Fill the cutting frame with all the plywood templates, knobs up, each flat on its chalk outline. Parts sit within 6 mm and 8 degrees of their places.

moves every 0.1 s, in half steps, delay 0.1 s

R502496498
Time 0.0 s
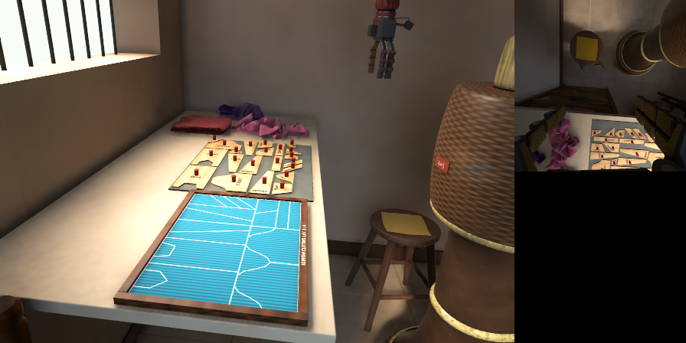C521 R603535578500600501500501400132e632389513

B503498500
B510494500
B520487500
B528482500
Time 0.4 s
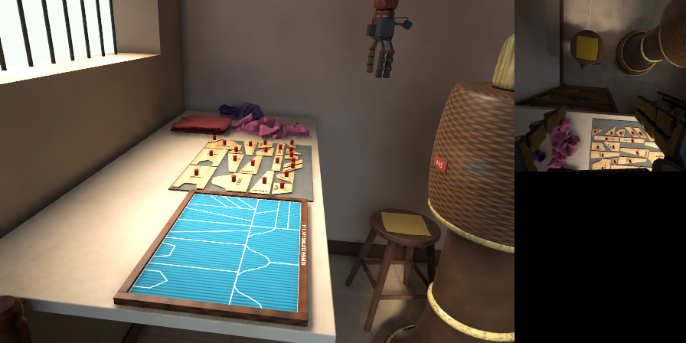C521 R601534579500600501500501400132e630389514

B534478500
B537476500
B537476500
B534479500
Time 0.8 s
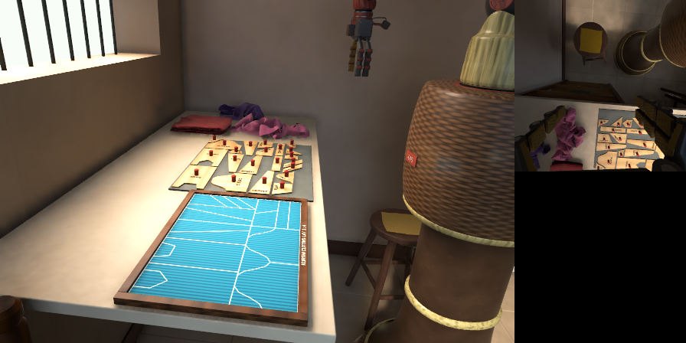C521 R585535589500600500500500400132e617389523

B527483500
B518488500
B508495500
hold
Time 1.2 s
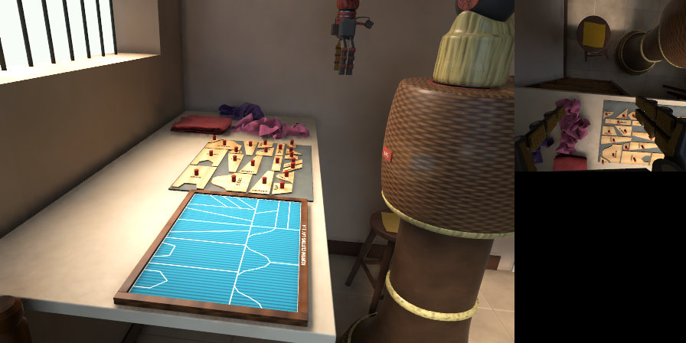C521 R575535596500600500500500400132e605389530

hold
hold
hold
hold
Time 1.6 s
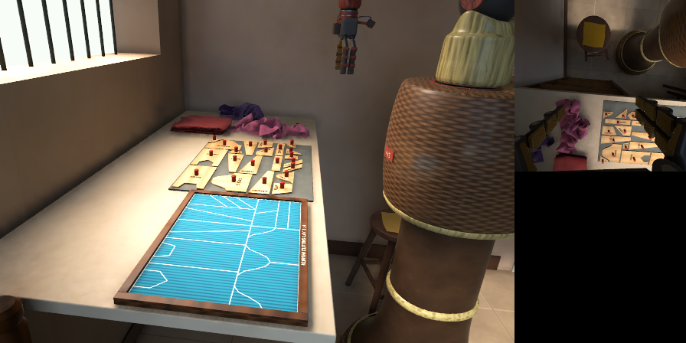C521 R576534595500600501500501400132e605389530

hold
hold
hold
R495500493500498500460
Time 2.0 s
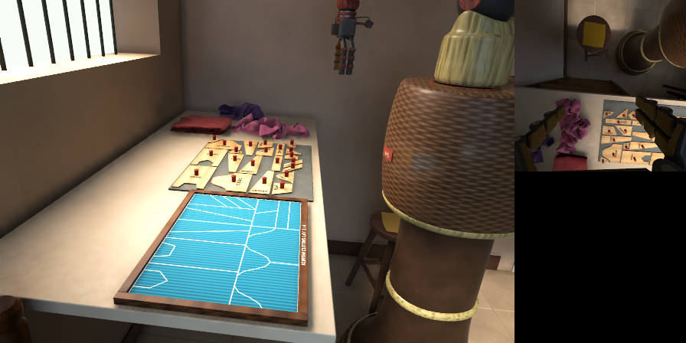C521 R575535595500600501500501400132e605389530

R482504491500494500460
R463512484500486500460
R445518475500480500500
R423528465500474500500
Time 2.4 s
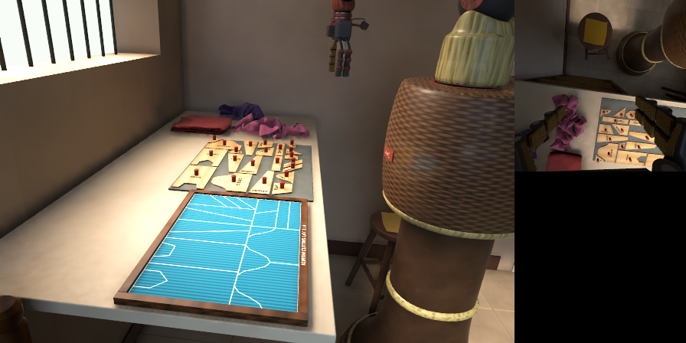C521 R568538592501600500509500400127e600391531

R405534458500468502460
R392540450500462502460
R383542448500460502460
R381544446500460502460
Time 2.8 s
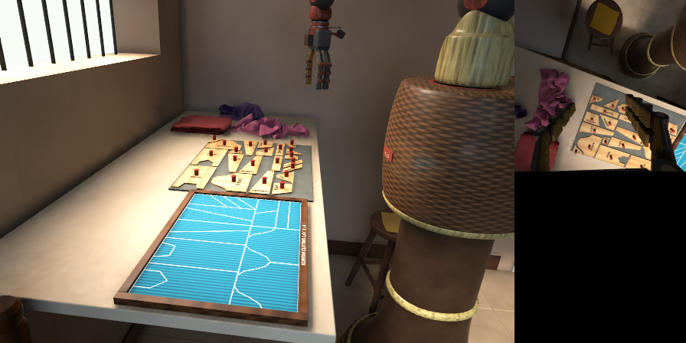C521 R548545584501600501531500405097e590395531

R379544446498458502460
R379544446498458502460
R379544448498458502461
R379544448499458504500
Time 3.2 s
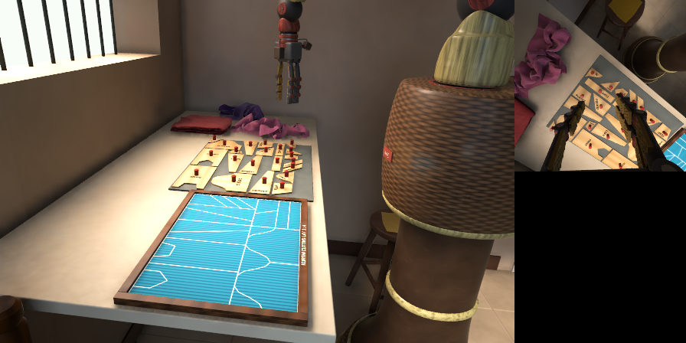C521 R522555574502600500558499418060e573404529

R379544446499458504500
R379544446501458504500
R379544448501458504500
R381544448498458502500
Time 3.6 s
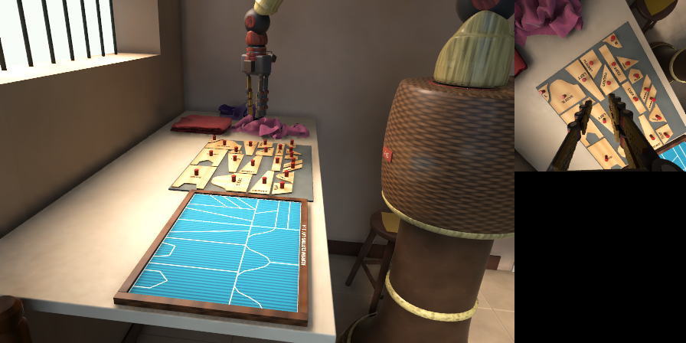C521 R495565563501600501580500440035e556416526

R385544449498460502500
R397544457501466504500
R414542464501472504500
R436540473499478504500
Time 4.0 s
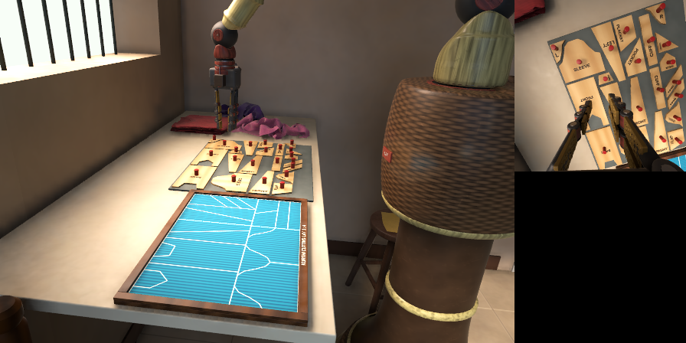C521 R469577552501600500594499466035e538435520

R456536479498484502500
R478530488500490502500
R491520495
R500512498
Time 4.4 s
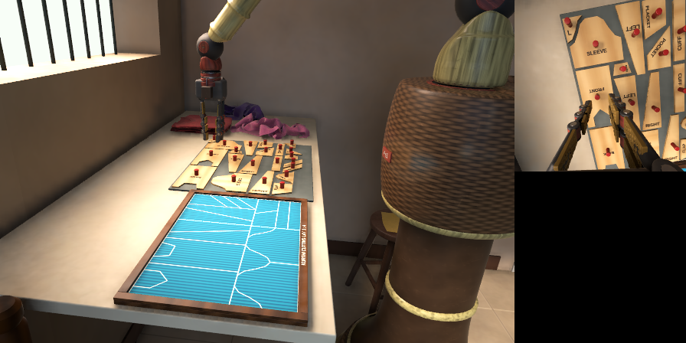C521 R463584549501600500597499474035e534443519

R502506498
hold
hold
R502496500
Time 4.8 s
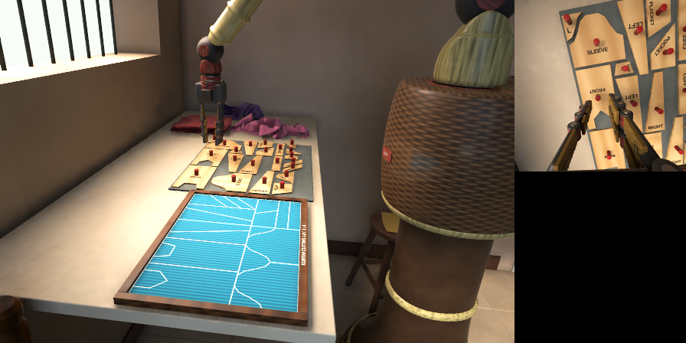C521 R463585550500600500596500474035e534445519

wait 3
R504494497
R506492497
hold
hold
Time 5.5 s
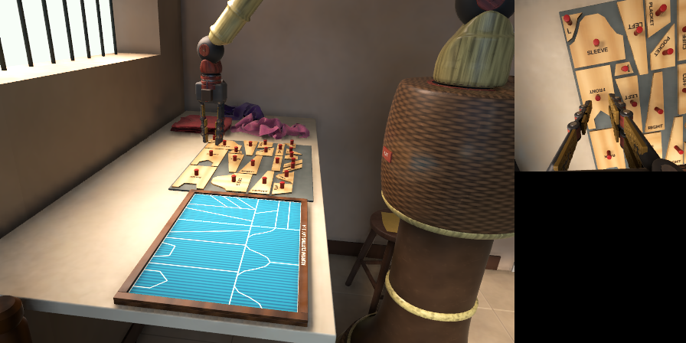C521 R463585549500600500596500474035e534444519

R502496498
hold
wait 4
R502498498
R502502500
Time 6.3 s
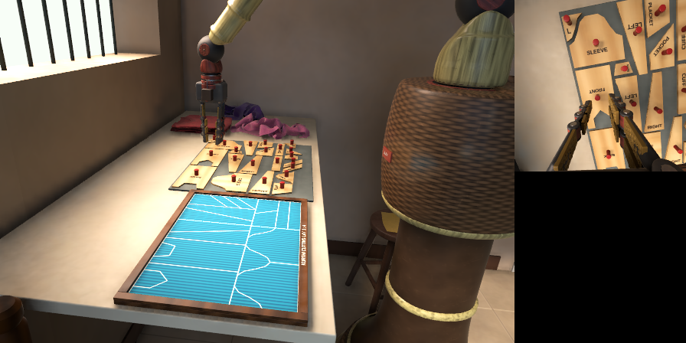C521 R463585549500600500596500474035e534444519

R500508500
R500512500
R498516500
R496520501500500502500
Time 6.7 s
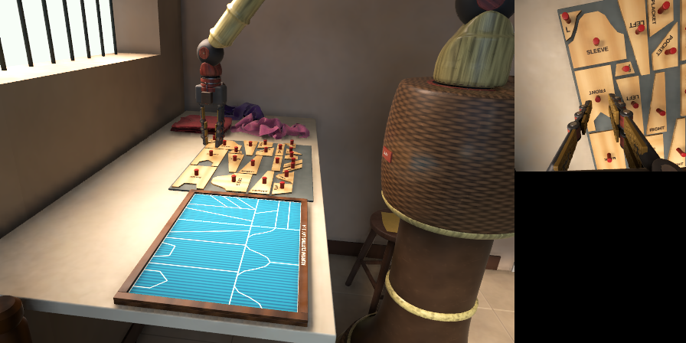C521 R463588550500600500596500474035e533446519

R498524500
R500524500
R500522500
R502522500
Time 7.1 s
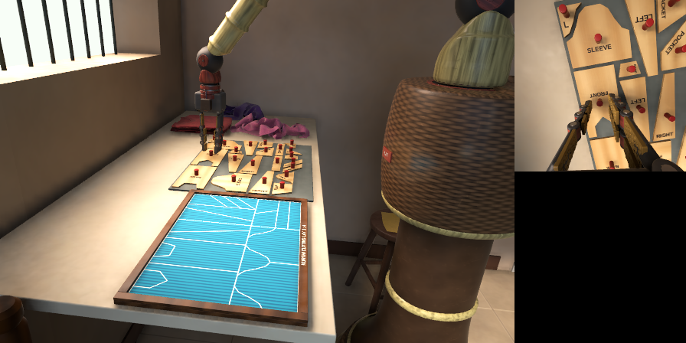C521 R461594550500600500596500474035e532452520

R502520498
R502514498
R504508497
R504510497
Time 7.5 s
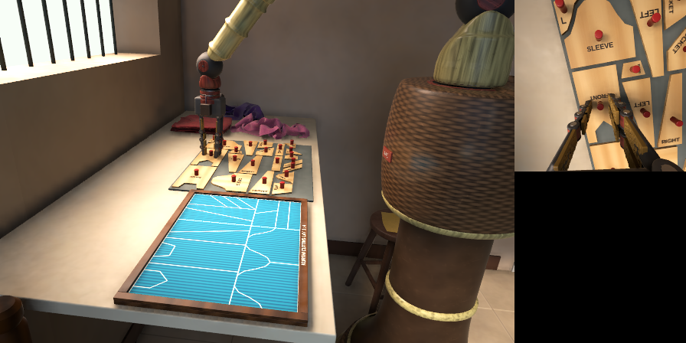C521 R461597550499600500596501474035e531455520

hold
hold
hold
R504502497
R504496497500500502490
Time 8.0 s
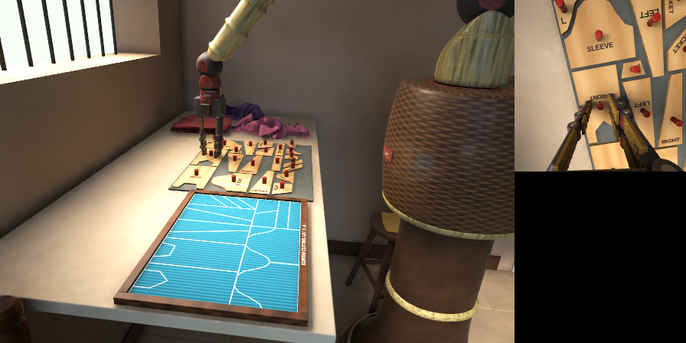C521 R461597550500600500596500474035e531455520

R504494497500500502490
R504494497500500500473
hold
hold
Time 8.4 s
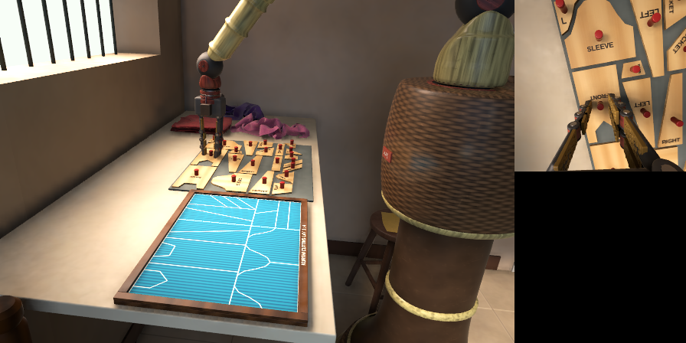C521 R461597550499600500596501474035e531454520

hold
hold
hold
hold
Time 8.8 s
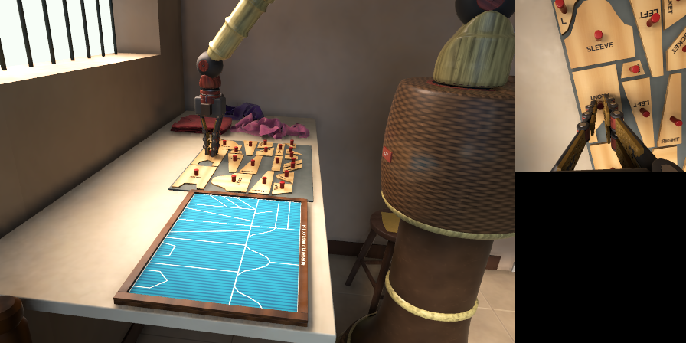C521 R461596550499600500596501474012e531454520

hold
hold
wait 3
R502490498
R502486498
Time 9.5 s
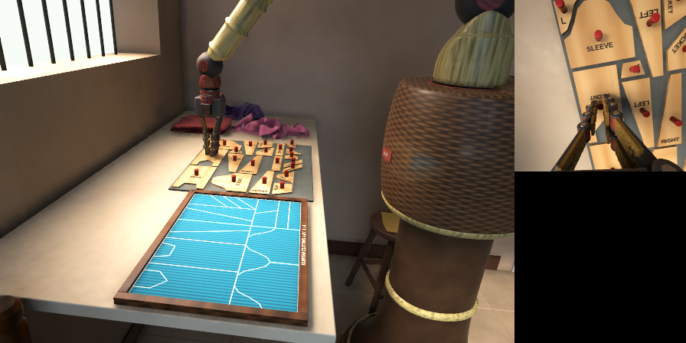C521 R461596550500600500596501474011e531454520

R502476498
R504470497
R503460493
R504458487500502500500
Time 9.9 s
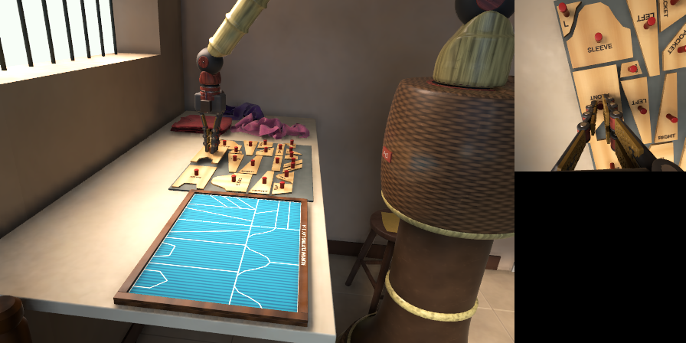C521 R461593550499600501596501474011e532451520

R503460471500508500500
R505466450500514500500
R505474426500518500500
R508482407500524498500
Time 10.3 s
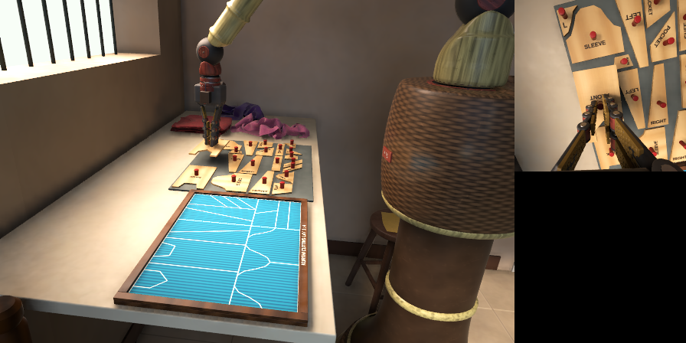C521 R462585544499600501595501468011e533443516

R509490391500528498500
R509494381500532500500
R510496374500534500500
R512496372498534500500
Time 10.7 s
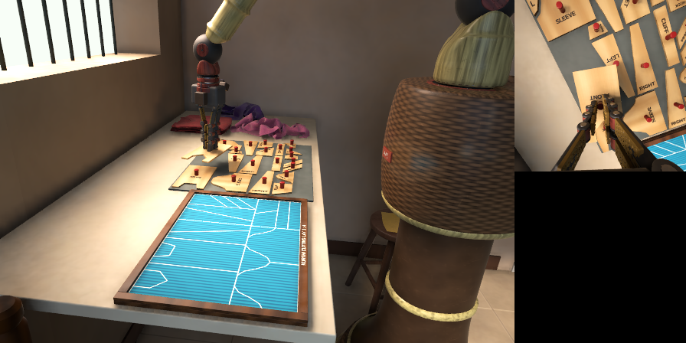C521 R463584522499600501587501450011e533437503

R510496372498534500500
R512498372498534500500
R510496372498534500500
R510496374498534500500
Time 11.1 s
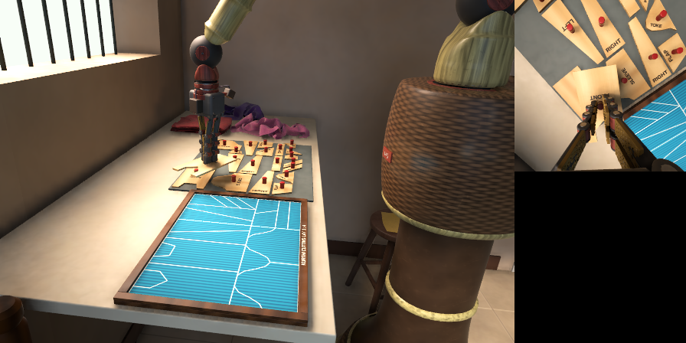C521 R465584495499600501571501430011e532434488

R510496374500534500500
R510496374500534500500
R510496374498534500500
R511496376496534501500
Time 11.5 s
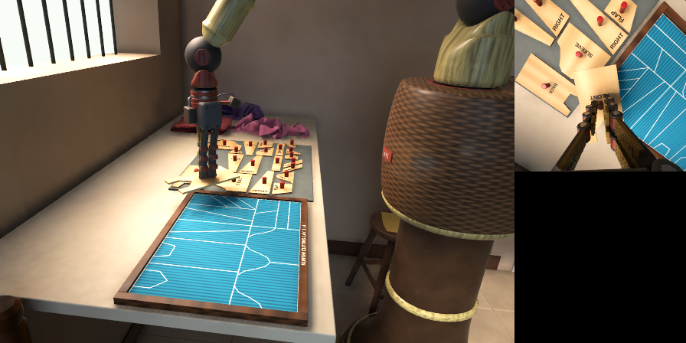C521 R467584467499600502551502414011e533433471

R511498376498534500500
R511496376498534500500
R508496375498534500500
R508496375498534500500
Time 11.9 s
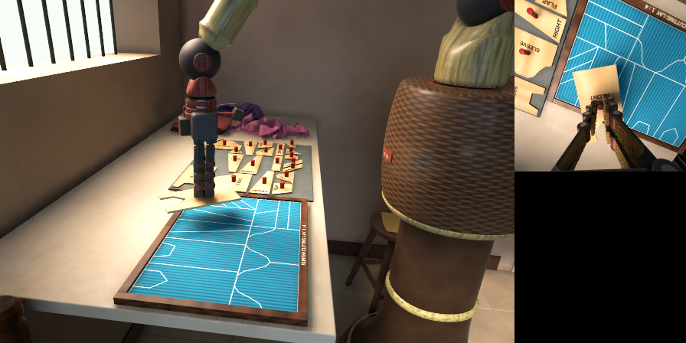C521 R468584440499600502528502404011e535434455

R511496376498534500500
R511496376498536500500
R511498378498534500500
R510500383498532500500
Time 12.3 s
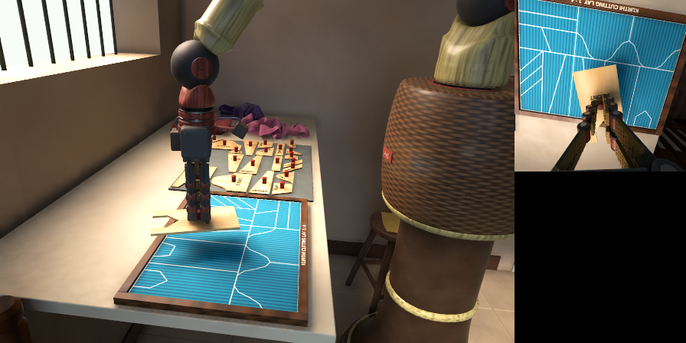C521 R470584413499600502503502400011e537438440

R508502397496528501500
R507506413498524500500
R505512436498518502500
R504514457498514502500
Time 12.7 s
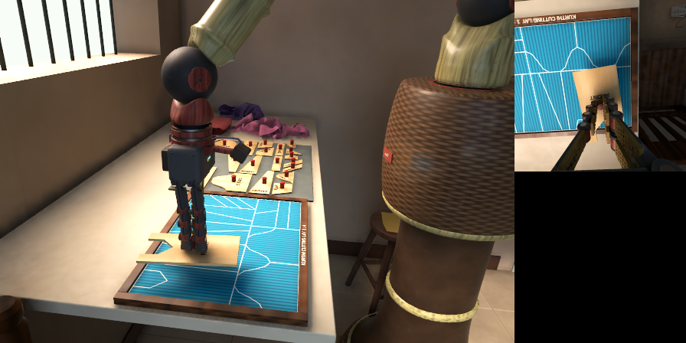C521 R472585390500600501482501402011e540445428

R504518477
R503514491498502500500
R504514499
R500508500
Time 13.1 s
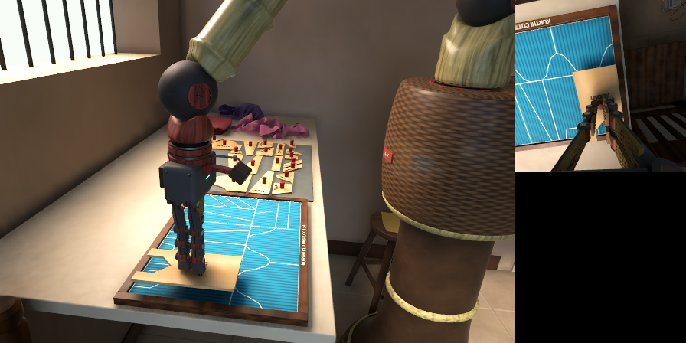C521 R472590383499600501475501403011e540450424

R502504502
R502500502
hold
hold
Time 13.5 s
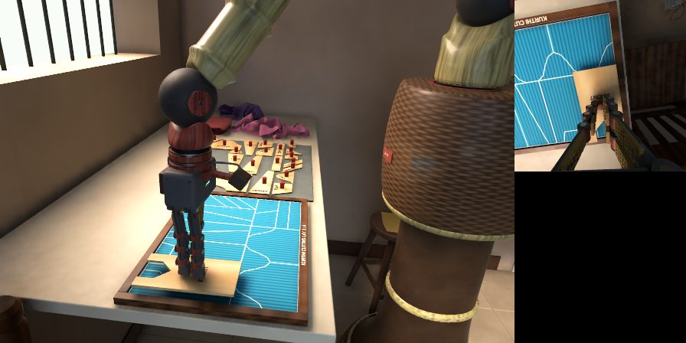C521 R472592383499600500476500403011e539452424

R503496504
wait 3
R503496504
R503496506
hold
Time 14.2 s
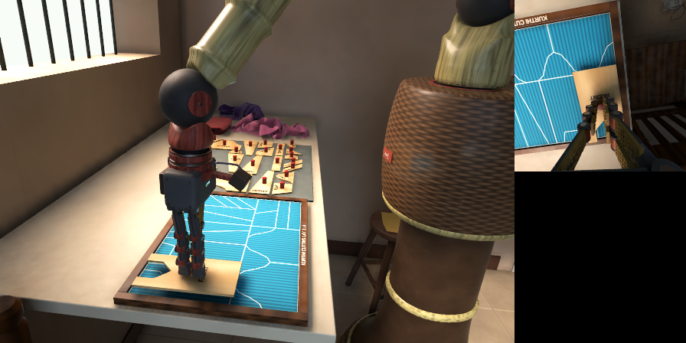C521 R472592383499600501476500403011e539452424

hold
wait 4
R500496502
R498498502500502500500
R498500500
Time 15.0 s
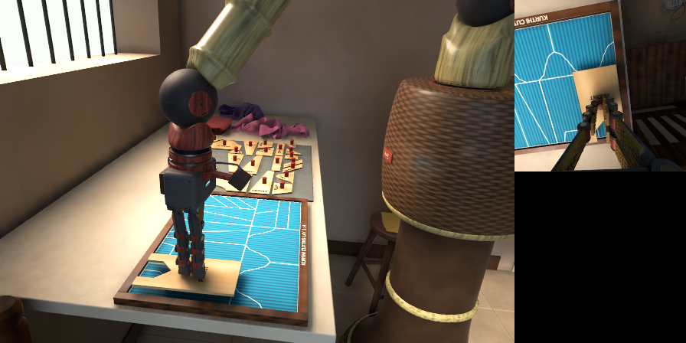C521 R472592383499600501475500403011e539452424

R498502500
R496500501
R496500501498502502500
R498500500
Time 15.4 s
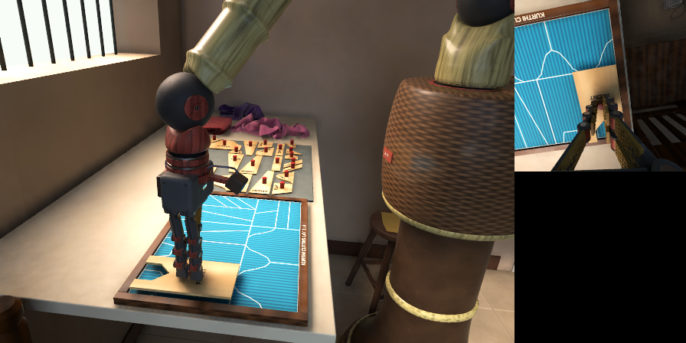C521 R471593383499600501475500403011e539453424

R502502502500500500500
R502500502
R502502502
R500502502
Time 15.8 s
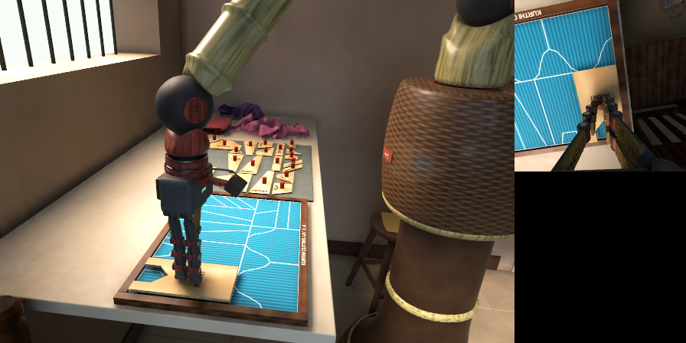C521 R470594383499600501474500403011e538454424

R500502502
R500500502
R502500502
hold
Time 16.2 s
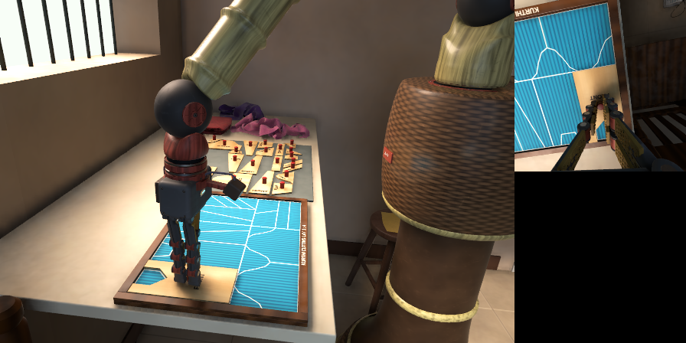C521 R470595383499600501474500403011e538456423

hold
R502496502500500500510
hold
hold
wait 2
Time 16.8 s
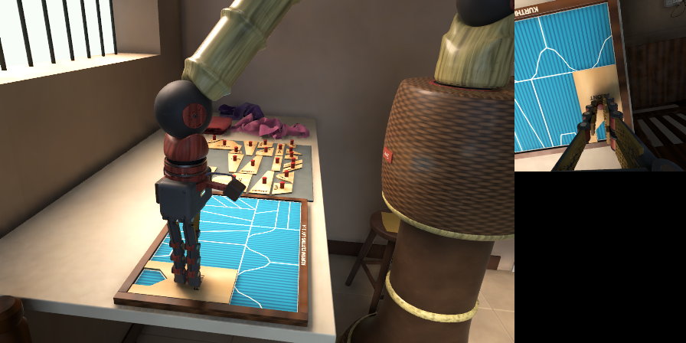C521 R470596383499600501474500403012e538456423

hold
R502496502
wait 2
R502492502
R502486502
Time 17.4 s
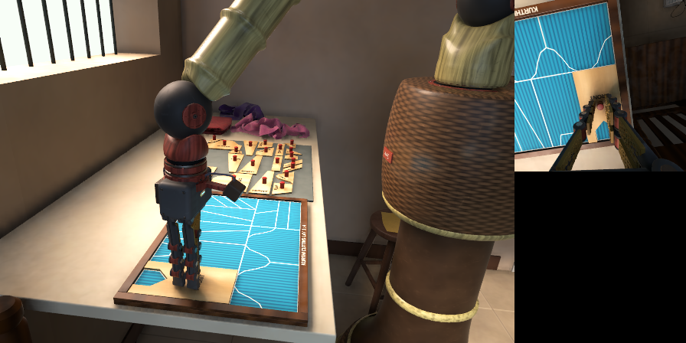C521 R470596383499600501474500403021e538456423

R502478502
R503472504500500500506
R504466511500498500500
R508462523500496500500
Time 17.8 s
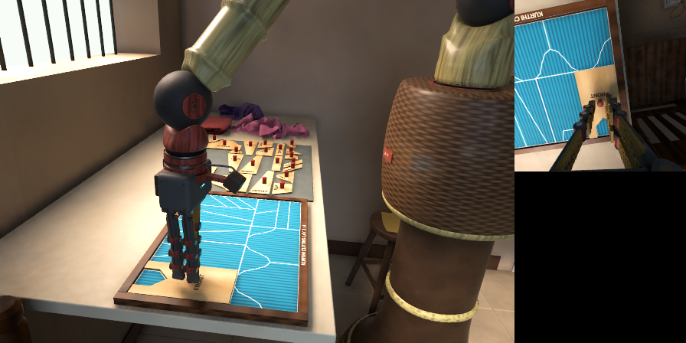C521 R470592383499600501474500403021e539453424

R515462540500490500500
R523466561500484500500
R531476584500478500500
R536484601500474500500
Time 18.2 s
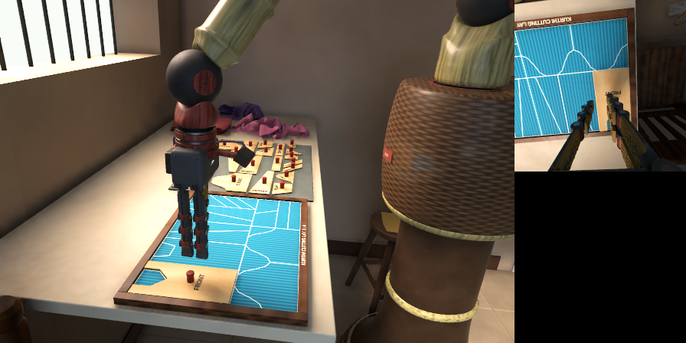C521 R473585393499600500483500401027e540444428

R543492618500470500500
R547494626502468500500
R547496628502468498500
R547496628502466498500
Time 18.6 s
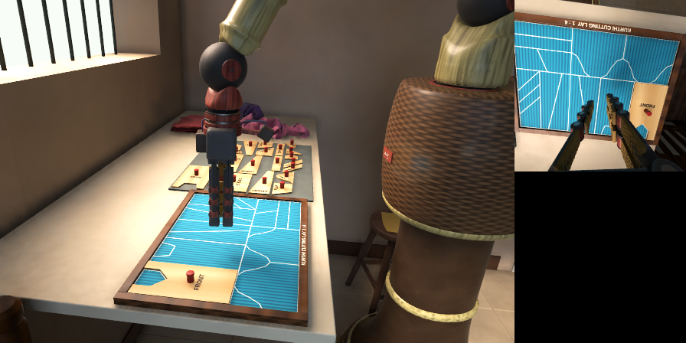C521 R482584418498600500506500400027e542432441

R547496628502466500500
R547496628502466500500
R547496630502466500500
R545496630502466500500
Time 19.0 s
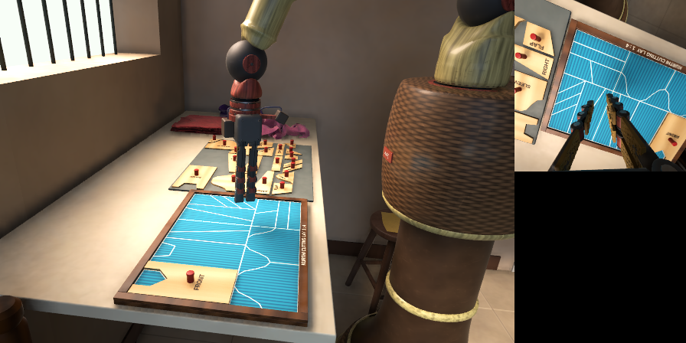C521 R493584448498600500533500406027e544423460

R545498628502466500500
R547498628502466500500
R545496628502466500500
R545496630502468498500
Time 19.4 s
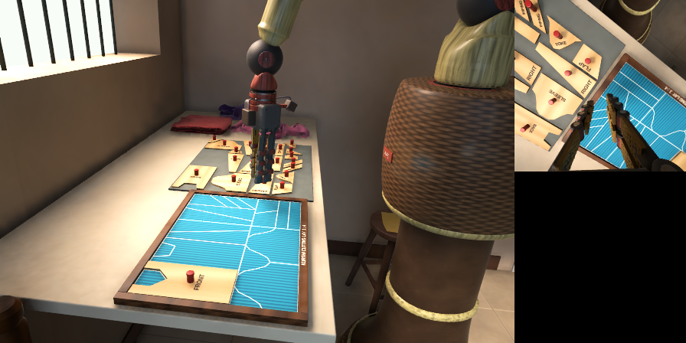C521 R503584476498600500556501417027e546419477

R545498630502468500500
R547498630502466500500
R545498628502466500500
R545498628502466500500
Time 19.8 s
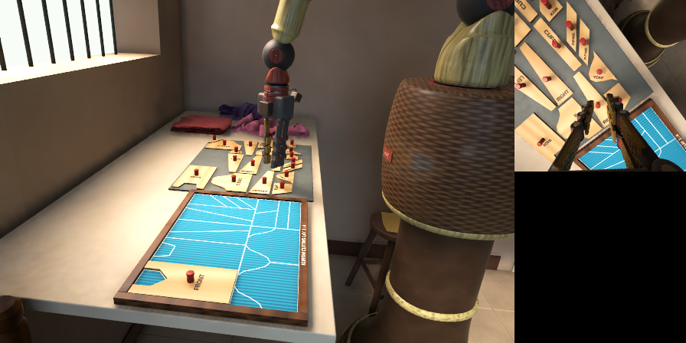C521 R513584503499600499574501433027e550417496

R545498630502466500500
R545498630502466500500
R545502626502468500500
R542506621504468499500
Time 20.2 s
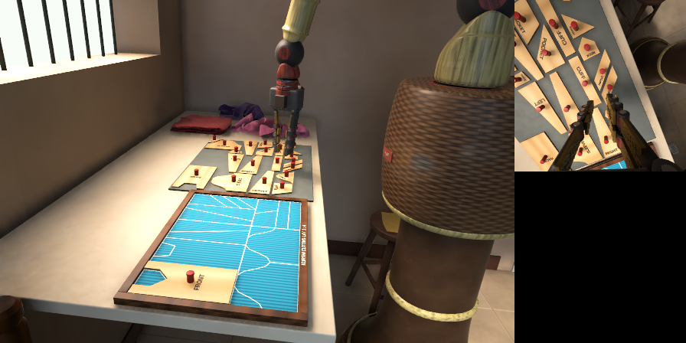C521 R521584527499600499587501451027e555417510

R537508607504472499500
R532508590502476500500
R522510569502482500500
R515510548504486499500
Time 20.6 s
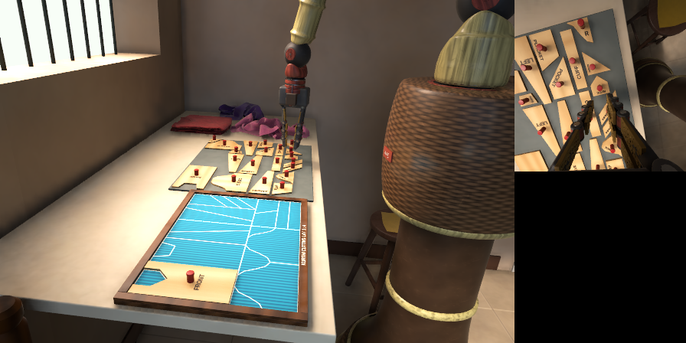C521 R529586549499600499595501469027e561420525

R509508527
R504504511
hold
R502500500
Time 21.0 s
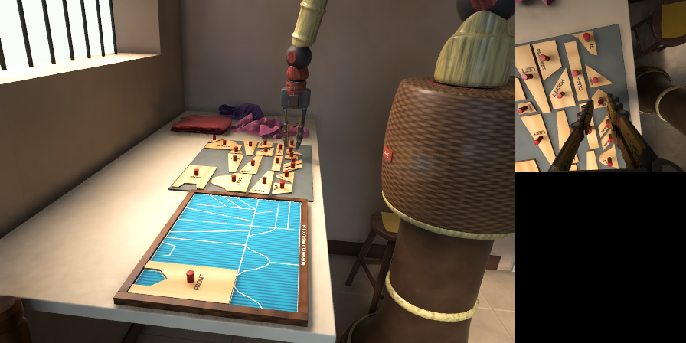C521 R531589554499600500596501473027e562423530

hold
hold
hold
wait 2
R501498494
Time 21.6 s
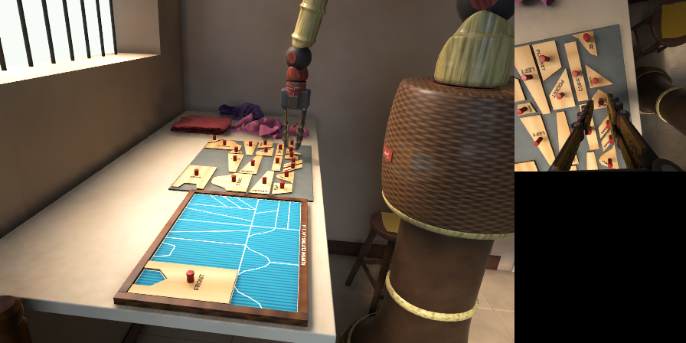C521 R530589554499600501596501473027e561423530

hold
hold
R502496498
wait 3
R502496498500498500500
hold
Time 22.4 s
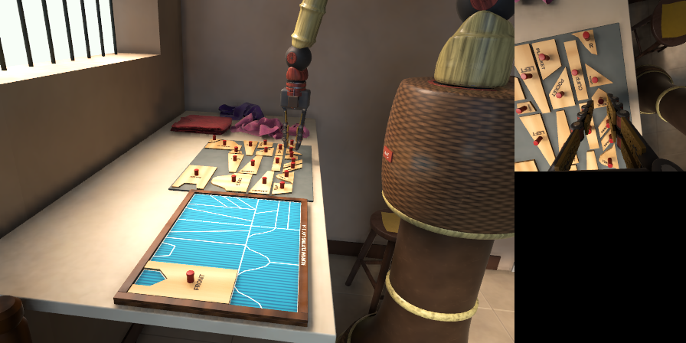C521 R530589553499600501596501473027e561423530

R502496498500500500500
hold
hold
R504500497
R504506497
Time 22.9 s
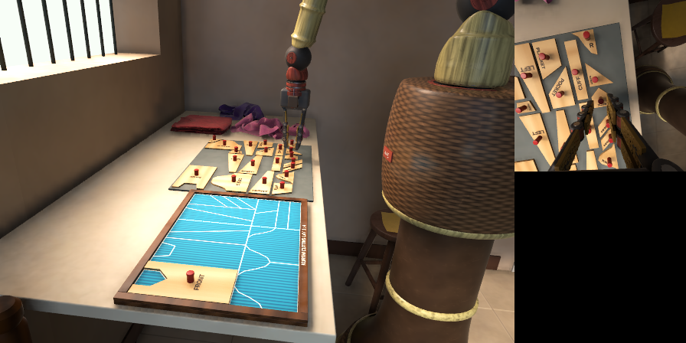C521 R530589553499600501596501474027e561423530

R504514497
R502520498
R502522498
R502522498
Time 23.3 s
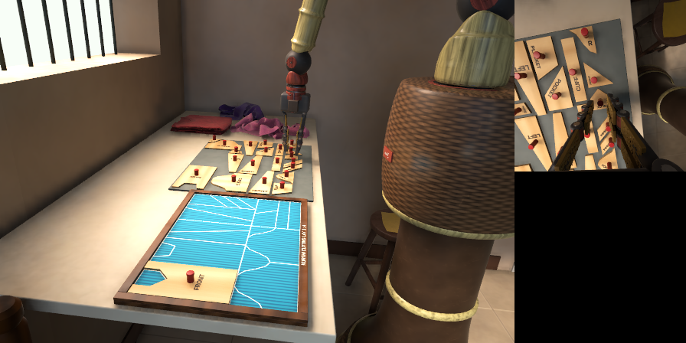C521 R530593553499600500596501474027e560426531

R504516497
R502508498
hold
hold
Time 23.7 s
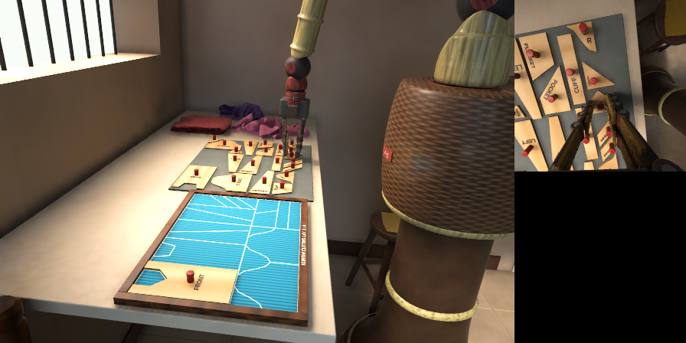C521 R530597553499600500596501474027e558429532

R502496500500500500481
hold
hold
R502498498
hold
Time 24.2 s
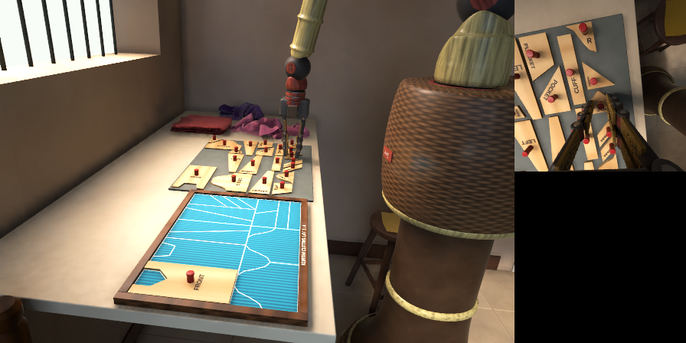C521 R530597553500600500596501474026e558429532

hold
hold
hold
hold
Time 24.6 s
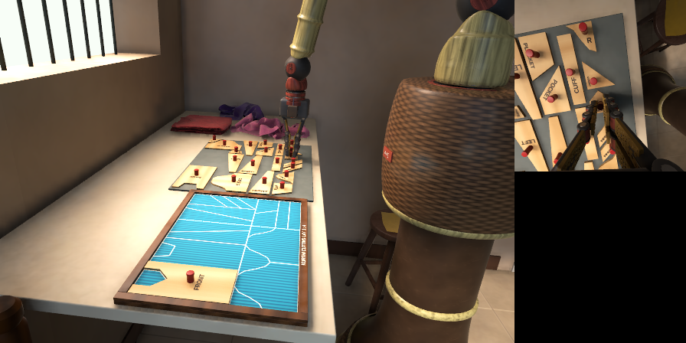C521 R530597553500600500596501474011e558429532

hold
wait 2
R502492498
R502486498
R502478500
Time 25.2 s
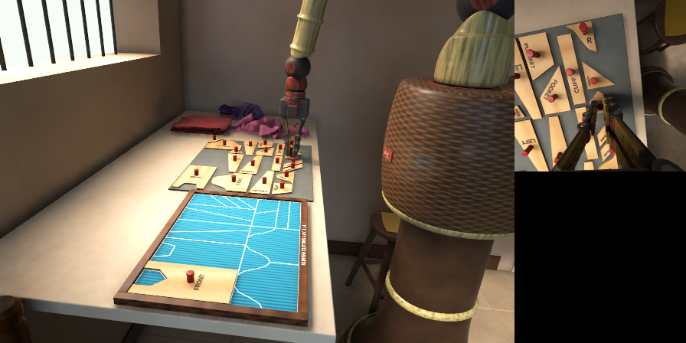C521 R530596553499600500596501474011e559428531

R504470497
R501462494500502500500
R496458487500504500500
R489460472500508500500
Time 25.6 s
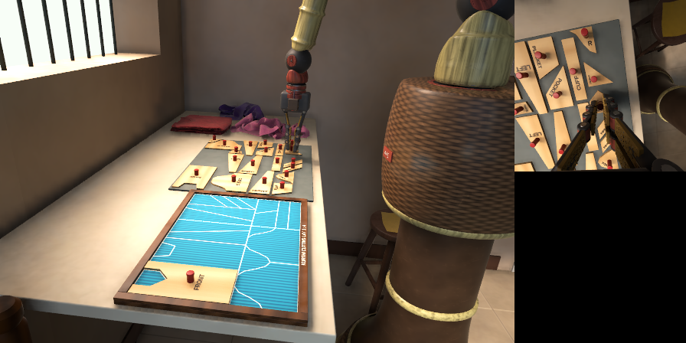C521 R530590552499600500596501473011e560424530

R482466454500512500500
R470474434500516500500
R463484415500522500500
R456490398500526500500
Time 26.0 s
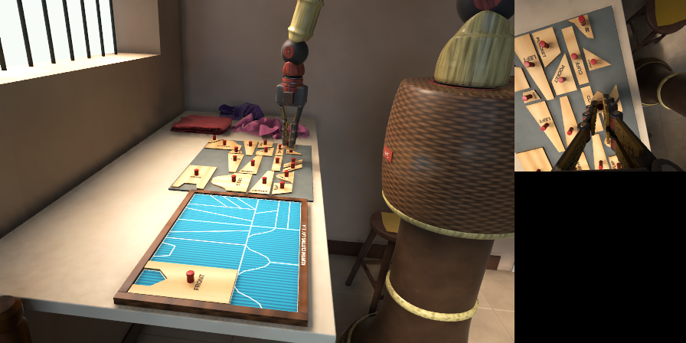C521 R525584541499600501593501463011e560419522

R450494387500530500500
R447498382498532500500
R446498380498532500500
R448498379498532502500
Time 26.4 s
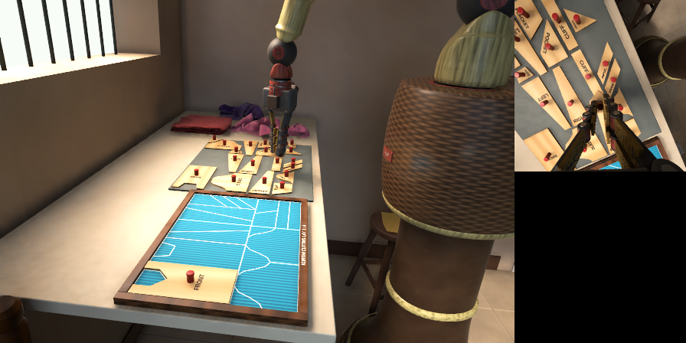C521 R514584518500600501583501444011e553418506

R448496379498532502500
R448496379498532500500
R445496382498532500500
R447498382498532500500
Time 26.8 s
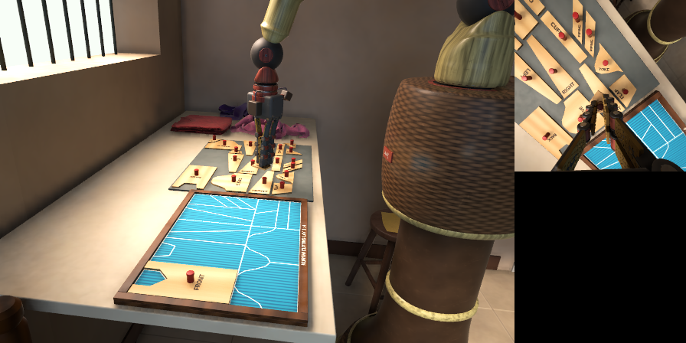C521 R502583492500600502567501426011e547419489

R445498382496532503500
R445498382496532503500
R447498382498532500500
R447498382498532500500
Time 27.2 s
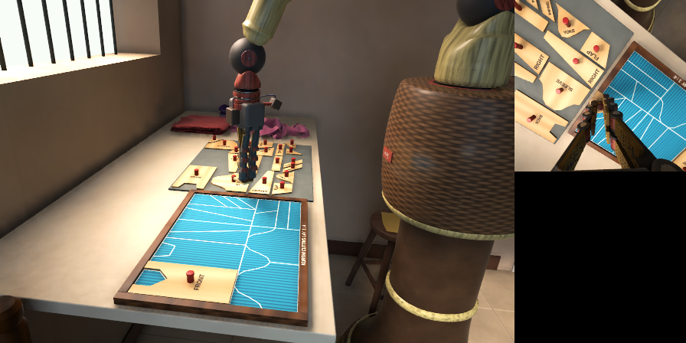C521 R490584467500600501548501412011e543423472

R445498382498532502500
R447498383496532503500
R447496383496532501500
R447496383498532500500
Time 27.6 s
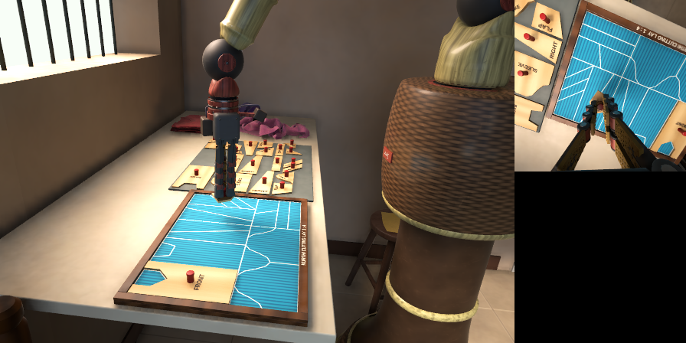C521 R479584441500600501526501403011e540429457

R445496384498530502500
R447498383498530502500
R447496383496532503500
R448498387496532501500
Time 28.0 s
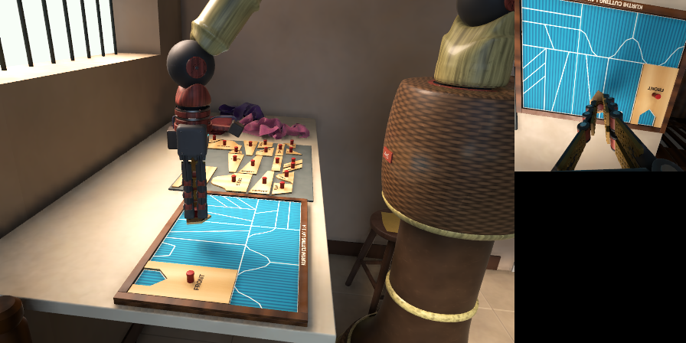C521 R465584412500600501500501400011e536442440

R448500391498530500500
R455506404498526502500
R463510419498522502500
R473516440496518503500
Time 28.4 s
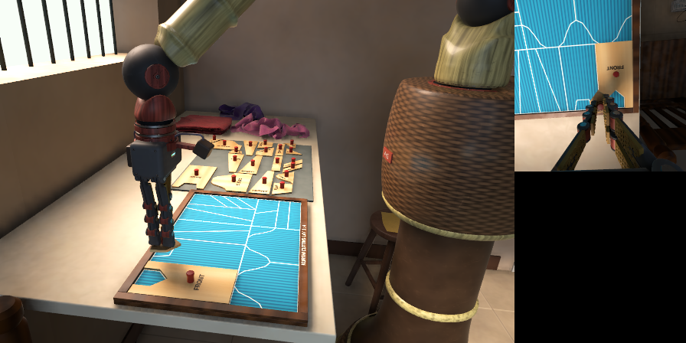C521 R456585393500600501482501402011e534453432

R482518458496512503500
R490520479498506502500
R497520492
R502518500
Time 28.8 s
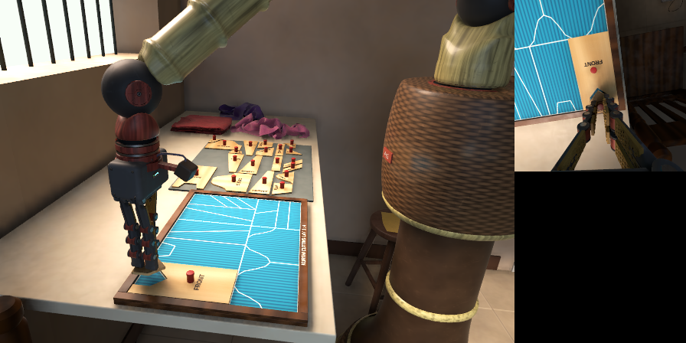C521 R452590384499600501474500403011e532466427

R502512502
R502504502
R503502504
hold
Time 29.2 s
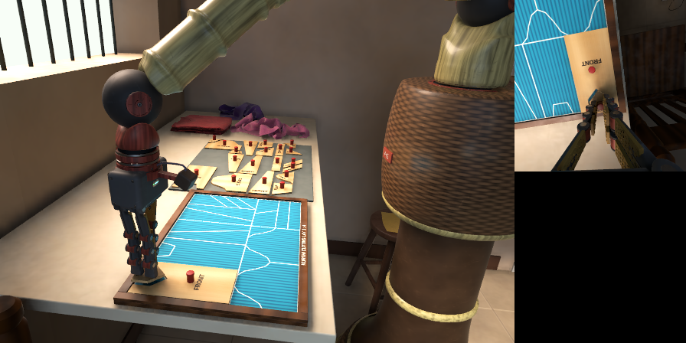C521 R452593384499600500475500403011e532468427

hold
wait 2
R505496503
R505496505
R505494507
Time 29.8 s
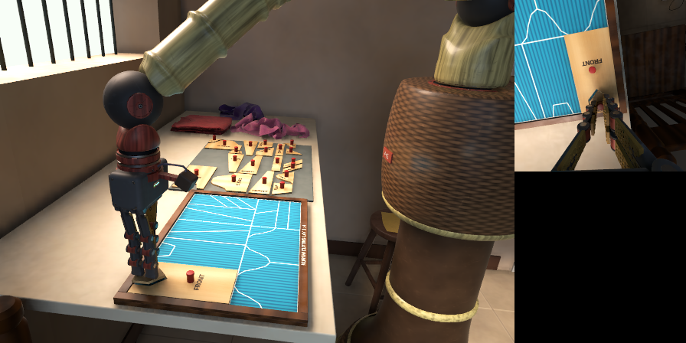C521 R452593385499600500475500403011e532468427

R503494506
hold
hold
hold
hold
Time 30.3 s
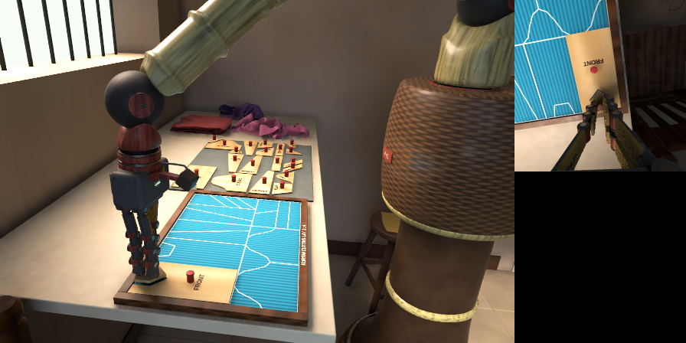C521 R452593385499600500475500403011e532468427

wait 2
R502496502500502500500
R502498502
R502500502
R503502504
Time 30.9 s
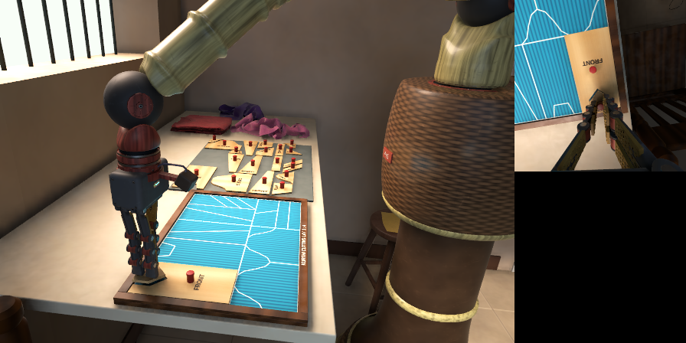C521 R452594385499600500474500404011e532468427

R505502503
R505502503
R505502503
R502500502
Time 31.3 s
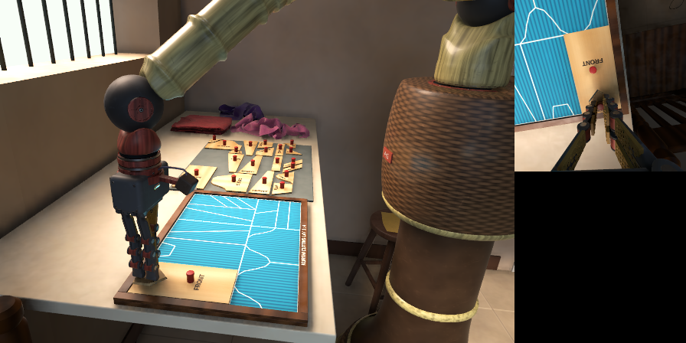C521 R452595385499600500474500404011e532469427

R502500502
hold
hold
hold
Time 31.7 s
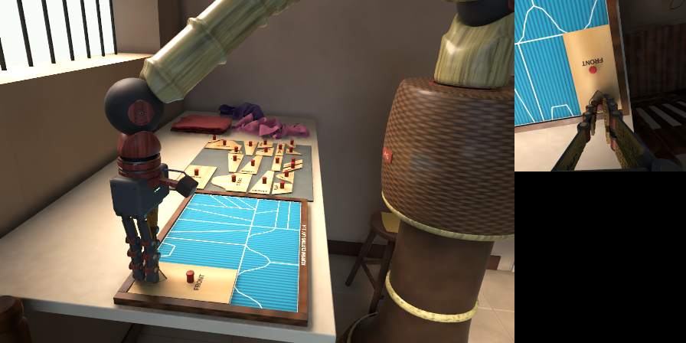C521 R452596385499600500474500404011e532470427

R503496504500500500510
Re493514497
hold
hold
hold
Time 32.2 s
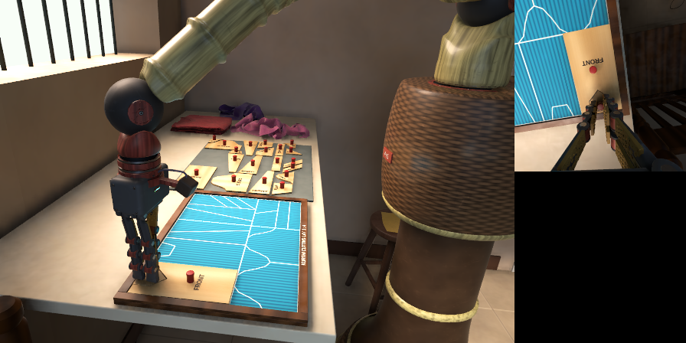C521 R452596385499600500474500404017e531469427

hold
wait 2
R504492501
R504486501
R502478502
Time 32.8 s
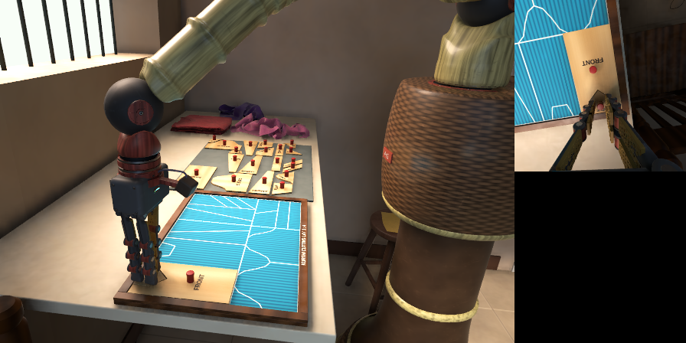C521 R452595385499600500474500404021e532469427

R503470504498500500506
R502464512498498500500
R504462524500494500500
R504464544500488500500
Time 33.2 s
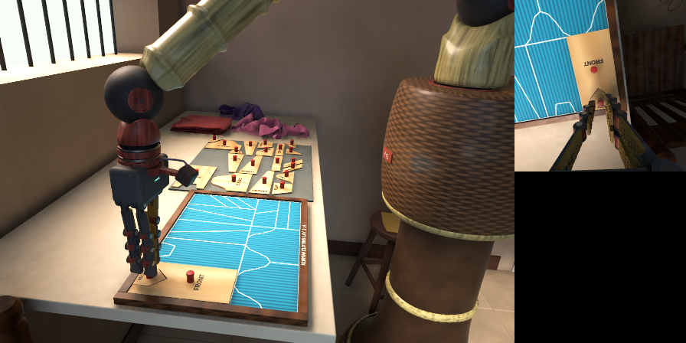C521 R452590386499600500475499403021e532462428

R503468562500480500500
R503476587500474500500
R506482604500468500500
R505490621500464500500
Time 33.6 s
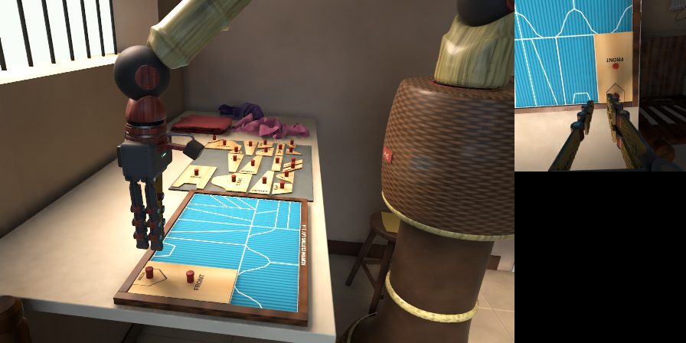C521 R452585401499600499491499400027e531451437

R505494629502460500500
R506496635502458500500
R506494635502458500500
R507496633502458500500
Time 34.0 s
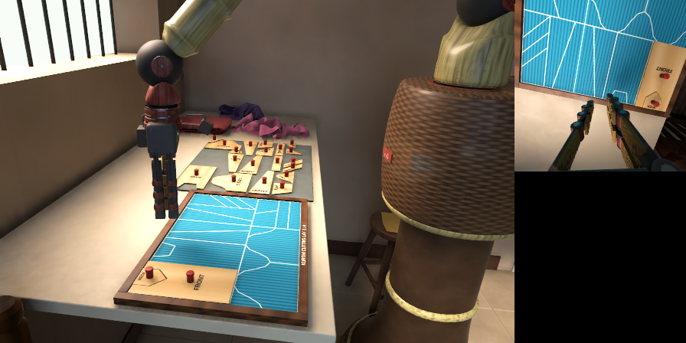C521 R453584425499600499516500401027e530445448

R507496633502458500500
R505496633502458500500
R505496633502460500500
R507500633502460500500
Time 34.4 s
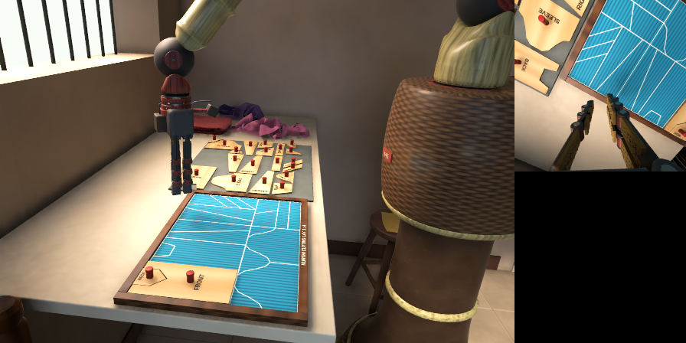C521 R454584453499600500546500411027e529441464

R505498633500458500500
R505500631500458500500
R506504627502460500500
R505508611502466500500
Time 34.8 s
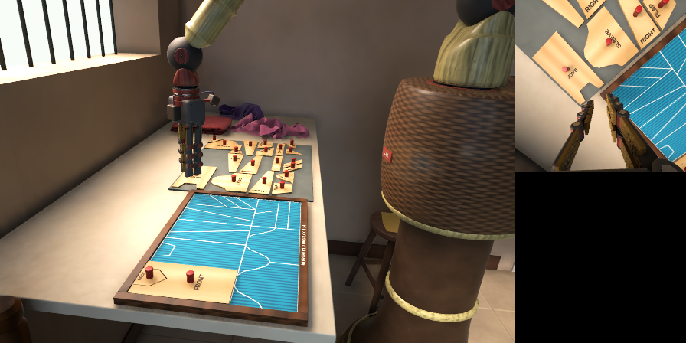C521 R455584482499600499570500429027e529440481

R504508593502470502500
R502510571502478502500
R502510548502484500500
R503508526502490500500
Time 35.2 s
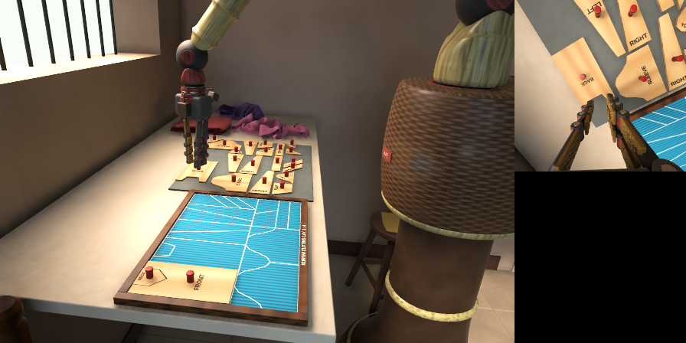C521 R455587502499600500584501446027e529442492

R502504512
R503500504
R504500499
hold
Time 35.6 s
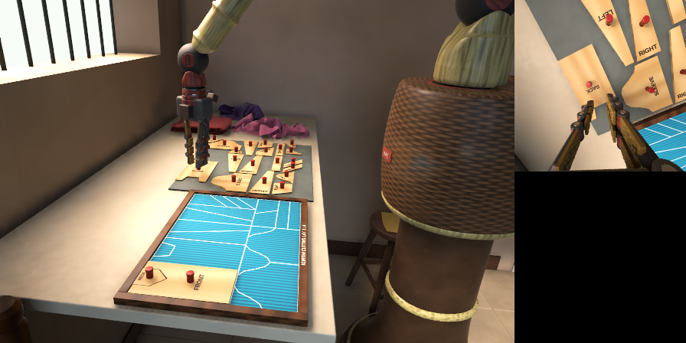C521 R455589506499600500586501450027e528444494

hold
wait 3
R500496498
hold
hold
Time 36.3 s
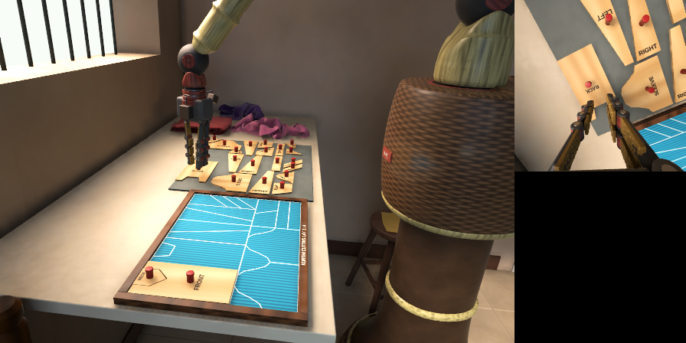C521 R455589506499600501586501450027e528444494

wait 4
R502498502
R503498506500498500500
R502496510500496500500
R503496516500494500500
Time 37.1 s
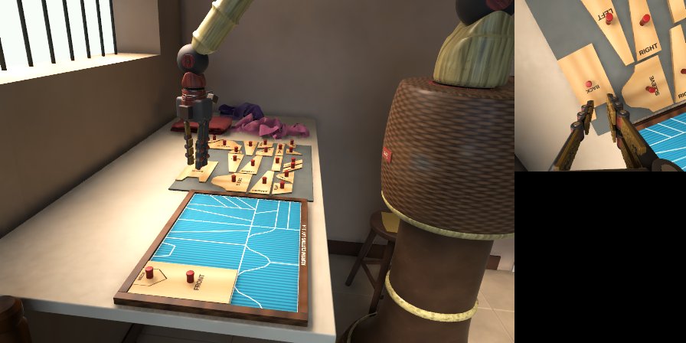C521 R455589506499600501587501450027e528444494

R503496520500492500500
R502496522500490500500
R500496522500490500500
R502498522500490500500
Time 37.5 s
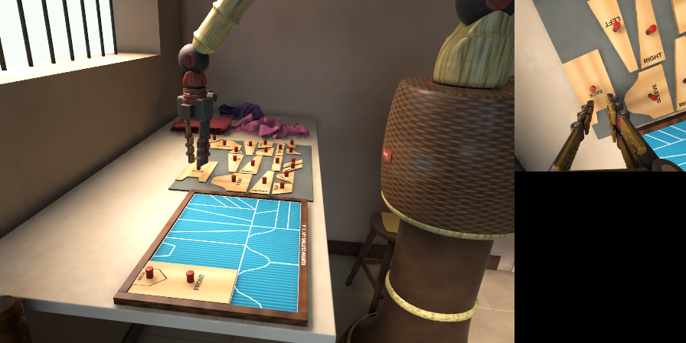C521 R455589510500600500589501455027e528445496

R502500522500492502500
R502500522500492502500
R502506520500492500500
R503510516500492500500
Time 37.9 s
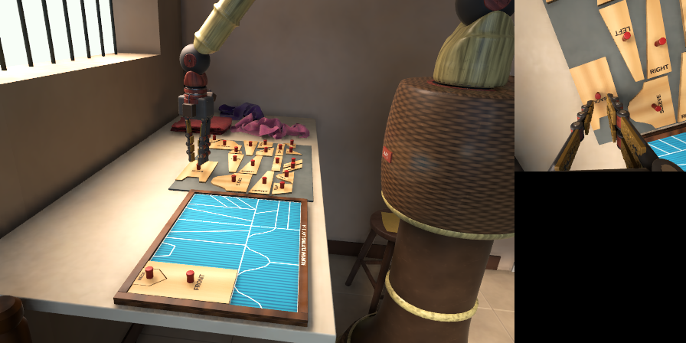C521 R455590515499600500592501462027e528446500

R502516512500494500500
R501518508
R502518502
R502512500
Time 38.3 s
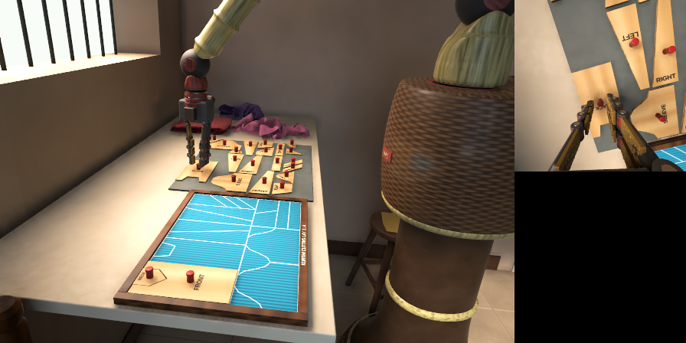C521 R455594518500600500594500465027e527449501

R504508499
R504504499
hold
hold
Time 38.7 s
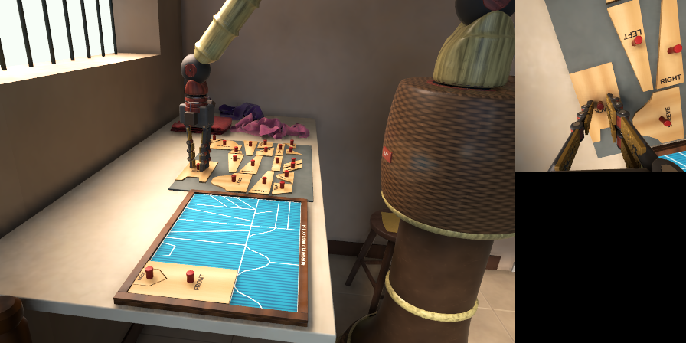C521 R455596518500600500594501465027e527451501

R502496500500500500481
hold
hold
hold
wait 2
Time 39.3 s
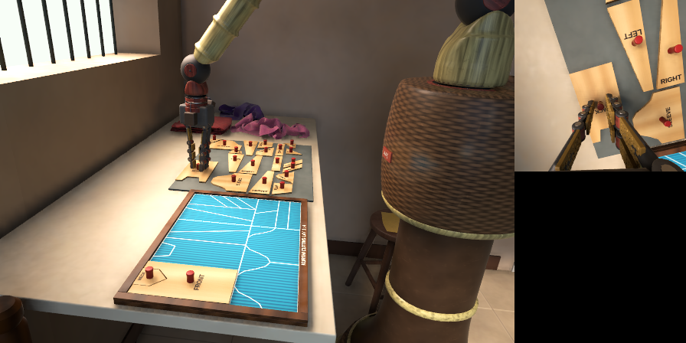C521 R455596518500600500594500465020e527452501

hold
hold
hold
hold
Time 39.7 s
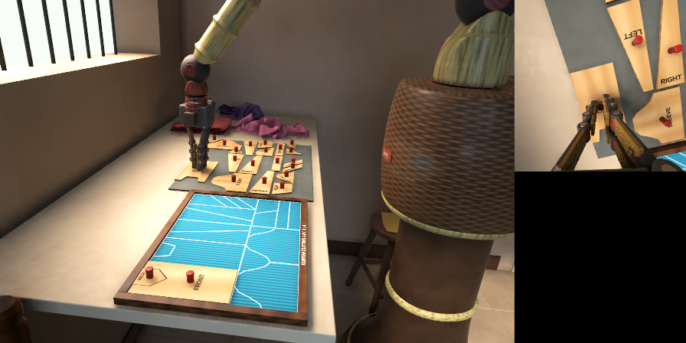C521 R455596518500600500594500465011e527452501

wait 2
R502492498
R502486498
R502476500
R504470499
R503462495
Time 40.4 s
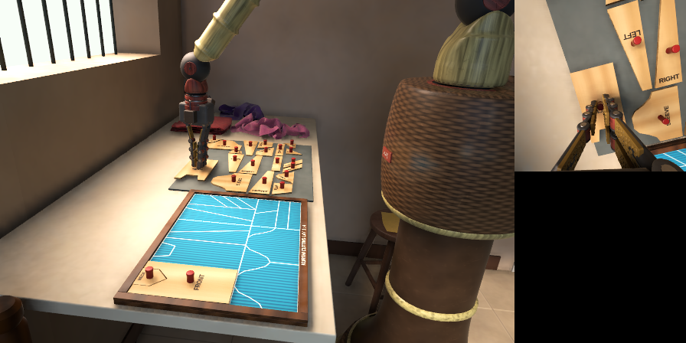C521 R455594518499600500594501465011e527450501

R504458487500504500500
R505460471500512500500
R510466452500520500500
R514474429500528500500
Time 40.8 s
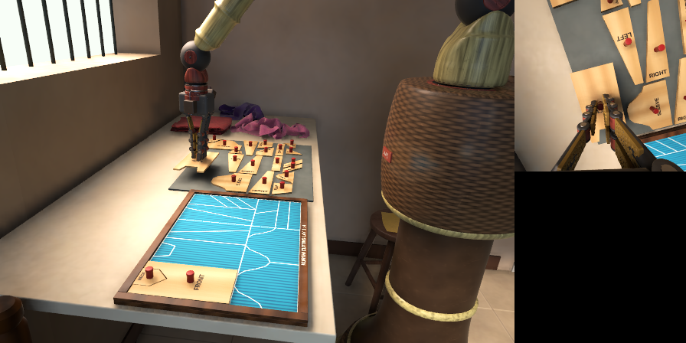C521 R456587515499600500592501461011e529443499

R516482408500534500500
R519490391500542500500
R521494380500548500500
R522494374500550500500
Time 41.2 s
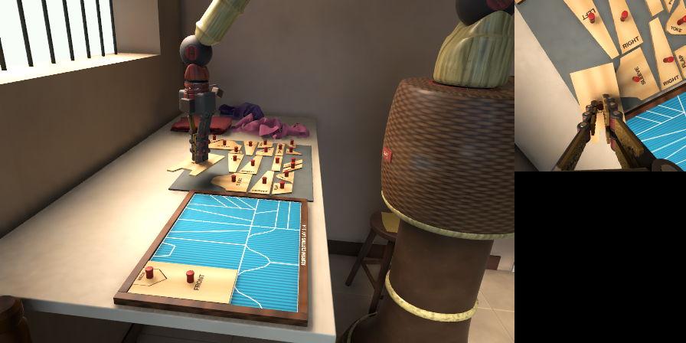C521 R459583493499600501577502436011e531436485

R522496374498550498500
R522498374498550498500
R523498376498552500500
R523496376498552500500
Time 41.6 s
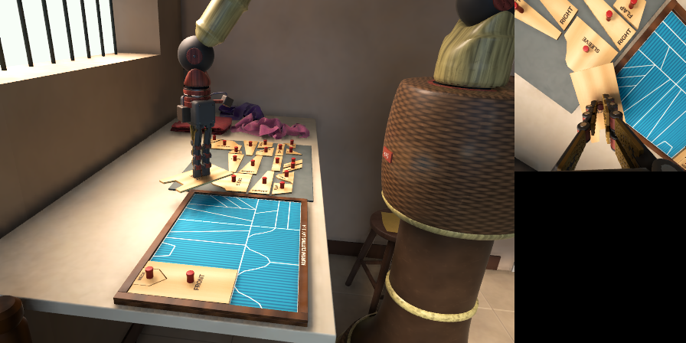C521 R463584466499600501549501413011e533435468

R523494376498550500500
R523496376498550500500
R523496376498552500500
R521498378498550500500
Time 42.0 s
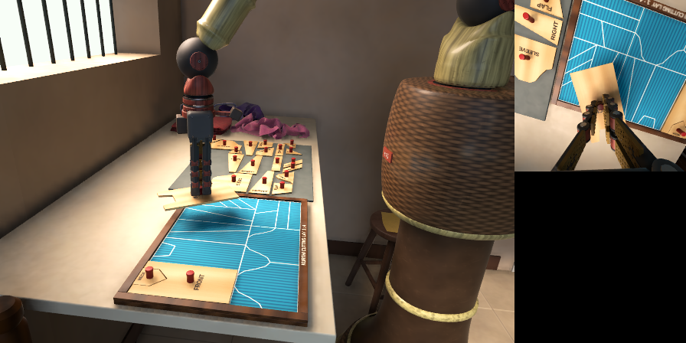C521 R468584439499600501513501401011e536435453

R520500383498548500500
R518506397496542501500
R517510414496536501500
R511514437498528500500
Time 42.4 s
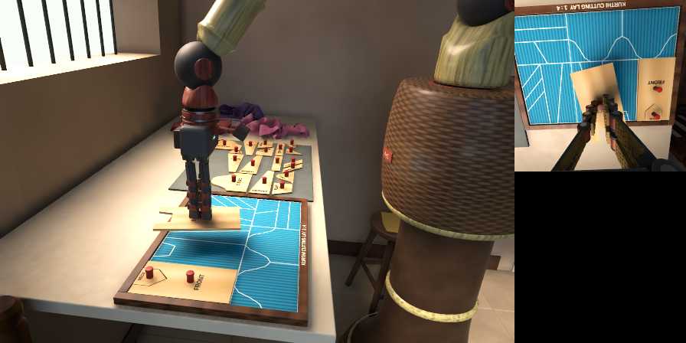C521 R471585414499600501480500402011e538438440

R510520456498520500500
R506522477498512500500
R505520491
R502514500
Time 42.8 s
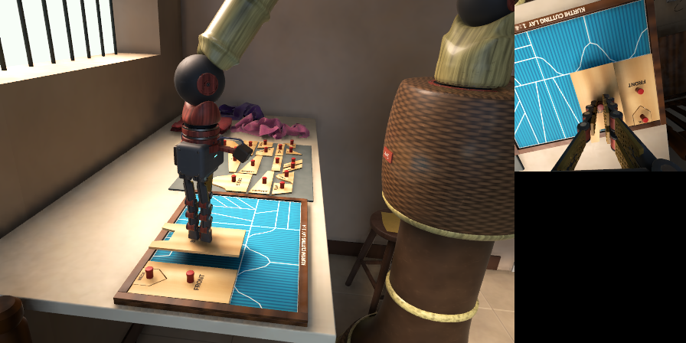C521 R473589406499600500468500405011e538442436

R502510502
R502506502
R502504502
hold
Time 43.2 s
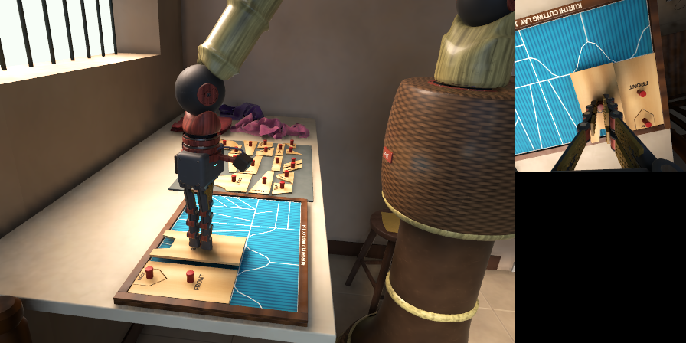C521 R473593405499600500467500406011e537445435

hold
hold
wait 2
R501494504
hold
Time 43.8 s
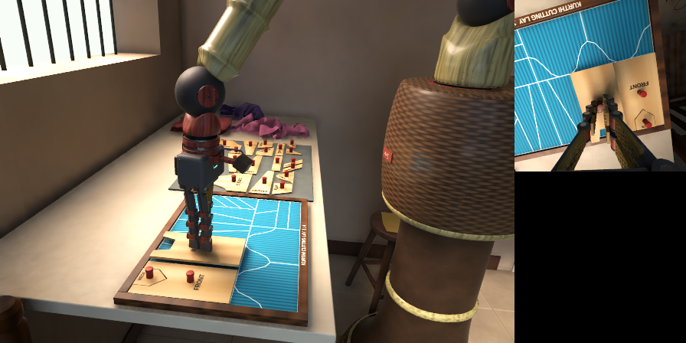C521 R473593405499600500467500405011e537445435

hold
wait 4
R505498503
R505502503
R505506503
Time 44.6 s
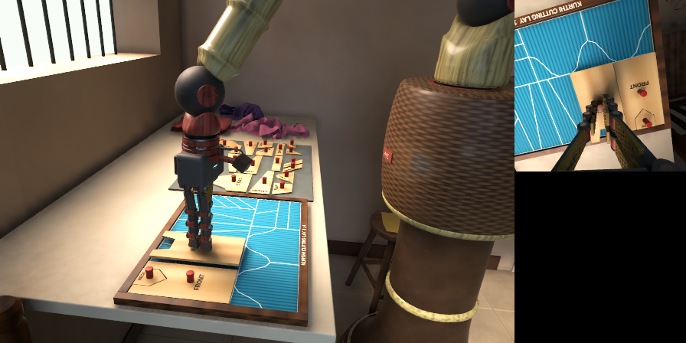C521 R473593406499600500467500405011e537445435

R502506502
R502504502
R502500500
R502500500
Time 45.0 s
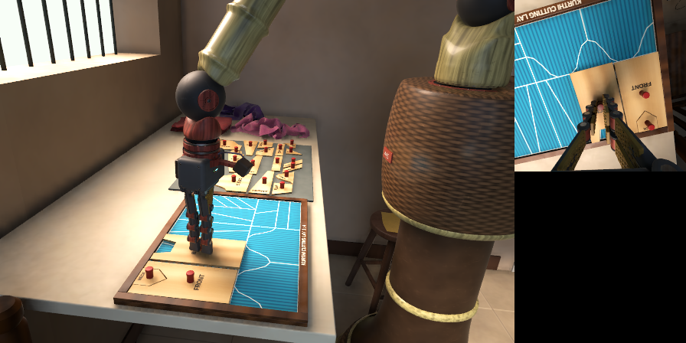C521 R473595406499600500467500405011e537447435

R502500500
R502500502
hold
hold
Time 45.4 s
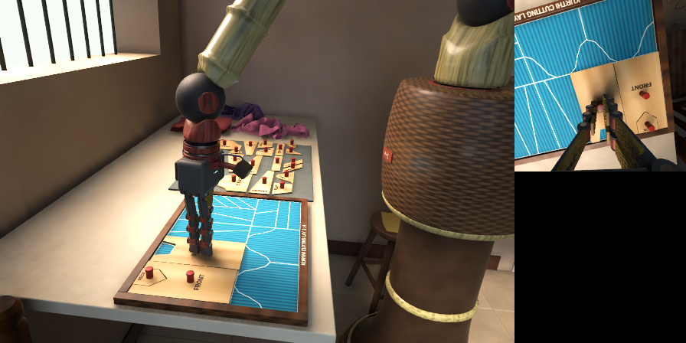C521 R473596405499600500467499405011e537447435

R500498502500500500510
hold
hold
hold
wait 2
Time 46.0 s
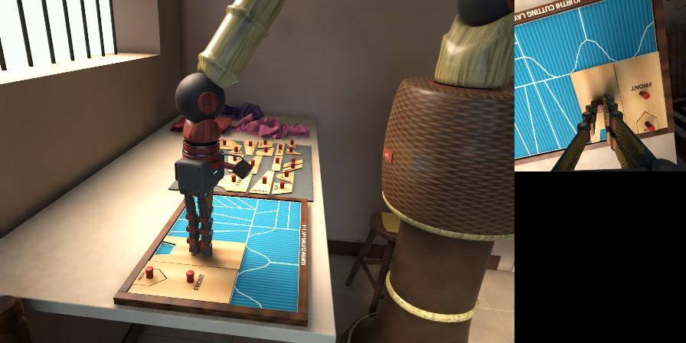C521 R473596405499600500467500405015e536448435

R502494502
hold
hold
hold
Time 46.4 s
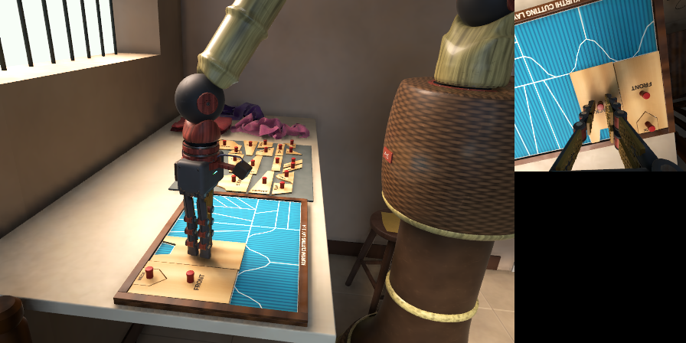C521 R473596405499600500467500405021e536448435

R502492502
R502488502
R502478502
R503472504500500500506
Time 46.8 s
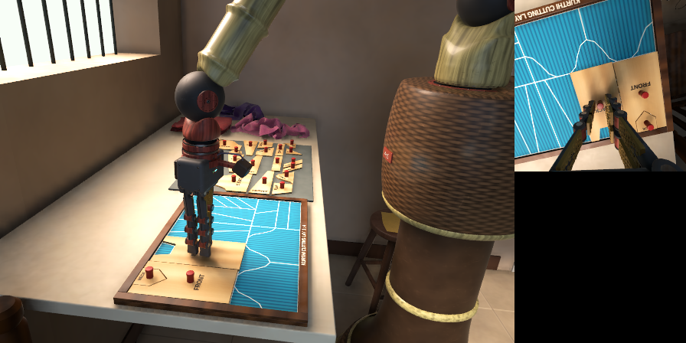C521 R473595405499600500467500405021e537447435

R502464512
R504462522500496500500
R503464540500492500500
R505468560500488500500
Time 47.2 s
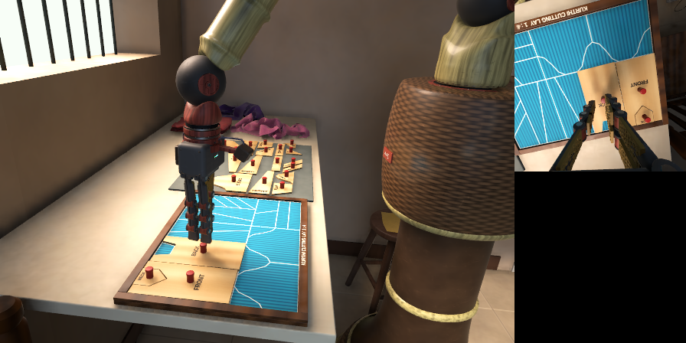C521 R473588408499600500469499405021e538442437

R507476584500484500500
R508484602500480500500
R508490616500476498500
R510494624500474500500
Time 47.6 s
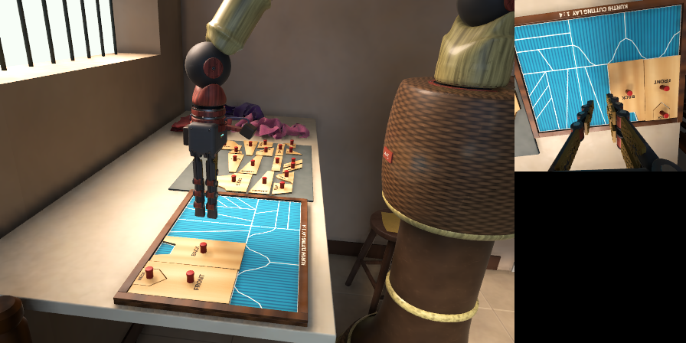C521 R474584427499600499482499402027e538434447

R509496628502474500500
R511498630502474500500
R509496628502474500500
R509496628502474500500
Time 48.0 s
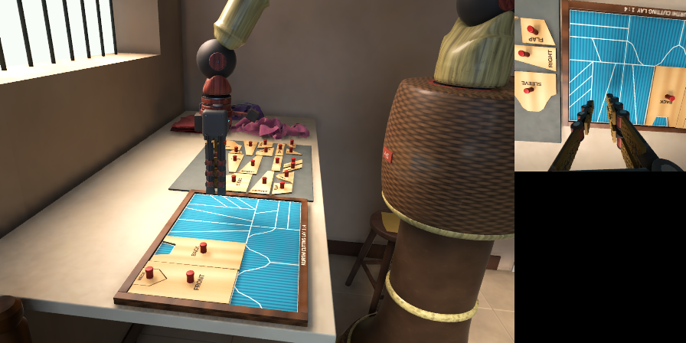C521 R476584454499600499501499400027e537430462

R509496628502474500500
R511498628502474500500
R511498628502474500500
R509496628502474502500
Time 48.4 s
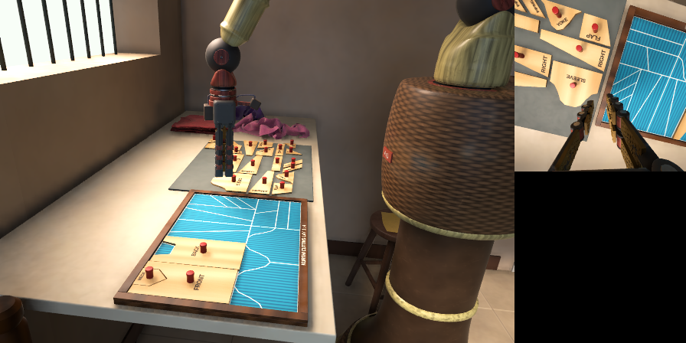C521 R478584485500600499523500403027e537429482

R509496628502474502500
R509496628502474500500
R507496629502474500500
R509498628502474500500
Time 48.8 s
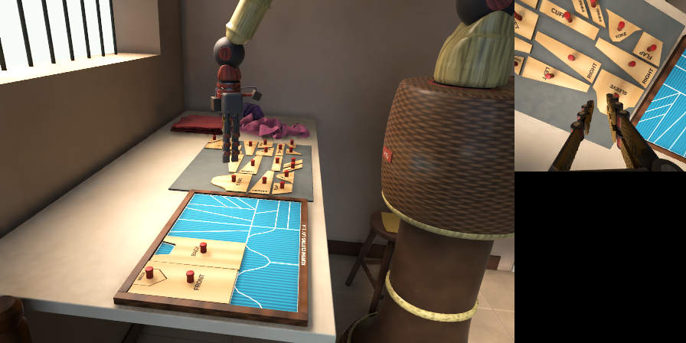C521 R479584512499600500541500409027e539429499

R511500628502474500500
R508500627502474502500
R508502625502474502500
R507504621502476500500
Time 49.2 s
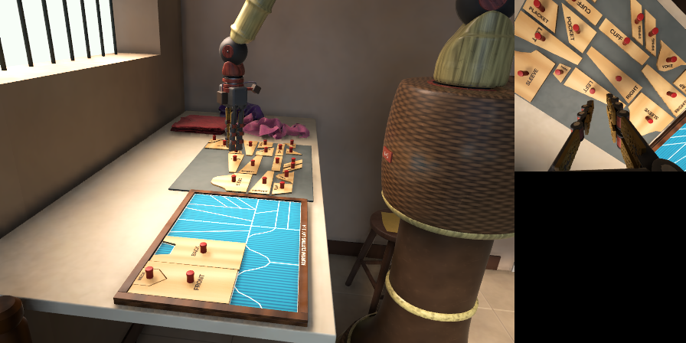C521 R481585536499600500556500417027e540432511

R507506606502478500500
R507508586502482500500
R505510564502486502500
R504510544502490502500
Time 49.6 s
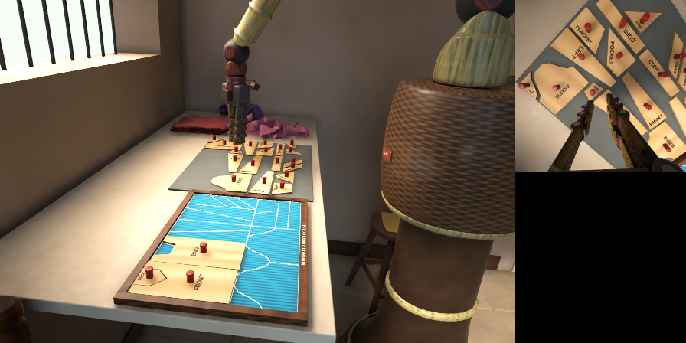C521 R482587558500600499568500426027e542438524

R502508524502494502500
R502504510
Re485510505
R502498498
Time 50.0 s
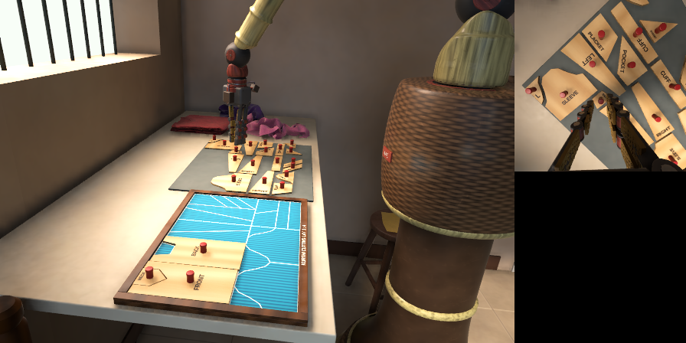C521 R482589563499600500570501429027e543441528

R502498498
hold
hold
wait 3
R503496493
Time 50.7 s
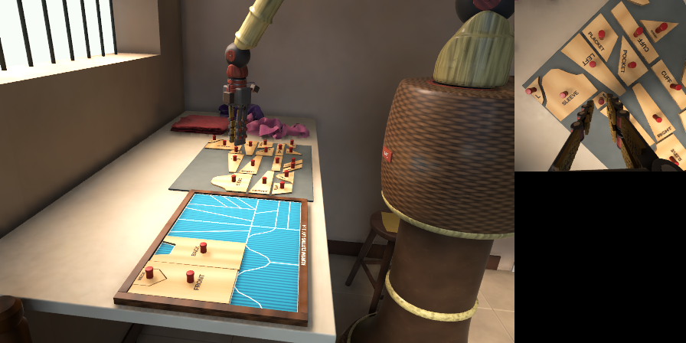C521 R482589563499600500570501429027e542441528

hold
hold
hold
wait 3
R502500498
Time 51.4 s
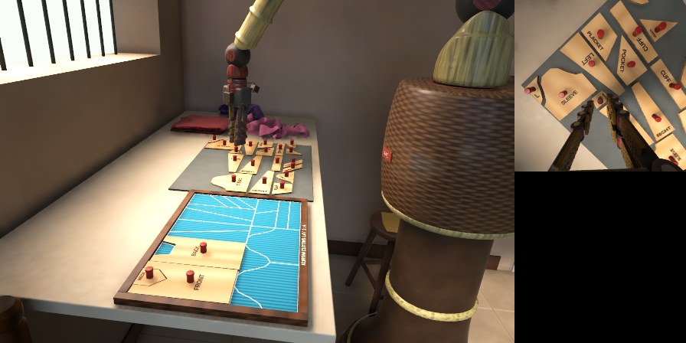C521 R482589563499600500570501429027e542441528

R502504498500500498500
R502512500
R502518500
R502520500502500500500
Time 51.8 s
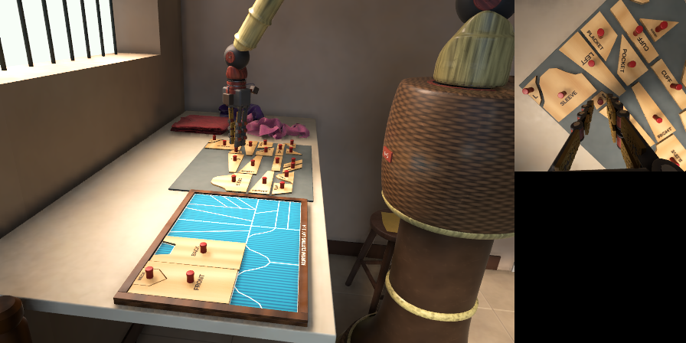C521 R482591563500600500570500429027e541442528

R502518498
R501514496
R502506498
R502500500
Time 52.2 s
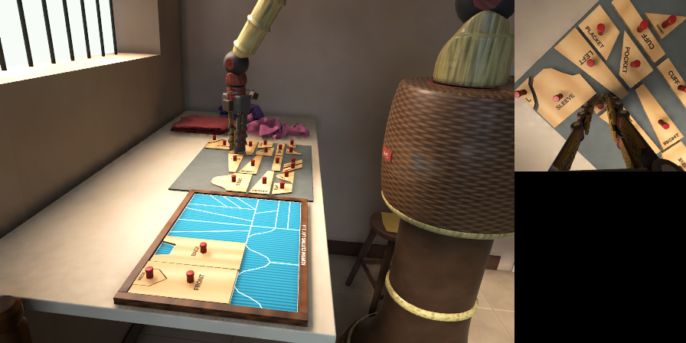C521 R482596563500600501570500429027e540446529

hold
R504496497500500500481
R502496498
hold
hold
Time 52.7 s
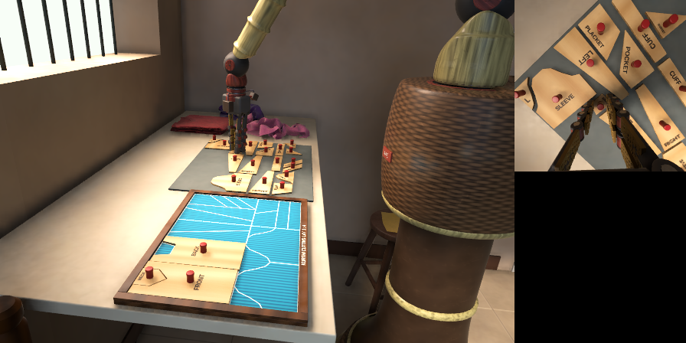C521 R482597563500600501570500429027e540447529

hold
hold
hold
hold
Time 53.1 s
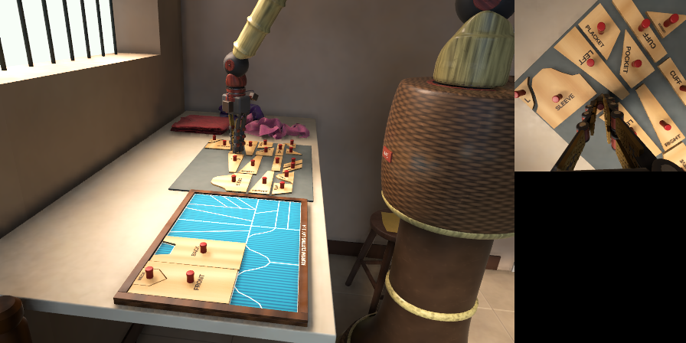C521 R482597563500600501570500429012e540447529

hold
hold
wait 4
R502492498
R502486498
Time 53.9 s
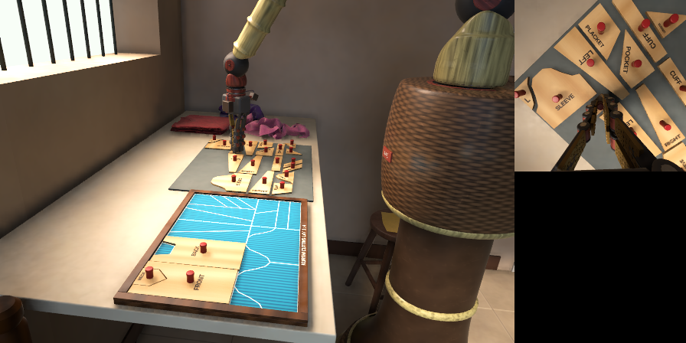C521 R482597563500600501570500429011e540447529

R502476498
R502468498
R501462494
R501460486500504500500
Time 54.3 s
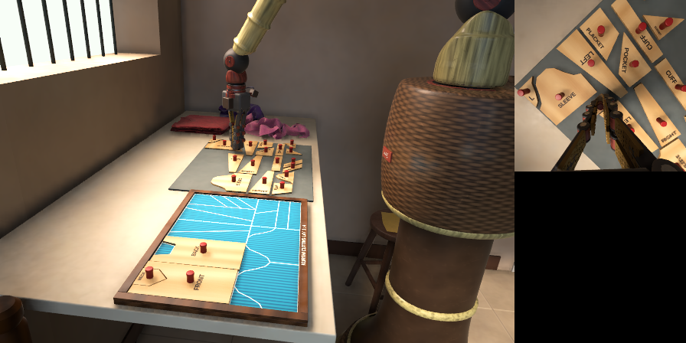C521 R482593563500600501570501429011e541443528

R496460468500510500500
R493466450500514500500
R487474427500520500500
R486484407500528500500
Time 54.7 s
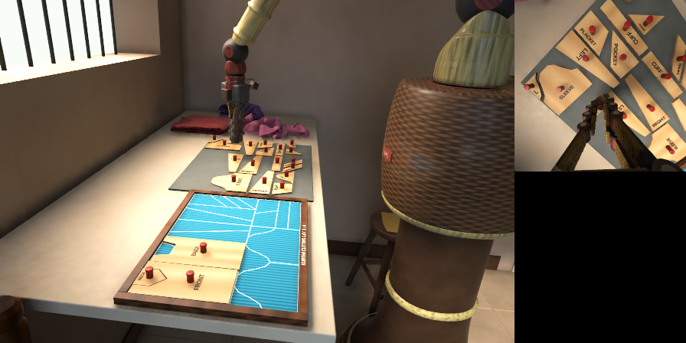C521 R481585557500600501566501425011e542437524

R482490389500534500500
R480494378498536500500
R479496372498538500500
R481498369498538500500
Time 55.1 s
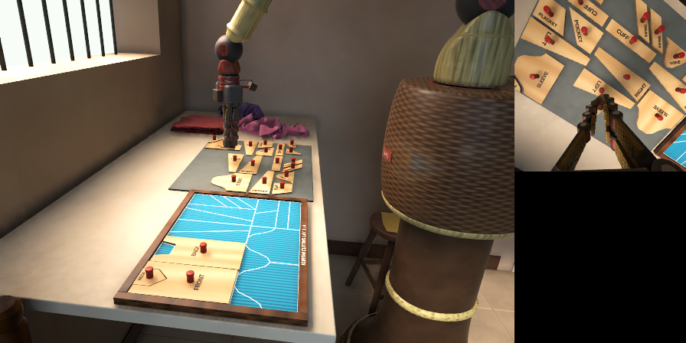C521 R477584534500600501547501412011e539433511

R479496372498538500500
R479496372498540500500
R479496370498540500500
R479496370498538500500
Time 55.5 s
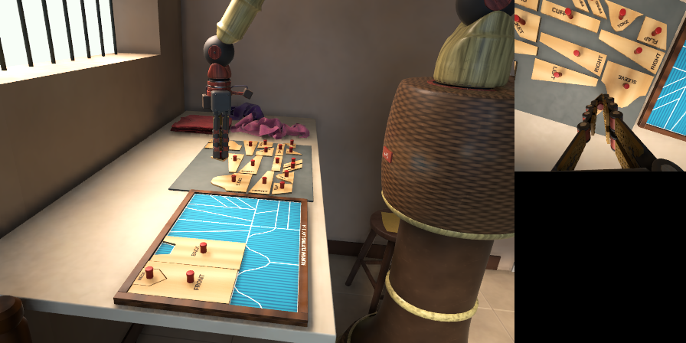C521 R472584507500600501520501402011e535432495

R477496372498538500500
R477498372498540500500
R477496372498540500500
R477496372498538500500
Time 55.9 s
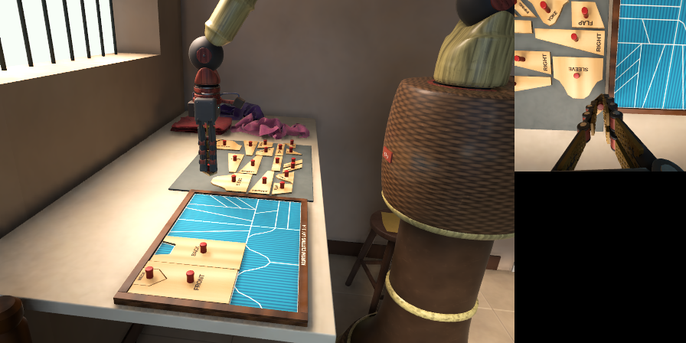C521 R466584476500600501487501401011e533434474

R480496374498538500500
R480496374498540500500
R478496374498540502500
R478498374498538502500
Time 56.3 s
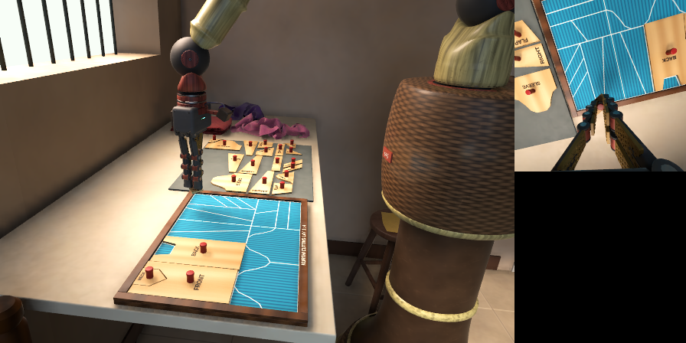C521 R462584451501600500463501407011e532437463

R478498376498538500500
R479500380498538500500
R481506394496534503500
R487510413496528503500
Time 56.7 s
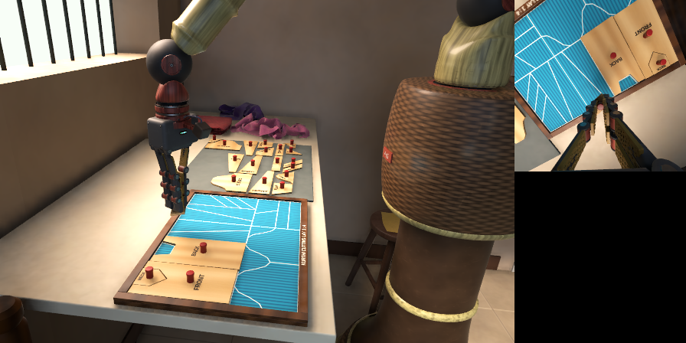C521 R456584421500600500436500423011e531447445

R491514437498520500500
R494518456498514500500
R498522476498508500500
R499520492
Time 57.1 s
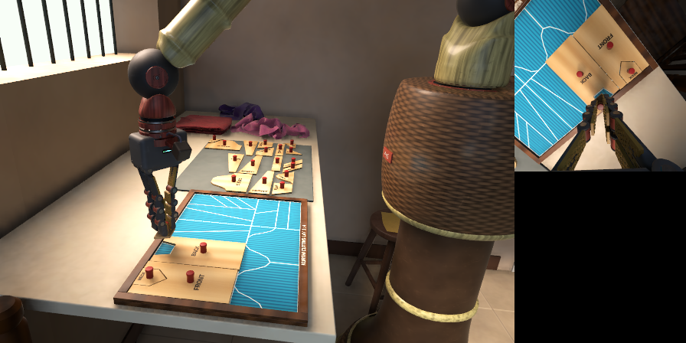C521 R454588409500600500426500432011e531453439

R502516500
R500510502
R502508502
hold
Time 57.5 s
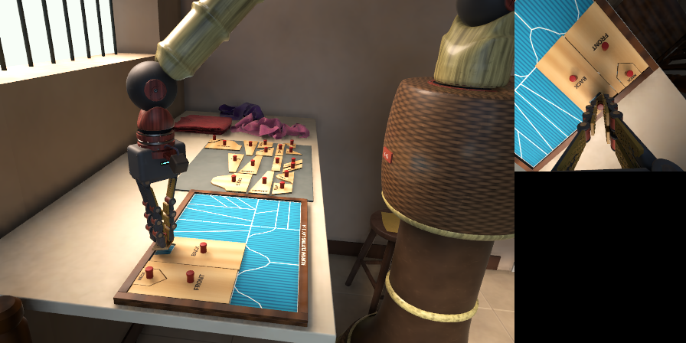C521 R453592407500600499425499433011e530457439

R502498502
hold
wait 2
R503496504
R503496506
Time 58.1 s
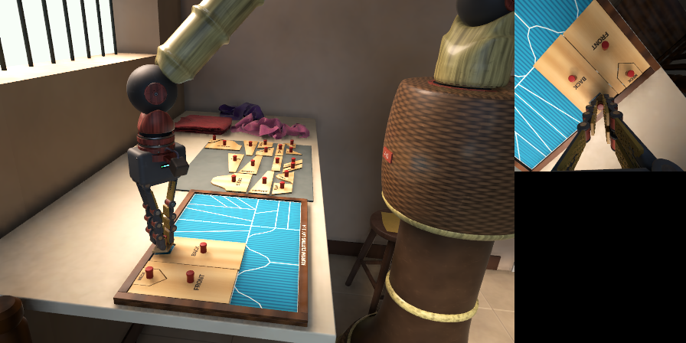C521 R453593407500600499425499433011e530458438

R503496508
hold
hold
hold
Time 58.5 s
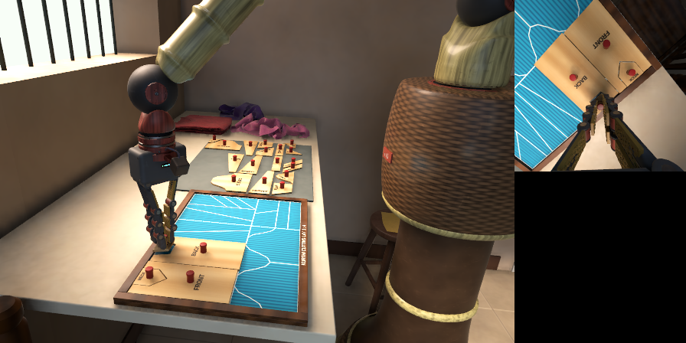C521 R453593408500600499425499433011e530457439

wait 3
R502496502
R502500502500502502500
R502502502
R504504501
R502502502
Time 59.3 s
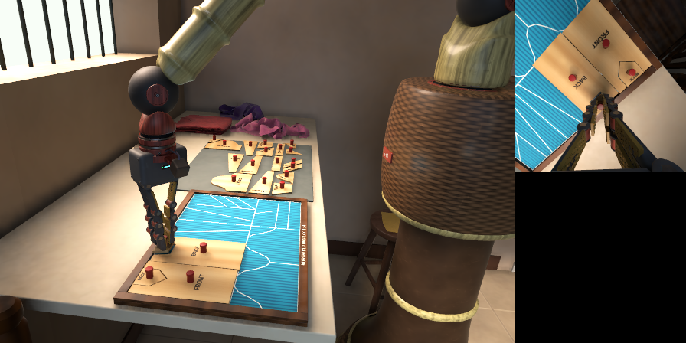C521 R453594408499600499425499434011e530458439

R502502502
R502500502
R502500502
hold
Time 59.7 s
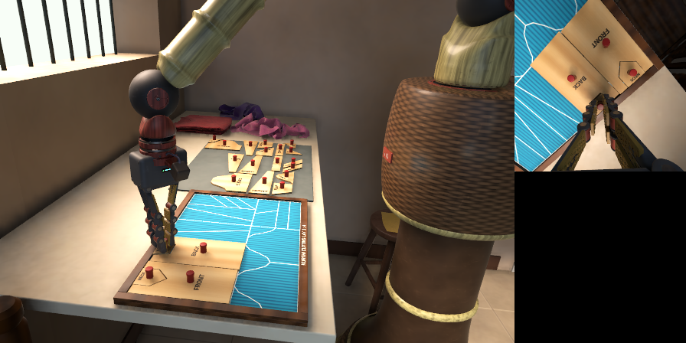C521 R453595408499600499425499434011e530459438

R502498502
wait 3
R503496504500500500510
hold
hold
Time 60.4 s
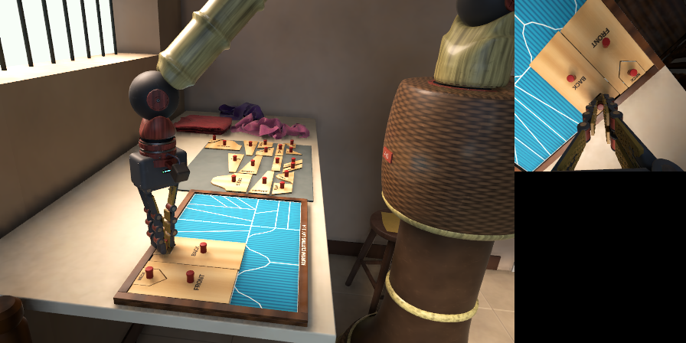C521 R453596408499600499425499434012e529459438

hold
hold
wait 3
R502492502
R502486502
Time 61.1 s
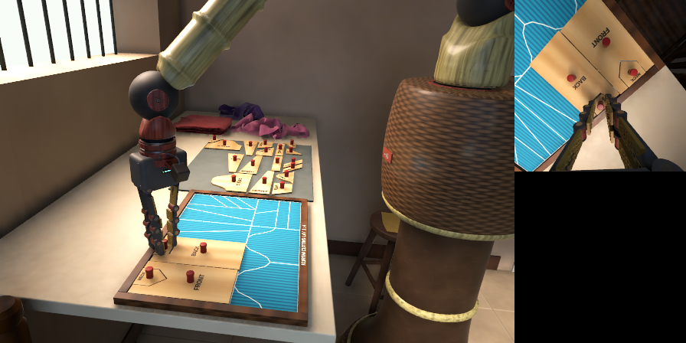C521 R453596408499600499425499434021e529459438

R502478502
R503472504500500500506
R504466509
R504462522
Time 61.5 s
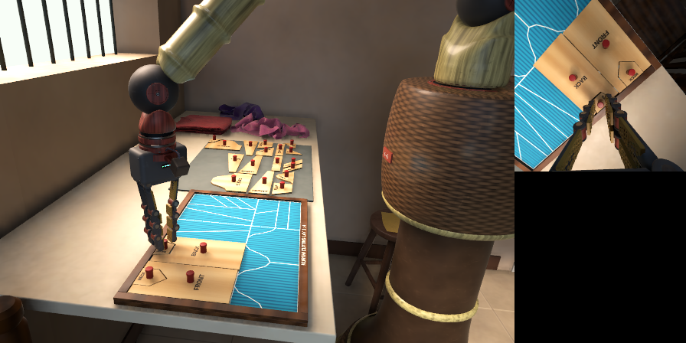C521 R453592408499600499425499434021e530456439

R503462542
R503468562
R503476585
R504484605500498500500
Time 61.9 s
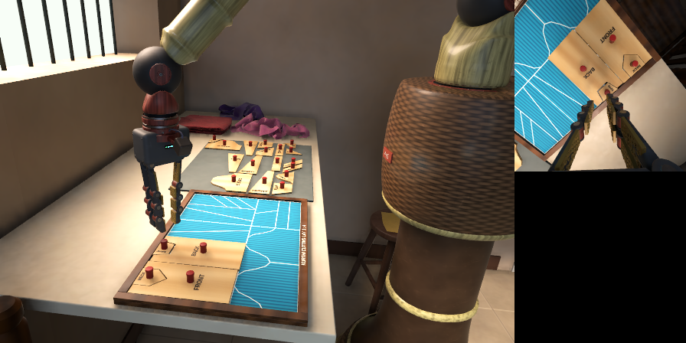C521 R454586416499600499425499434027e531449444

R507492621
R506494627
R507496631
R505496631
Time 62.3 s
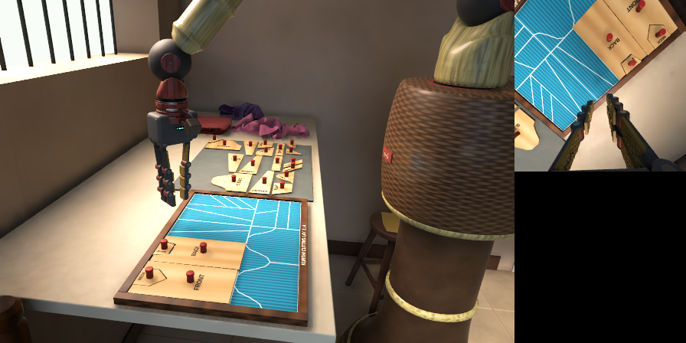C521 R454584440499600499426499433027e530442457

R505496633502498500500
R505496633
R507496631
R507496631502498500500
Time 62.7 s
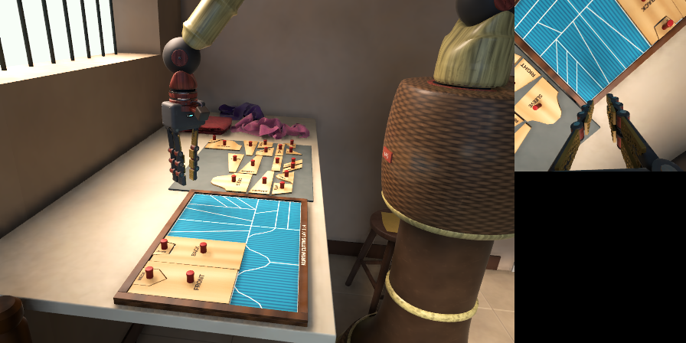C521 R455584468499600499426499433027e529440473

R505496631
R505496631
R505496633
R505496633500498500500
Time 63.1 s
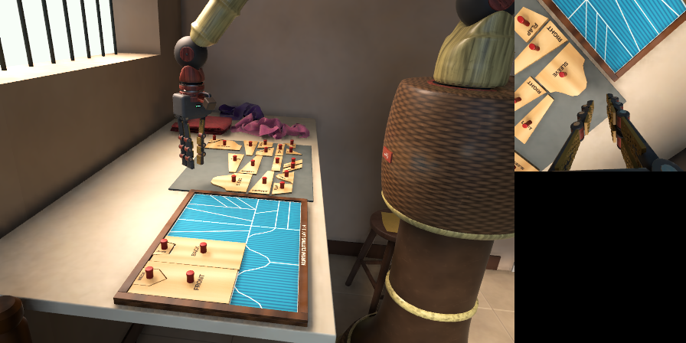C521 R456584496499600499427499432027e530440489

R505498631
R507498631
R507496629
R507496629502498500500
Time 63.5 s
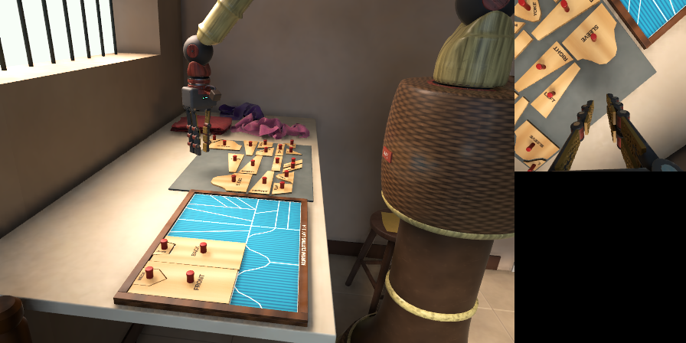C521 R457584525500600499427499431027e531443505

R505496629
R507498629
R505498629504498501500
R506498627
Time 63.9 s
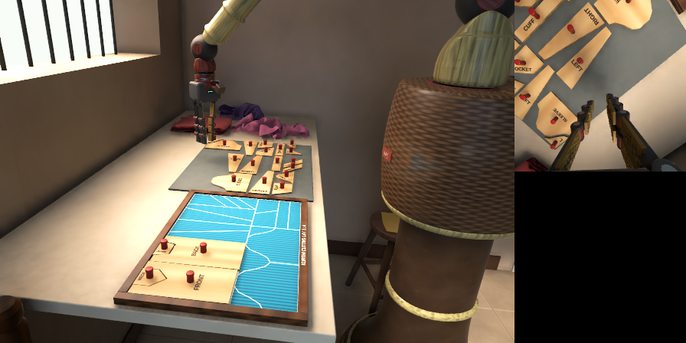C521 R458584553500600499428499431027e533449520

R506500625
R505502621
R505506607
R506508588
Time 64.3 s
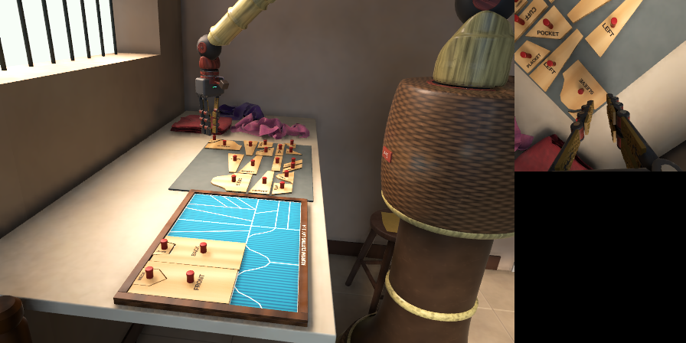C521 R459585580500600500429500430027e535460534

R506508566502498502500
R504508544
R502504524
R503504508
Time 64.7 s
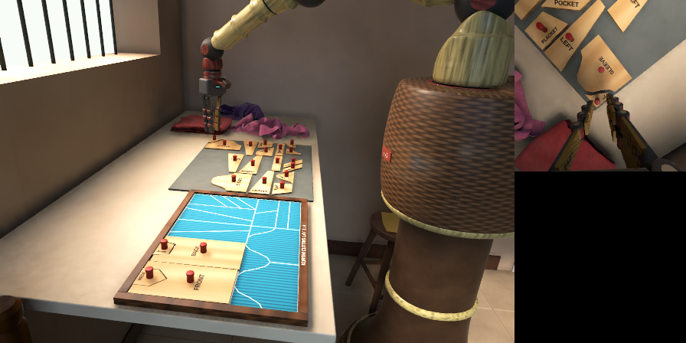C521 R459588596500600500429500429027e537471542

hold
R502498498
R502498498
hold
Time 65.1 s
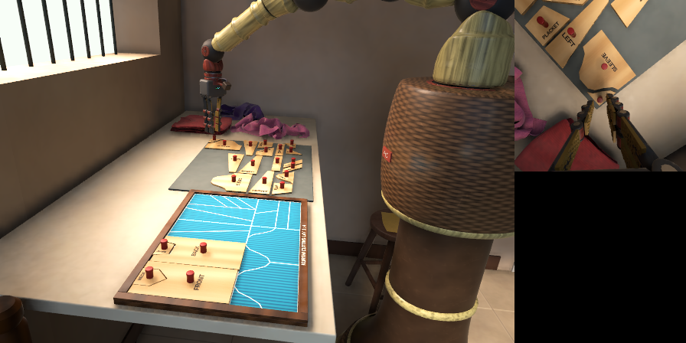C521 R459589598500600501429500429027e537473542

hold
hold
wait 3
R505498495
R507502495
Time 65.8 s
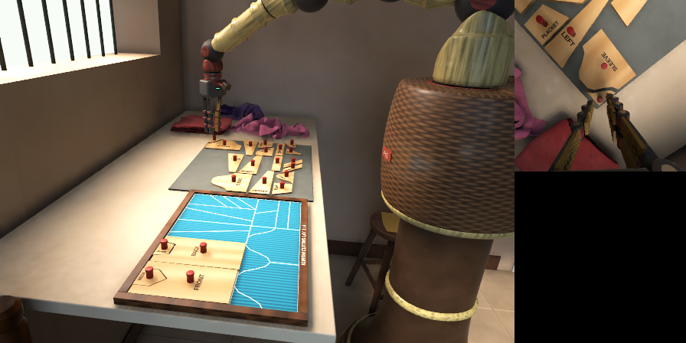C521 R459589598500600501429500429027e537474542

R509510494
R508516497
R506522497
R504520497500502500500
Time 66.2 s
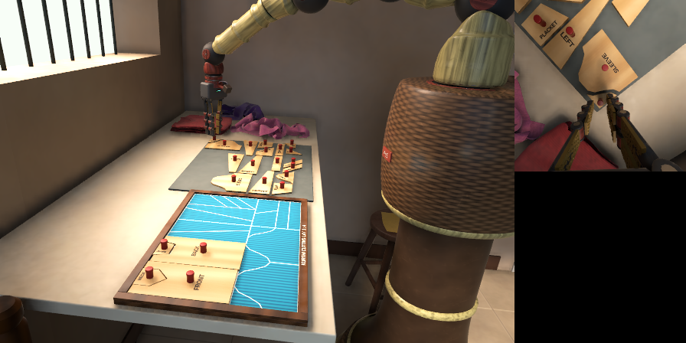C521 R460593597500600501429500429027e537477542

R504512497
R503506495500500500500
hold
R504496497
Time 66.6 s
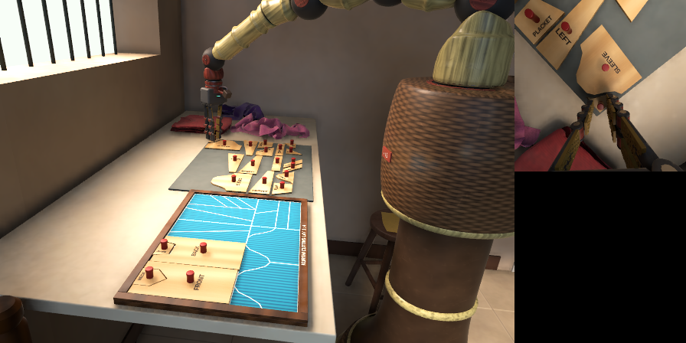C521 R460596597500600500429500430027e537479542

R504494497500500500481
hold
hold
hold
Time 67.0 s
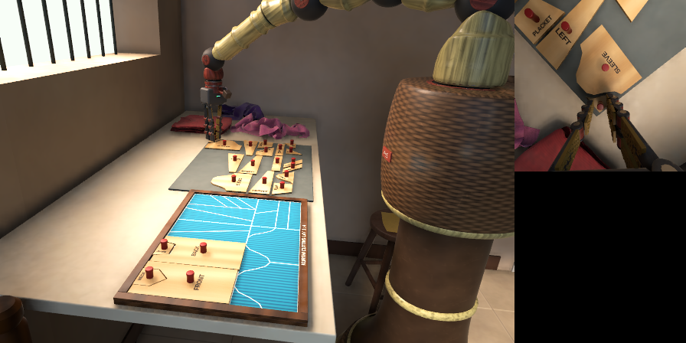C521 R460596597500600500429500430027e537479542

hold
hold
hold
hold
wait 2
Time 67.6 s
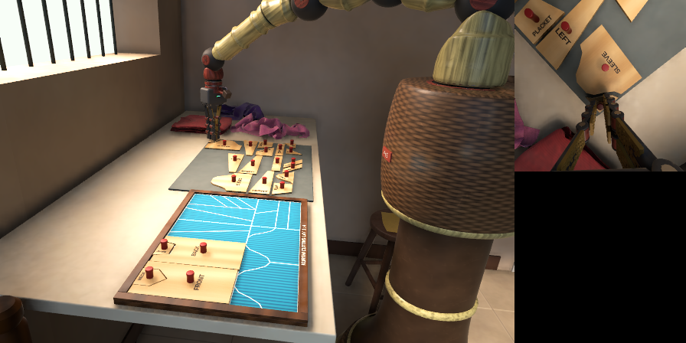C521 R460596597500600500429500430012e537479542

hold
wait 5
R504492497
R504486497
R504476497
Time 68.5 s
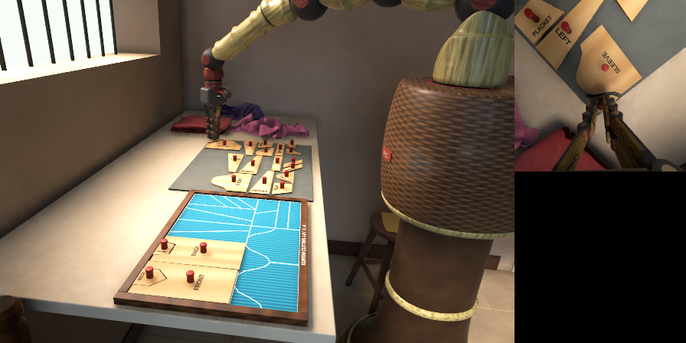C521 R460596597500600500429500430011e537479542

R506468497
R505460493
R505458485500498500500
R507458468500494500500
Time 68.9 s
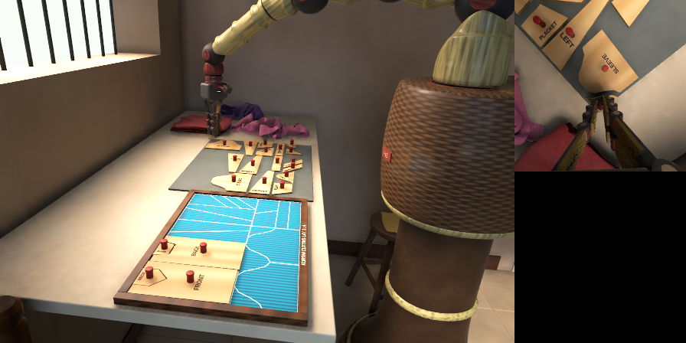C521 R460591597500600500429500430011e537474542

R509466448500490500500
R513474425500486500500
R516482408500482500500
R519488391500478500500
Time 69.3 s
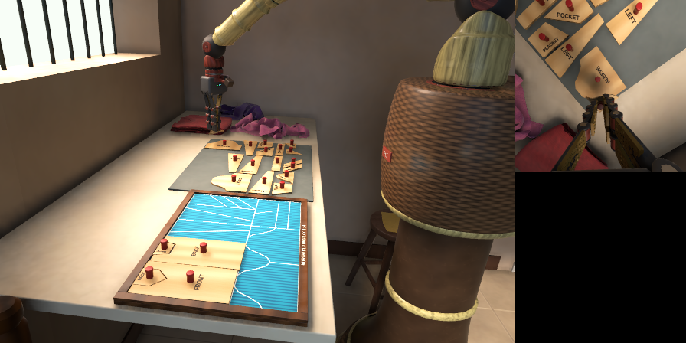C521 R461584587500600501434500425011e537460537

R521492378500476498500
R522494370500474498500
R522496370500474500500
R520496371498474500500
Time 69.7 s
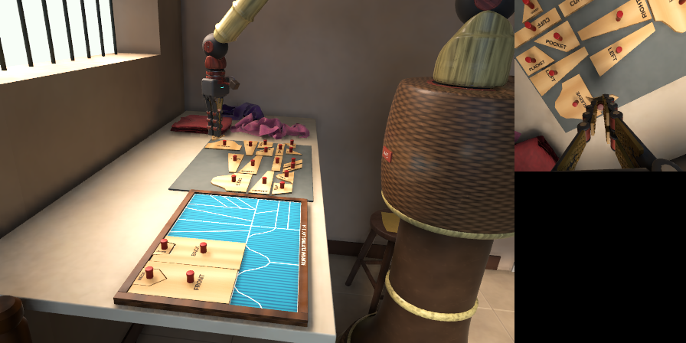C521 R465583562500600501448501415011e537446525

R522496370498474498500
R522496370498474498500
R522496370498474500500
R520496373498476500500
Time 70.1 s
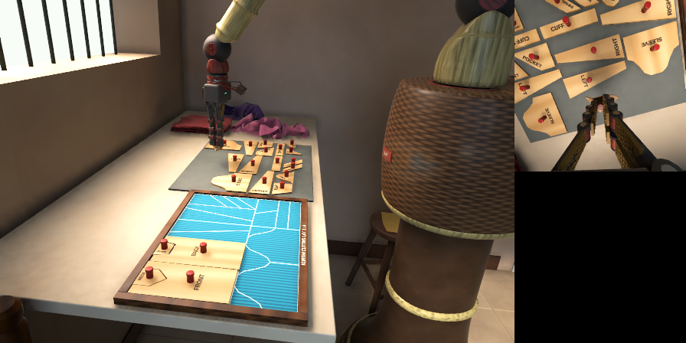C521 R469583534500600501465501406011e537437510

R520496373500476498500
R520496371500474498500
R522496370498474500500
R520496373498474500500
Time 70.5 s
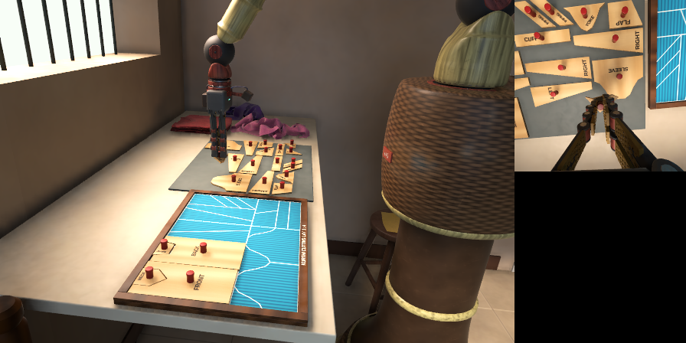C521 R474583503500600501486501401011e537430491

R522496372498474498500
R520496373498474500500
R518496373498474500500
R520496373498474500500
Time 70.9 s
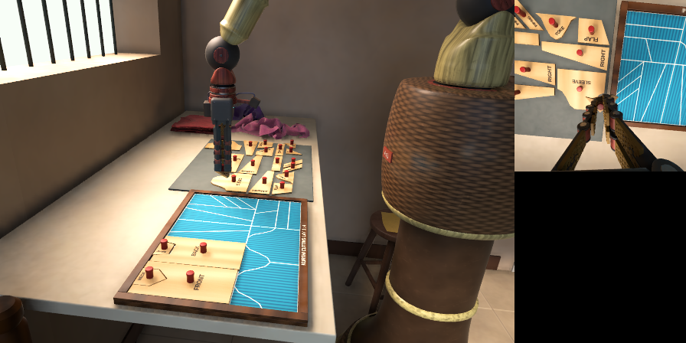C521 R478583476499600501505501400011e538428474

R520498373498476498500
R520498375498476498500
R518496375498474500500
R520496375498474500500
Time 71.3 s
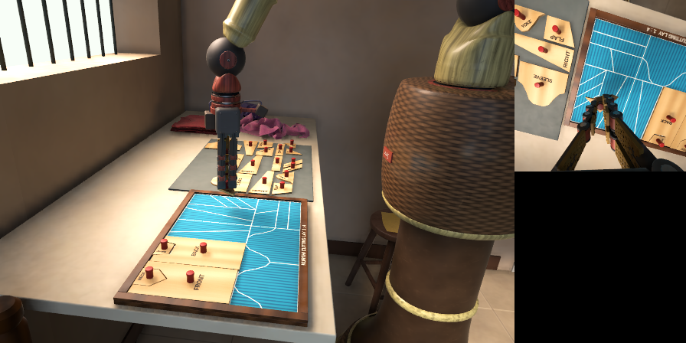C521 R481583452500600501521501402011e540428462

R520496373498474500500
R520498373498474500500
R518498373498476500500
R518496375498476498500
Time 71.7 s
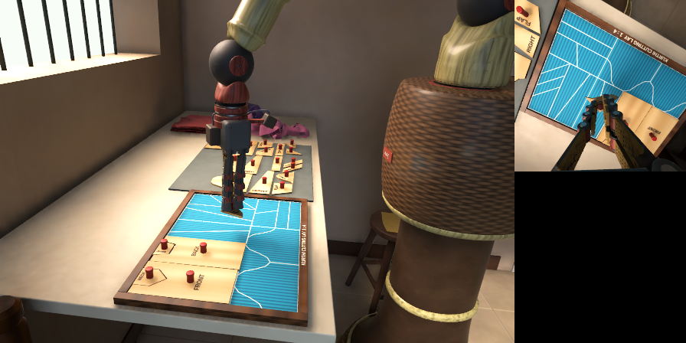C521 R485583424499600502540502408011e543429445

R518496375498474498500
R519498377496474501500
R520500381498476500500
R516504394498480500500
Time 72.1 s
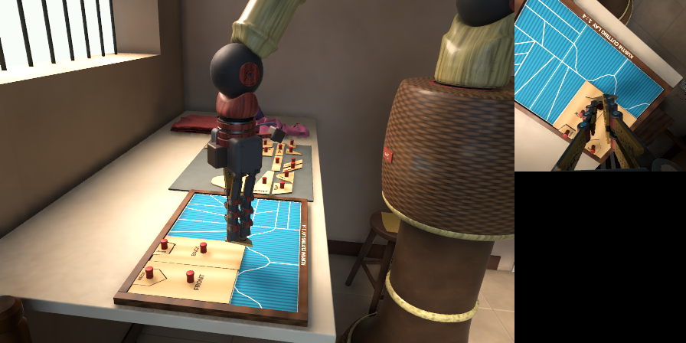C521 R489584397499600501556501417011e547434430

R515510410498482500500
R511516435498486500500
R508518456498490500500
R506520477
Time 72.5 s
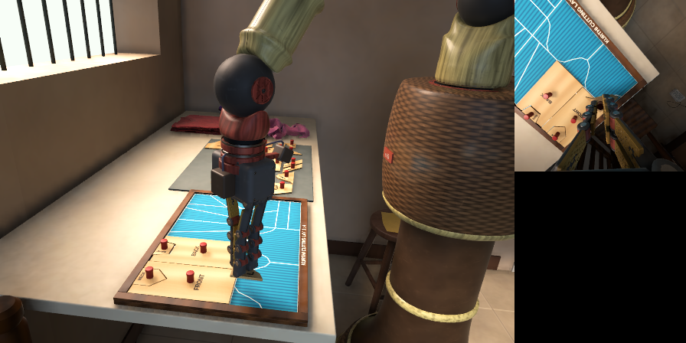C521 R492586377499600501567502426011e550440419

R502518489496498501500
R502516500
R500512502
R500506502
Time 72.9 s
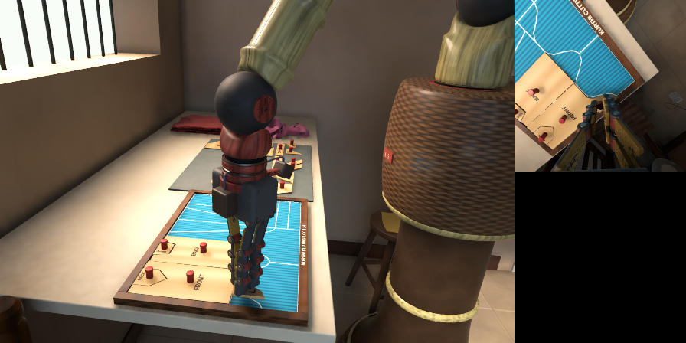C521 R492591373499600500569501427011e549445417

R503504504
Re486510488
hold
hold
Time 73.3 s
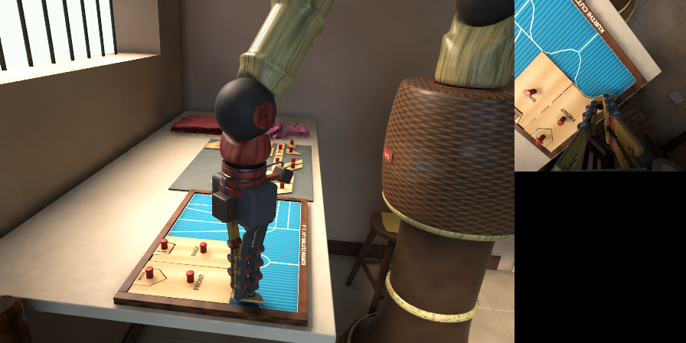C521 R492593373499600500569500427011e549446417

hold
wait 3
R502496500
R502498500
R502500500500498500500
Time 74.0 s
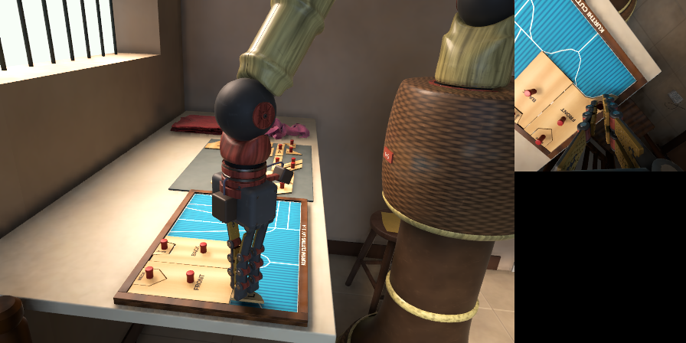C521 R492593373499600500569500427011e549445416

hold
R502500502
R502502502
R500504502
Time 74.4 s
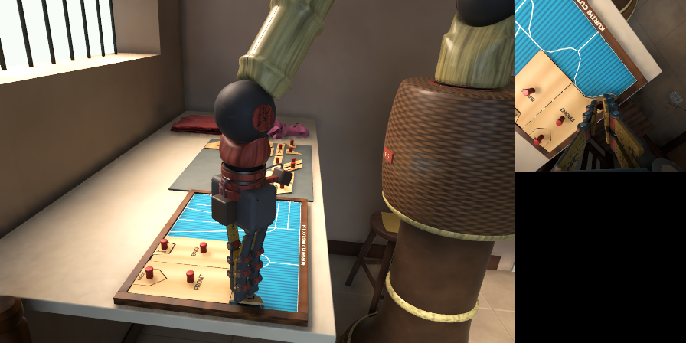C521 R492594373499600500569500428011e548446416

R498502500
R498500500
R500500500
hold
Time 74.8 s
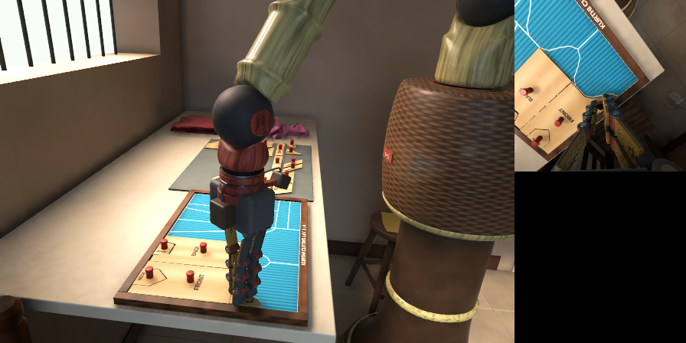C521 R492595372499600500569500428011e548448416

hold
hold
R502496502500500500510
hold
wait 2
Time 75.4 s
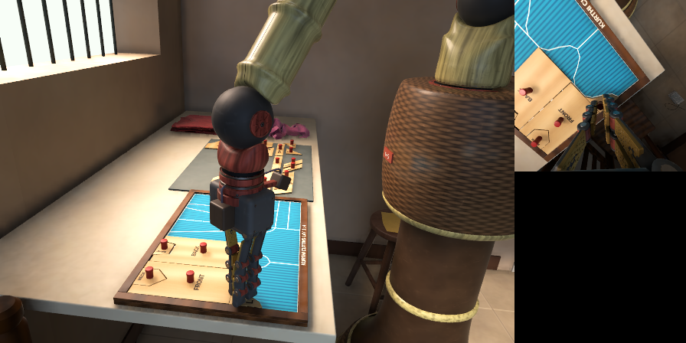C521 R492595372500600500569500428012e548448416

hold
hold
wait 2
R503492504
R503488504
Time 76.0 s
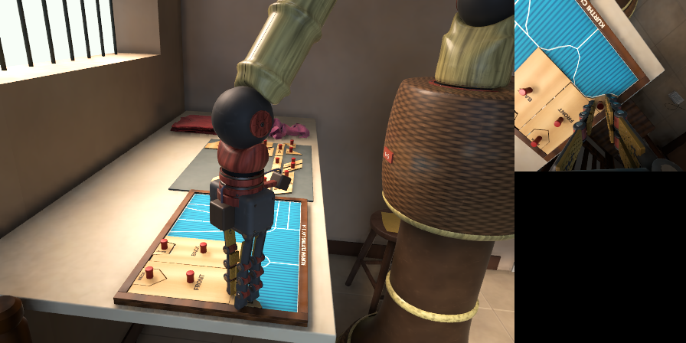C521 R492596372500600500569500428021e548448416

R500480502
R501472504500500500506
R502464510
R502464522
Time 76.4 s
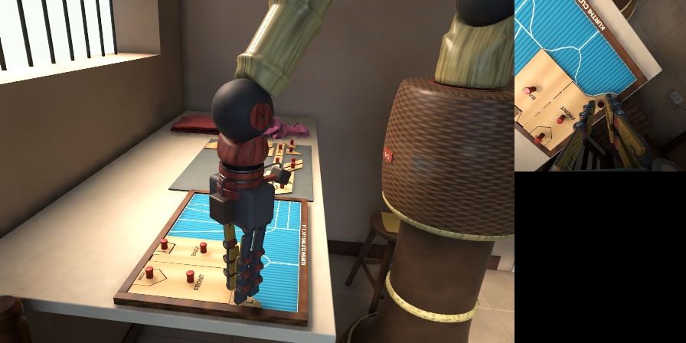C521 R491592372499600500569500428021e548445416

R497464543
R495468564
R493476587
R491486607
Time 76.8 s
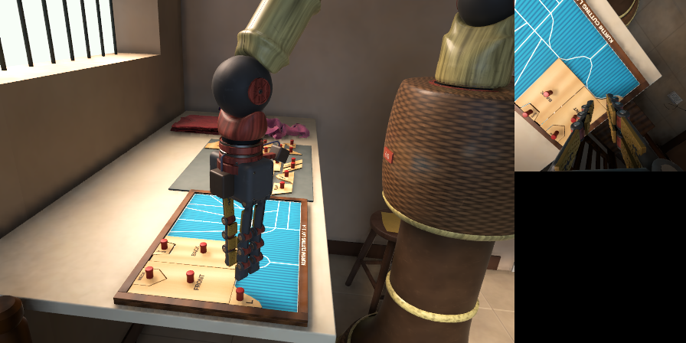C521 R491586381499600500569500428027e549438422

R489492624
R489494632
R490496636
R488496636
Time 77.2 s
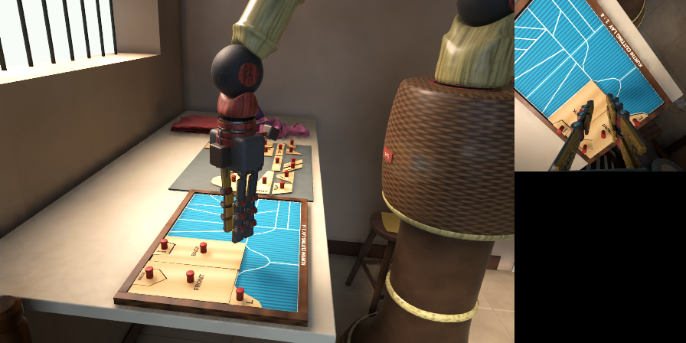C521 R488584406500600500569500428027e545431435

R488496636
R489496634
R489496634
R488498636
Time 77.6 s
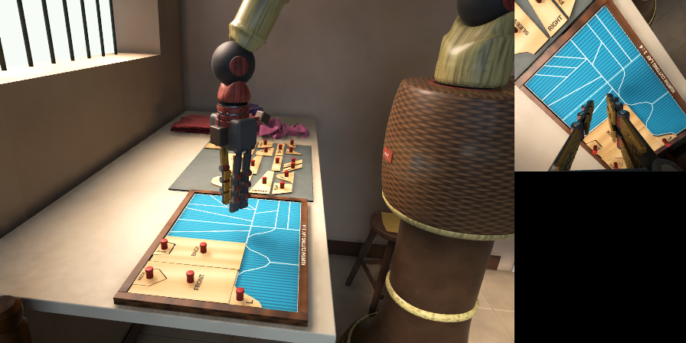C521 R485584434500600499569500428027e542428452

R488496636
R488496636
R488496636
R488498636
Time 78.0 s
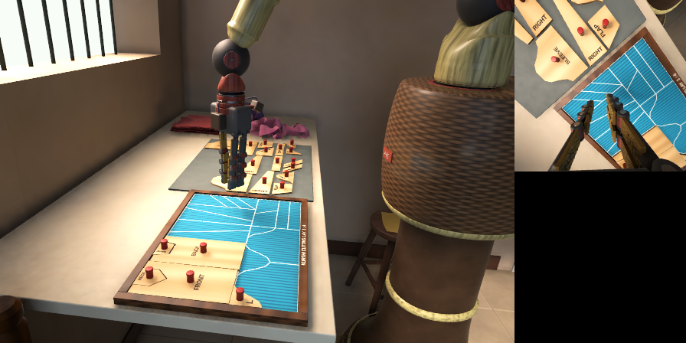C521 R483584463500600499569500428027e539427469

R488498636502498500500
R488498636
R486496637
R485496635
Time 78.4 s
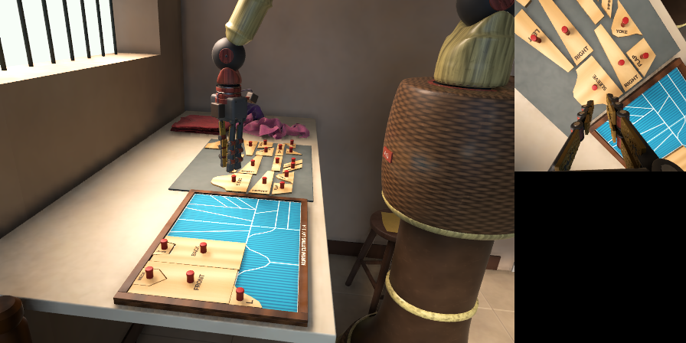C521 R480584492500600500570500429027e538428487

R485496635
R488498636
R486496637
R487498634
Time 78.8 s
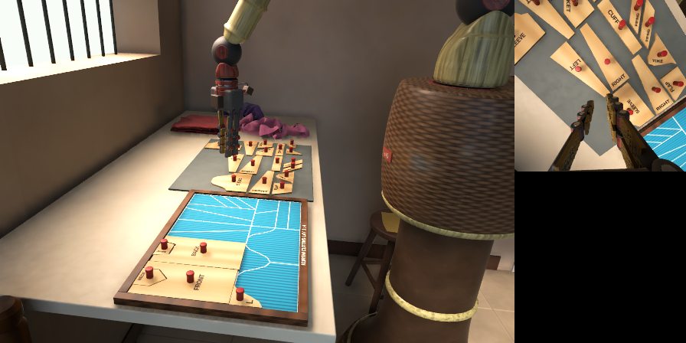C521 R477584521500600500570500429027e538432504

R487498634
R485500633
R487502630
R487504624502498502500
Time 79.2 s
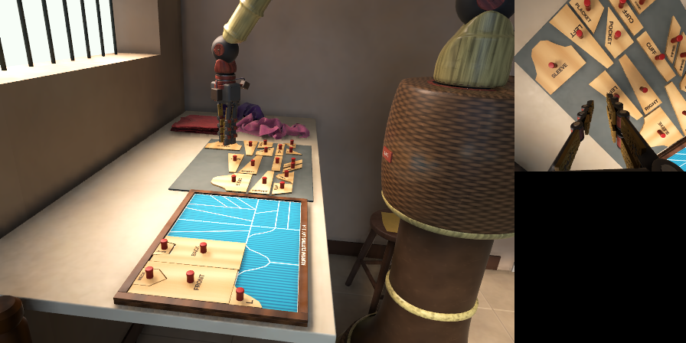C521 R473585554500600500570500429027e539441524

R489506610
R492510593
R494510568
R494508548
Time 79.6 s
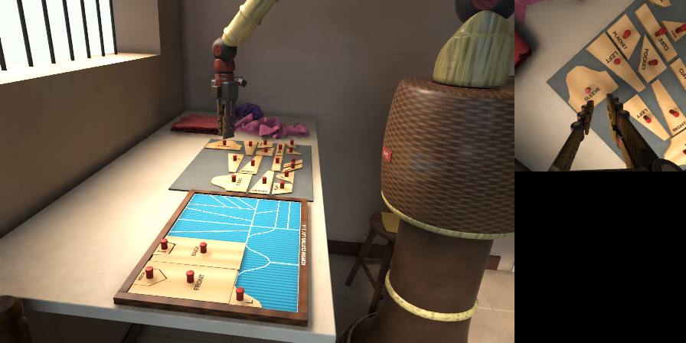C521 R472587575500600500571500429027e540449533

R498506525
R500504510
R502502500
R502500498
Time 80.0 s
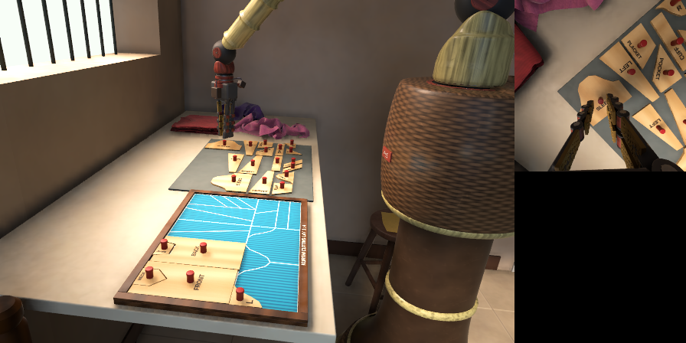C521 R471589582500600500571500429027e540454536

hold
hold
hold
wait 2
R503496493
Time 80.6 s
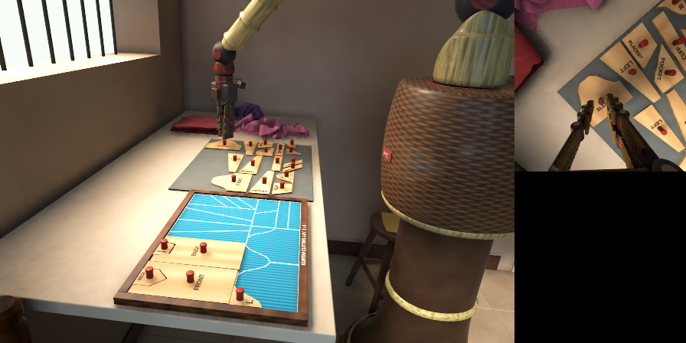C521 R471590582500600501571501429027e540454536

hold
hold
R502496498
hold
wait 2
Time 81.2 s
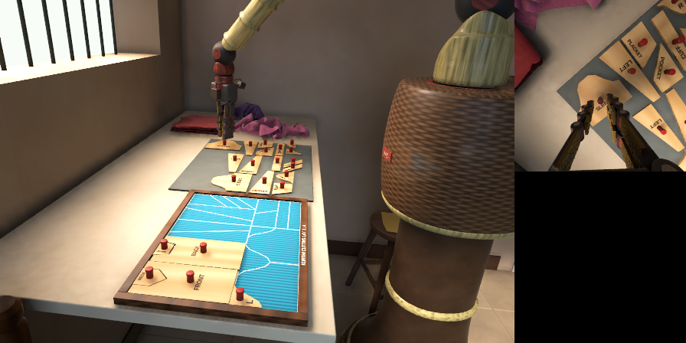C521 R471590581500600501571501429027e539454536

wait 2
R502498498
R504502497
R504510497
R504516499
R502520500
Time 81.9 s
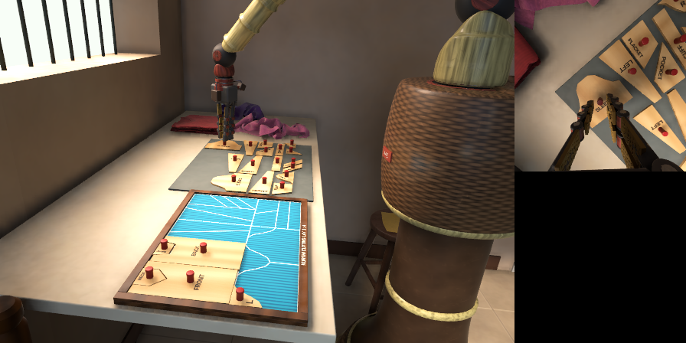C521 R471592581500600501571500429027e539455536

R502518500500502502500
R504514497
R504506497
hold
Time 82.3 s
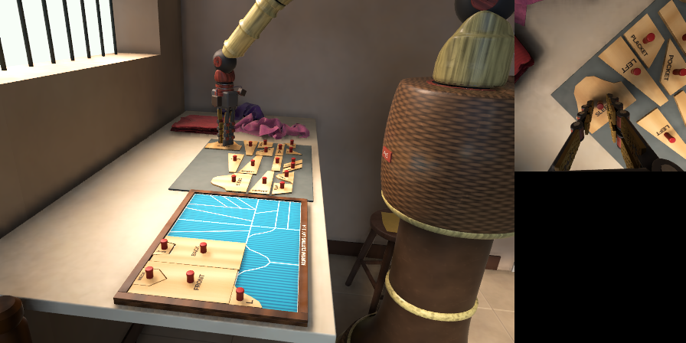C521 R471596582499600501570501429027e539459537

R502496498
R502496498500500500481
hold
hold
hold
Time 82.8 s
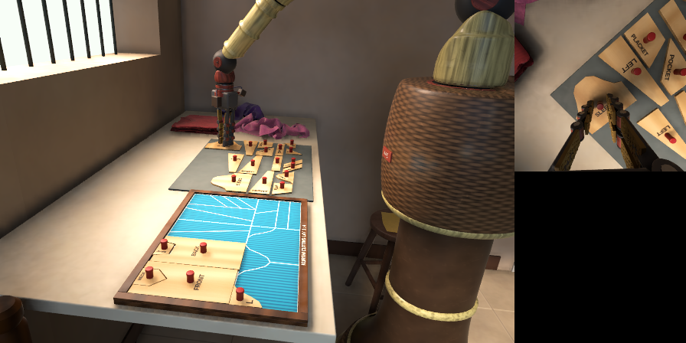C521 R471596581499600500570501429027e539459537

hold
hold
hold
hold
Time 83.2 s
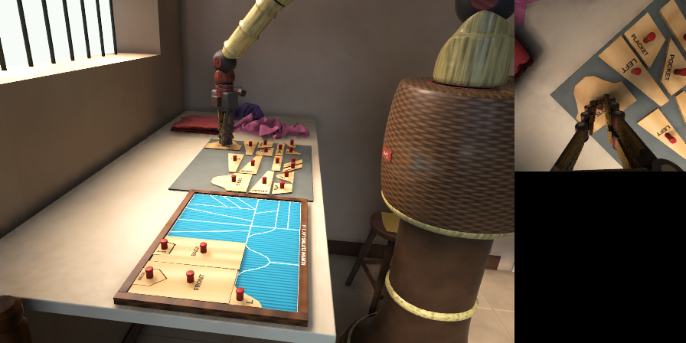C521 R471596581499600501570501429012e539459537

hold
hold
hold
hold
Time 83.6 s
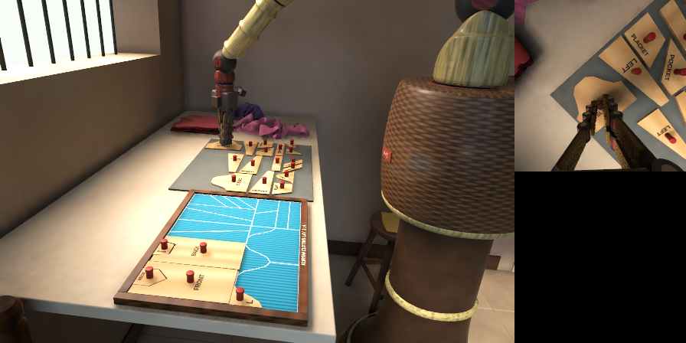C521 R471596581499600500570501429011e539459537

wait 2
R502490498
R502486498
R502476498
R504470497
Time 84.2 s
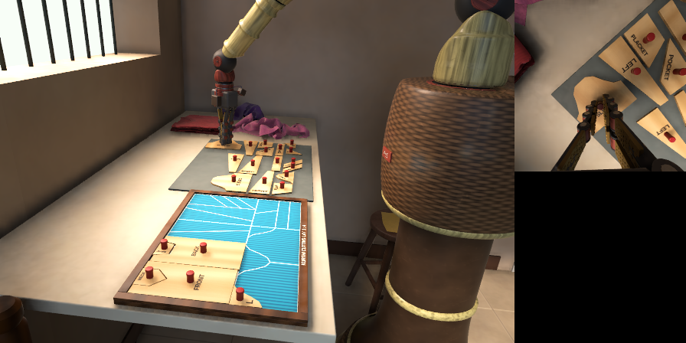C521 R471595581499600501570501429011e539458537

R503462493500498500500
R504460487500496500500
R507458470500494500500
R511466449500490498500
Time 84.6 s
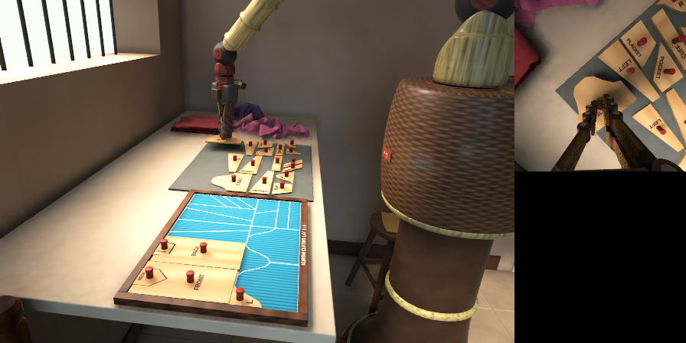C521 R471589580499600501571501430011e540453536

R515474424500484498500
R518484407500480500500
R521490389500476500500
R525494376500472500500
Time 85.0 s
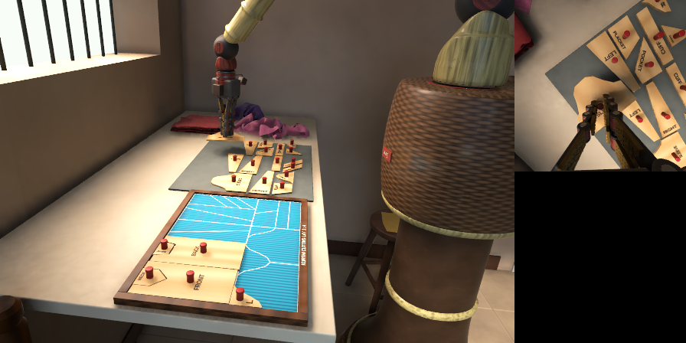C521 R474584563499600501579501439011e540440524

R526494370500470498500
R528494369498470498500
R526496370498472498500
R526498370498472500500
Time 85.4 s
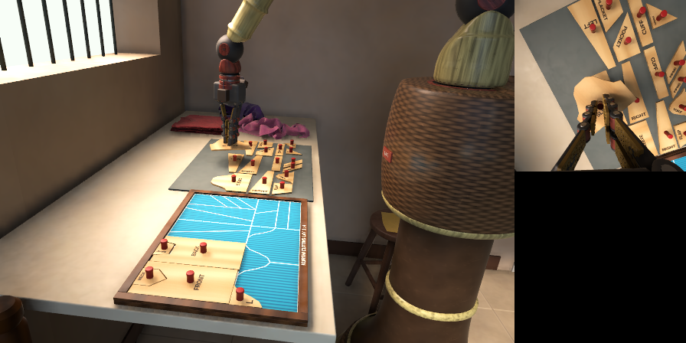C521 R478584539499600501590501456011e540433513

R526496370498472500500
R526496370498470500500
R526496370498470500500
R526496370500472498500
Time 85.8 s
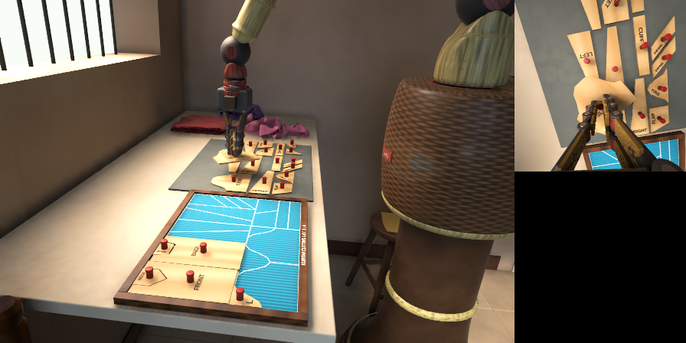C521 R484584508499600501598501478011e541426494

R524496370500472498500
R524498370498470498500
R526498370498470500500
R524496372498472500500
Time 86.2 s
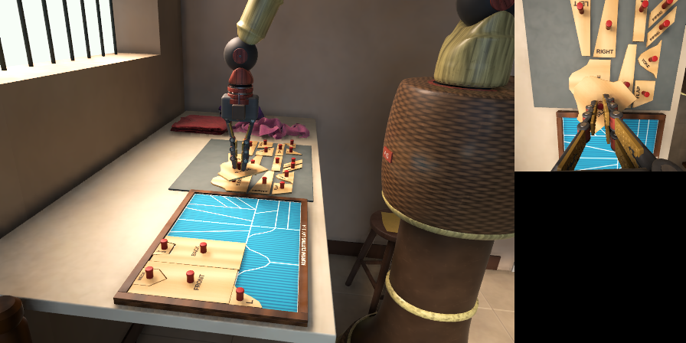C521 R488584483500600502600500497011e541424481

R524496372498472500500
R524496372496472499500
R524496372498470498500
R524496372498470500500
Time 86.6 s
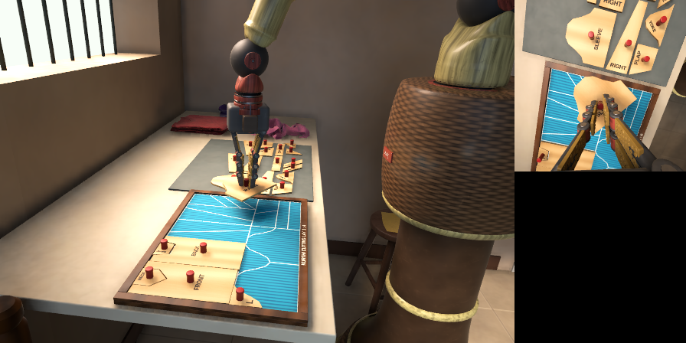C521 R493584455499600501598501518011e544423463

R524498372498472500500
R524496372498472498500
R524496372498470498500
R522496372496470501500
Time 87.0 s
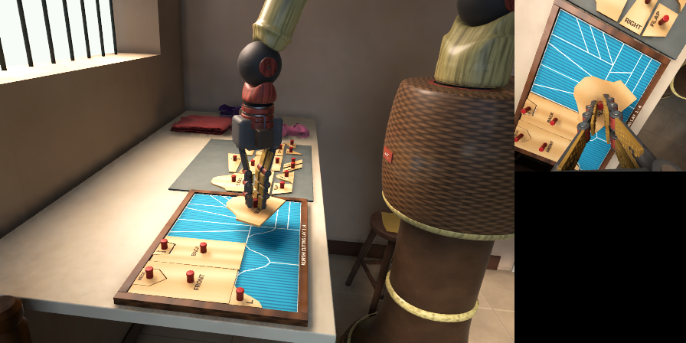C521 R498584427499600502592500539011e548424446

R524500374496472501500
R521500376498474500500
R520506393498476498500
R517508410498480498500
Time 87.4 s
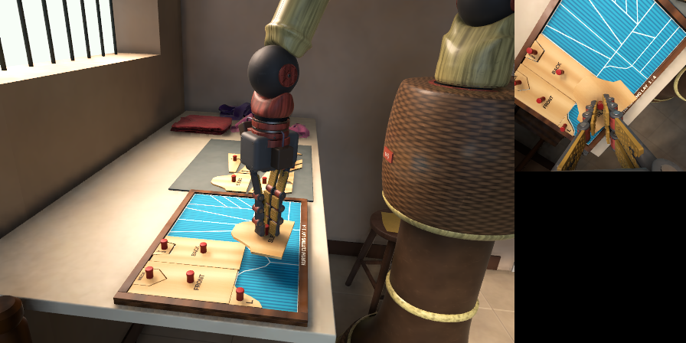C521 R503584397499600501581500559011e554429427

R512514433498484500500
R508518452498490500500
R506520475498494500500
R503520491
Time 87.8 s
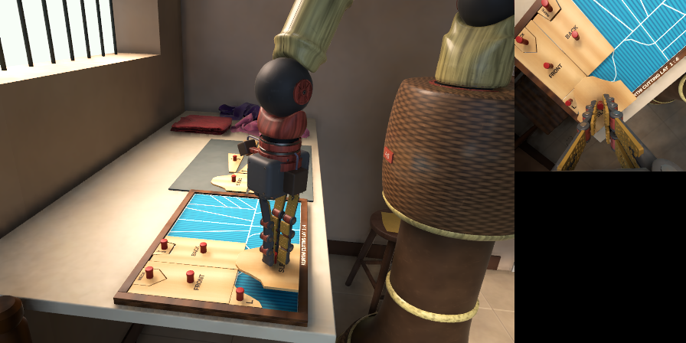C521 R506588384499600501575500567011e555433421

R500516500
R500512502498500500500
R502506502
R502502502
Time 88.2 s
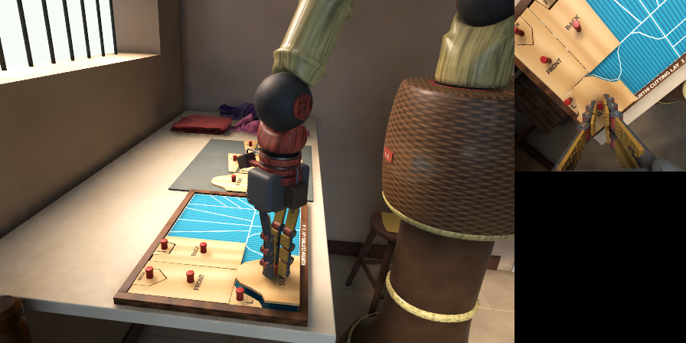C521 R506592383499600500574500568011e554437420

hold
hold
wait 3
R503496506
hold
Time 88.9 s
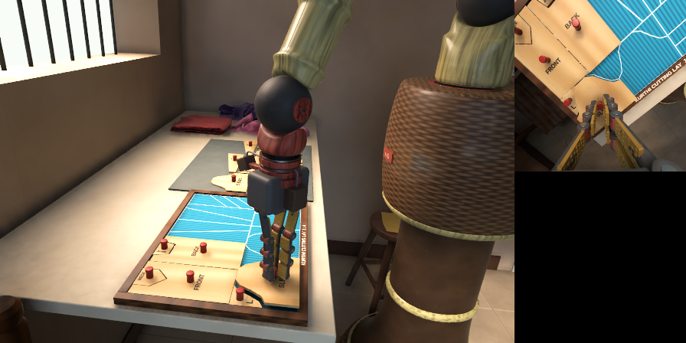C521 R506593383499600500574501568011e553438420

R501496506
hold
hold
hold
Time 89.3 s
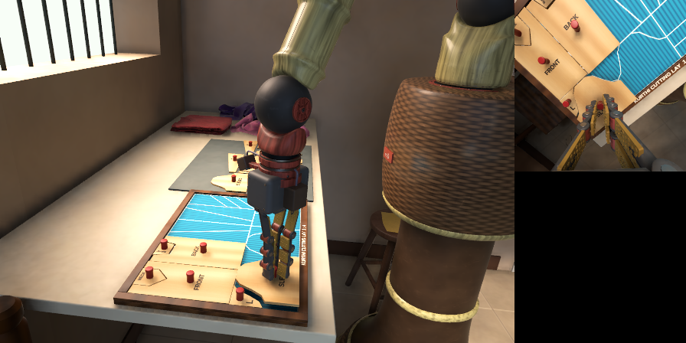C521 R506593383499600500574500568011e553437420

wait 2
R502496502
R502498500
R500500500500502500500
R500502502
R502502502
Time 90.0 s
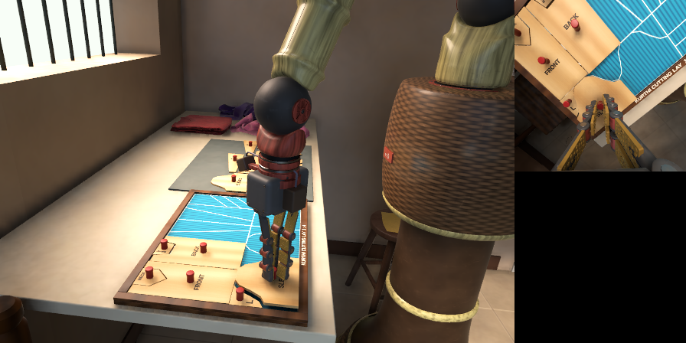C521 R505594383500600500574500567011e553438420

R502502502
R502502502
R502502500
R502502498
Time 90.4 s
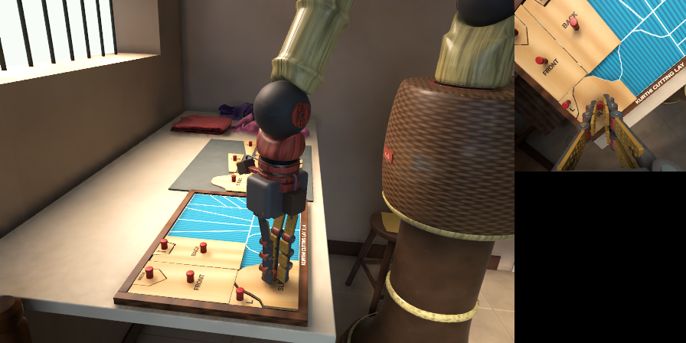C521 R505595383500600500574500567011e553439419

R502500498
R502498500
hold
hold
R502496500500500500510
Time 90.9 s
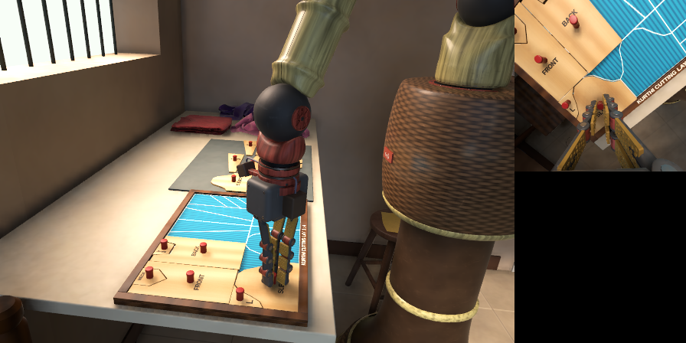C521 R505596383500600500574500567011e553440419

hold
hold
hold
R502496502
hold
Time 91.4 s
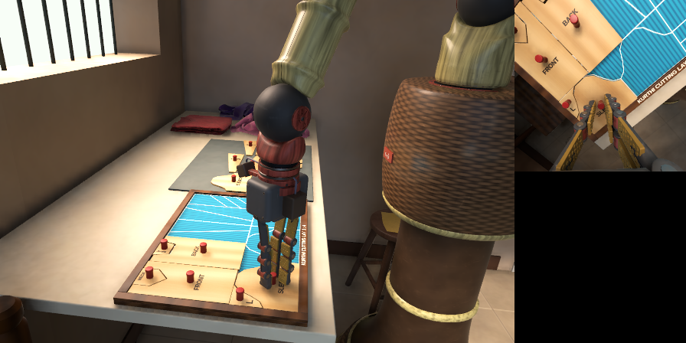C521 R505596382500600500574500567021e553440419

hold
hold
R502492502
R502488502
R502480502
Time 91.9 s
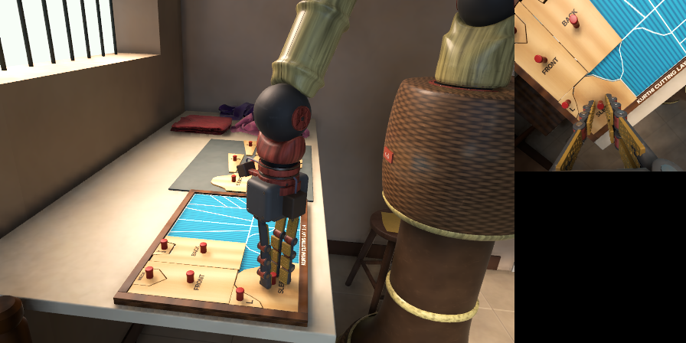C521 R506596382500600500574500567021e553440419

R503472504500500500506
R502466510
R504464522
R507464539
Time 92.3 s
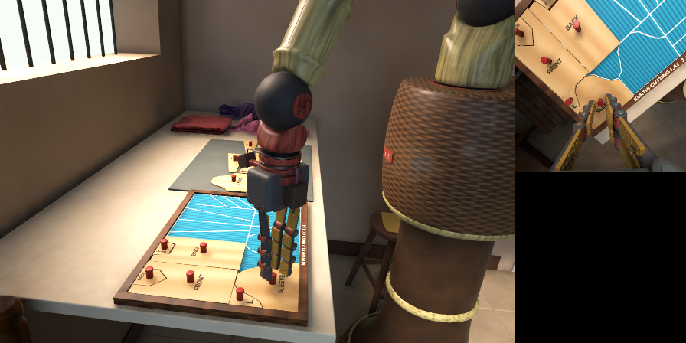C521 R506591383499600500574500567021e554436420

R510468559
R514476581500498500500
R515484597
R516492611
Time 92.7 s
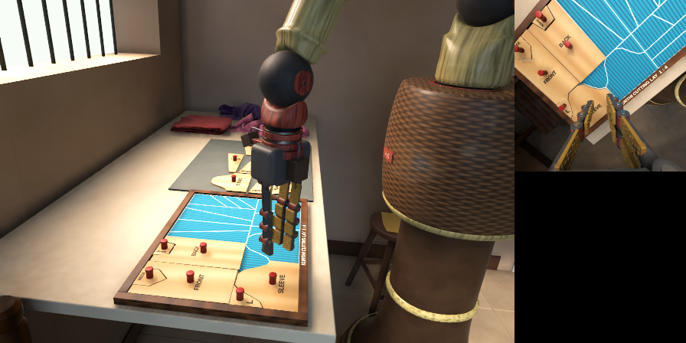C521 R508585397499600500574501568027e555426430

R517496621
R518496625
R520496624502498500500
R518496625
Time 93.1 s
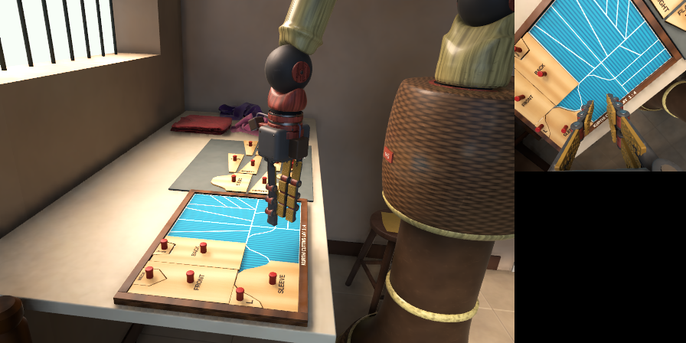C521 R510584419499600499574501568027e553422441

R518498625
R518498625502498502500
R520498624
R518496625500498500500
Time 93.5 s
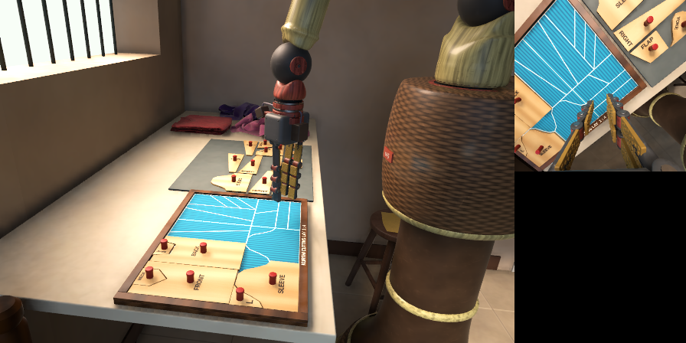C521 R514584446499600500573501569027e552418457

R518496625
R516498625502498500500
R518500623
R517502621
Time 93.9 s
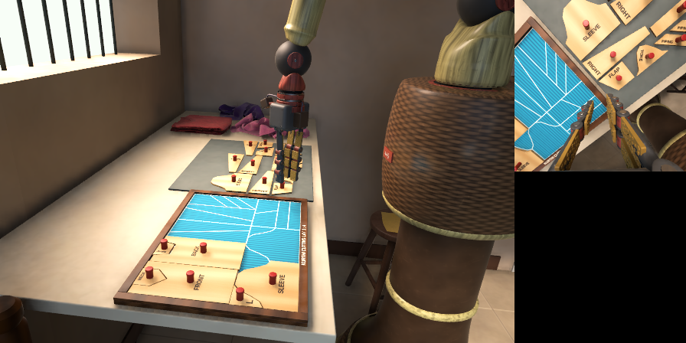C521 R518584475499600499572501570027e552416479

R517506619
R517510607502498500500
R514512589
R510512567
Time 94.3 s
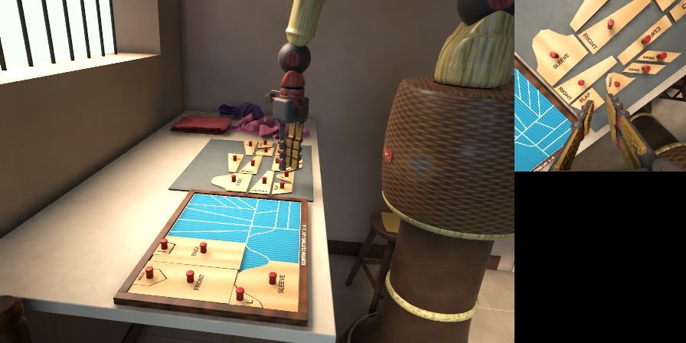C521 R522586499499600499571501570027e552418495

R506510548
R503508526
R502506510
R502504502
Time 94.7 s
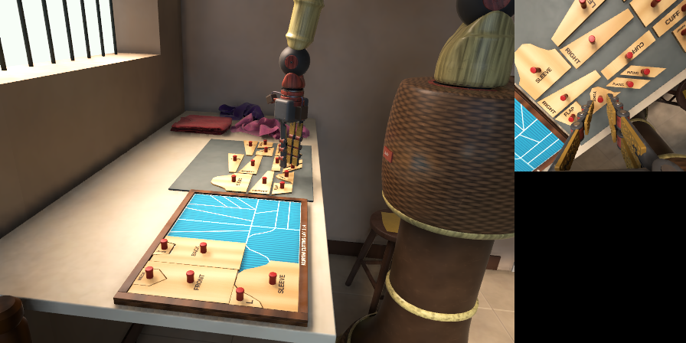C521 R522589508499600500571501570027e552420500

hold
hold
R502498500
hold
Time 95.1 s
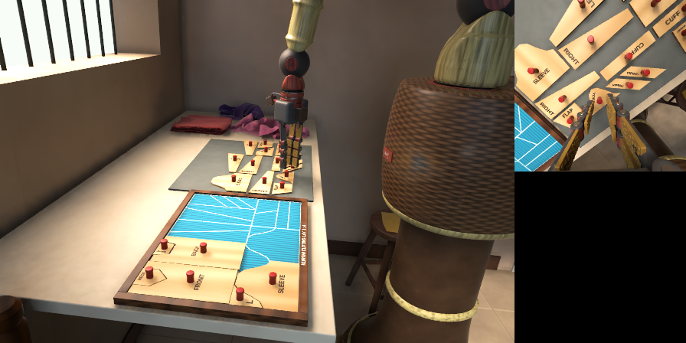C521 R523590508499600500571500570027e552420500

hold
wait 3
R502498498
hold
hold
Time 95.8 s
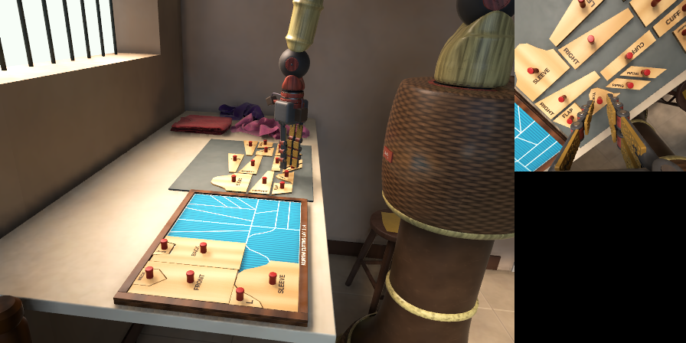C521 R523590508499600500571500570027e551421500

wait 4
R500500500
R500504500500500502500
R500512500
R500518500
R500522500
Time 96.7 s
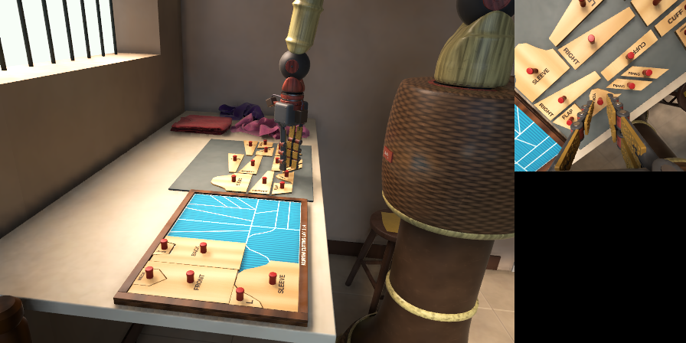C521 R522591508499600500571501570027e551422500

R502520500
R504514499
R502506500
R502502500
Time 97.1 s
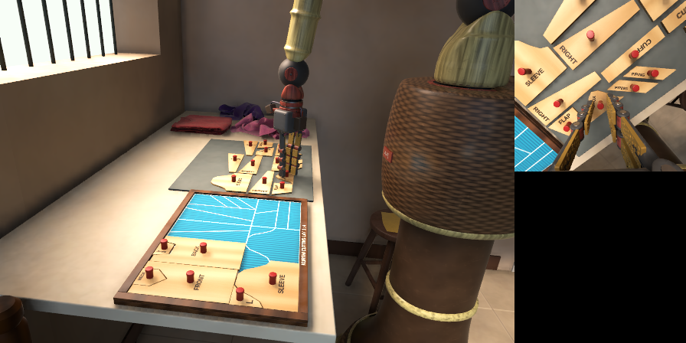C521 R522596508499600500571501570027e548426500

hold
hold
R502496500500500500481
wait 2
R502498500
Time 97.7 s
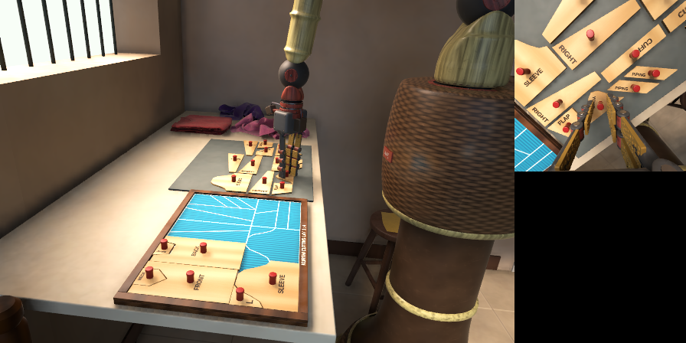C521 R522597508499600500571501570027e548427500

hold
hold
hold
hold
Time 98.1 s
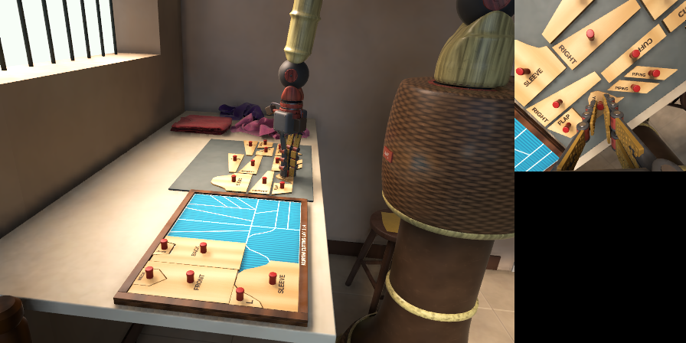C521 R522597508499600500571501570011e548427500

hold
hold
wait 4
R502492500
R502488500
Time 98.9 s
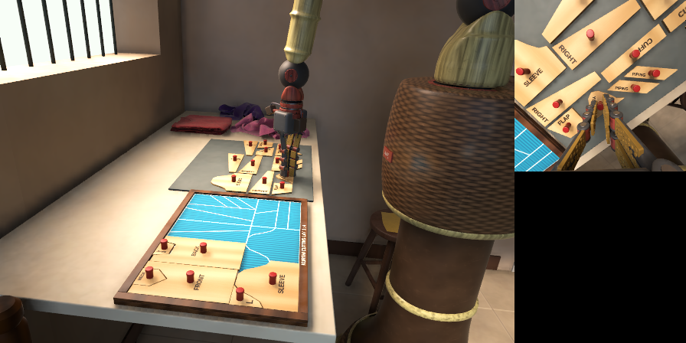C521 R522597508499600500571501570011e548427500

R502478500
R502470498
R499462496500502500500
R500460490500508500500
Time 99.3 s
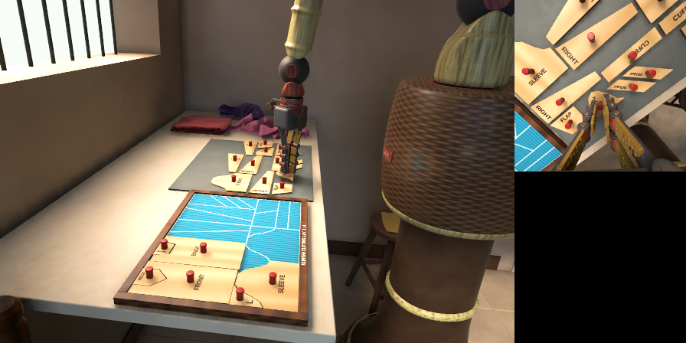C521 R522592507499600500571501570011e551422499

R496462478500518500500
R494466465500530500500
R489474447500544500500
R486484431500556500500
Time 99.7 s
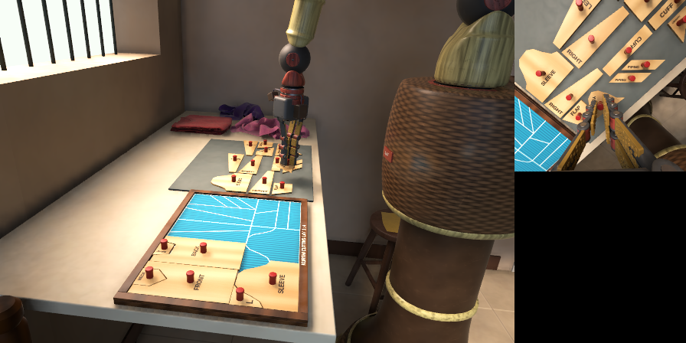C521 R521586503498600501580501560011e553417495

R483492418500570500500
R482496408498578500500
R481498404498582500500
R481498404498582500500
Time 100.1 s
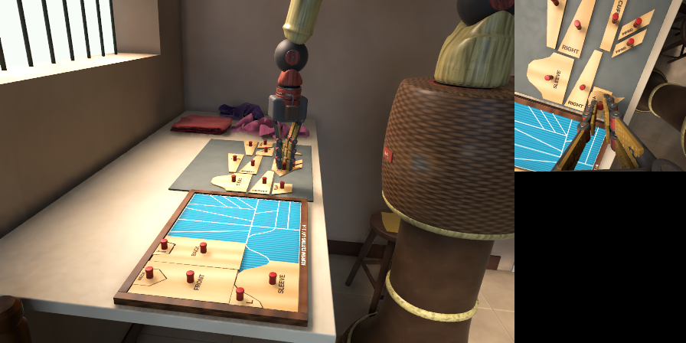C521 R517584486499600502599501516011e552416483

R481496404498584502500
R479496404498584502500
R481498406498582500500
R479498406498582500500
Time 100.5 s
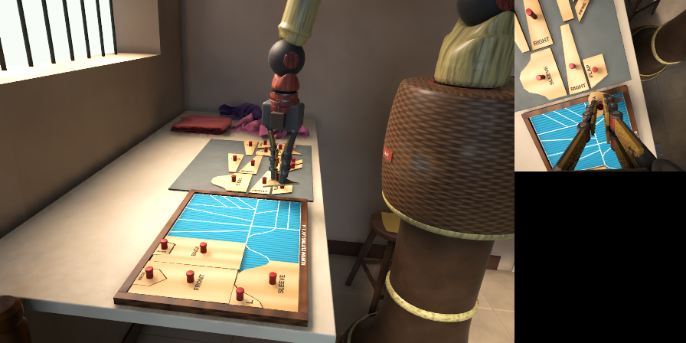C521 R512584463499600502587502451011e551418465

R481498406498584500500
R481498404496584501500
R481498404496584501500
R479496404498584502500
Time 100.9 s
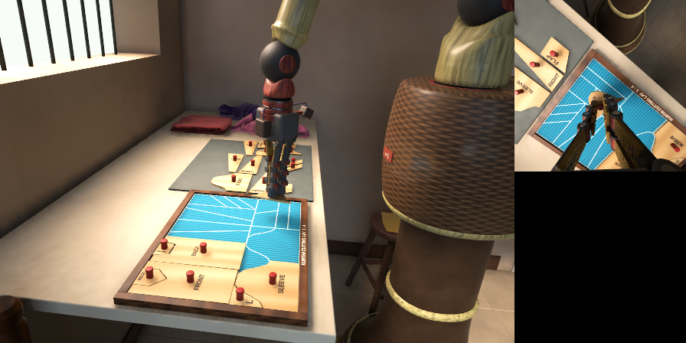C521 R508584445500600502550502413011e551420456

R479496406498584502500
R479496406498582500500
R479500406496582501500
R480502410498578500500
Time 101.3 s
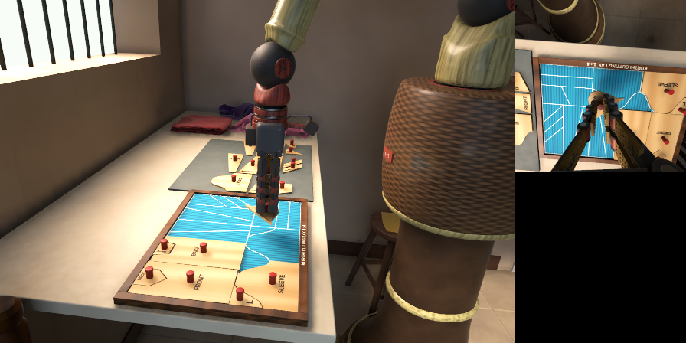C521 R503584424500600502491502400011e551424444

R484506422498570502500
R487510435498558502500
R491516451496544503500
R494518467496532501500
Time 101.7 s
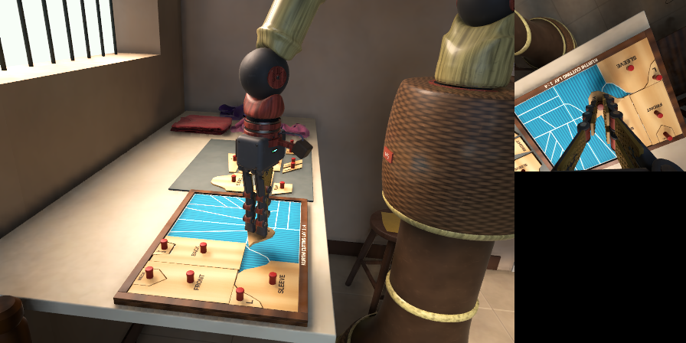C521 R499586406500600501443501418011e551430434

R499520482498520500500
R499520494
R500518500
R502512502
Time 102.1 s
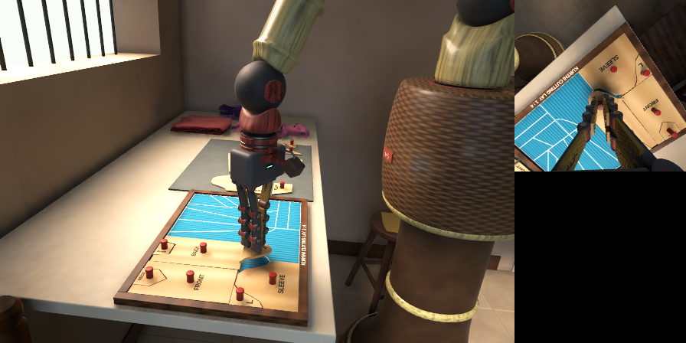C521 R498591401500600500431500428011e549436431

R502506502
R503502504
R503500504
hold
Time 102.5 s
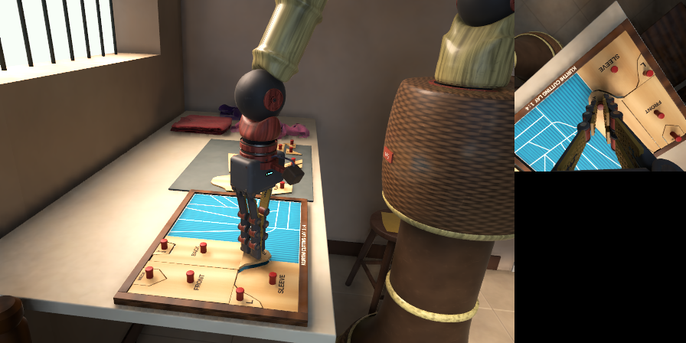C521 R498593401500600500431500428011e548437431

hold
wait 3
R503494504
hold
hold
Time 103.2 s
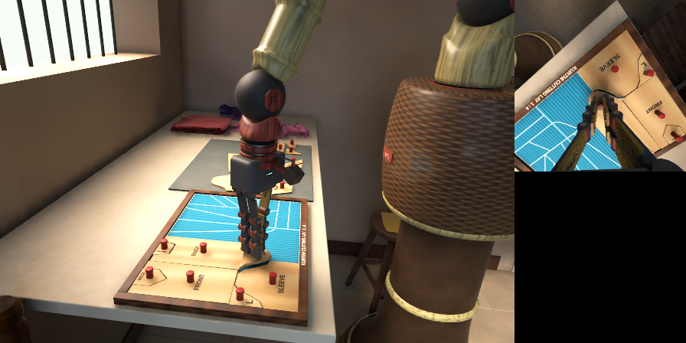C521 R498593401500600500431500428011e548437431

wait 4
R502498502
R500500502500498500500
R500500502
R502500502
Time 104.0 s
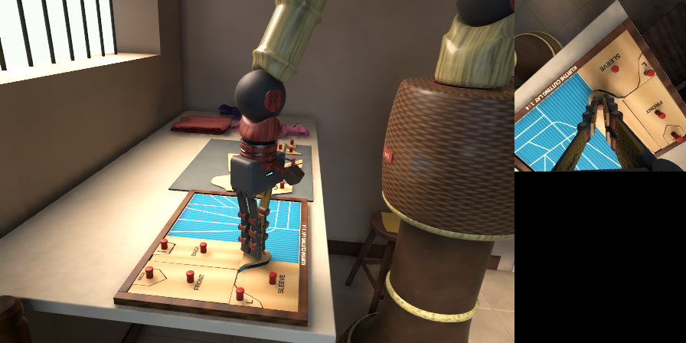C521 R498594401500600500431500427011e548437431

R502500502
R502502502
R500502502
R500502500
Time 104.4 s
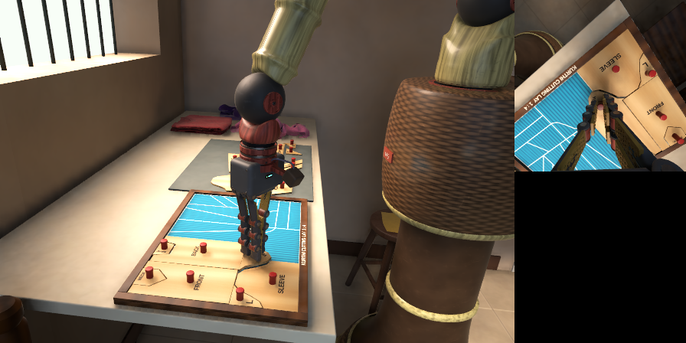C521 R498595401500600500432500427011e548438431

R500502498
R502500498
R502498500
hold
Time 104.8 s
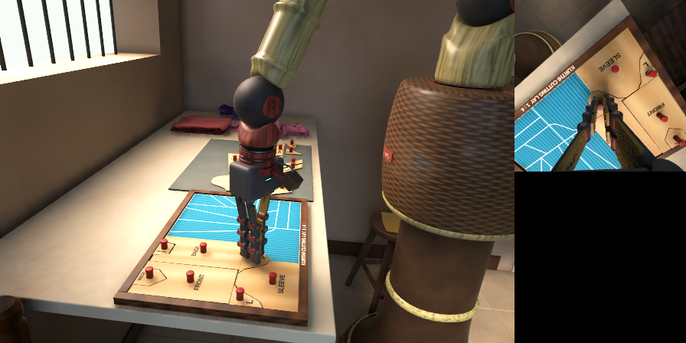C521 R498596400500600500432500427011e548439430

hold
R500498502500500500510
hold
hold
hold
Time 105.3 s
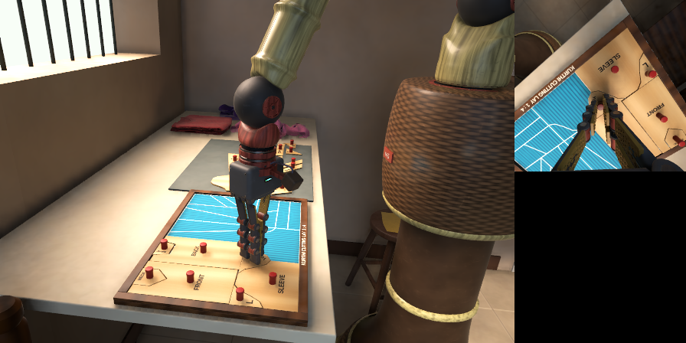C521 R498596400500600500432500427012e547439430

R502496502
hold
hold
hold
R502492502
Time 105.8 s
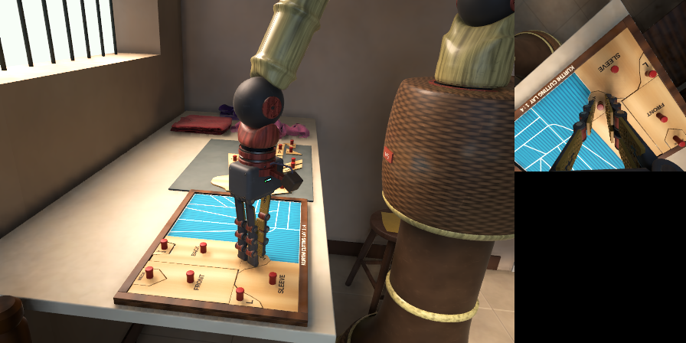C521 R498596400500600500432500427021e547439430

R502488502
R502478502
R503472504500500500505
R500464510
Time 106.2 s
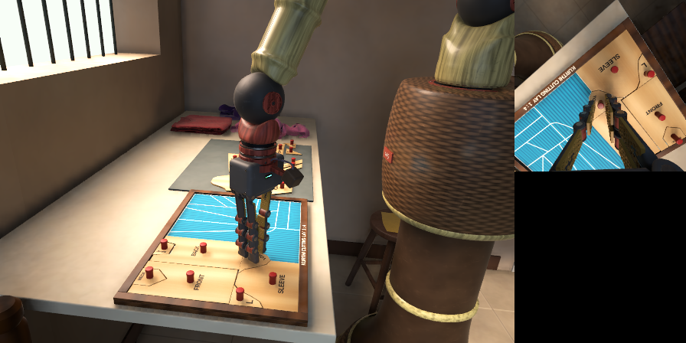C521 R498593400500600500432500427021e548438430

R500462520
R496464537500498500500
R494468556
R491476577
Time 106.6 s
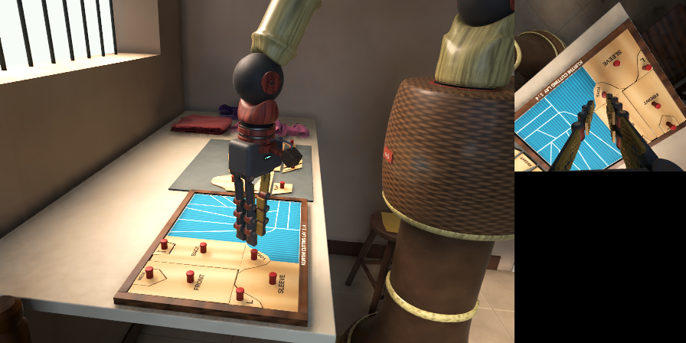C521 R497587406500600500432500426026e549432434

R486484594
R485492608500498500500
R484496617
R485496621
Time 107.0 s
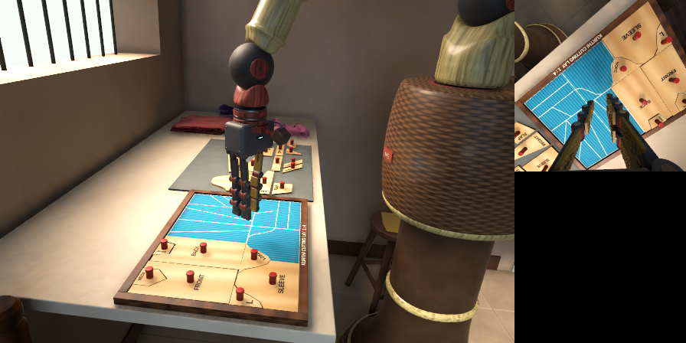C521 R493584430500600499433499426026e546427449

R485496621
R484496619502498500500
R484496619
R485498621502498502500
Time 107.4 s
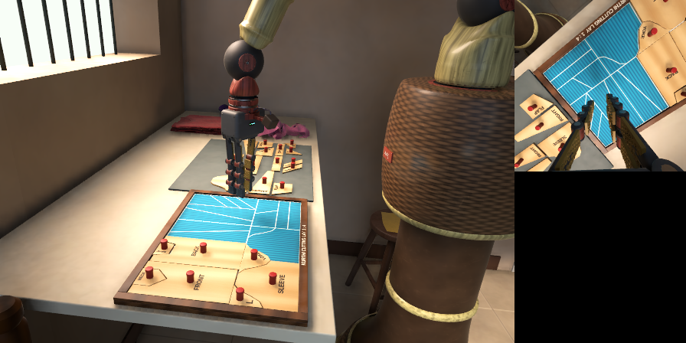C521 R490584452500600499434500425026e544426461

R485500621
R484502619
R483504613500498500500
R485508600
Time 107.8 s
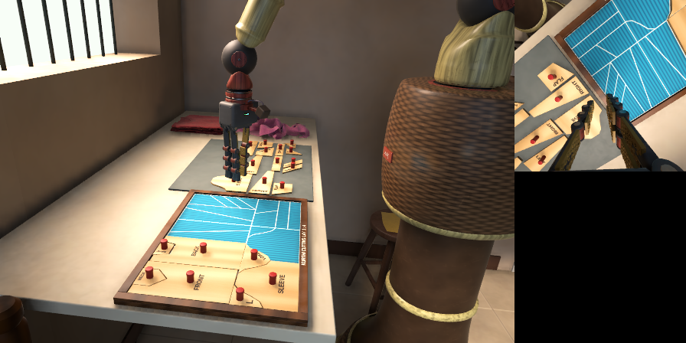C521 R486585477500600500434499425026e542426476

R489510585
R493512564
R494510546502498502500
R500510524
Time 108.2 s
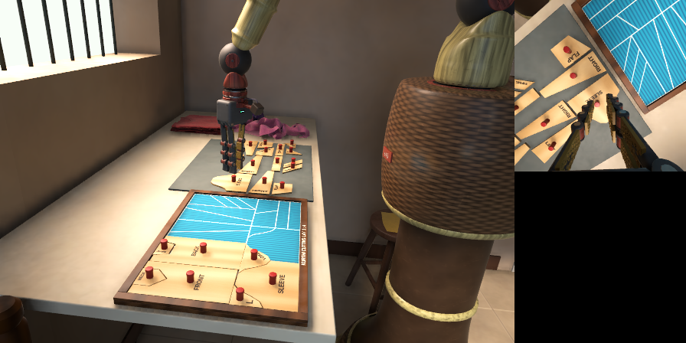C521 R484588494500600499435499424026e540430487

R500506510
R500502502
R500500500
hold
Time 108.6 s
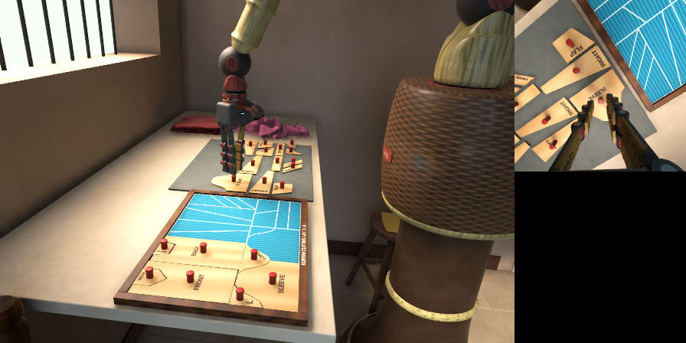C521 R483589496500600500435500424026e539431489

hold
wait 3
R504498499
hold
hold
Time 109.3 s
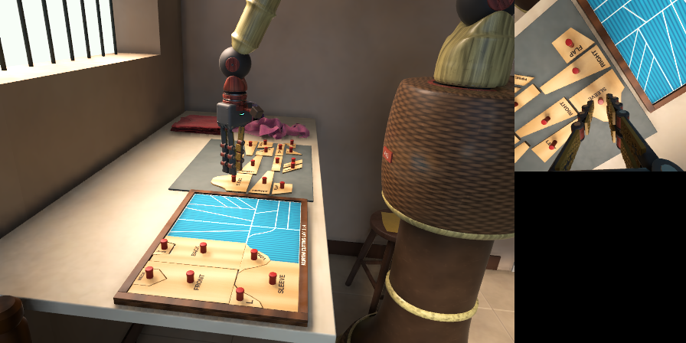C521 R484590496499600500435500424026e539432489

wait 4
R500500500
R500504500
R500512500
R502518502
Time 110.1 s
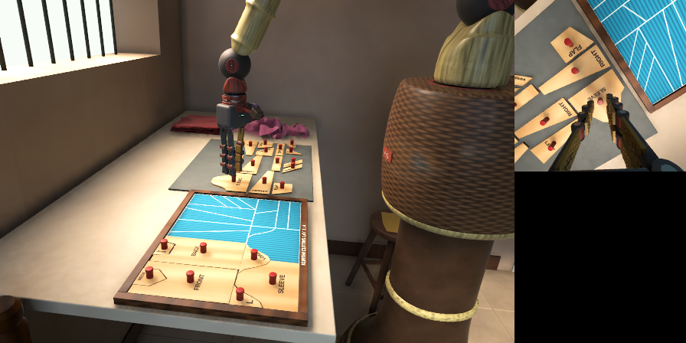C521 R483591496499600500435500424026e539432489

R504520501
R502518502
R502512500
R502508500
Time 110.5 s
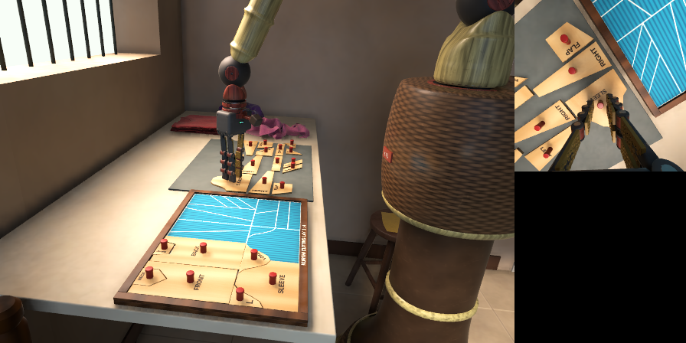C521 R483596496500600500435500424026e537436489

hold
hold
R502496502500500500482
R502496502
hold
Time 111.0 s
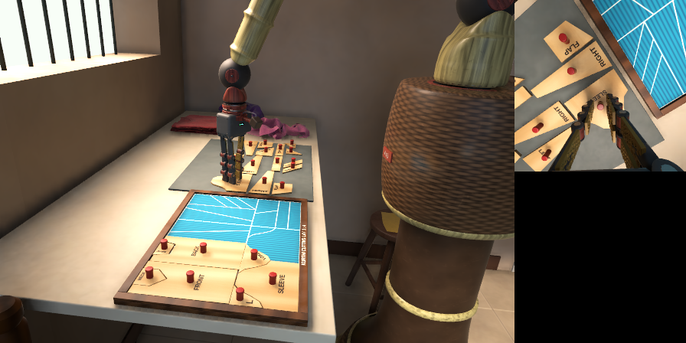C521 R483596496500600500435500424026e536437489

hold
hold
hold
hold
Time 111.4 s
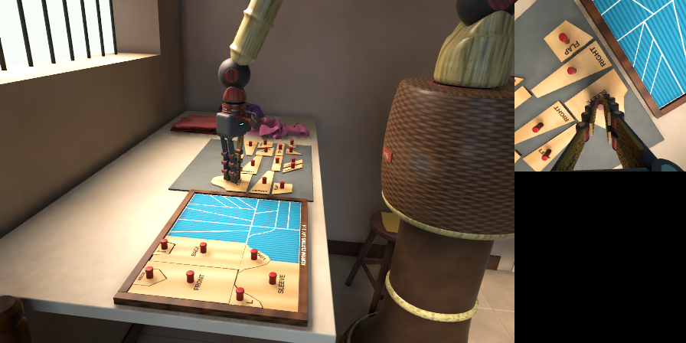C521 R483596496500600500435500424012e536437489

hold
hold
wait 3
R502492500
R502488500
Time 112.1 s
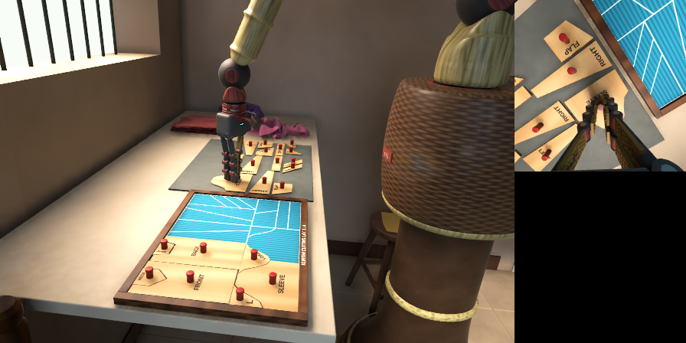C521 R483596496500600500435500424011e536437489

R502478500
R502470500
R502462498
R506460491
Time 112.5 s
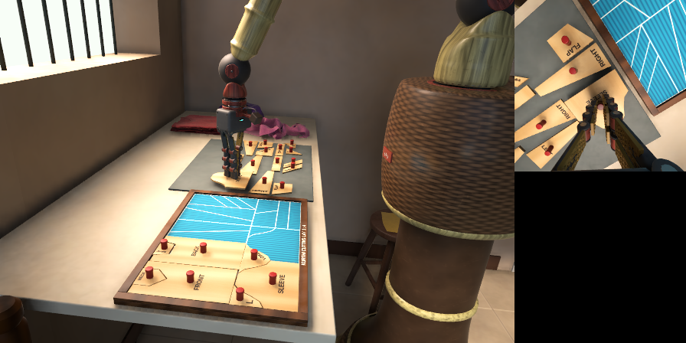C521 R483592496499600500435500424011e538433489

R512462474
R516466454
R525476435
R530484417
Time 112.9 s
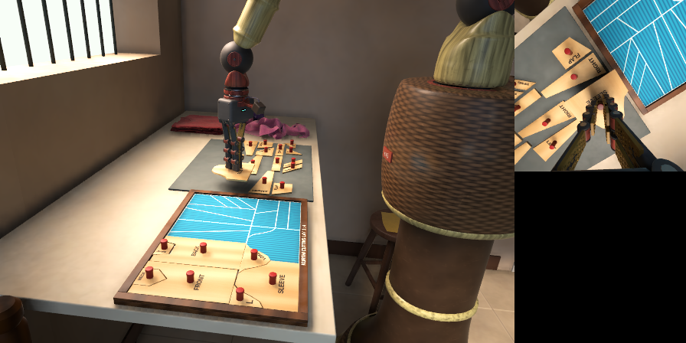C521 R485585490499600500435500424011e541428486

R537492400
R537494390500498500500
R541496385
R542496383
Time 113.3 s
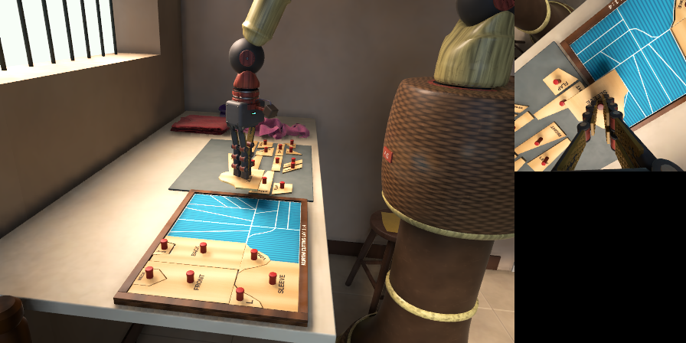C521 R492584470499600501436500423011e544424473

R543496385
R541496385498498500500
R541500387
R539502389
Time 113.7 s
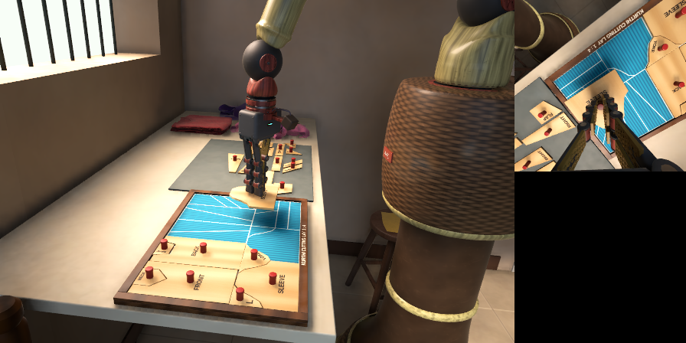C521 R500584445499600501437500423011e549422457

R536506402
R530510417498498498500
R522516439
R515518459
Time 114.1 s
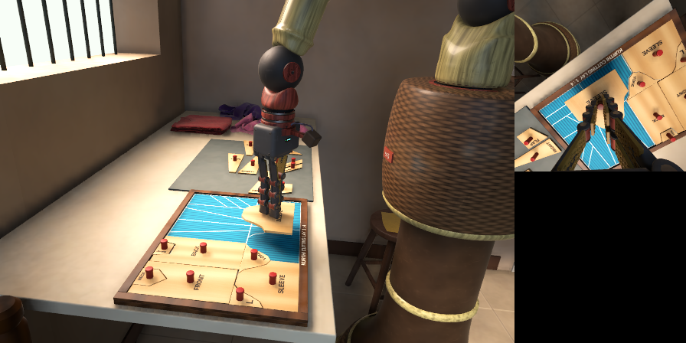C521 R508586423499600501437501422011e553424443

R510522478
R505520491
R502516500
R502512502
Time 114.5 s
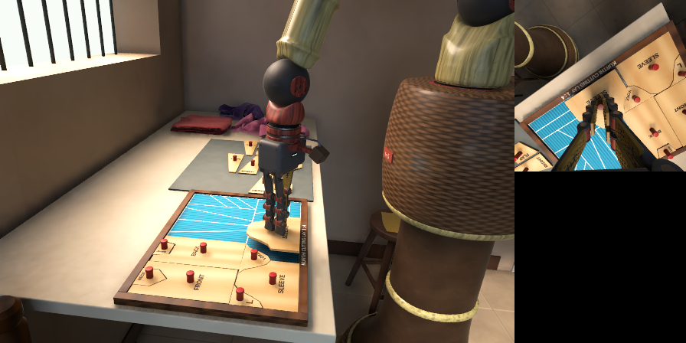C521 R510591417500600501437500422011e552428438

R502508502
hold
hold
R502498502
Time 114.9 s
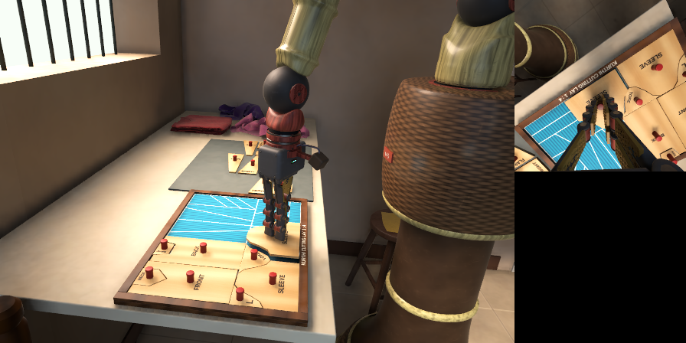C521 R510593417500600500438500422011e551430438

hold
hold
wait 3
R501496504
hold
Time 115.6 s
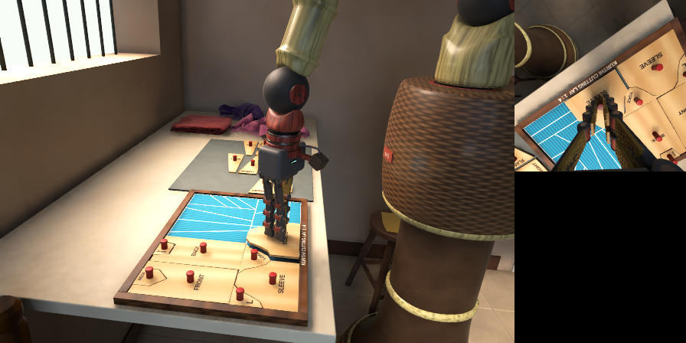C521 R510593417500600500438500422011e551430438

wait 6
R504498501
hold
R504498501
R502500502
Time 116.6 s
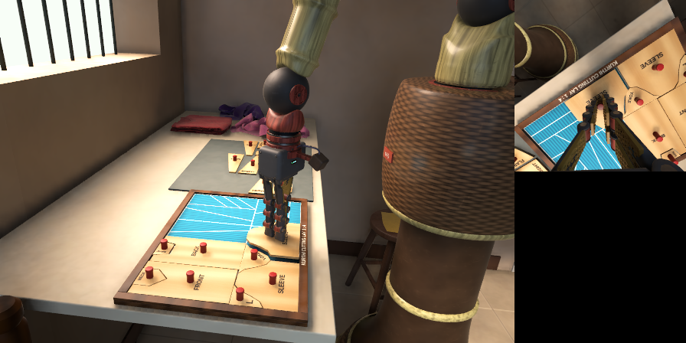C521 R510594417500600500437500422011e551431438

R502502502
R502504500
R503502495
R503502493
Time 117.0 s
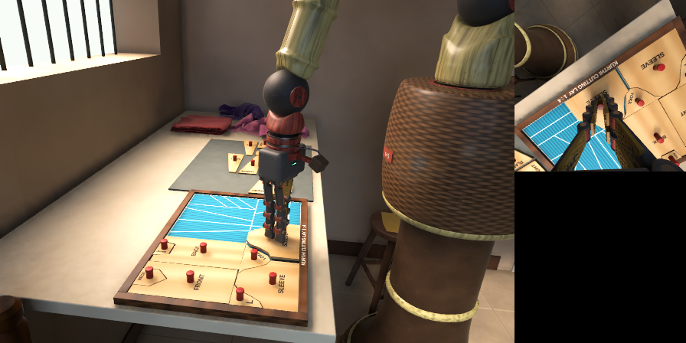C521 R510595417500600500437500422011e551431438

R503500493
hold
hold
hold
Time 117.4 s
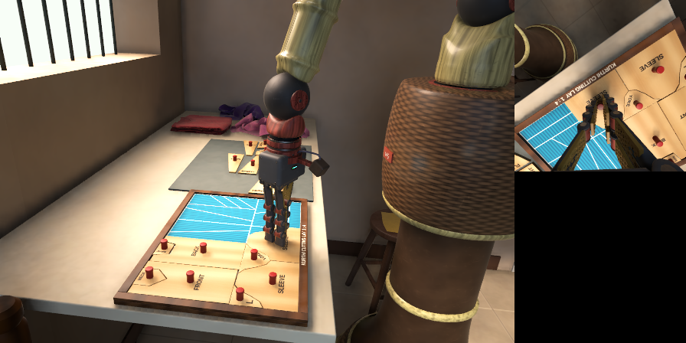C521 R510596415500600500438500422011e551432437

R502498502500500500510
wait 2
Re483498493
hold
R502496502
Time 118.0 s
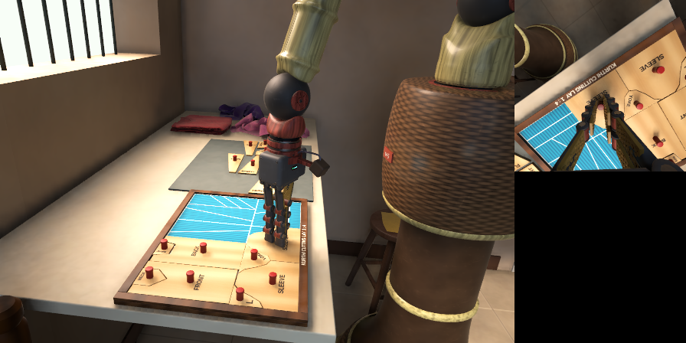C521 R510596415500600500438500422017e550432436

hold
hold
hold
hold
R500492502
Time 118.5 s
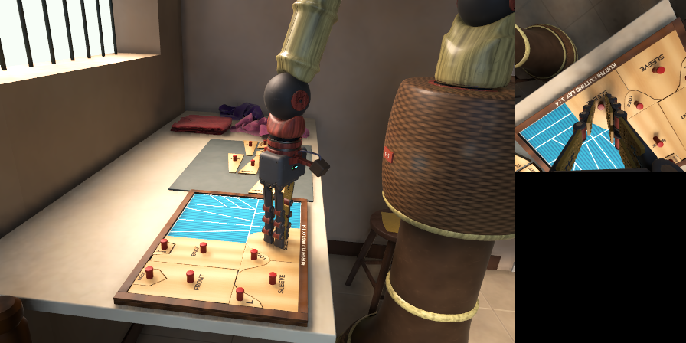C521 R510596415500600500438500422021e550432436

R502488502
R502480502
R503474504500500500506
R500466510
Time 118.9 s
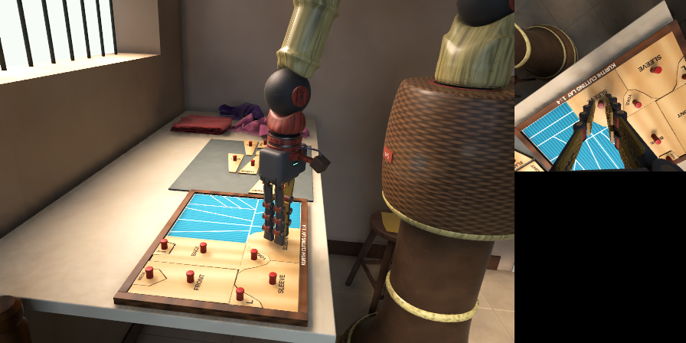C521 R510593415500600500438500422021e551429437

R500462522
R497464543
R497470563
R493478587
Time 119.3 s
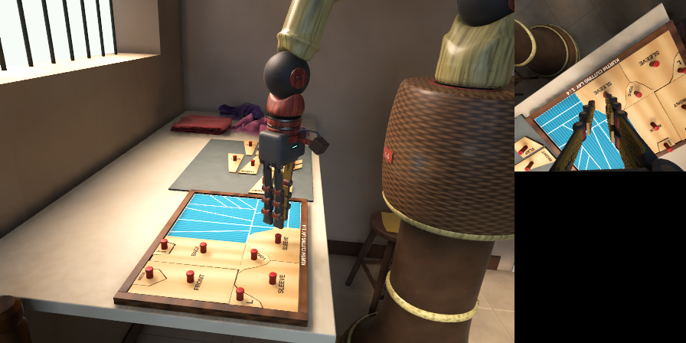C521 R510586421500600500438500422024e552424441

R492484605
R491492621500502500500
R491496632
R490498636
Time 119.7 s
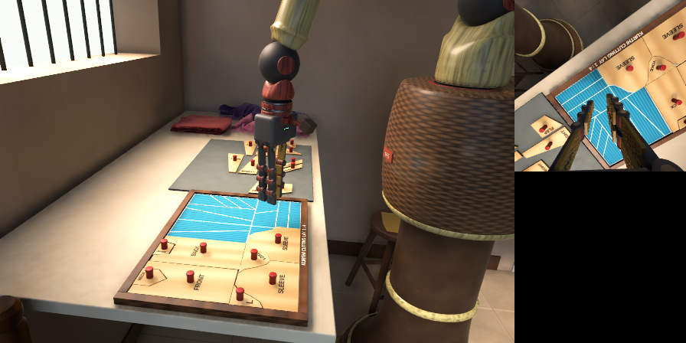C521 R507584448500600499437499422027e550420459

R490496636
R489496634
R489498634
R490498636
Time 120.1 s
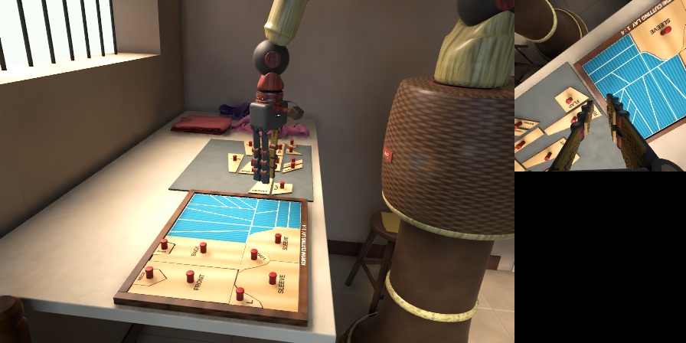C521 R505584477500600499437499422027e548420478

R490498636502502500500
R488496636
R488498636
R488498636
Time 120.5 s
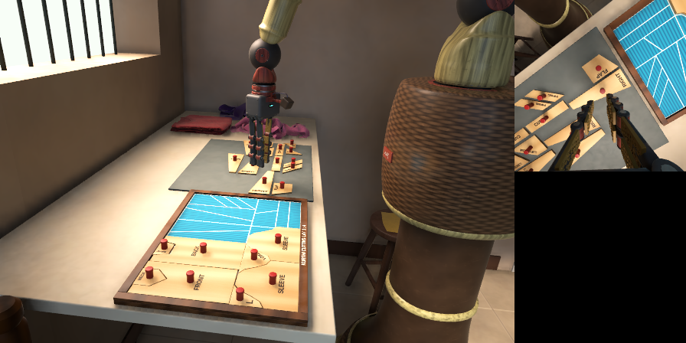C521 R502584505500600499436499423027e547421496

R490498636
R487496634
R487498634
R487500634502502502500
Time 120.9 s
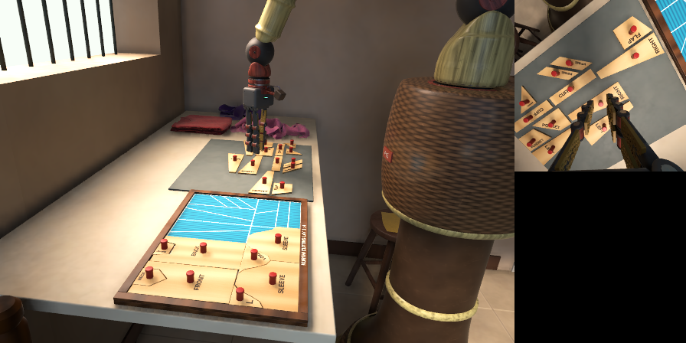C521 R500584531500600499436499423027e548424509

R487500634
R488502630
R488504626
R491508611
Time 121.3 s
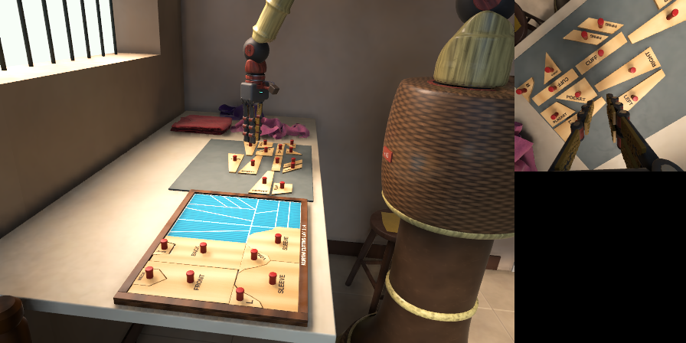C521 R497585559500600499435499424027e550430525

R492508593
R494508568
R496510547
R498508525
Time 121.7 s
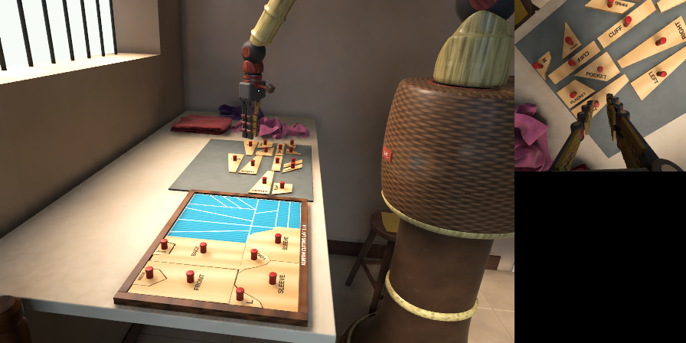C521 R495588578500600499435499424027e550438536

R500506510
hold
R502500500
hold
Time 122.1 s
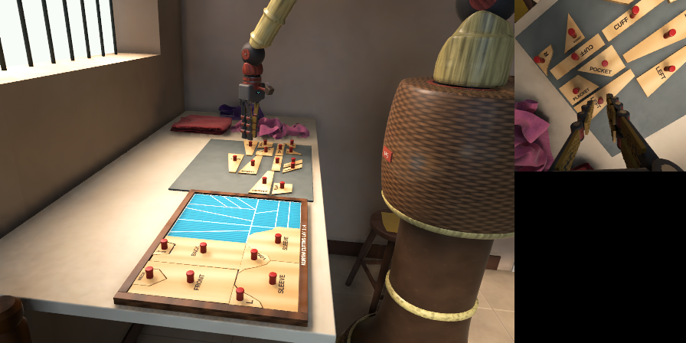C521 R495589581500600500436500424027e550441538

hold
R502496498
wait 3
R503496495
R503496493
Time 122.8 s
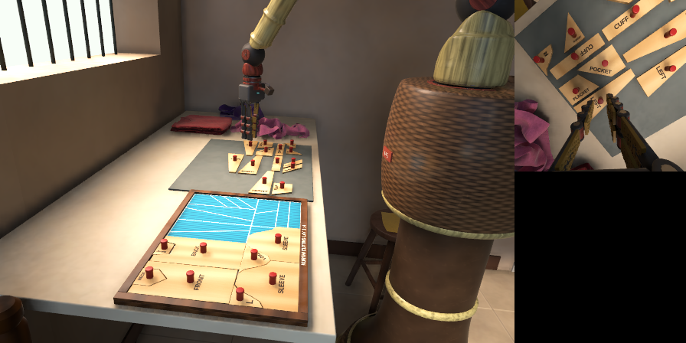C521 R495590581500600500436500424027e550441538

hold
hold
hold
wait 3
R502500500
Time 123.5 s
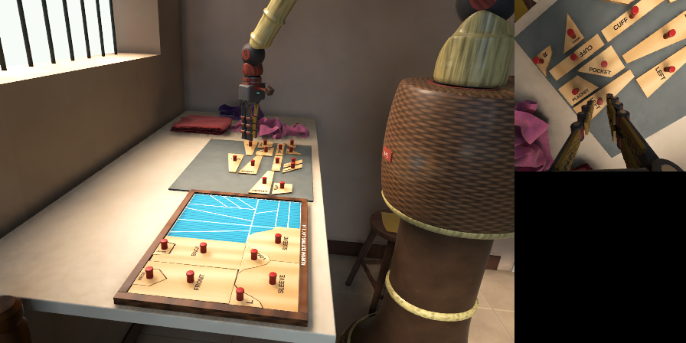C521 R495590580500600500436500424027e550441538

R502504500
R502510500502502498500
R502516500
R502520500500500500500
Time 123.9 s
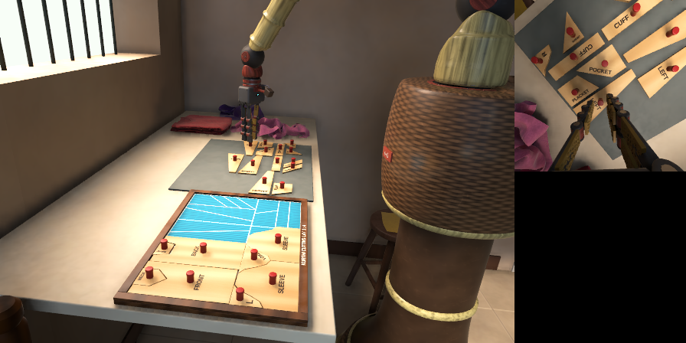C521 R495592580501600501435501424027e549442538

R500520500
R502514498
R504506497
R502498498
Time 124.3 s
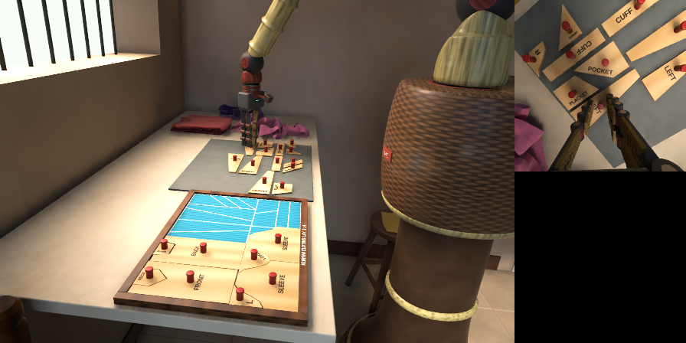C521 R495596580500600500435501424027e548446539

hold
R502496498500500500481
hold
hold
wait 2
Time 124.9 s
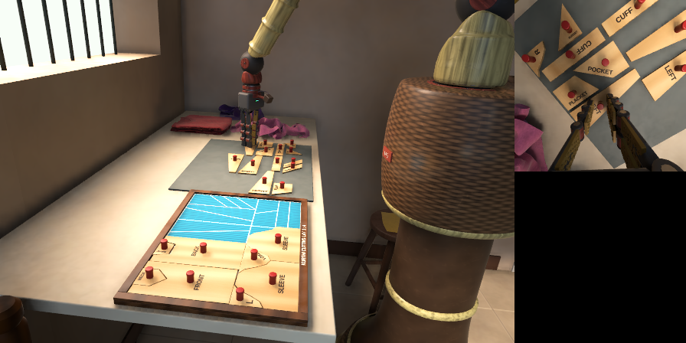C521 R495596580500600500435501424024e548447539

hold
hold
hold
hold
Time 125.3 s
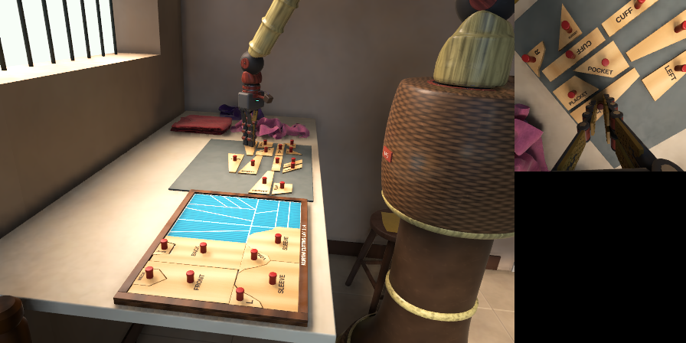C521 R495596580500600500435501424011e548447539

hold
hold
hold
R502492498
R502486498
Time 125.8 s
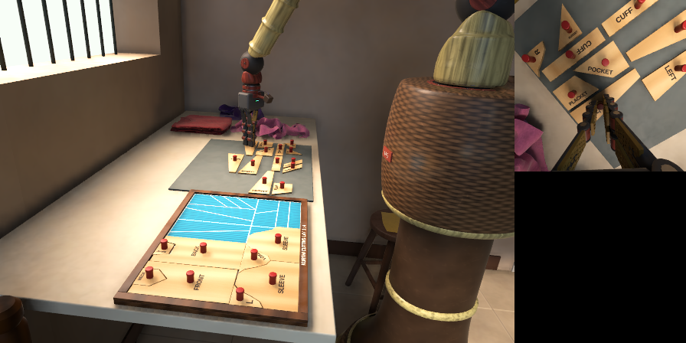C521 R495596580500600500435501424011e548447539

R502478498
R502470498
R503462493500502500500
R501458486500504500500
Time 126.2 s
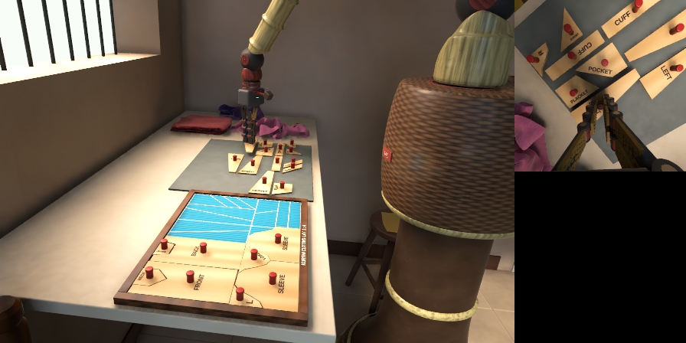C521 R495593580500600500435501424011e549444539

R499460470500508500500
R497466448500514500500
R493474424500520500500
R490482406500526500500
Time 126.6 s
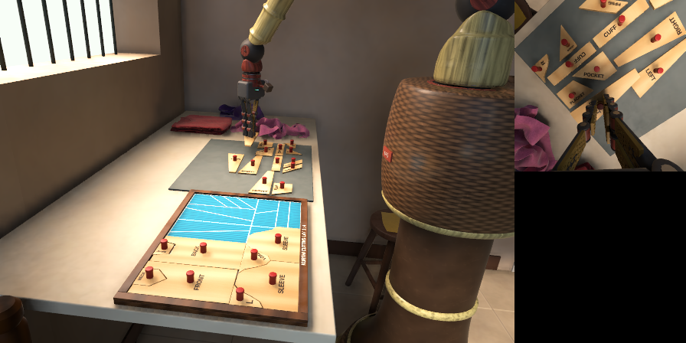C521 R494586574500600500431500428011e550437534

R490490386500532500500
R490494374500536500500
R489496368500538500500
R489496368498538500500
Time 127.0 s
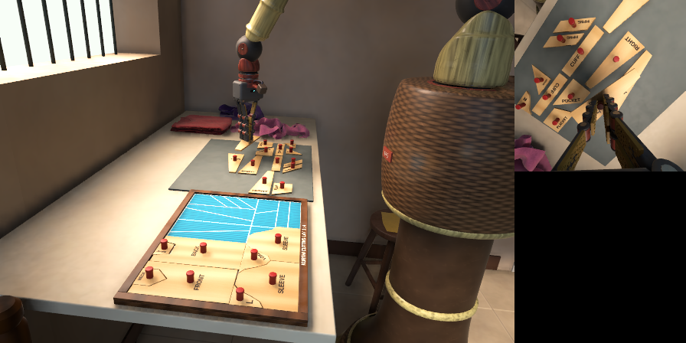C521 R492584551500600501416501445011e547430521

R487496368498538500500
R487496368498538500500
R486496366498538500500
R486496366498538500500
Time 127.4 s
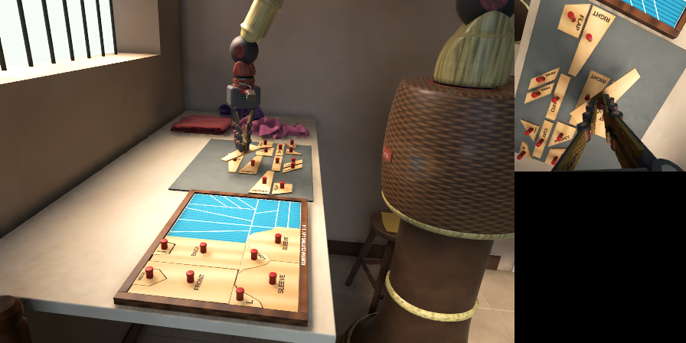C521 R488584520500600501403500474011e543427501

R489496368498538500500
R489496368498538500500
R487496368498538502500
R485498369498538502500
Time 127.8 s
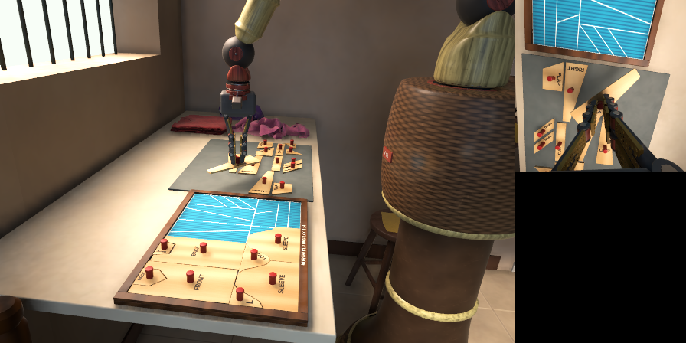C521 R485583495500600501400500499011e541426488

R487498368498538500500
R487496368498538500500
R485496369498538500500
R485496371496538501500
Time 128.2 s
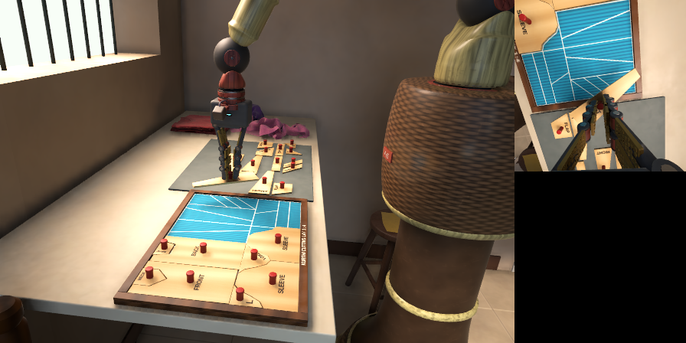C521 R482584466500600501404499526011e540427471

R486498373496538503500
R486500377498536502500
R489506390498532500500
R490510408496526501500
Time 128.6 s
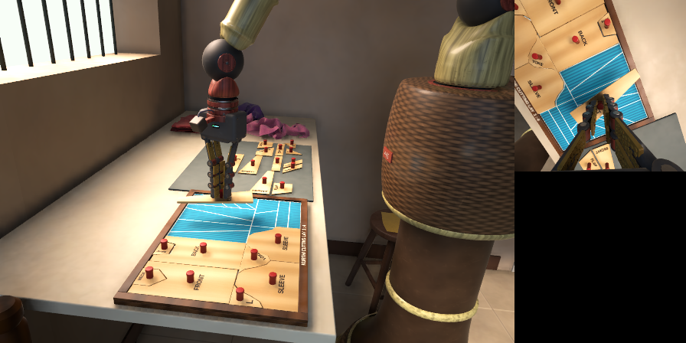C521 R479584439499600501414499552011e540430454

R494516434496520501500
R496518454498514500500
R497520474498508500500
R498520490498504502500
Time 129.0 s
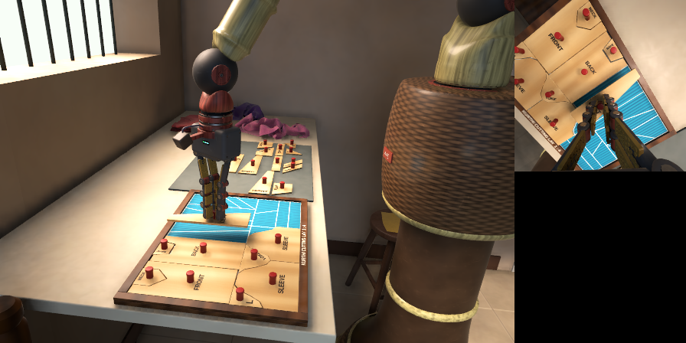C521 R477588423499600500424499564011e539436445

R502516500
R502512502
R502506502
R502502502
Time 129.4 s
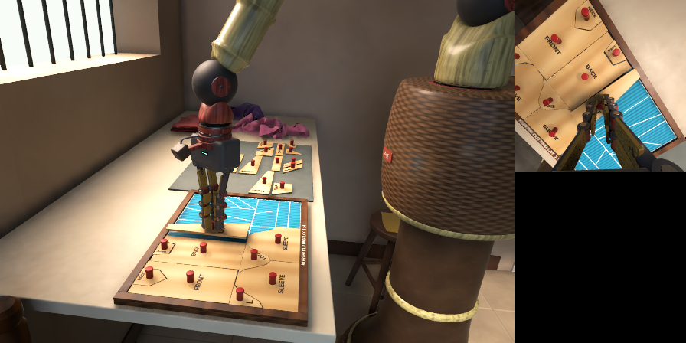C521 R477592421499600500425499566011e538440444

Re485510495
R500498502
hold
hold
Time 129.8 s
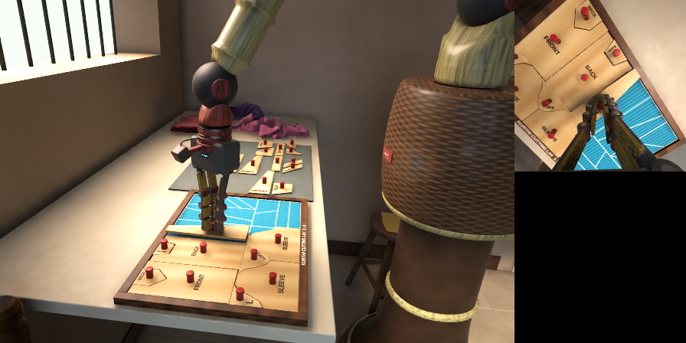C521 R477593421498600500425499566011e538440444

hold
hold
R503496504
R503496506
hold
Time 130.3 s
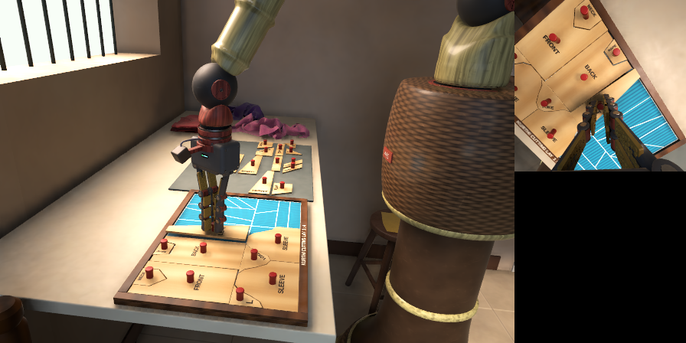C521 R477593421498600500425499566011e538440444

hold
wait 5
R503498504500498500500
hold
R503500504
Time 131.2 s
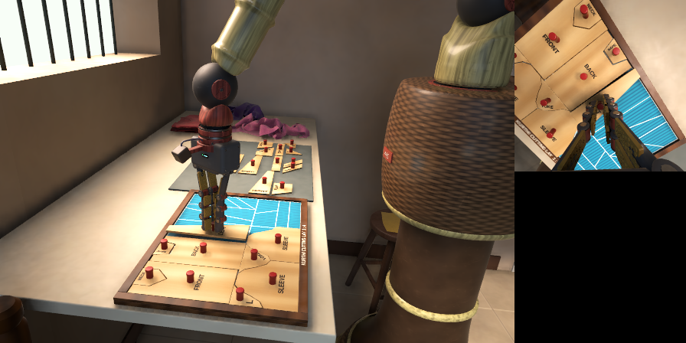C521 R477593422498600500424499565011e537440444

R502500502
R502504502
R500502500
R500502500
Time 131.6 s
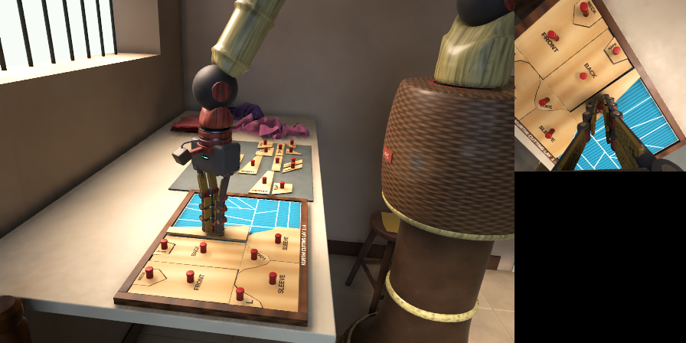C521 R477594422499600500424499565011e537441444

R500500500
R502500500
R502498500
hold
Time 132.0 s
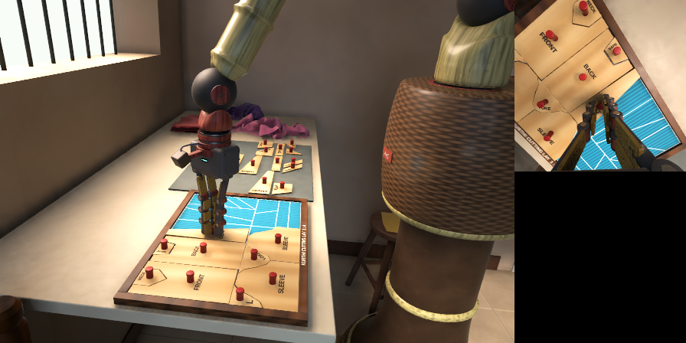C521 R477595421499600500424499565011e537442444

hold
R502496502500500500510
hold
hold
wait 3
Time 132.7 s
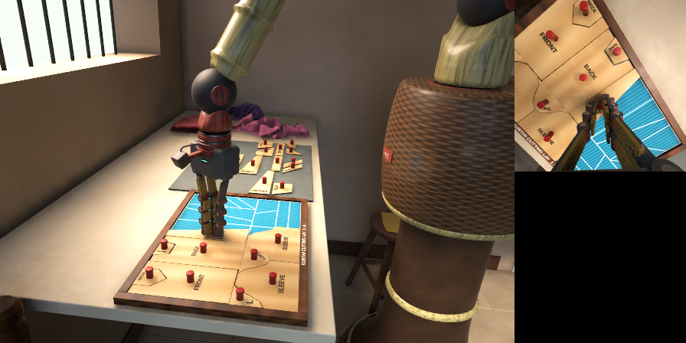C521 R477596421499600500424499565013e537442444

hold
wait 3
R502494502
R502488502
R502480502
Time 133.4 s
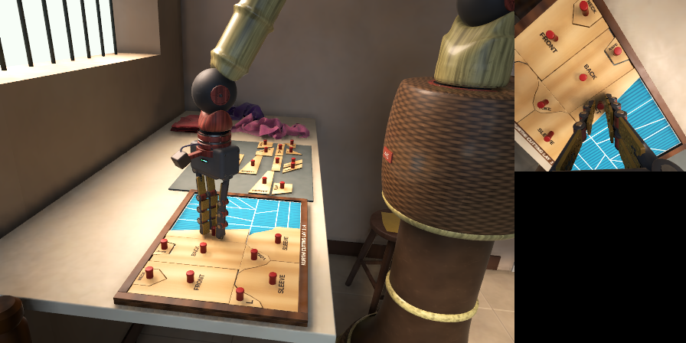C521 R477595421499600500424499565021e537442444

R503472504500500500506
R502464512
R502462522
R503464540
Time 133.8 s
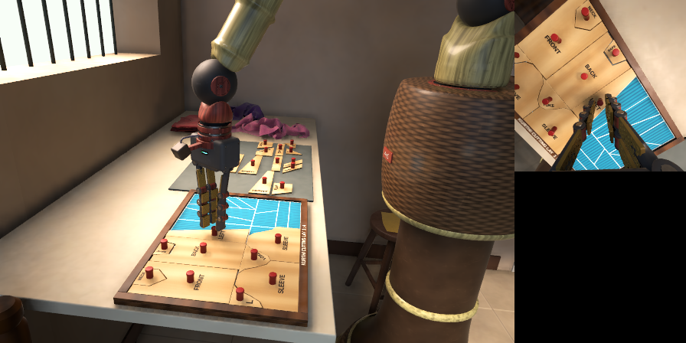C521 R477591422499600500424499565021e538438445

R505470562
R505478584
R506484604
R507490619
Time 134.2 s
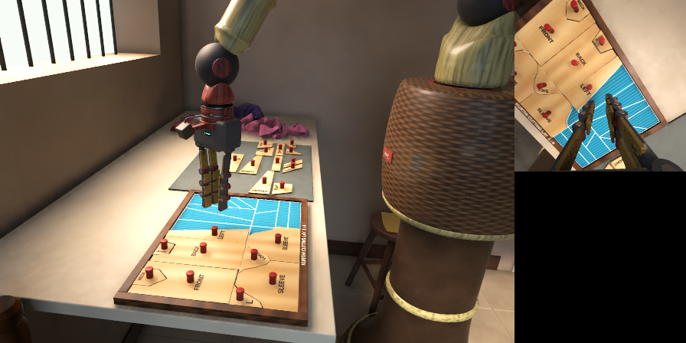C521 R477585434498600500424499565026e539432452

R508494627
R509498630
R509498630
R507496631
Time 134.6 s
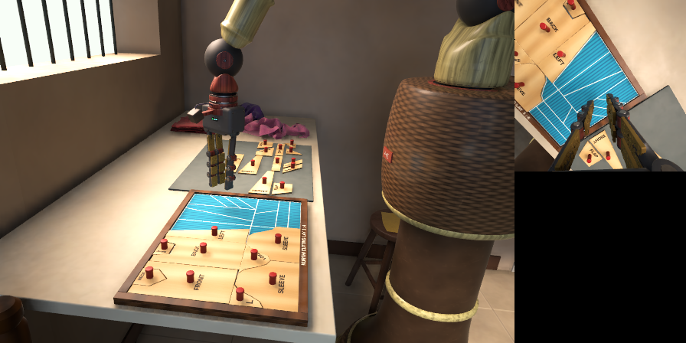C521 R479584464499600499424499565027e539428472

R509496630
R507496631
R507498631
R507498629
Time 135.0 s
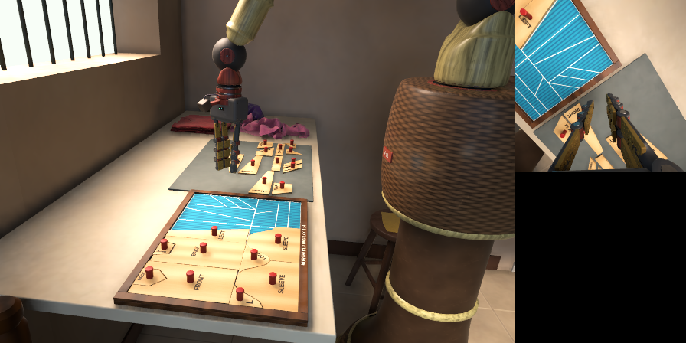C521 R480584491499600499424500565027e539428489

R507500629
R507502629
R506504623
R505506609502500500500
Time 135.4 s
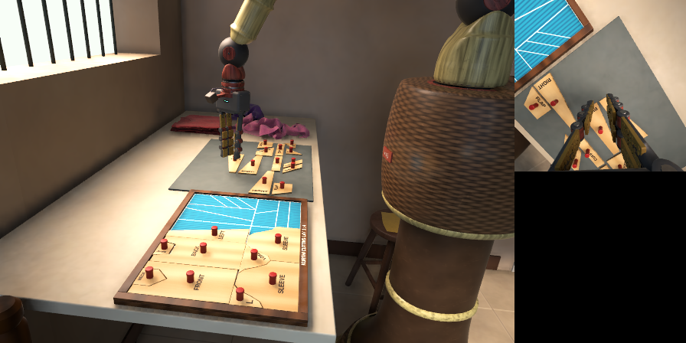C521 R481585516499600499424500565027e540429501

R506510590
R504512566
R502510546
R503506526
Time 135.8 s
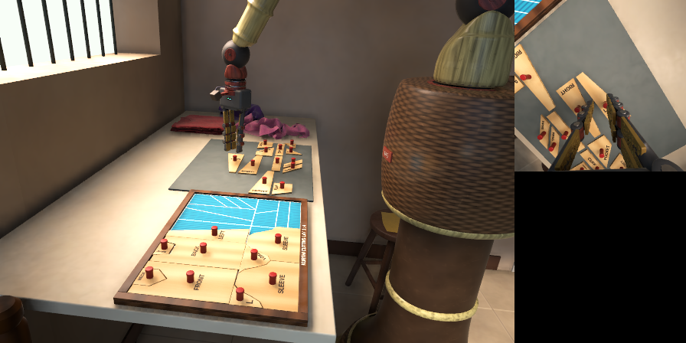C521 R482587536499600499424500565027e541434513

R504504509
R502502500
R502500498
hold
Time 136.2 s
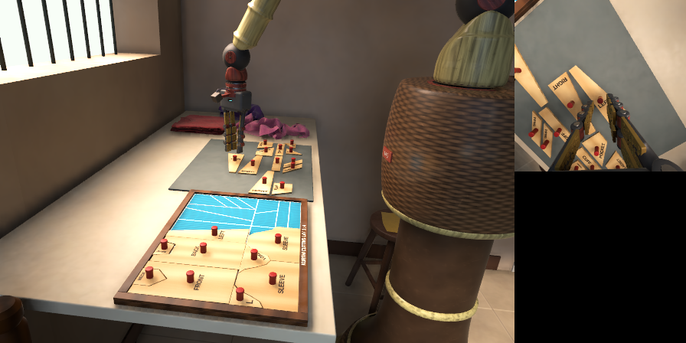C521 R482589540499600500424500565027e541436515

hold
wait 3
R501496496
R501496494
hold
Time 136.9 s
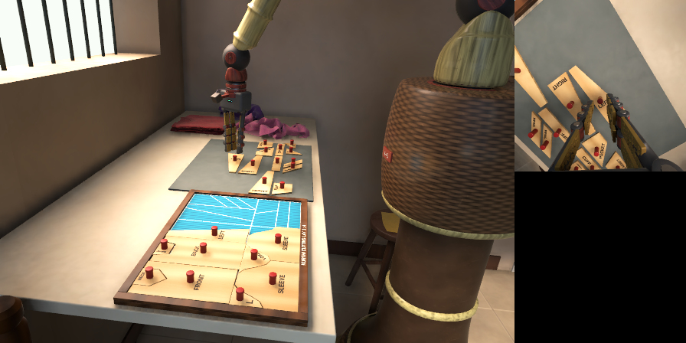C521 R482589539499600500424499565027e541436515

hold
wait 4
R502500500
R502504500500498500500
R502512500
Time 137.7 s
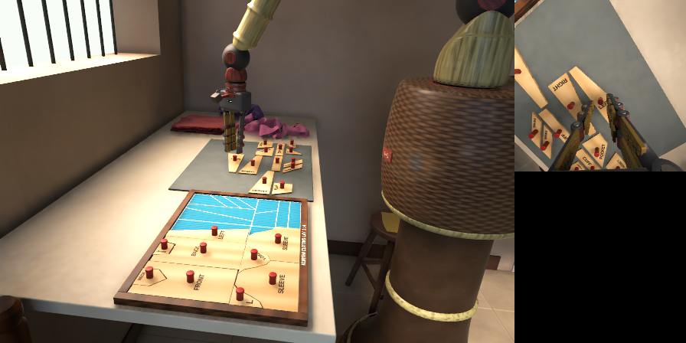C521 R482590539499600500424499565027e540436515

R502518500
R504522499502500500500
R504520499
R502514498500500500500
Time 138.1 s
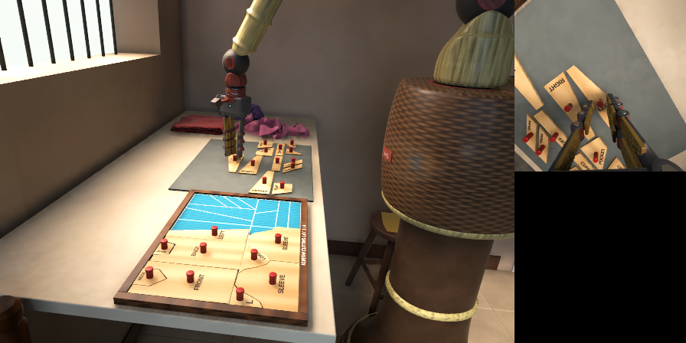C521 R482594540500600500423500564027e539439516

R502508498
hold
hold
R502494498500500500481
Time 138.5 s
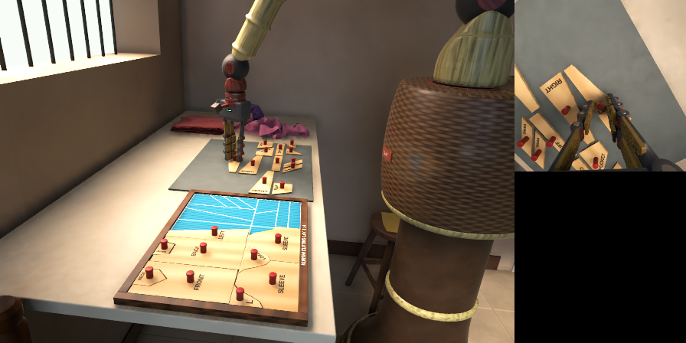C521 R482597539500600500423500564027e538442516

hold
hold
hold
hold
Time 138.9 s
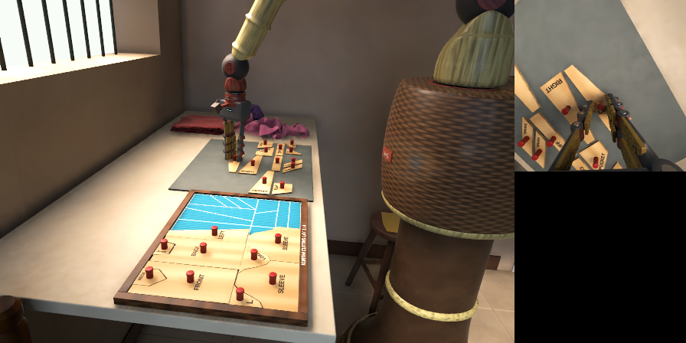C521 R482596539500600500423500564027e538442516

hold
hold
hold
hold
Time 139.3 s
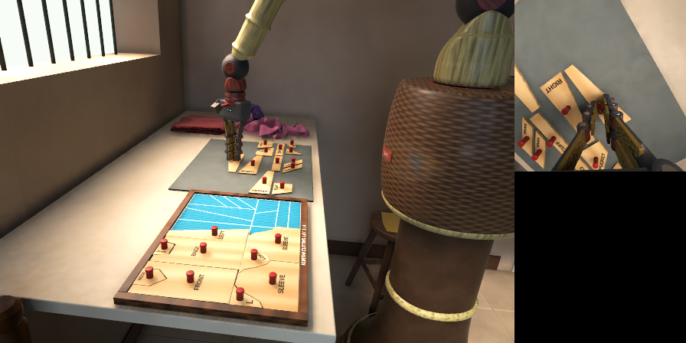C521 R482596539500600500423500564011e538442516

hold
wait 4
R502492500
R502488500
R502478498
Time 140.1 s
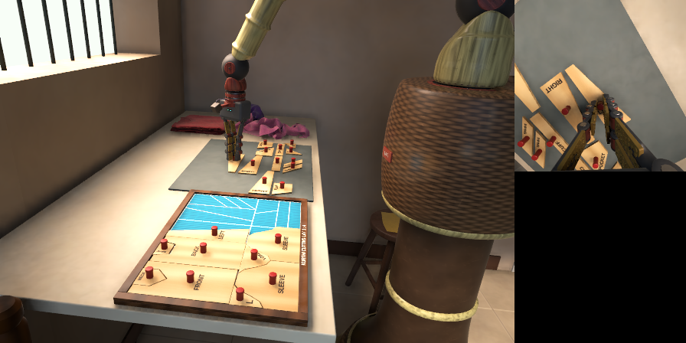C521 R482596539500600500423500564011e538441516

R504470497
R501460494500498500500
R502458487500494500500
R499460470500488500500
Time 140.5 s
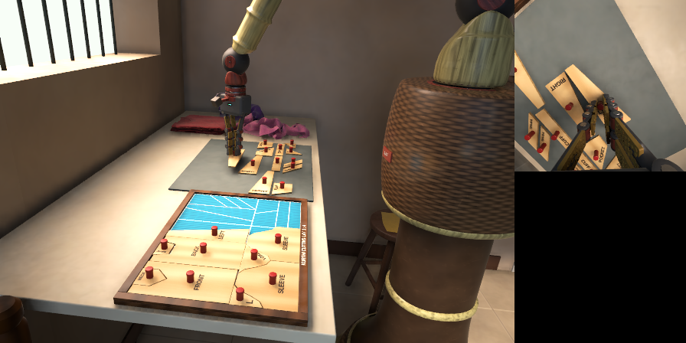C521 R482591539500600500423500564011e540437515

R498466452500480500500
R496474430500472500500
R493482414500464500500
R492490396500456500500
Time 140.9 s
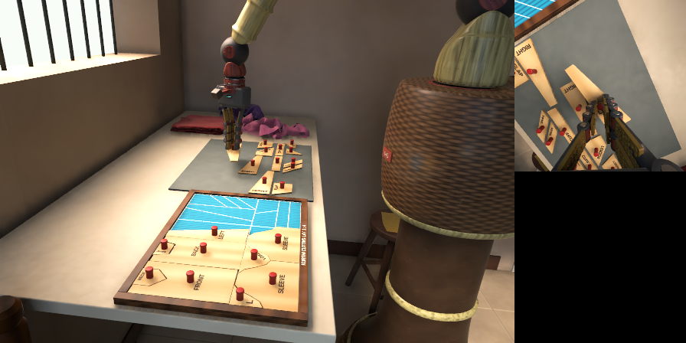C521 R481584530499600500415499553011e541431509

R490494384500452500500
R491498378500450500500
R491498378498448500500
R489496378498448498500
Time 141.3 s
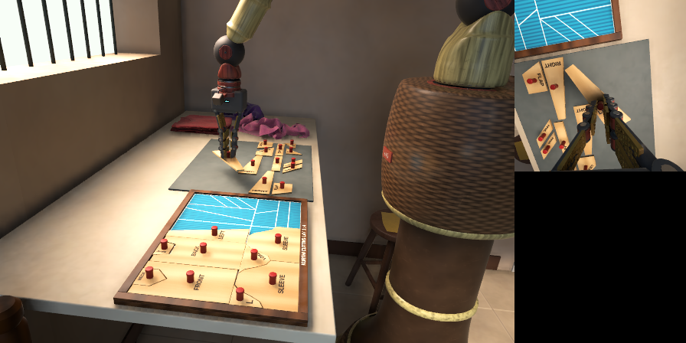C521 R479584506500600501402499521011e539429494

R489496378498448498500
R489496378498448500500
R489496380498448500500
R489496380498448500500
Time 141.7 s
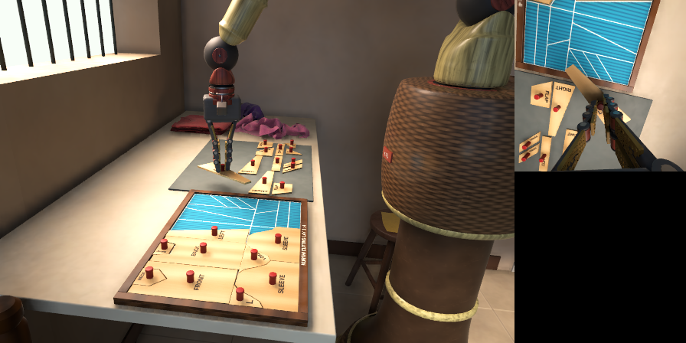C521 R476584480500600501402500482011e537429479

R491498380498448500500
R490500384498450500500
R488500388498452500500
R490504400498456500500
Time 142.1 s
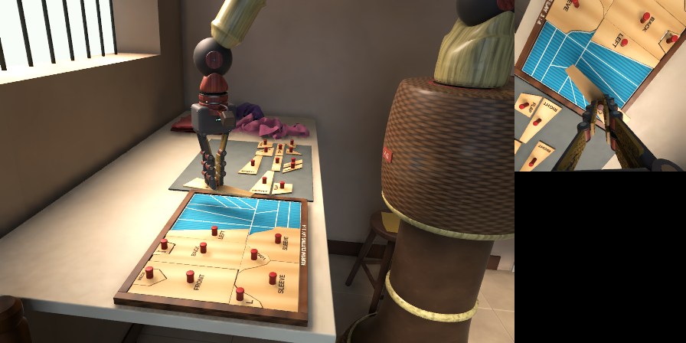C521 R473584454500600502415501447011e537431463

R496510418498464500500
R495516438498472500500
R497518458498480500500
R498520478498488500500
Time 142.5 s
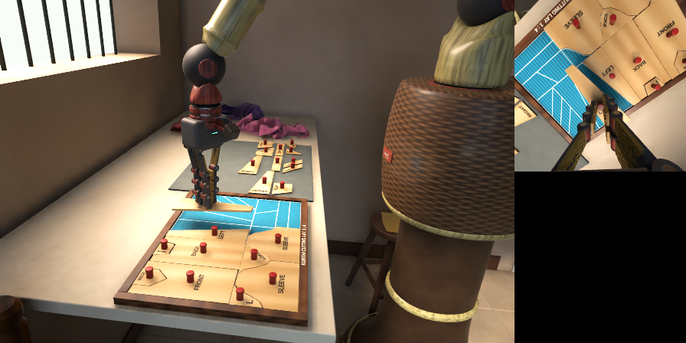C521 R471586435500600502433501426011e536436452

R501520492
R502518500
R502512502
R502506502
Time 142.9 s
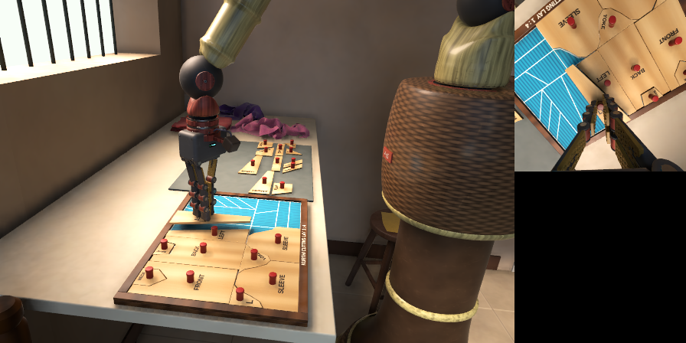C521 R471591431500600501437501422011e535441450

R502502502
hold
hold
hold
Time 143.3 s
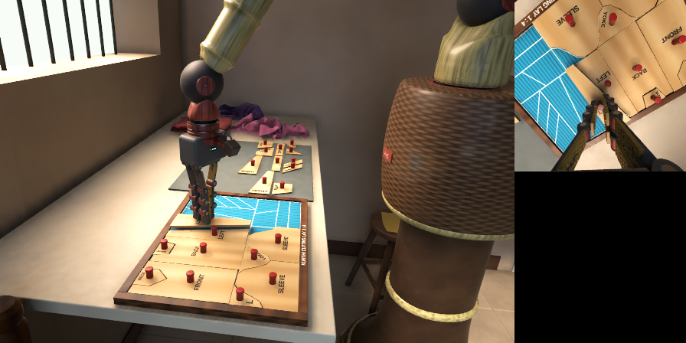C521 R471593431500600501437500422011e534442450

hold
hold
R503496506
hold
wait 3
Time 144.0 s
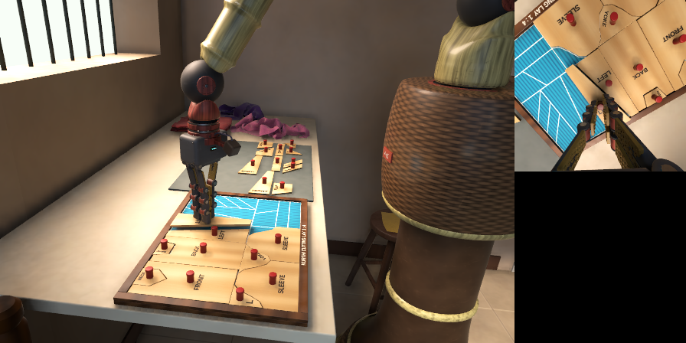C521 R471593432500600501437500422011e534442450

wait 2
R502498502
R500502502
R500504502
R502504502
R502504502
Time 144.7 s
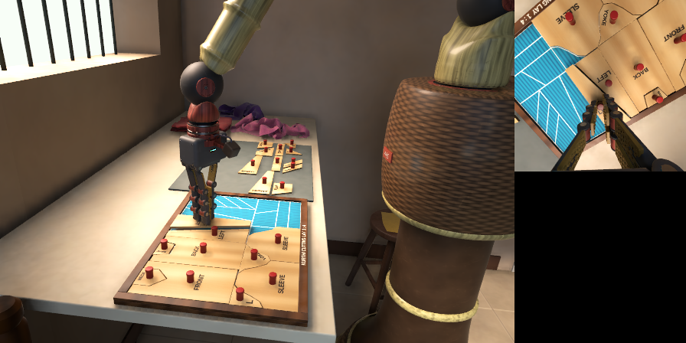C521 R471594432500600501437501422011e534443450

R500502500
R498500498
R500498498
R502500502
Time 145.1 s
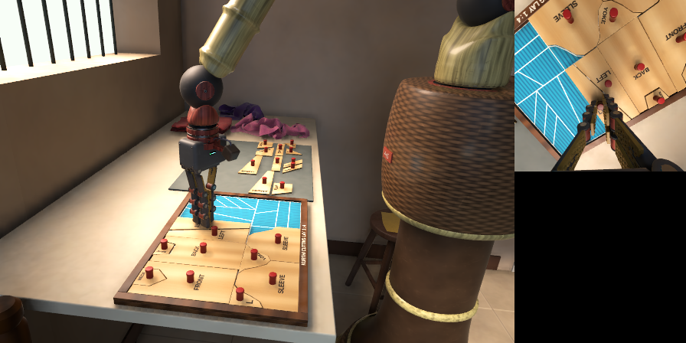C521 R470595432500600501437501422011e534444450

hold
hold
hold
R502496502500500500510
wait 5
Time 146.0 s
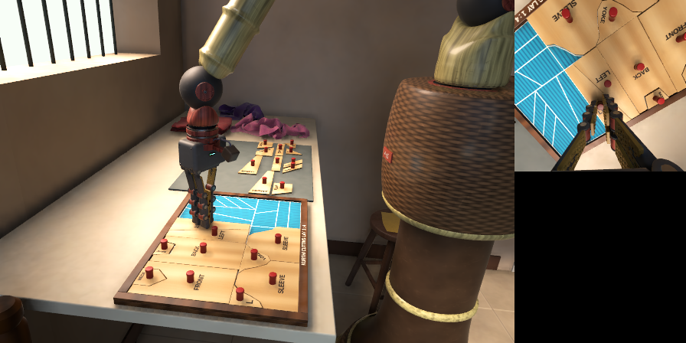C521 R470596432500600501437500422011e534444450

hold
hold
hold
hold
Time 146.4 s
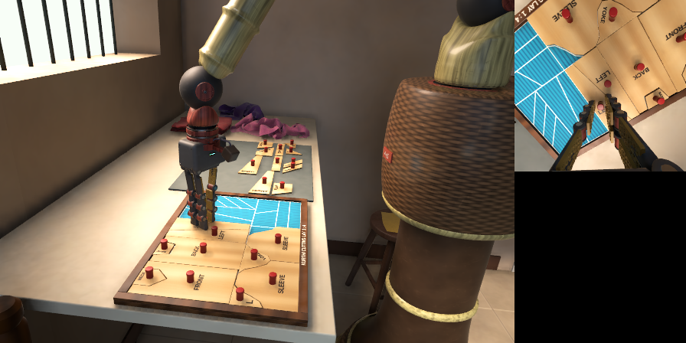C521 R470596431500600501437501422021e534444450

R502494502
R502488502
R502478502
R503470504498500500506
R504466509
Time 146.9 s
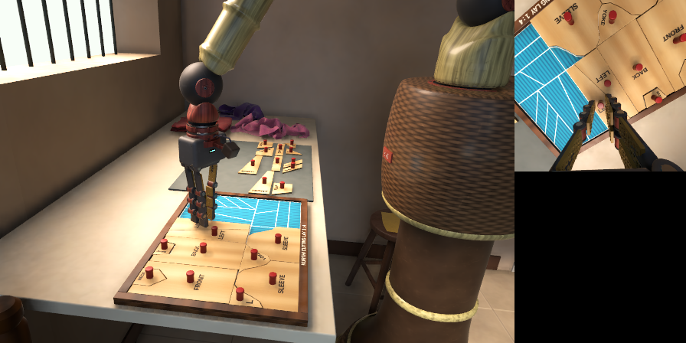C521 R470593431500600501437500422021e534443450

R510464521500500500500
R515464538
R522468555500504500500
R532476576
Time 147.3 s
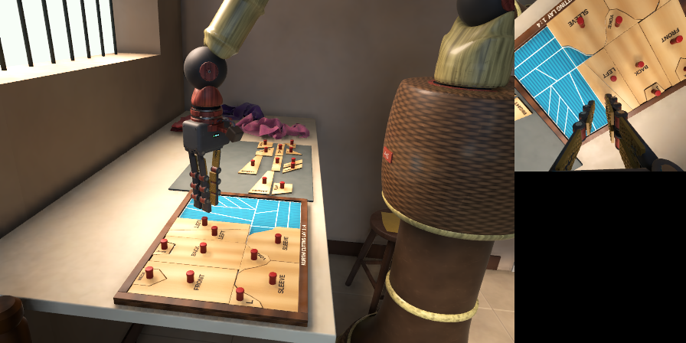C521 R472586437499600500437500422025e536436453

R541484594500504500500
R545492608500506500500
R549496615502508500500
R550496619502506498500
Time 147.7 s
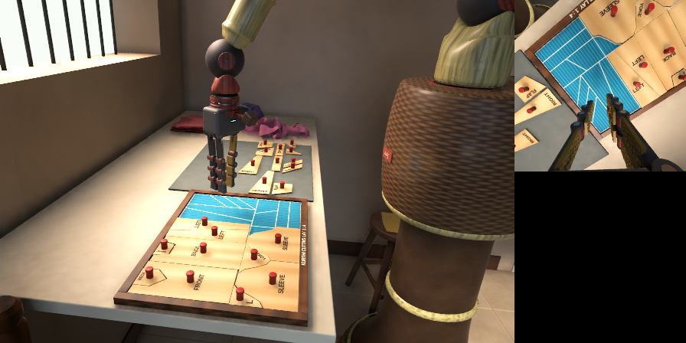C521 R482584461499600500433499426027e540427468

R550496619502506498500
R548496620500506500500
R552498619502506500500
R550498619502506500500
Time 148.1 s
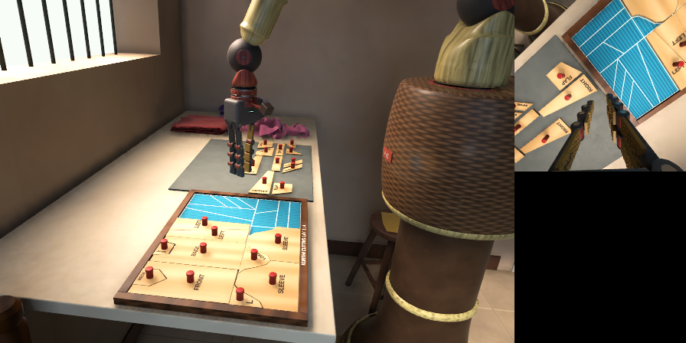C521 R491584483499600500430499428027e542424479

R550498619502506500500
R550496619502506500500
R550498619502506500500
R548496620502506500500
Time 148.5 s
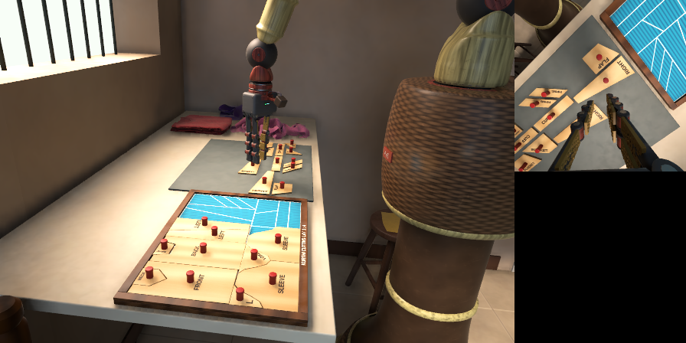C521 R502584508499600500427499431027e547422495

R549498617502506498500
R549498617502506498500
R549498617502506500500
R549498617502508500500
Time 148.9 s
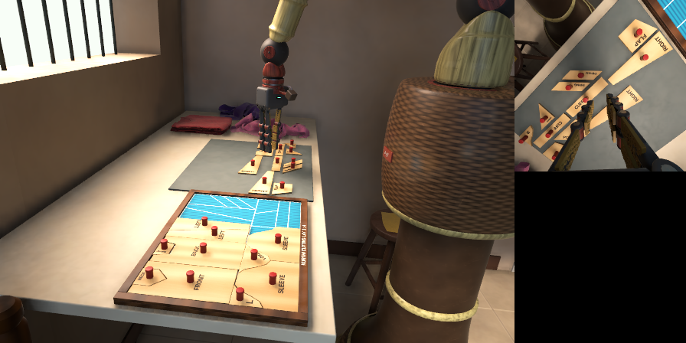C521 R512584533500600500424500435027e553421512

R549498617502508500500
R549498617502506500500
R547498618502506500500
R547502616502506500500
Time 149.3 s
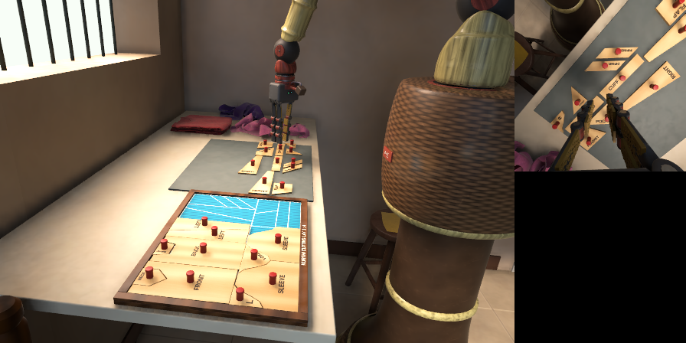C521 R524584562499600499421499439027e562423531

R546506612502506498500
R540508599504506497500
R533508582504504499500
R523508561
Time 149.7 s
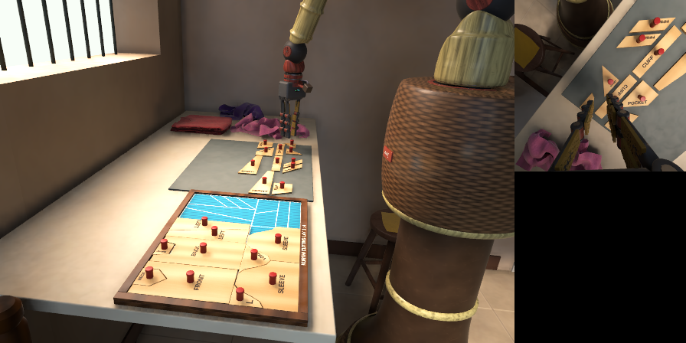C521 R531586581500600500418500442027e567427541

R518510544502502500500
R512508524
R506506509
R500502502
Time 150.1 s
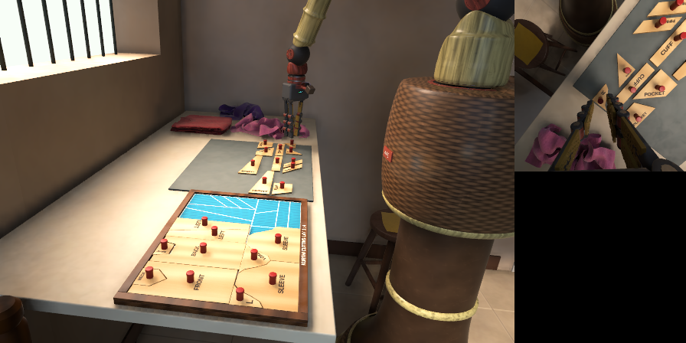C521 R535589590500600500418500443027e570431548

hold
hold
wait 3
R501498496
hold
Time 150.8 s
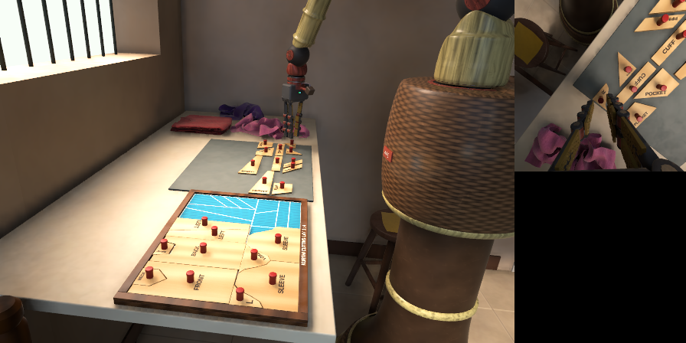C521 R535589590500600501418500443027e570431548

R503496495
hold
R502496498
hold
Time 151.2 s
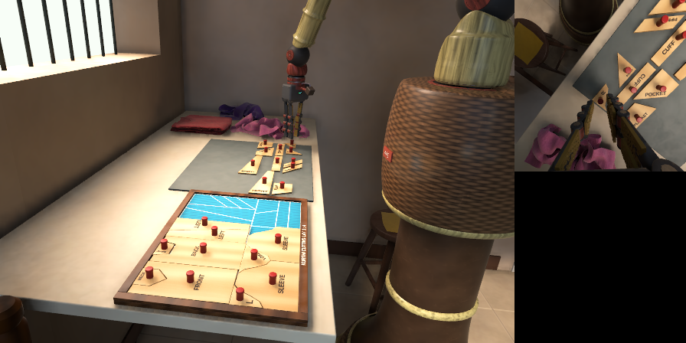C521 R535589589500600501418500443027e569431547

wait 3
R504500497
R504504497
R502512498
R502518500
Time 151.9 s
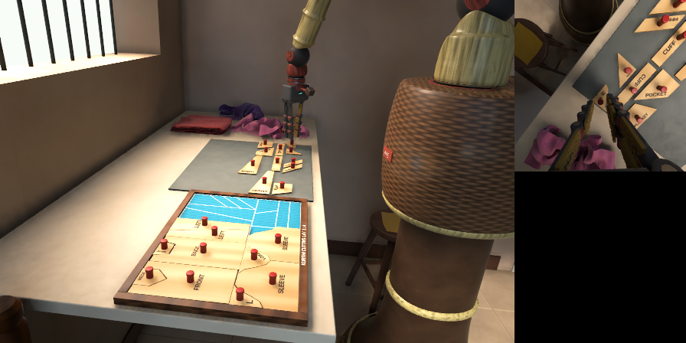C521 R535590589500600500418500443027e569431548

R502522498
R502520498
R502514498
R502506500
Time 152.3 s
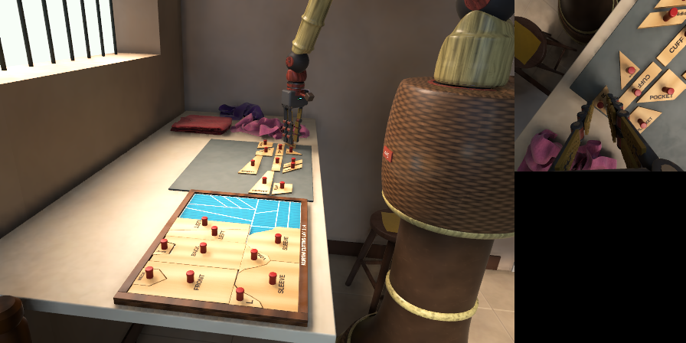C521 R535595589500600500418500443027e568435549

hold
hold
R502496498500500500481
hold
hold
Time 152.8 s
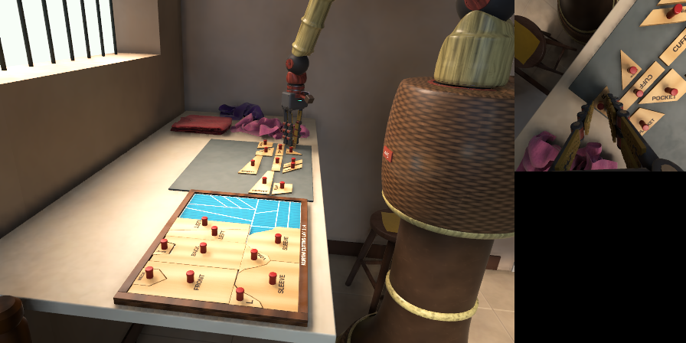C521 R535597589500600500418500443027e568436550

hold
hold
hold
hold
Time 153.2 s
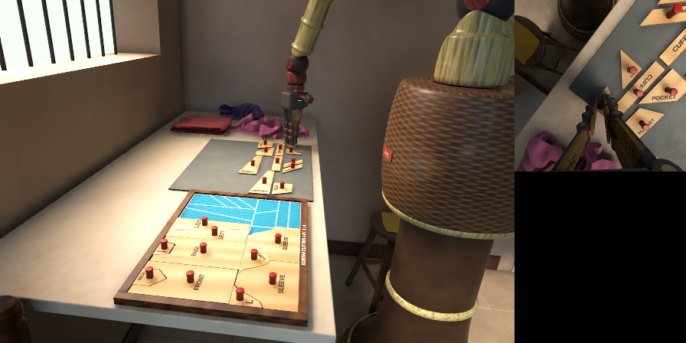C521 R535597589500600500418500443012e568437550

hold
hold
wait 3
R502492498
R502488498
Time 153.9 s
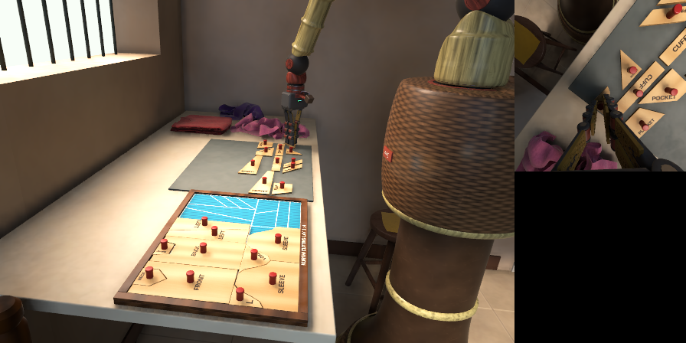C521 R535597589500600500418500443011e568437550

R502478498
R502470498
R501460494500498502500
R500458486500496500500
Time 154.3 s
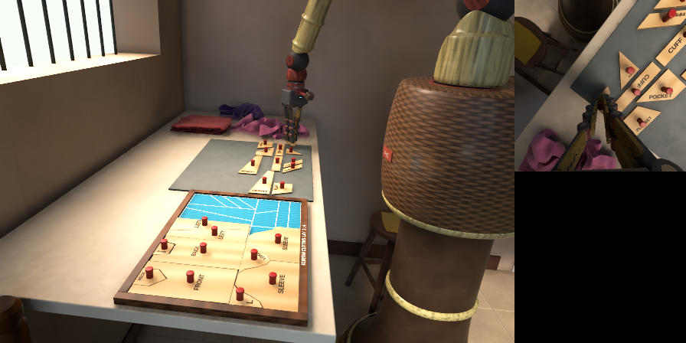C521 R535592589500600501418500443011e569432548

R494460468500492500500
R491466449500486500500
R487476425500478500500
R481482406500472500500
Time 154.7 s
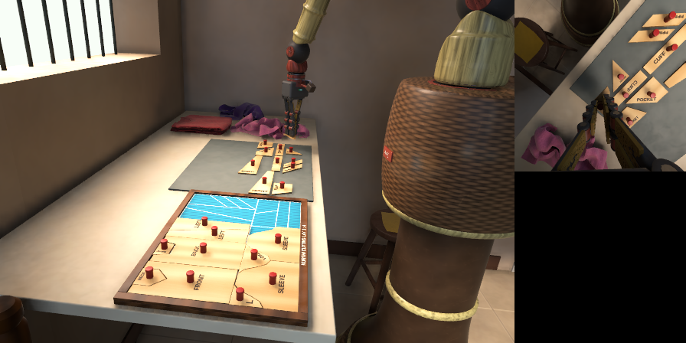C521 R533586583500600501421500438011e569426543

R478490386500466500500
R476494374500464500500
R474496366498462500500
R472496367498460500500
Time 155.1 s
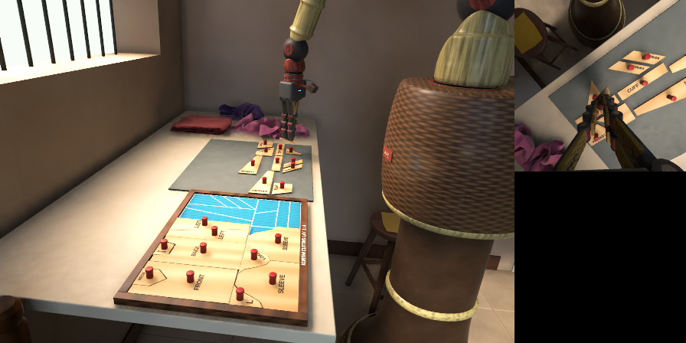C521 R527584557500600502441501419011e562420526

R472498367498460500500
R474498366498460500500
R474498364498460500500
R472496365498460500500
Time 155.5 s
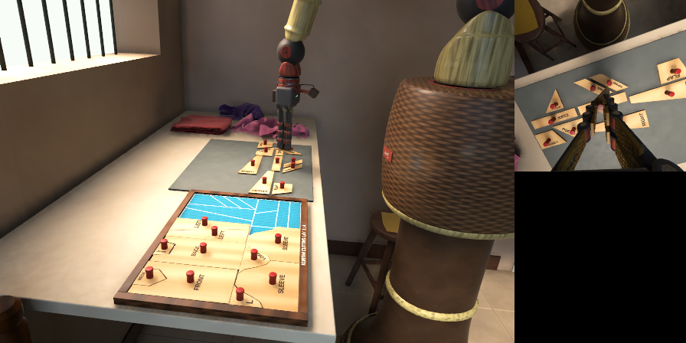C521 R522584532500600501463501407011e558418513

R472496367498460500500
R472496367498460500500
R474498366498460500500
R472498367498460500500
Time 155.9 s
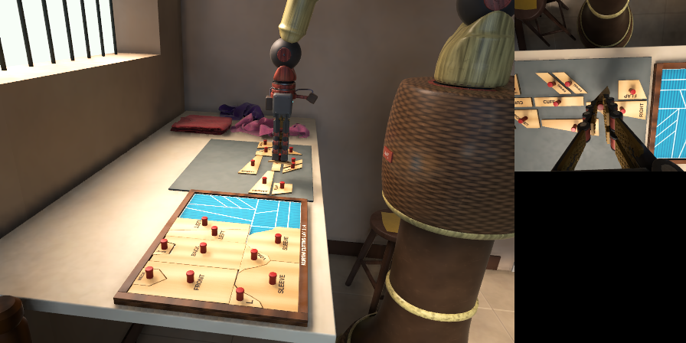C521 R516584503500600502492502400011e552417494

R472498367496460501500
R470498367496462501500
R470496367498462500500
R470496367498460500500
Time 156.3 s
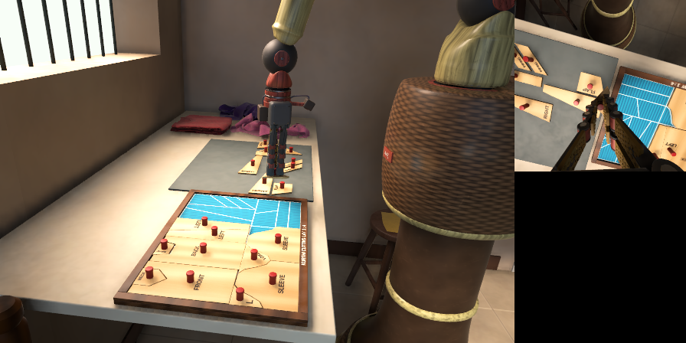C521 R510584475500600502521502402011e550418475

R471500369496460501500
R474502375496462501500
R477506390496466501500
R480510408498472500500
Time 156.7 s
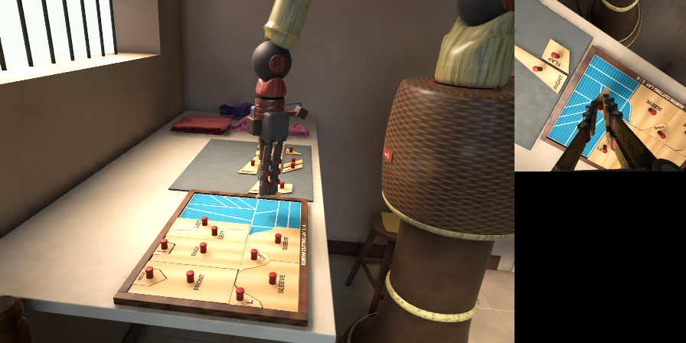C521 R504584447499600502548502412011e549421458

R484516432498480500500
R487520451498486500500
R493522473498492500500
R498520490498496500500
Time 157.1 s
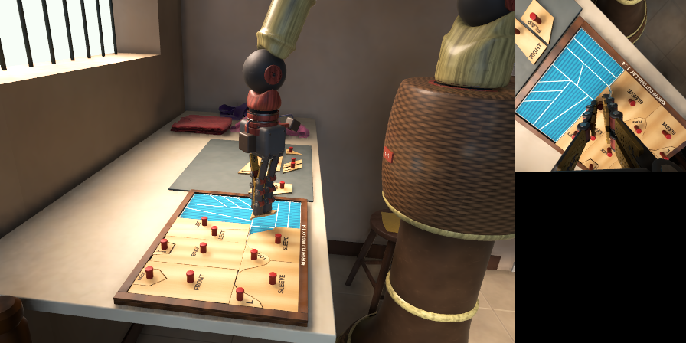C521 R500589430500600502562501422011e547428447

R502516498
R502512502
R502508502
R502504502
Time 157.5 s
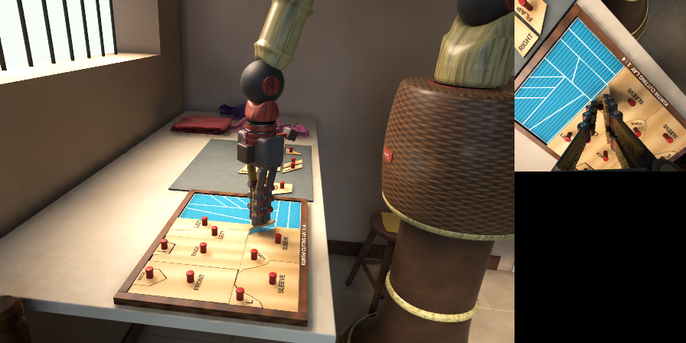C521 R499593429500600501563501422011e545431446

hold
hold
hold
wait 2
R501496506
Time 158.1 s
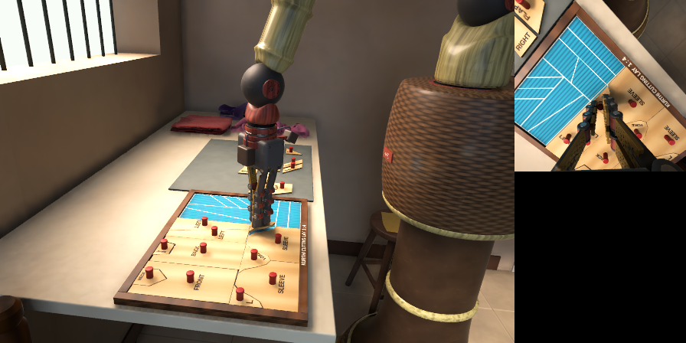C521 R499593429499600501563501422011e545431446

hold
hold
hold
hold
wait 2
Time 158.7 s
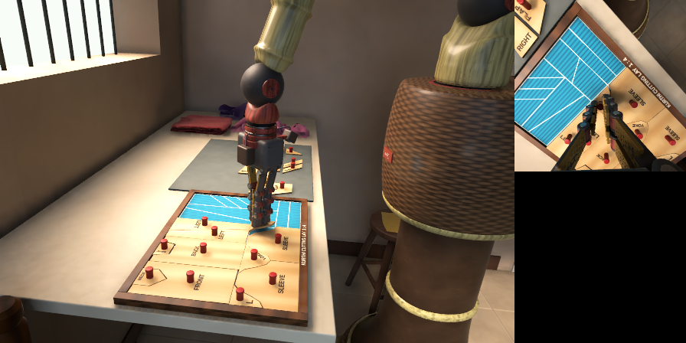C521 R499593429499600501563501422011e545431446

R503498504
R503502504
R502504502
R502504500
R502502500
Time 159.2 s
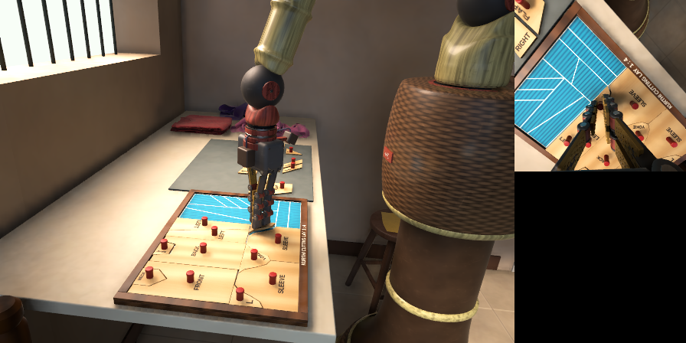C521 R499594430500600501563501422011e545432446

R502502500498502500500
R500500498
R500500498
hold
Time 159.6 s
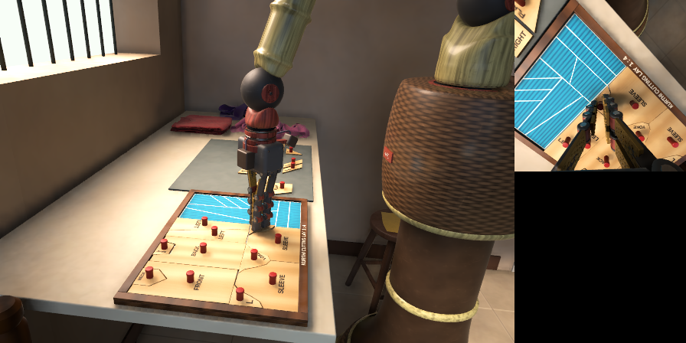C521 R499595429499600500562500422011e544433446

R502498502
R502498502
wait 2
R502496502500500502510
hold
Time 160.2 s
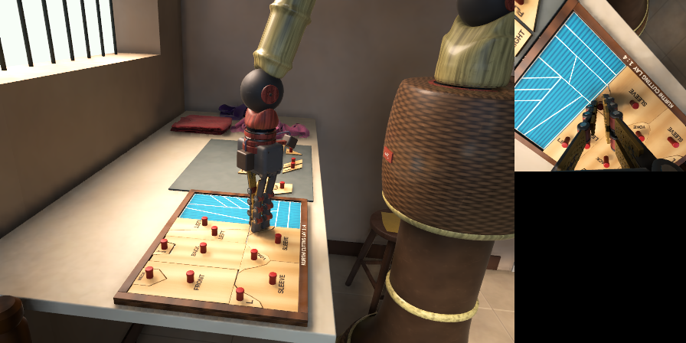C521 R499596429499600500562500422011e544433446

hold
hold
hold
hold
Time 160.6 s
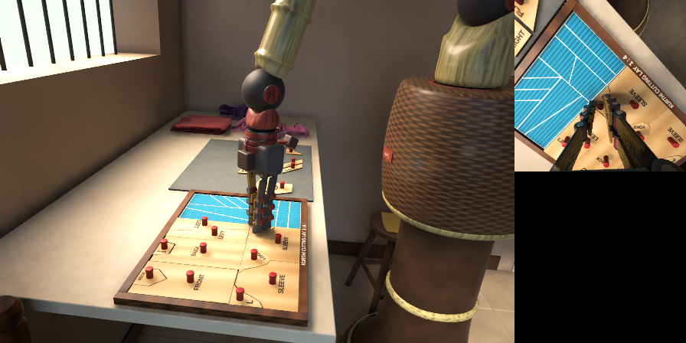C521 R499596429499600500562501422021e544433446

hold
hold
R502492502
R502488502
R500480502
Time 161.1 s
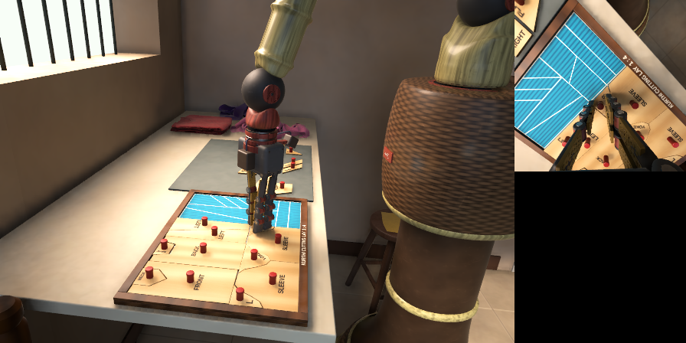C521 R499595429499600500562501422021e545433446

R501472504500500500506
R502464512500502500500
R506464523500504498500
R505464542500506498500
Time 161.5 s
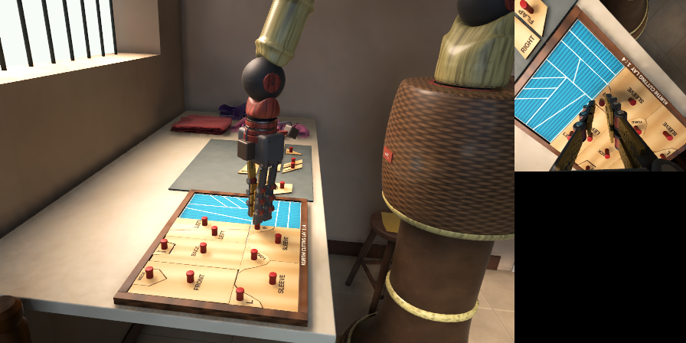C521 R500589431499600500561501421022e547427448

R507468562500508500500
R509478588500512500500
R513486607500516500500
R512492624500518500500
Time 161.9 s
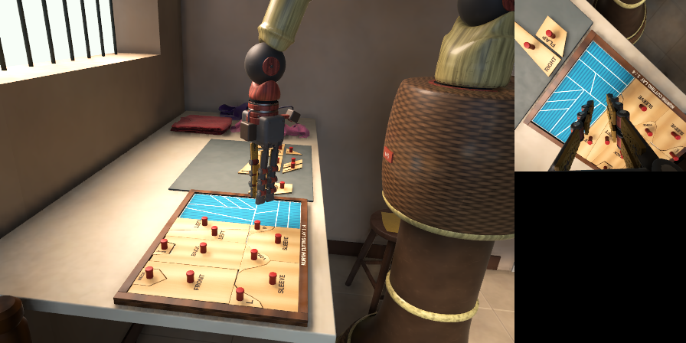C521 R501585445499600500556500417027e548423455

R514498634500518500500
R516504635502520500500
R515506629502520500500
R512508614502516500500
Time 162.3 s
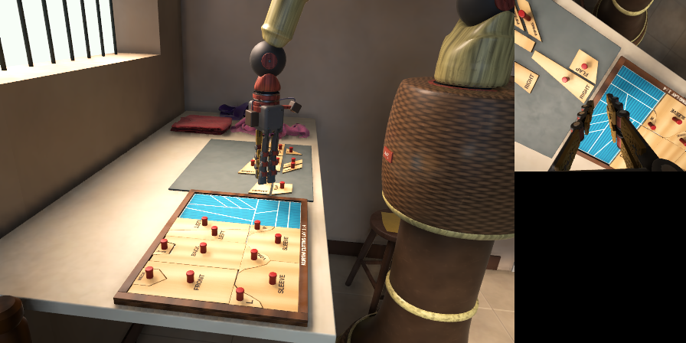C521 R503585473499600499544500410027e547421473

R511510596502514500500
R509512572502510500500
R505512552502508500500
R503510530
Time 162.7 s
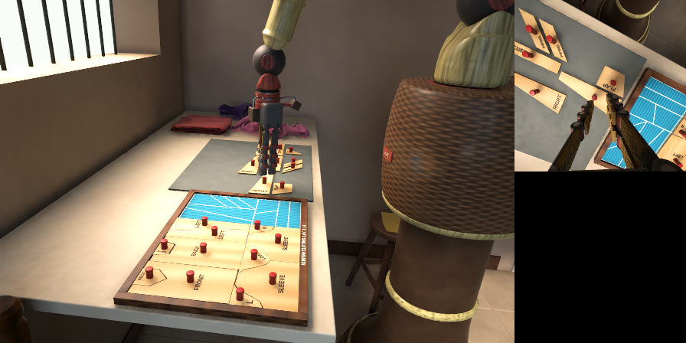C521 R505588491500600499535499406027e547422486

R502506512
R503504504
hold
hold
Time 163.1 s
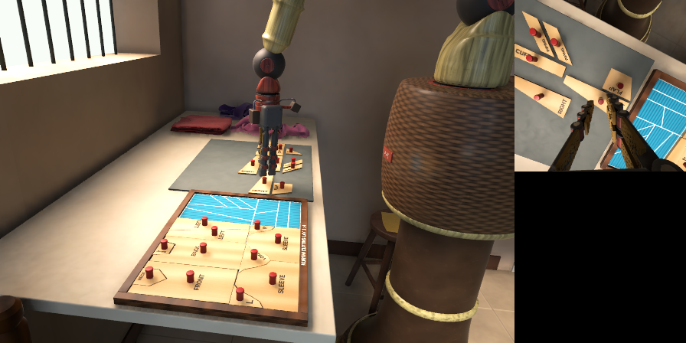C521 R505590494500600500534500406027e546424489

hold
hold
hold
R502498498
hold
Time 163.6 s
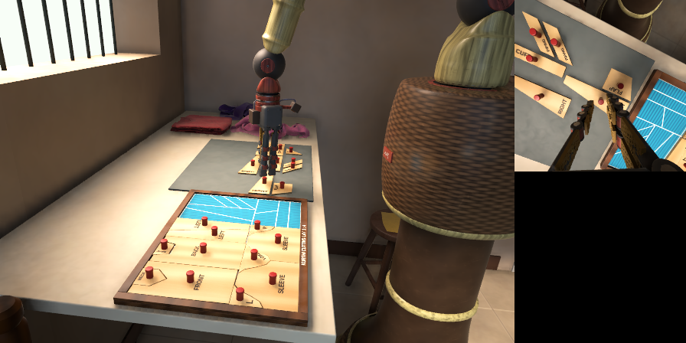C521 R505590494500600500534500406027e546424489

hold
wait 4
R502500502
R500504502
R500512502
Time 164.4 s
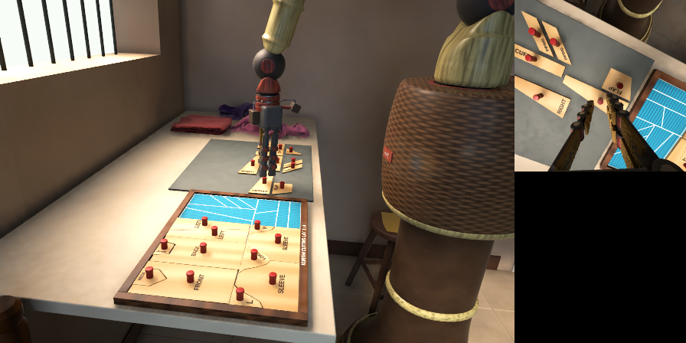C521 R505590494500600500534500406027e545424489

R502518502500502502500
R504522501
R502520500
R500514500
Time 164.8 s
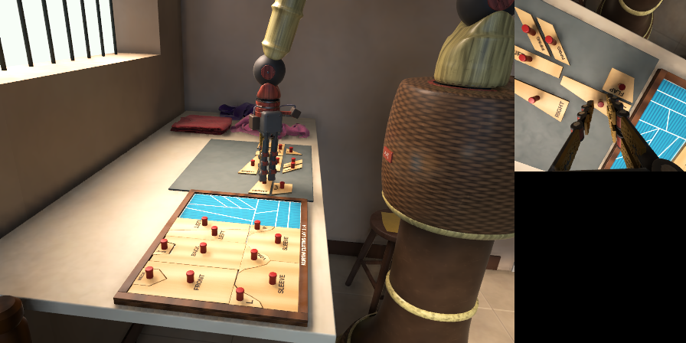C521 R505595494499600500533501406027e543429489

R502506500
R504502501
hold
hold
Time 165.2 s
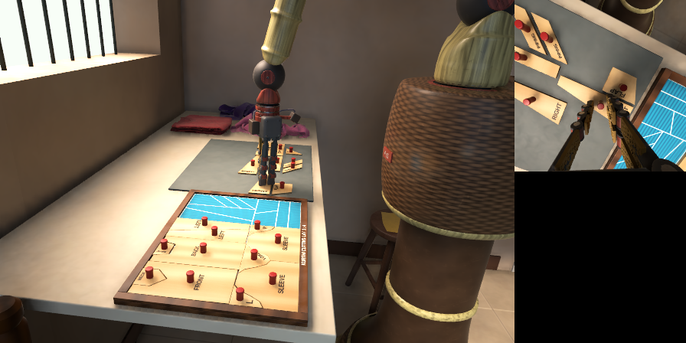C521 R505597494499600500533501406027e543430489

R500496500500500500481
hold
hold
hold
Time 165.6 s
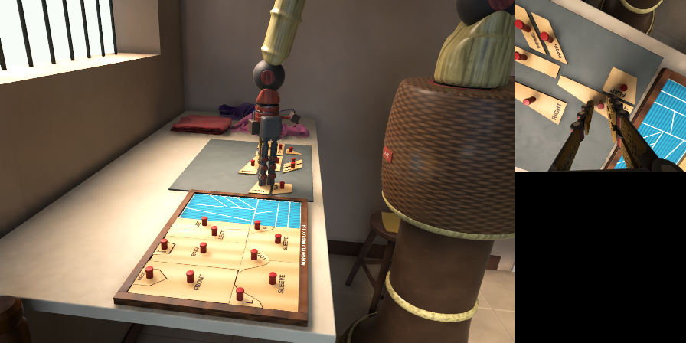C521 R505597494499600500533501406027e543430489

hold
hold
hold
hold
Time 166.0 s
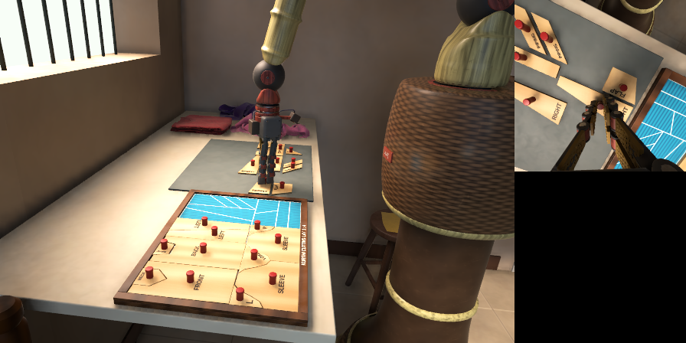C521 R505597494499600500533501406012e543430489

hold
hold
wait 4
R502492502
R502488502
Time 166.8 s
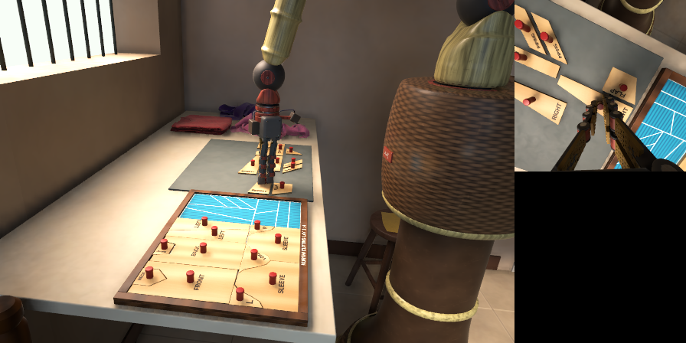C521 R505597494499600500533501406011e543430489

R502478502
R502470500
R499462496500502500500
R496458491500508500500
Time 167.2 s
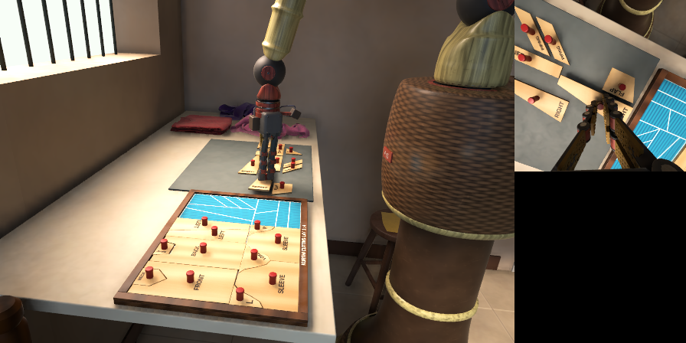C521 R505593494499600500533501406011e544427489

R488460480500518500500
R478466467500528500500
R469476449500542500500
R460484436500556500500
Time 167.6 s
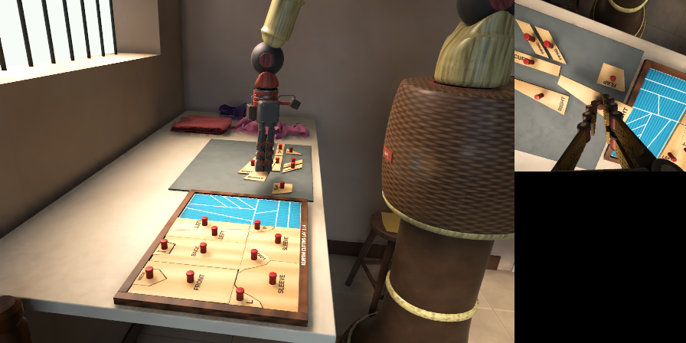C521 R503585490499600501521501402011e547421485

R452492423498568500500
R448496414498576500500
R445496410498580500500
R445496408498580502500
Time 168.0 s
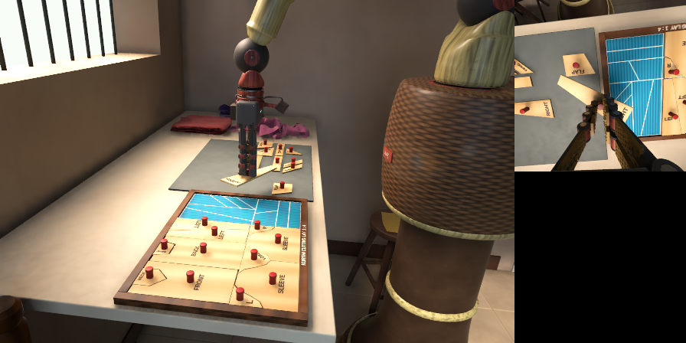C521 R491584471500600501467501406011e543424472

R446500412498580502500
R447502416498576502500
R454506425498568500500
R461508438498558500500
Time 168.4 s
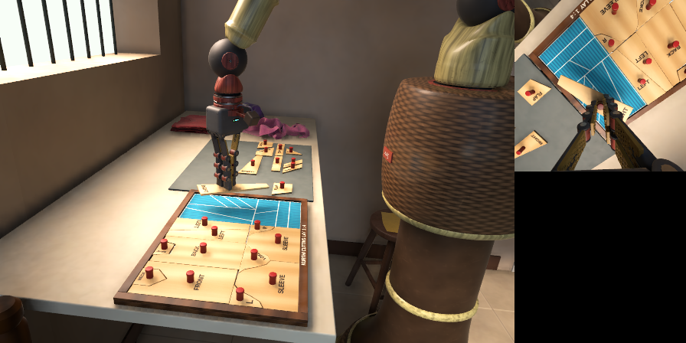C521 R480584454500600501425501433011e540429464

R472514454498544502500
R480518469498530502500
R493522483498518502500
R497520494
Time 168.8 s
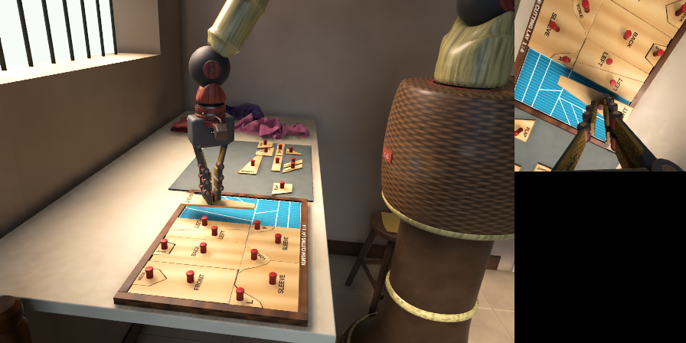C521 R473588443500600501407500462011e536436457

R500516500498502500500
R502512502
R502508502
R502504502
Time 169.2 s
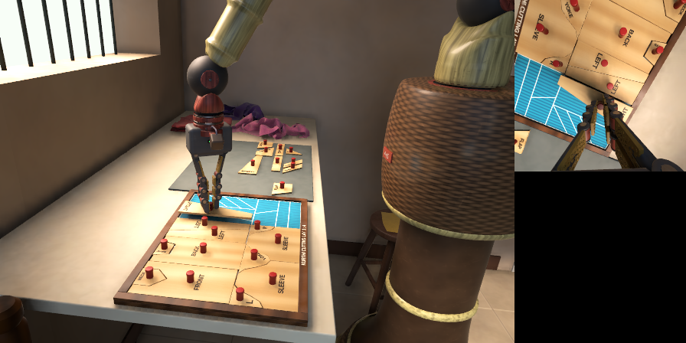C521 R472592442500600500406500466011e535440457

hold
hold
Re489502494
hold
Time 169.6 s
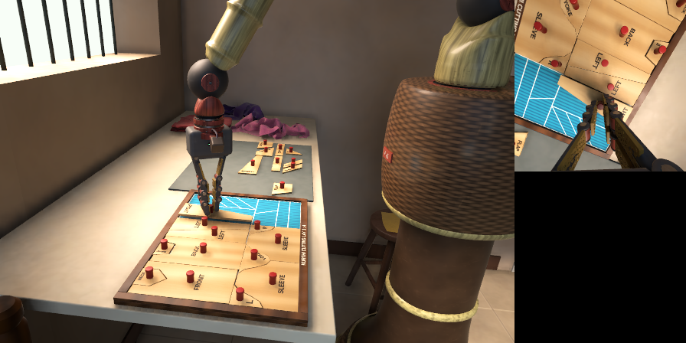C521 R472593442500600500406500465011e534440456

hold
hold
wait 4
R503496504
hold
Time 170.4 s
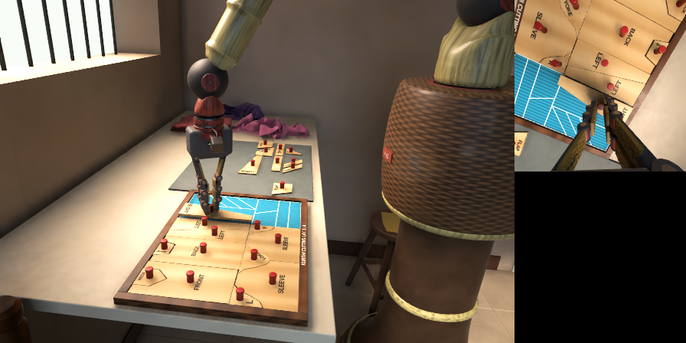C521 R472593442500600500406500465011e534440456

hold
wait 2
R503498504
R503500504
R503500504
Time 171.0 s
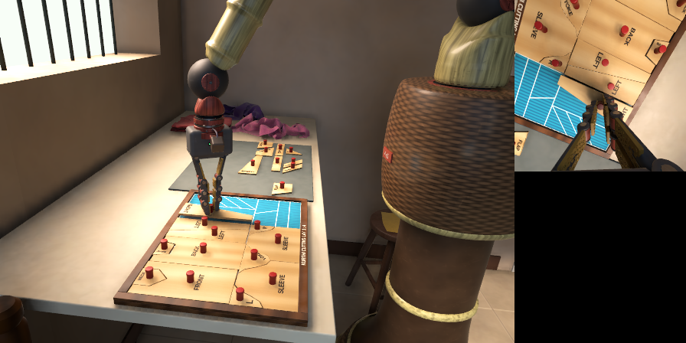C521 R473593443500600500406500465011e534440457

R501500504
R500502502
R502504502
R502502500
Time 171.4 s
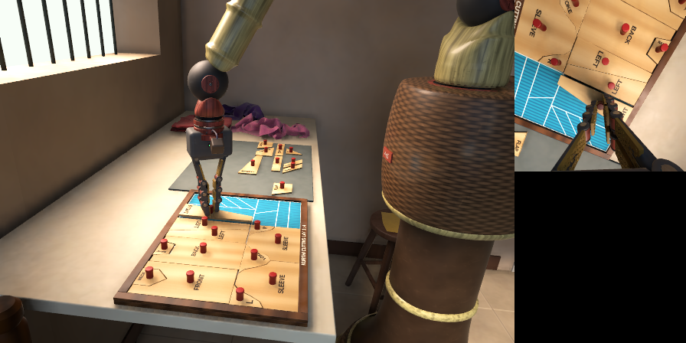C521 R472594443500600500406500465011e534441457

R500502500
R500500500
R500500500
hold
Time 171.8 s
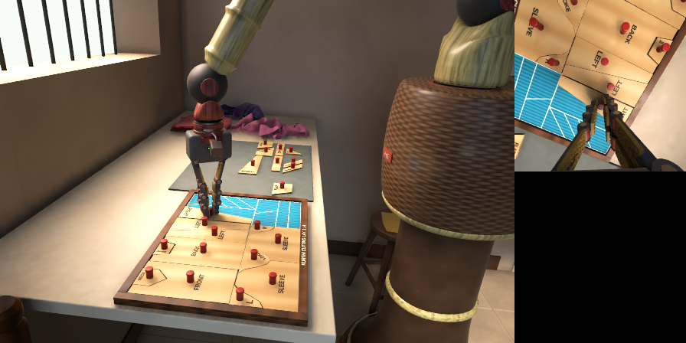C521 R472596442500600500406500465011e533442456

hold
R502496502
hold
R502496502500500500510
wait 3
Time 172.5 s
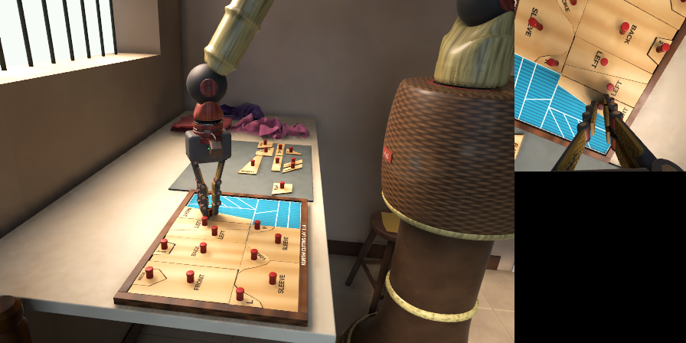C521 R472596442500600500406500465013e533442456

hold
hold
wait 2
R502492502
R502488502
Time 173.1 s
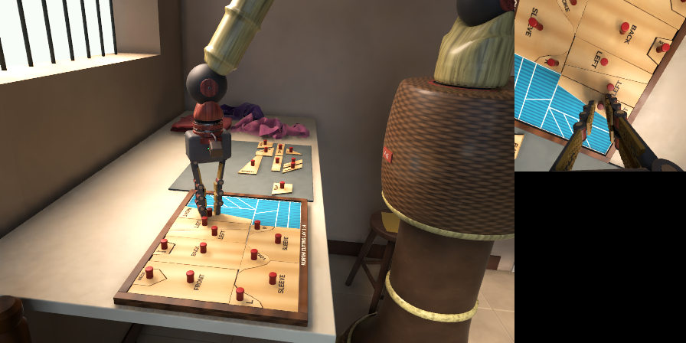C521 R472595442500600500406500465021e533442456

R502480502
R503472504500500500506
R504466511
R508464521
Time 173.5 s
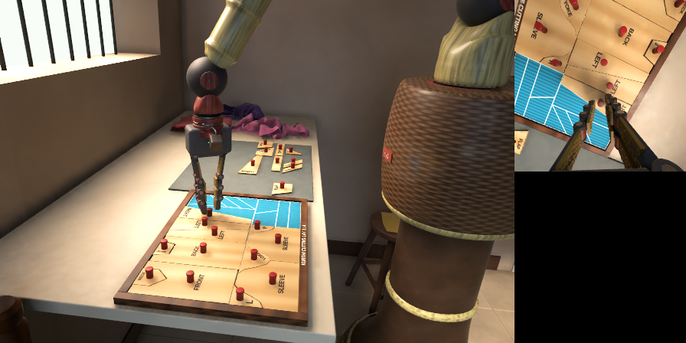C521 R472592443500600500406500465021e534439457

R513464538
R519468560
R524476581
R530484600
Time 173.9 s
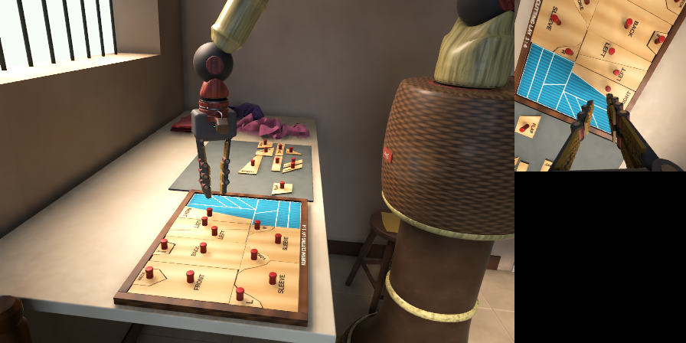C521 R476585455500600500406500465027e537431464

R534492614
R536496624
R536496626
R538496625
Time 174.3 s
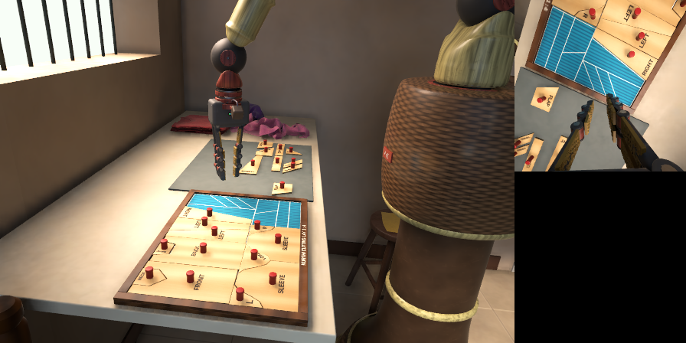C521 R483584480500600500406499465027e540427480

R538498625
R536500626502502500500
R536502626
R535506620
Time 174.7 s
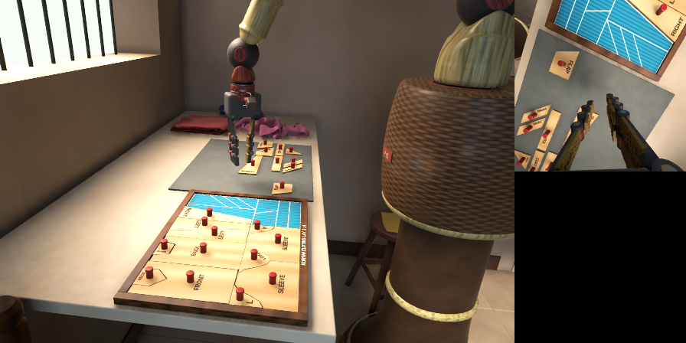C521 R490584503500600500406500466027e542425492

R533510606
R528512588
R520512566
R514510546
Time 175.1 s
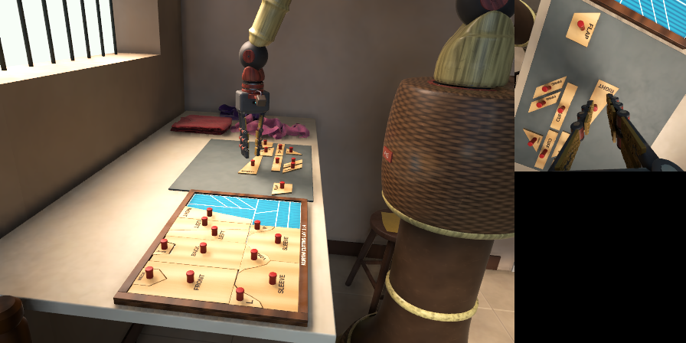C521 R496587525500600499406500466027e545427506

R508508525
R506506509
R502504502
hold
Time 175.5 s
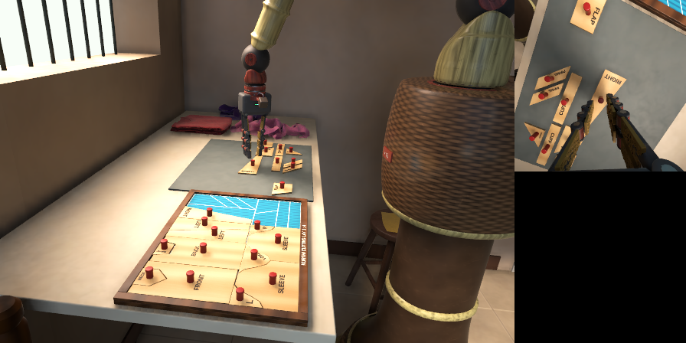C521 R497589530500600500406500466027e545429511

hold
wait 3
R501498496
R501498494
hold
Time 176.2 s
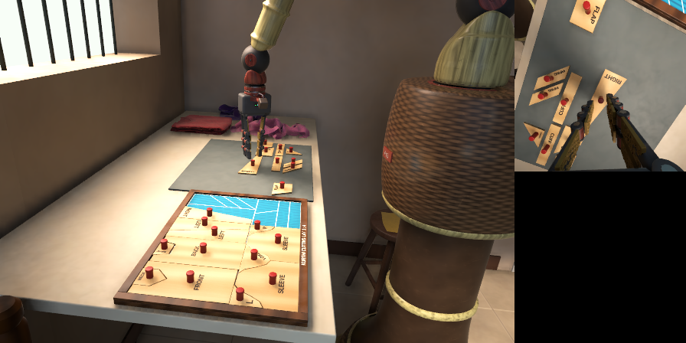C521 R497590530500600500406500466027e545429511

hold
hold
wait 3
R504498499
R504504499
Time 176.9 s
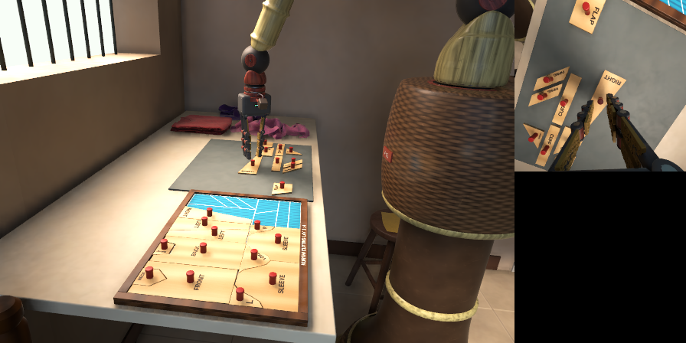C521 R497590529500600500406500466027e545429511

R502512500
R502518500500500502500
R502520500
R502518498
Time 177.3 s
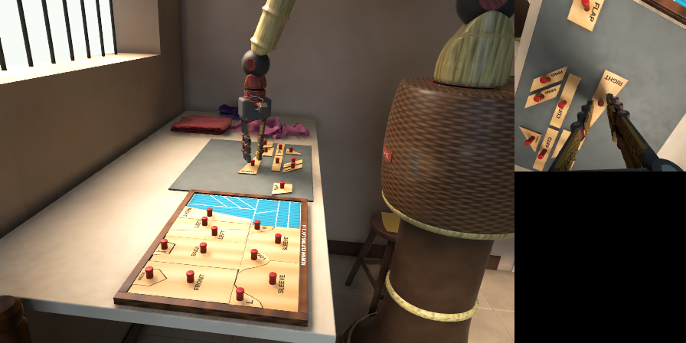C521 R497593530500600500406500466027e544432511

R502512498
R502506498
R502502500
hold
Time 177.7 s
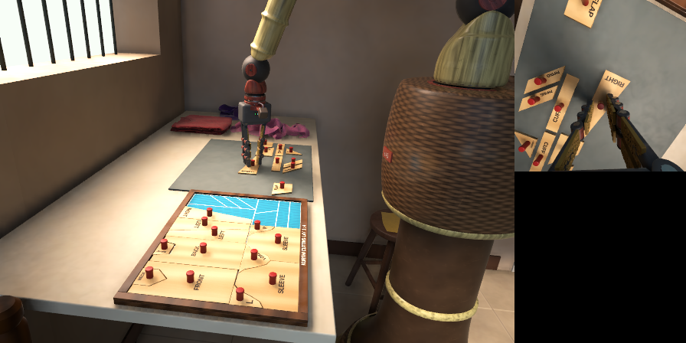C521 R497596529499600500406500466027e543435512

hold
R502496498500500500481
hold
hold
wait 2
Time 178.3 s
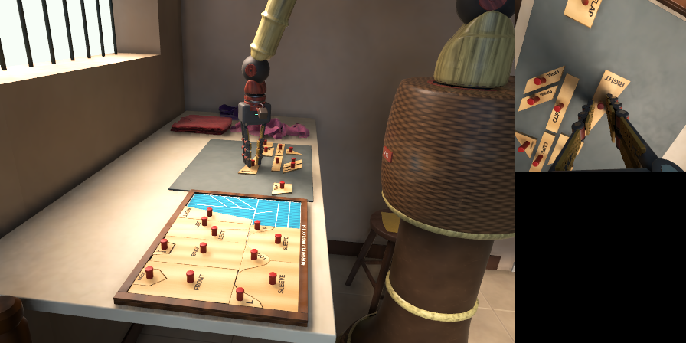C521 R497596529499600500406500466021e543435512

hold
hold
hold
hold
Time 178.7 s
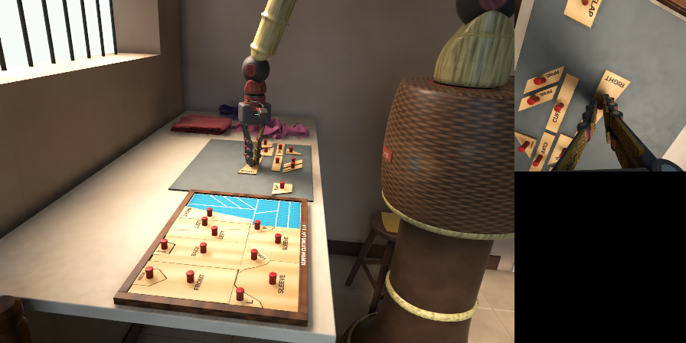C521 R497597529499600500406500466011e543435512

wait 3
R502492500
R502486500
R502478498
R502470498
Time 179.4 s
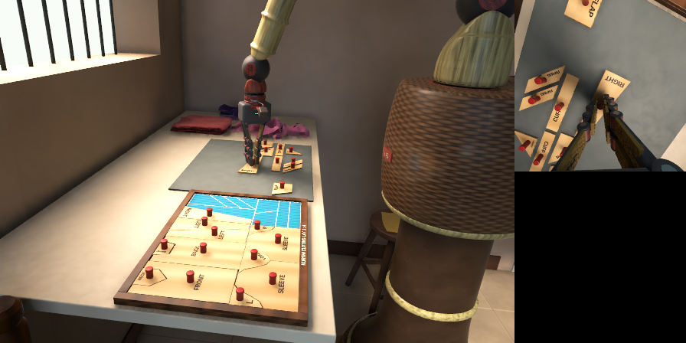C521 R497596530499600500406500466011e543434512

R501462494500498500500
R500458488500494500500
R495460472500484500500
R492466455500474500500
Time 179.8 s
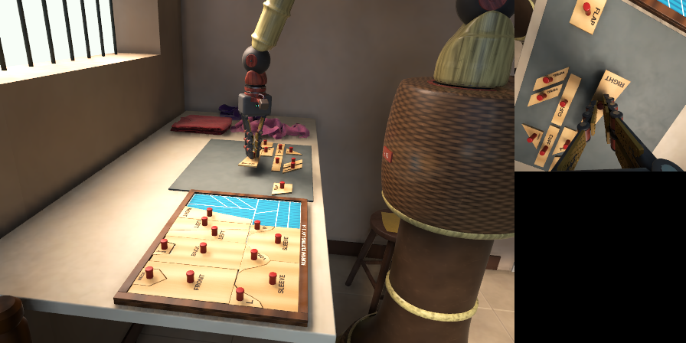C521 R497589529499600500407499464011e545428510

R488474431500462500500
R487484415500454500500
R482492400500444500500
R478494388498436500500
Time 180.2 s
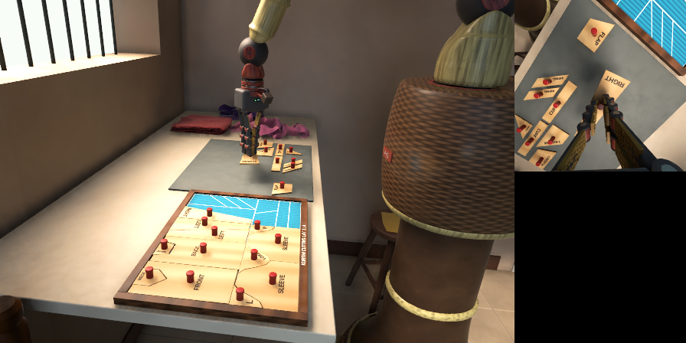C521 R494584515499600501419500442011e545424501

R477496382498432500500
R479496382498432500500
R479498382498432500500
R477498384498432500500
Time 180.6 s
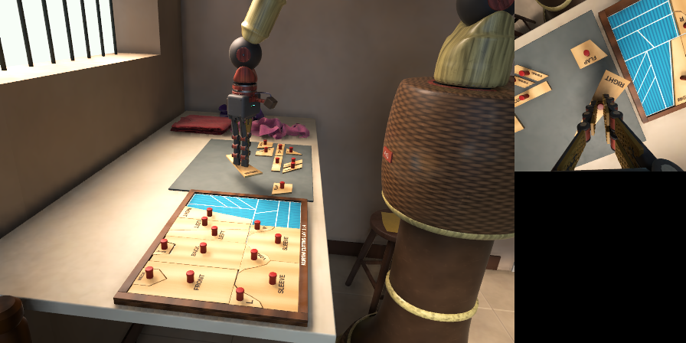C521 R489583488499600501461500408011e542424482

R478500386498434500500
R478502390498436500500
R483506402498442500500
R483510418498452500500
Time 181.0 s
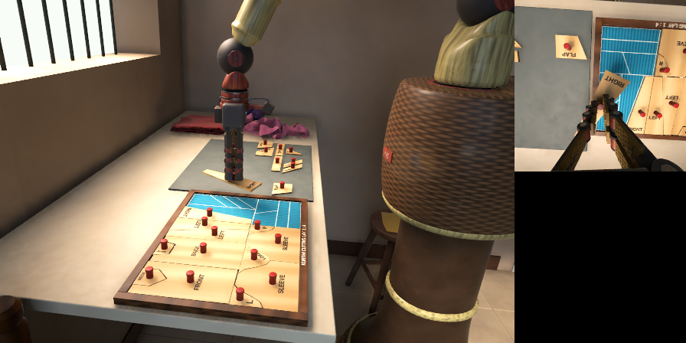C521 R484584466500600501503501400011e541427471

R490516441498464500500
R493520459498474500500
R498522478498484500500
R499520492
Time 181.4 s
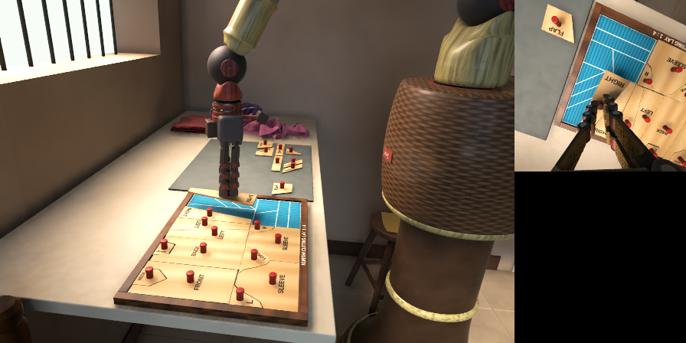C521 R481588452500600501531501405011e538431462

R502516500
R502512502
R502506502
R502504502
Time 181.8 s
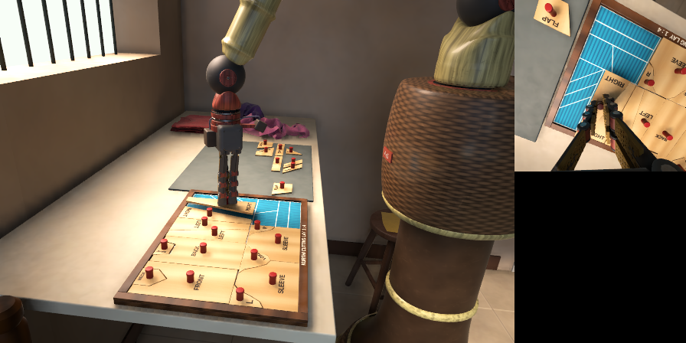C521 R481593450500600500534500406011e537435461

hold
hold
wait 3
R503496504
R503496506
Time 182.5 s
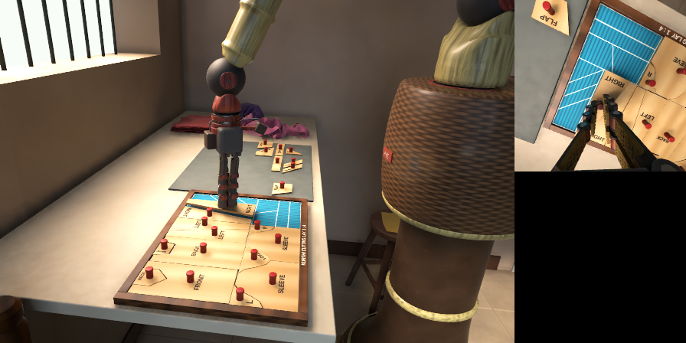C521 R481593450500600500534500406011e537435461

hold
R501496504
hold
hold
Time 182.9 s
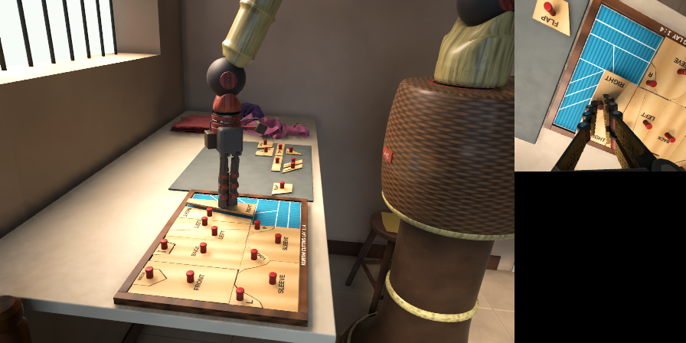C521 R481593451500600500534500406011e537435461

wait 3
R502498502
R504502501
R504506501500498500500
R502506502
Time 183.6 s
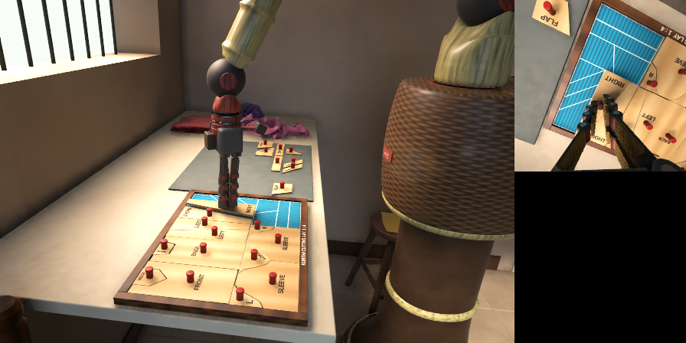C521 R481594451500600500534500406011e536436461

R500502500
R500500498
R500500498
R500502500
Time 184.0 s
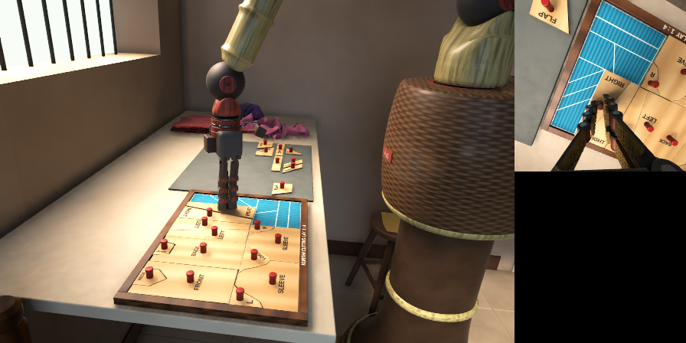C521 R481595450500600500535500406011e536437461

R500500502
hold
hold
R502498502500500502510
hold
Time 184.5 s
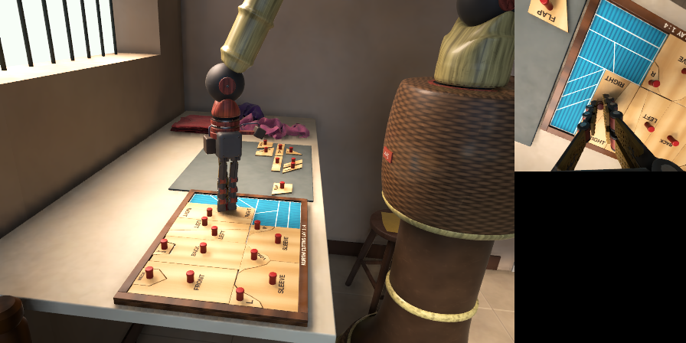C521 R480596450500600500535500406011e536438461

hold
hold
hold
hold
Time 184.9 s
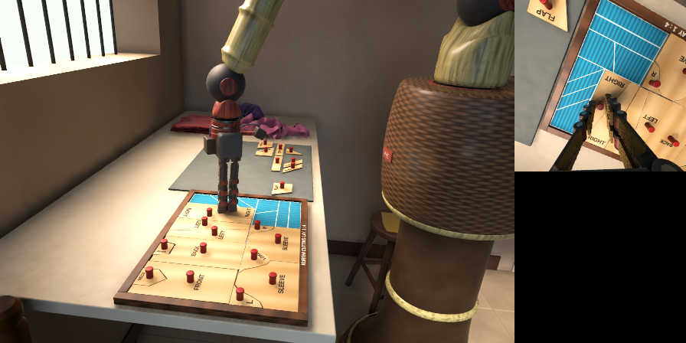C521 R480596450499600500535501406021e536438461

hold
hold
R502492502
R502486502
R500478502
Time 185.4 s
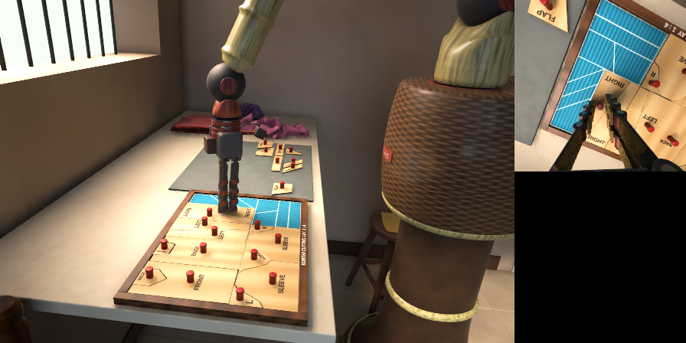C521 R480595450499600500535501406021e536437461

R503472504500500500506
R504466511
R506462521
R509462539498502500500
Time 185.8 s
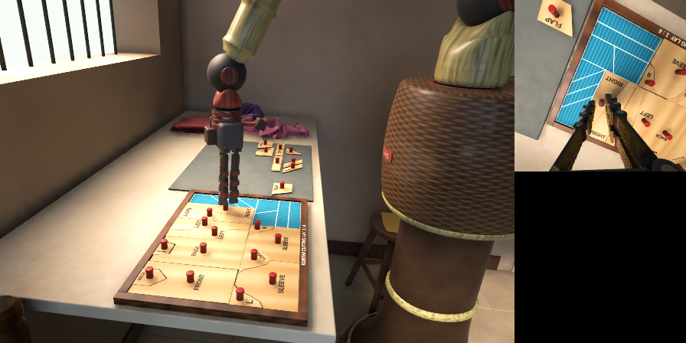C521 R481590452499600500535501406021e538434461

R516468558500504498500
R523478581500504498500
R526486599500504500500
R528492615500506500500
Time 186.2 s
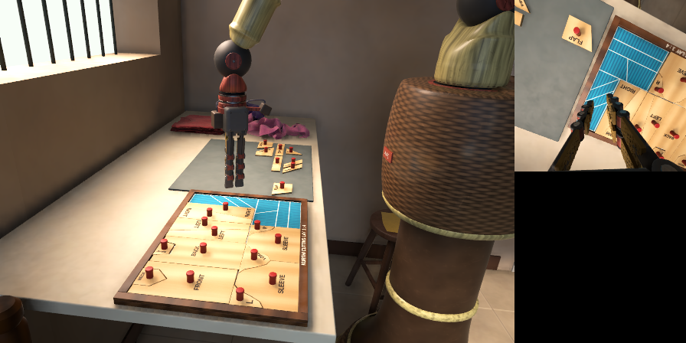C521 R484584465499600500532500405027e540427469

R532494622502506500500
R534498626502506500500
R533498626502506500500
R533496626502506500500
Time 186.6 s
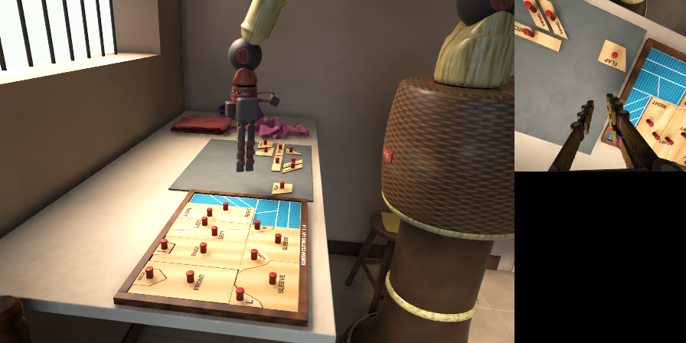C521 R491584495499600500528500404027e543424489

R533496626502506500500
R533498628502506500500
R533498626502506500500
R533500626502506500500
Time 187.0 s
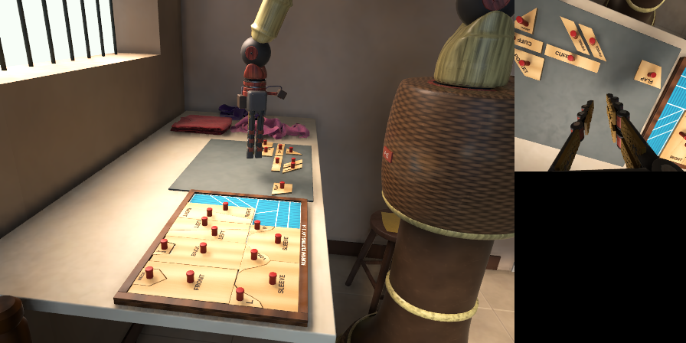C521 R497584518499600500524500403027e546424501

R532500624502506500500
R532502622502506500500
R529504619502504500500
R527508605502504500500
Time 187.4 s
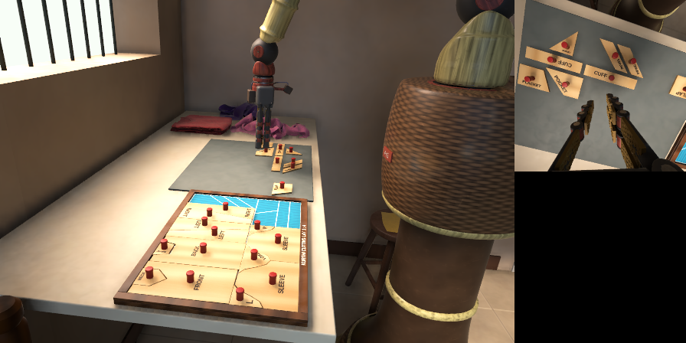C521 R504585545499600499520500402027e551425518

R524512587502504500500
R517512564504504499500
R512510545
R505508526
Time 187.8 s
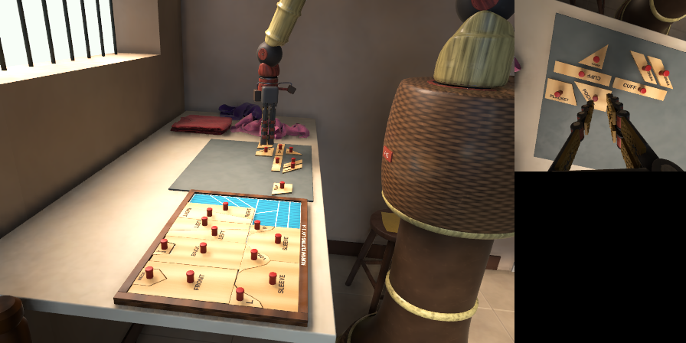C521 R509588562500600500517500401027e554430530

R504506509
R502502502
R502498500
R502498498
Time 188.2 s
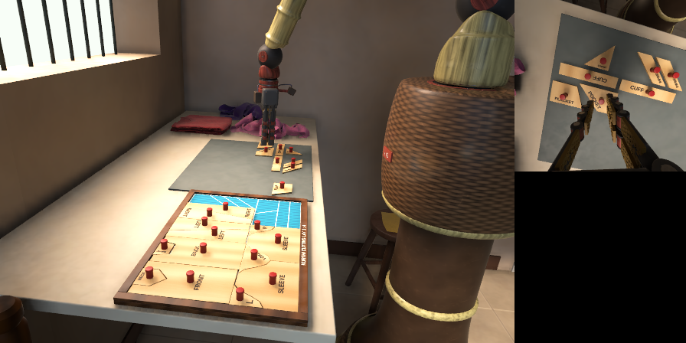C521 R509590565500600501517501402027e554432532

hold
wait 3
R501496496
hold
hold
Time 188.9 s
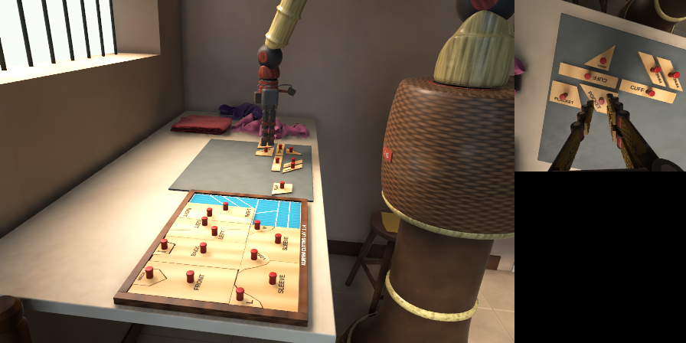C521 R509590565500600501517501401027e554432532

hold
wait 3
R502500498
R503504495
R503510495498502500500
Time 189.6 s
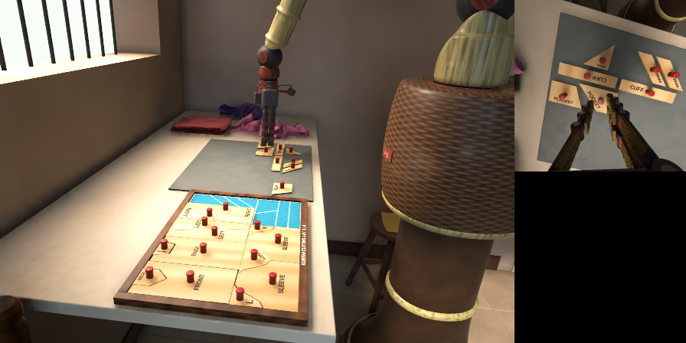C521 R509590564500600501517501402027e554432532

R502516498
R502520500500500500500
R504520497
R504514497
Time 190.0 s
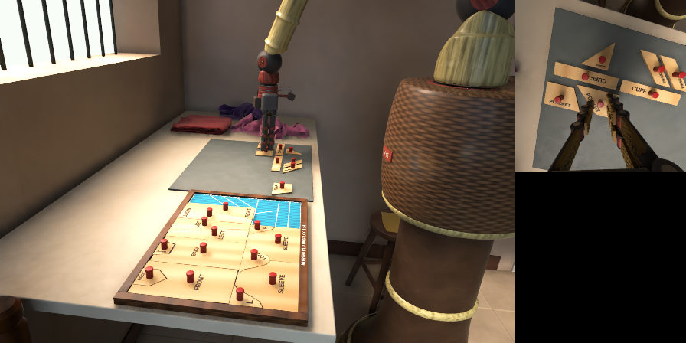C521 R509594564500600500517500401027e553435533

R502508498
hold
hold
R502496498500500500481
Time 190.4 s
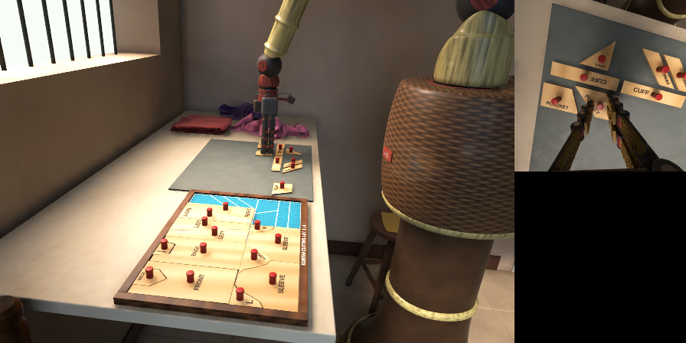C521 R509597564500600500517500401027e552437533

hold
hold
hold
hold
hold
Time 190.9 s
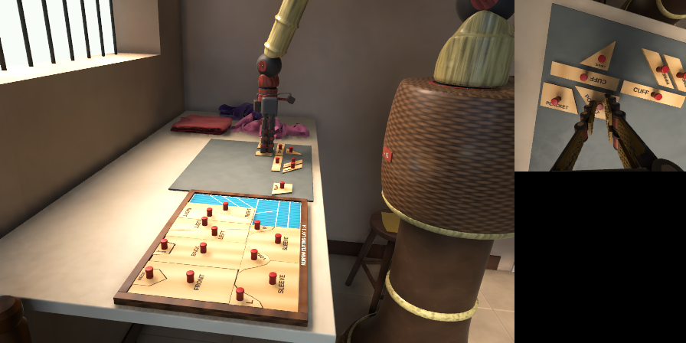C521 R509597564500600500517500401014e552437533

hold
hold
hold
hold
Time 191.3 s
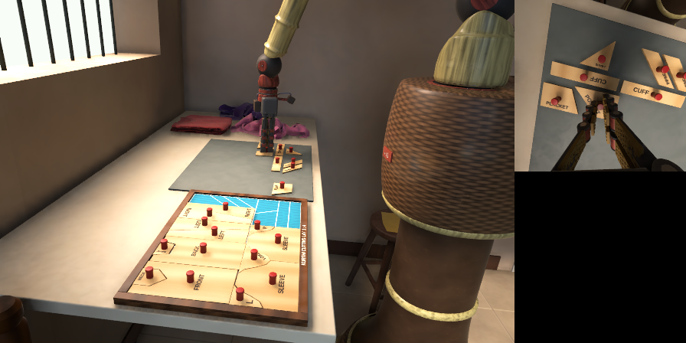C521 R509597564500600500517500401011e552437533

hold
hold
R502492500
R502486500
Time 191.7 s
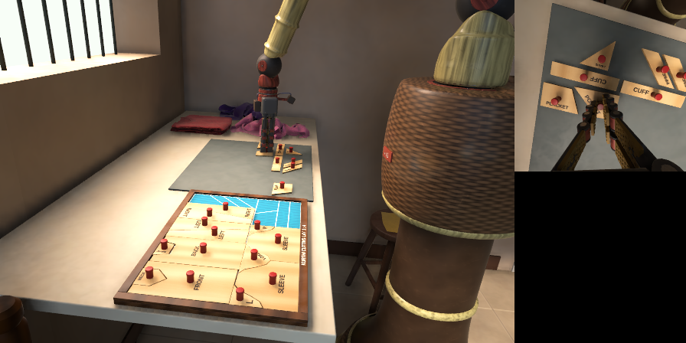C521 R509597564500600500517500401011e552437533

R502476498
R504470497
R501462494500502500500
R498458488500506500500
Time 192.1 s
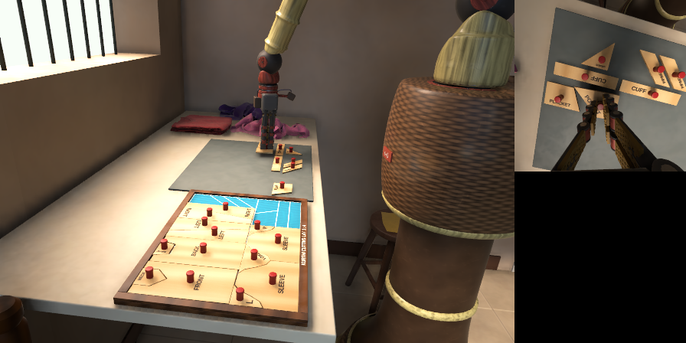C521 R509592564500600500517500401011e554433532

R491460473500512500500
R484466456500520500500
R474476434500528500500
R467482418500536500500
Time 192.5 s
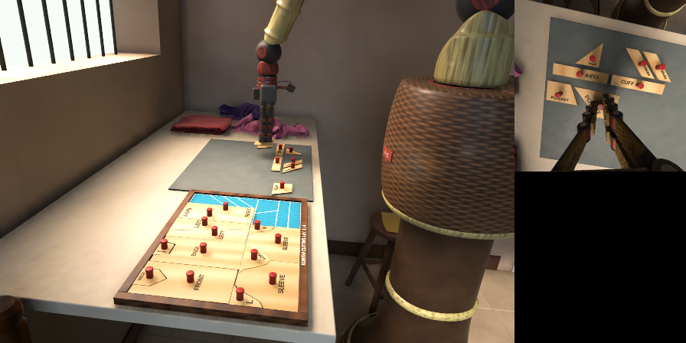C521 R506585557500600501505501400011e553427525

R463492403500544500500
R459494394500548500500
R455496386498552500500
R455496384498552502500
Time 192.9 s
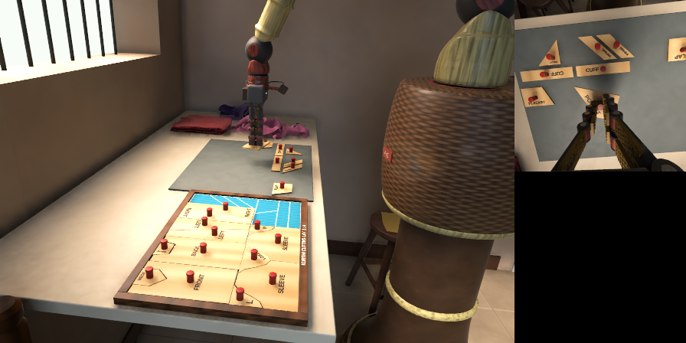C521 R497584536500600501473501404011e547426512

R455498386498552502500
R455498386498552500500
R455496386498554500500
R455496386498554502500
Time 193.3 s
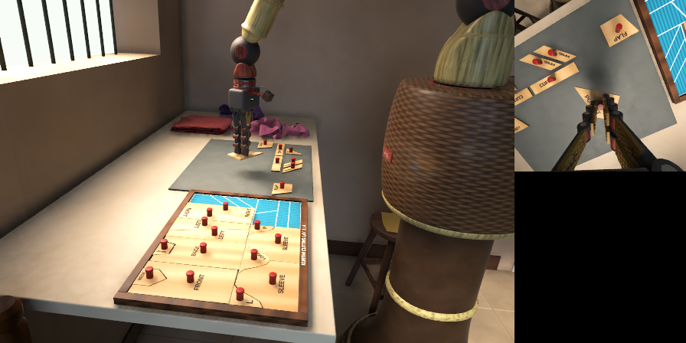C521 R488584515500600501442501418011e543426500

R455496386498552502500
R455498386498552500500
R456498388498552500500
R457502394498550502500
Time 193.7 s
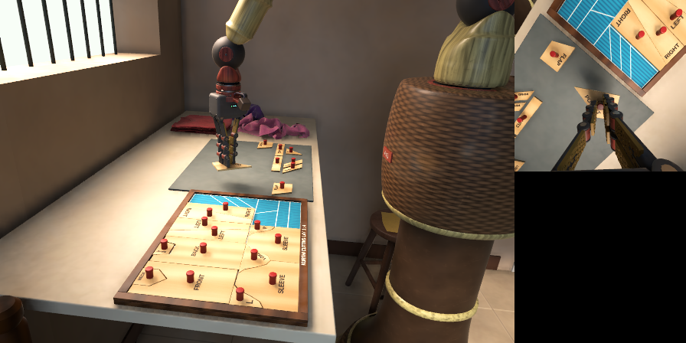C521 R478584491500600501416500446011e539429485

R461506407498544502500
R470510422498538500500
R478516443498528502500
R485518460498520502500
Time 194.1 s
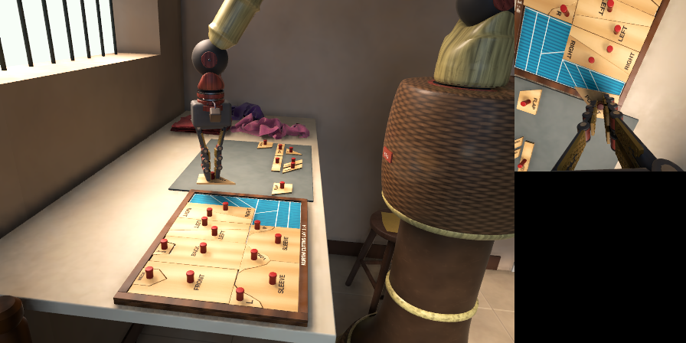C521 R469586468500600501402500479011e534435471

R492520479498512500500
R497520492
R502518500498502502500
R502512502
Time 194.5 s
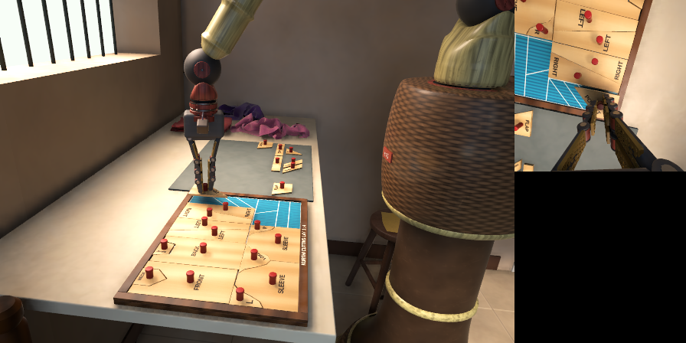C521 R467590464500600500401500486011e532439470

R502506502
R502502502
hold
hold
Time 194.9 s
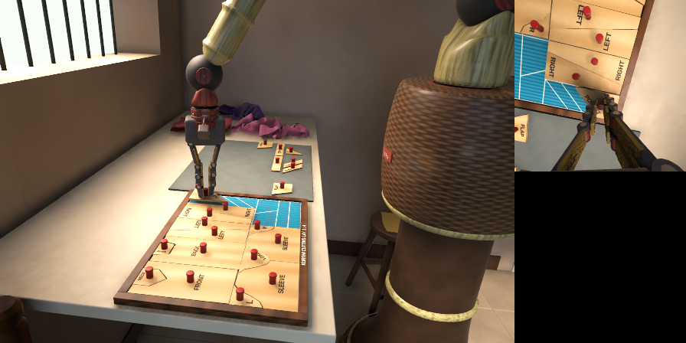C521 R467593464499600500401499487011e532440470

hold
hold
R501496504
R501496506
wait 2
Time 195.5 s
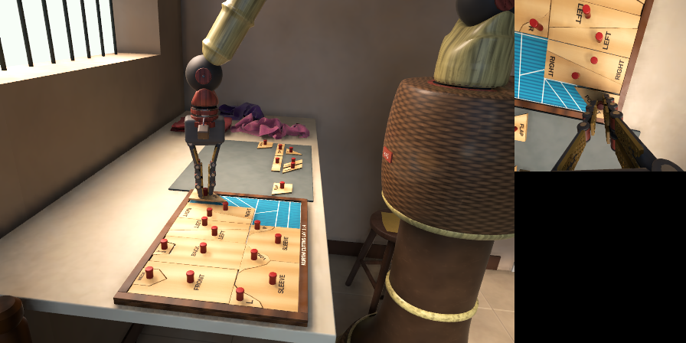C521 R467593464499600500401499487011e532441470

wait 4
R502498502
R504500501500502500500
R504502501
R502502502500502500500
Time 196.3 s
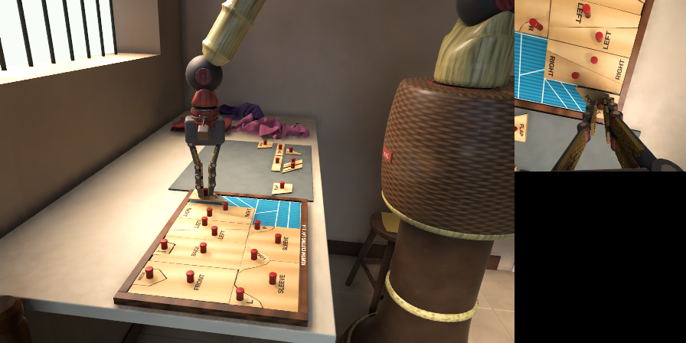C521 R467593464499600500401499487011e532441470

R502502502
R502502502
R502502502
R500502502
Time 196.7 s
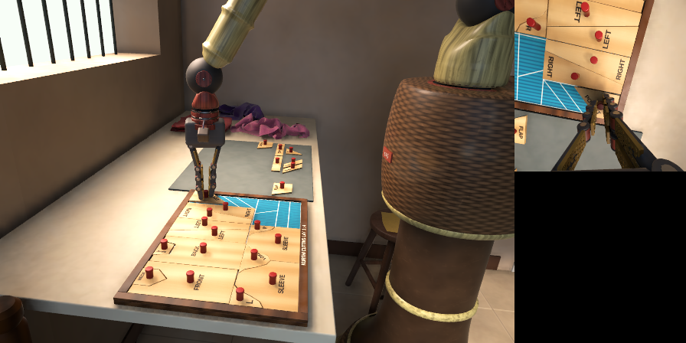C521 R467595464499600500401499488011e531442470

R500500500
R500500500
hold
R502498502
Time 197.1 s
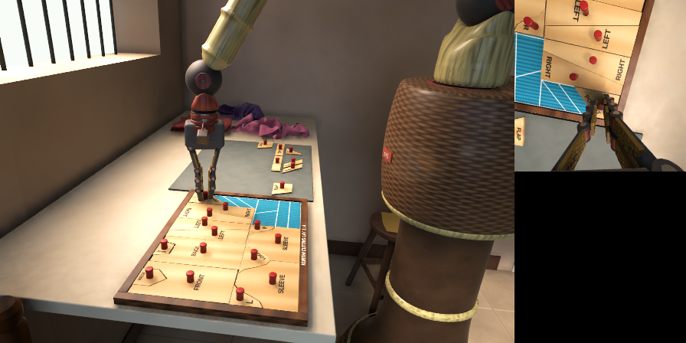C521 R467596464499600500401499488011e531443470

hold
hold
R502498502500500500510
hold
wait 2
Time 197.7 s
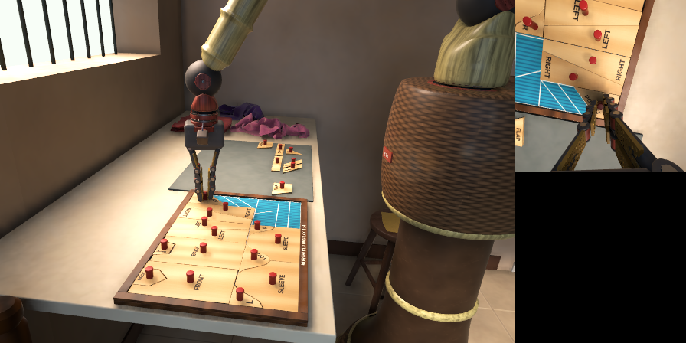C521 R467596464499600500401499488012e531443470

hold
hold
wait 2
R502492502
R502486502
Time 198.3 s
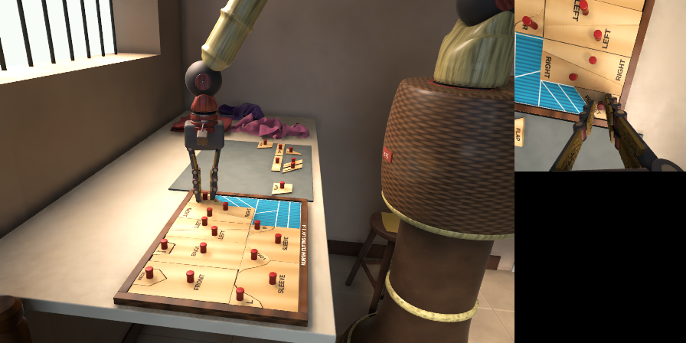C521 R467596464499600500401499488021e531443470

R500478502
R503472504500500500506
R508464509
R517462515500502500500
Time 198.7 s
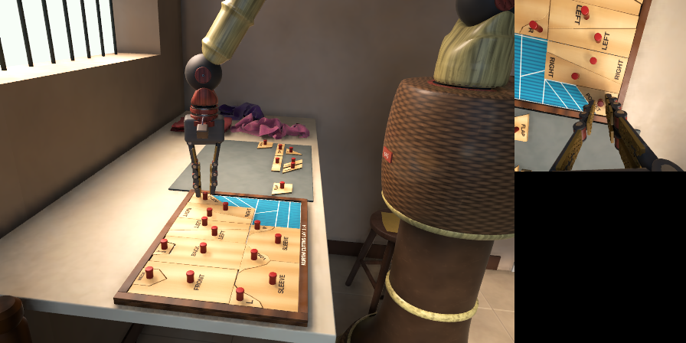C521 R467591465499600500401499488021e533439470

R528462530500504500500
R542468543500506500500
R559478559500508500500
R571486571500510498500
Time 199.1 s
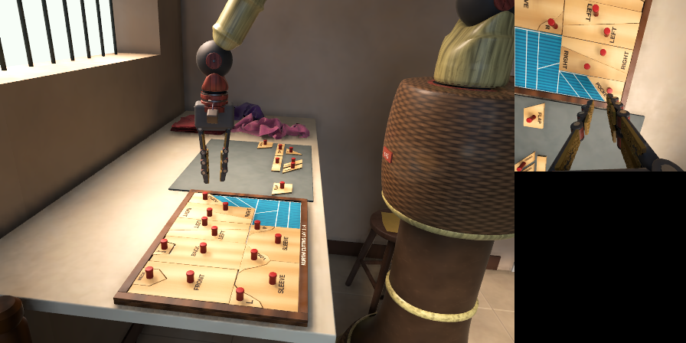C521 R474585471498600500400498491027e536432473

R581492581500512498500
R589494588500512498500
R593498591500512498500
R591496591500512500500
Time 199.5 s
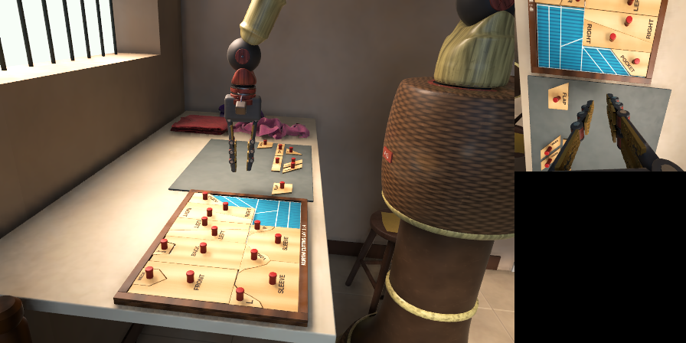C521 R494584491499600499400499501027e544423487

R591498589502512500500
R589500590502512498500
R589504588502512498500
R586506584502512498500
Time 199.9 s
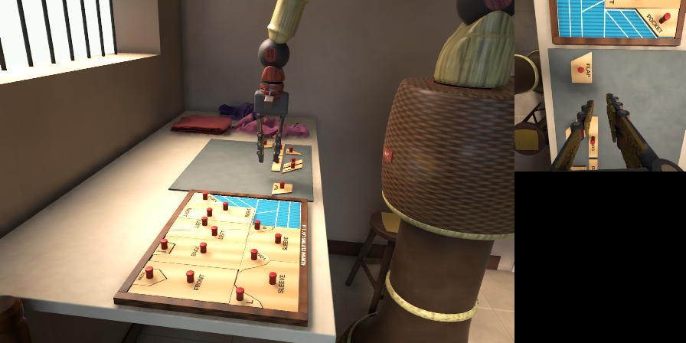C521 R510584508499600499400499509027e550420496

R576508574502510500500
R564512564502508500500
R549512548502506498500
R534512533502504498500
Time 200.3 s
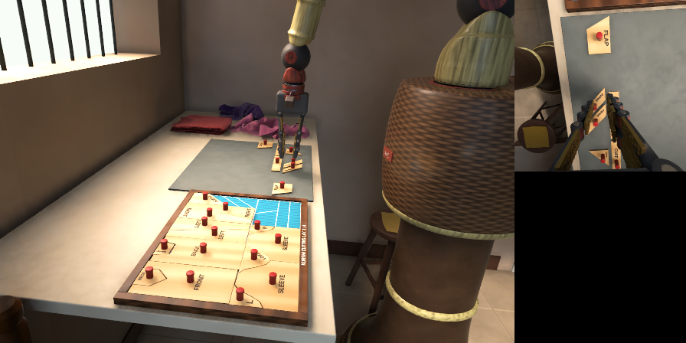C521 R526587523499600500401499516027e556419509

R519510517
R509506506502502500500
R502502502
R502500500
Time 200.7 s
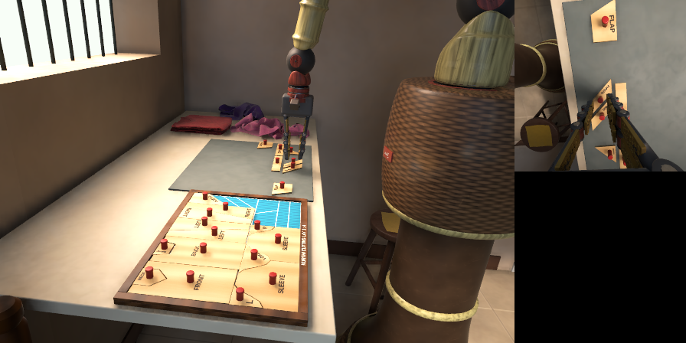C521 R529589527500600500402500518027e557421513

hold
R502498498
hold
hold
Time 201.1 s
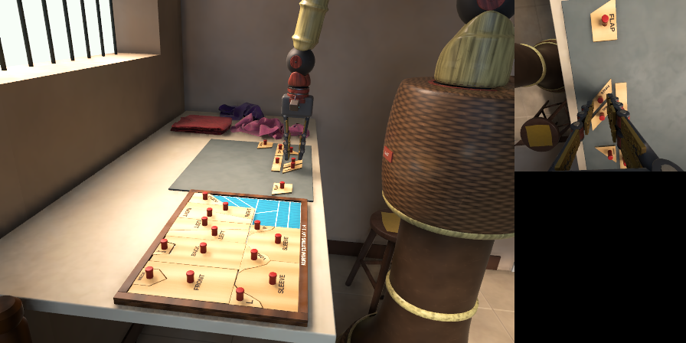C521 R529590527500600500402500518027e557421513

hold
hold
R504498497
R503498495
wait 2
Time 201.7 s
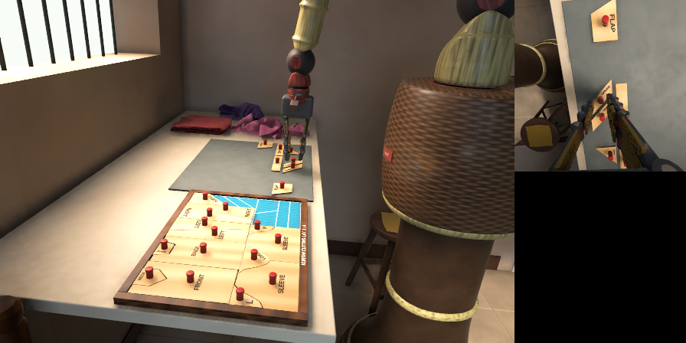C521 R529590526500600500402500518027e557421513

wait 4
R502500498
R500504498
R500512498
R502518498
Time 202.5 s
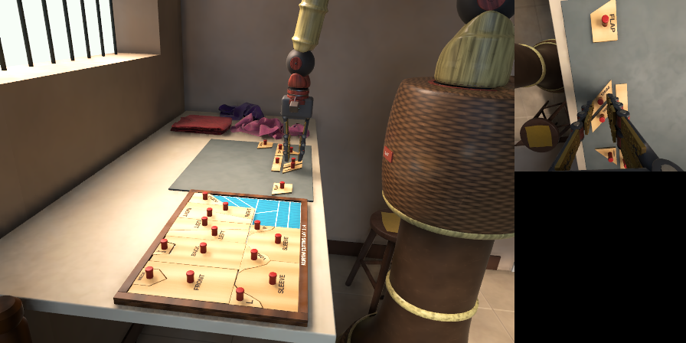C521 R529591526500600500402500518027e556422513

R502520498
R500518500
R502514500
R504508499
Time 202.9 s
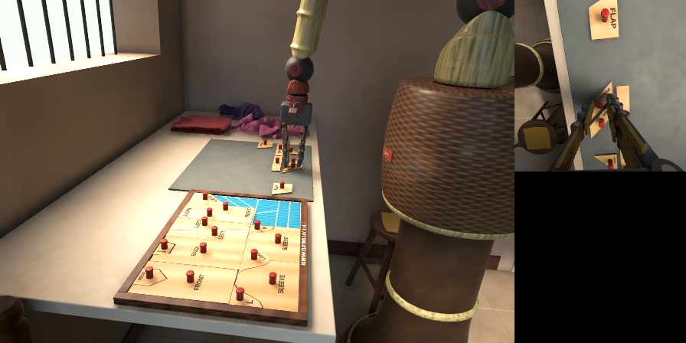C521 R529596526500600500402500518027e554427514

Re485506509
hold
R502498498
R502498498500500500481
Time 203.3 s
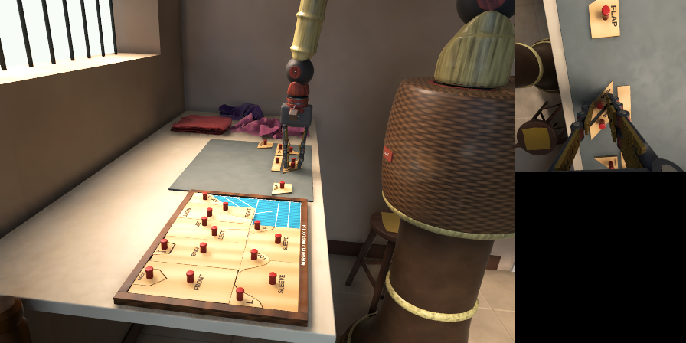C521 R529597526500600500402500518027e553427514

hold
hold
hold
hold
hold
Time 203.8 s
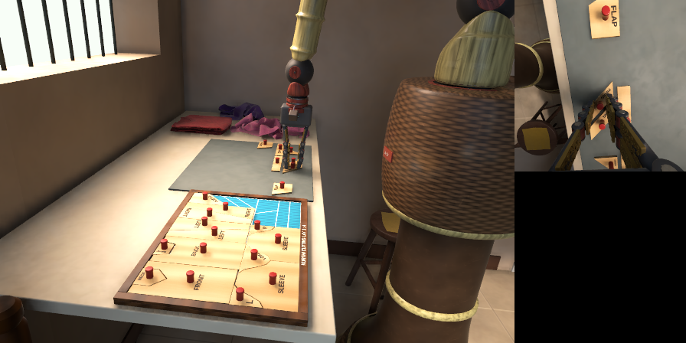C521 R529597526500600500402500518018e553427514

hold
hold
hold
hold
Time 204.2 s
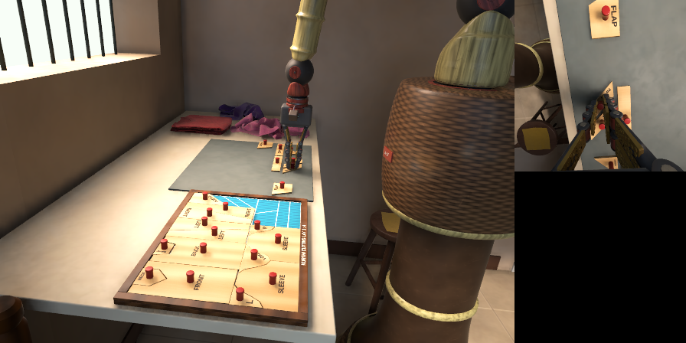C521 R529597526500600500402500518011e553427514

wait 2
R502492498
R502488498
R502478500
R502470500
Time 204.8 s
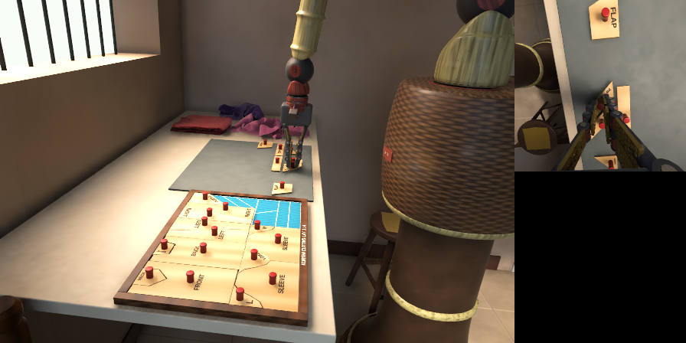C521 R529595526500600500402500518011e554425514

R499462496500498500500
R496458489500494500500
R484460476500484500500
R473466464498474500500
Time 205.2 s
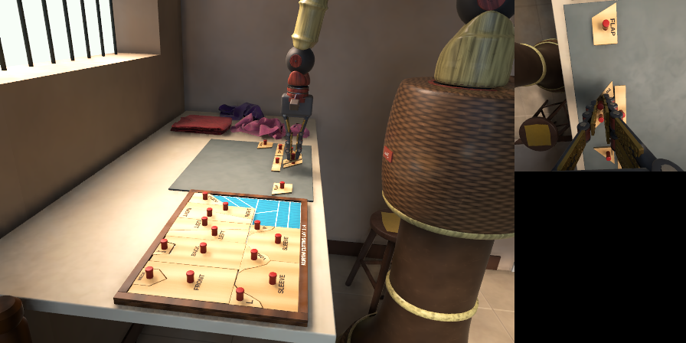C521 R527587524499600501401499512011e557419510

R460476448498462500500
R450484434500454500500
R441492419500444500500
R433494410500438500500
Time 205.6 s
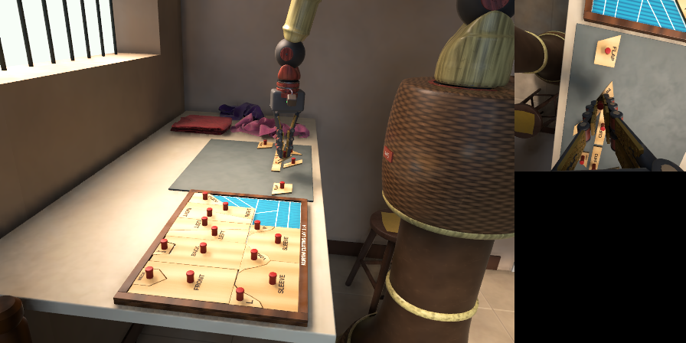C521 R518584513500600501401500485011e554417503

R429496407498434502500
R428498405498434502500
R429498407498432500500
R429498407498432500500
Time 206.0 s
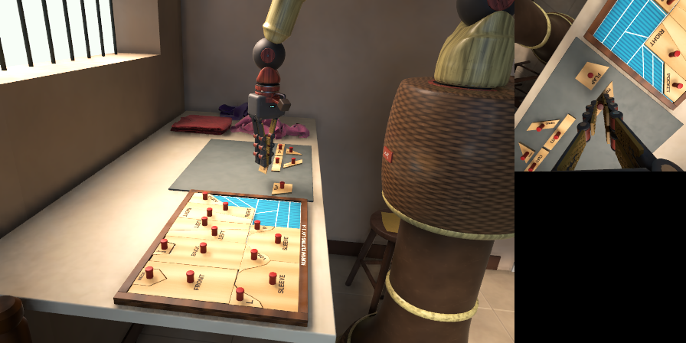C521 R501584490500600501424501435011e546420486

R429498409496434501500
R432500413498438502500
R442506423498444502500
R452512435498452502500
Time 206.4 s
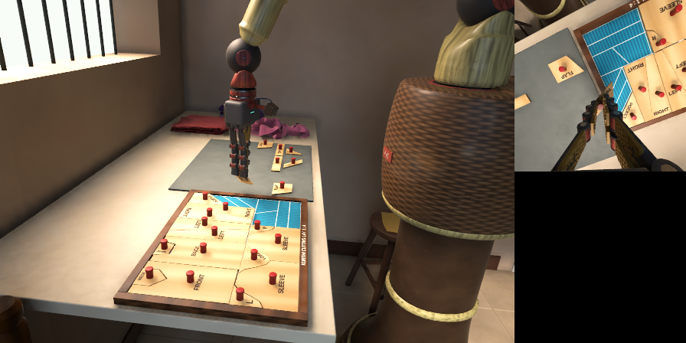C521 R488584474500600501456501410011e542424476

R463516454498464500500
R472520468498474500500
R485522482498486502500
R497522494498494502500
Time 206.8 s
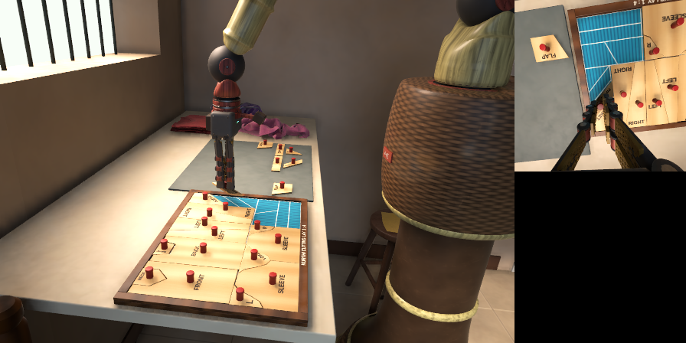C521 R480589464500600501479501402011e538431470

R502516500
R502512502
R502506502
R502504502
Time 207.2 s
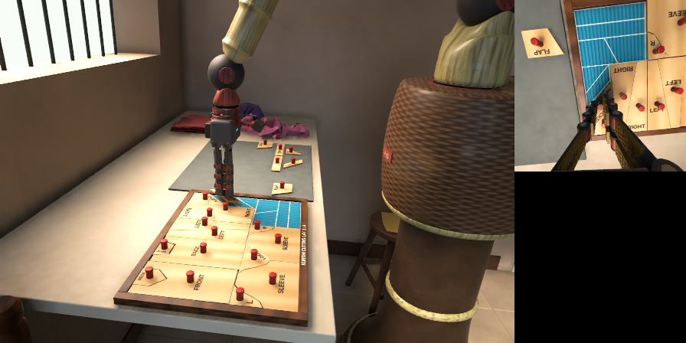C521 R480592463499600500481500402011e536434469

hold
hold
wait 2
R503496504
R503496506
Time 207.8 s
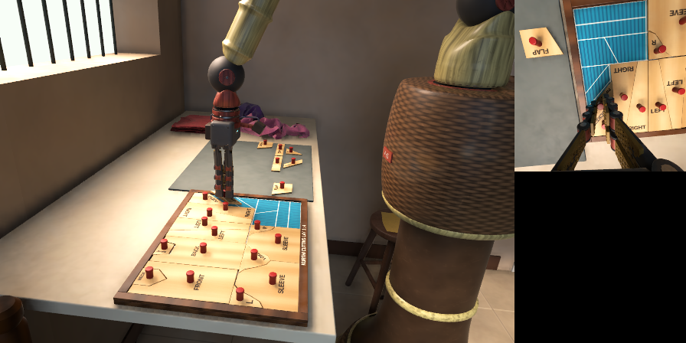C521 R480593463499600500481500402011e536435469

hold
hold
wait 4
R502498502
R503502504
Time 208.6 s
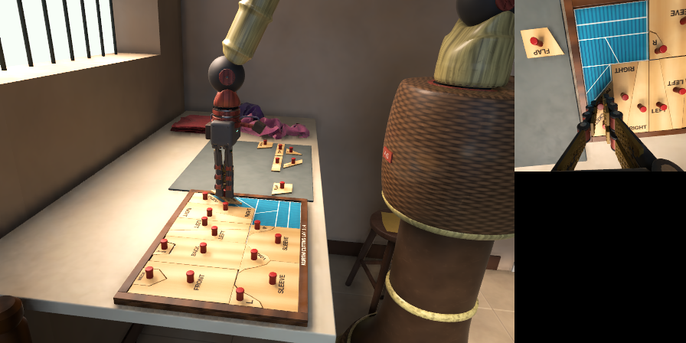C521 R480593464499600500481500402011e536435469

R501504504
R500504502
R500504500
R500502500
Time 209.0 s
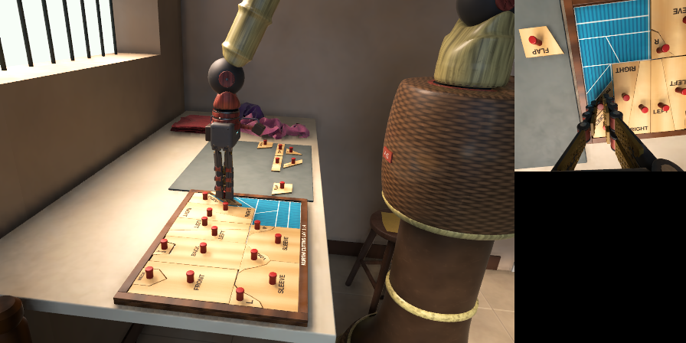C521 R480594464499600500480500402011e535436469

R500500502
R500500502
R500500502
hold
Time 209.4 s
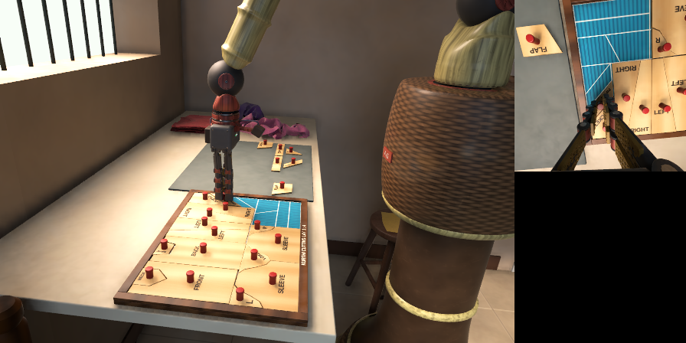C521 R479596464499600500481500402011e535437469

hold
hold
R502496502500500500510
hold
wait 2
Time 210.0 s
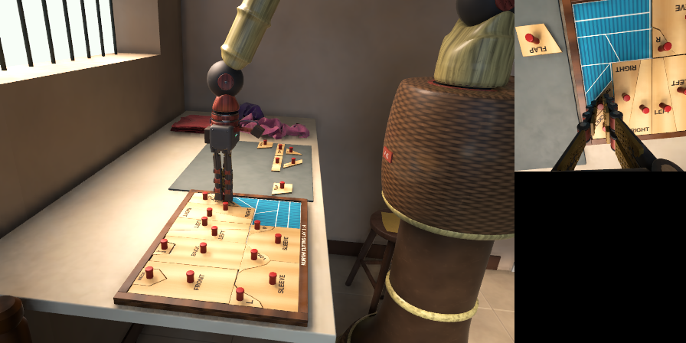C521 R479596464499600500481500402011e535437469

hold
hold
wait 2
R502494502
R502488502
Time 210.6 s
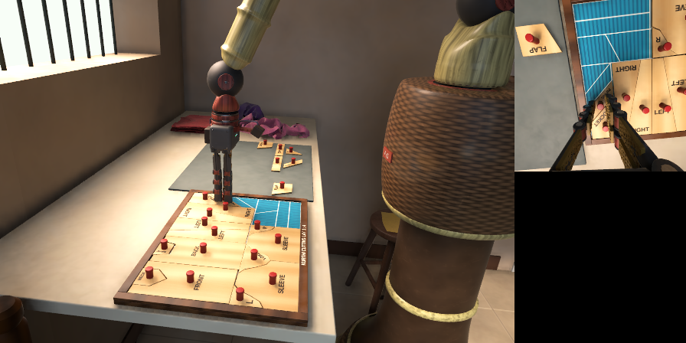C521 R479596464499600500481500402021e535437469

R502480502
R502472502500500500506
R506466509500502500500
R513462518500506500500
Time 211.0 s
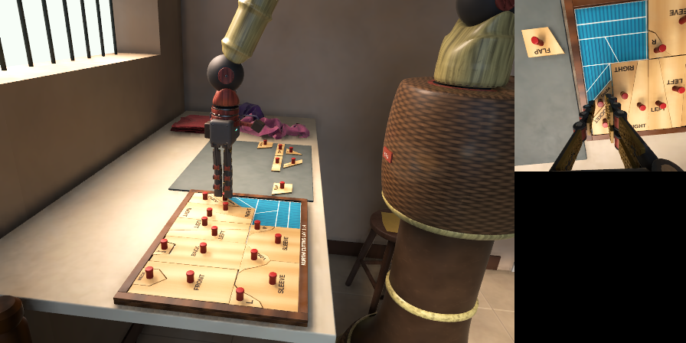C521 R479592464499600500480500402021e536435469

R524464534500512500500
R535468551500516500500
R549478569500522500500
R557484583500528500500
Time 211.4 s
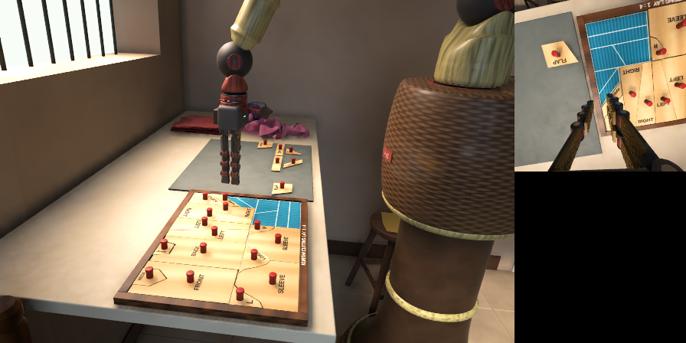C521 R485585472499600500471500404027e540427473

R568492596500532498500
R573494605500534498500
R576498606500534500500
R576498606502536500500
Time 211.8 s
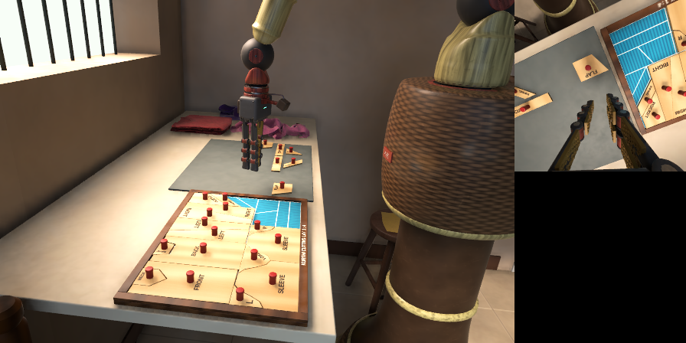C521 R499584493499600499449499414027e545422486

R576498606502536498500
R576500606502536498500
R573504605502534500500
R570506599502534500500
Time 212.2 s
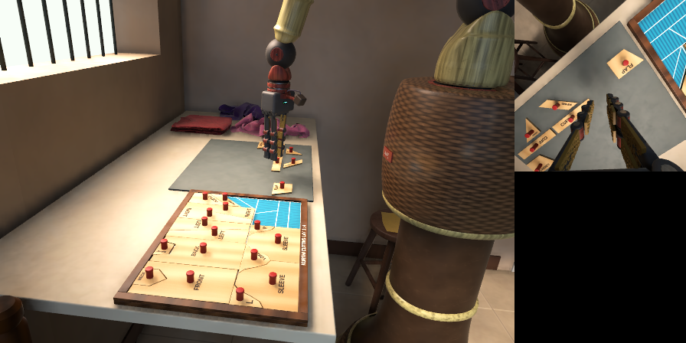C521 R517585518499600500426499432027e554418505

R564508588502530498500
R554510574502524498500
R540512556502518500500
R529514538502514500500
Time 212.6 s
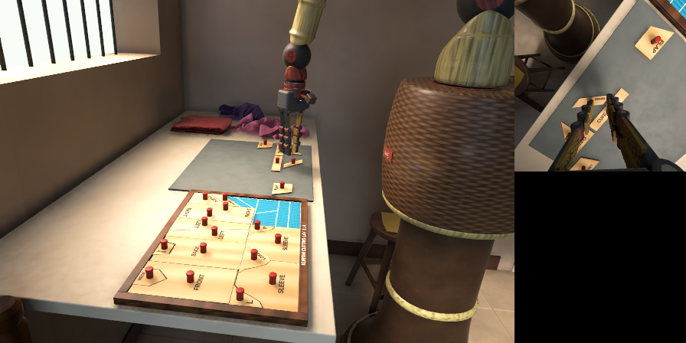C521 R528587533499600499416499446027e558419515

R516510520
R508506509
R502502502502500500500
hold
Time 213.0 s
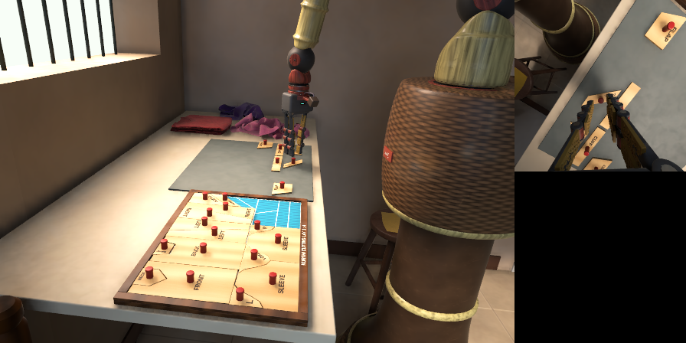C521 R531590538500600500413500450027e559422520

R502498498
hold
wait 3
R499498496
hold
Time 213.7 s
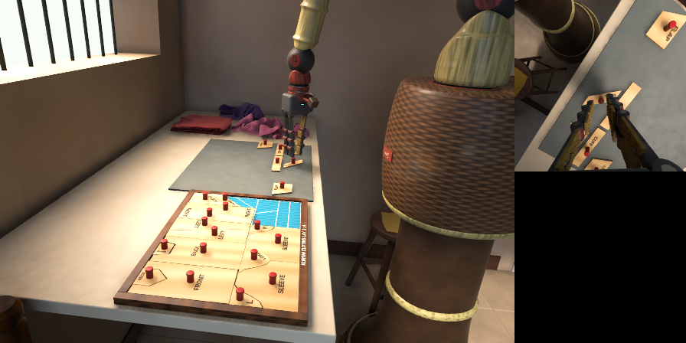C521 R531590537500600500413500450027e559422520

R501496496
hold
hold
hold
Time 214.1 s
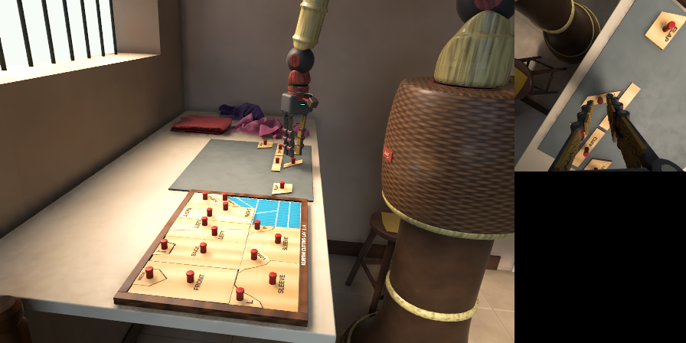C521 R530590537500600500413500450027e559422520

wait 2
R502500500
R502506500
R504512497
R504518497
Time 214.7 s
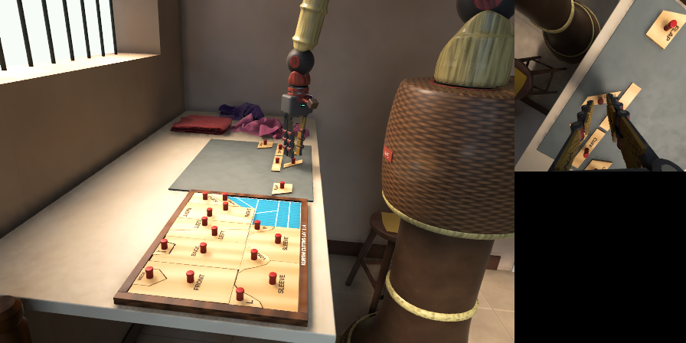C521 R530592537500600500413500450027e558423520

R502520498
R502520500
R502514500
R502508498
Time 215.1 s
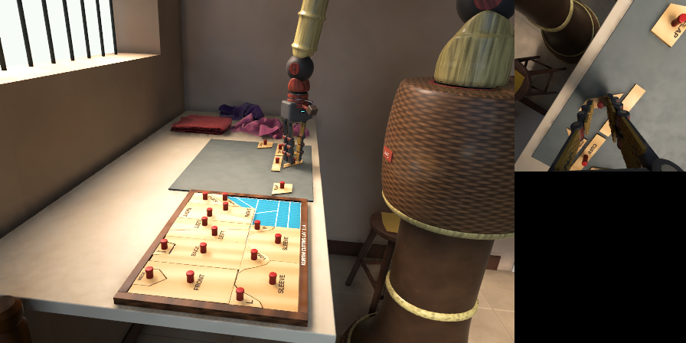C521 R531596537500600500413500450027e557426521

R502500498
hold
hold
R502496498500500500481
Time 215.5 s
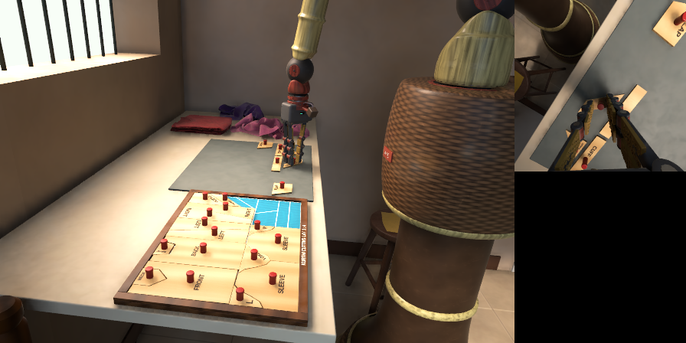C521 R531597537500600500413500450027e556428522

hold
hold
hold
hold
hold
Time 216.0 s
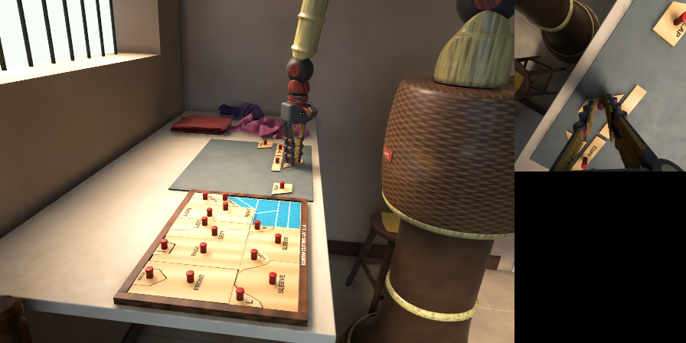C521 R530597537500600500413500450018e556428522

hold
hold
hold
hold
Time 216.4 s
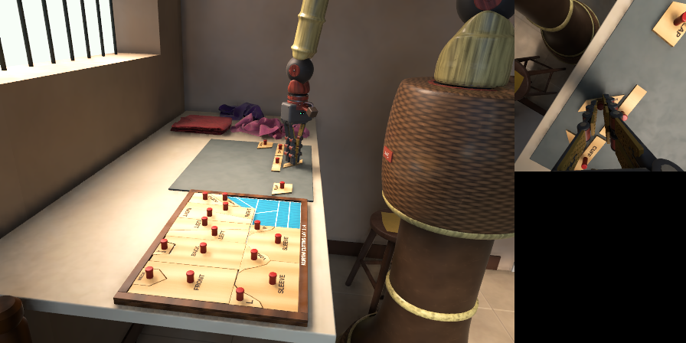C521 R530597537500600500413500450011e556428522

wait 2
R502494500
R502488500
R502478498
R502468498
R499462494500498500500
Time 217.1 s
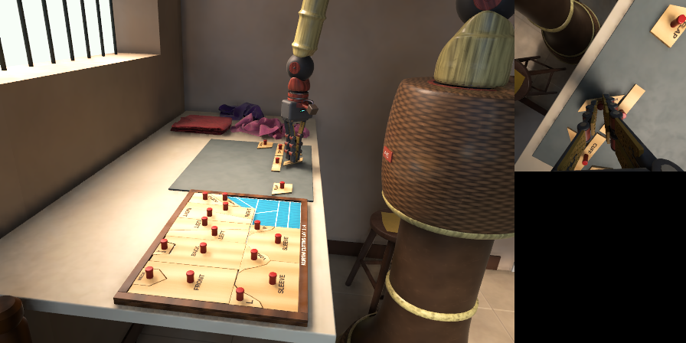C521 R531593537500600500413500450011e558424521

R496460489500494500500
R487462474500484500500
R478466457500474500500
R466474437500462500500
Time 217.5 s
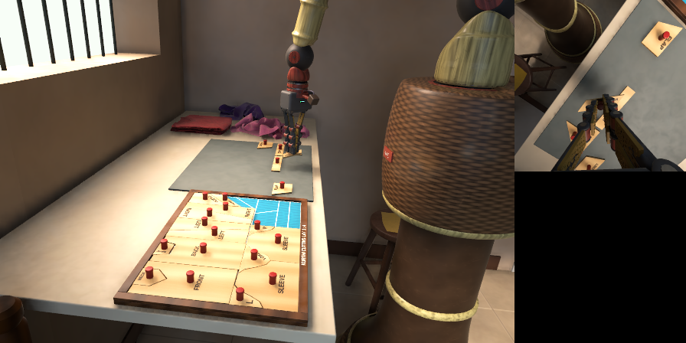C521 R528586533499600500418500443011e559420517

R457484420500452500500
R448492404500442500500
R442496392498434500500
R440496389498432500500
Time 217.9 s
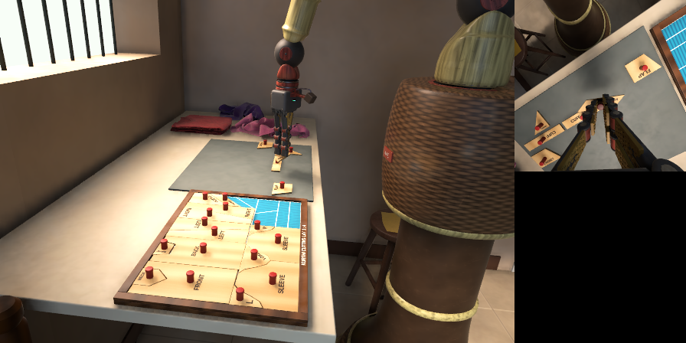C521 R517584513500600501450501414011e553418501

R438496389498430500500
R439498387498430500500
R439498387498430502500
R440498389498432502500
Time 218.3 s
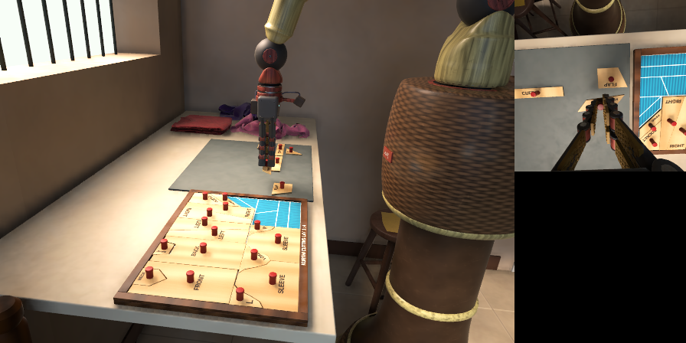C521 R505584492500600501492501400011e549419489

R441502395498434500500
R449508407498442500500
R456512423496450501500
R468516443496462501500
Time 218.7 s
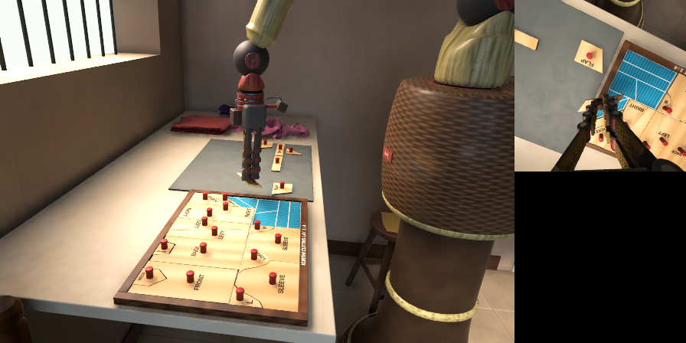C521 R493585470500600502537501407011e544423474

R477520459498474502500
R488522478498484502500
R496520491
R500516500
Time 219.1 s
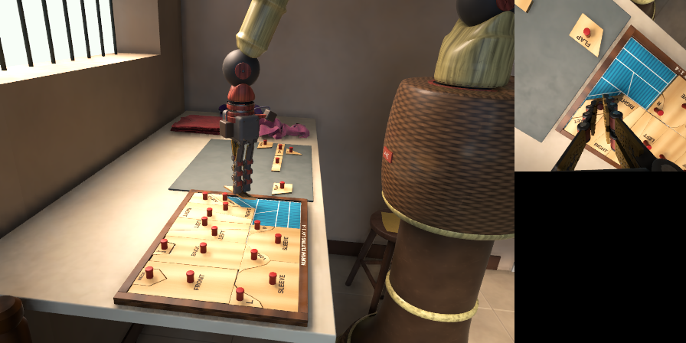C521 R488590462500600501553501415011e540429468

R500512502
R500506502
R502504502
hold
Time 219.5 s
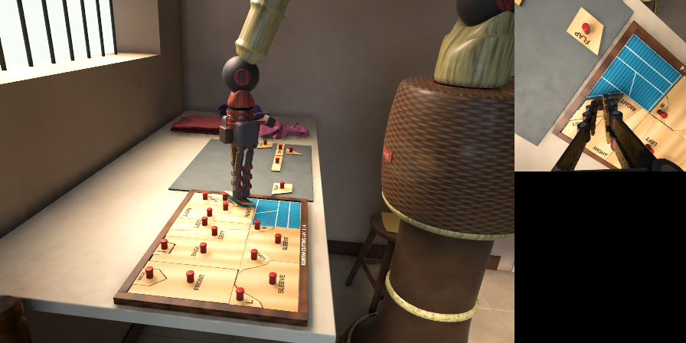C521 R488593462499600500553501415011e539432468

hold
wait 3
R503496506
hold
hold
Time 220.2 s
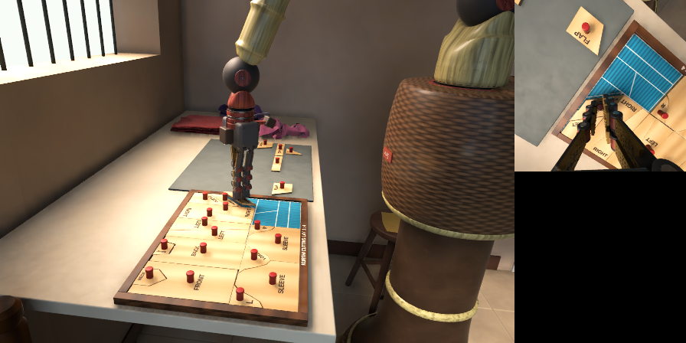C521 R488593462499600500553501415011e539432468

R502498502
hold
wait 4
R502498502500498500500
R502500502
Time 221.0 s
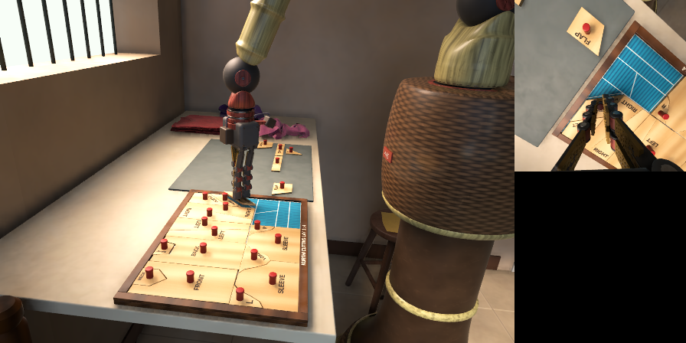C521 R488593463499600500553501415011e539432468

R502504502
R502504502
R502504502
R500502502
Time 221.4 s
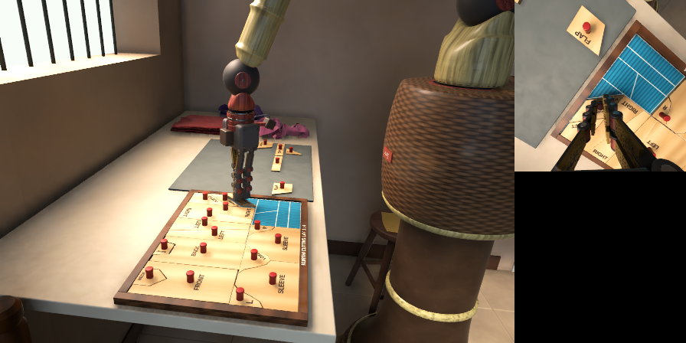C521 R488595463499600500553501415011e538433468

R500502502
R500500502
R500498502
hold
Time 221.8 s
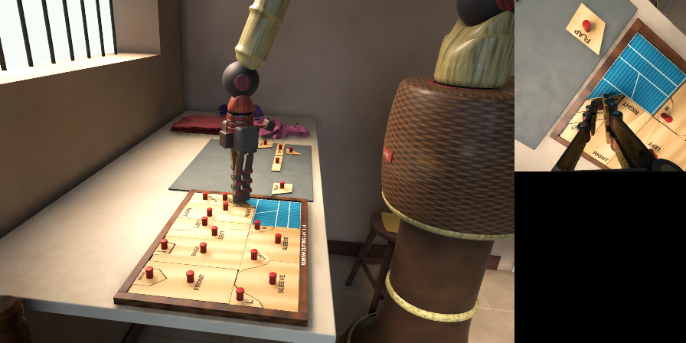C521 R488596463499600500553501415011e538434468

hold
R502496502500500500510
hold
hold
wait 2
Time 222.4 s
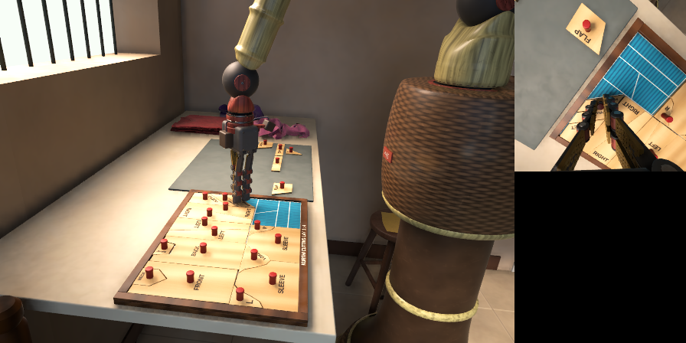C521 R488596463499600500553501415015e538434468

hold
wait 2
R502494502
R502488502
R502480502
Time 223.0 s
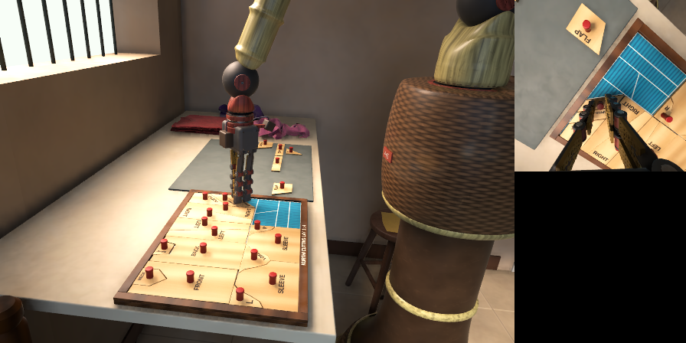C521 R488595463499600500553501415021e538434468

R503472504500502500506
R506466509
R509462519498504500500
R515464536498510500500
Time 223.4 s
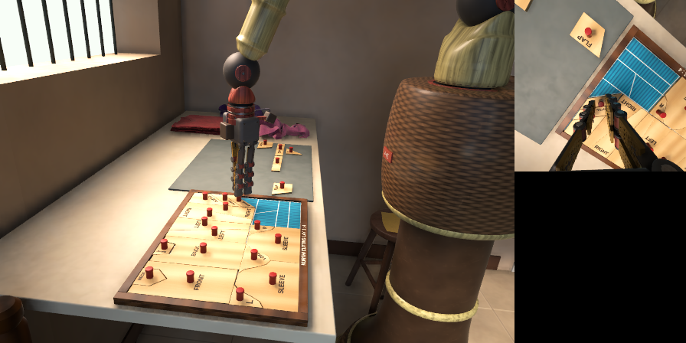C521 R489589464499600500552501414024e541428470

R524470555500516500500
R532478576500520500500
R538484591500524500500
R545492604500528498500
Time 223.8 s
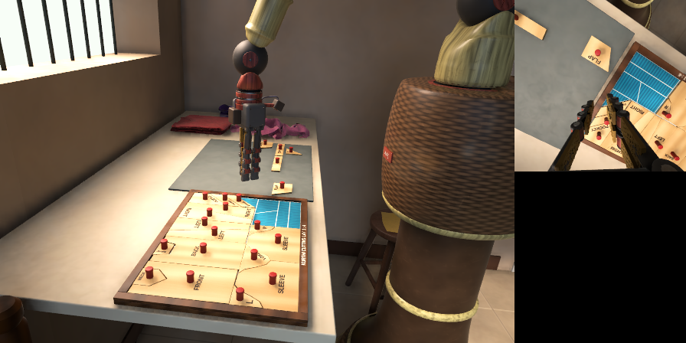C521 R494585476499600500541500409027e543424476

R546494612502530500500
R549498615502532500500
R551498615502532500500
R551498615502532500500
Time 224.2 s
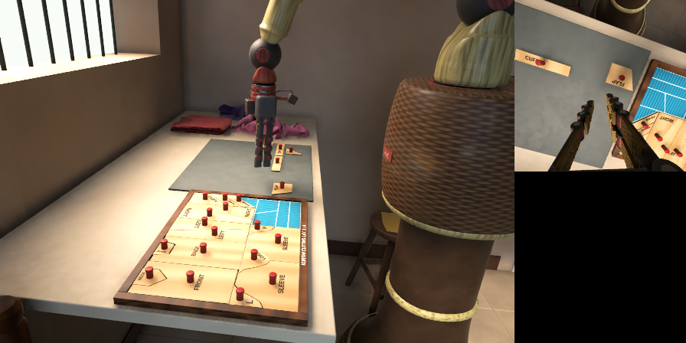C521 R504584500499600500520500402027e547421491

R549496615502532500500
R549498613502532498500
R549498613502532498500
R549500615502532500500
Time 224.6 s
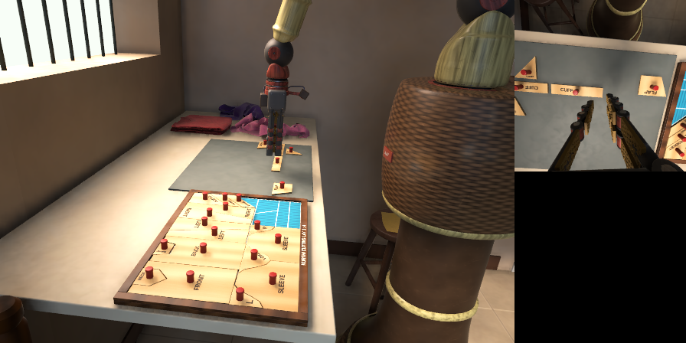C521 R514584524499600500497500400027e553420507

R549500613502532500500
R548502611502532500500
R545504608502530500500
R541508594502526498500
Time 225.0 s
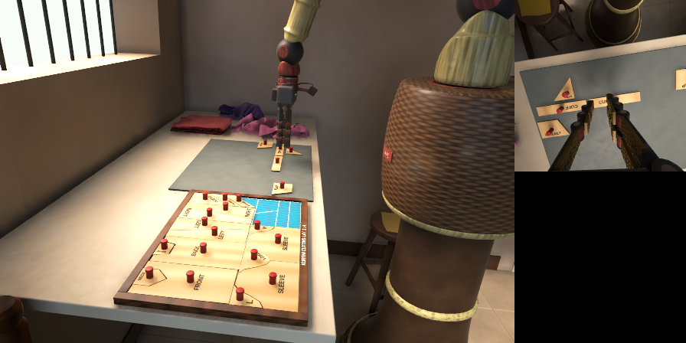C521 R525585551499600499471499404027e561421526

R534510579502522498500
R527512558504518499500
R518512542504512499500
R512510522502506500500
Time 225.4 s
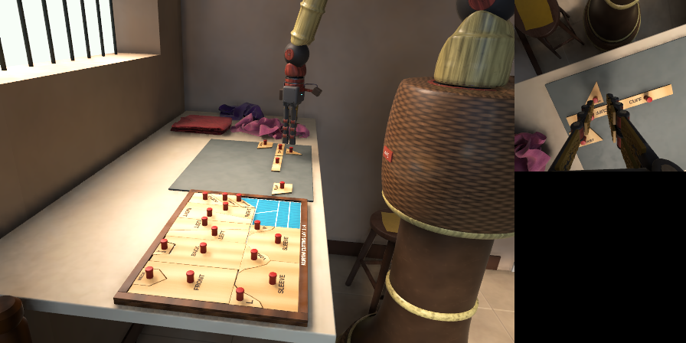C521 R531588564500600500459500409027e564424534

R506506509
R502502502
Re485506507
R502498498
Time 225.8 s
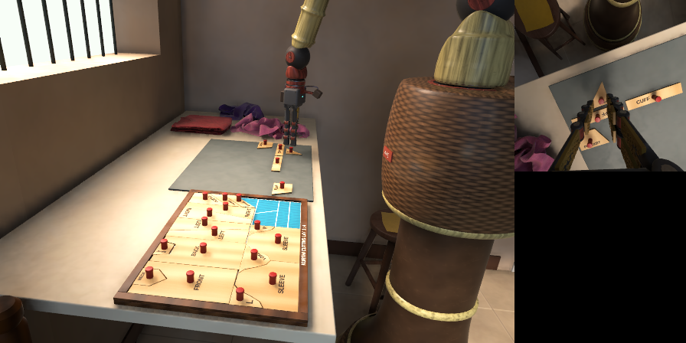C521 R532590567500600500458500409027e565426536

hold
hold
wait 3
R501496496
R501496494
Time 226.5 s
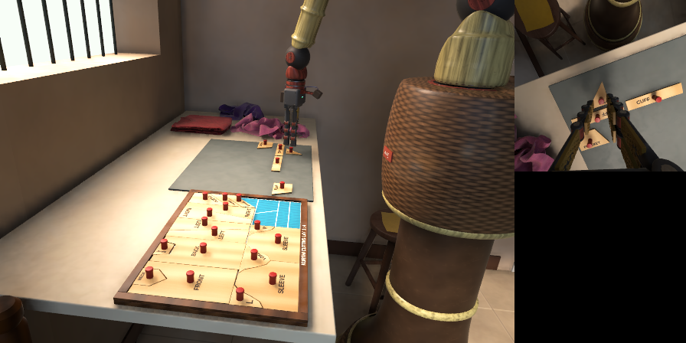C521 R531590567500600500458500409027e564426537

hold
hold
R502498500500502500500
hold
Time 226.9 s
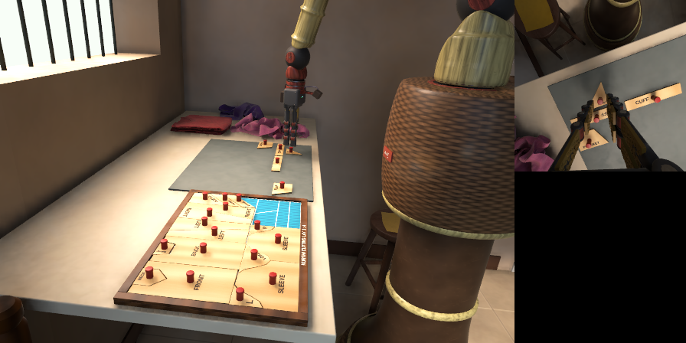C521 R531590566500600500457500410027e564426536

hold
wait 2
R502498498
R502504498500498500500
R502512498
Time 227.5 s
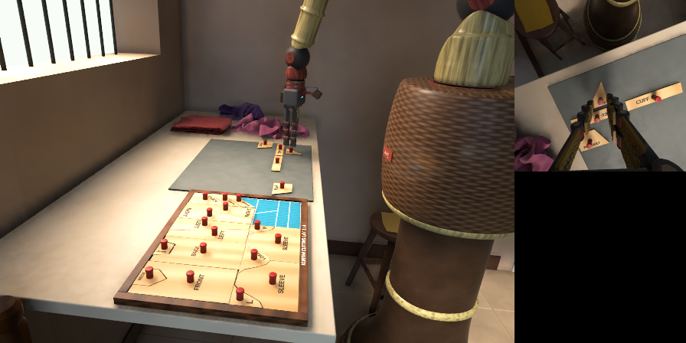C521 R531590566500600500457500410027e564426537

R502518498
R502520498
R502518498
R502512500
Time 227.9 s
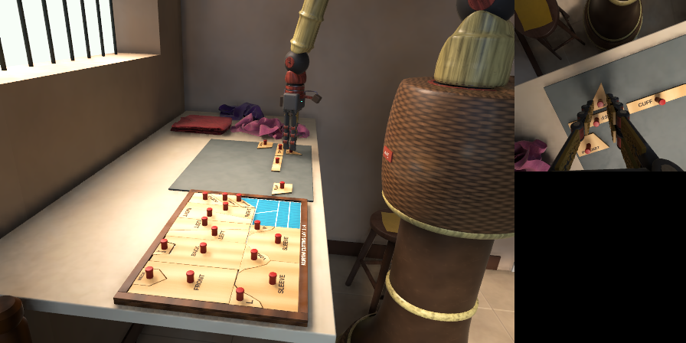C521 R531595566500600500458500409027e562430538

R502506500
R504502497
hold
hold
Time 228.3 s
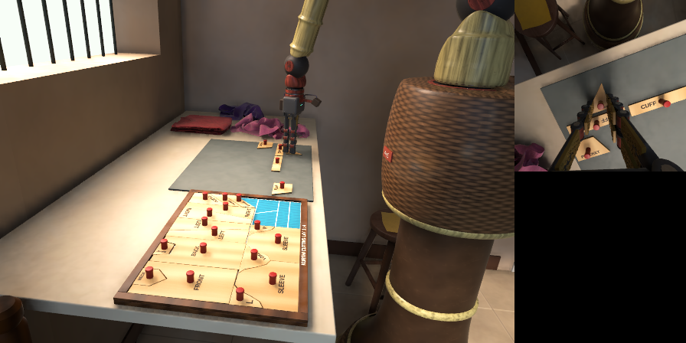C521 R531597566500600500458500409027e562432538

R502496498502500500481
hold
hold
hold
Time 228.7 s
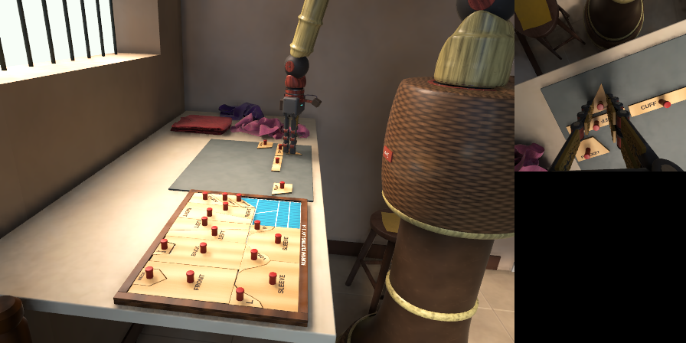C521 R531597566500600501458501409027e562431538

hold
hold
hold
hold
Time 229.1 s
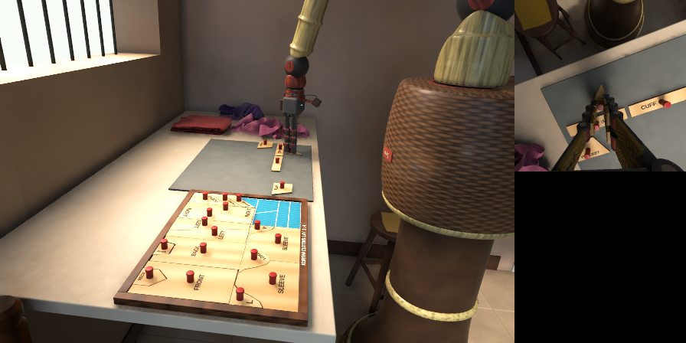C521 R531597566500600501458501409011e562431538

hold
hold
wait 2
R502492500
R502486500
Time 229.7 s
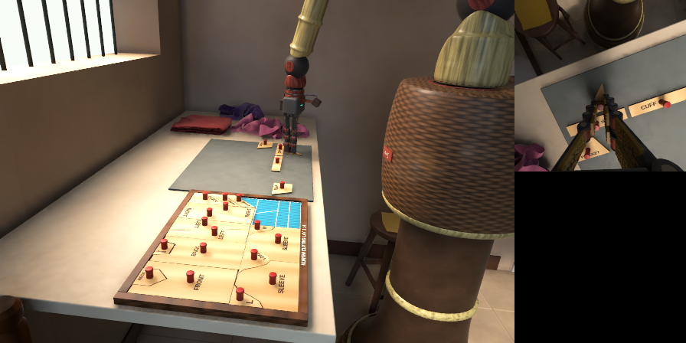C521 R531597566500600501458501409011e562431538

R502478498
R502470498
R499462496500496500500
R498458490498492500500
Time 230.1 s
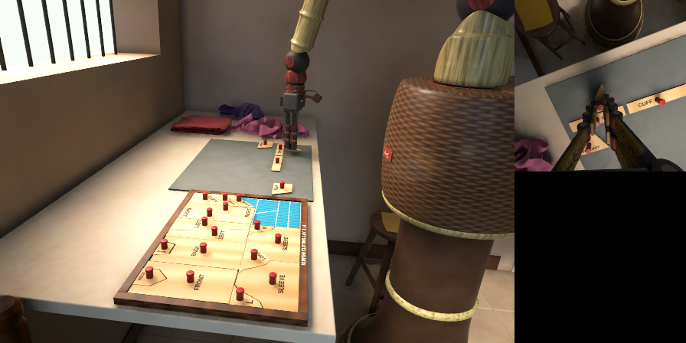C521 R531591566500600501458501409011e563427536

R494460479498484500500
R490466467500472500500
R485476452500458500500
R483484438500446500500
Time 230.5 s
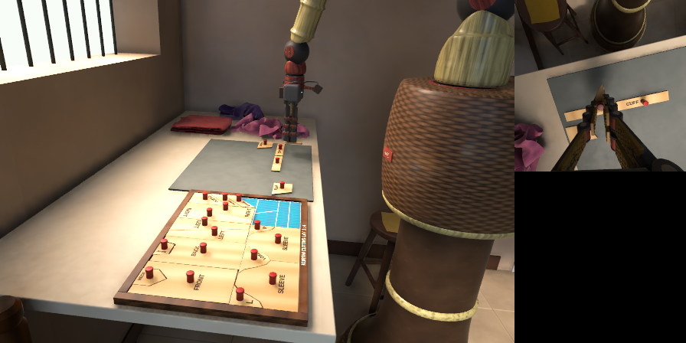C521 R530585561500600501473501404011e564422533

R477490427500436502500
R476494419500430502500
R475498415498426500500
R472496413498424500500
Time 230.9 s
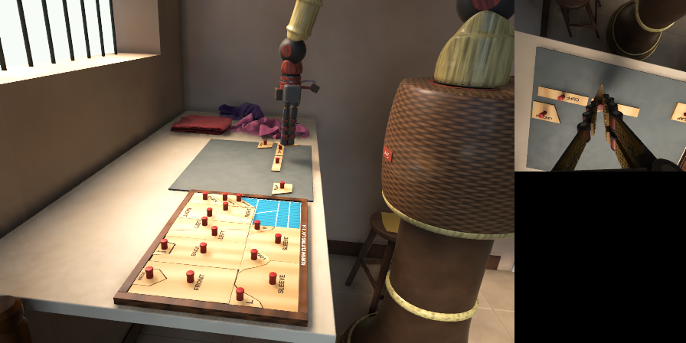C521 R524584545499600502521502402011e561419523

R472498413498424500500
R473496415500424502500
R475496415498424502500
R474496413498424500500
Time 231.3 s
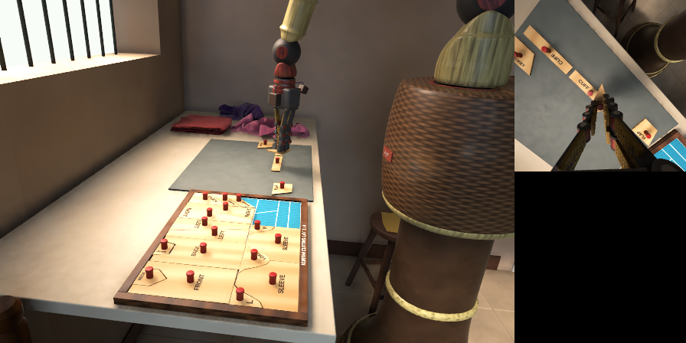C521 R518584527499600501570502429011e556418512

R474496413498424500500
R472496413500424500500
R473496415498424500500
R473498415498424500500
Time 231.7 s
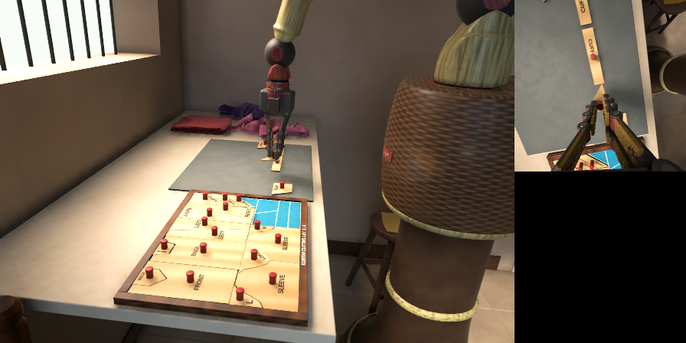C521 R512584509499600501597501477011e552418500

R473498415498424502500
R473496415498424502500
R473496415498424500500
R473496417498424500500
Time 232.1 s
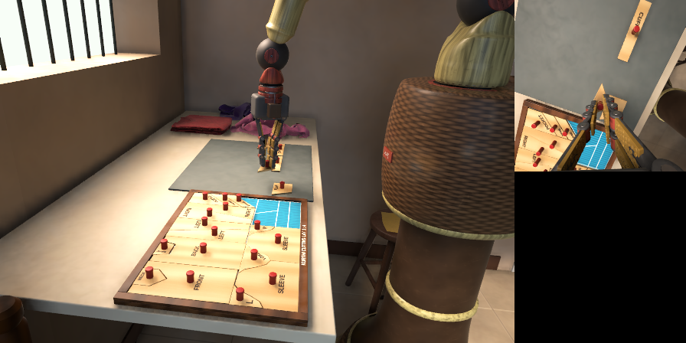C521 R506584491499600500594501533011e549419488

R473500417498426500500
R474502421498428500500
R478506431500436500500
R482510442498446502500
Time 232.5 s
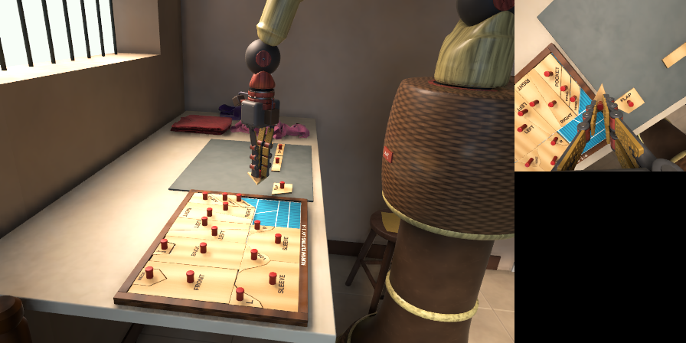C521 R499584473499600500564500577011e546421476

R488516457498460502500
R491518471498472500500
R497522484500484500500
R499520494
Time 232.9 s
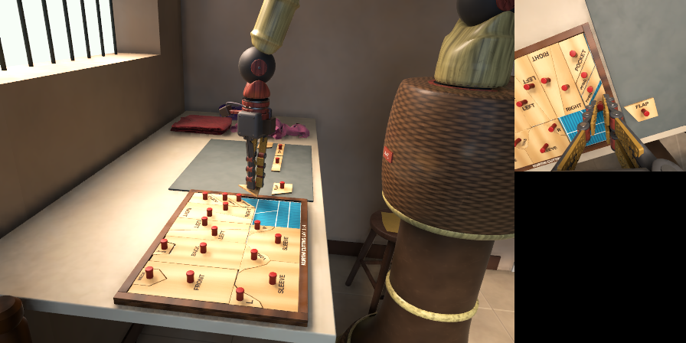C521 R497589464499600500540500592011e544425470

R502518500498498500500
R502512502
R503508504
hold
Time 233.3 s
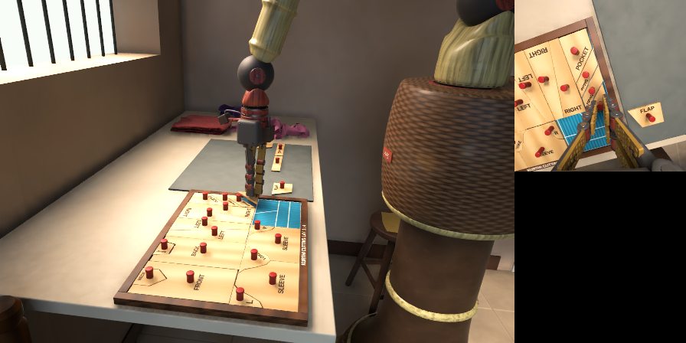C521 R496593464499600499539501592011e542429469

R502500502
hold
hold
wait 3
R501496506
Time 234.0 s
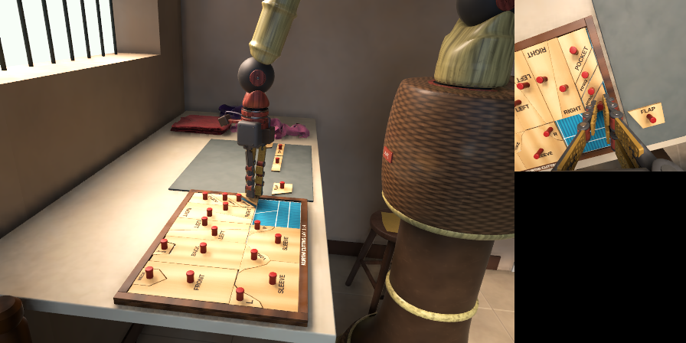C521 R496593464499600499539501592011e541429469

hold
hold
hold
hold
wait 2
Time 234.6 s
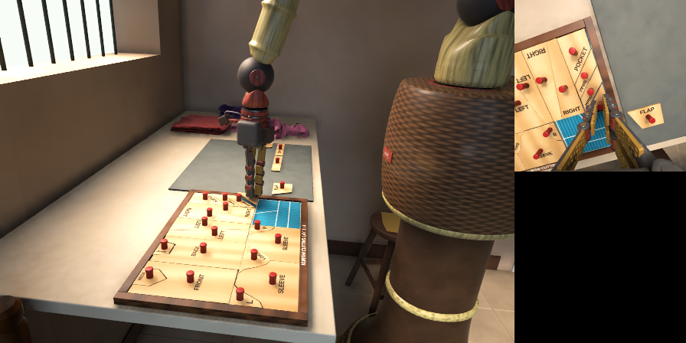C521 R496593464499600499539501592011e541429469

R502500502
R504504501
R504506501
R502504502
R500504502
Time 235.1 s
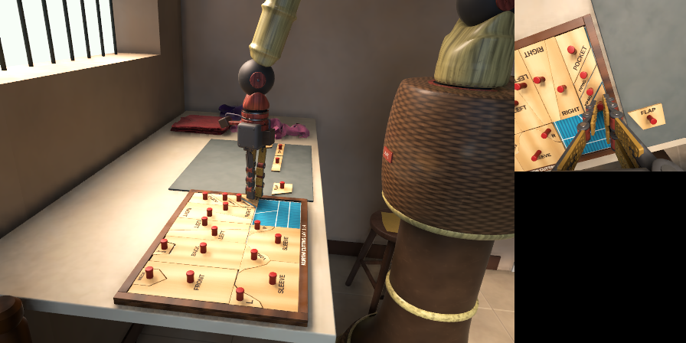C521 R497595464499600499539501592011e541430469

R499502504
R497502505
hold
R500500502
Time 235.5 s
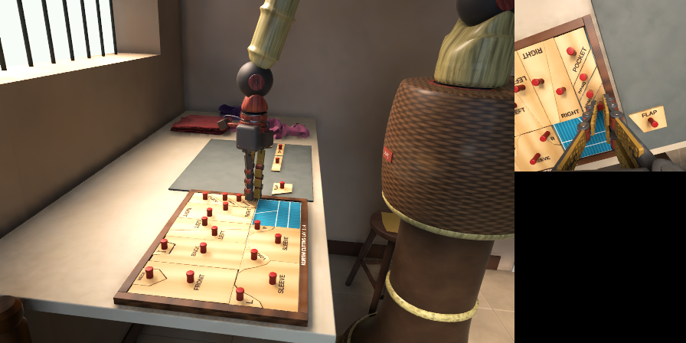C521 R496596465499600499539501592011e540431469

hold
hold
R502498502500502502510
hold
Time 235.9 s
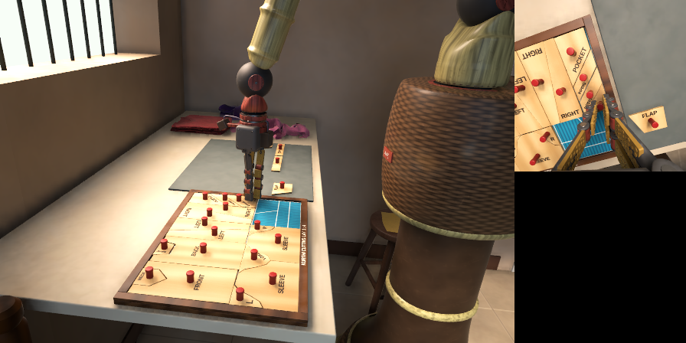C521 R496596465499600499539501592011e540432469

R502498502500500500500
hold
hold
hold
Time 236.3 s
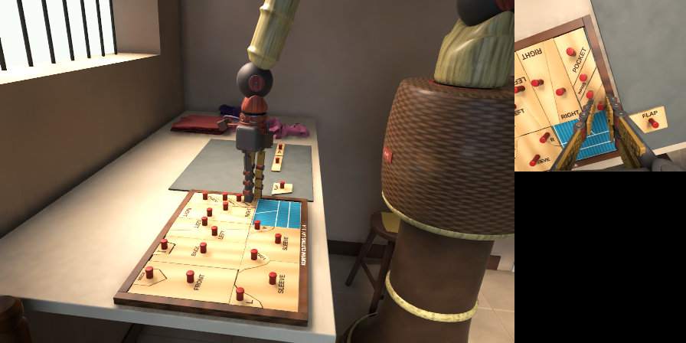C521 R496596465499600500539501592021e540432469

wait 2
R502494502
R502488502
R502480502
R503472504500500500506
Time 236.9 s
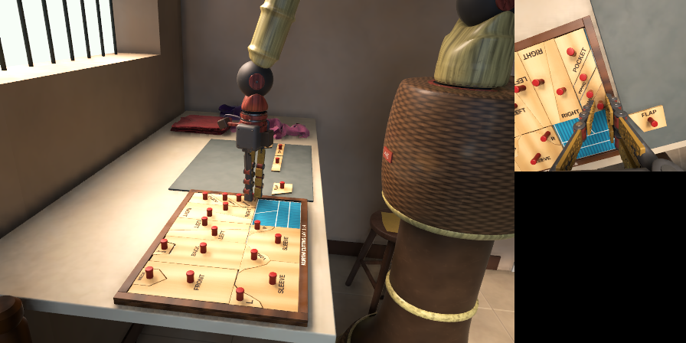C521 R496595465499600500539501592021e540431469

R502464512500502500500
R502460522500504500500
R505464542500508500500
R507468564500514500500
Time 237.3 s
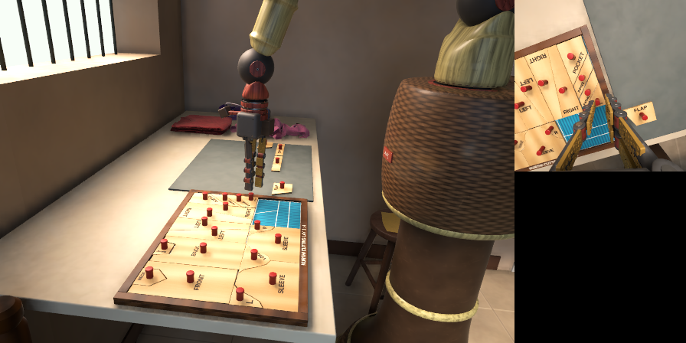C521 R496588468499600500541501591021e543426471

R511476587500518500500
R513484605500522500500
R515494621500526500500
R515496631500528500500
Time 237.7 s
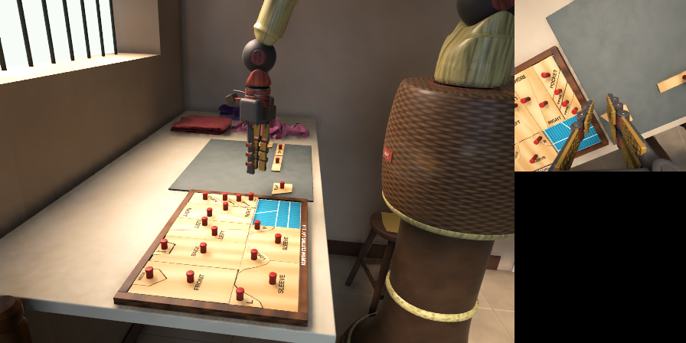C521 R498584490498600499556501583027e546421487

R516498635502530498500
R516498635502530500500
R515498633502528500500
R515496633502528500500
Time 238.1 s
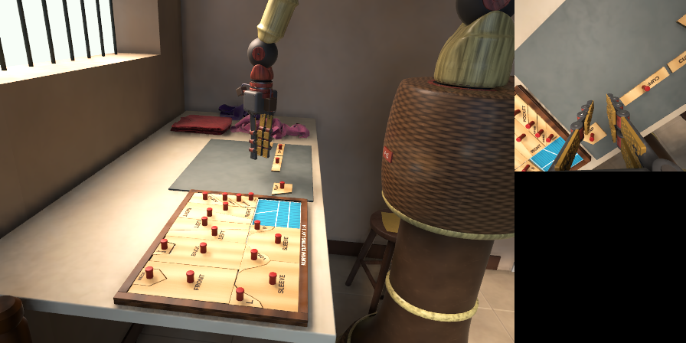C521 R501584516499600499571502571027e548422500

R514496634502528500500
R514498636502530500500
R516500635504530499500
R515500633504528499500
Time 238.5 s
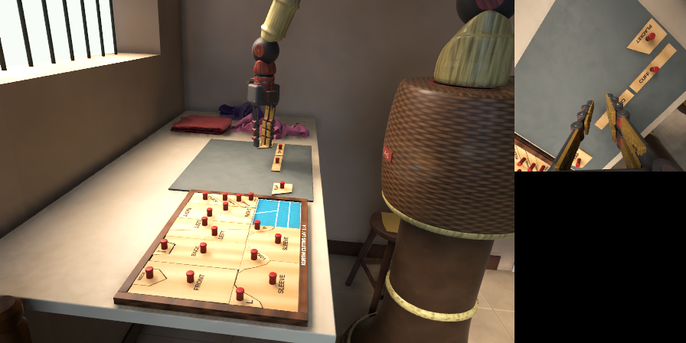C521 R504584544499600499584501554027e551425518

R513502630502528500500
R514504623502528500500
R514508611502524500500
R510510594504520499500
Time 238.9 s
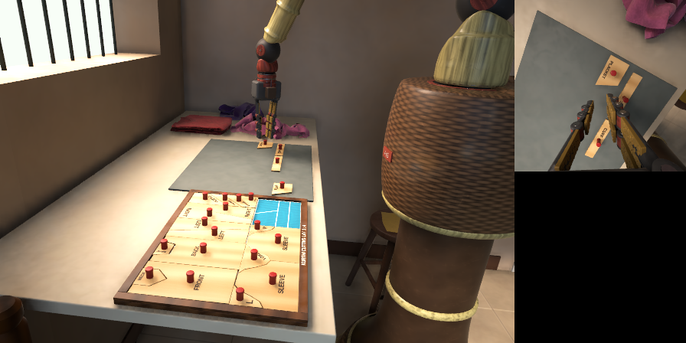C521 R508586575499600499594501534027e556432536

R506510570504516499500
R506510546502512500500
R503508526502506502500
R502504510502502502500
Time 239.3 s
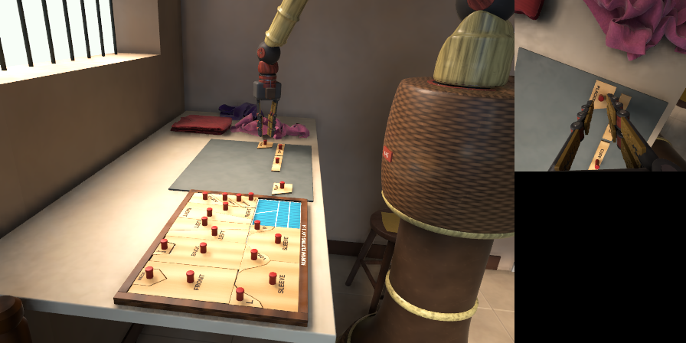C521 R509589586500600500597500526027e557436542

R502500502
R502500498
R502500498
hold
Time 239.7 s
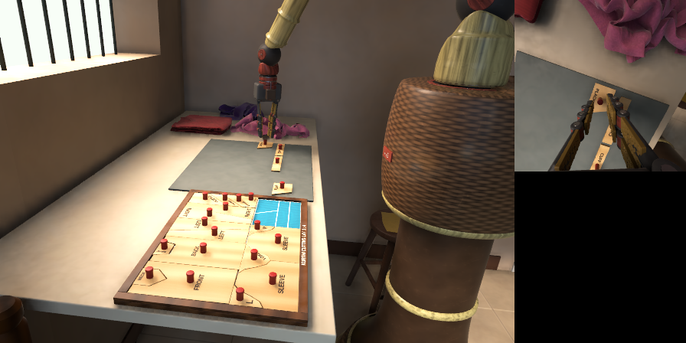C521 R509590587499600500597501526027e557438543

hold
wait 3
R501494496
R501494494
R501496496
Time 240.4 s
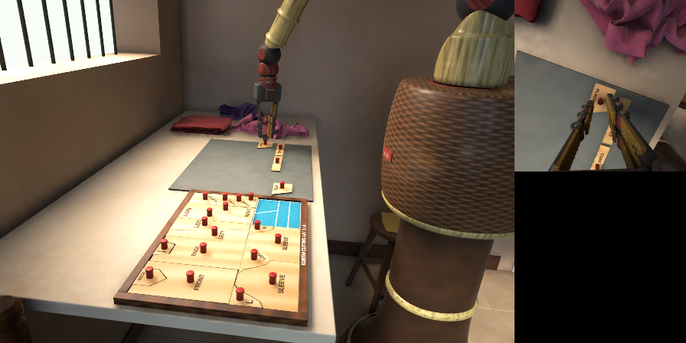C521 R509589586499600501597501526027e557438543

hold
hold
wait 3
R504498497
R504504497
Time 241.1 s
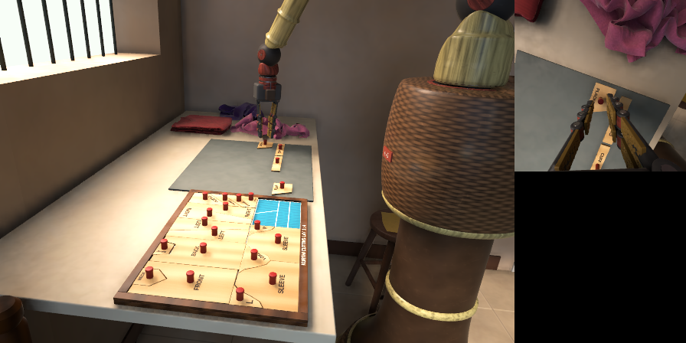C521 R509590586499600501597501526027e557438543

R504512499
R502518500
R502520498
R502518498
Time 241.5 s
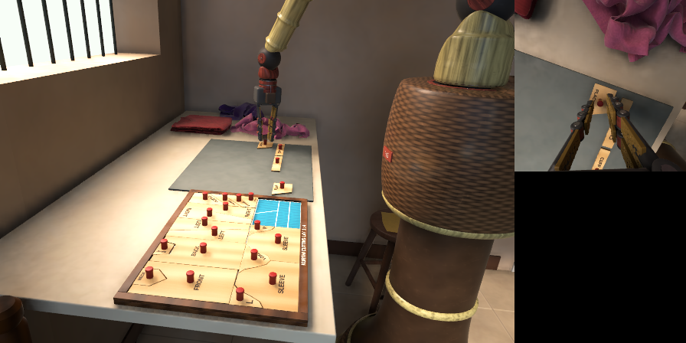C521 R509594586499600500597501526027e556441544

R502512498
R502506498
R502500498
hold
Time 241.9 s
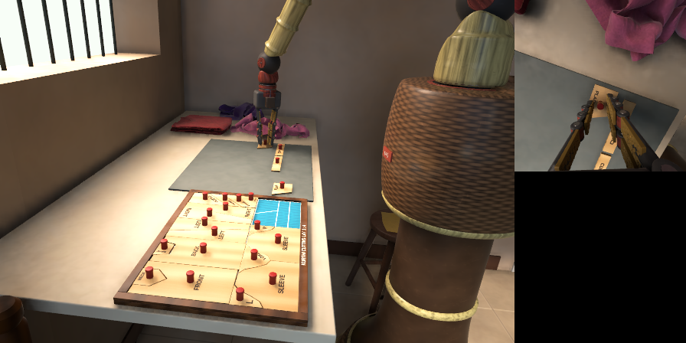C521 R509596586499600500597501526027e556443544

R502496500500500500481
hold
hold
hold
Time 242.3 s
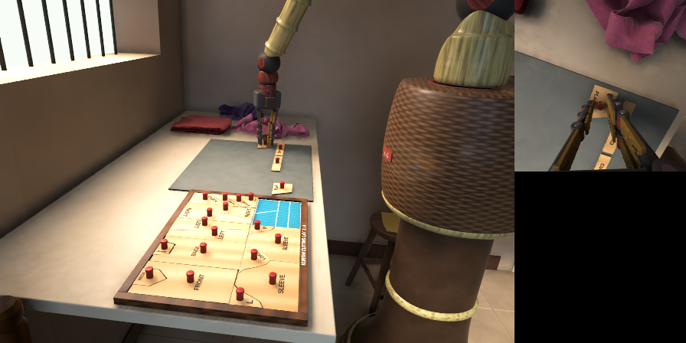C521 R509596587499600500597500526021e556443544

hold
hold
hold
hold
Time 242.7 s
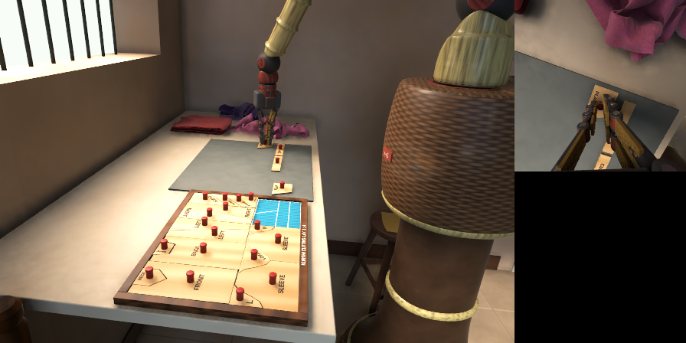C521 R509596587499600500597500526011e556443544

hold
hold
hold
hold
R502492498
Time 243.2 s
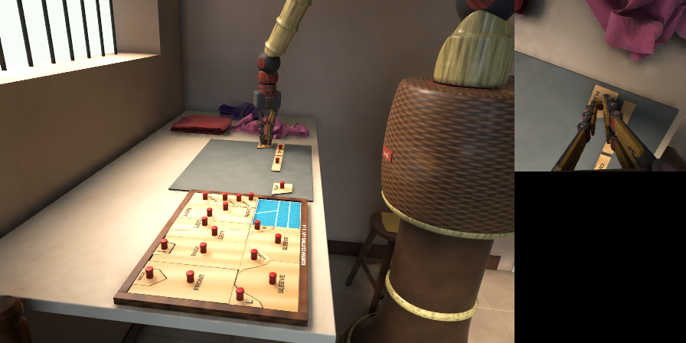C521 R509596587499600500597500526011e556443544

R502486498
R502478498
R502470498500502500500
R503462493500504500500
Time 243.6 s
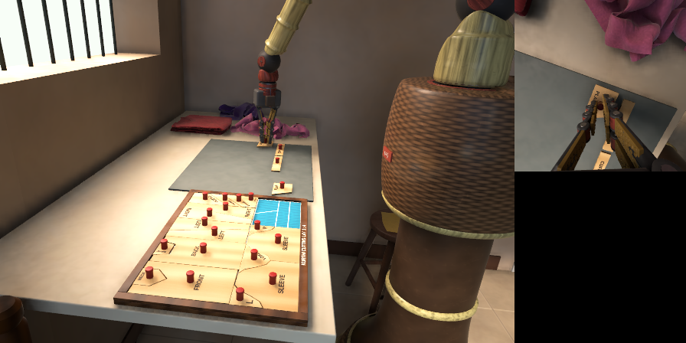C521 R509594586499600500597501526011e556441544

R501458486500508500500
R500460467500518500500
R501466449500530498500
R501476425500544498500
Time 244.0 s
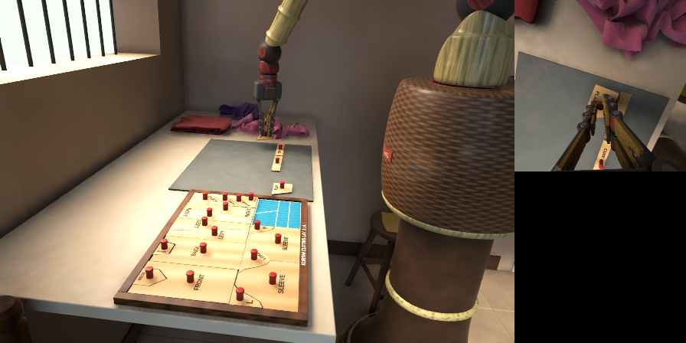C521 R509587583499600501598501519011e557435540

R499484405500558500500
R500490386500570500500
R500492374500576500500
R499496368500580500500
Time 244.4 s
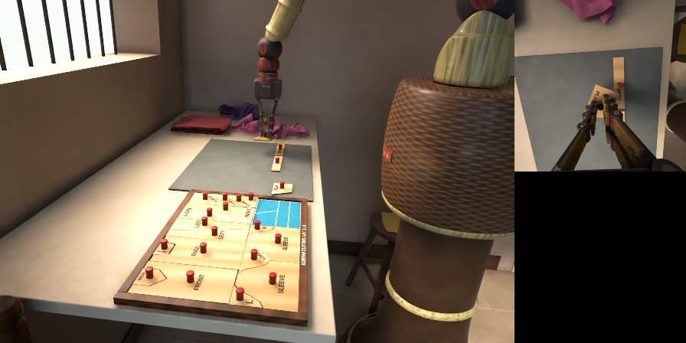C521 R508584561500600501596501471011e555426526

R499498368498582500500
R499498368498584500500
R499496368498584500500
R499496366498584500500
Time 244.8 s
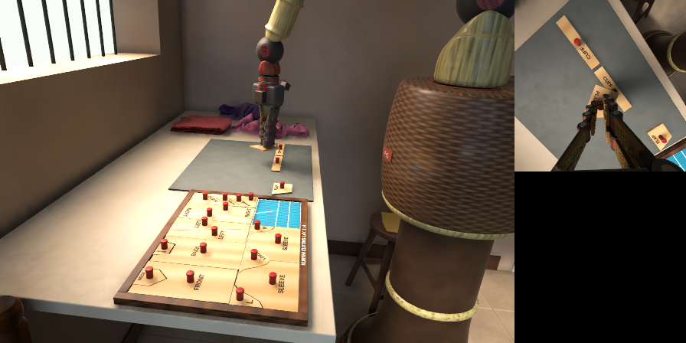C521 R507584533500600502563502422011e552422510

R499496366498582500500
R499498366498582500500
R499496368498584500500
R499498368498584500500
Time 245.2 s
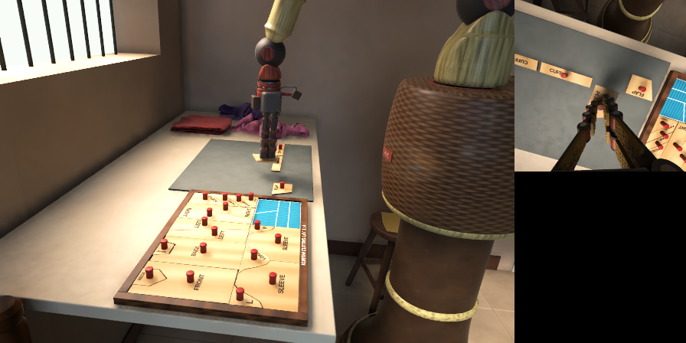C521 R507584508500600502515502401011e550420497

R497496369498582500500
R497496367498582502500
R497498369498582502500
R497500370496582503500
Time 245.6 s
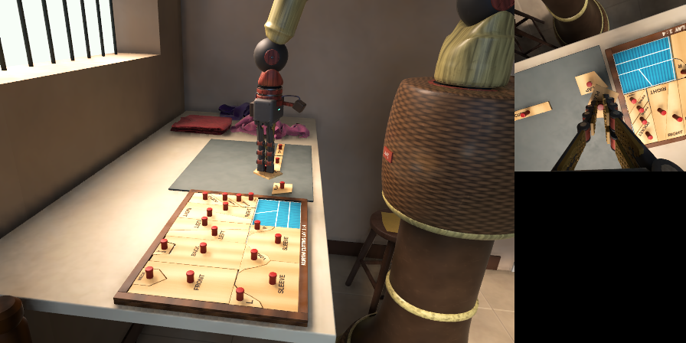C521 R506583480500600502455502411011e549419478

R496502375496580501500
R497506391498570500500
R498510409498558500500
R498516431496546503500
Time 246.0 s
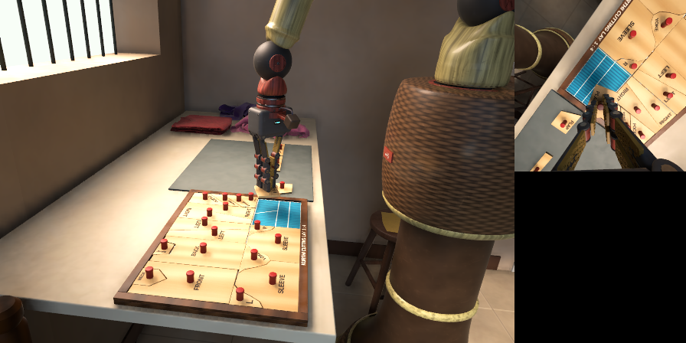C521 R505585453500600502414501448011e549421462

R500520451496534503500
R499522474498518500500
R500520490498508500500
R500516498
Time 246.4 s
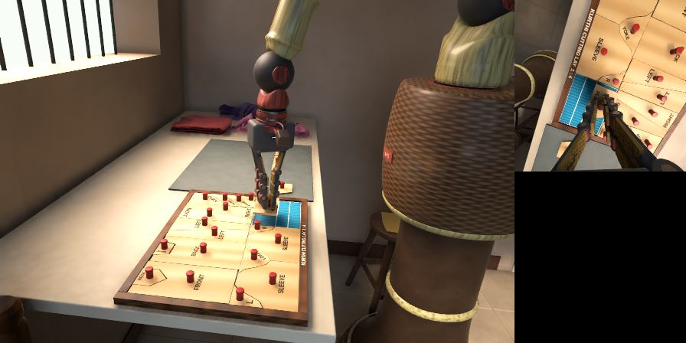C521 R505590441500600501404500472011e547426454

R502514502
R502506502
R502502502
hold
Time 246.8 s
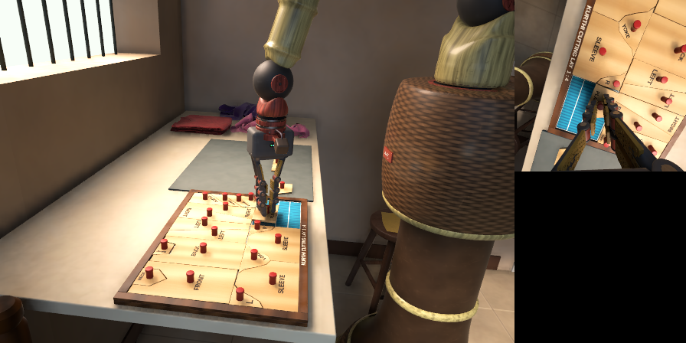C521 R505593441499600500404499473011e546428454

hold
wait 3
R501498506
hold
hold
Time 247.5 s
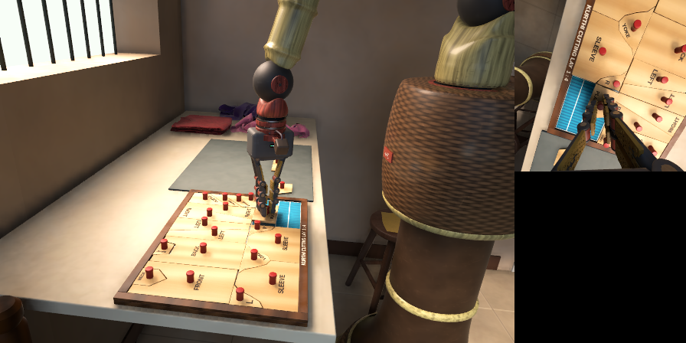C521 R505593441499600500404499473011e546428454

hold
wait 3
R503498504
R503502504
R502504502
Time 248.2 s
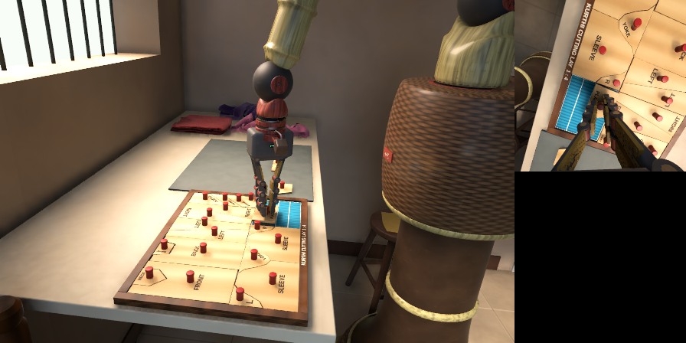C521 R505593442499600500404499473011e546429454

R502506502
R500504500
R500502498
R498500498
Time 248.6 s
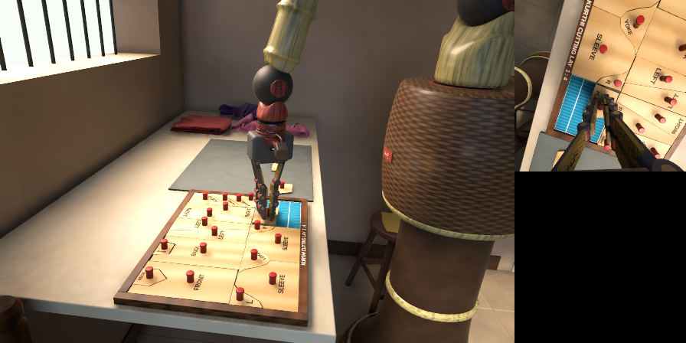C521 R505595442499600500404499473011e545430454

R500500500
Re484508493
R500498502
hold
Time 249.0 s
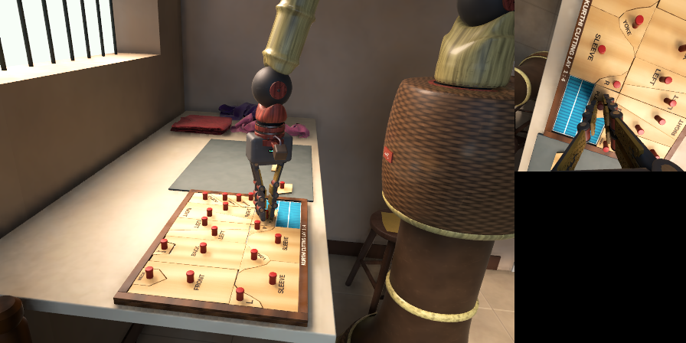C521 R504596441499600500404499473011e545431453

hold
hold
R502496502500500500510
hold
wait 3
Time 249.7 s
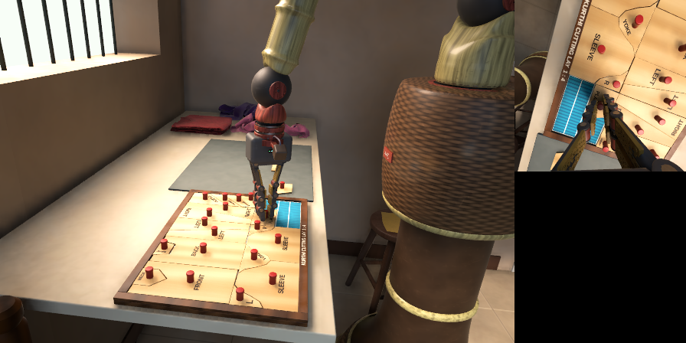C521 R504596441499600500404499473012e544431453

hold
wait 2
R502494502
R502488502
R502480502
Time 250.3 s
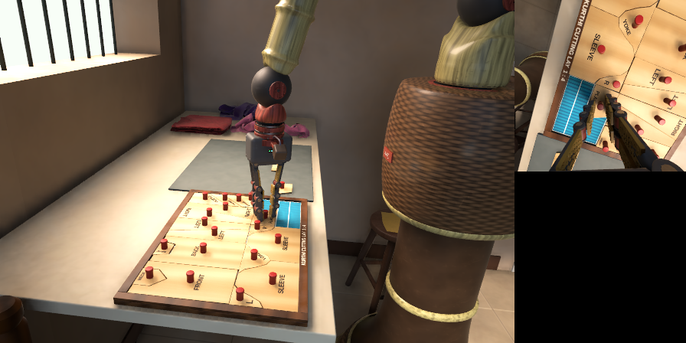C521 R504596441499600500404499473021e544431453

R503472504500500500505
R504466509500502500500
R505462519500506500500
R513464538500510500500
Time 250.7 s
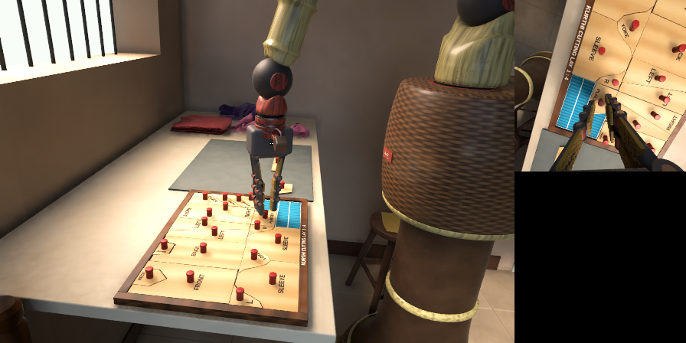C521 R504591442499600500404499473021e546426454

R518468556500516500500
R524478577500522500500
R529488594500528500500
R533498608500530500500
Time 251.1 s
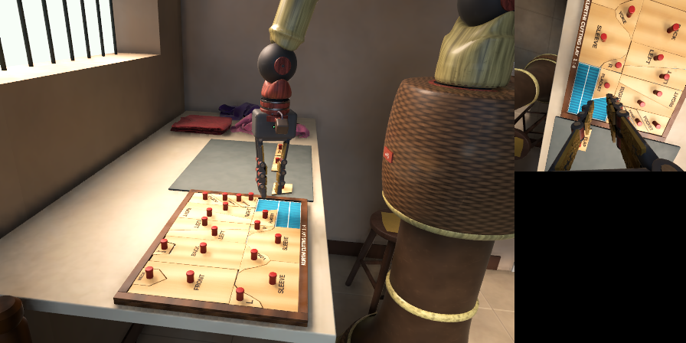C521 R508585453499600500401499484026e549420462

R536504611502532498500
R530508602502530500500
R527510585502524500500
R521512563502518500500
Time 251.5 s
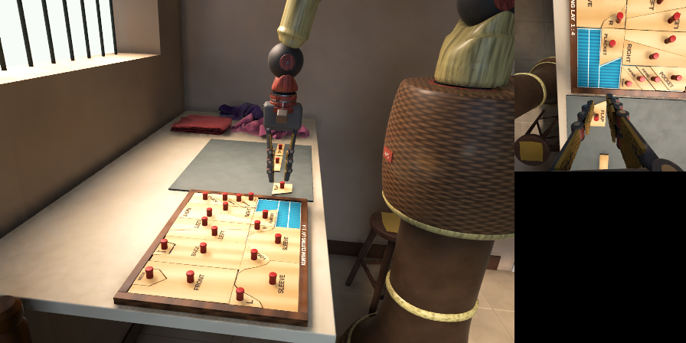C521 R514586475499600500400499507026e550419476

R514512546502514500500
R509510527
R504508511500502500500
R503504504
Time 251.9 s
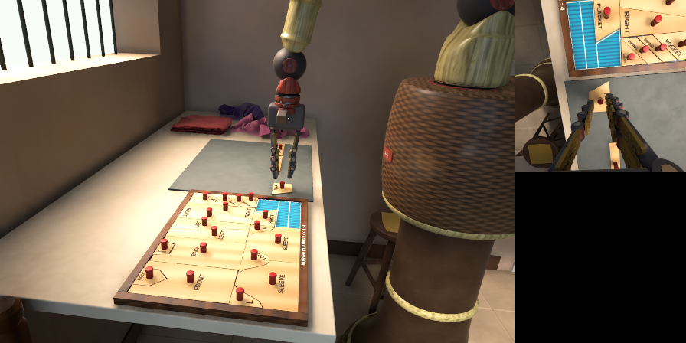C521 R517589486499600500401500517026e549420484

hold
hold
hold
hold
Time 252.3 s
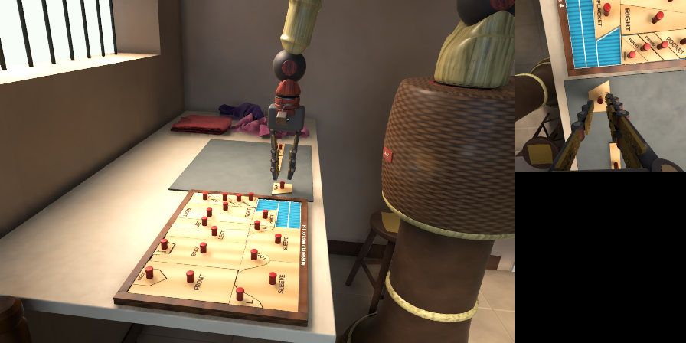C521 R517590486500600500401500517026e549421484

R502498502
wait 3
R502500500
R502506500500502500500
R502514500
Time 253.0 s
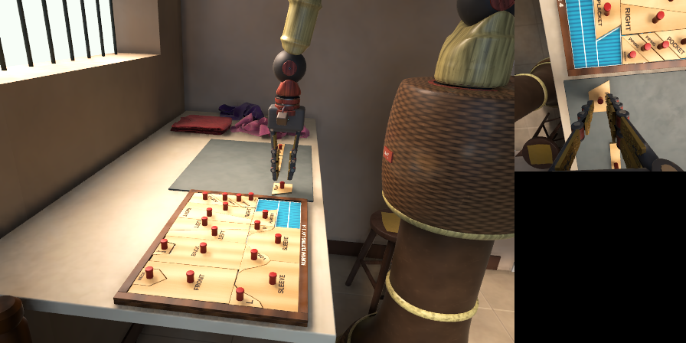C521 R517590486500600500402500517026e549421484

R502518502
R502520502500500502500
R502520502
R502516500
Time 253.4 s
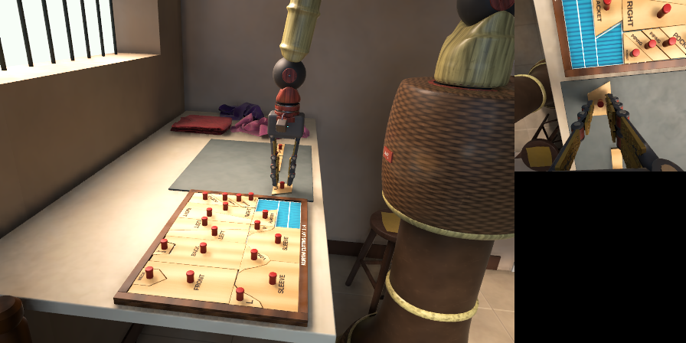C521 R518595486499600500402499518026e547425484

R500508500
hold
R502498502
R502496502500500500482
hold
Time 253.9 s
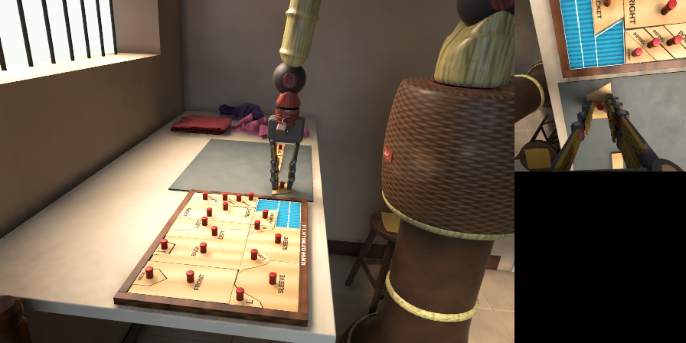C521 R517597486499600500402499518026e545427484

hold
hold
R502498502
hold
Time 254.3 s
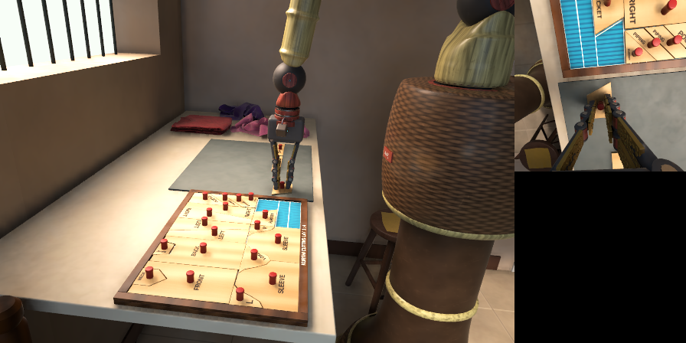C521 R517597486499600500402499518013e545427484

hold
hold
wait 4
R502494502
R502488502
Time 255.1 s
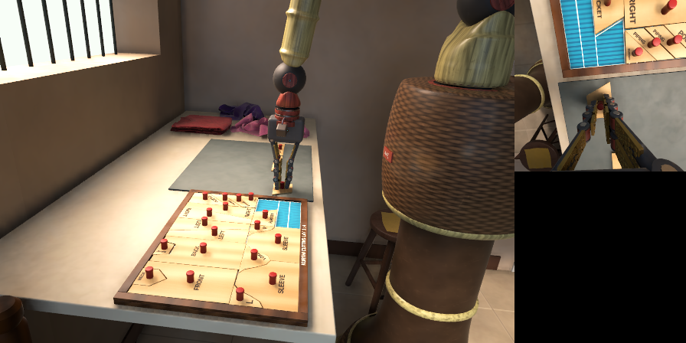C521 R518597486499600500402499518011e545427484

R500478502
R500470500
R499462496
R498458490
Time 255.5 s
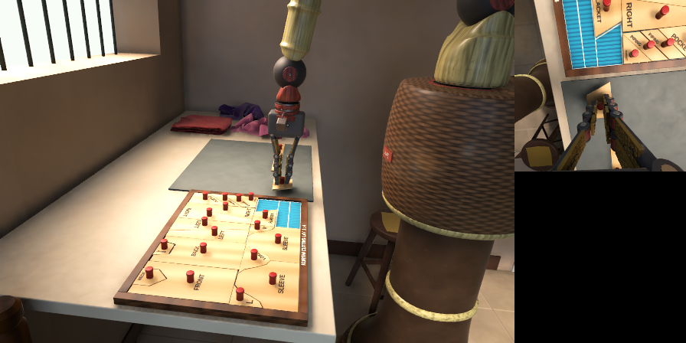C521 R517591486499600500402499518011e548422483

R492460477
R487468460
R475478439500502500500
R469488426
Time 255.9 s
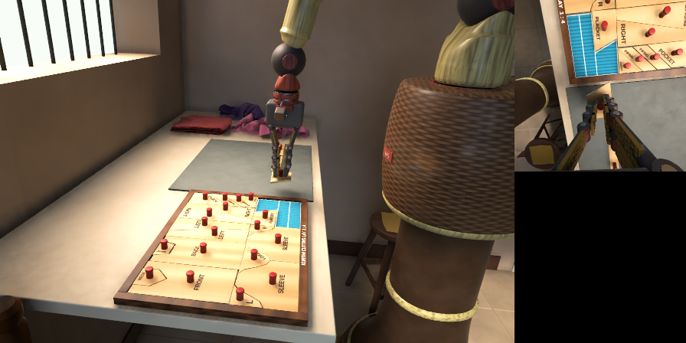C521 R514585477499600500402499519011e551418477

R470502424500502500500
R473510430
R480516443498502500500
R485518460498502500500
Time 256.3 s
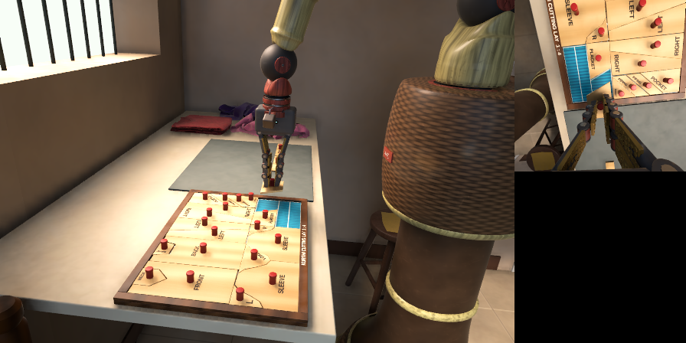C521 R508587462499600501402499520011e548421467

R494520479
R497520492
R502518500
R500512502
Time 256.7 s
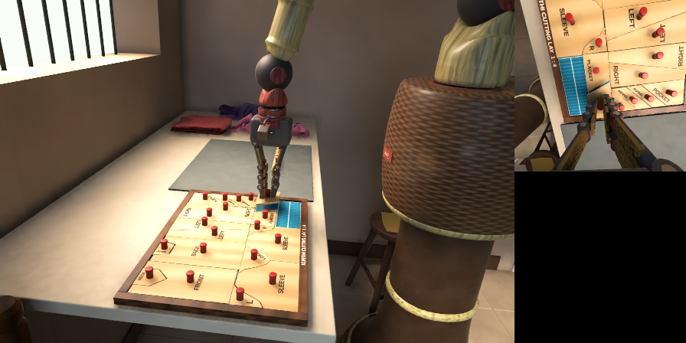C521 R506591459500600501402500520011e546425465

R502508502
R502504502
hold
hold
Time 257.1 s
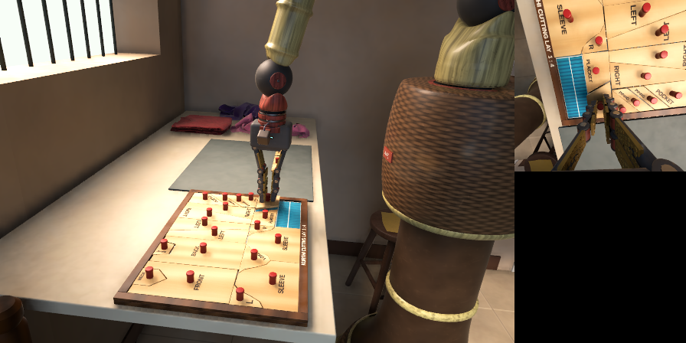C521 R506594459500600500402499520011e545427465

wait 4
R503498504
R501502504
R500504502
R500504502
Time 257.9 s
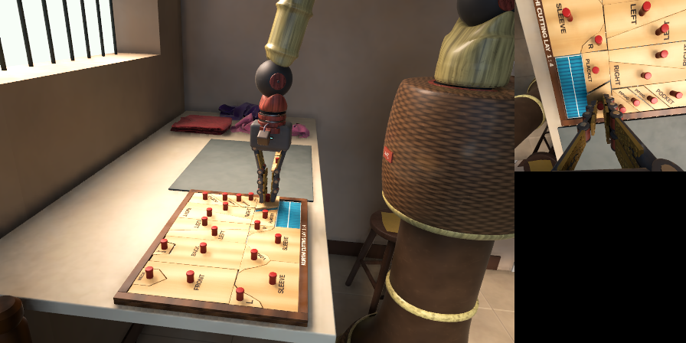C521 R506594459499600500402499520011e544428465

R502504502
R500502502
R500502502
R500500502
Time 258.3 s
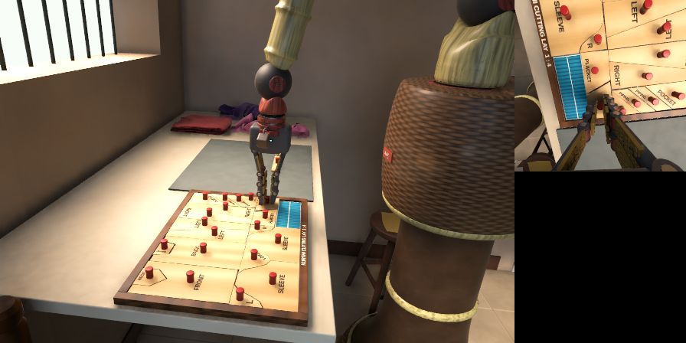C521 R506596459499600500402499520011e543429465

R502500502
hold
hold
R502498502500500500510
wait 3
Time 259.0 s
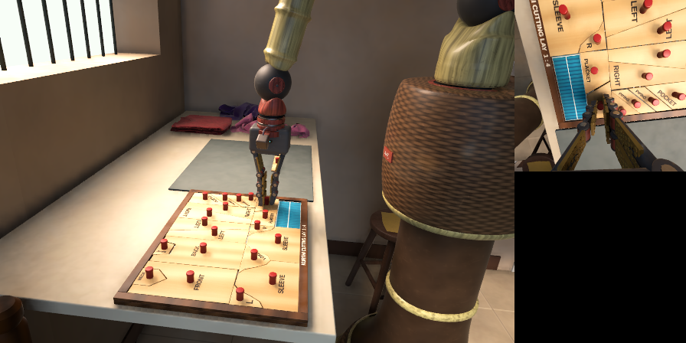C521 R506596459499600500402499520011e543429465

hold
hold
hold
hold
R502492502
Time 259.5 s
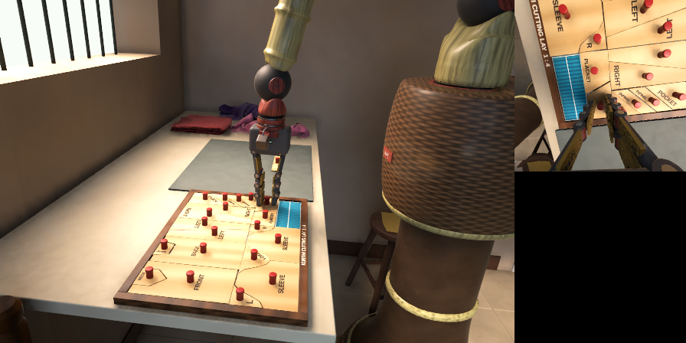C521 R506596459499600500402499520021e543430465

R502488502
R500478502
R501472504500500500506
R502464512
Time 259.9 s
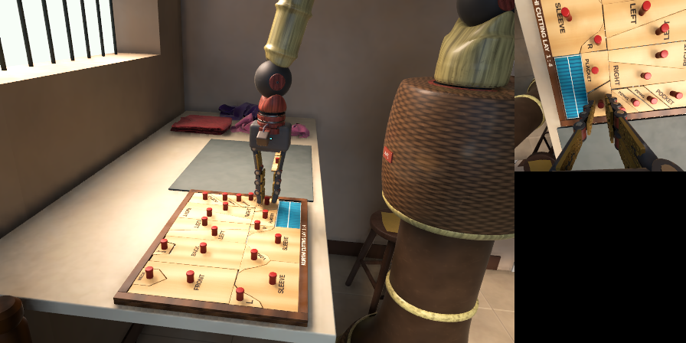C521 R506593459499600500402499520021e544428465

R506462521500502500500
R507464541500504500500
R509468561500508500500
R515478587500510500500
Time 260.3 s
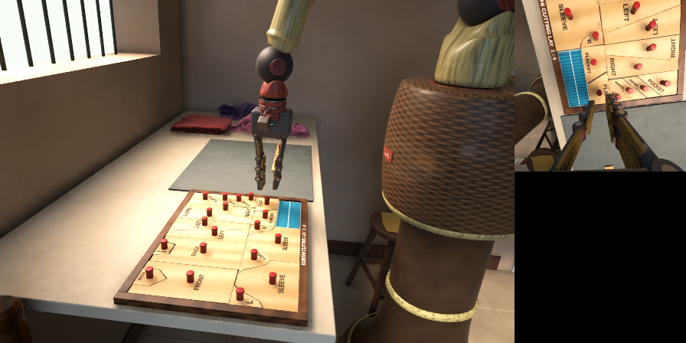C521 R507586467499600500403499523027e548420471

R517486605500512500500
R519492620500514498500
R519494629500516500500
R521498632500516500500
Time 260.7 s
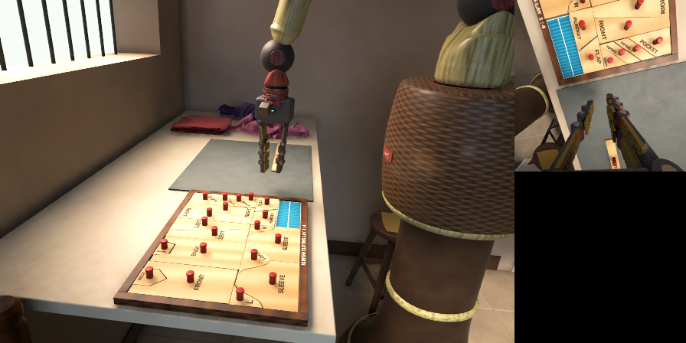C521 R510584488500600500405500532027e550418483

R523500632502516500500
R521504630502516500500
R520508626502516500500
R518510613502514500500
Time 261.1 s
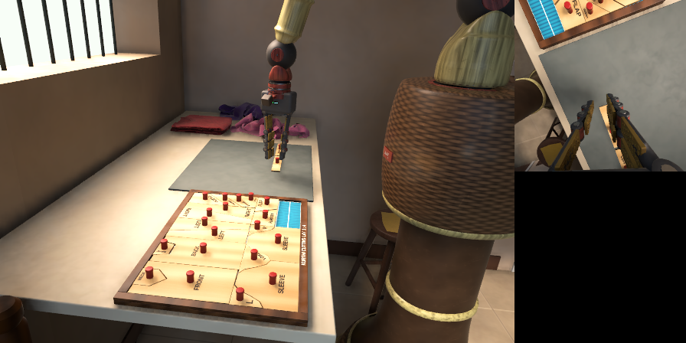C521 R514585516499600499410500543027e552419502

R514510593504510499500
R510512569504508499500
R508512547502506500500
R505510526
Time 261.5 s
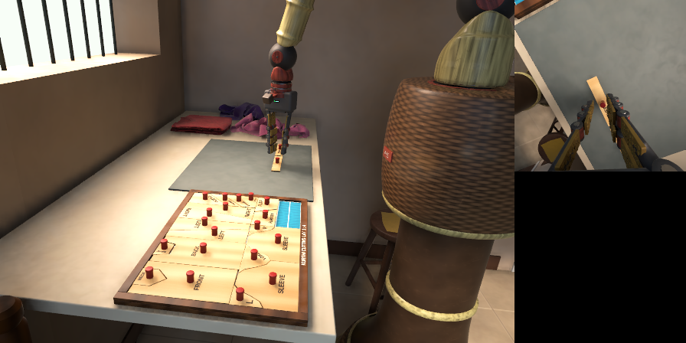C521 R517588534500600499413500549027e554422515

R504508511
R502504502
hold
hold
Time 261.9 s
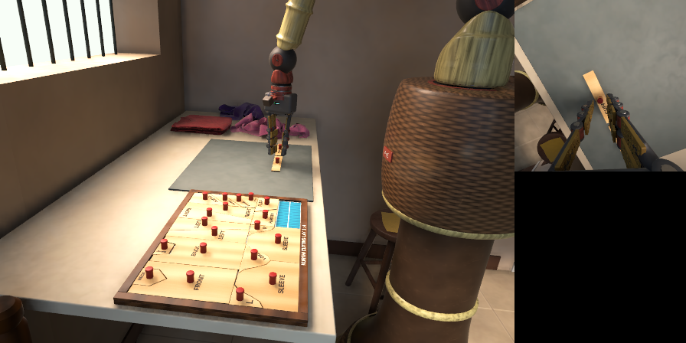C521 R517590537500600500413500550027e554425518

R502498498
hold
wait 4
R501496496
hold
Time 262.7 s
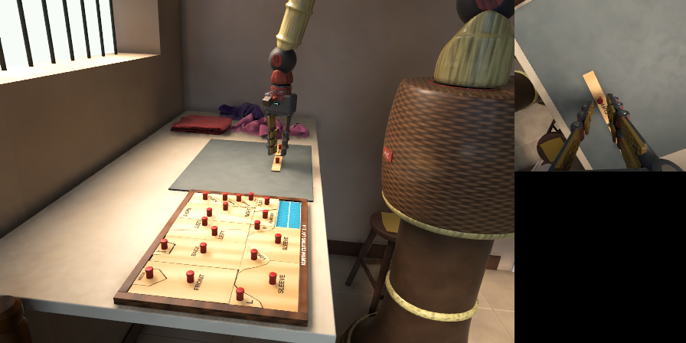C521 R517590537500600500413500550027e554425518

hold
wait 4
R504500497
R504504497
R504512497500502500500
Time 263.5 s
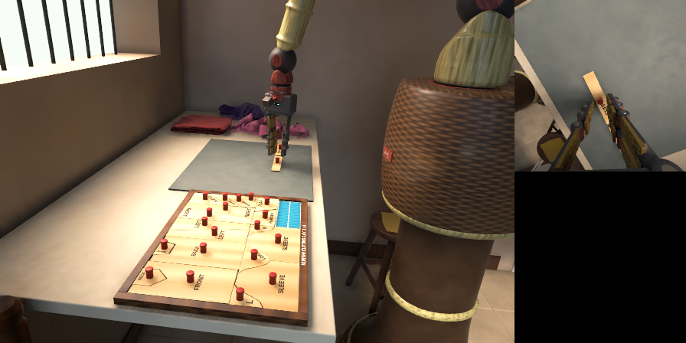C521 R517590537500600500413500550027e554425518

R502516498
R502520498
R500518498
R502514498
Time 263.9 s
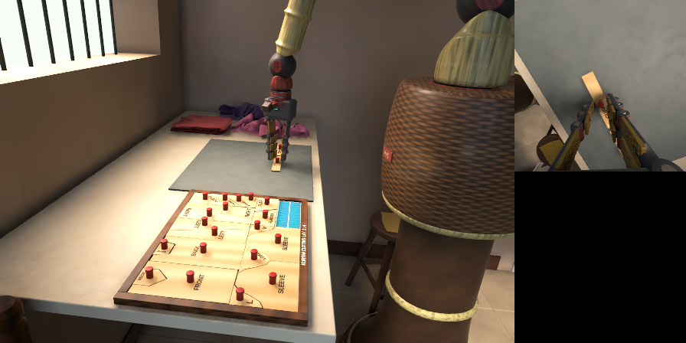C521 R517595537500600500414500551027e552429519

R504506497
R502500500
hold
R502496498502500502481
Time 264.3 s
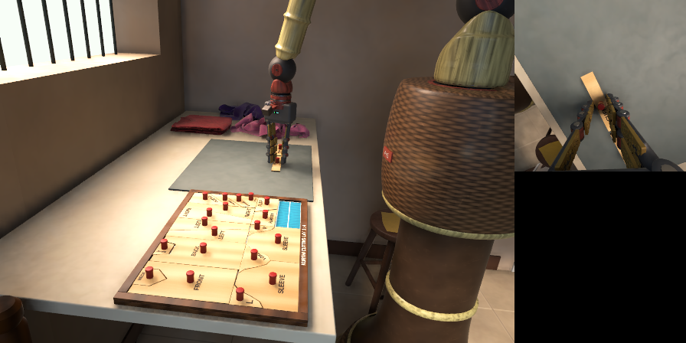C521 R517597537500600500414500551027e551430519

R502496498
R502496498500500500500
hold
hold
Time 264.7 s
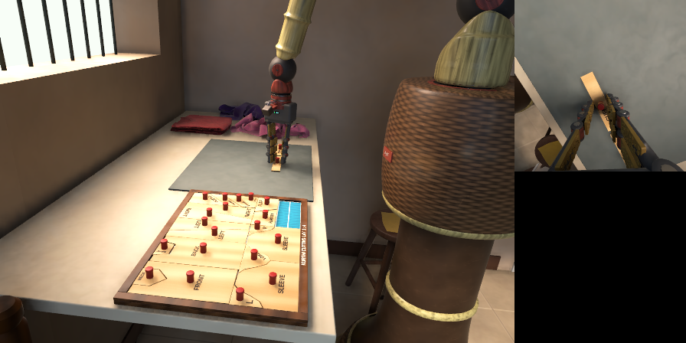C521 R517597536500600500414500551025e551430519

hold
hold
hold
hold
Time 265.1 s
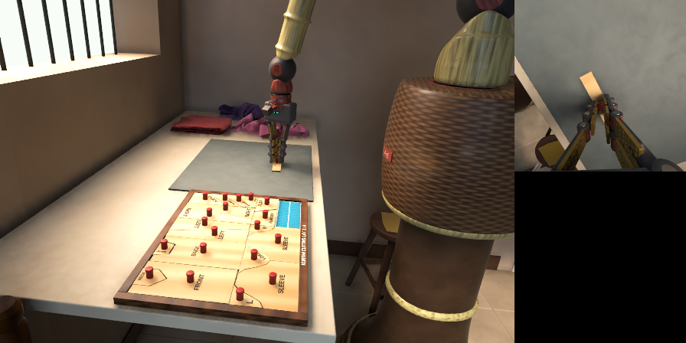C521 R517597537500600500414500551011e551430519

hold
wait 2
R502492498
R502488498
R502478500
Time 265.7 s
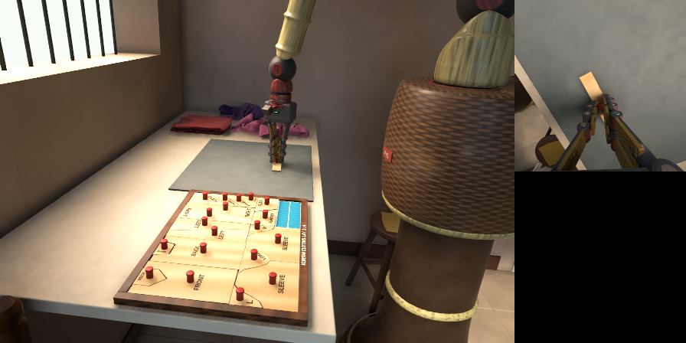C521 R517596536500600500414500551011e551430519

R502470498
R501462496500496500500
R503460491500492500500
R502462479500482500500
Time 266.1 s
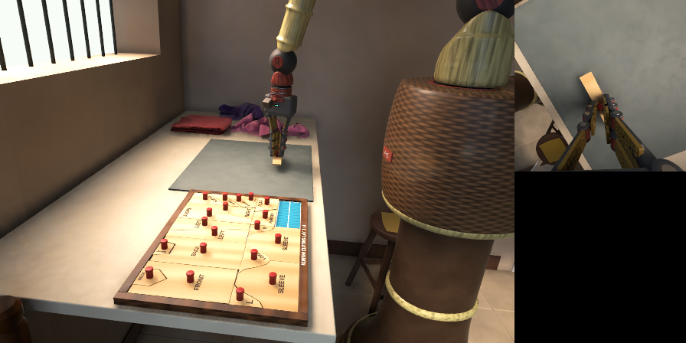C521 R517590536499600500413499549011e553426517

R502466467500470500500
R500476455500456500500
R500484443500444500500
R500492431500432500500
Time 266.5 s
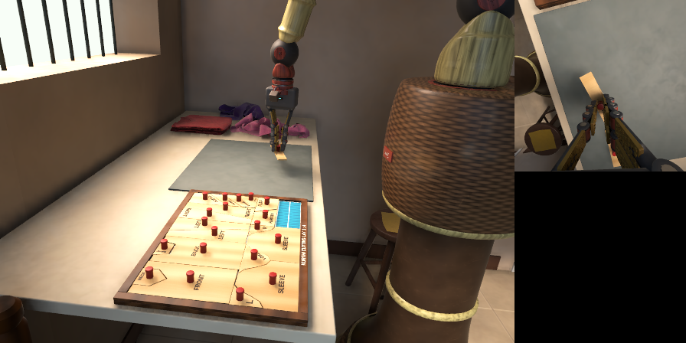C521 R517584529499600501403499525011e555420512

R501494423498422500500
R502496418498418500500
R500496419498418500500
R500498419500420500500
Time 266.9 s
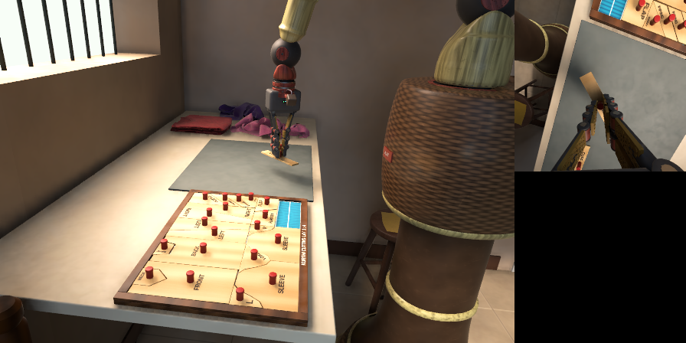C521 R517584512499600501405499469011e554418502

R500498419500420500500
R502498420498418500500
R502496420498418500500
R500496421498418500500
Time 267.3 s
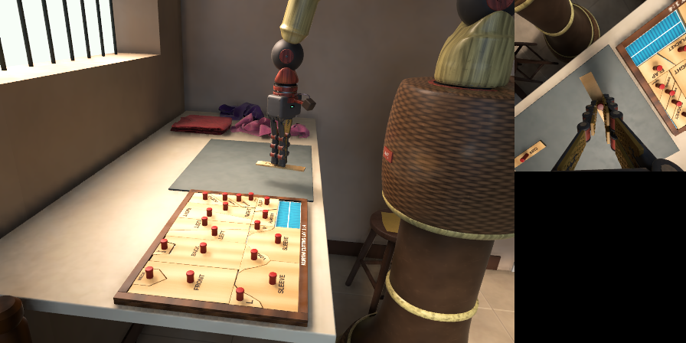C521 R517584495499600501440500420011e553417491

R498496421498418500500
R498498421498418500500
R500498421498418500500
R500496421500420500500
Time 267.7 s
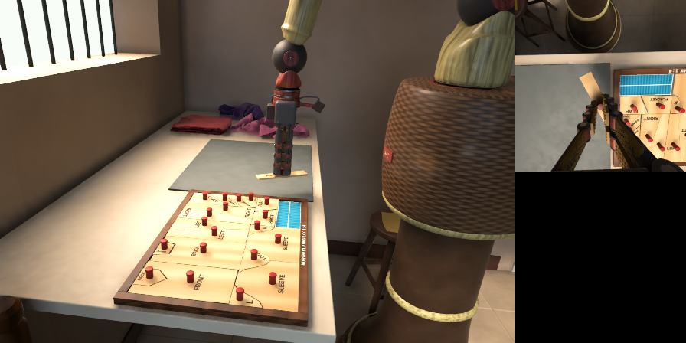C521 R516584478499600500496500400011e552417479

R501496423500420500500
R499498423498420500500
R499502427498422500500
R501506437498432500500
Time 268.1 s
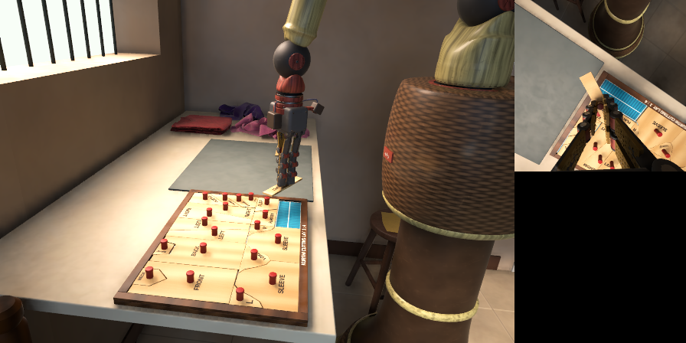C521 R516584461499600501553501415011e553417467

R501510447498442500500
R501516459498456500500
R501520471500470500500
R503522485500482500500
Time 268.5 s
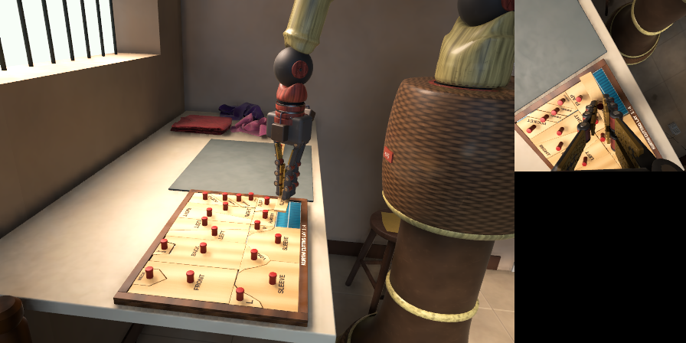C521 R515588449499600501583501444011e551421458

R501520496
R502516500498498500500
R502512502
R502508502
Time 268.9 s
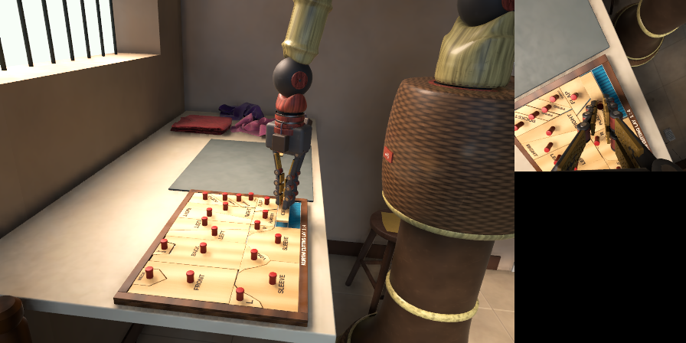C521 R515592448499600500585501447011e550424457

R502502502
R502500502
hold
hold
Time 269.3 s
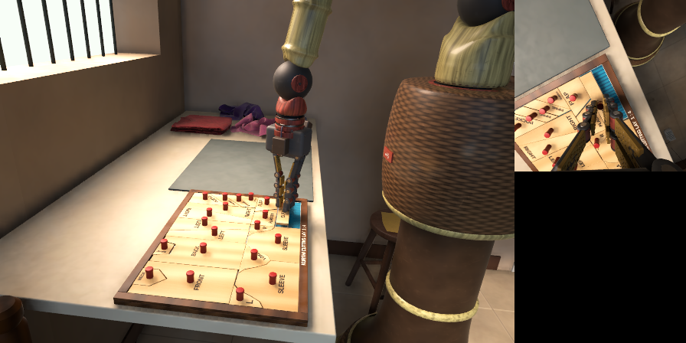C521 R515593448499600500585501447011e549425457

hold
hold
hold
R503496506
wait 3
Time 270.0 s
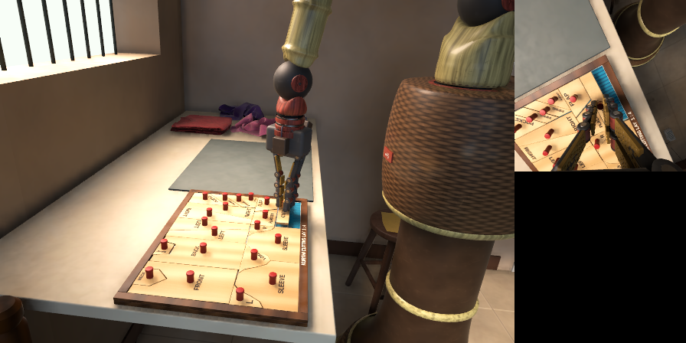C521 R516593449499600500585501447011e549425457

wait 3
R500498502
R500502502
R500504502
R501506504
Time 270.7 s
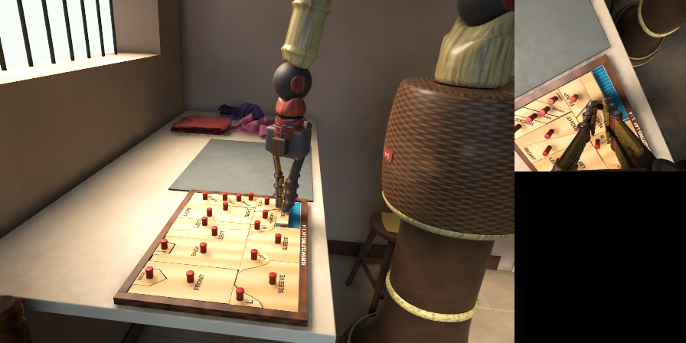C521 R515594448499600500585501447011e548426457

R501504504
R500504502
hold
R500500502
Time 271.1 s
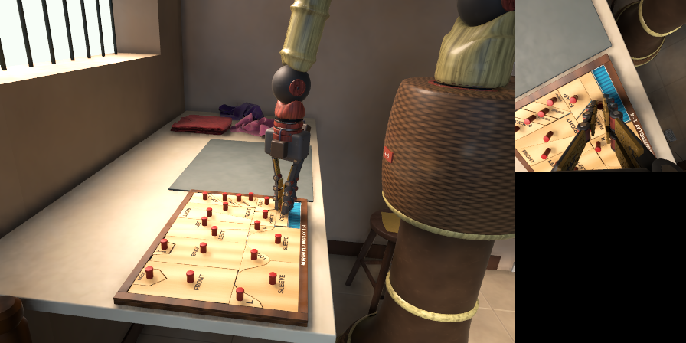C521 R515596449499600500585501447011e548428457

hold
hold
R502498502
hold
hold
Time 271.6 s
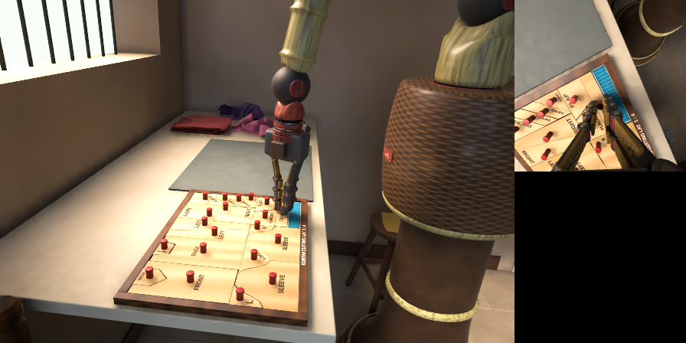C521 R515596449499600500585501447011e547428457

R502498502500500500510
hold
hold
hold
hold
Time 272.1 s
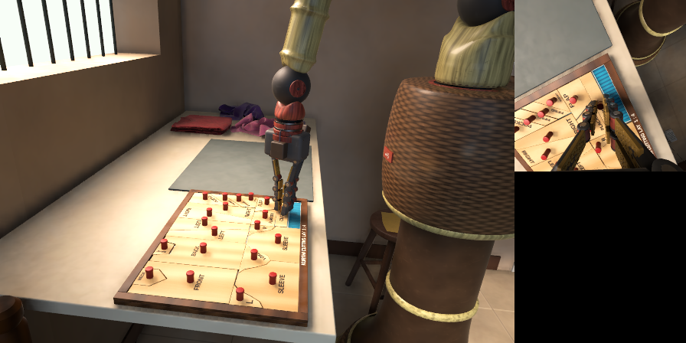C521 R515596449499600500585501447013e547428457

hold
hold
hold
R500492502
R500488502
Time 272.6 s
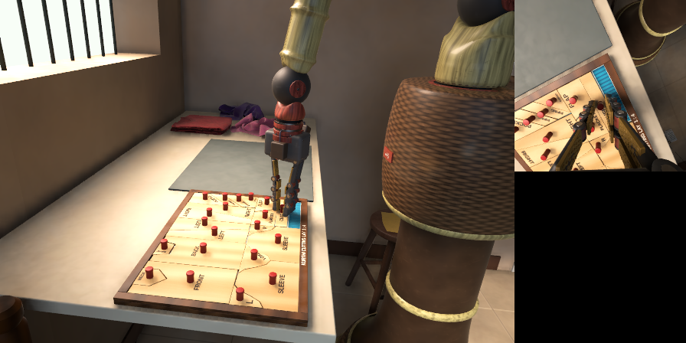C521 R515596449499600500585501447021e547428457

R502480502
R505472503500500500506
R504466509500502500500
R502462520
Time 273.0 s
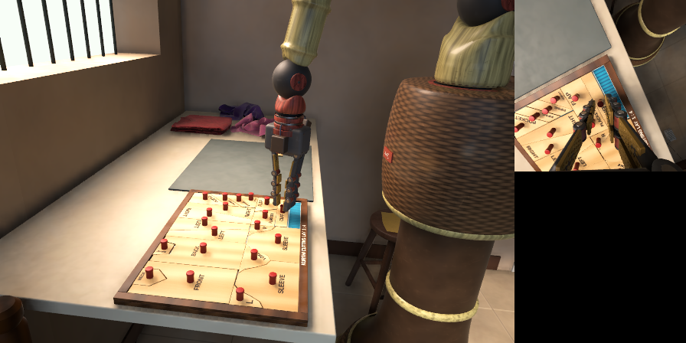C521 R515592449499600500585501447021e549425457

R503464538500506500500
R504468558500508500500
R506478580500512500500
R507484598500516500500
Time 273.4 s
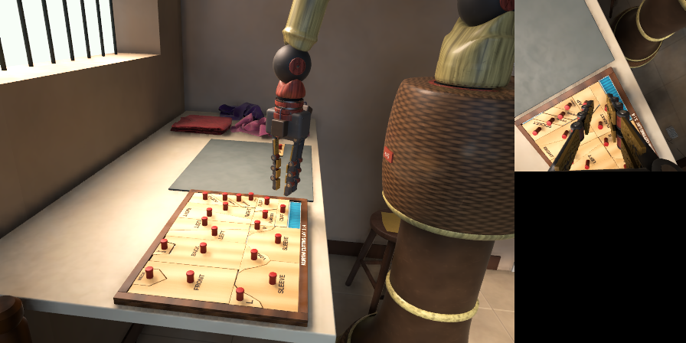C521 R515585458499600500582501443027e552419463

R508492612500518500500
R509496620500518500500
R510498624502518500500
R510498624502518500500
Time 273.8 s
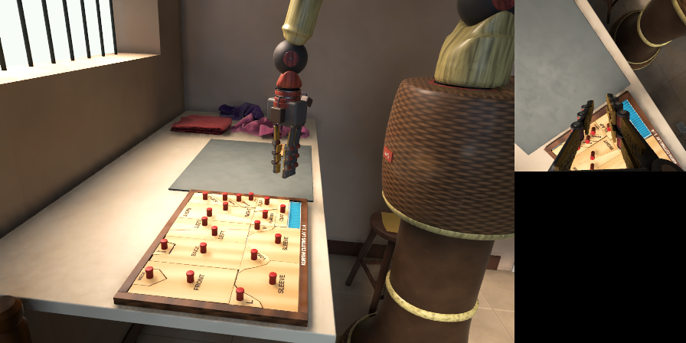C521 R517584486499600499573500431027e553417484

R510498624502518500500
R510498624502520500500
R508498625502520500500
R508498625502518500500
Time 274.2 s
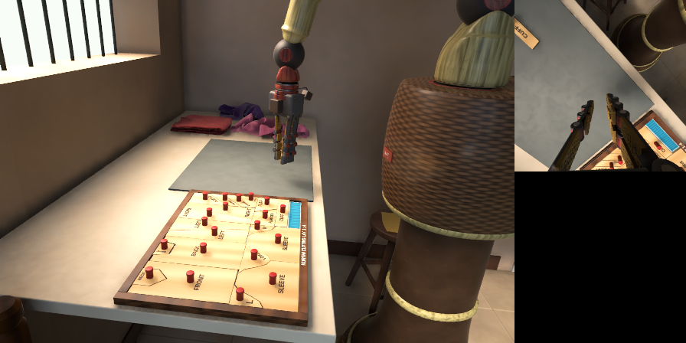C521 R518584509499600499563500423027e554417497

R508498625502518500500
R508498625504520499500
R507498623504520499500
R509500622502518500500
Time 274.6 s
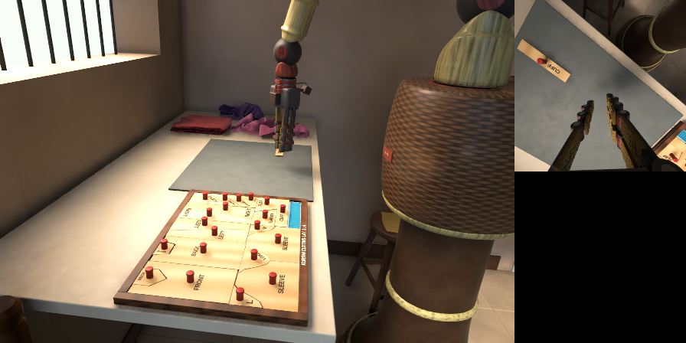C521 R520584535499600499552500415027e557419514

R507502621502518500500
R508506616502518500500
R506510603504516499500
R505510584504514499500
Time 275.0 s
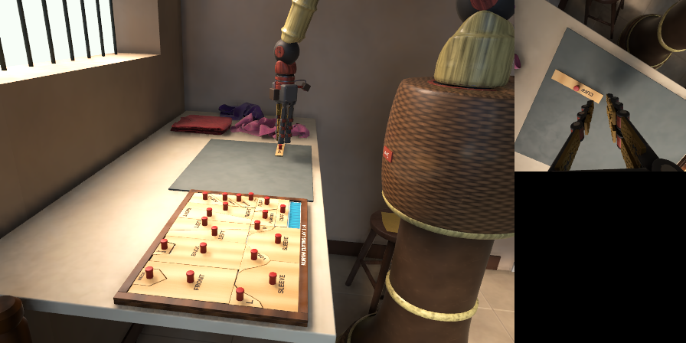C521 R522585561499600499541499409027e561424529

R505512562502510500500
R504510544502508500500
R502510524
R502506510
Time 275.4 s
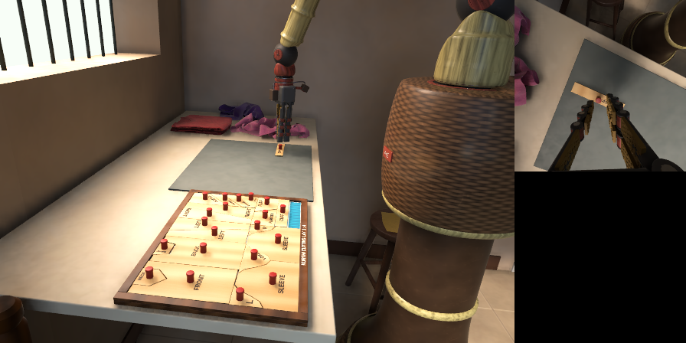C521 R522589573500600500534500406027e562429537

R502502502
R502500500
hold
hold
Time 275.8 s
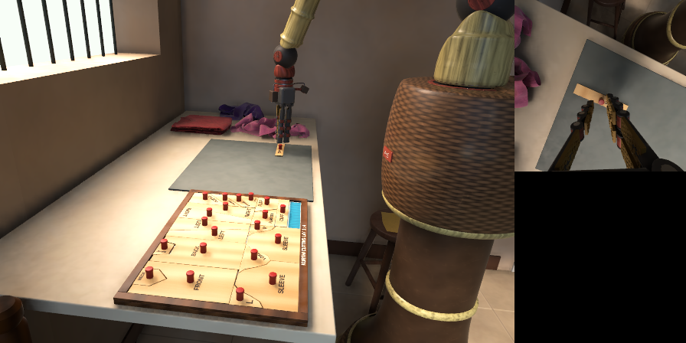C521 R522590574500600500534500406027e562430538

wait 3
R501496496
R501496494
hold
hold
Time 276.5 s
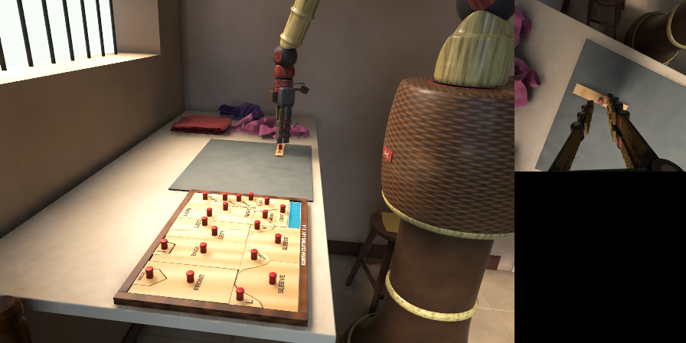C521 R522590574500600500534500406027e562431538

hold
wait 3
R502498498
R502504498
R502512498
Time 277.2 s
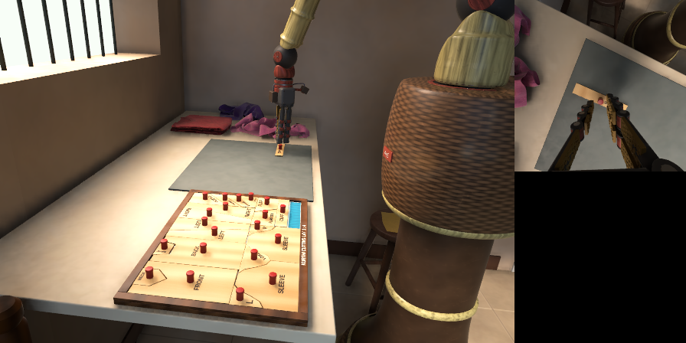C521 R522590574500600500534500406027e561431538

R502518498
R502518498
R504518497
R504514497
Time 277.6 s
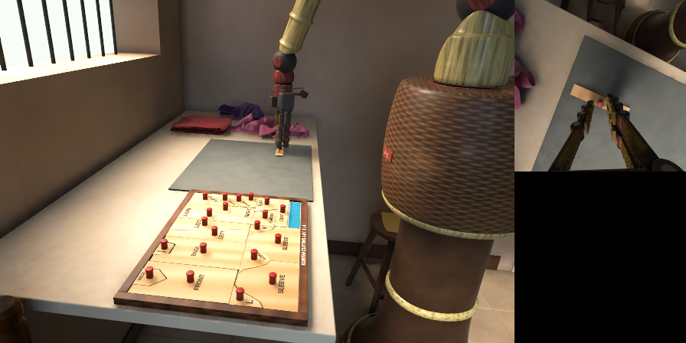C521 R522595574500600500534500406027e560434539

R502506500
R502500500
hold
R502498498500500500481
hold
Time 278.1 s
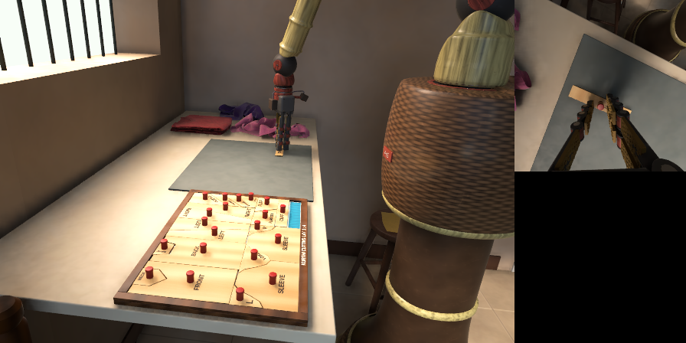C521 R522597574500600500534500406027e560436540

hold
hold
hold
hold
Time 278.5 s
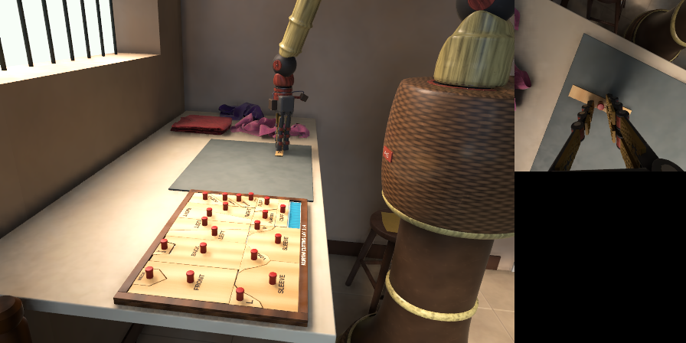C521 R522597574500600500534500406020e560436540

hold
hold
hold
hold
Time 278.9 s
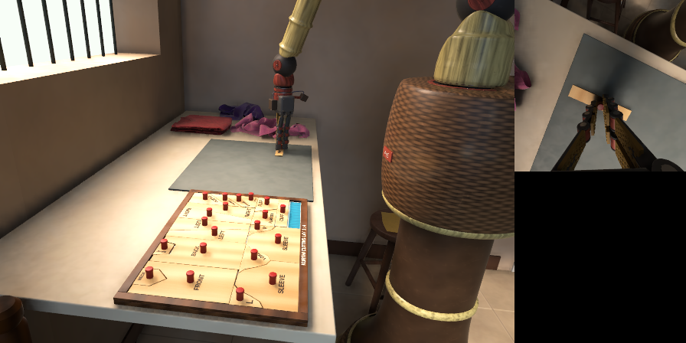C521 R522597574500600500534500406011e560436540

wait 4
R502492498
R502486498
R502476498
R502470498
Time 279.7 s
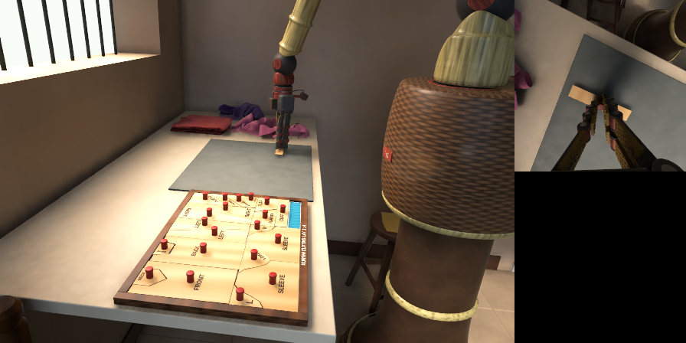C521 R522595574500600500534500406011e560435540

R501462494
R503460485
R503460469
R503466451
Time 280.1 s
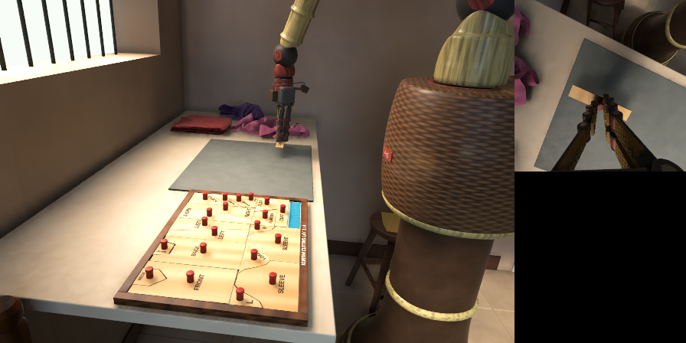C521 R522588572500600500534500406011e562429537

R502476429
R500484411
R501490392500500500500
R503494378
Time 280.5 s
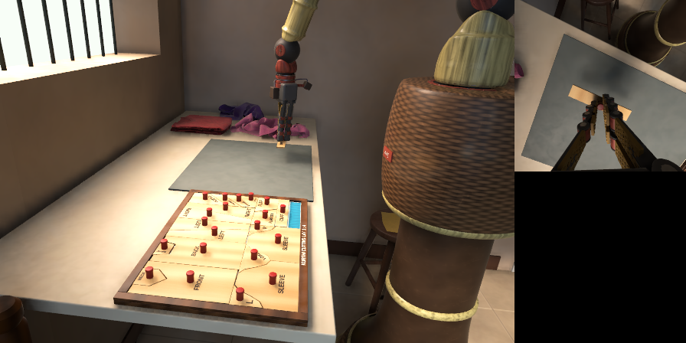C521 R522584556500600501534501406011e561423528

R504496371
R504498371
R502496374
R504498371
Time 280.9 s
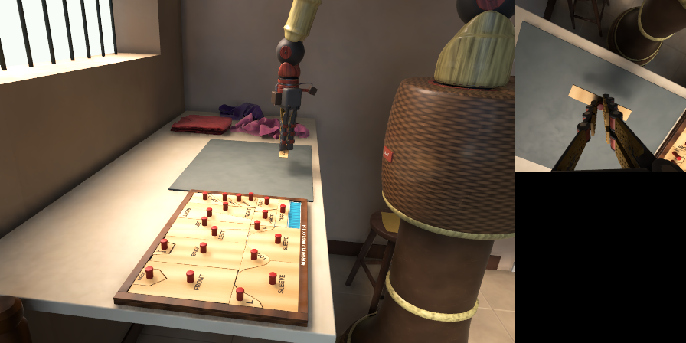C521 R522584529500600501534501406011e558418513

R502496372
R502496372
R502498372
R502498372
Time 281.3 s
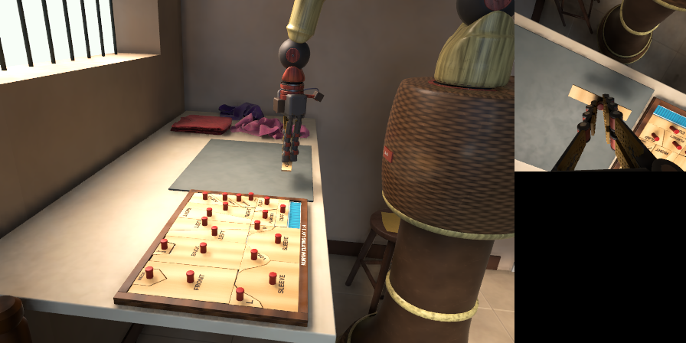C521 R522584501500600501534501406011e555416496

R502496372
R502496374
R502500376
R501504380
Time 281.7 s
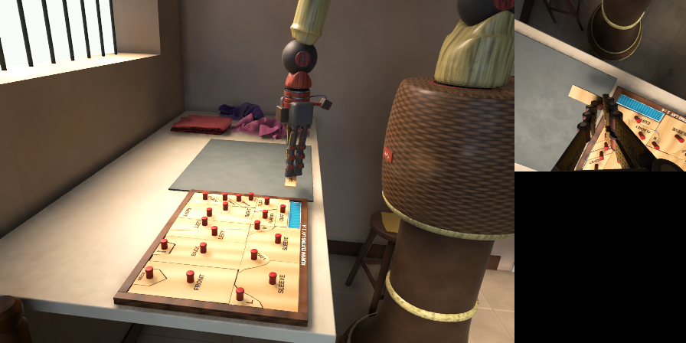C521 R522584474500600501534501406011e555415477

R502508394
R500510411
R500514433
R500520453
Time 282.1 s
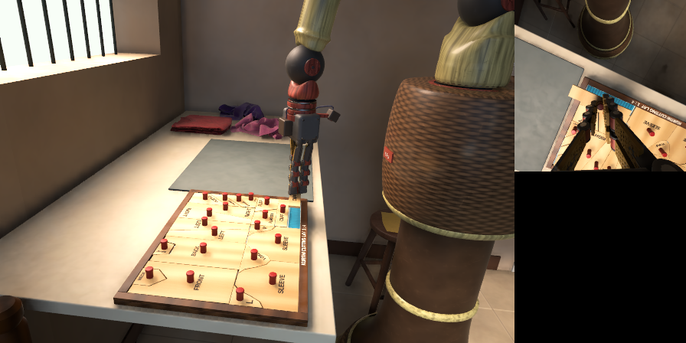C521 R522586452500600501534501406011e555418461

R500522476
R500522490
R500518498498500502500
R500512502
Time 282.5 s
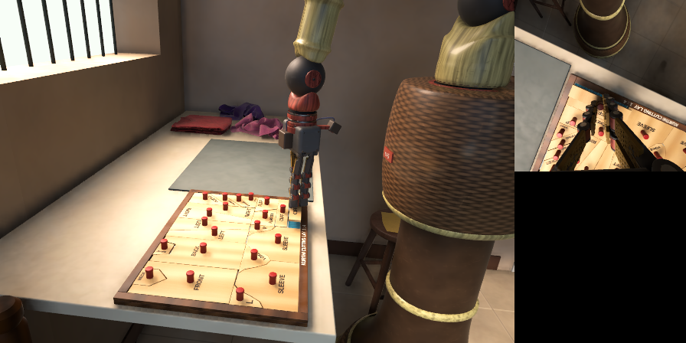C521 R522591447500600500534500406011e552422456

R505508503
R502504502
hold
hold
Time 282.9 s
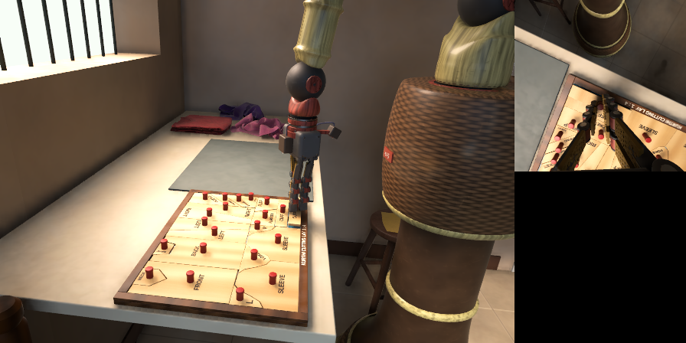C521 R522593447499600500534500406011e551424456

hold
hold
hold
R503496506
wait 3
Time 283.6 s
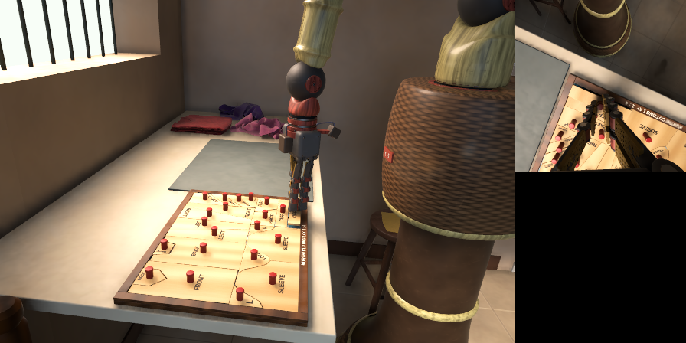C521 R522593448499600500534500406011e551424456

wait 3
R503500504
R503504504
R503506504
R500504502
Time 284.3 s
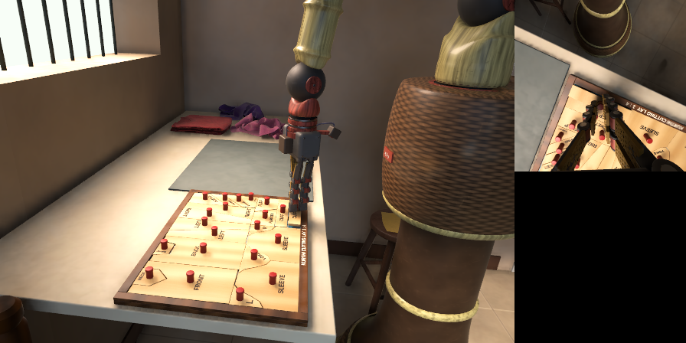C521 R522594448499600500534500406011e551425456

R500504502
R502502502
R502502502
hold
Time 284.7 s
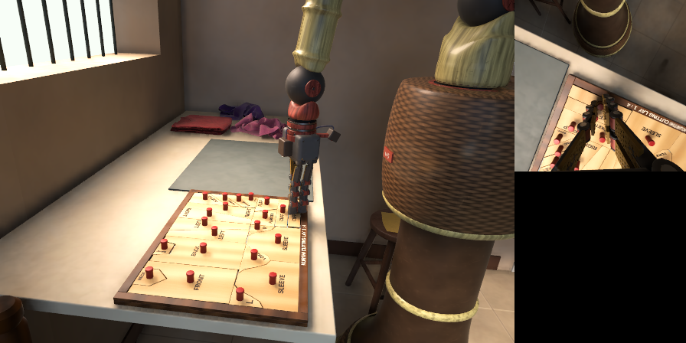C521 R522596448499600500534500406011e550426456

R502500502
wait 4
R502498502500500500510
hold
hold
hold
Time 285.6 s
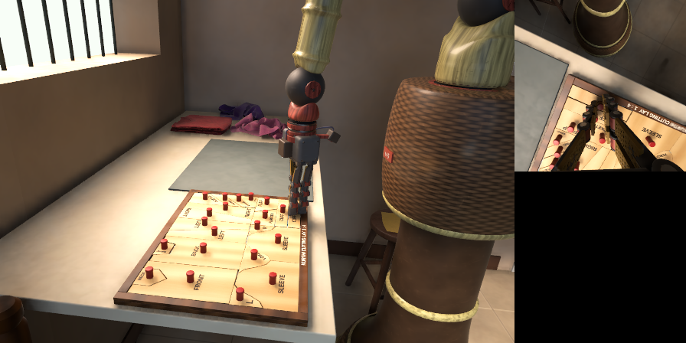C521 R522596448499600500534500406011e550427456

hold
hold
hold
hold
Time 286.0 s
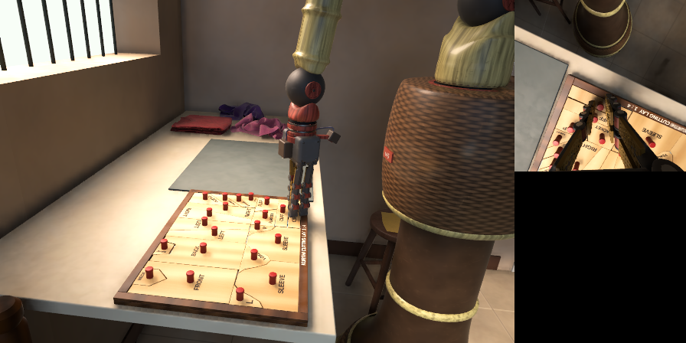C521 R522596448499600500534500406021e550427456

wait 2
R502486502
R502472502
R501450504
R499430508500500500506
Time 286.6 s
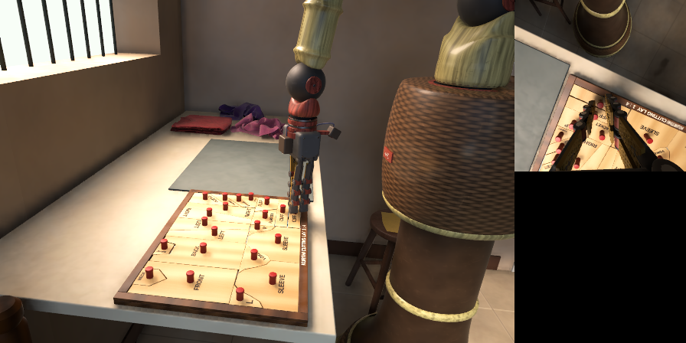C521 R522593448499600500534500406021e551425456

R496410523
R495402541
R489406563
R486420584
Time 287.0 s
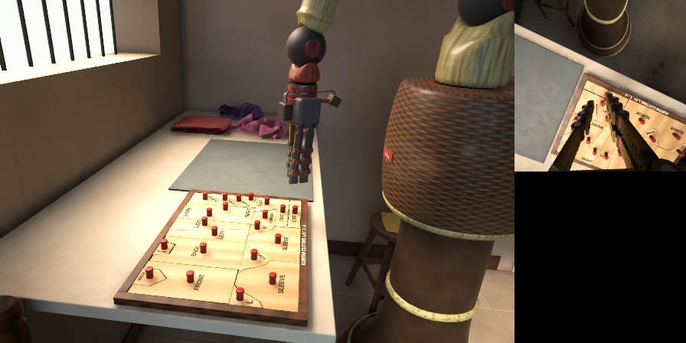C521 R521574454499600500534501406027e560411462

R480442605
R477464622
R475484632
R477494634
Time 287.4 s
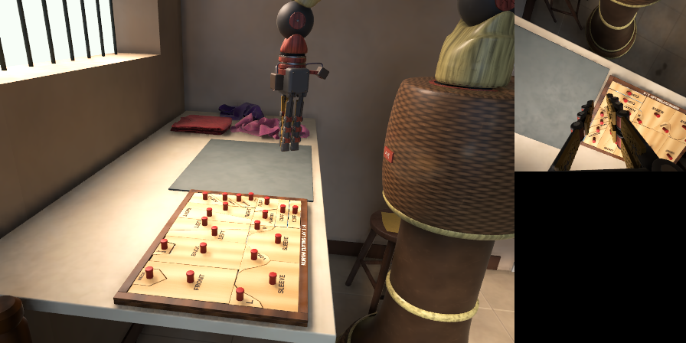C521 R517564477499600499534500406027e565402476

R480498627
R480498615
R483498597
R489500575
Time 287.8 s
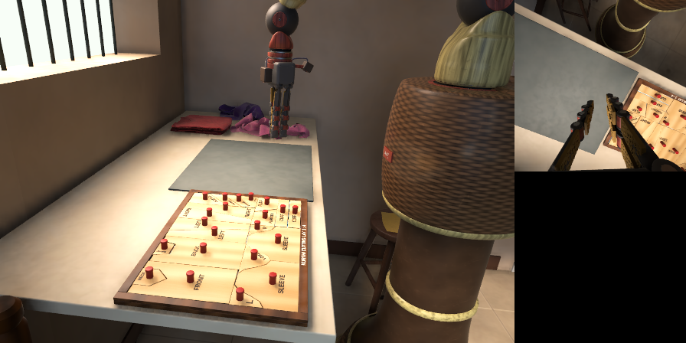C521 R512563502499600499534500406027e563403491

R493498550
R497500531
R499498514
hold
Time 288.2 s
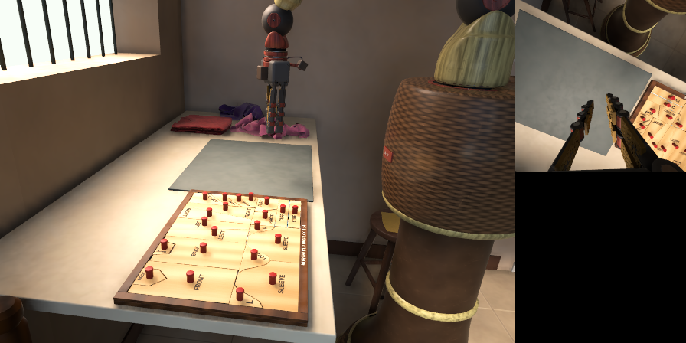C521 R510564512499600500534500406027e562405497

hold
hold
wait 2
R502498498
hold
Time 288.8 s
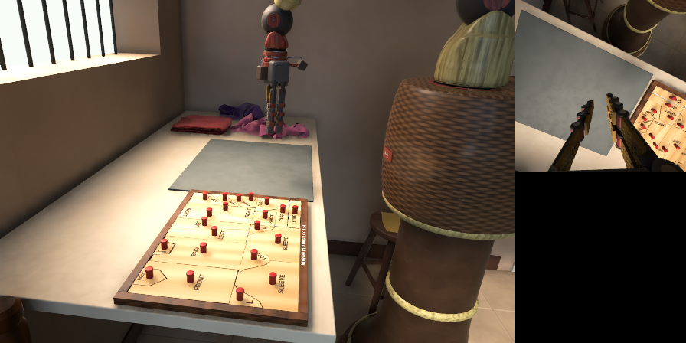C521 R510564512499600501534501406027e562405497

hold
hold
hold
hold
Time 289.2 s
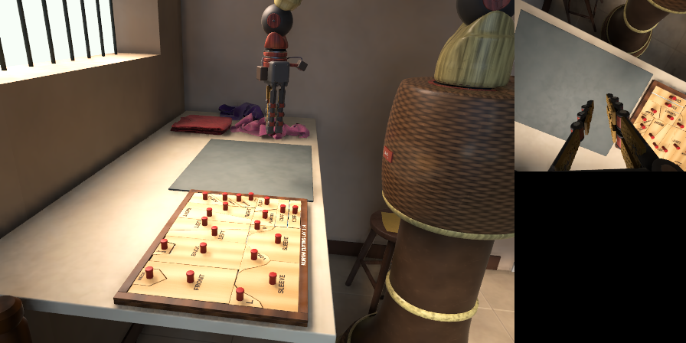C521 R510564512499600501534501406027e562405497

hold
hold
hold
hold
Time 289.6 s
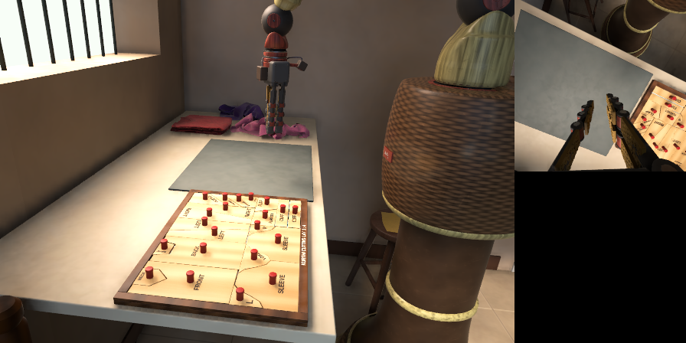C521 R510564512499600501534501406027e562405497

done
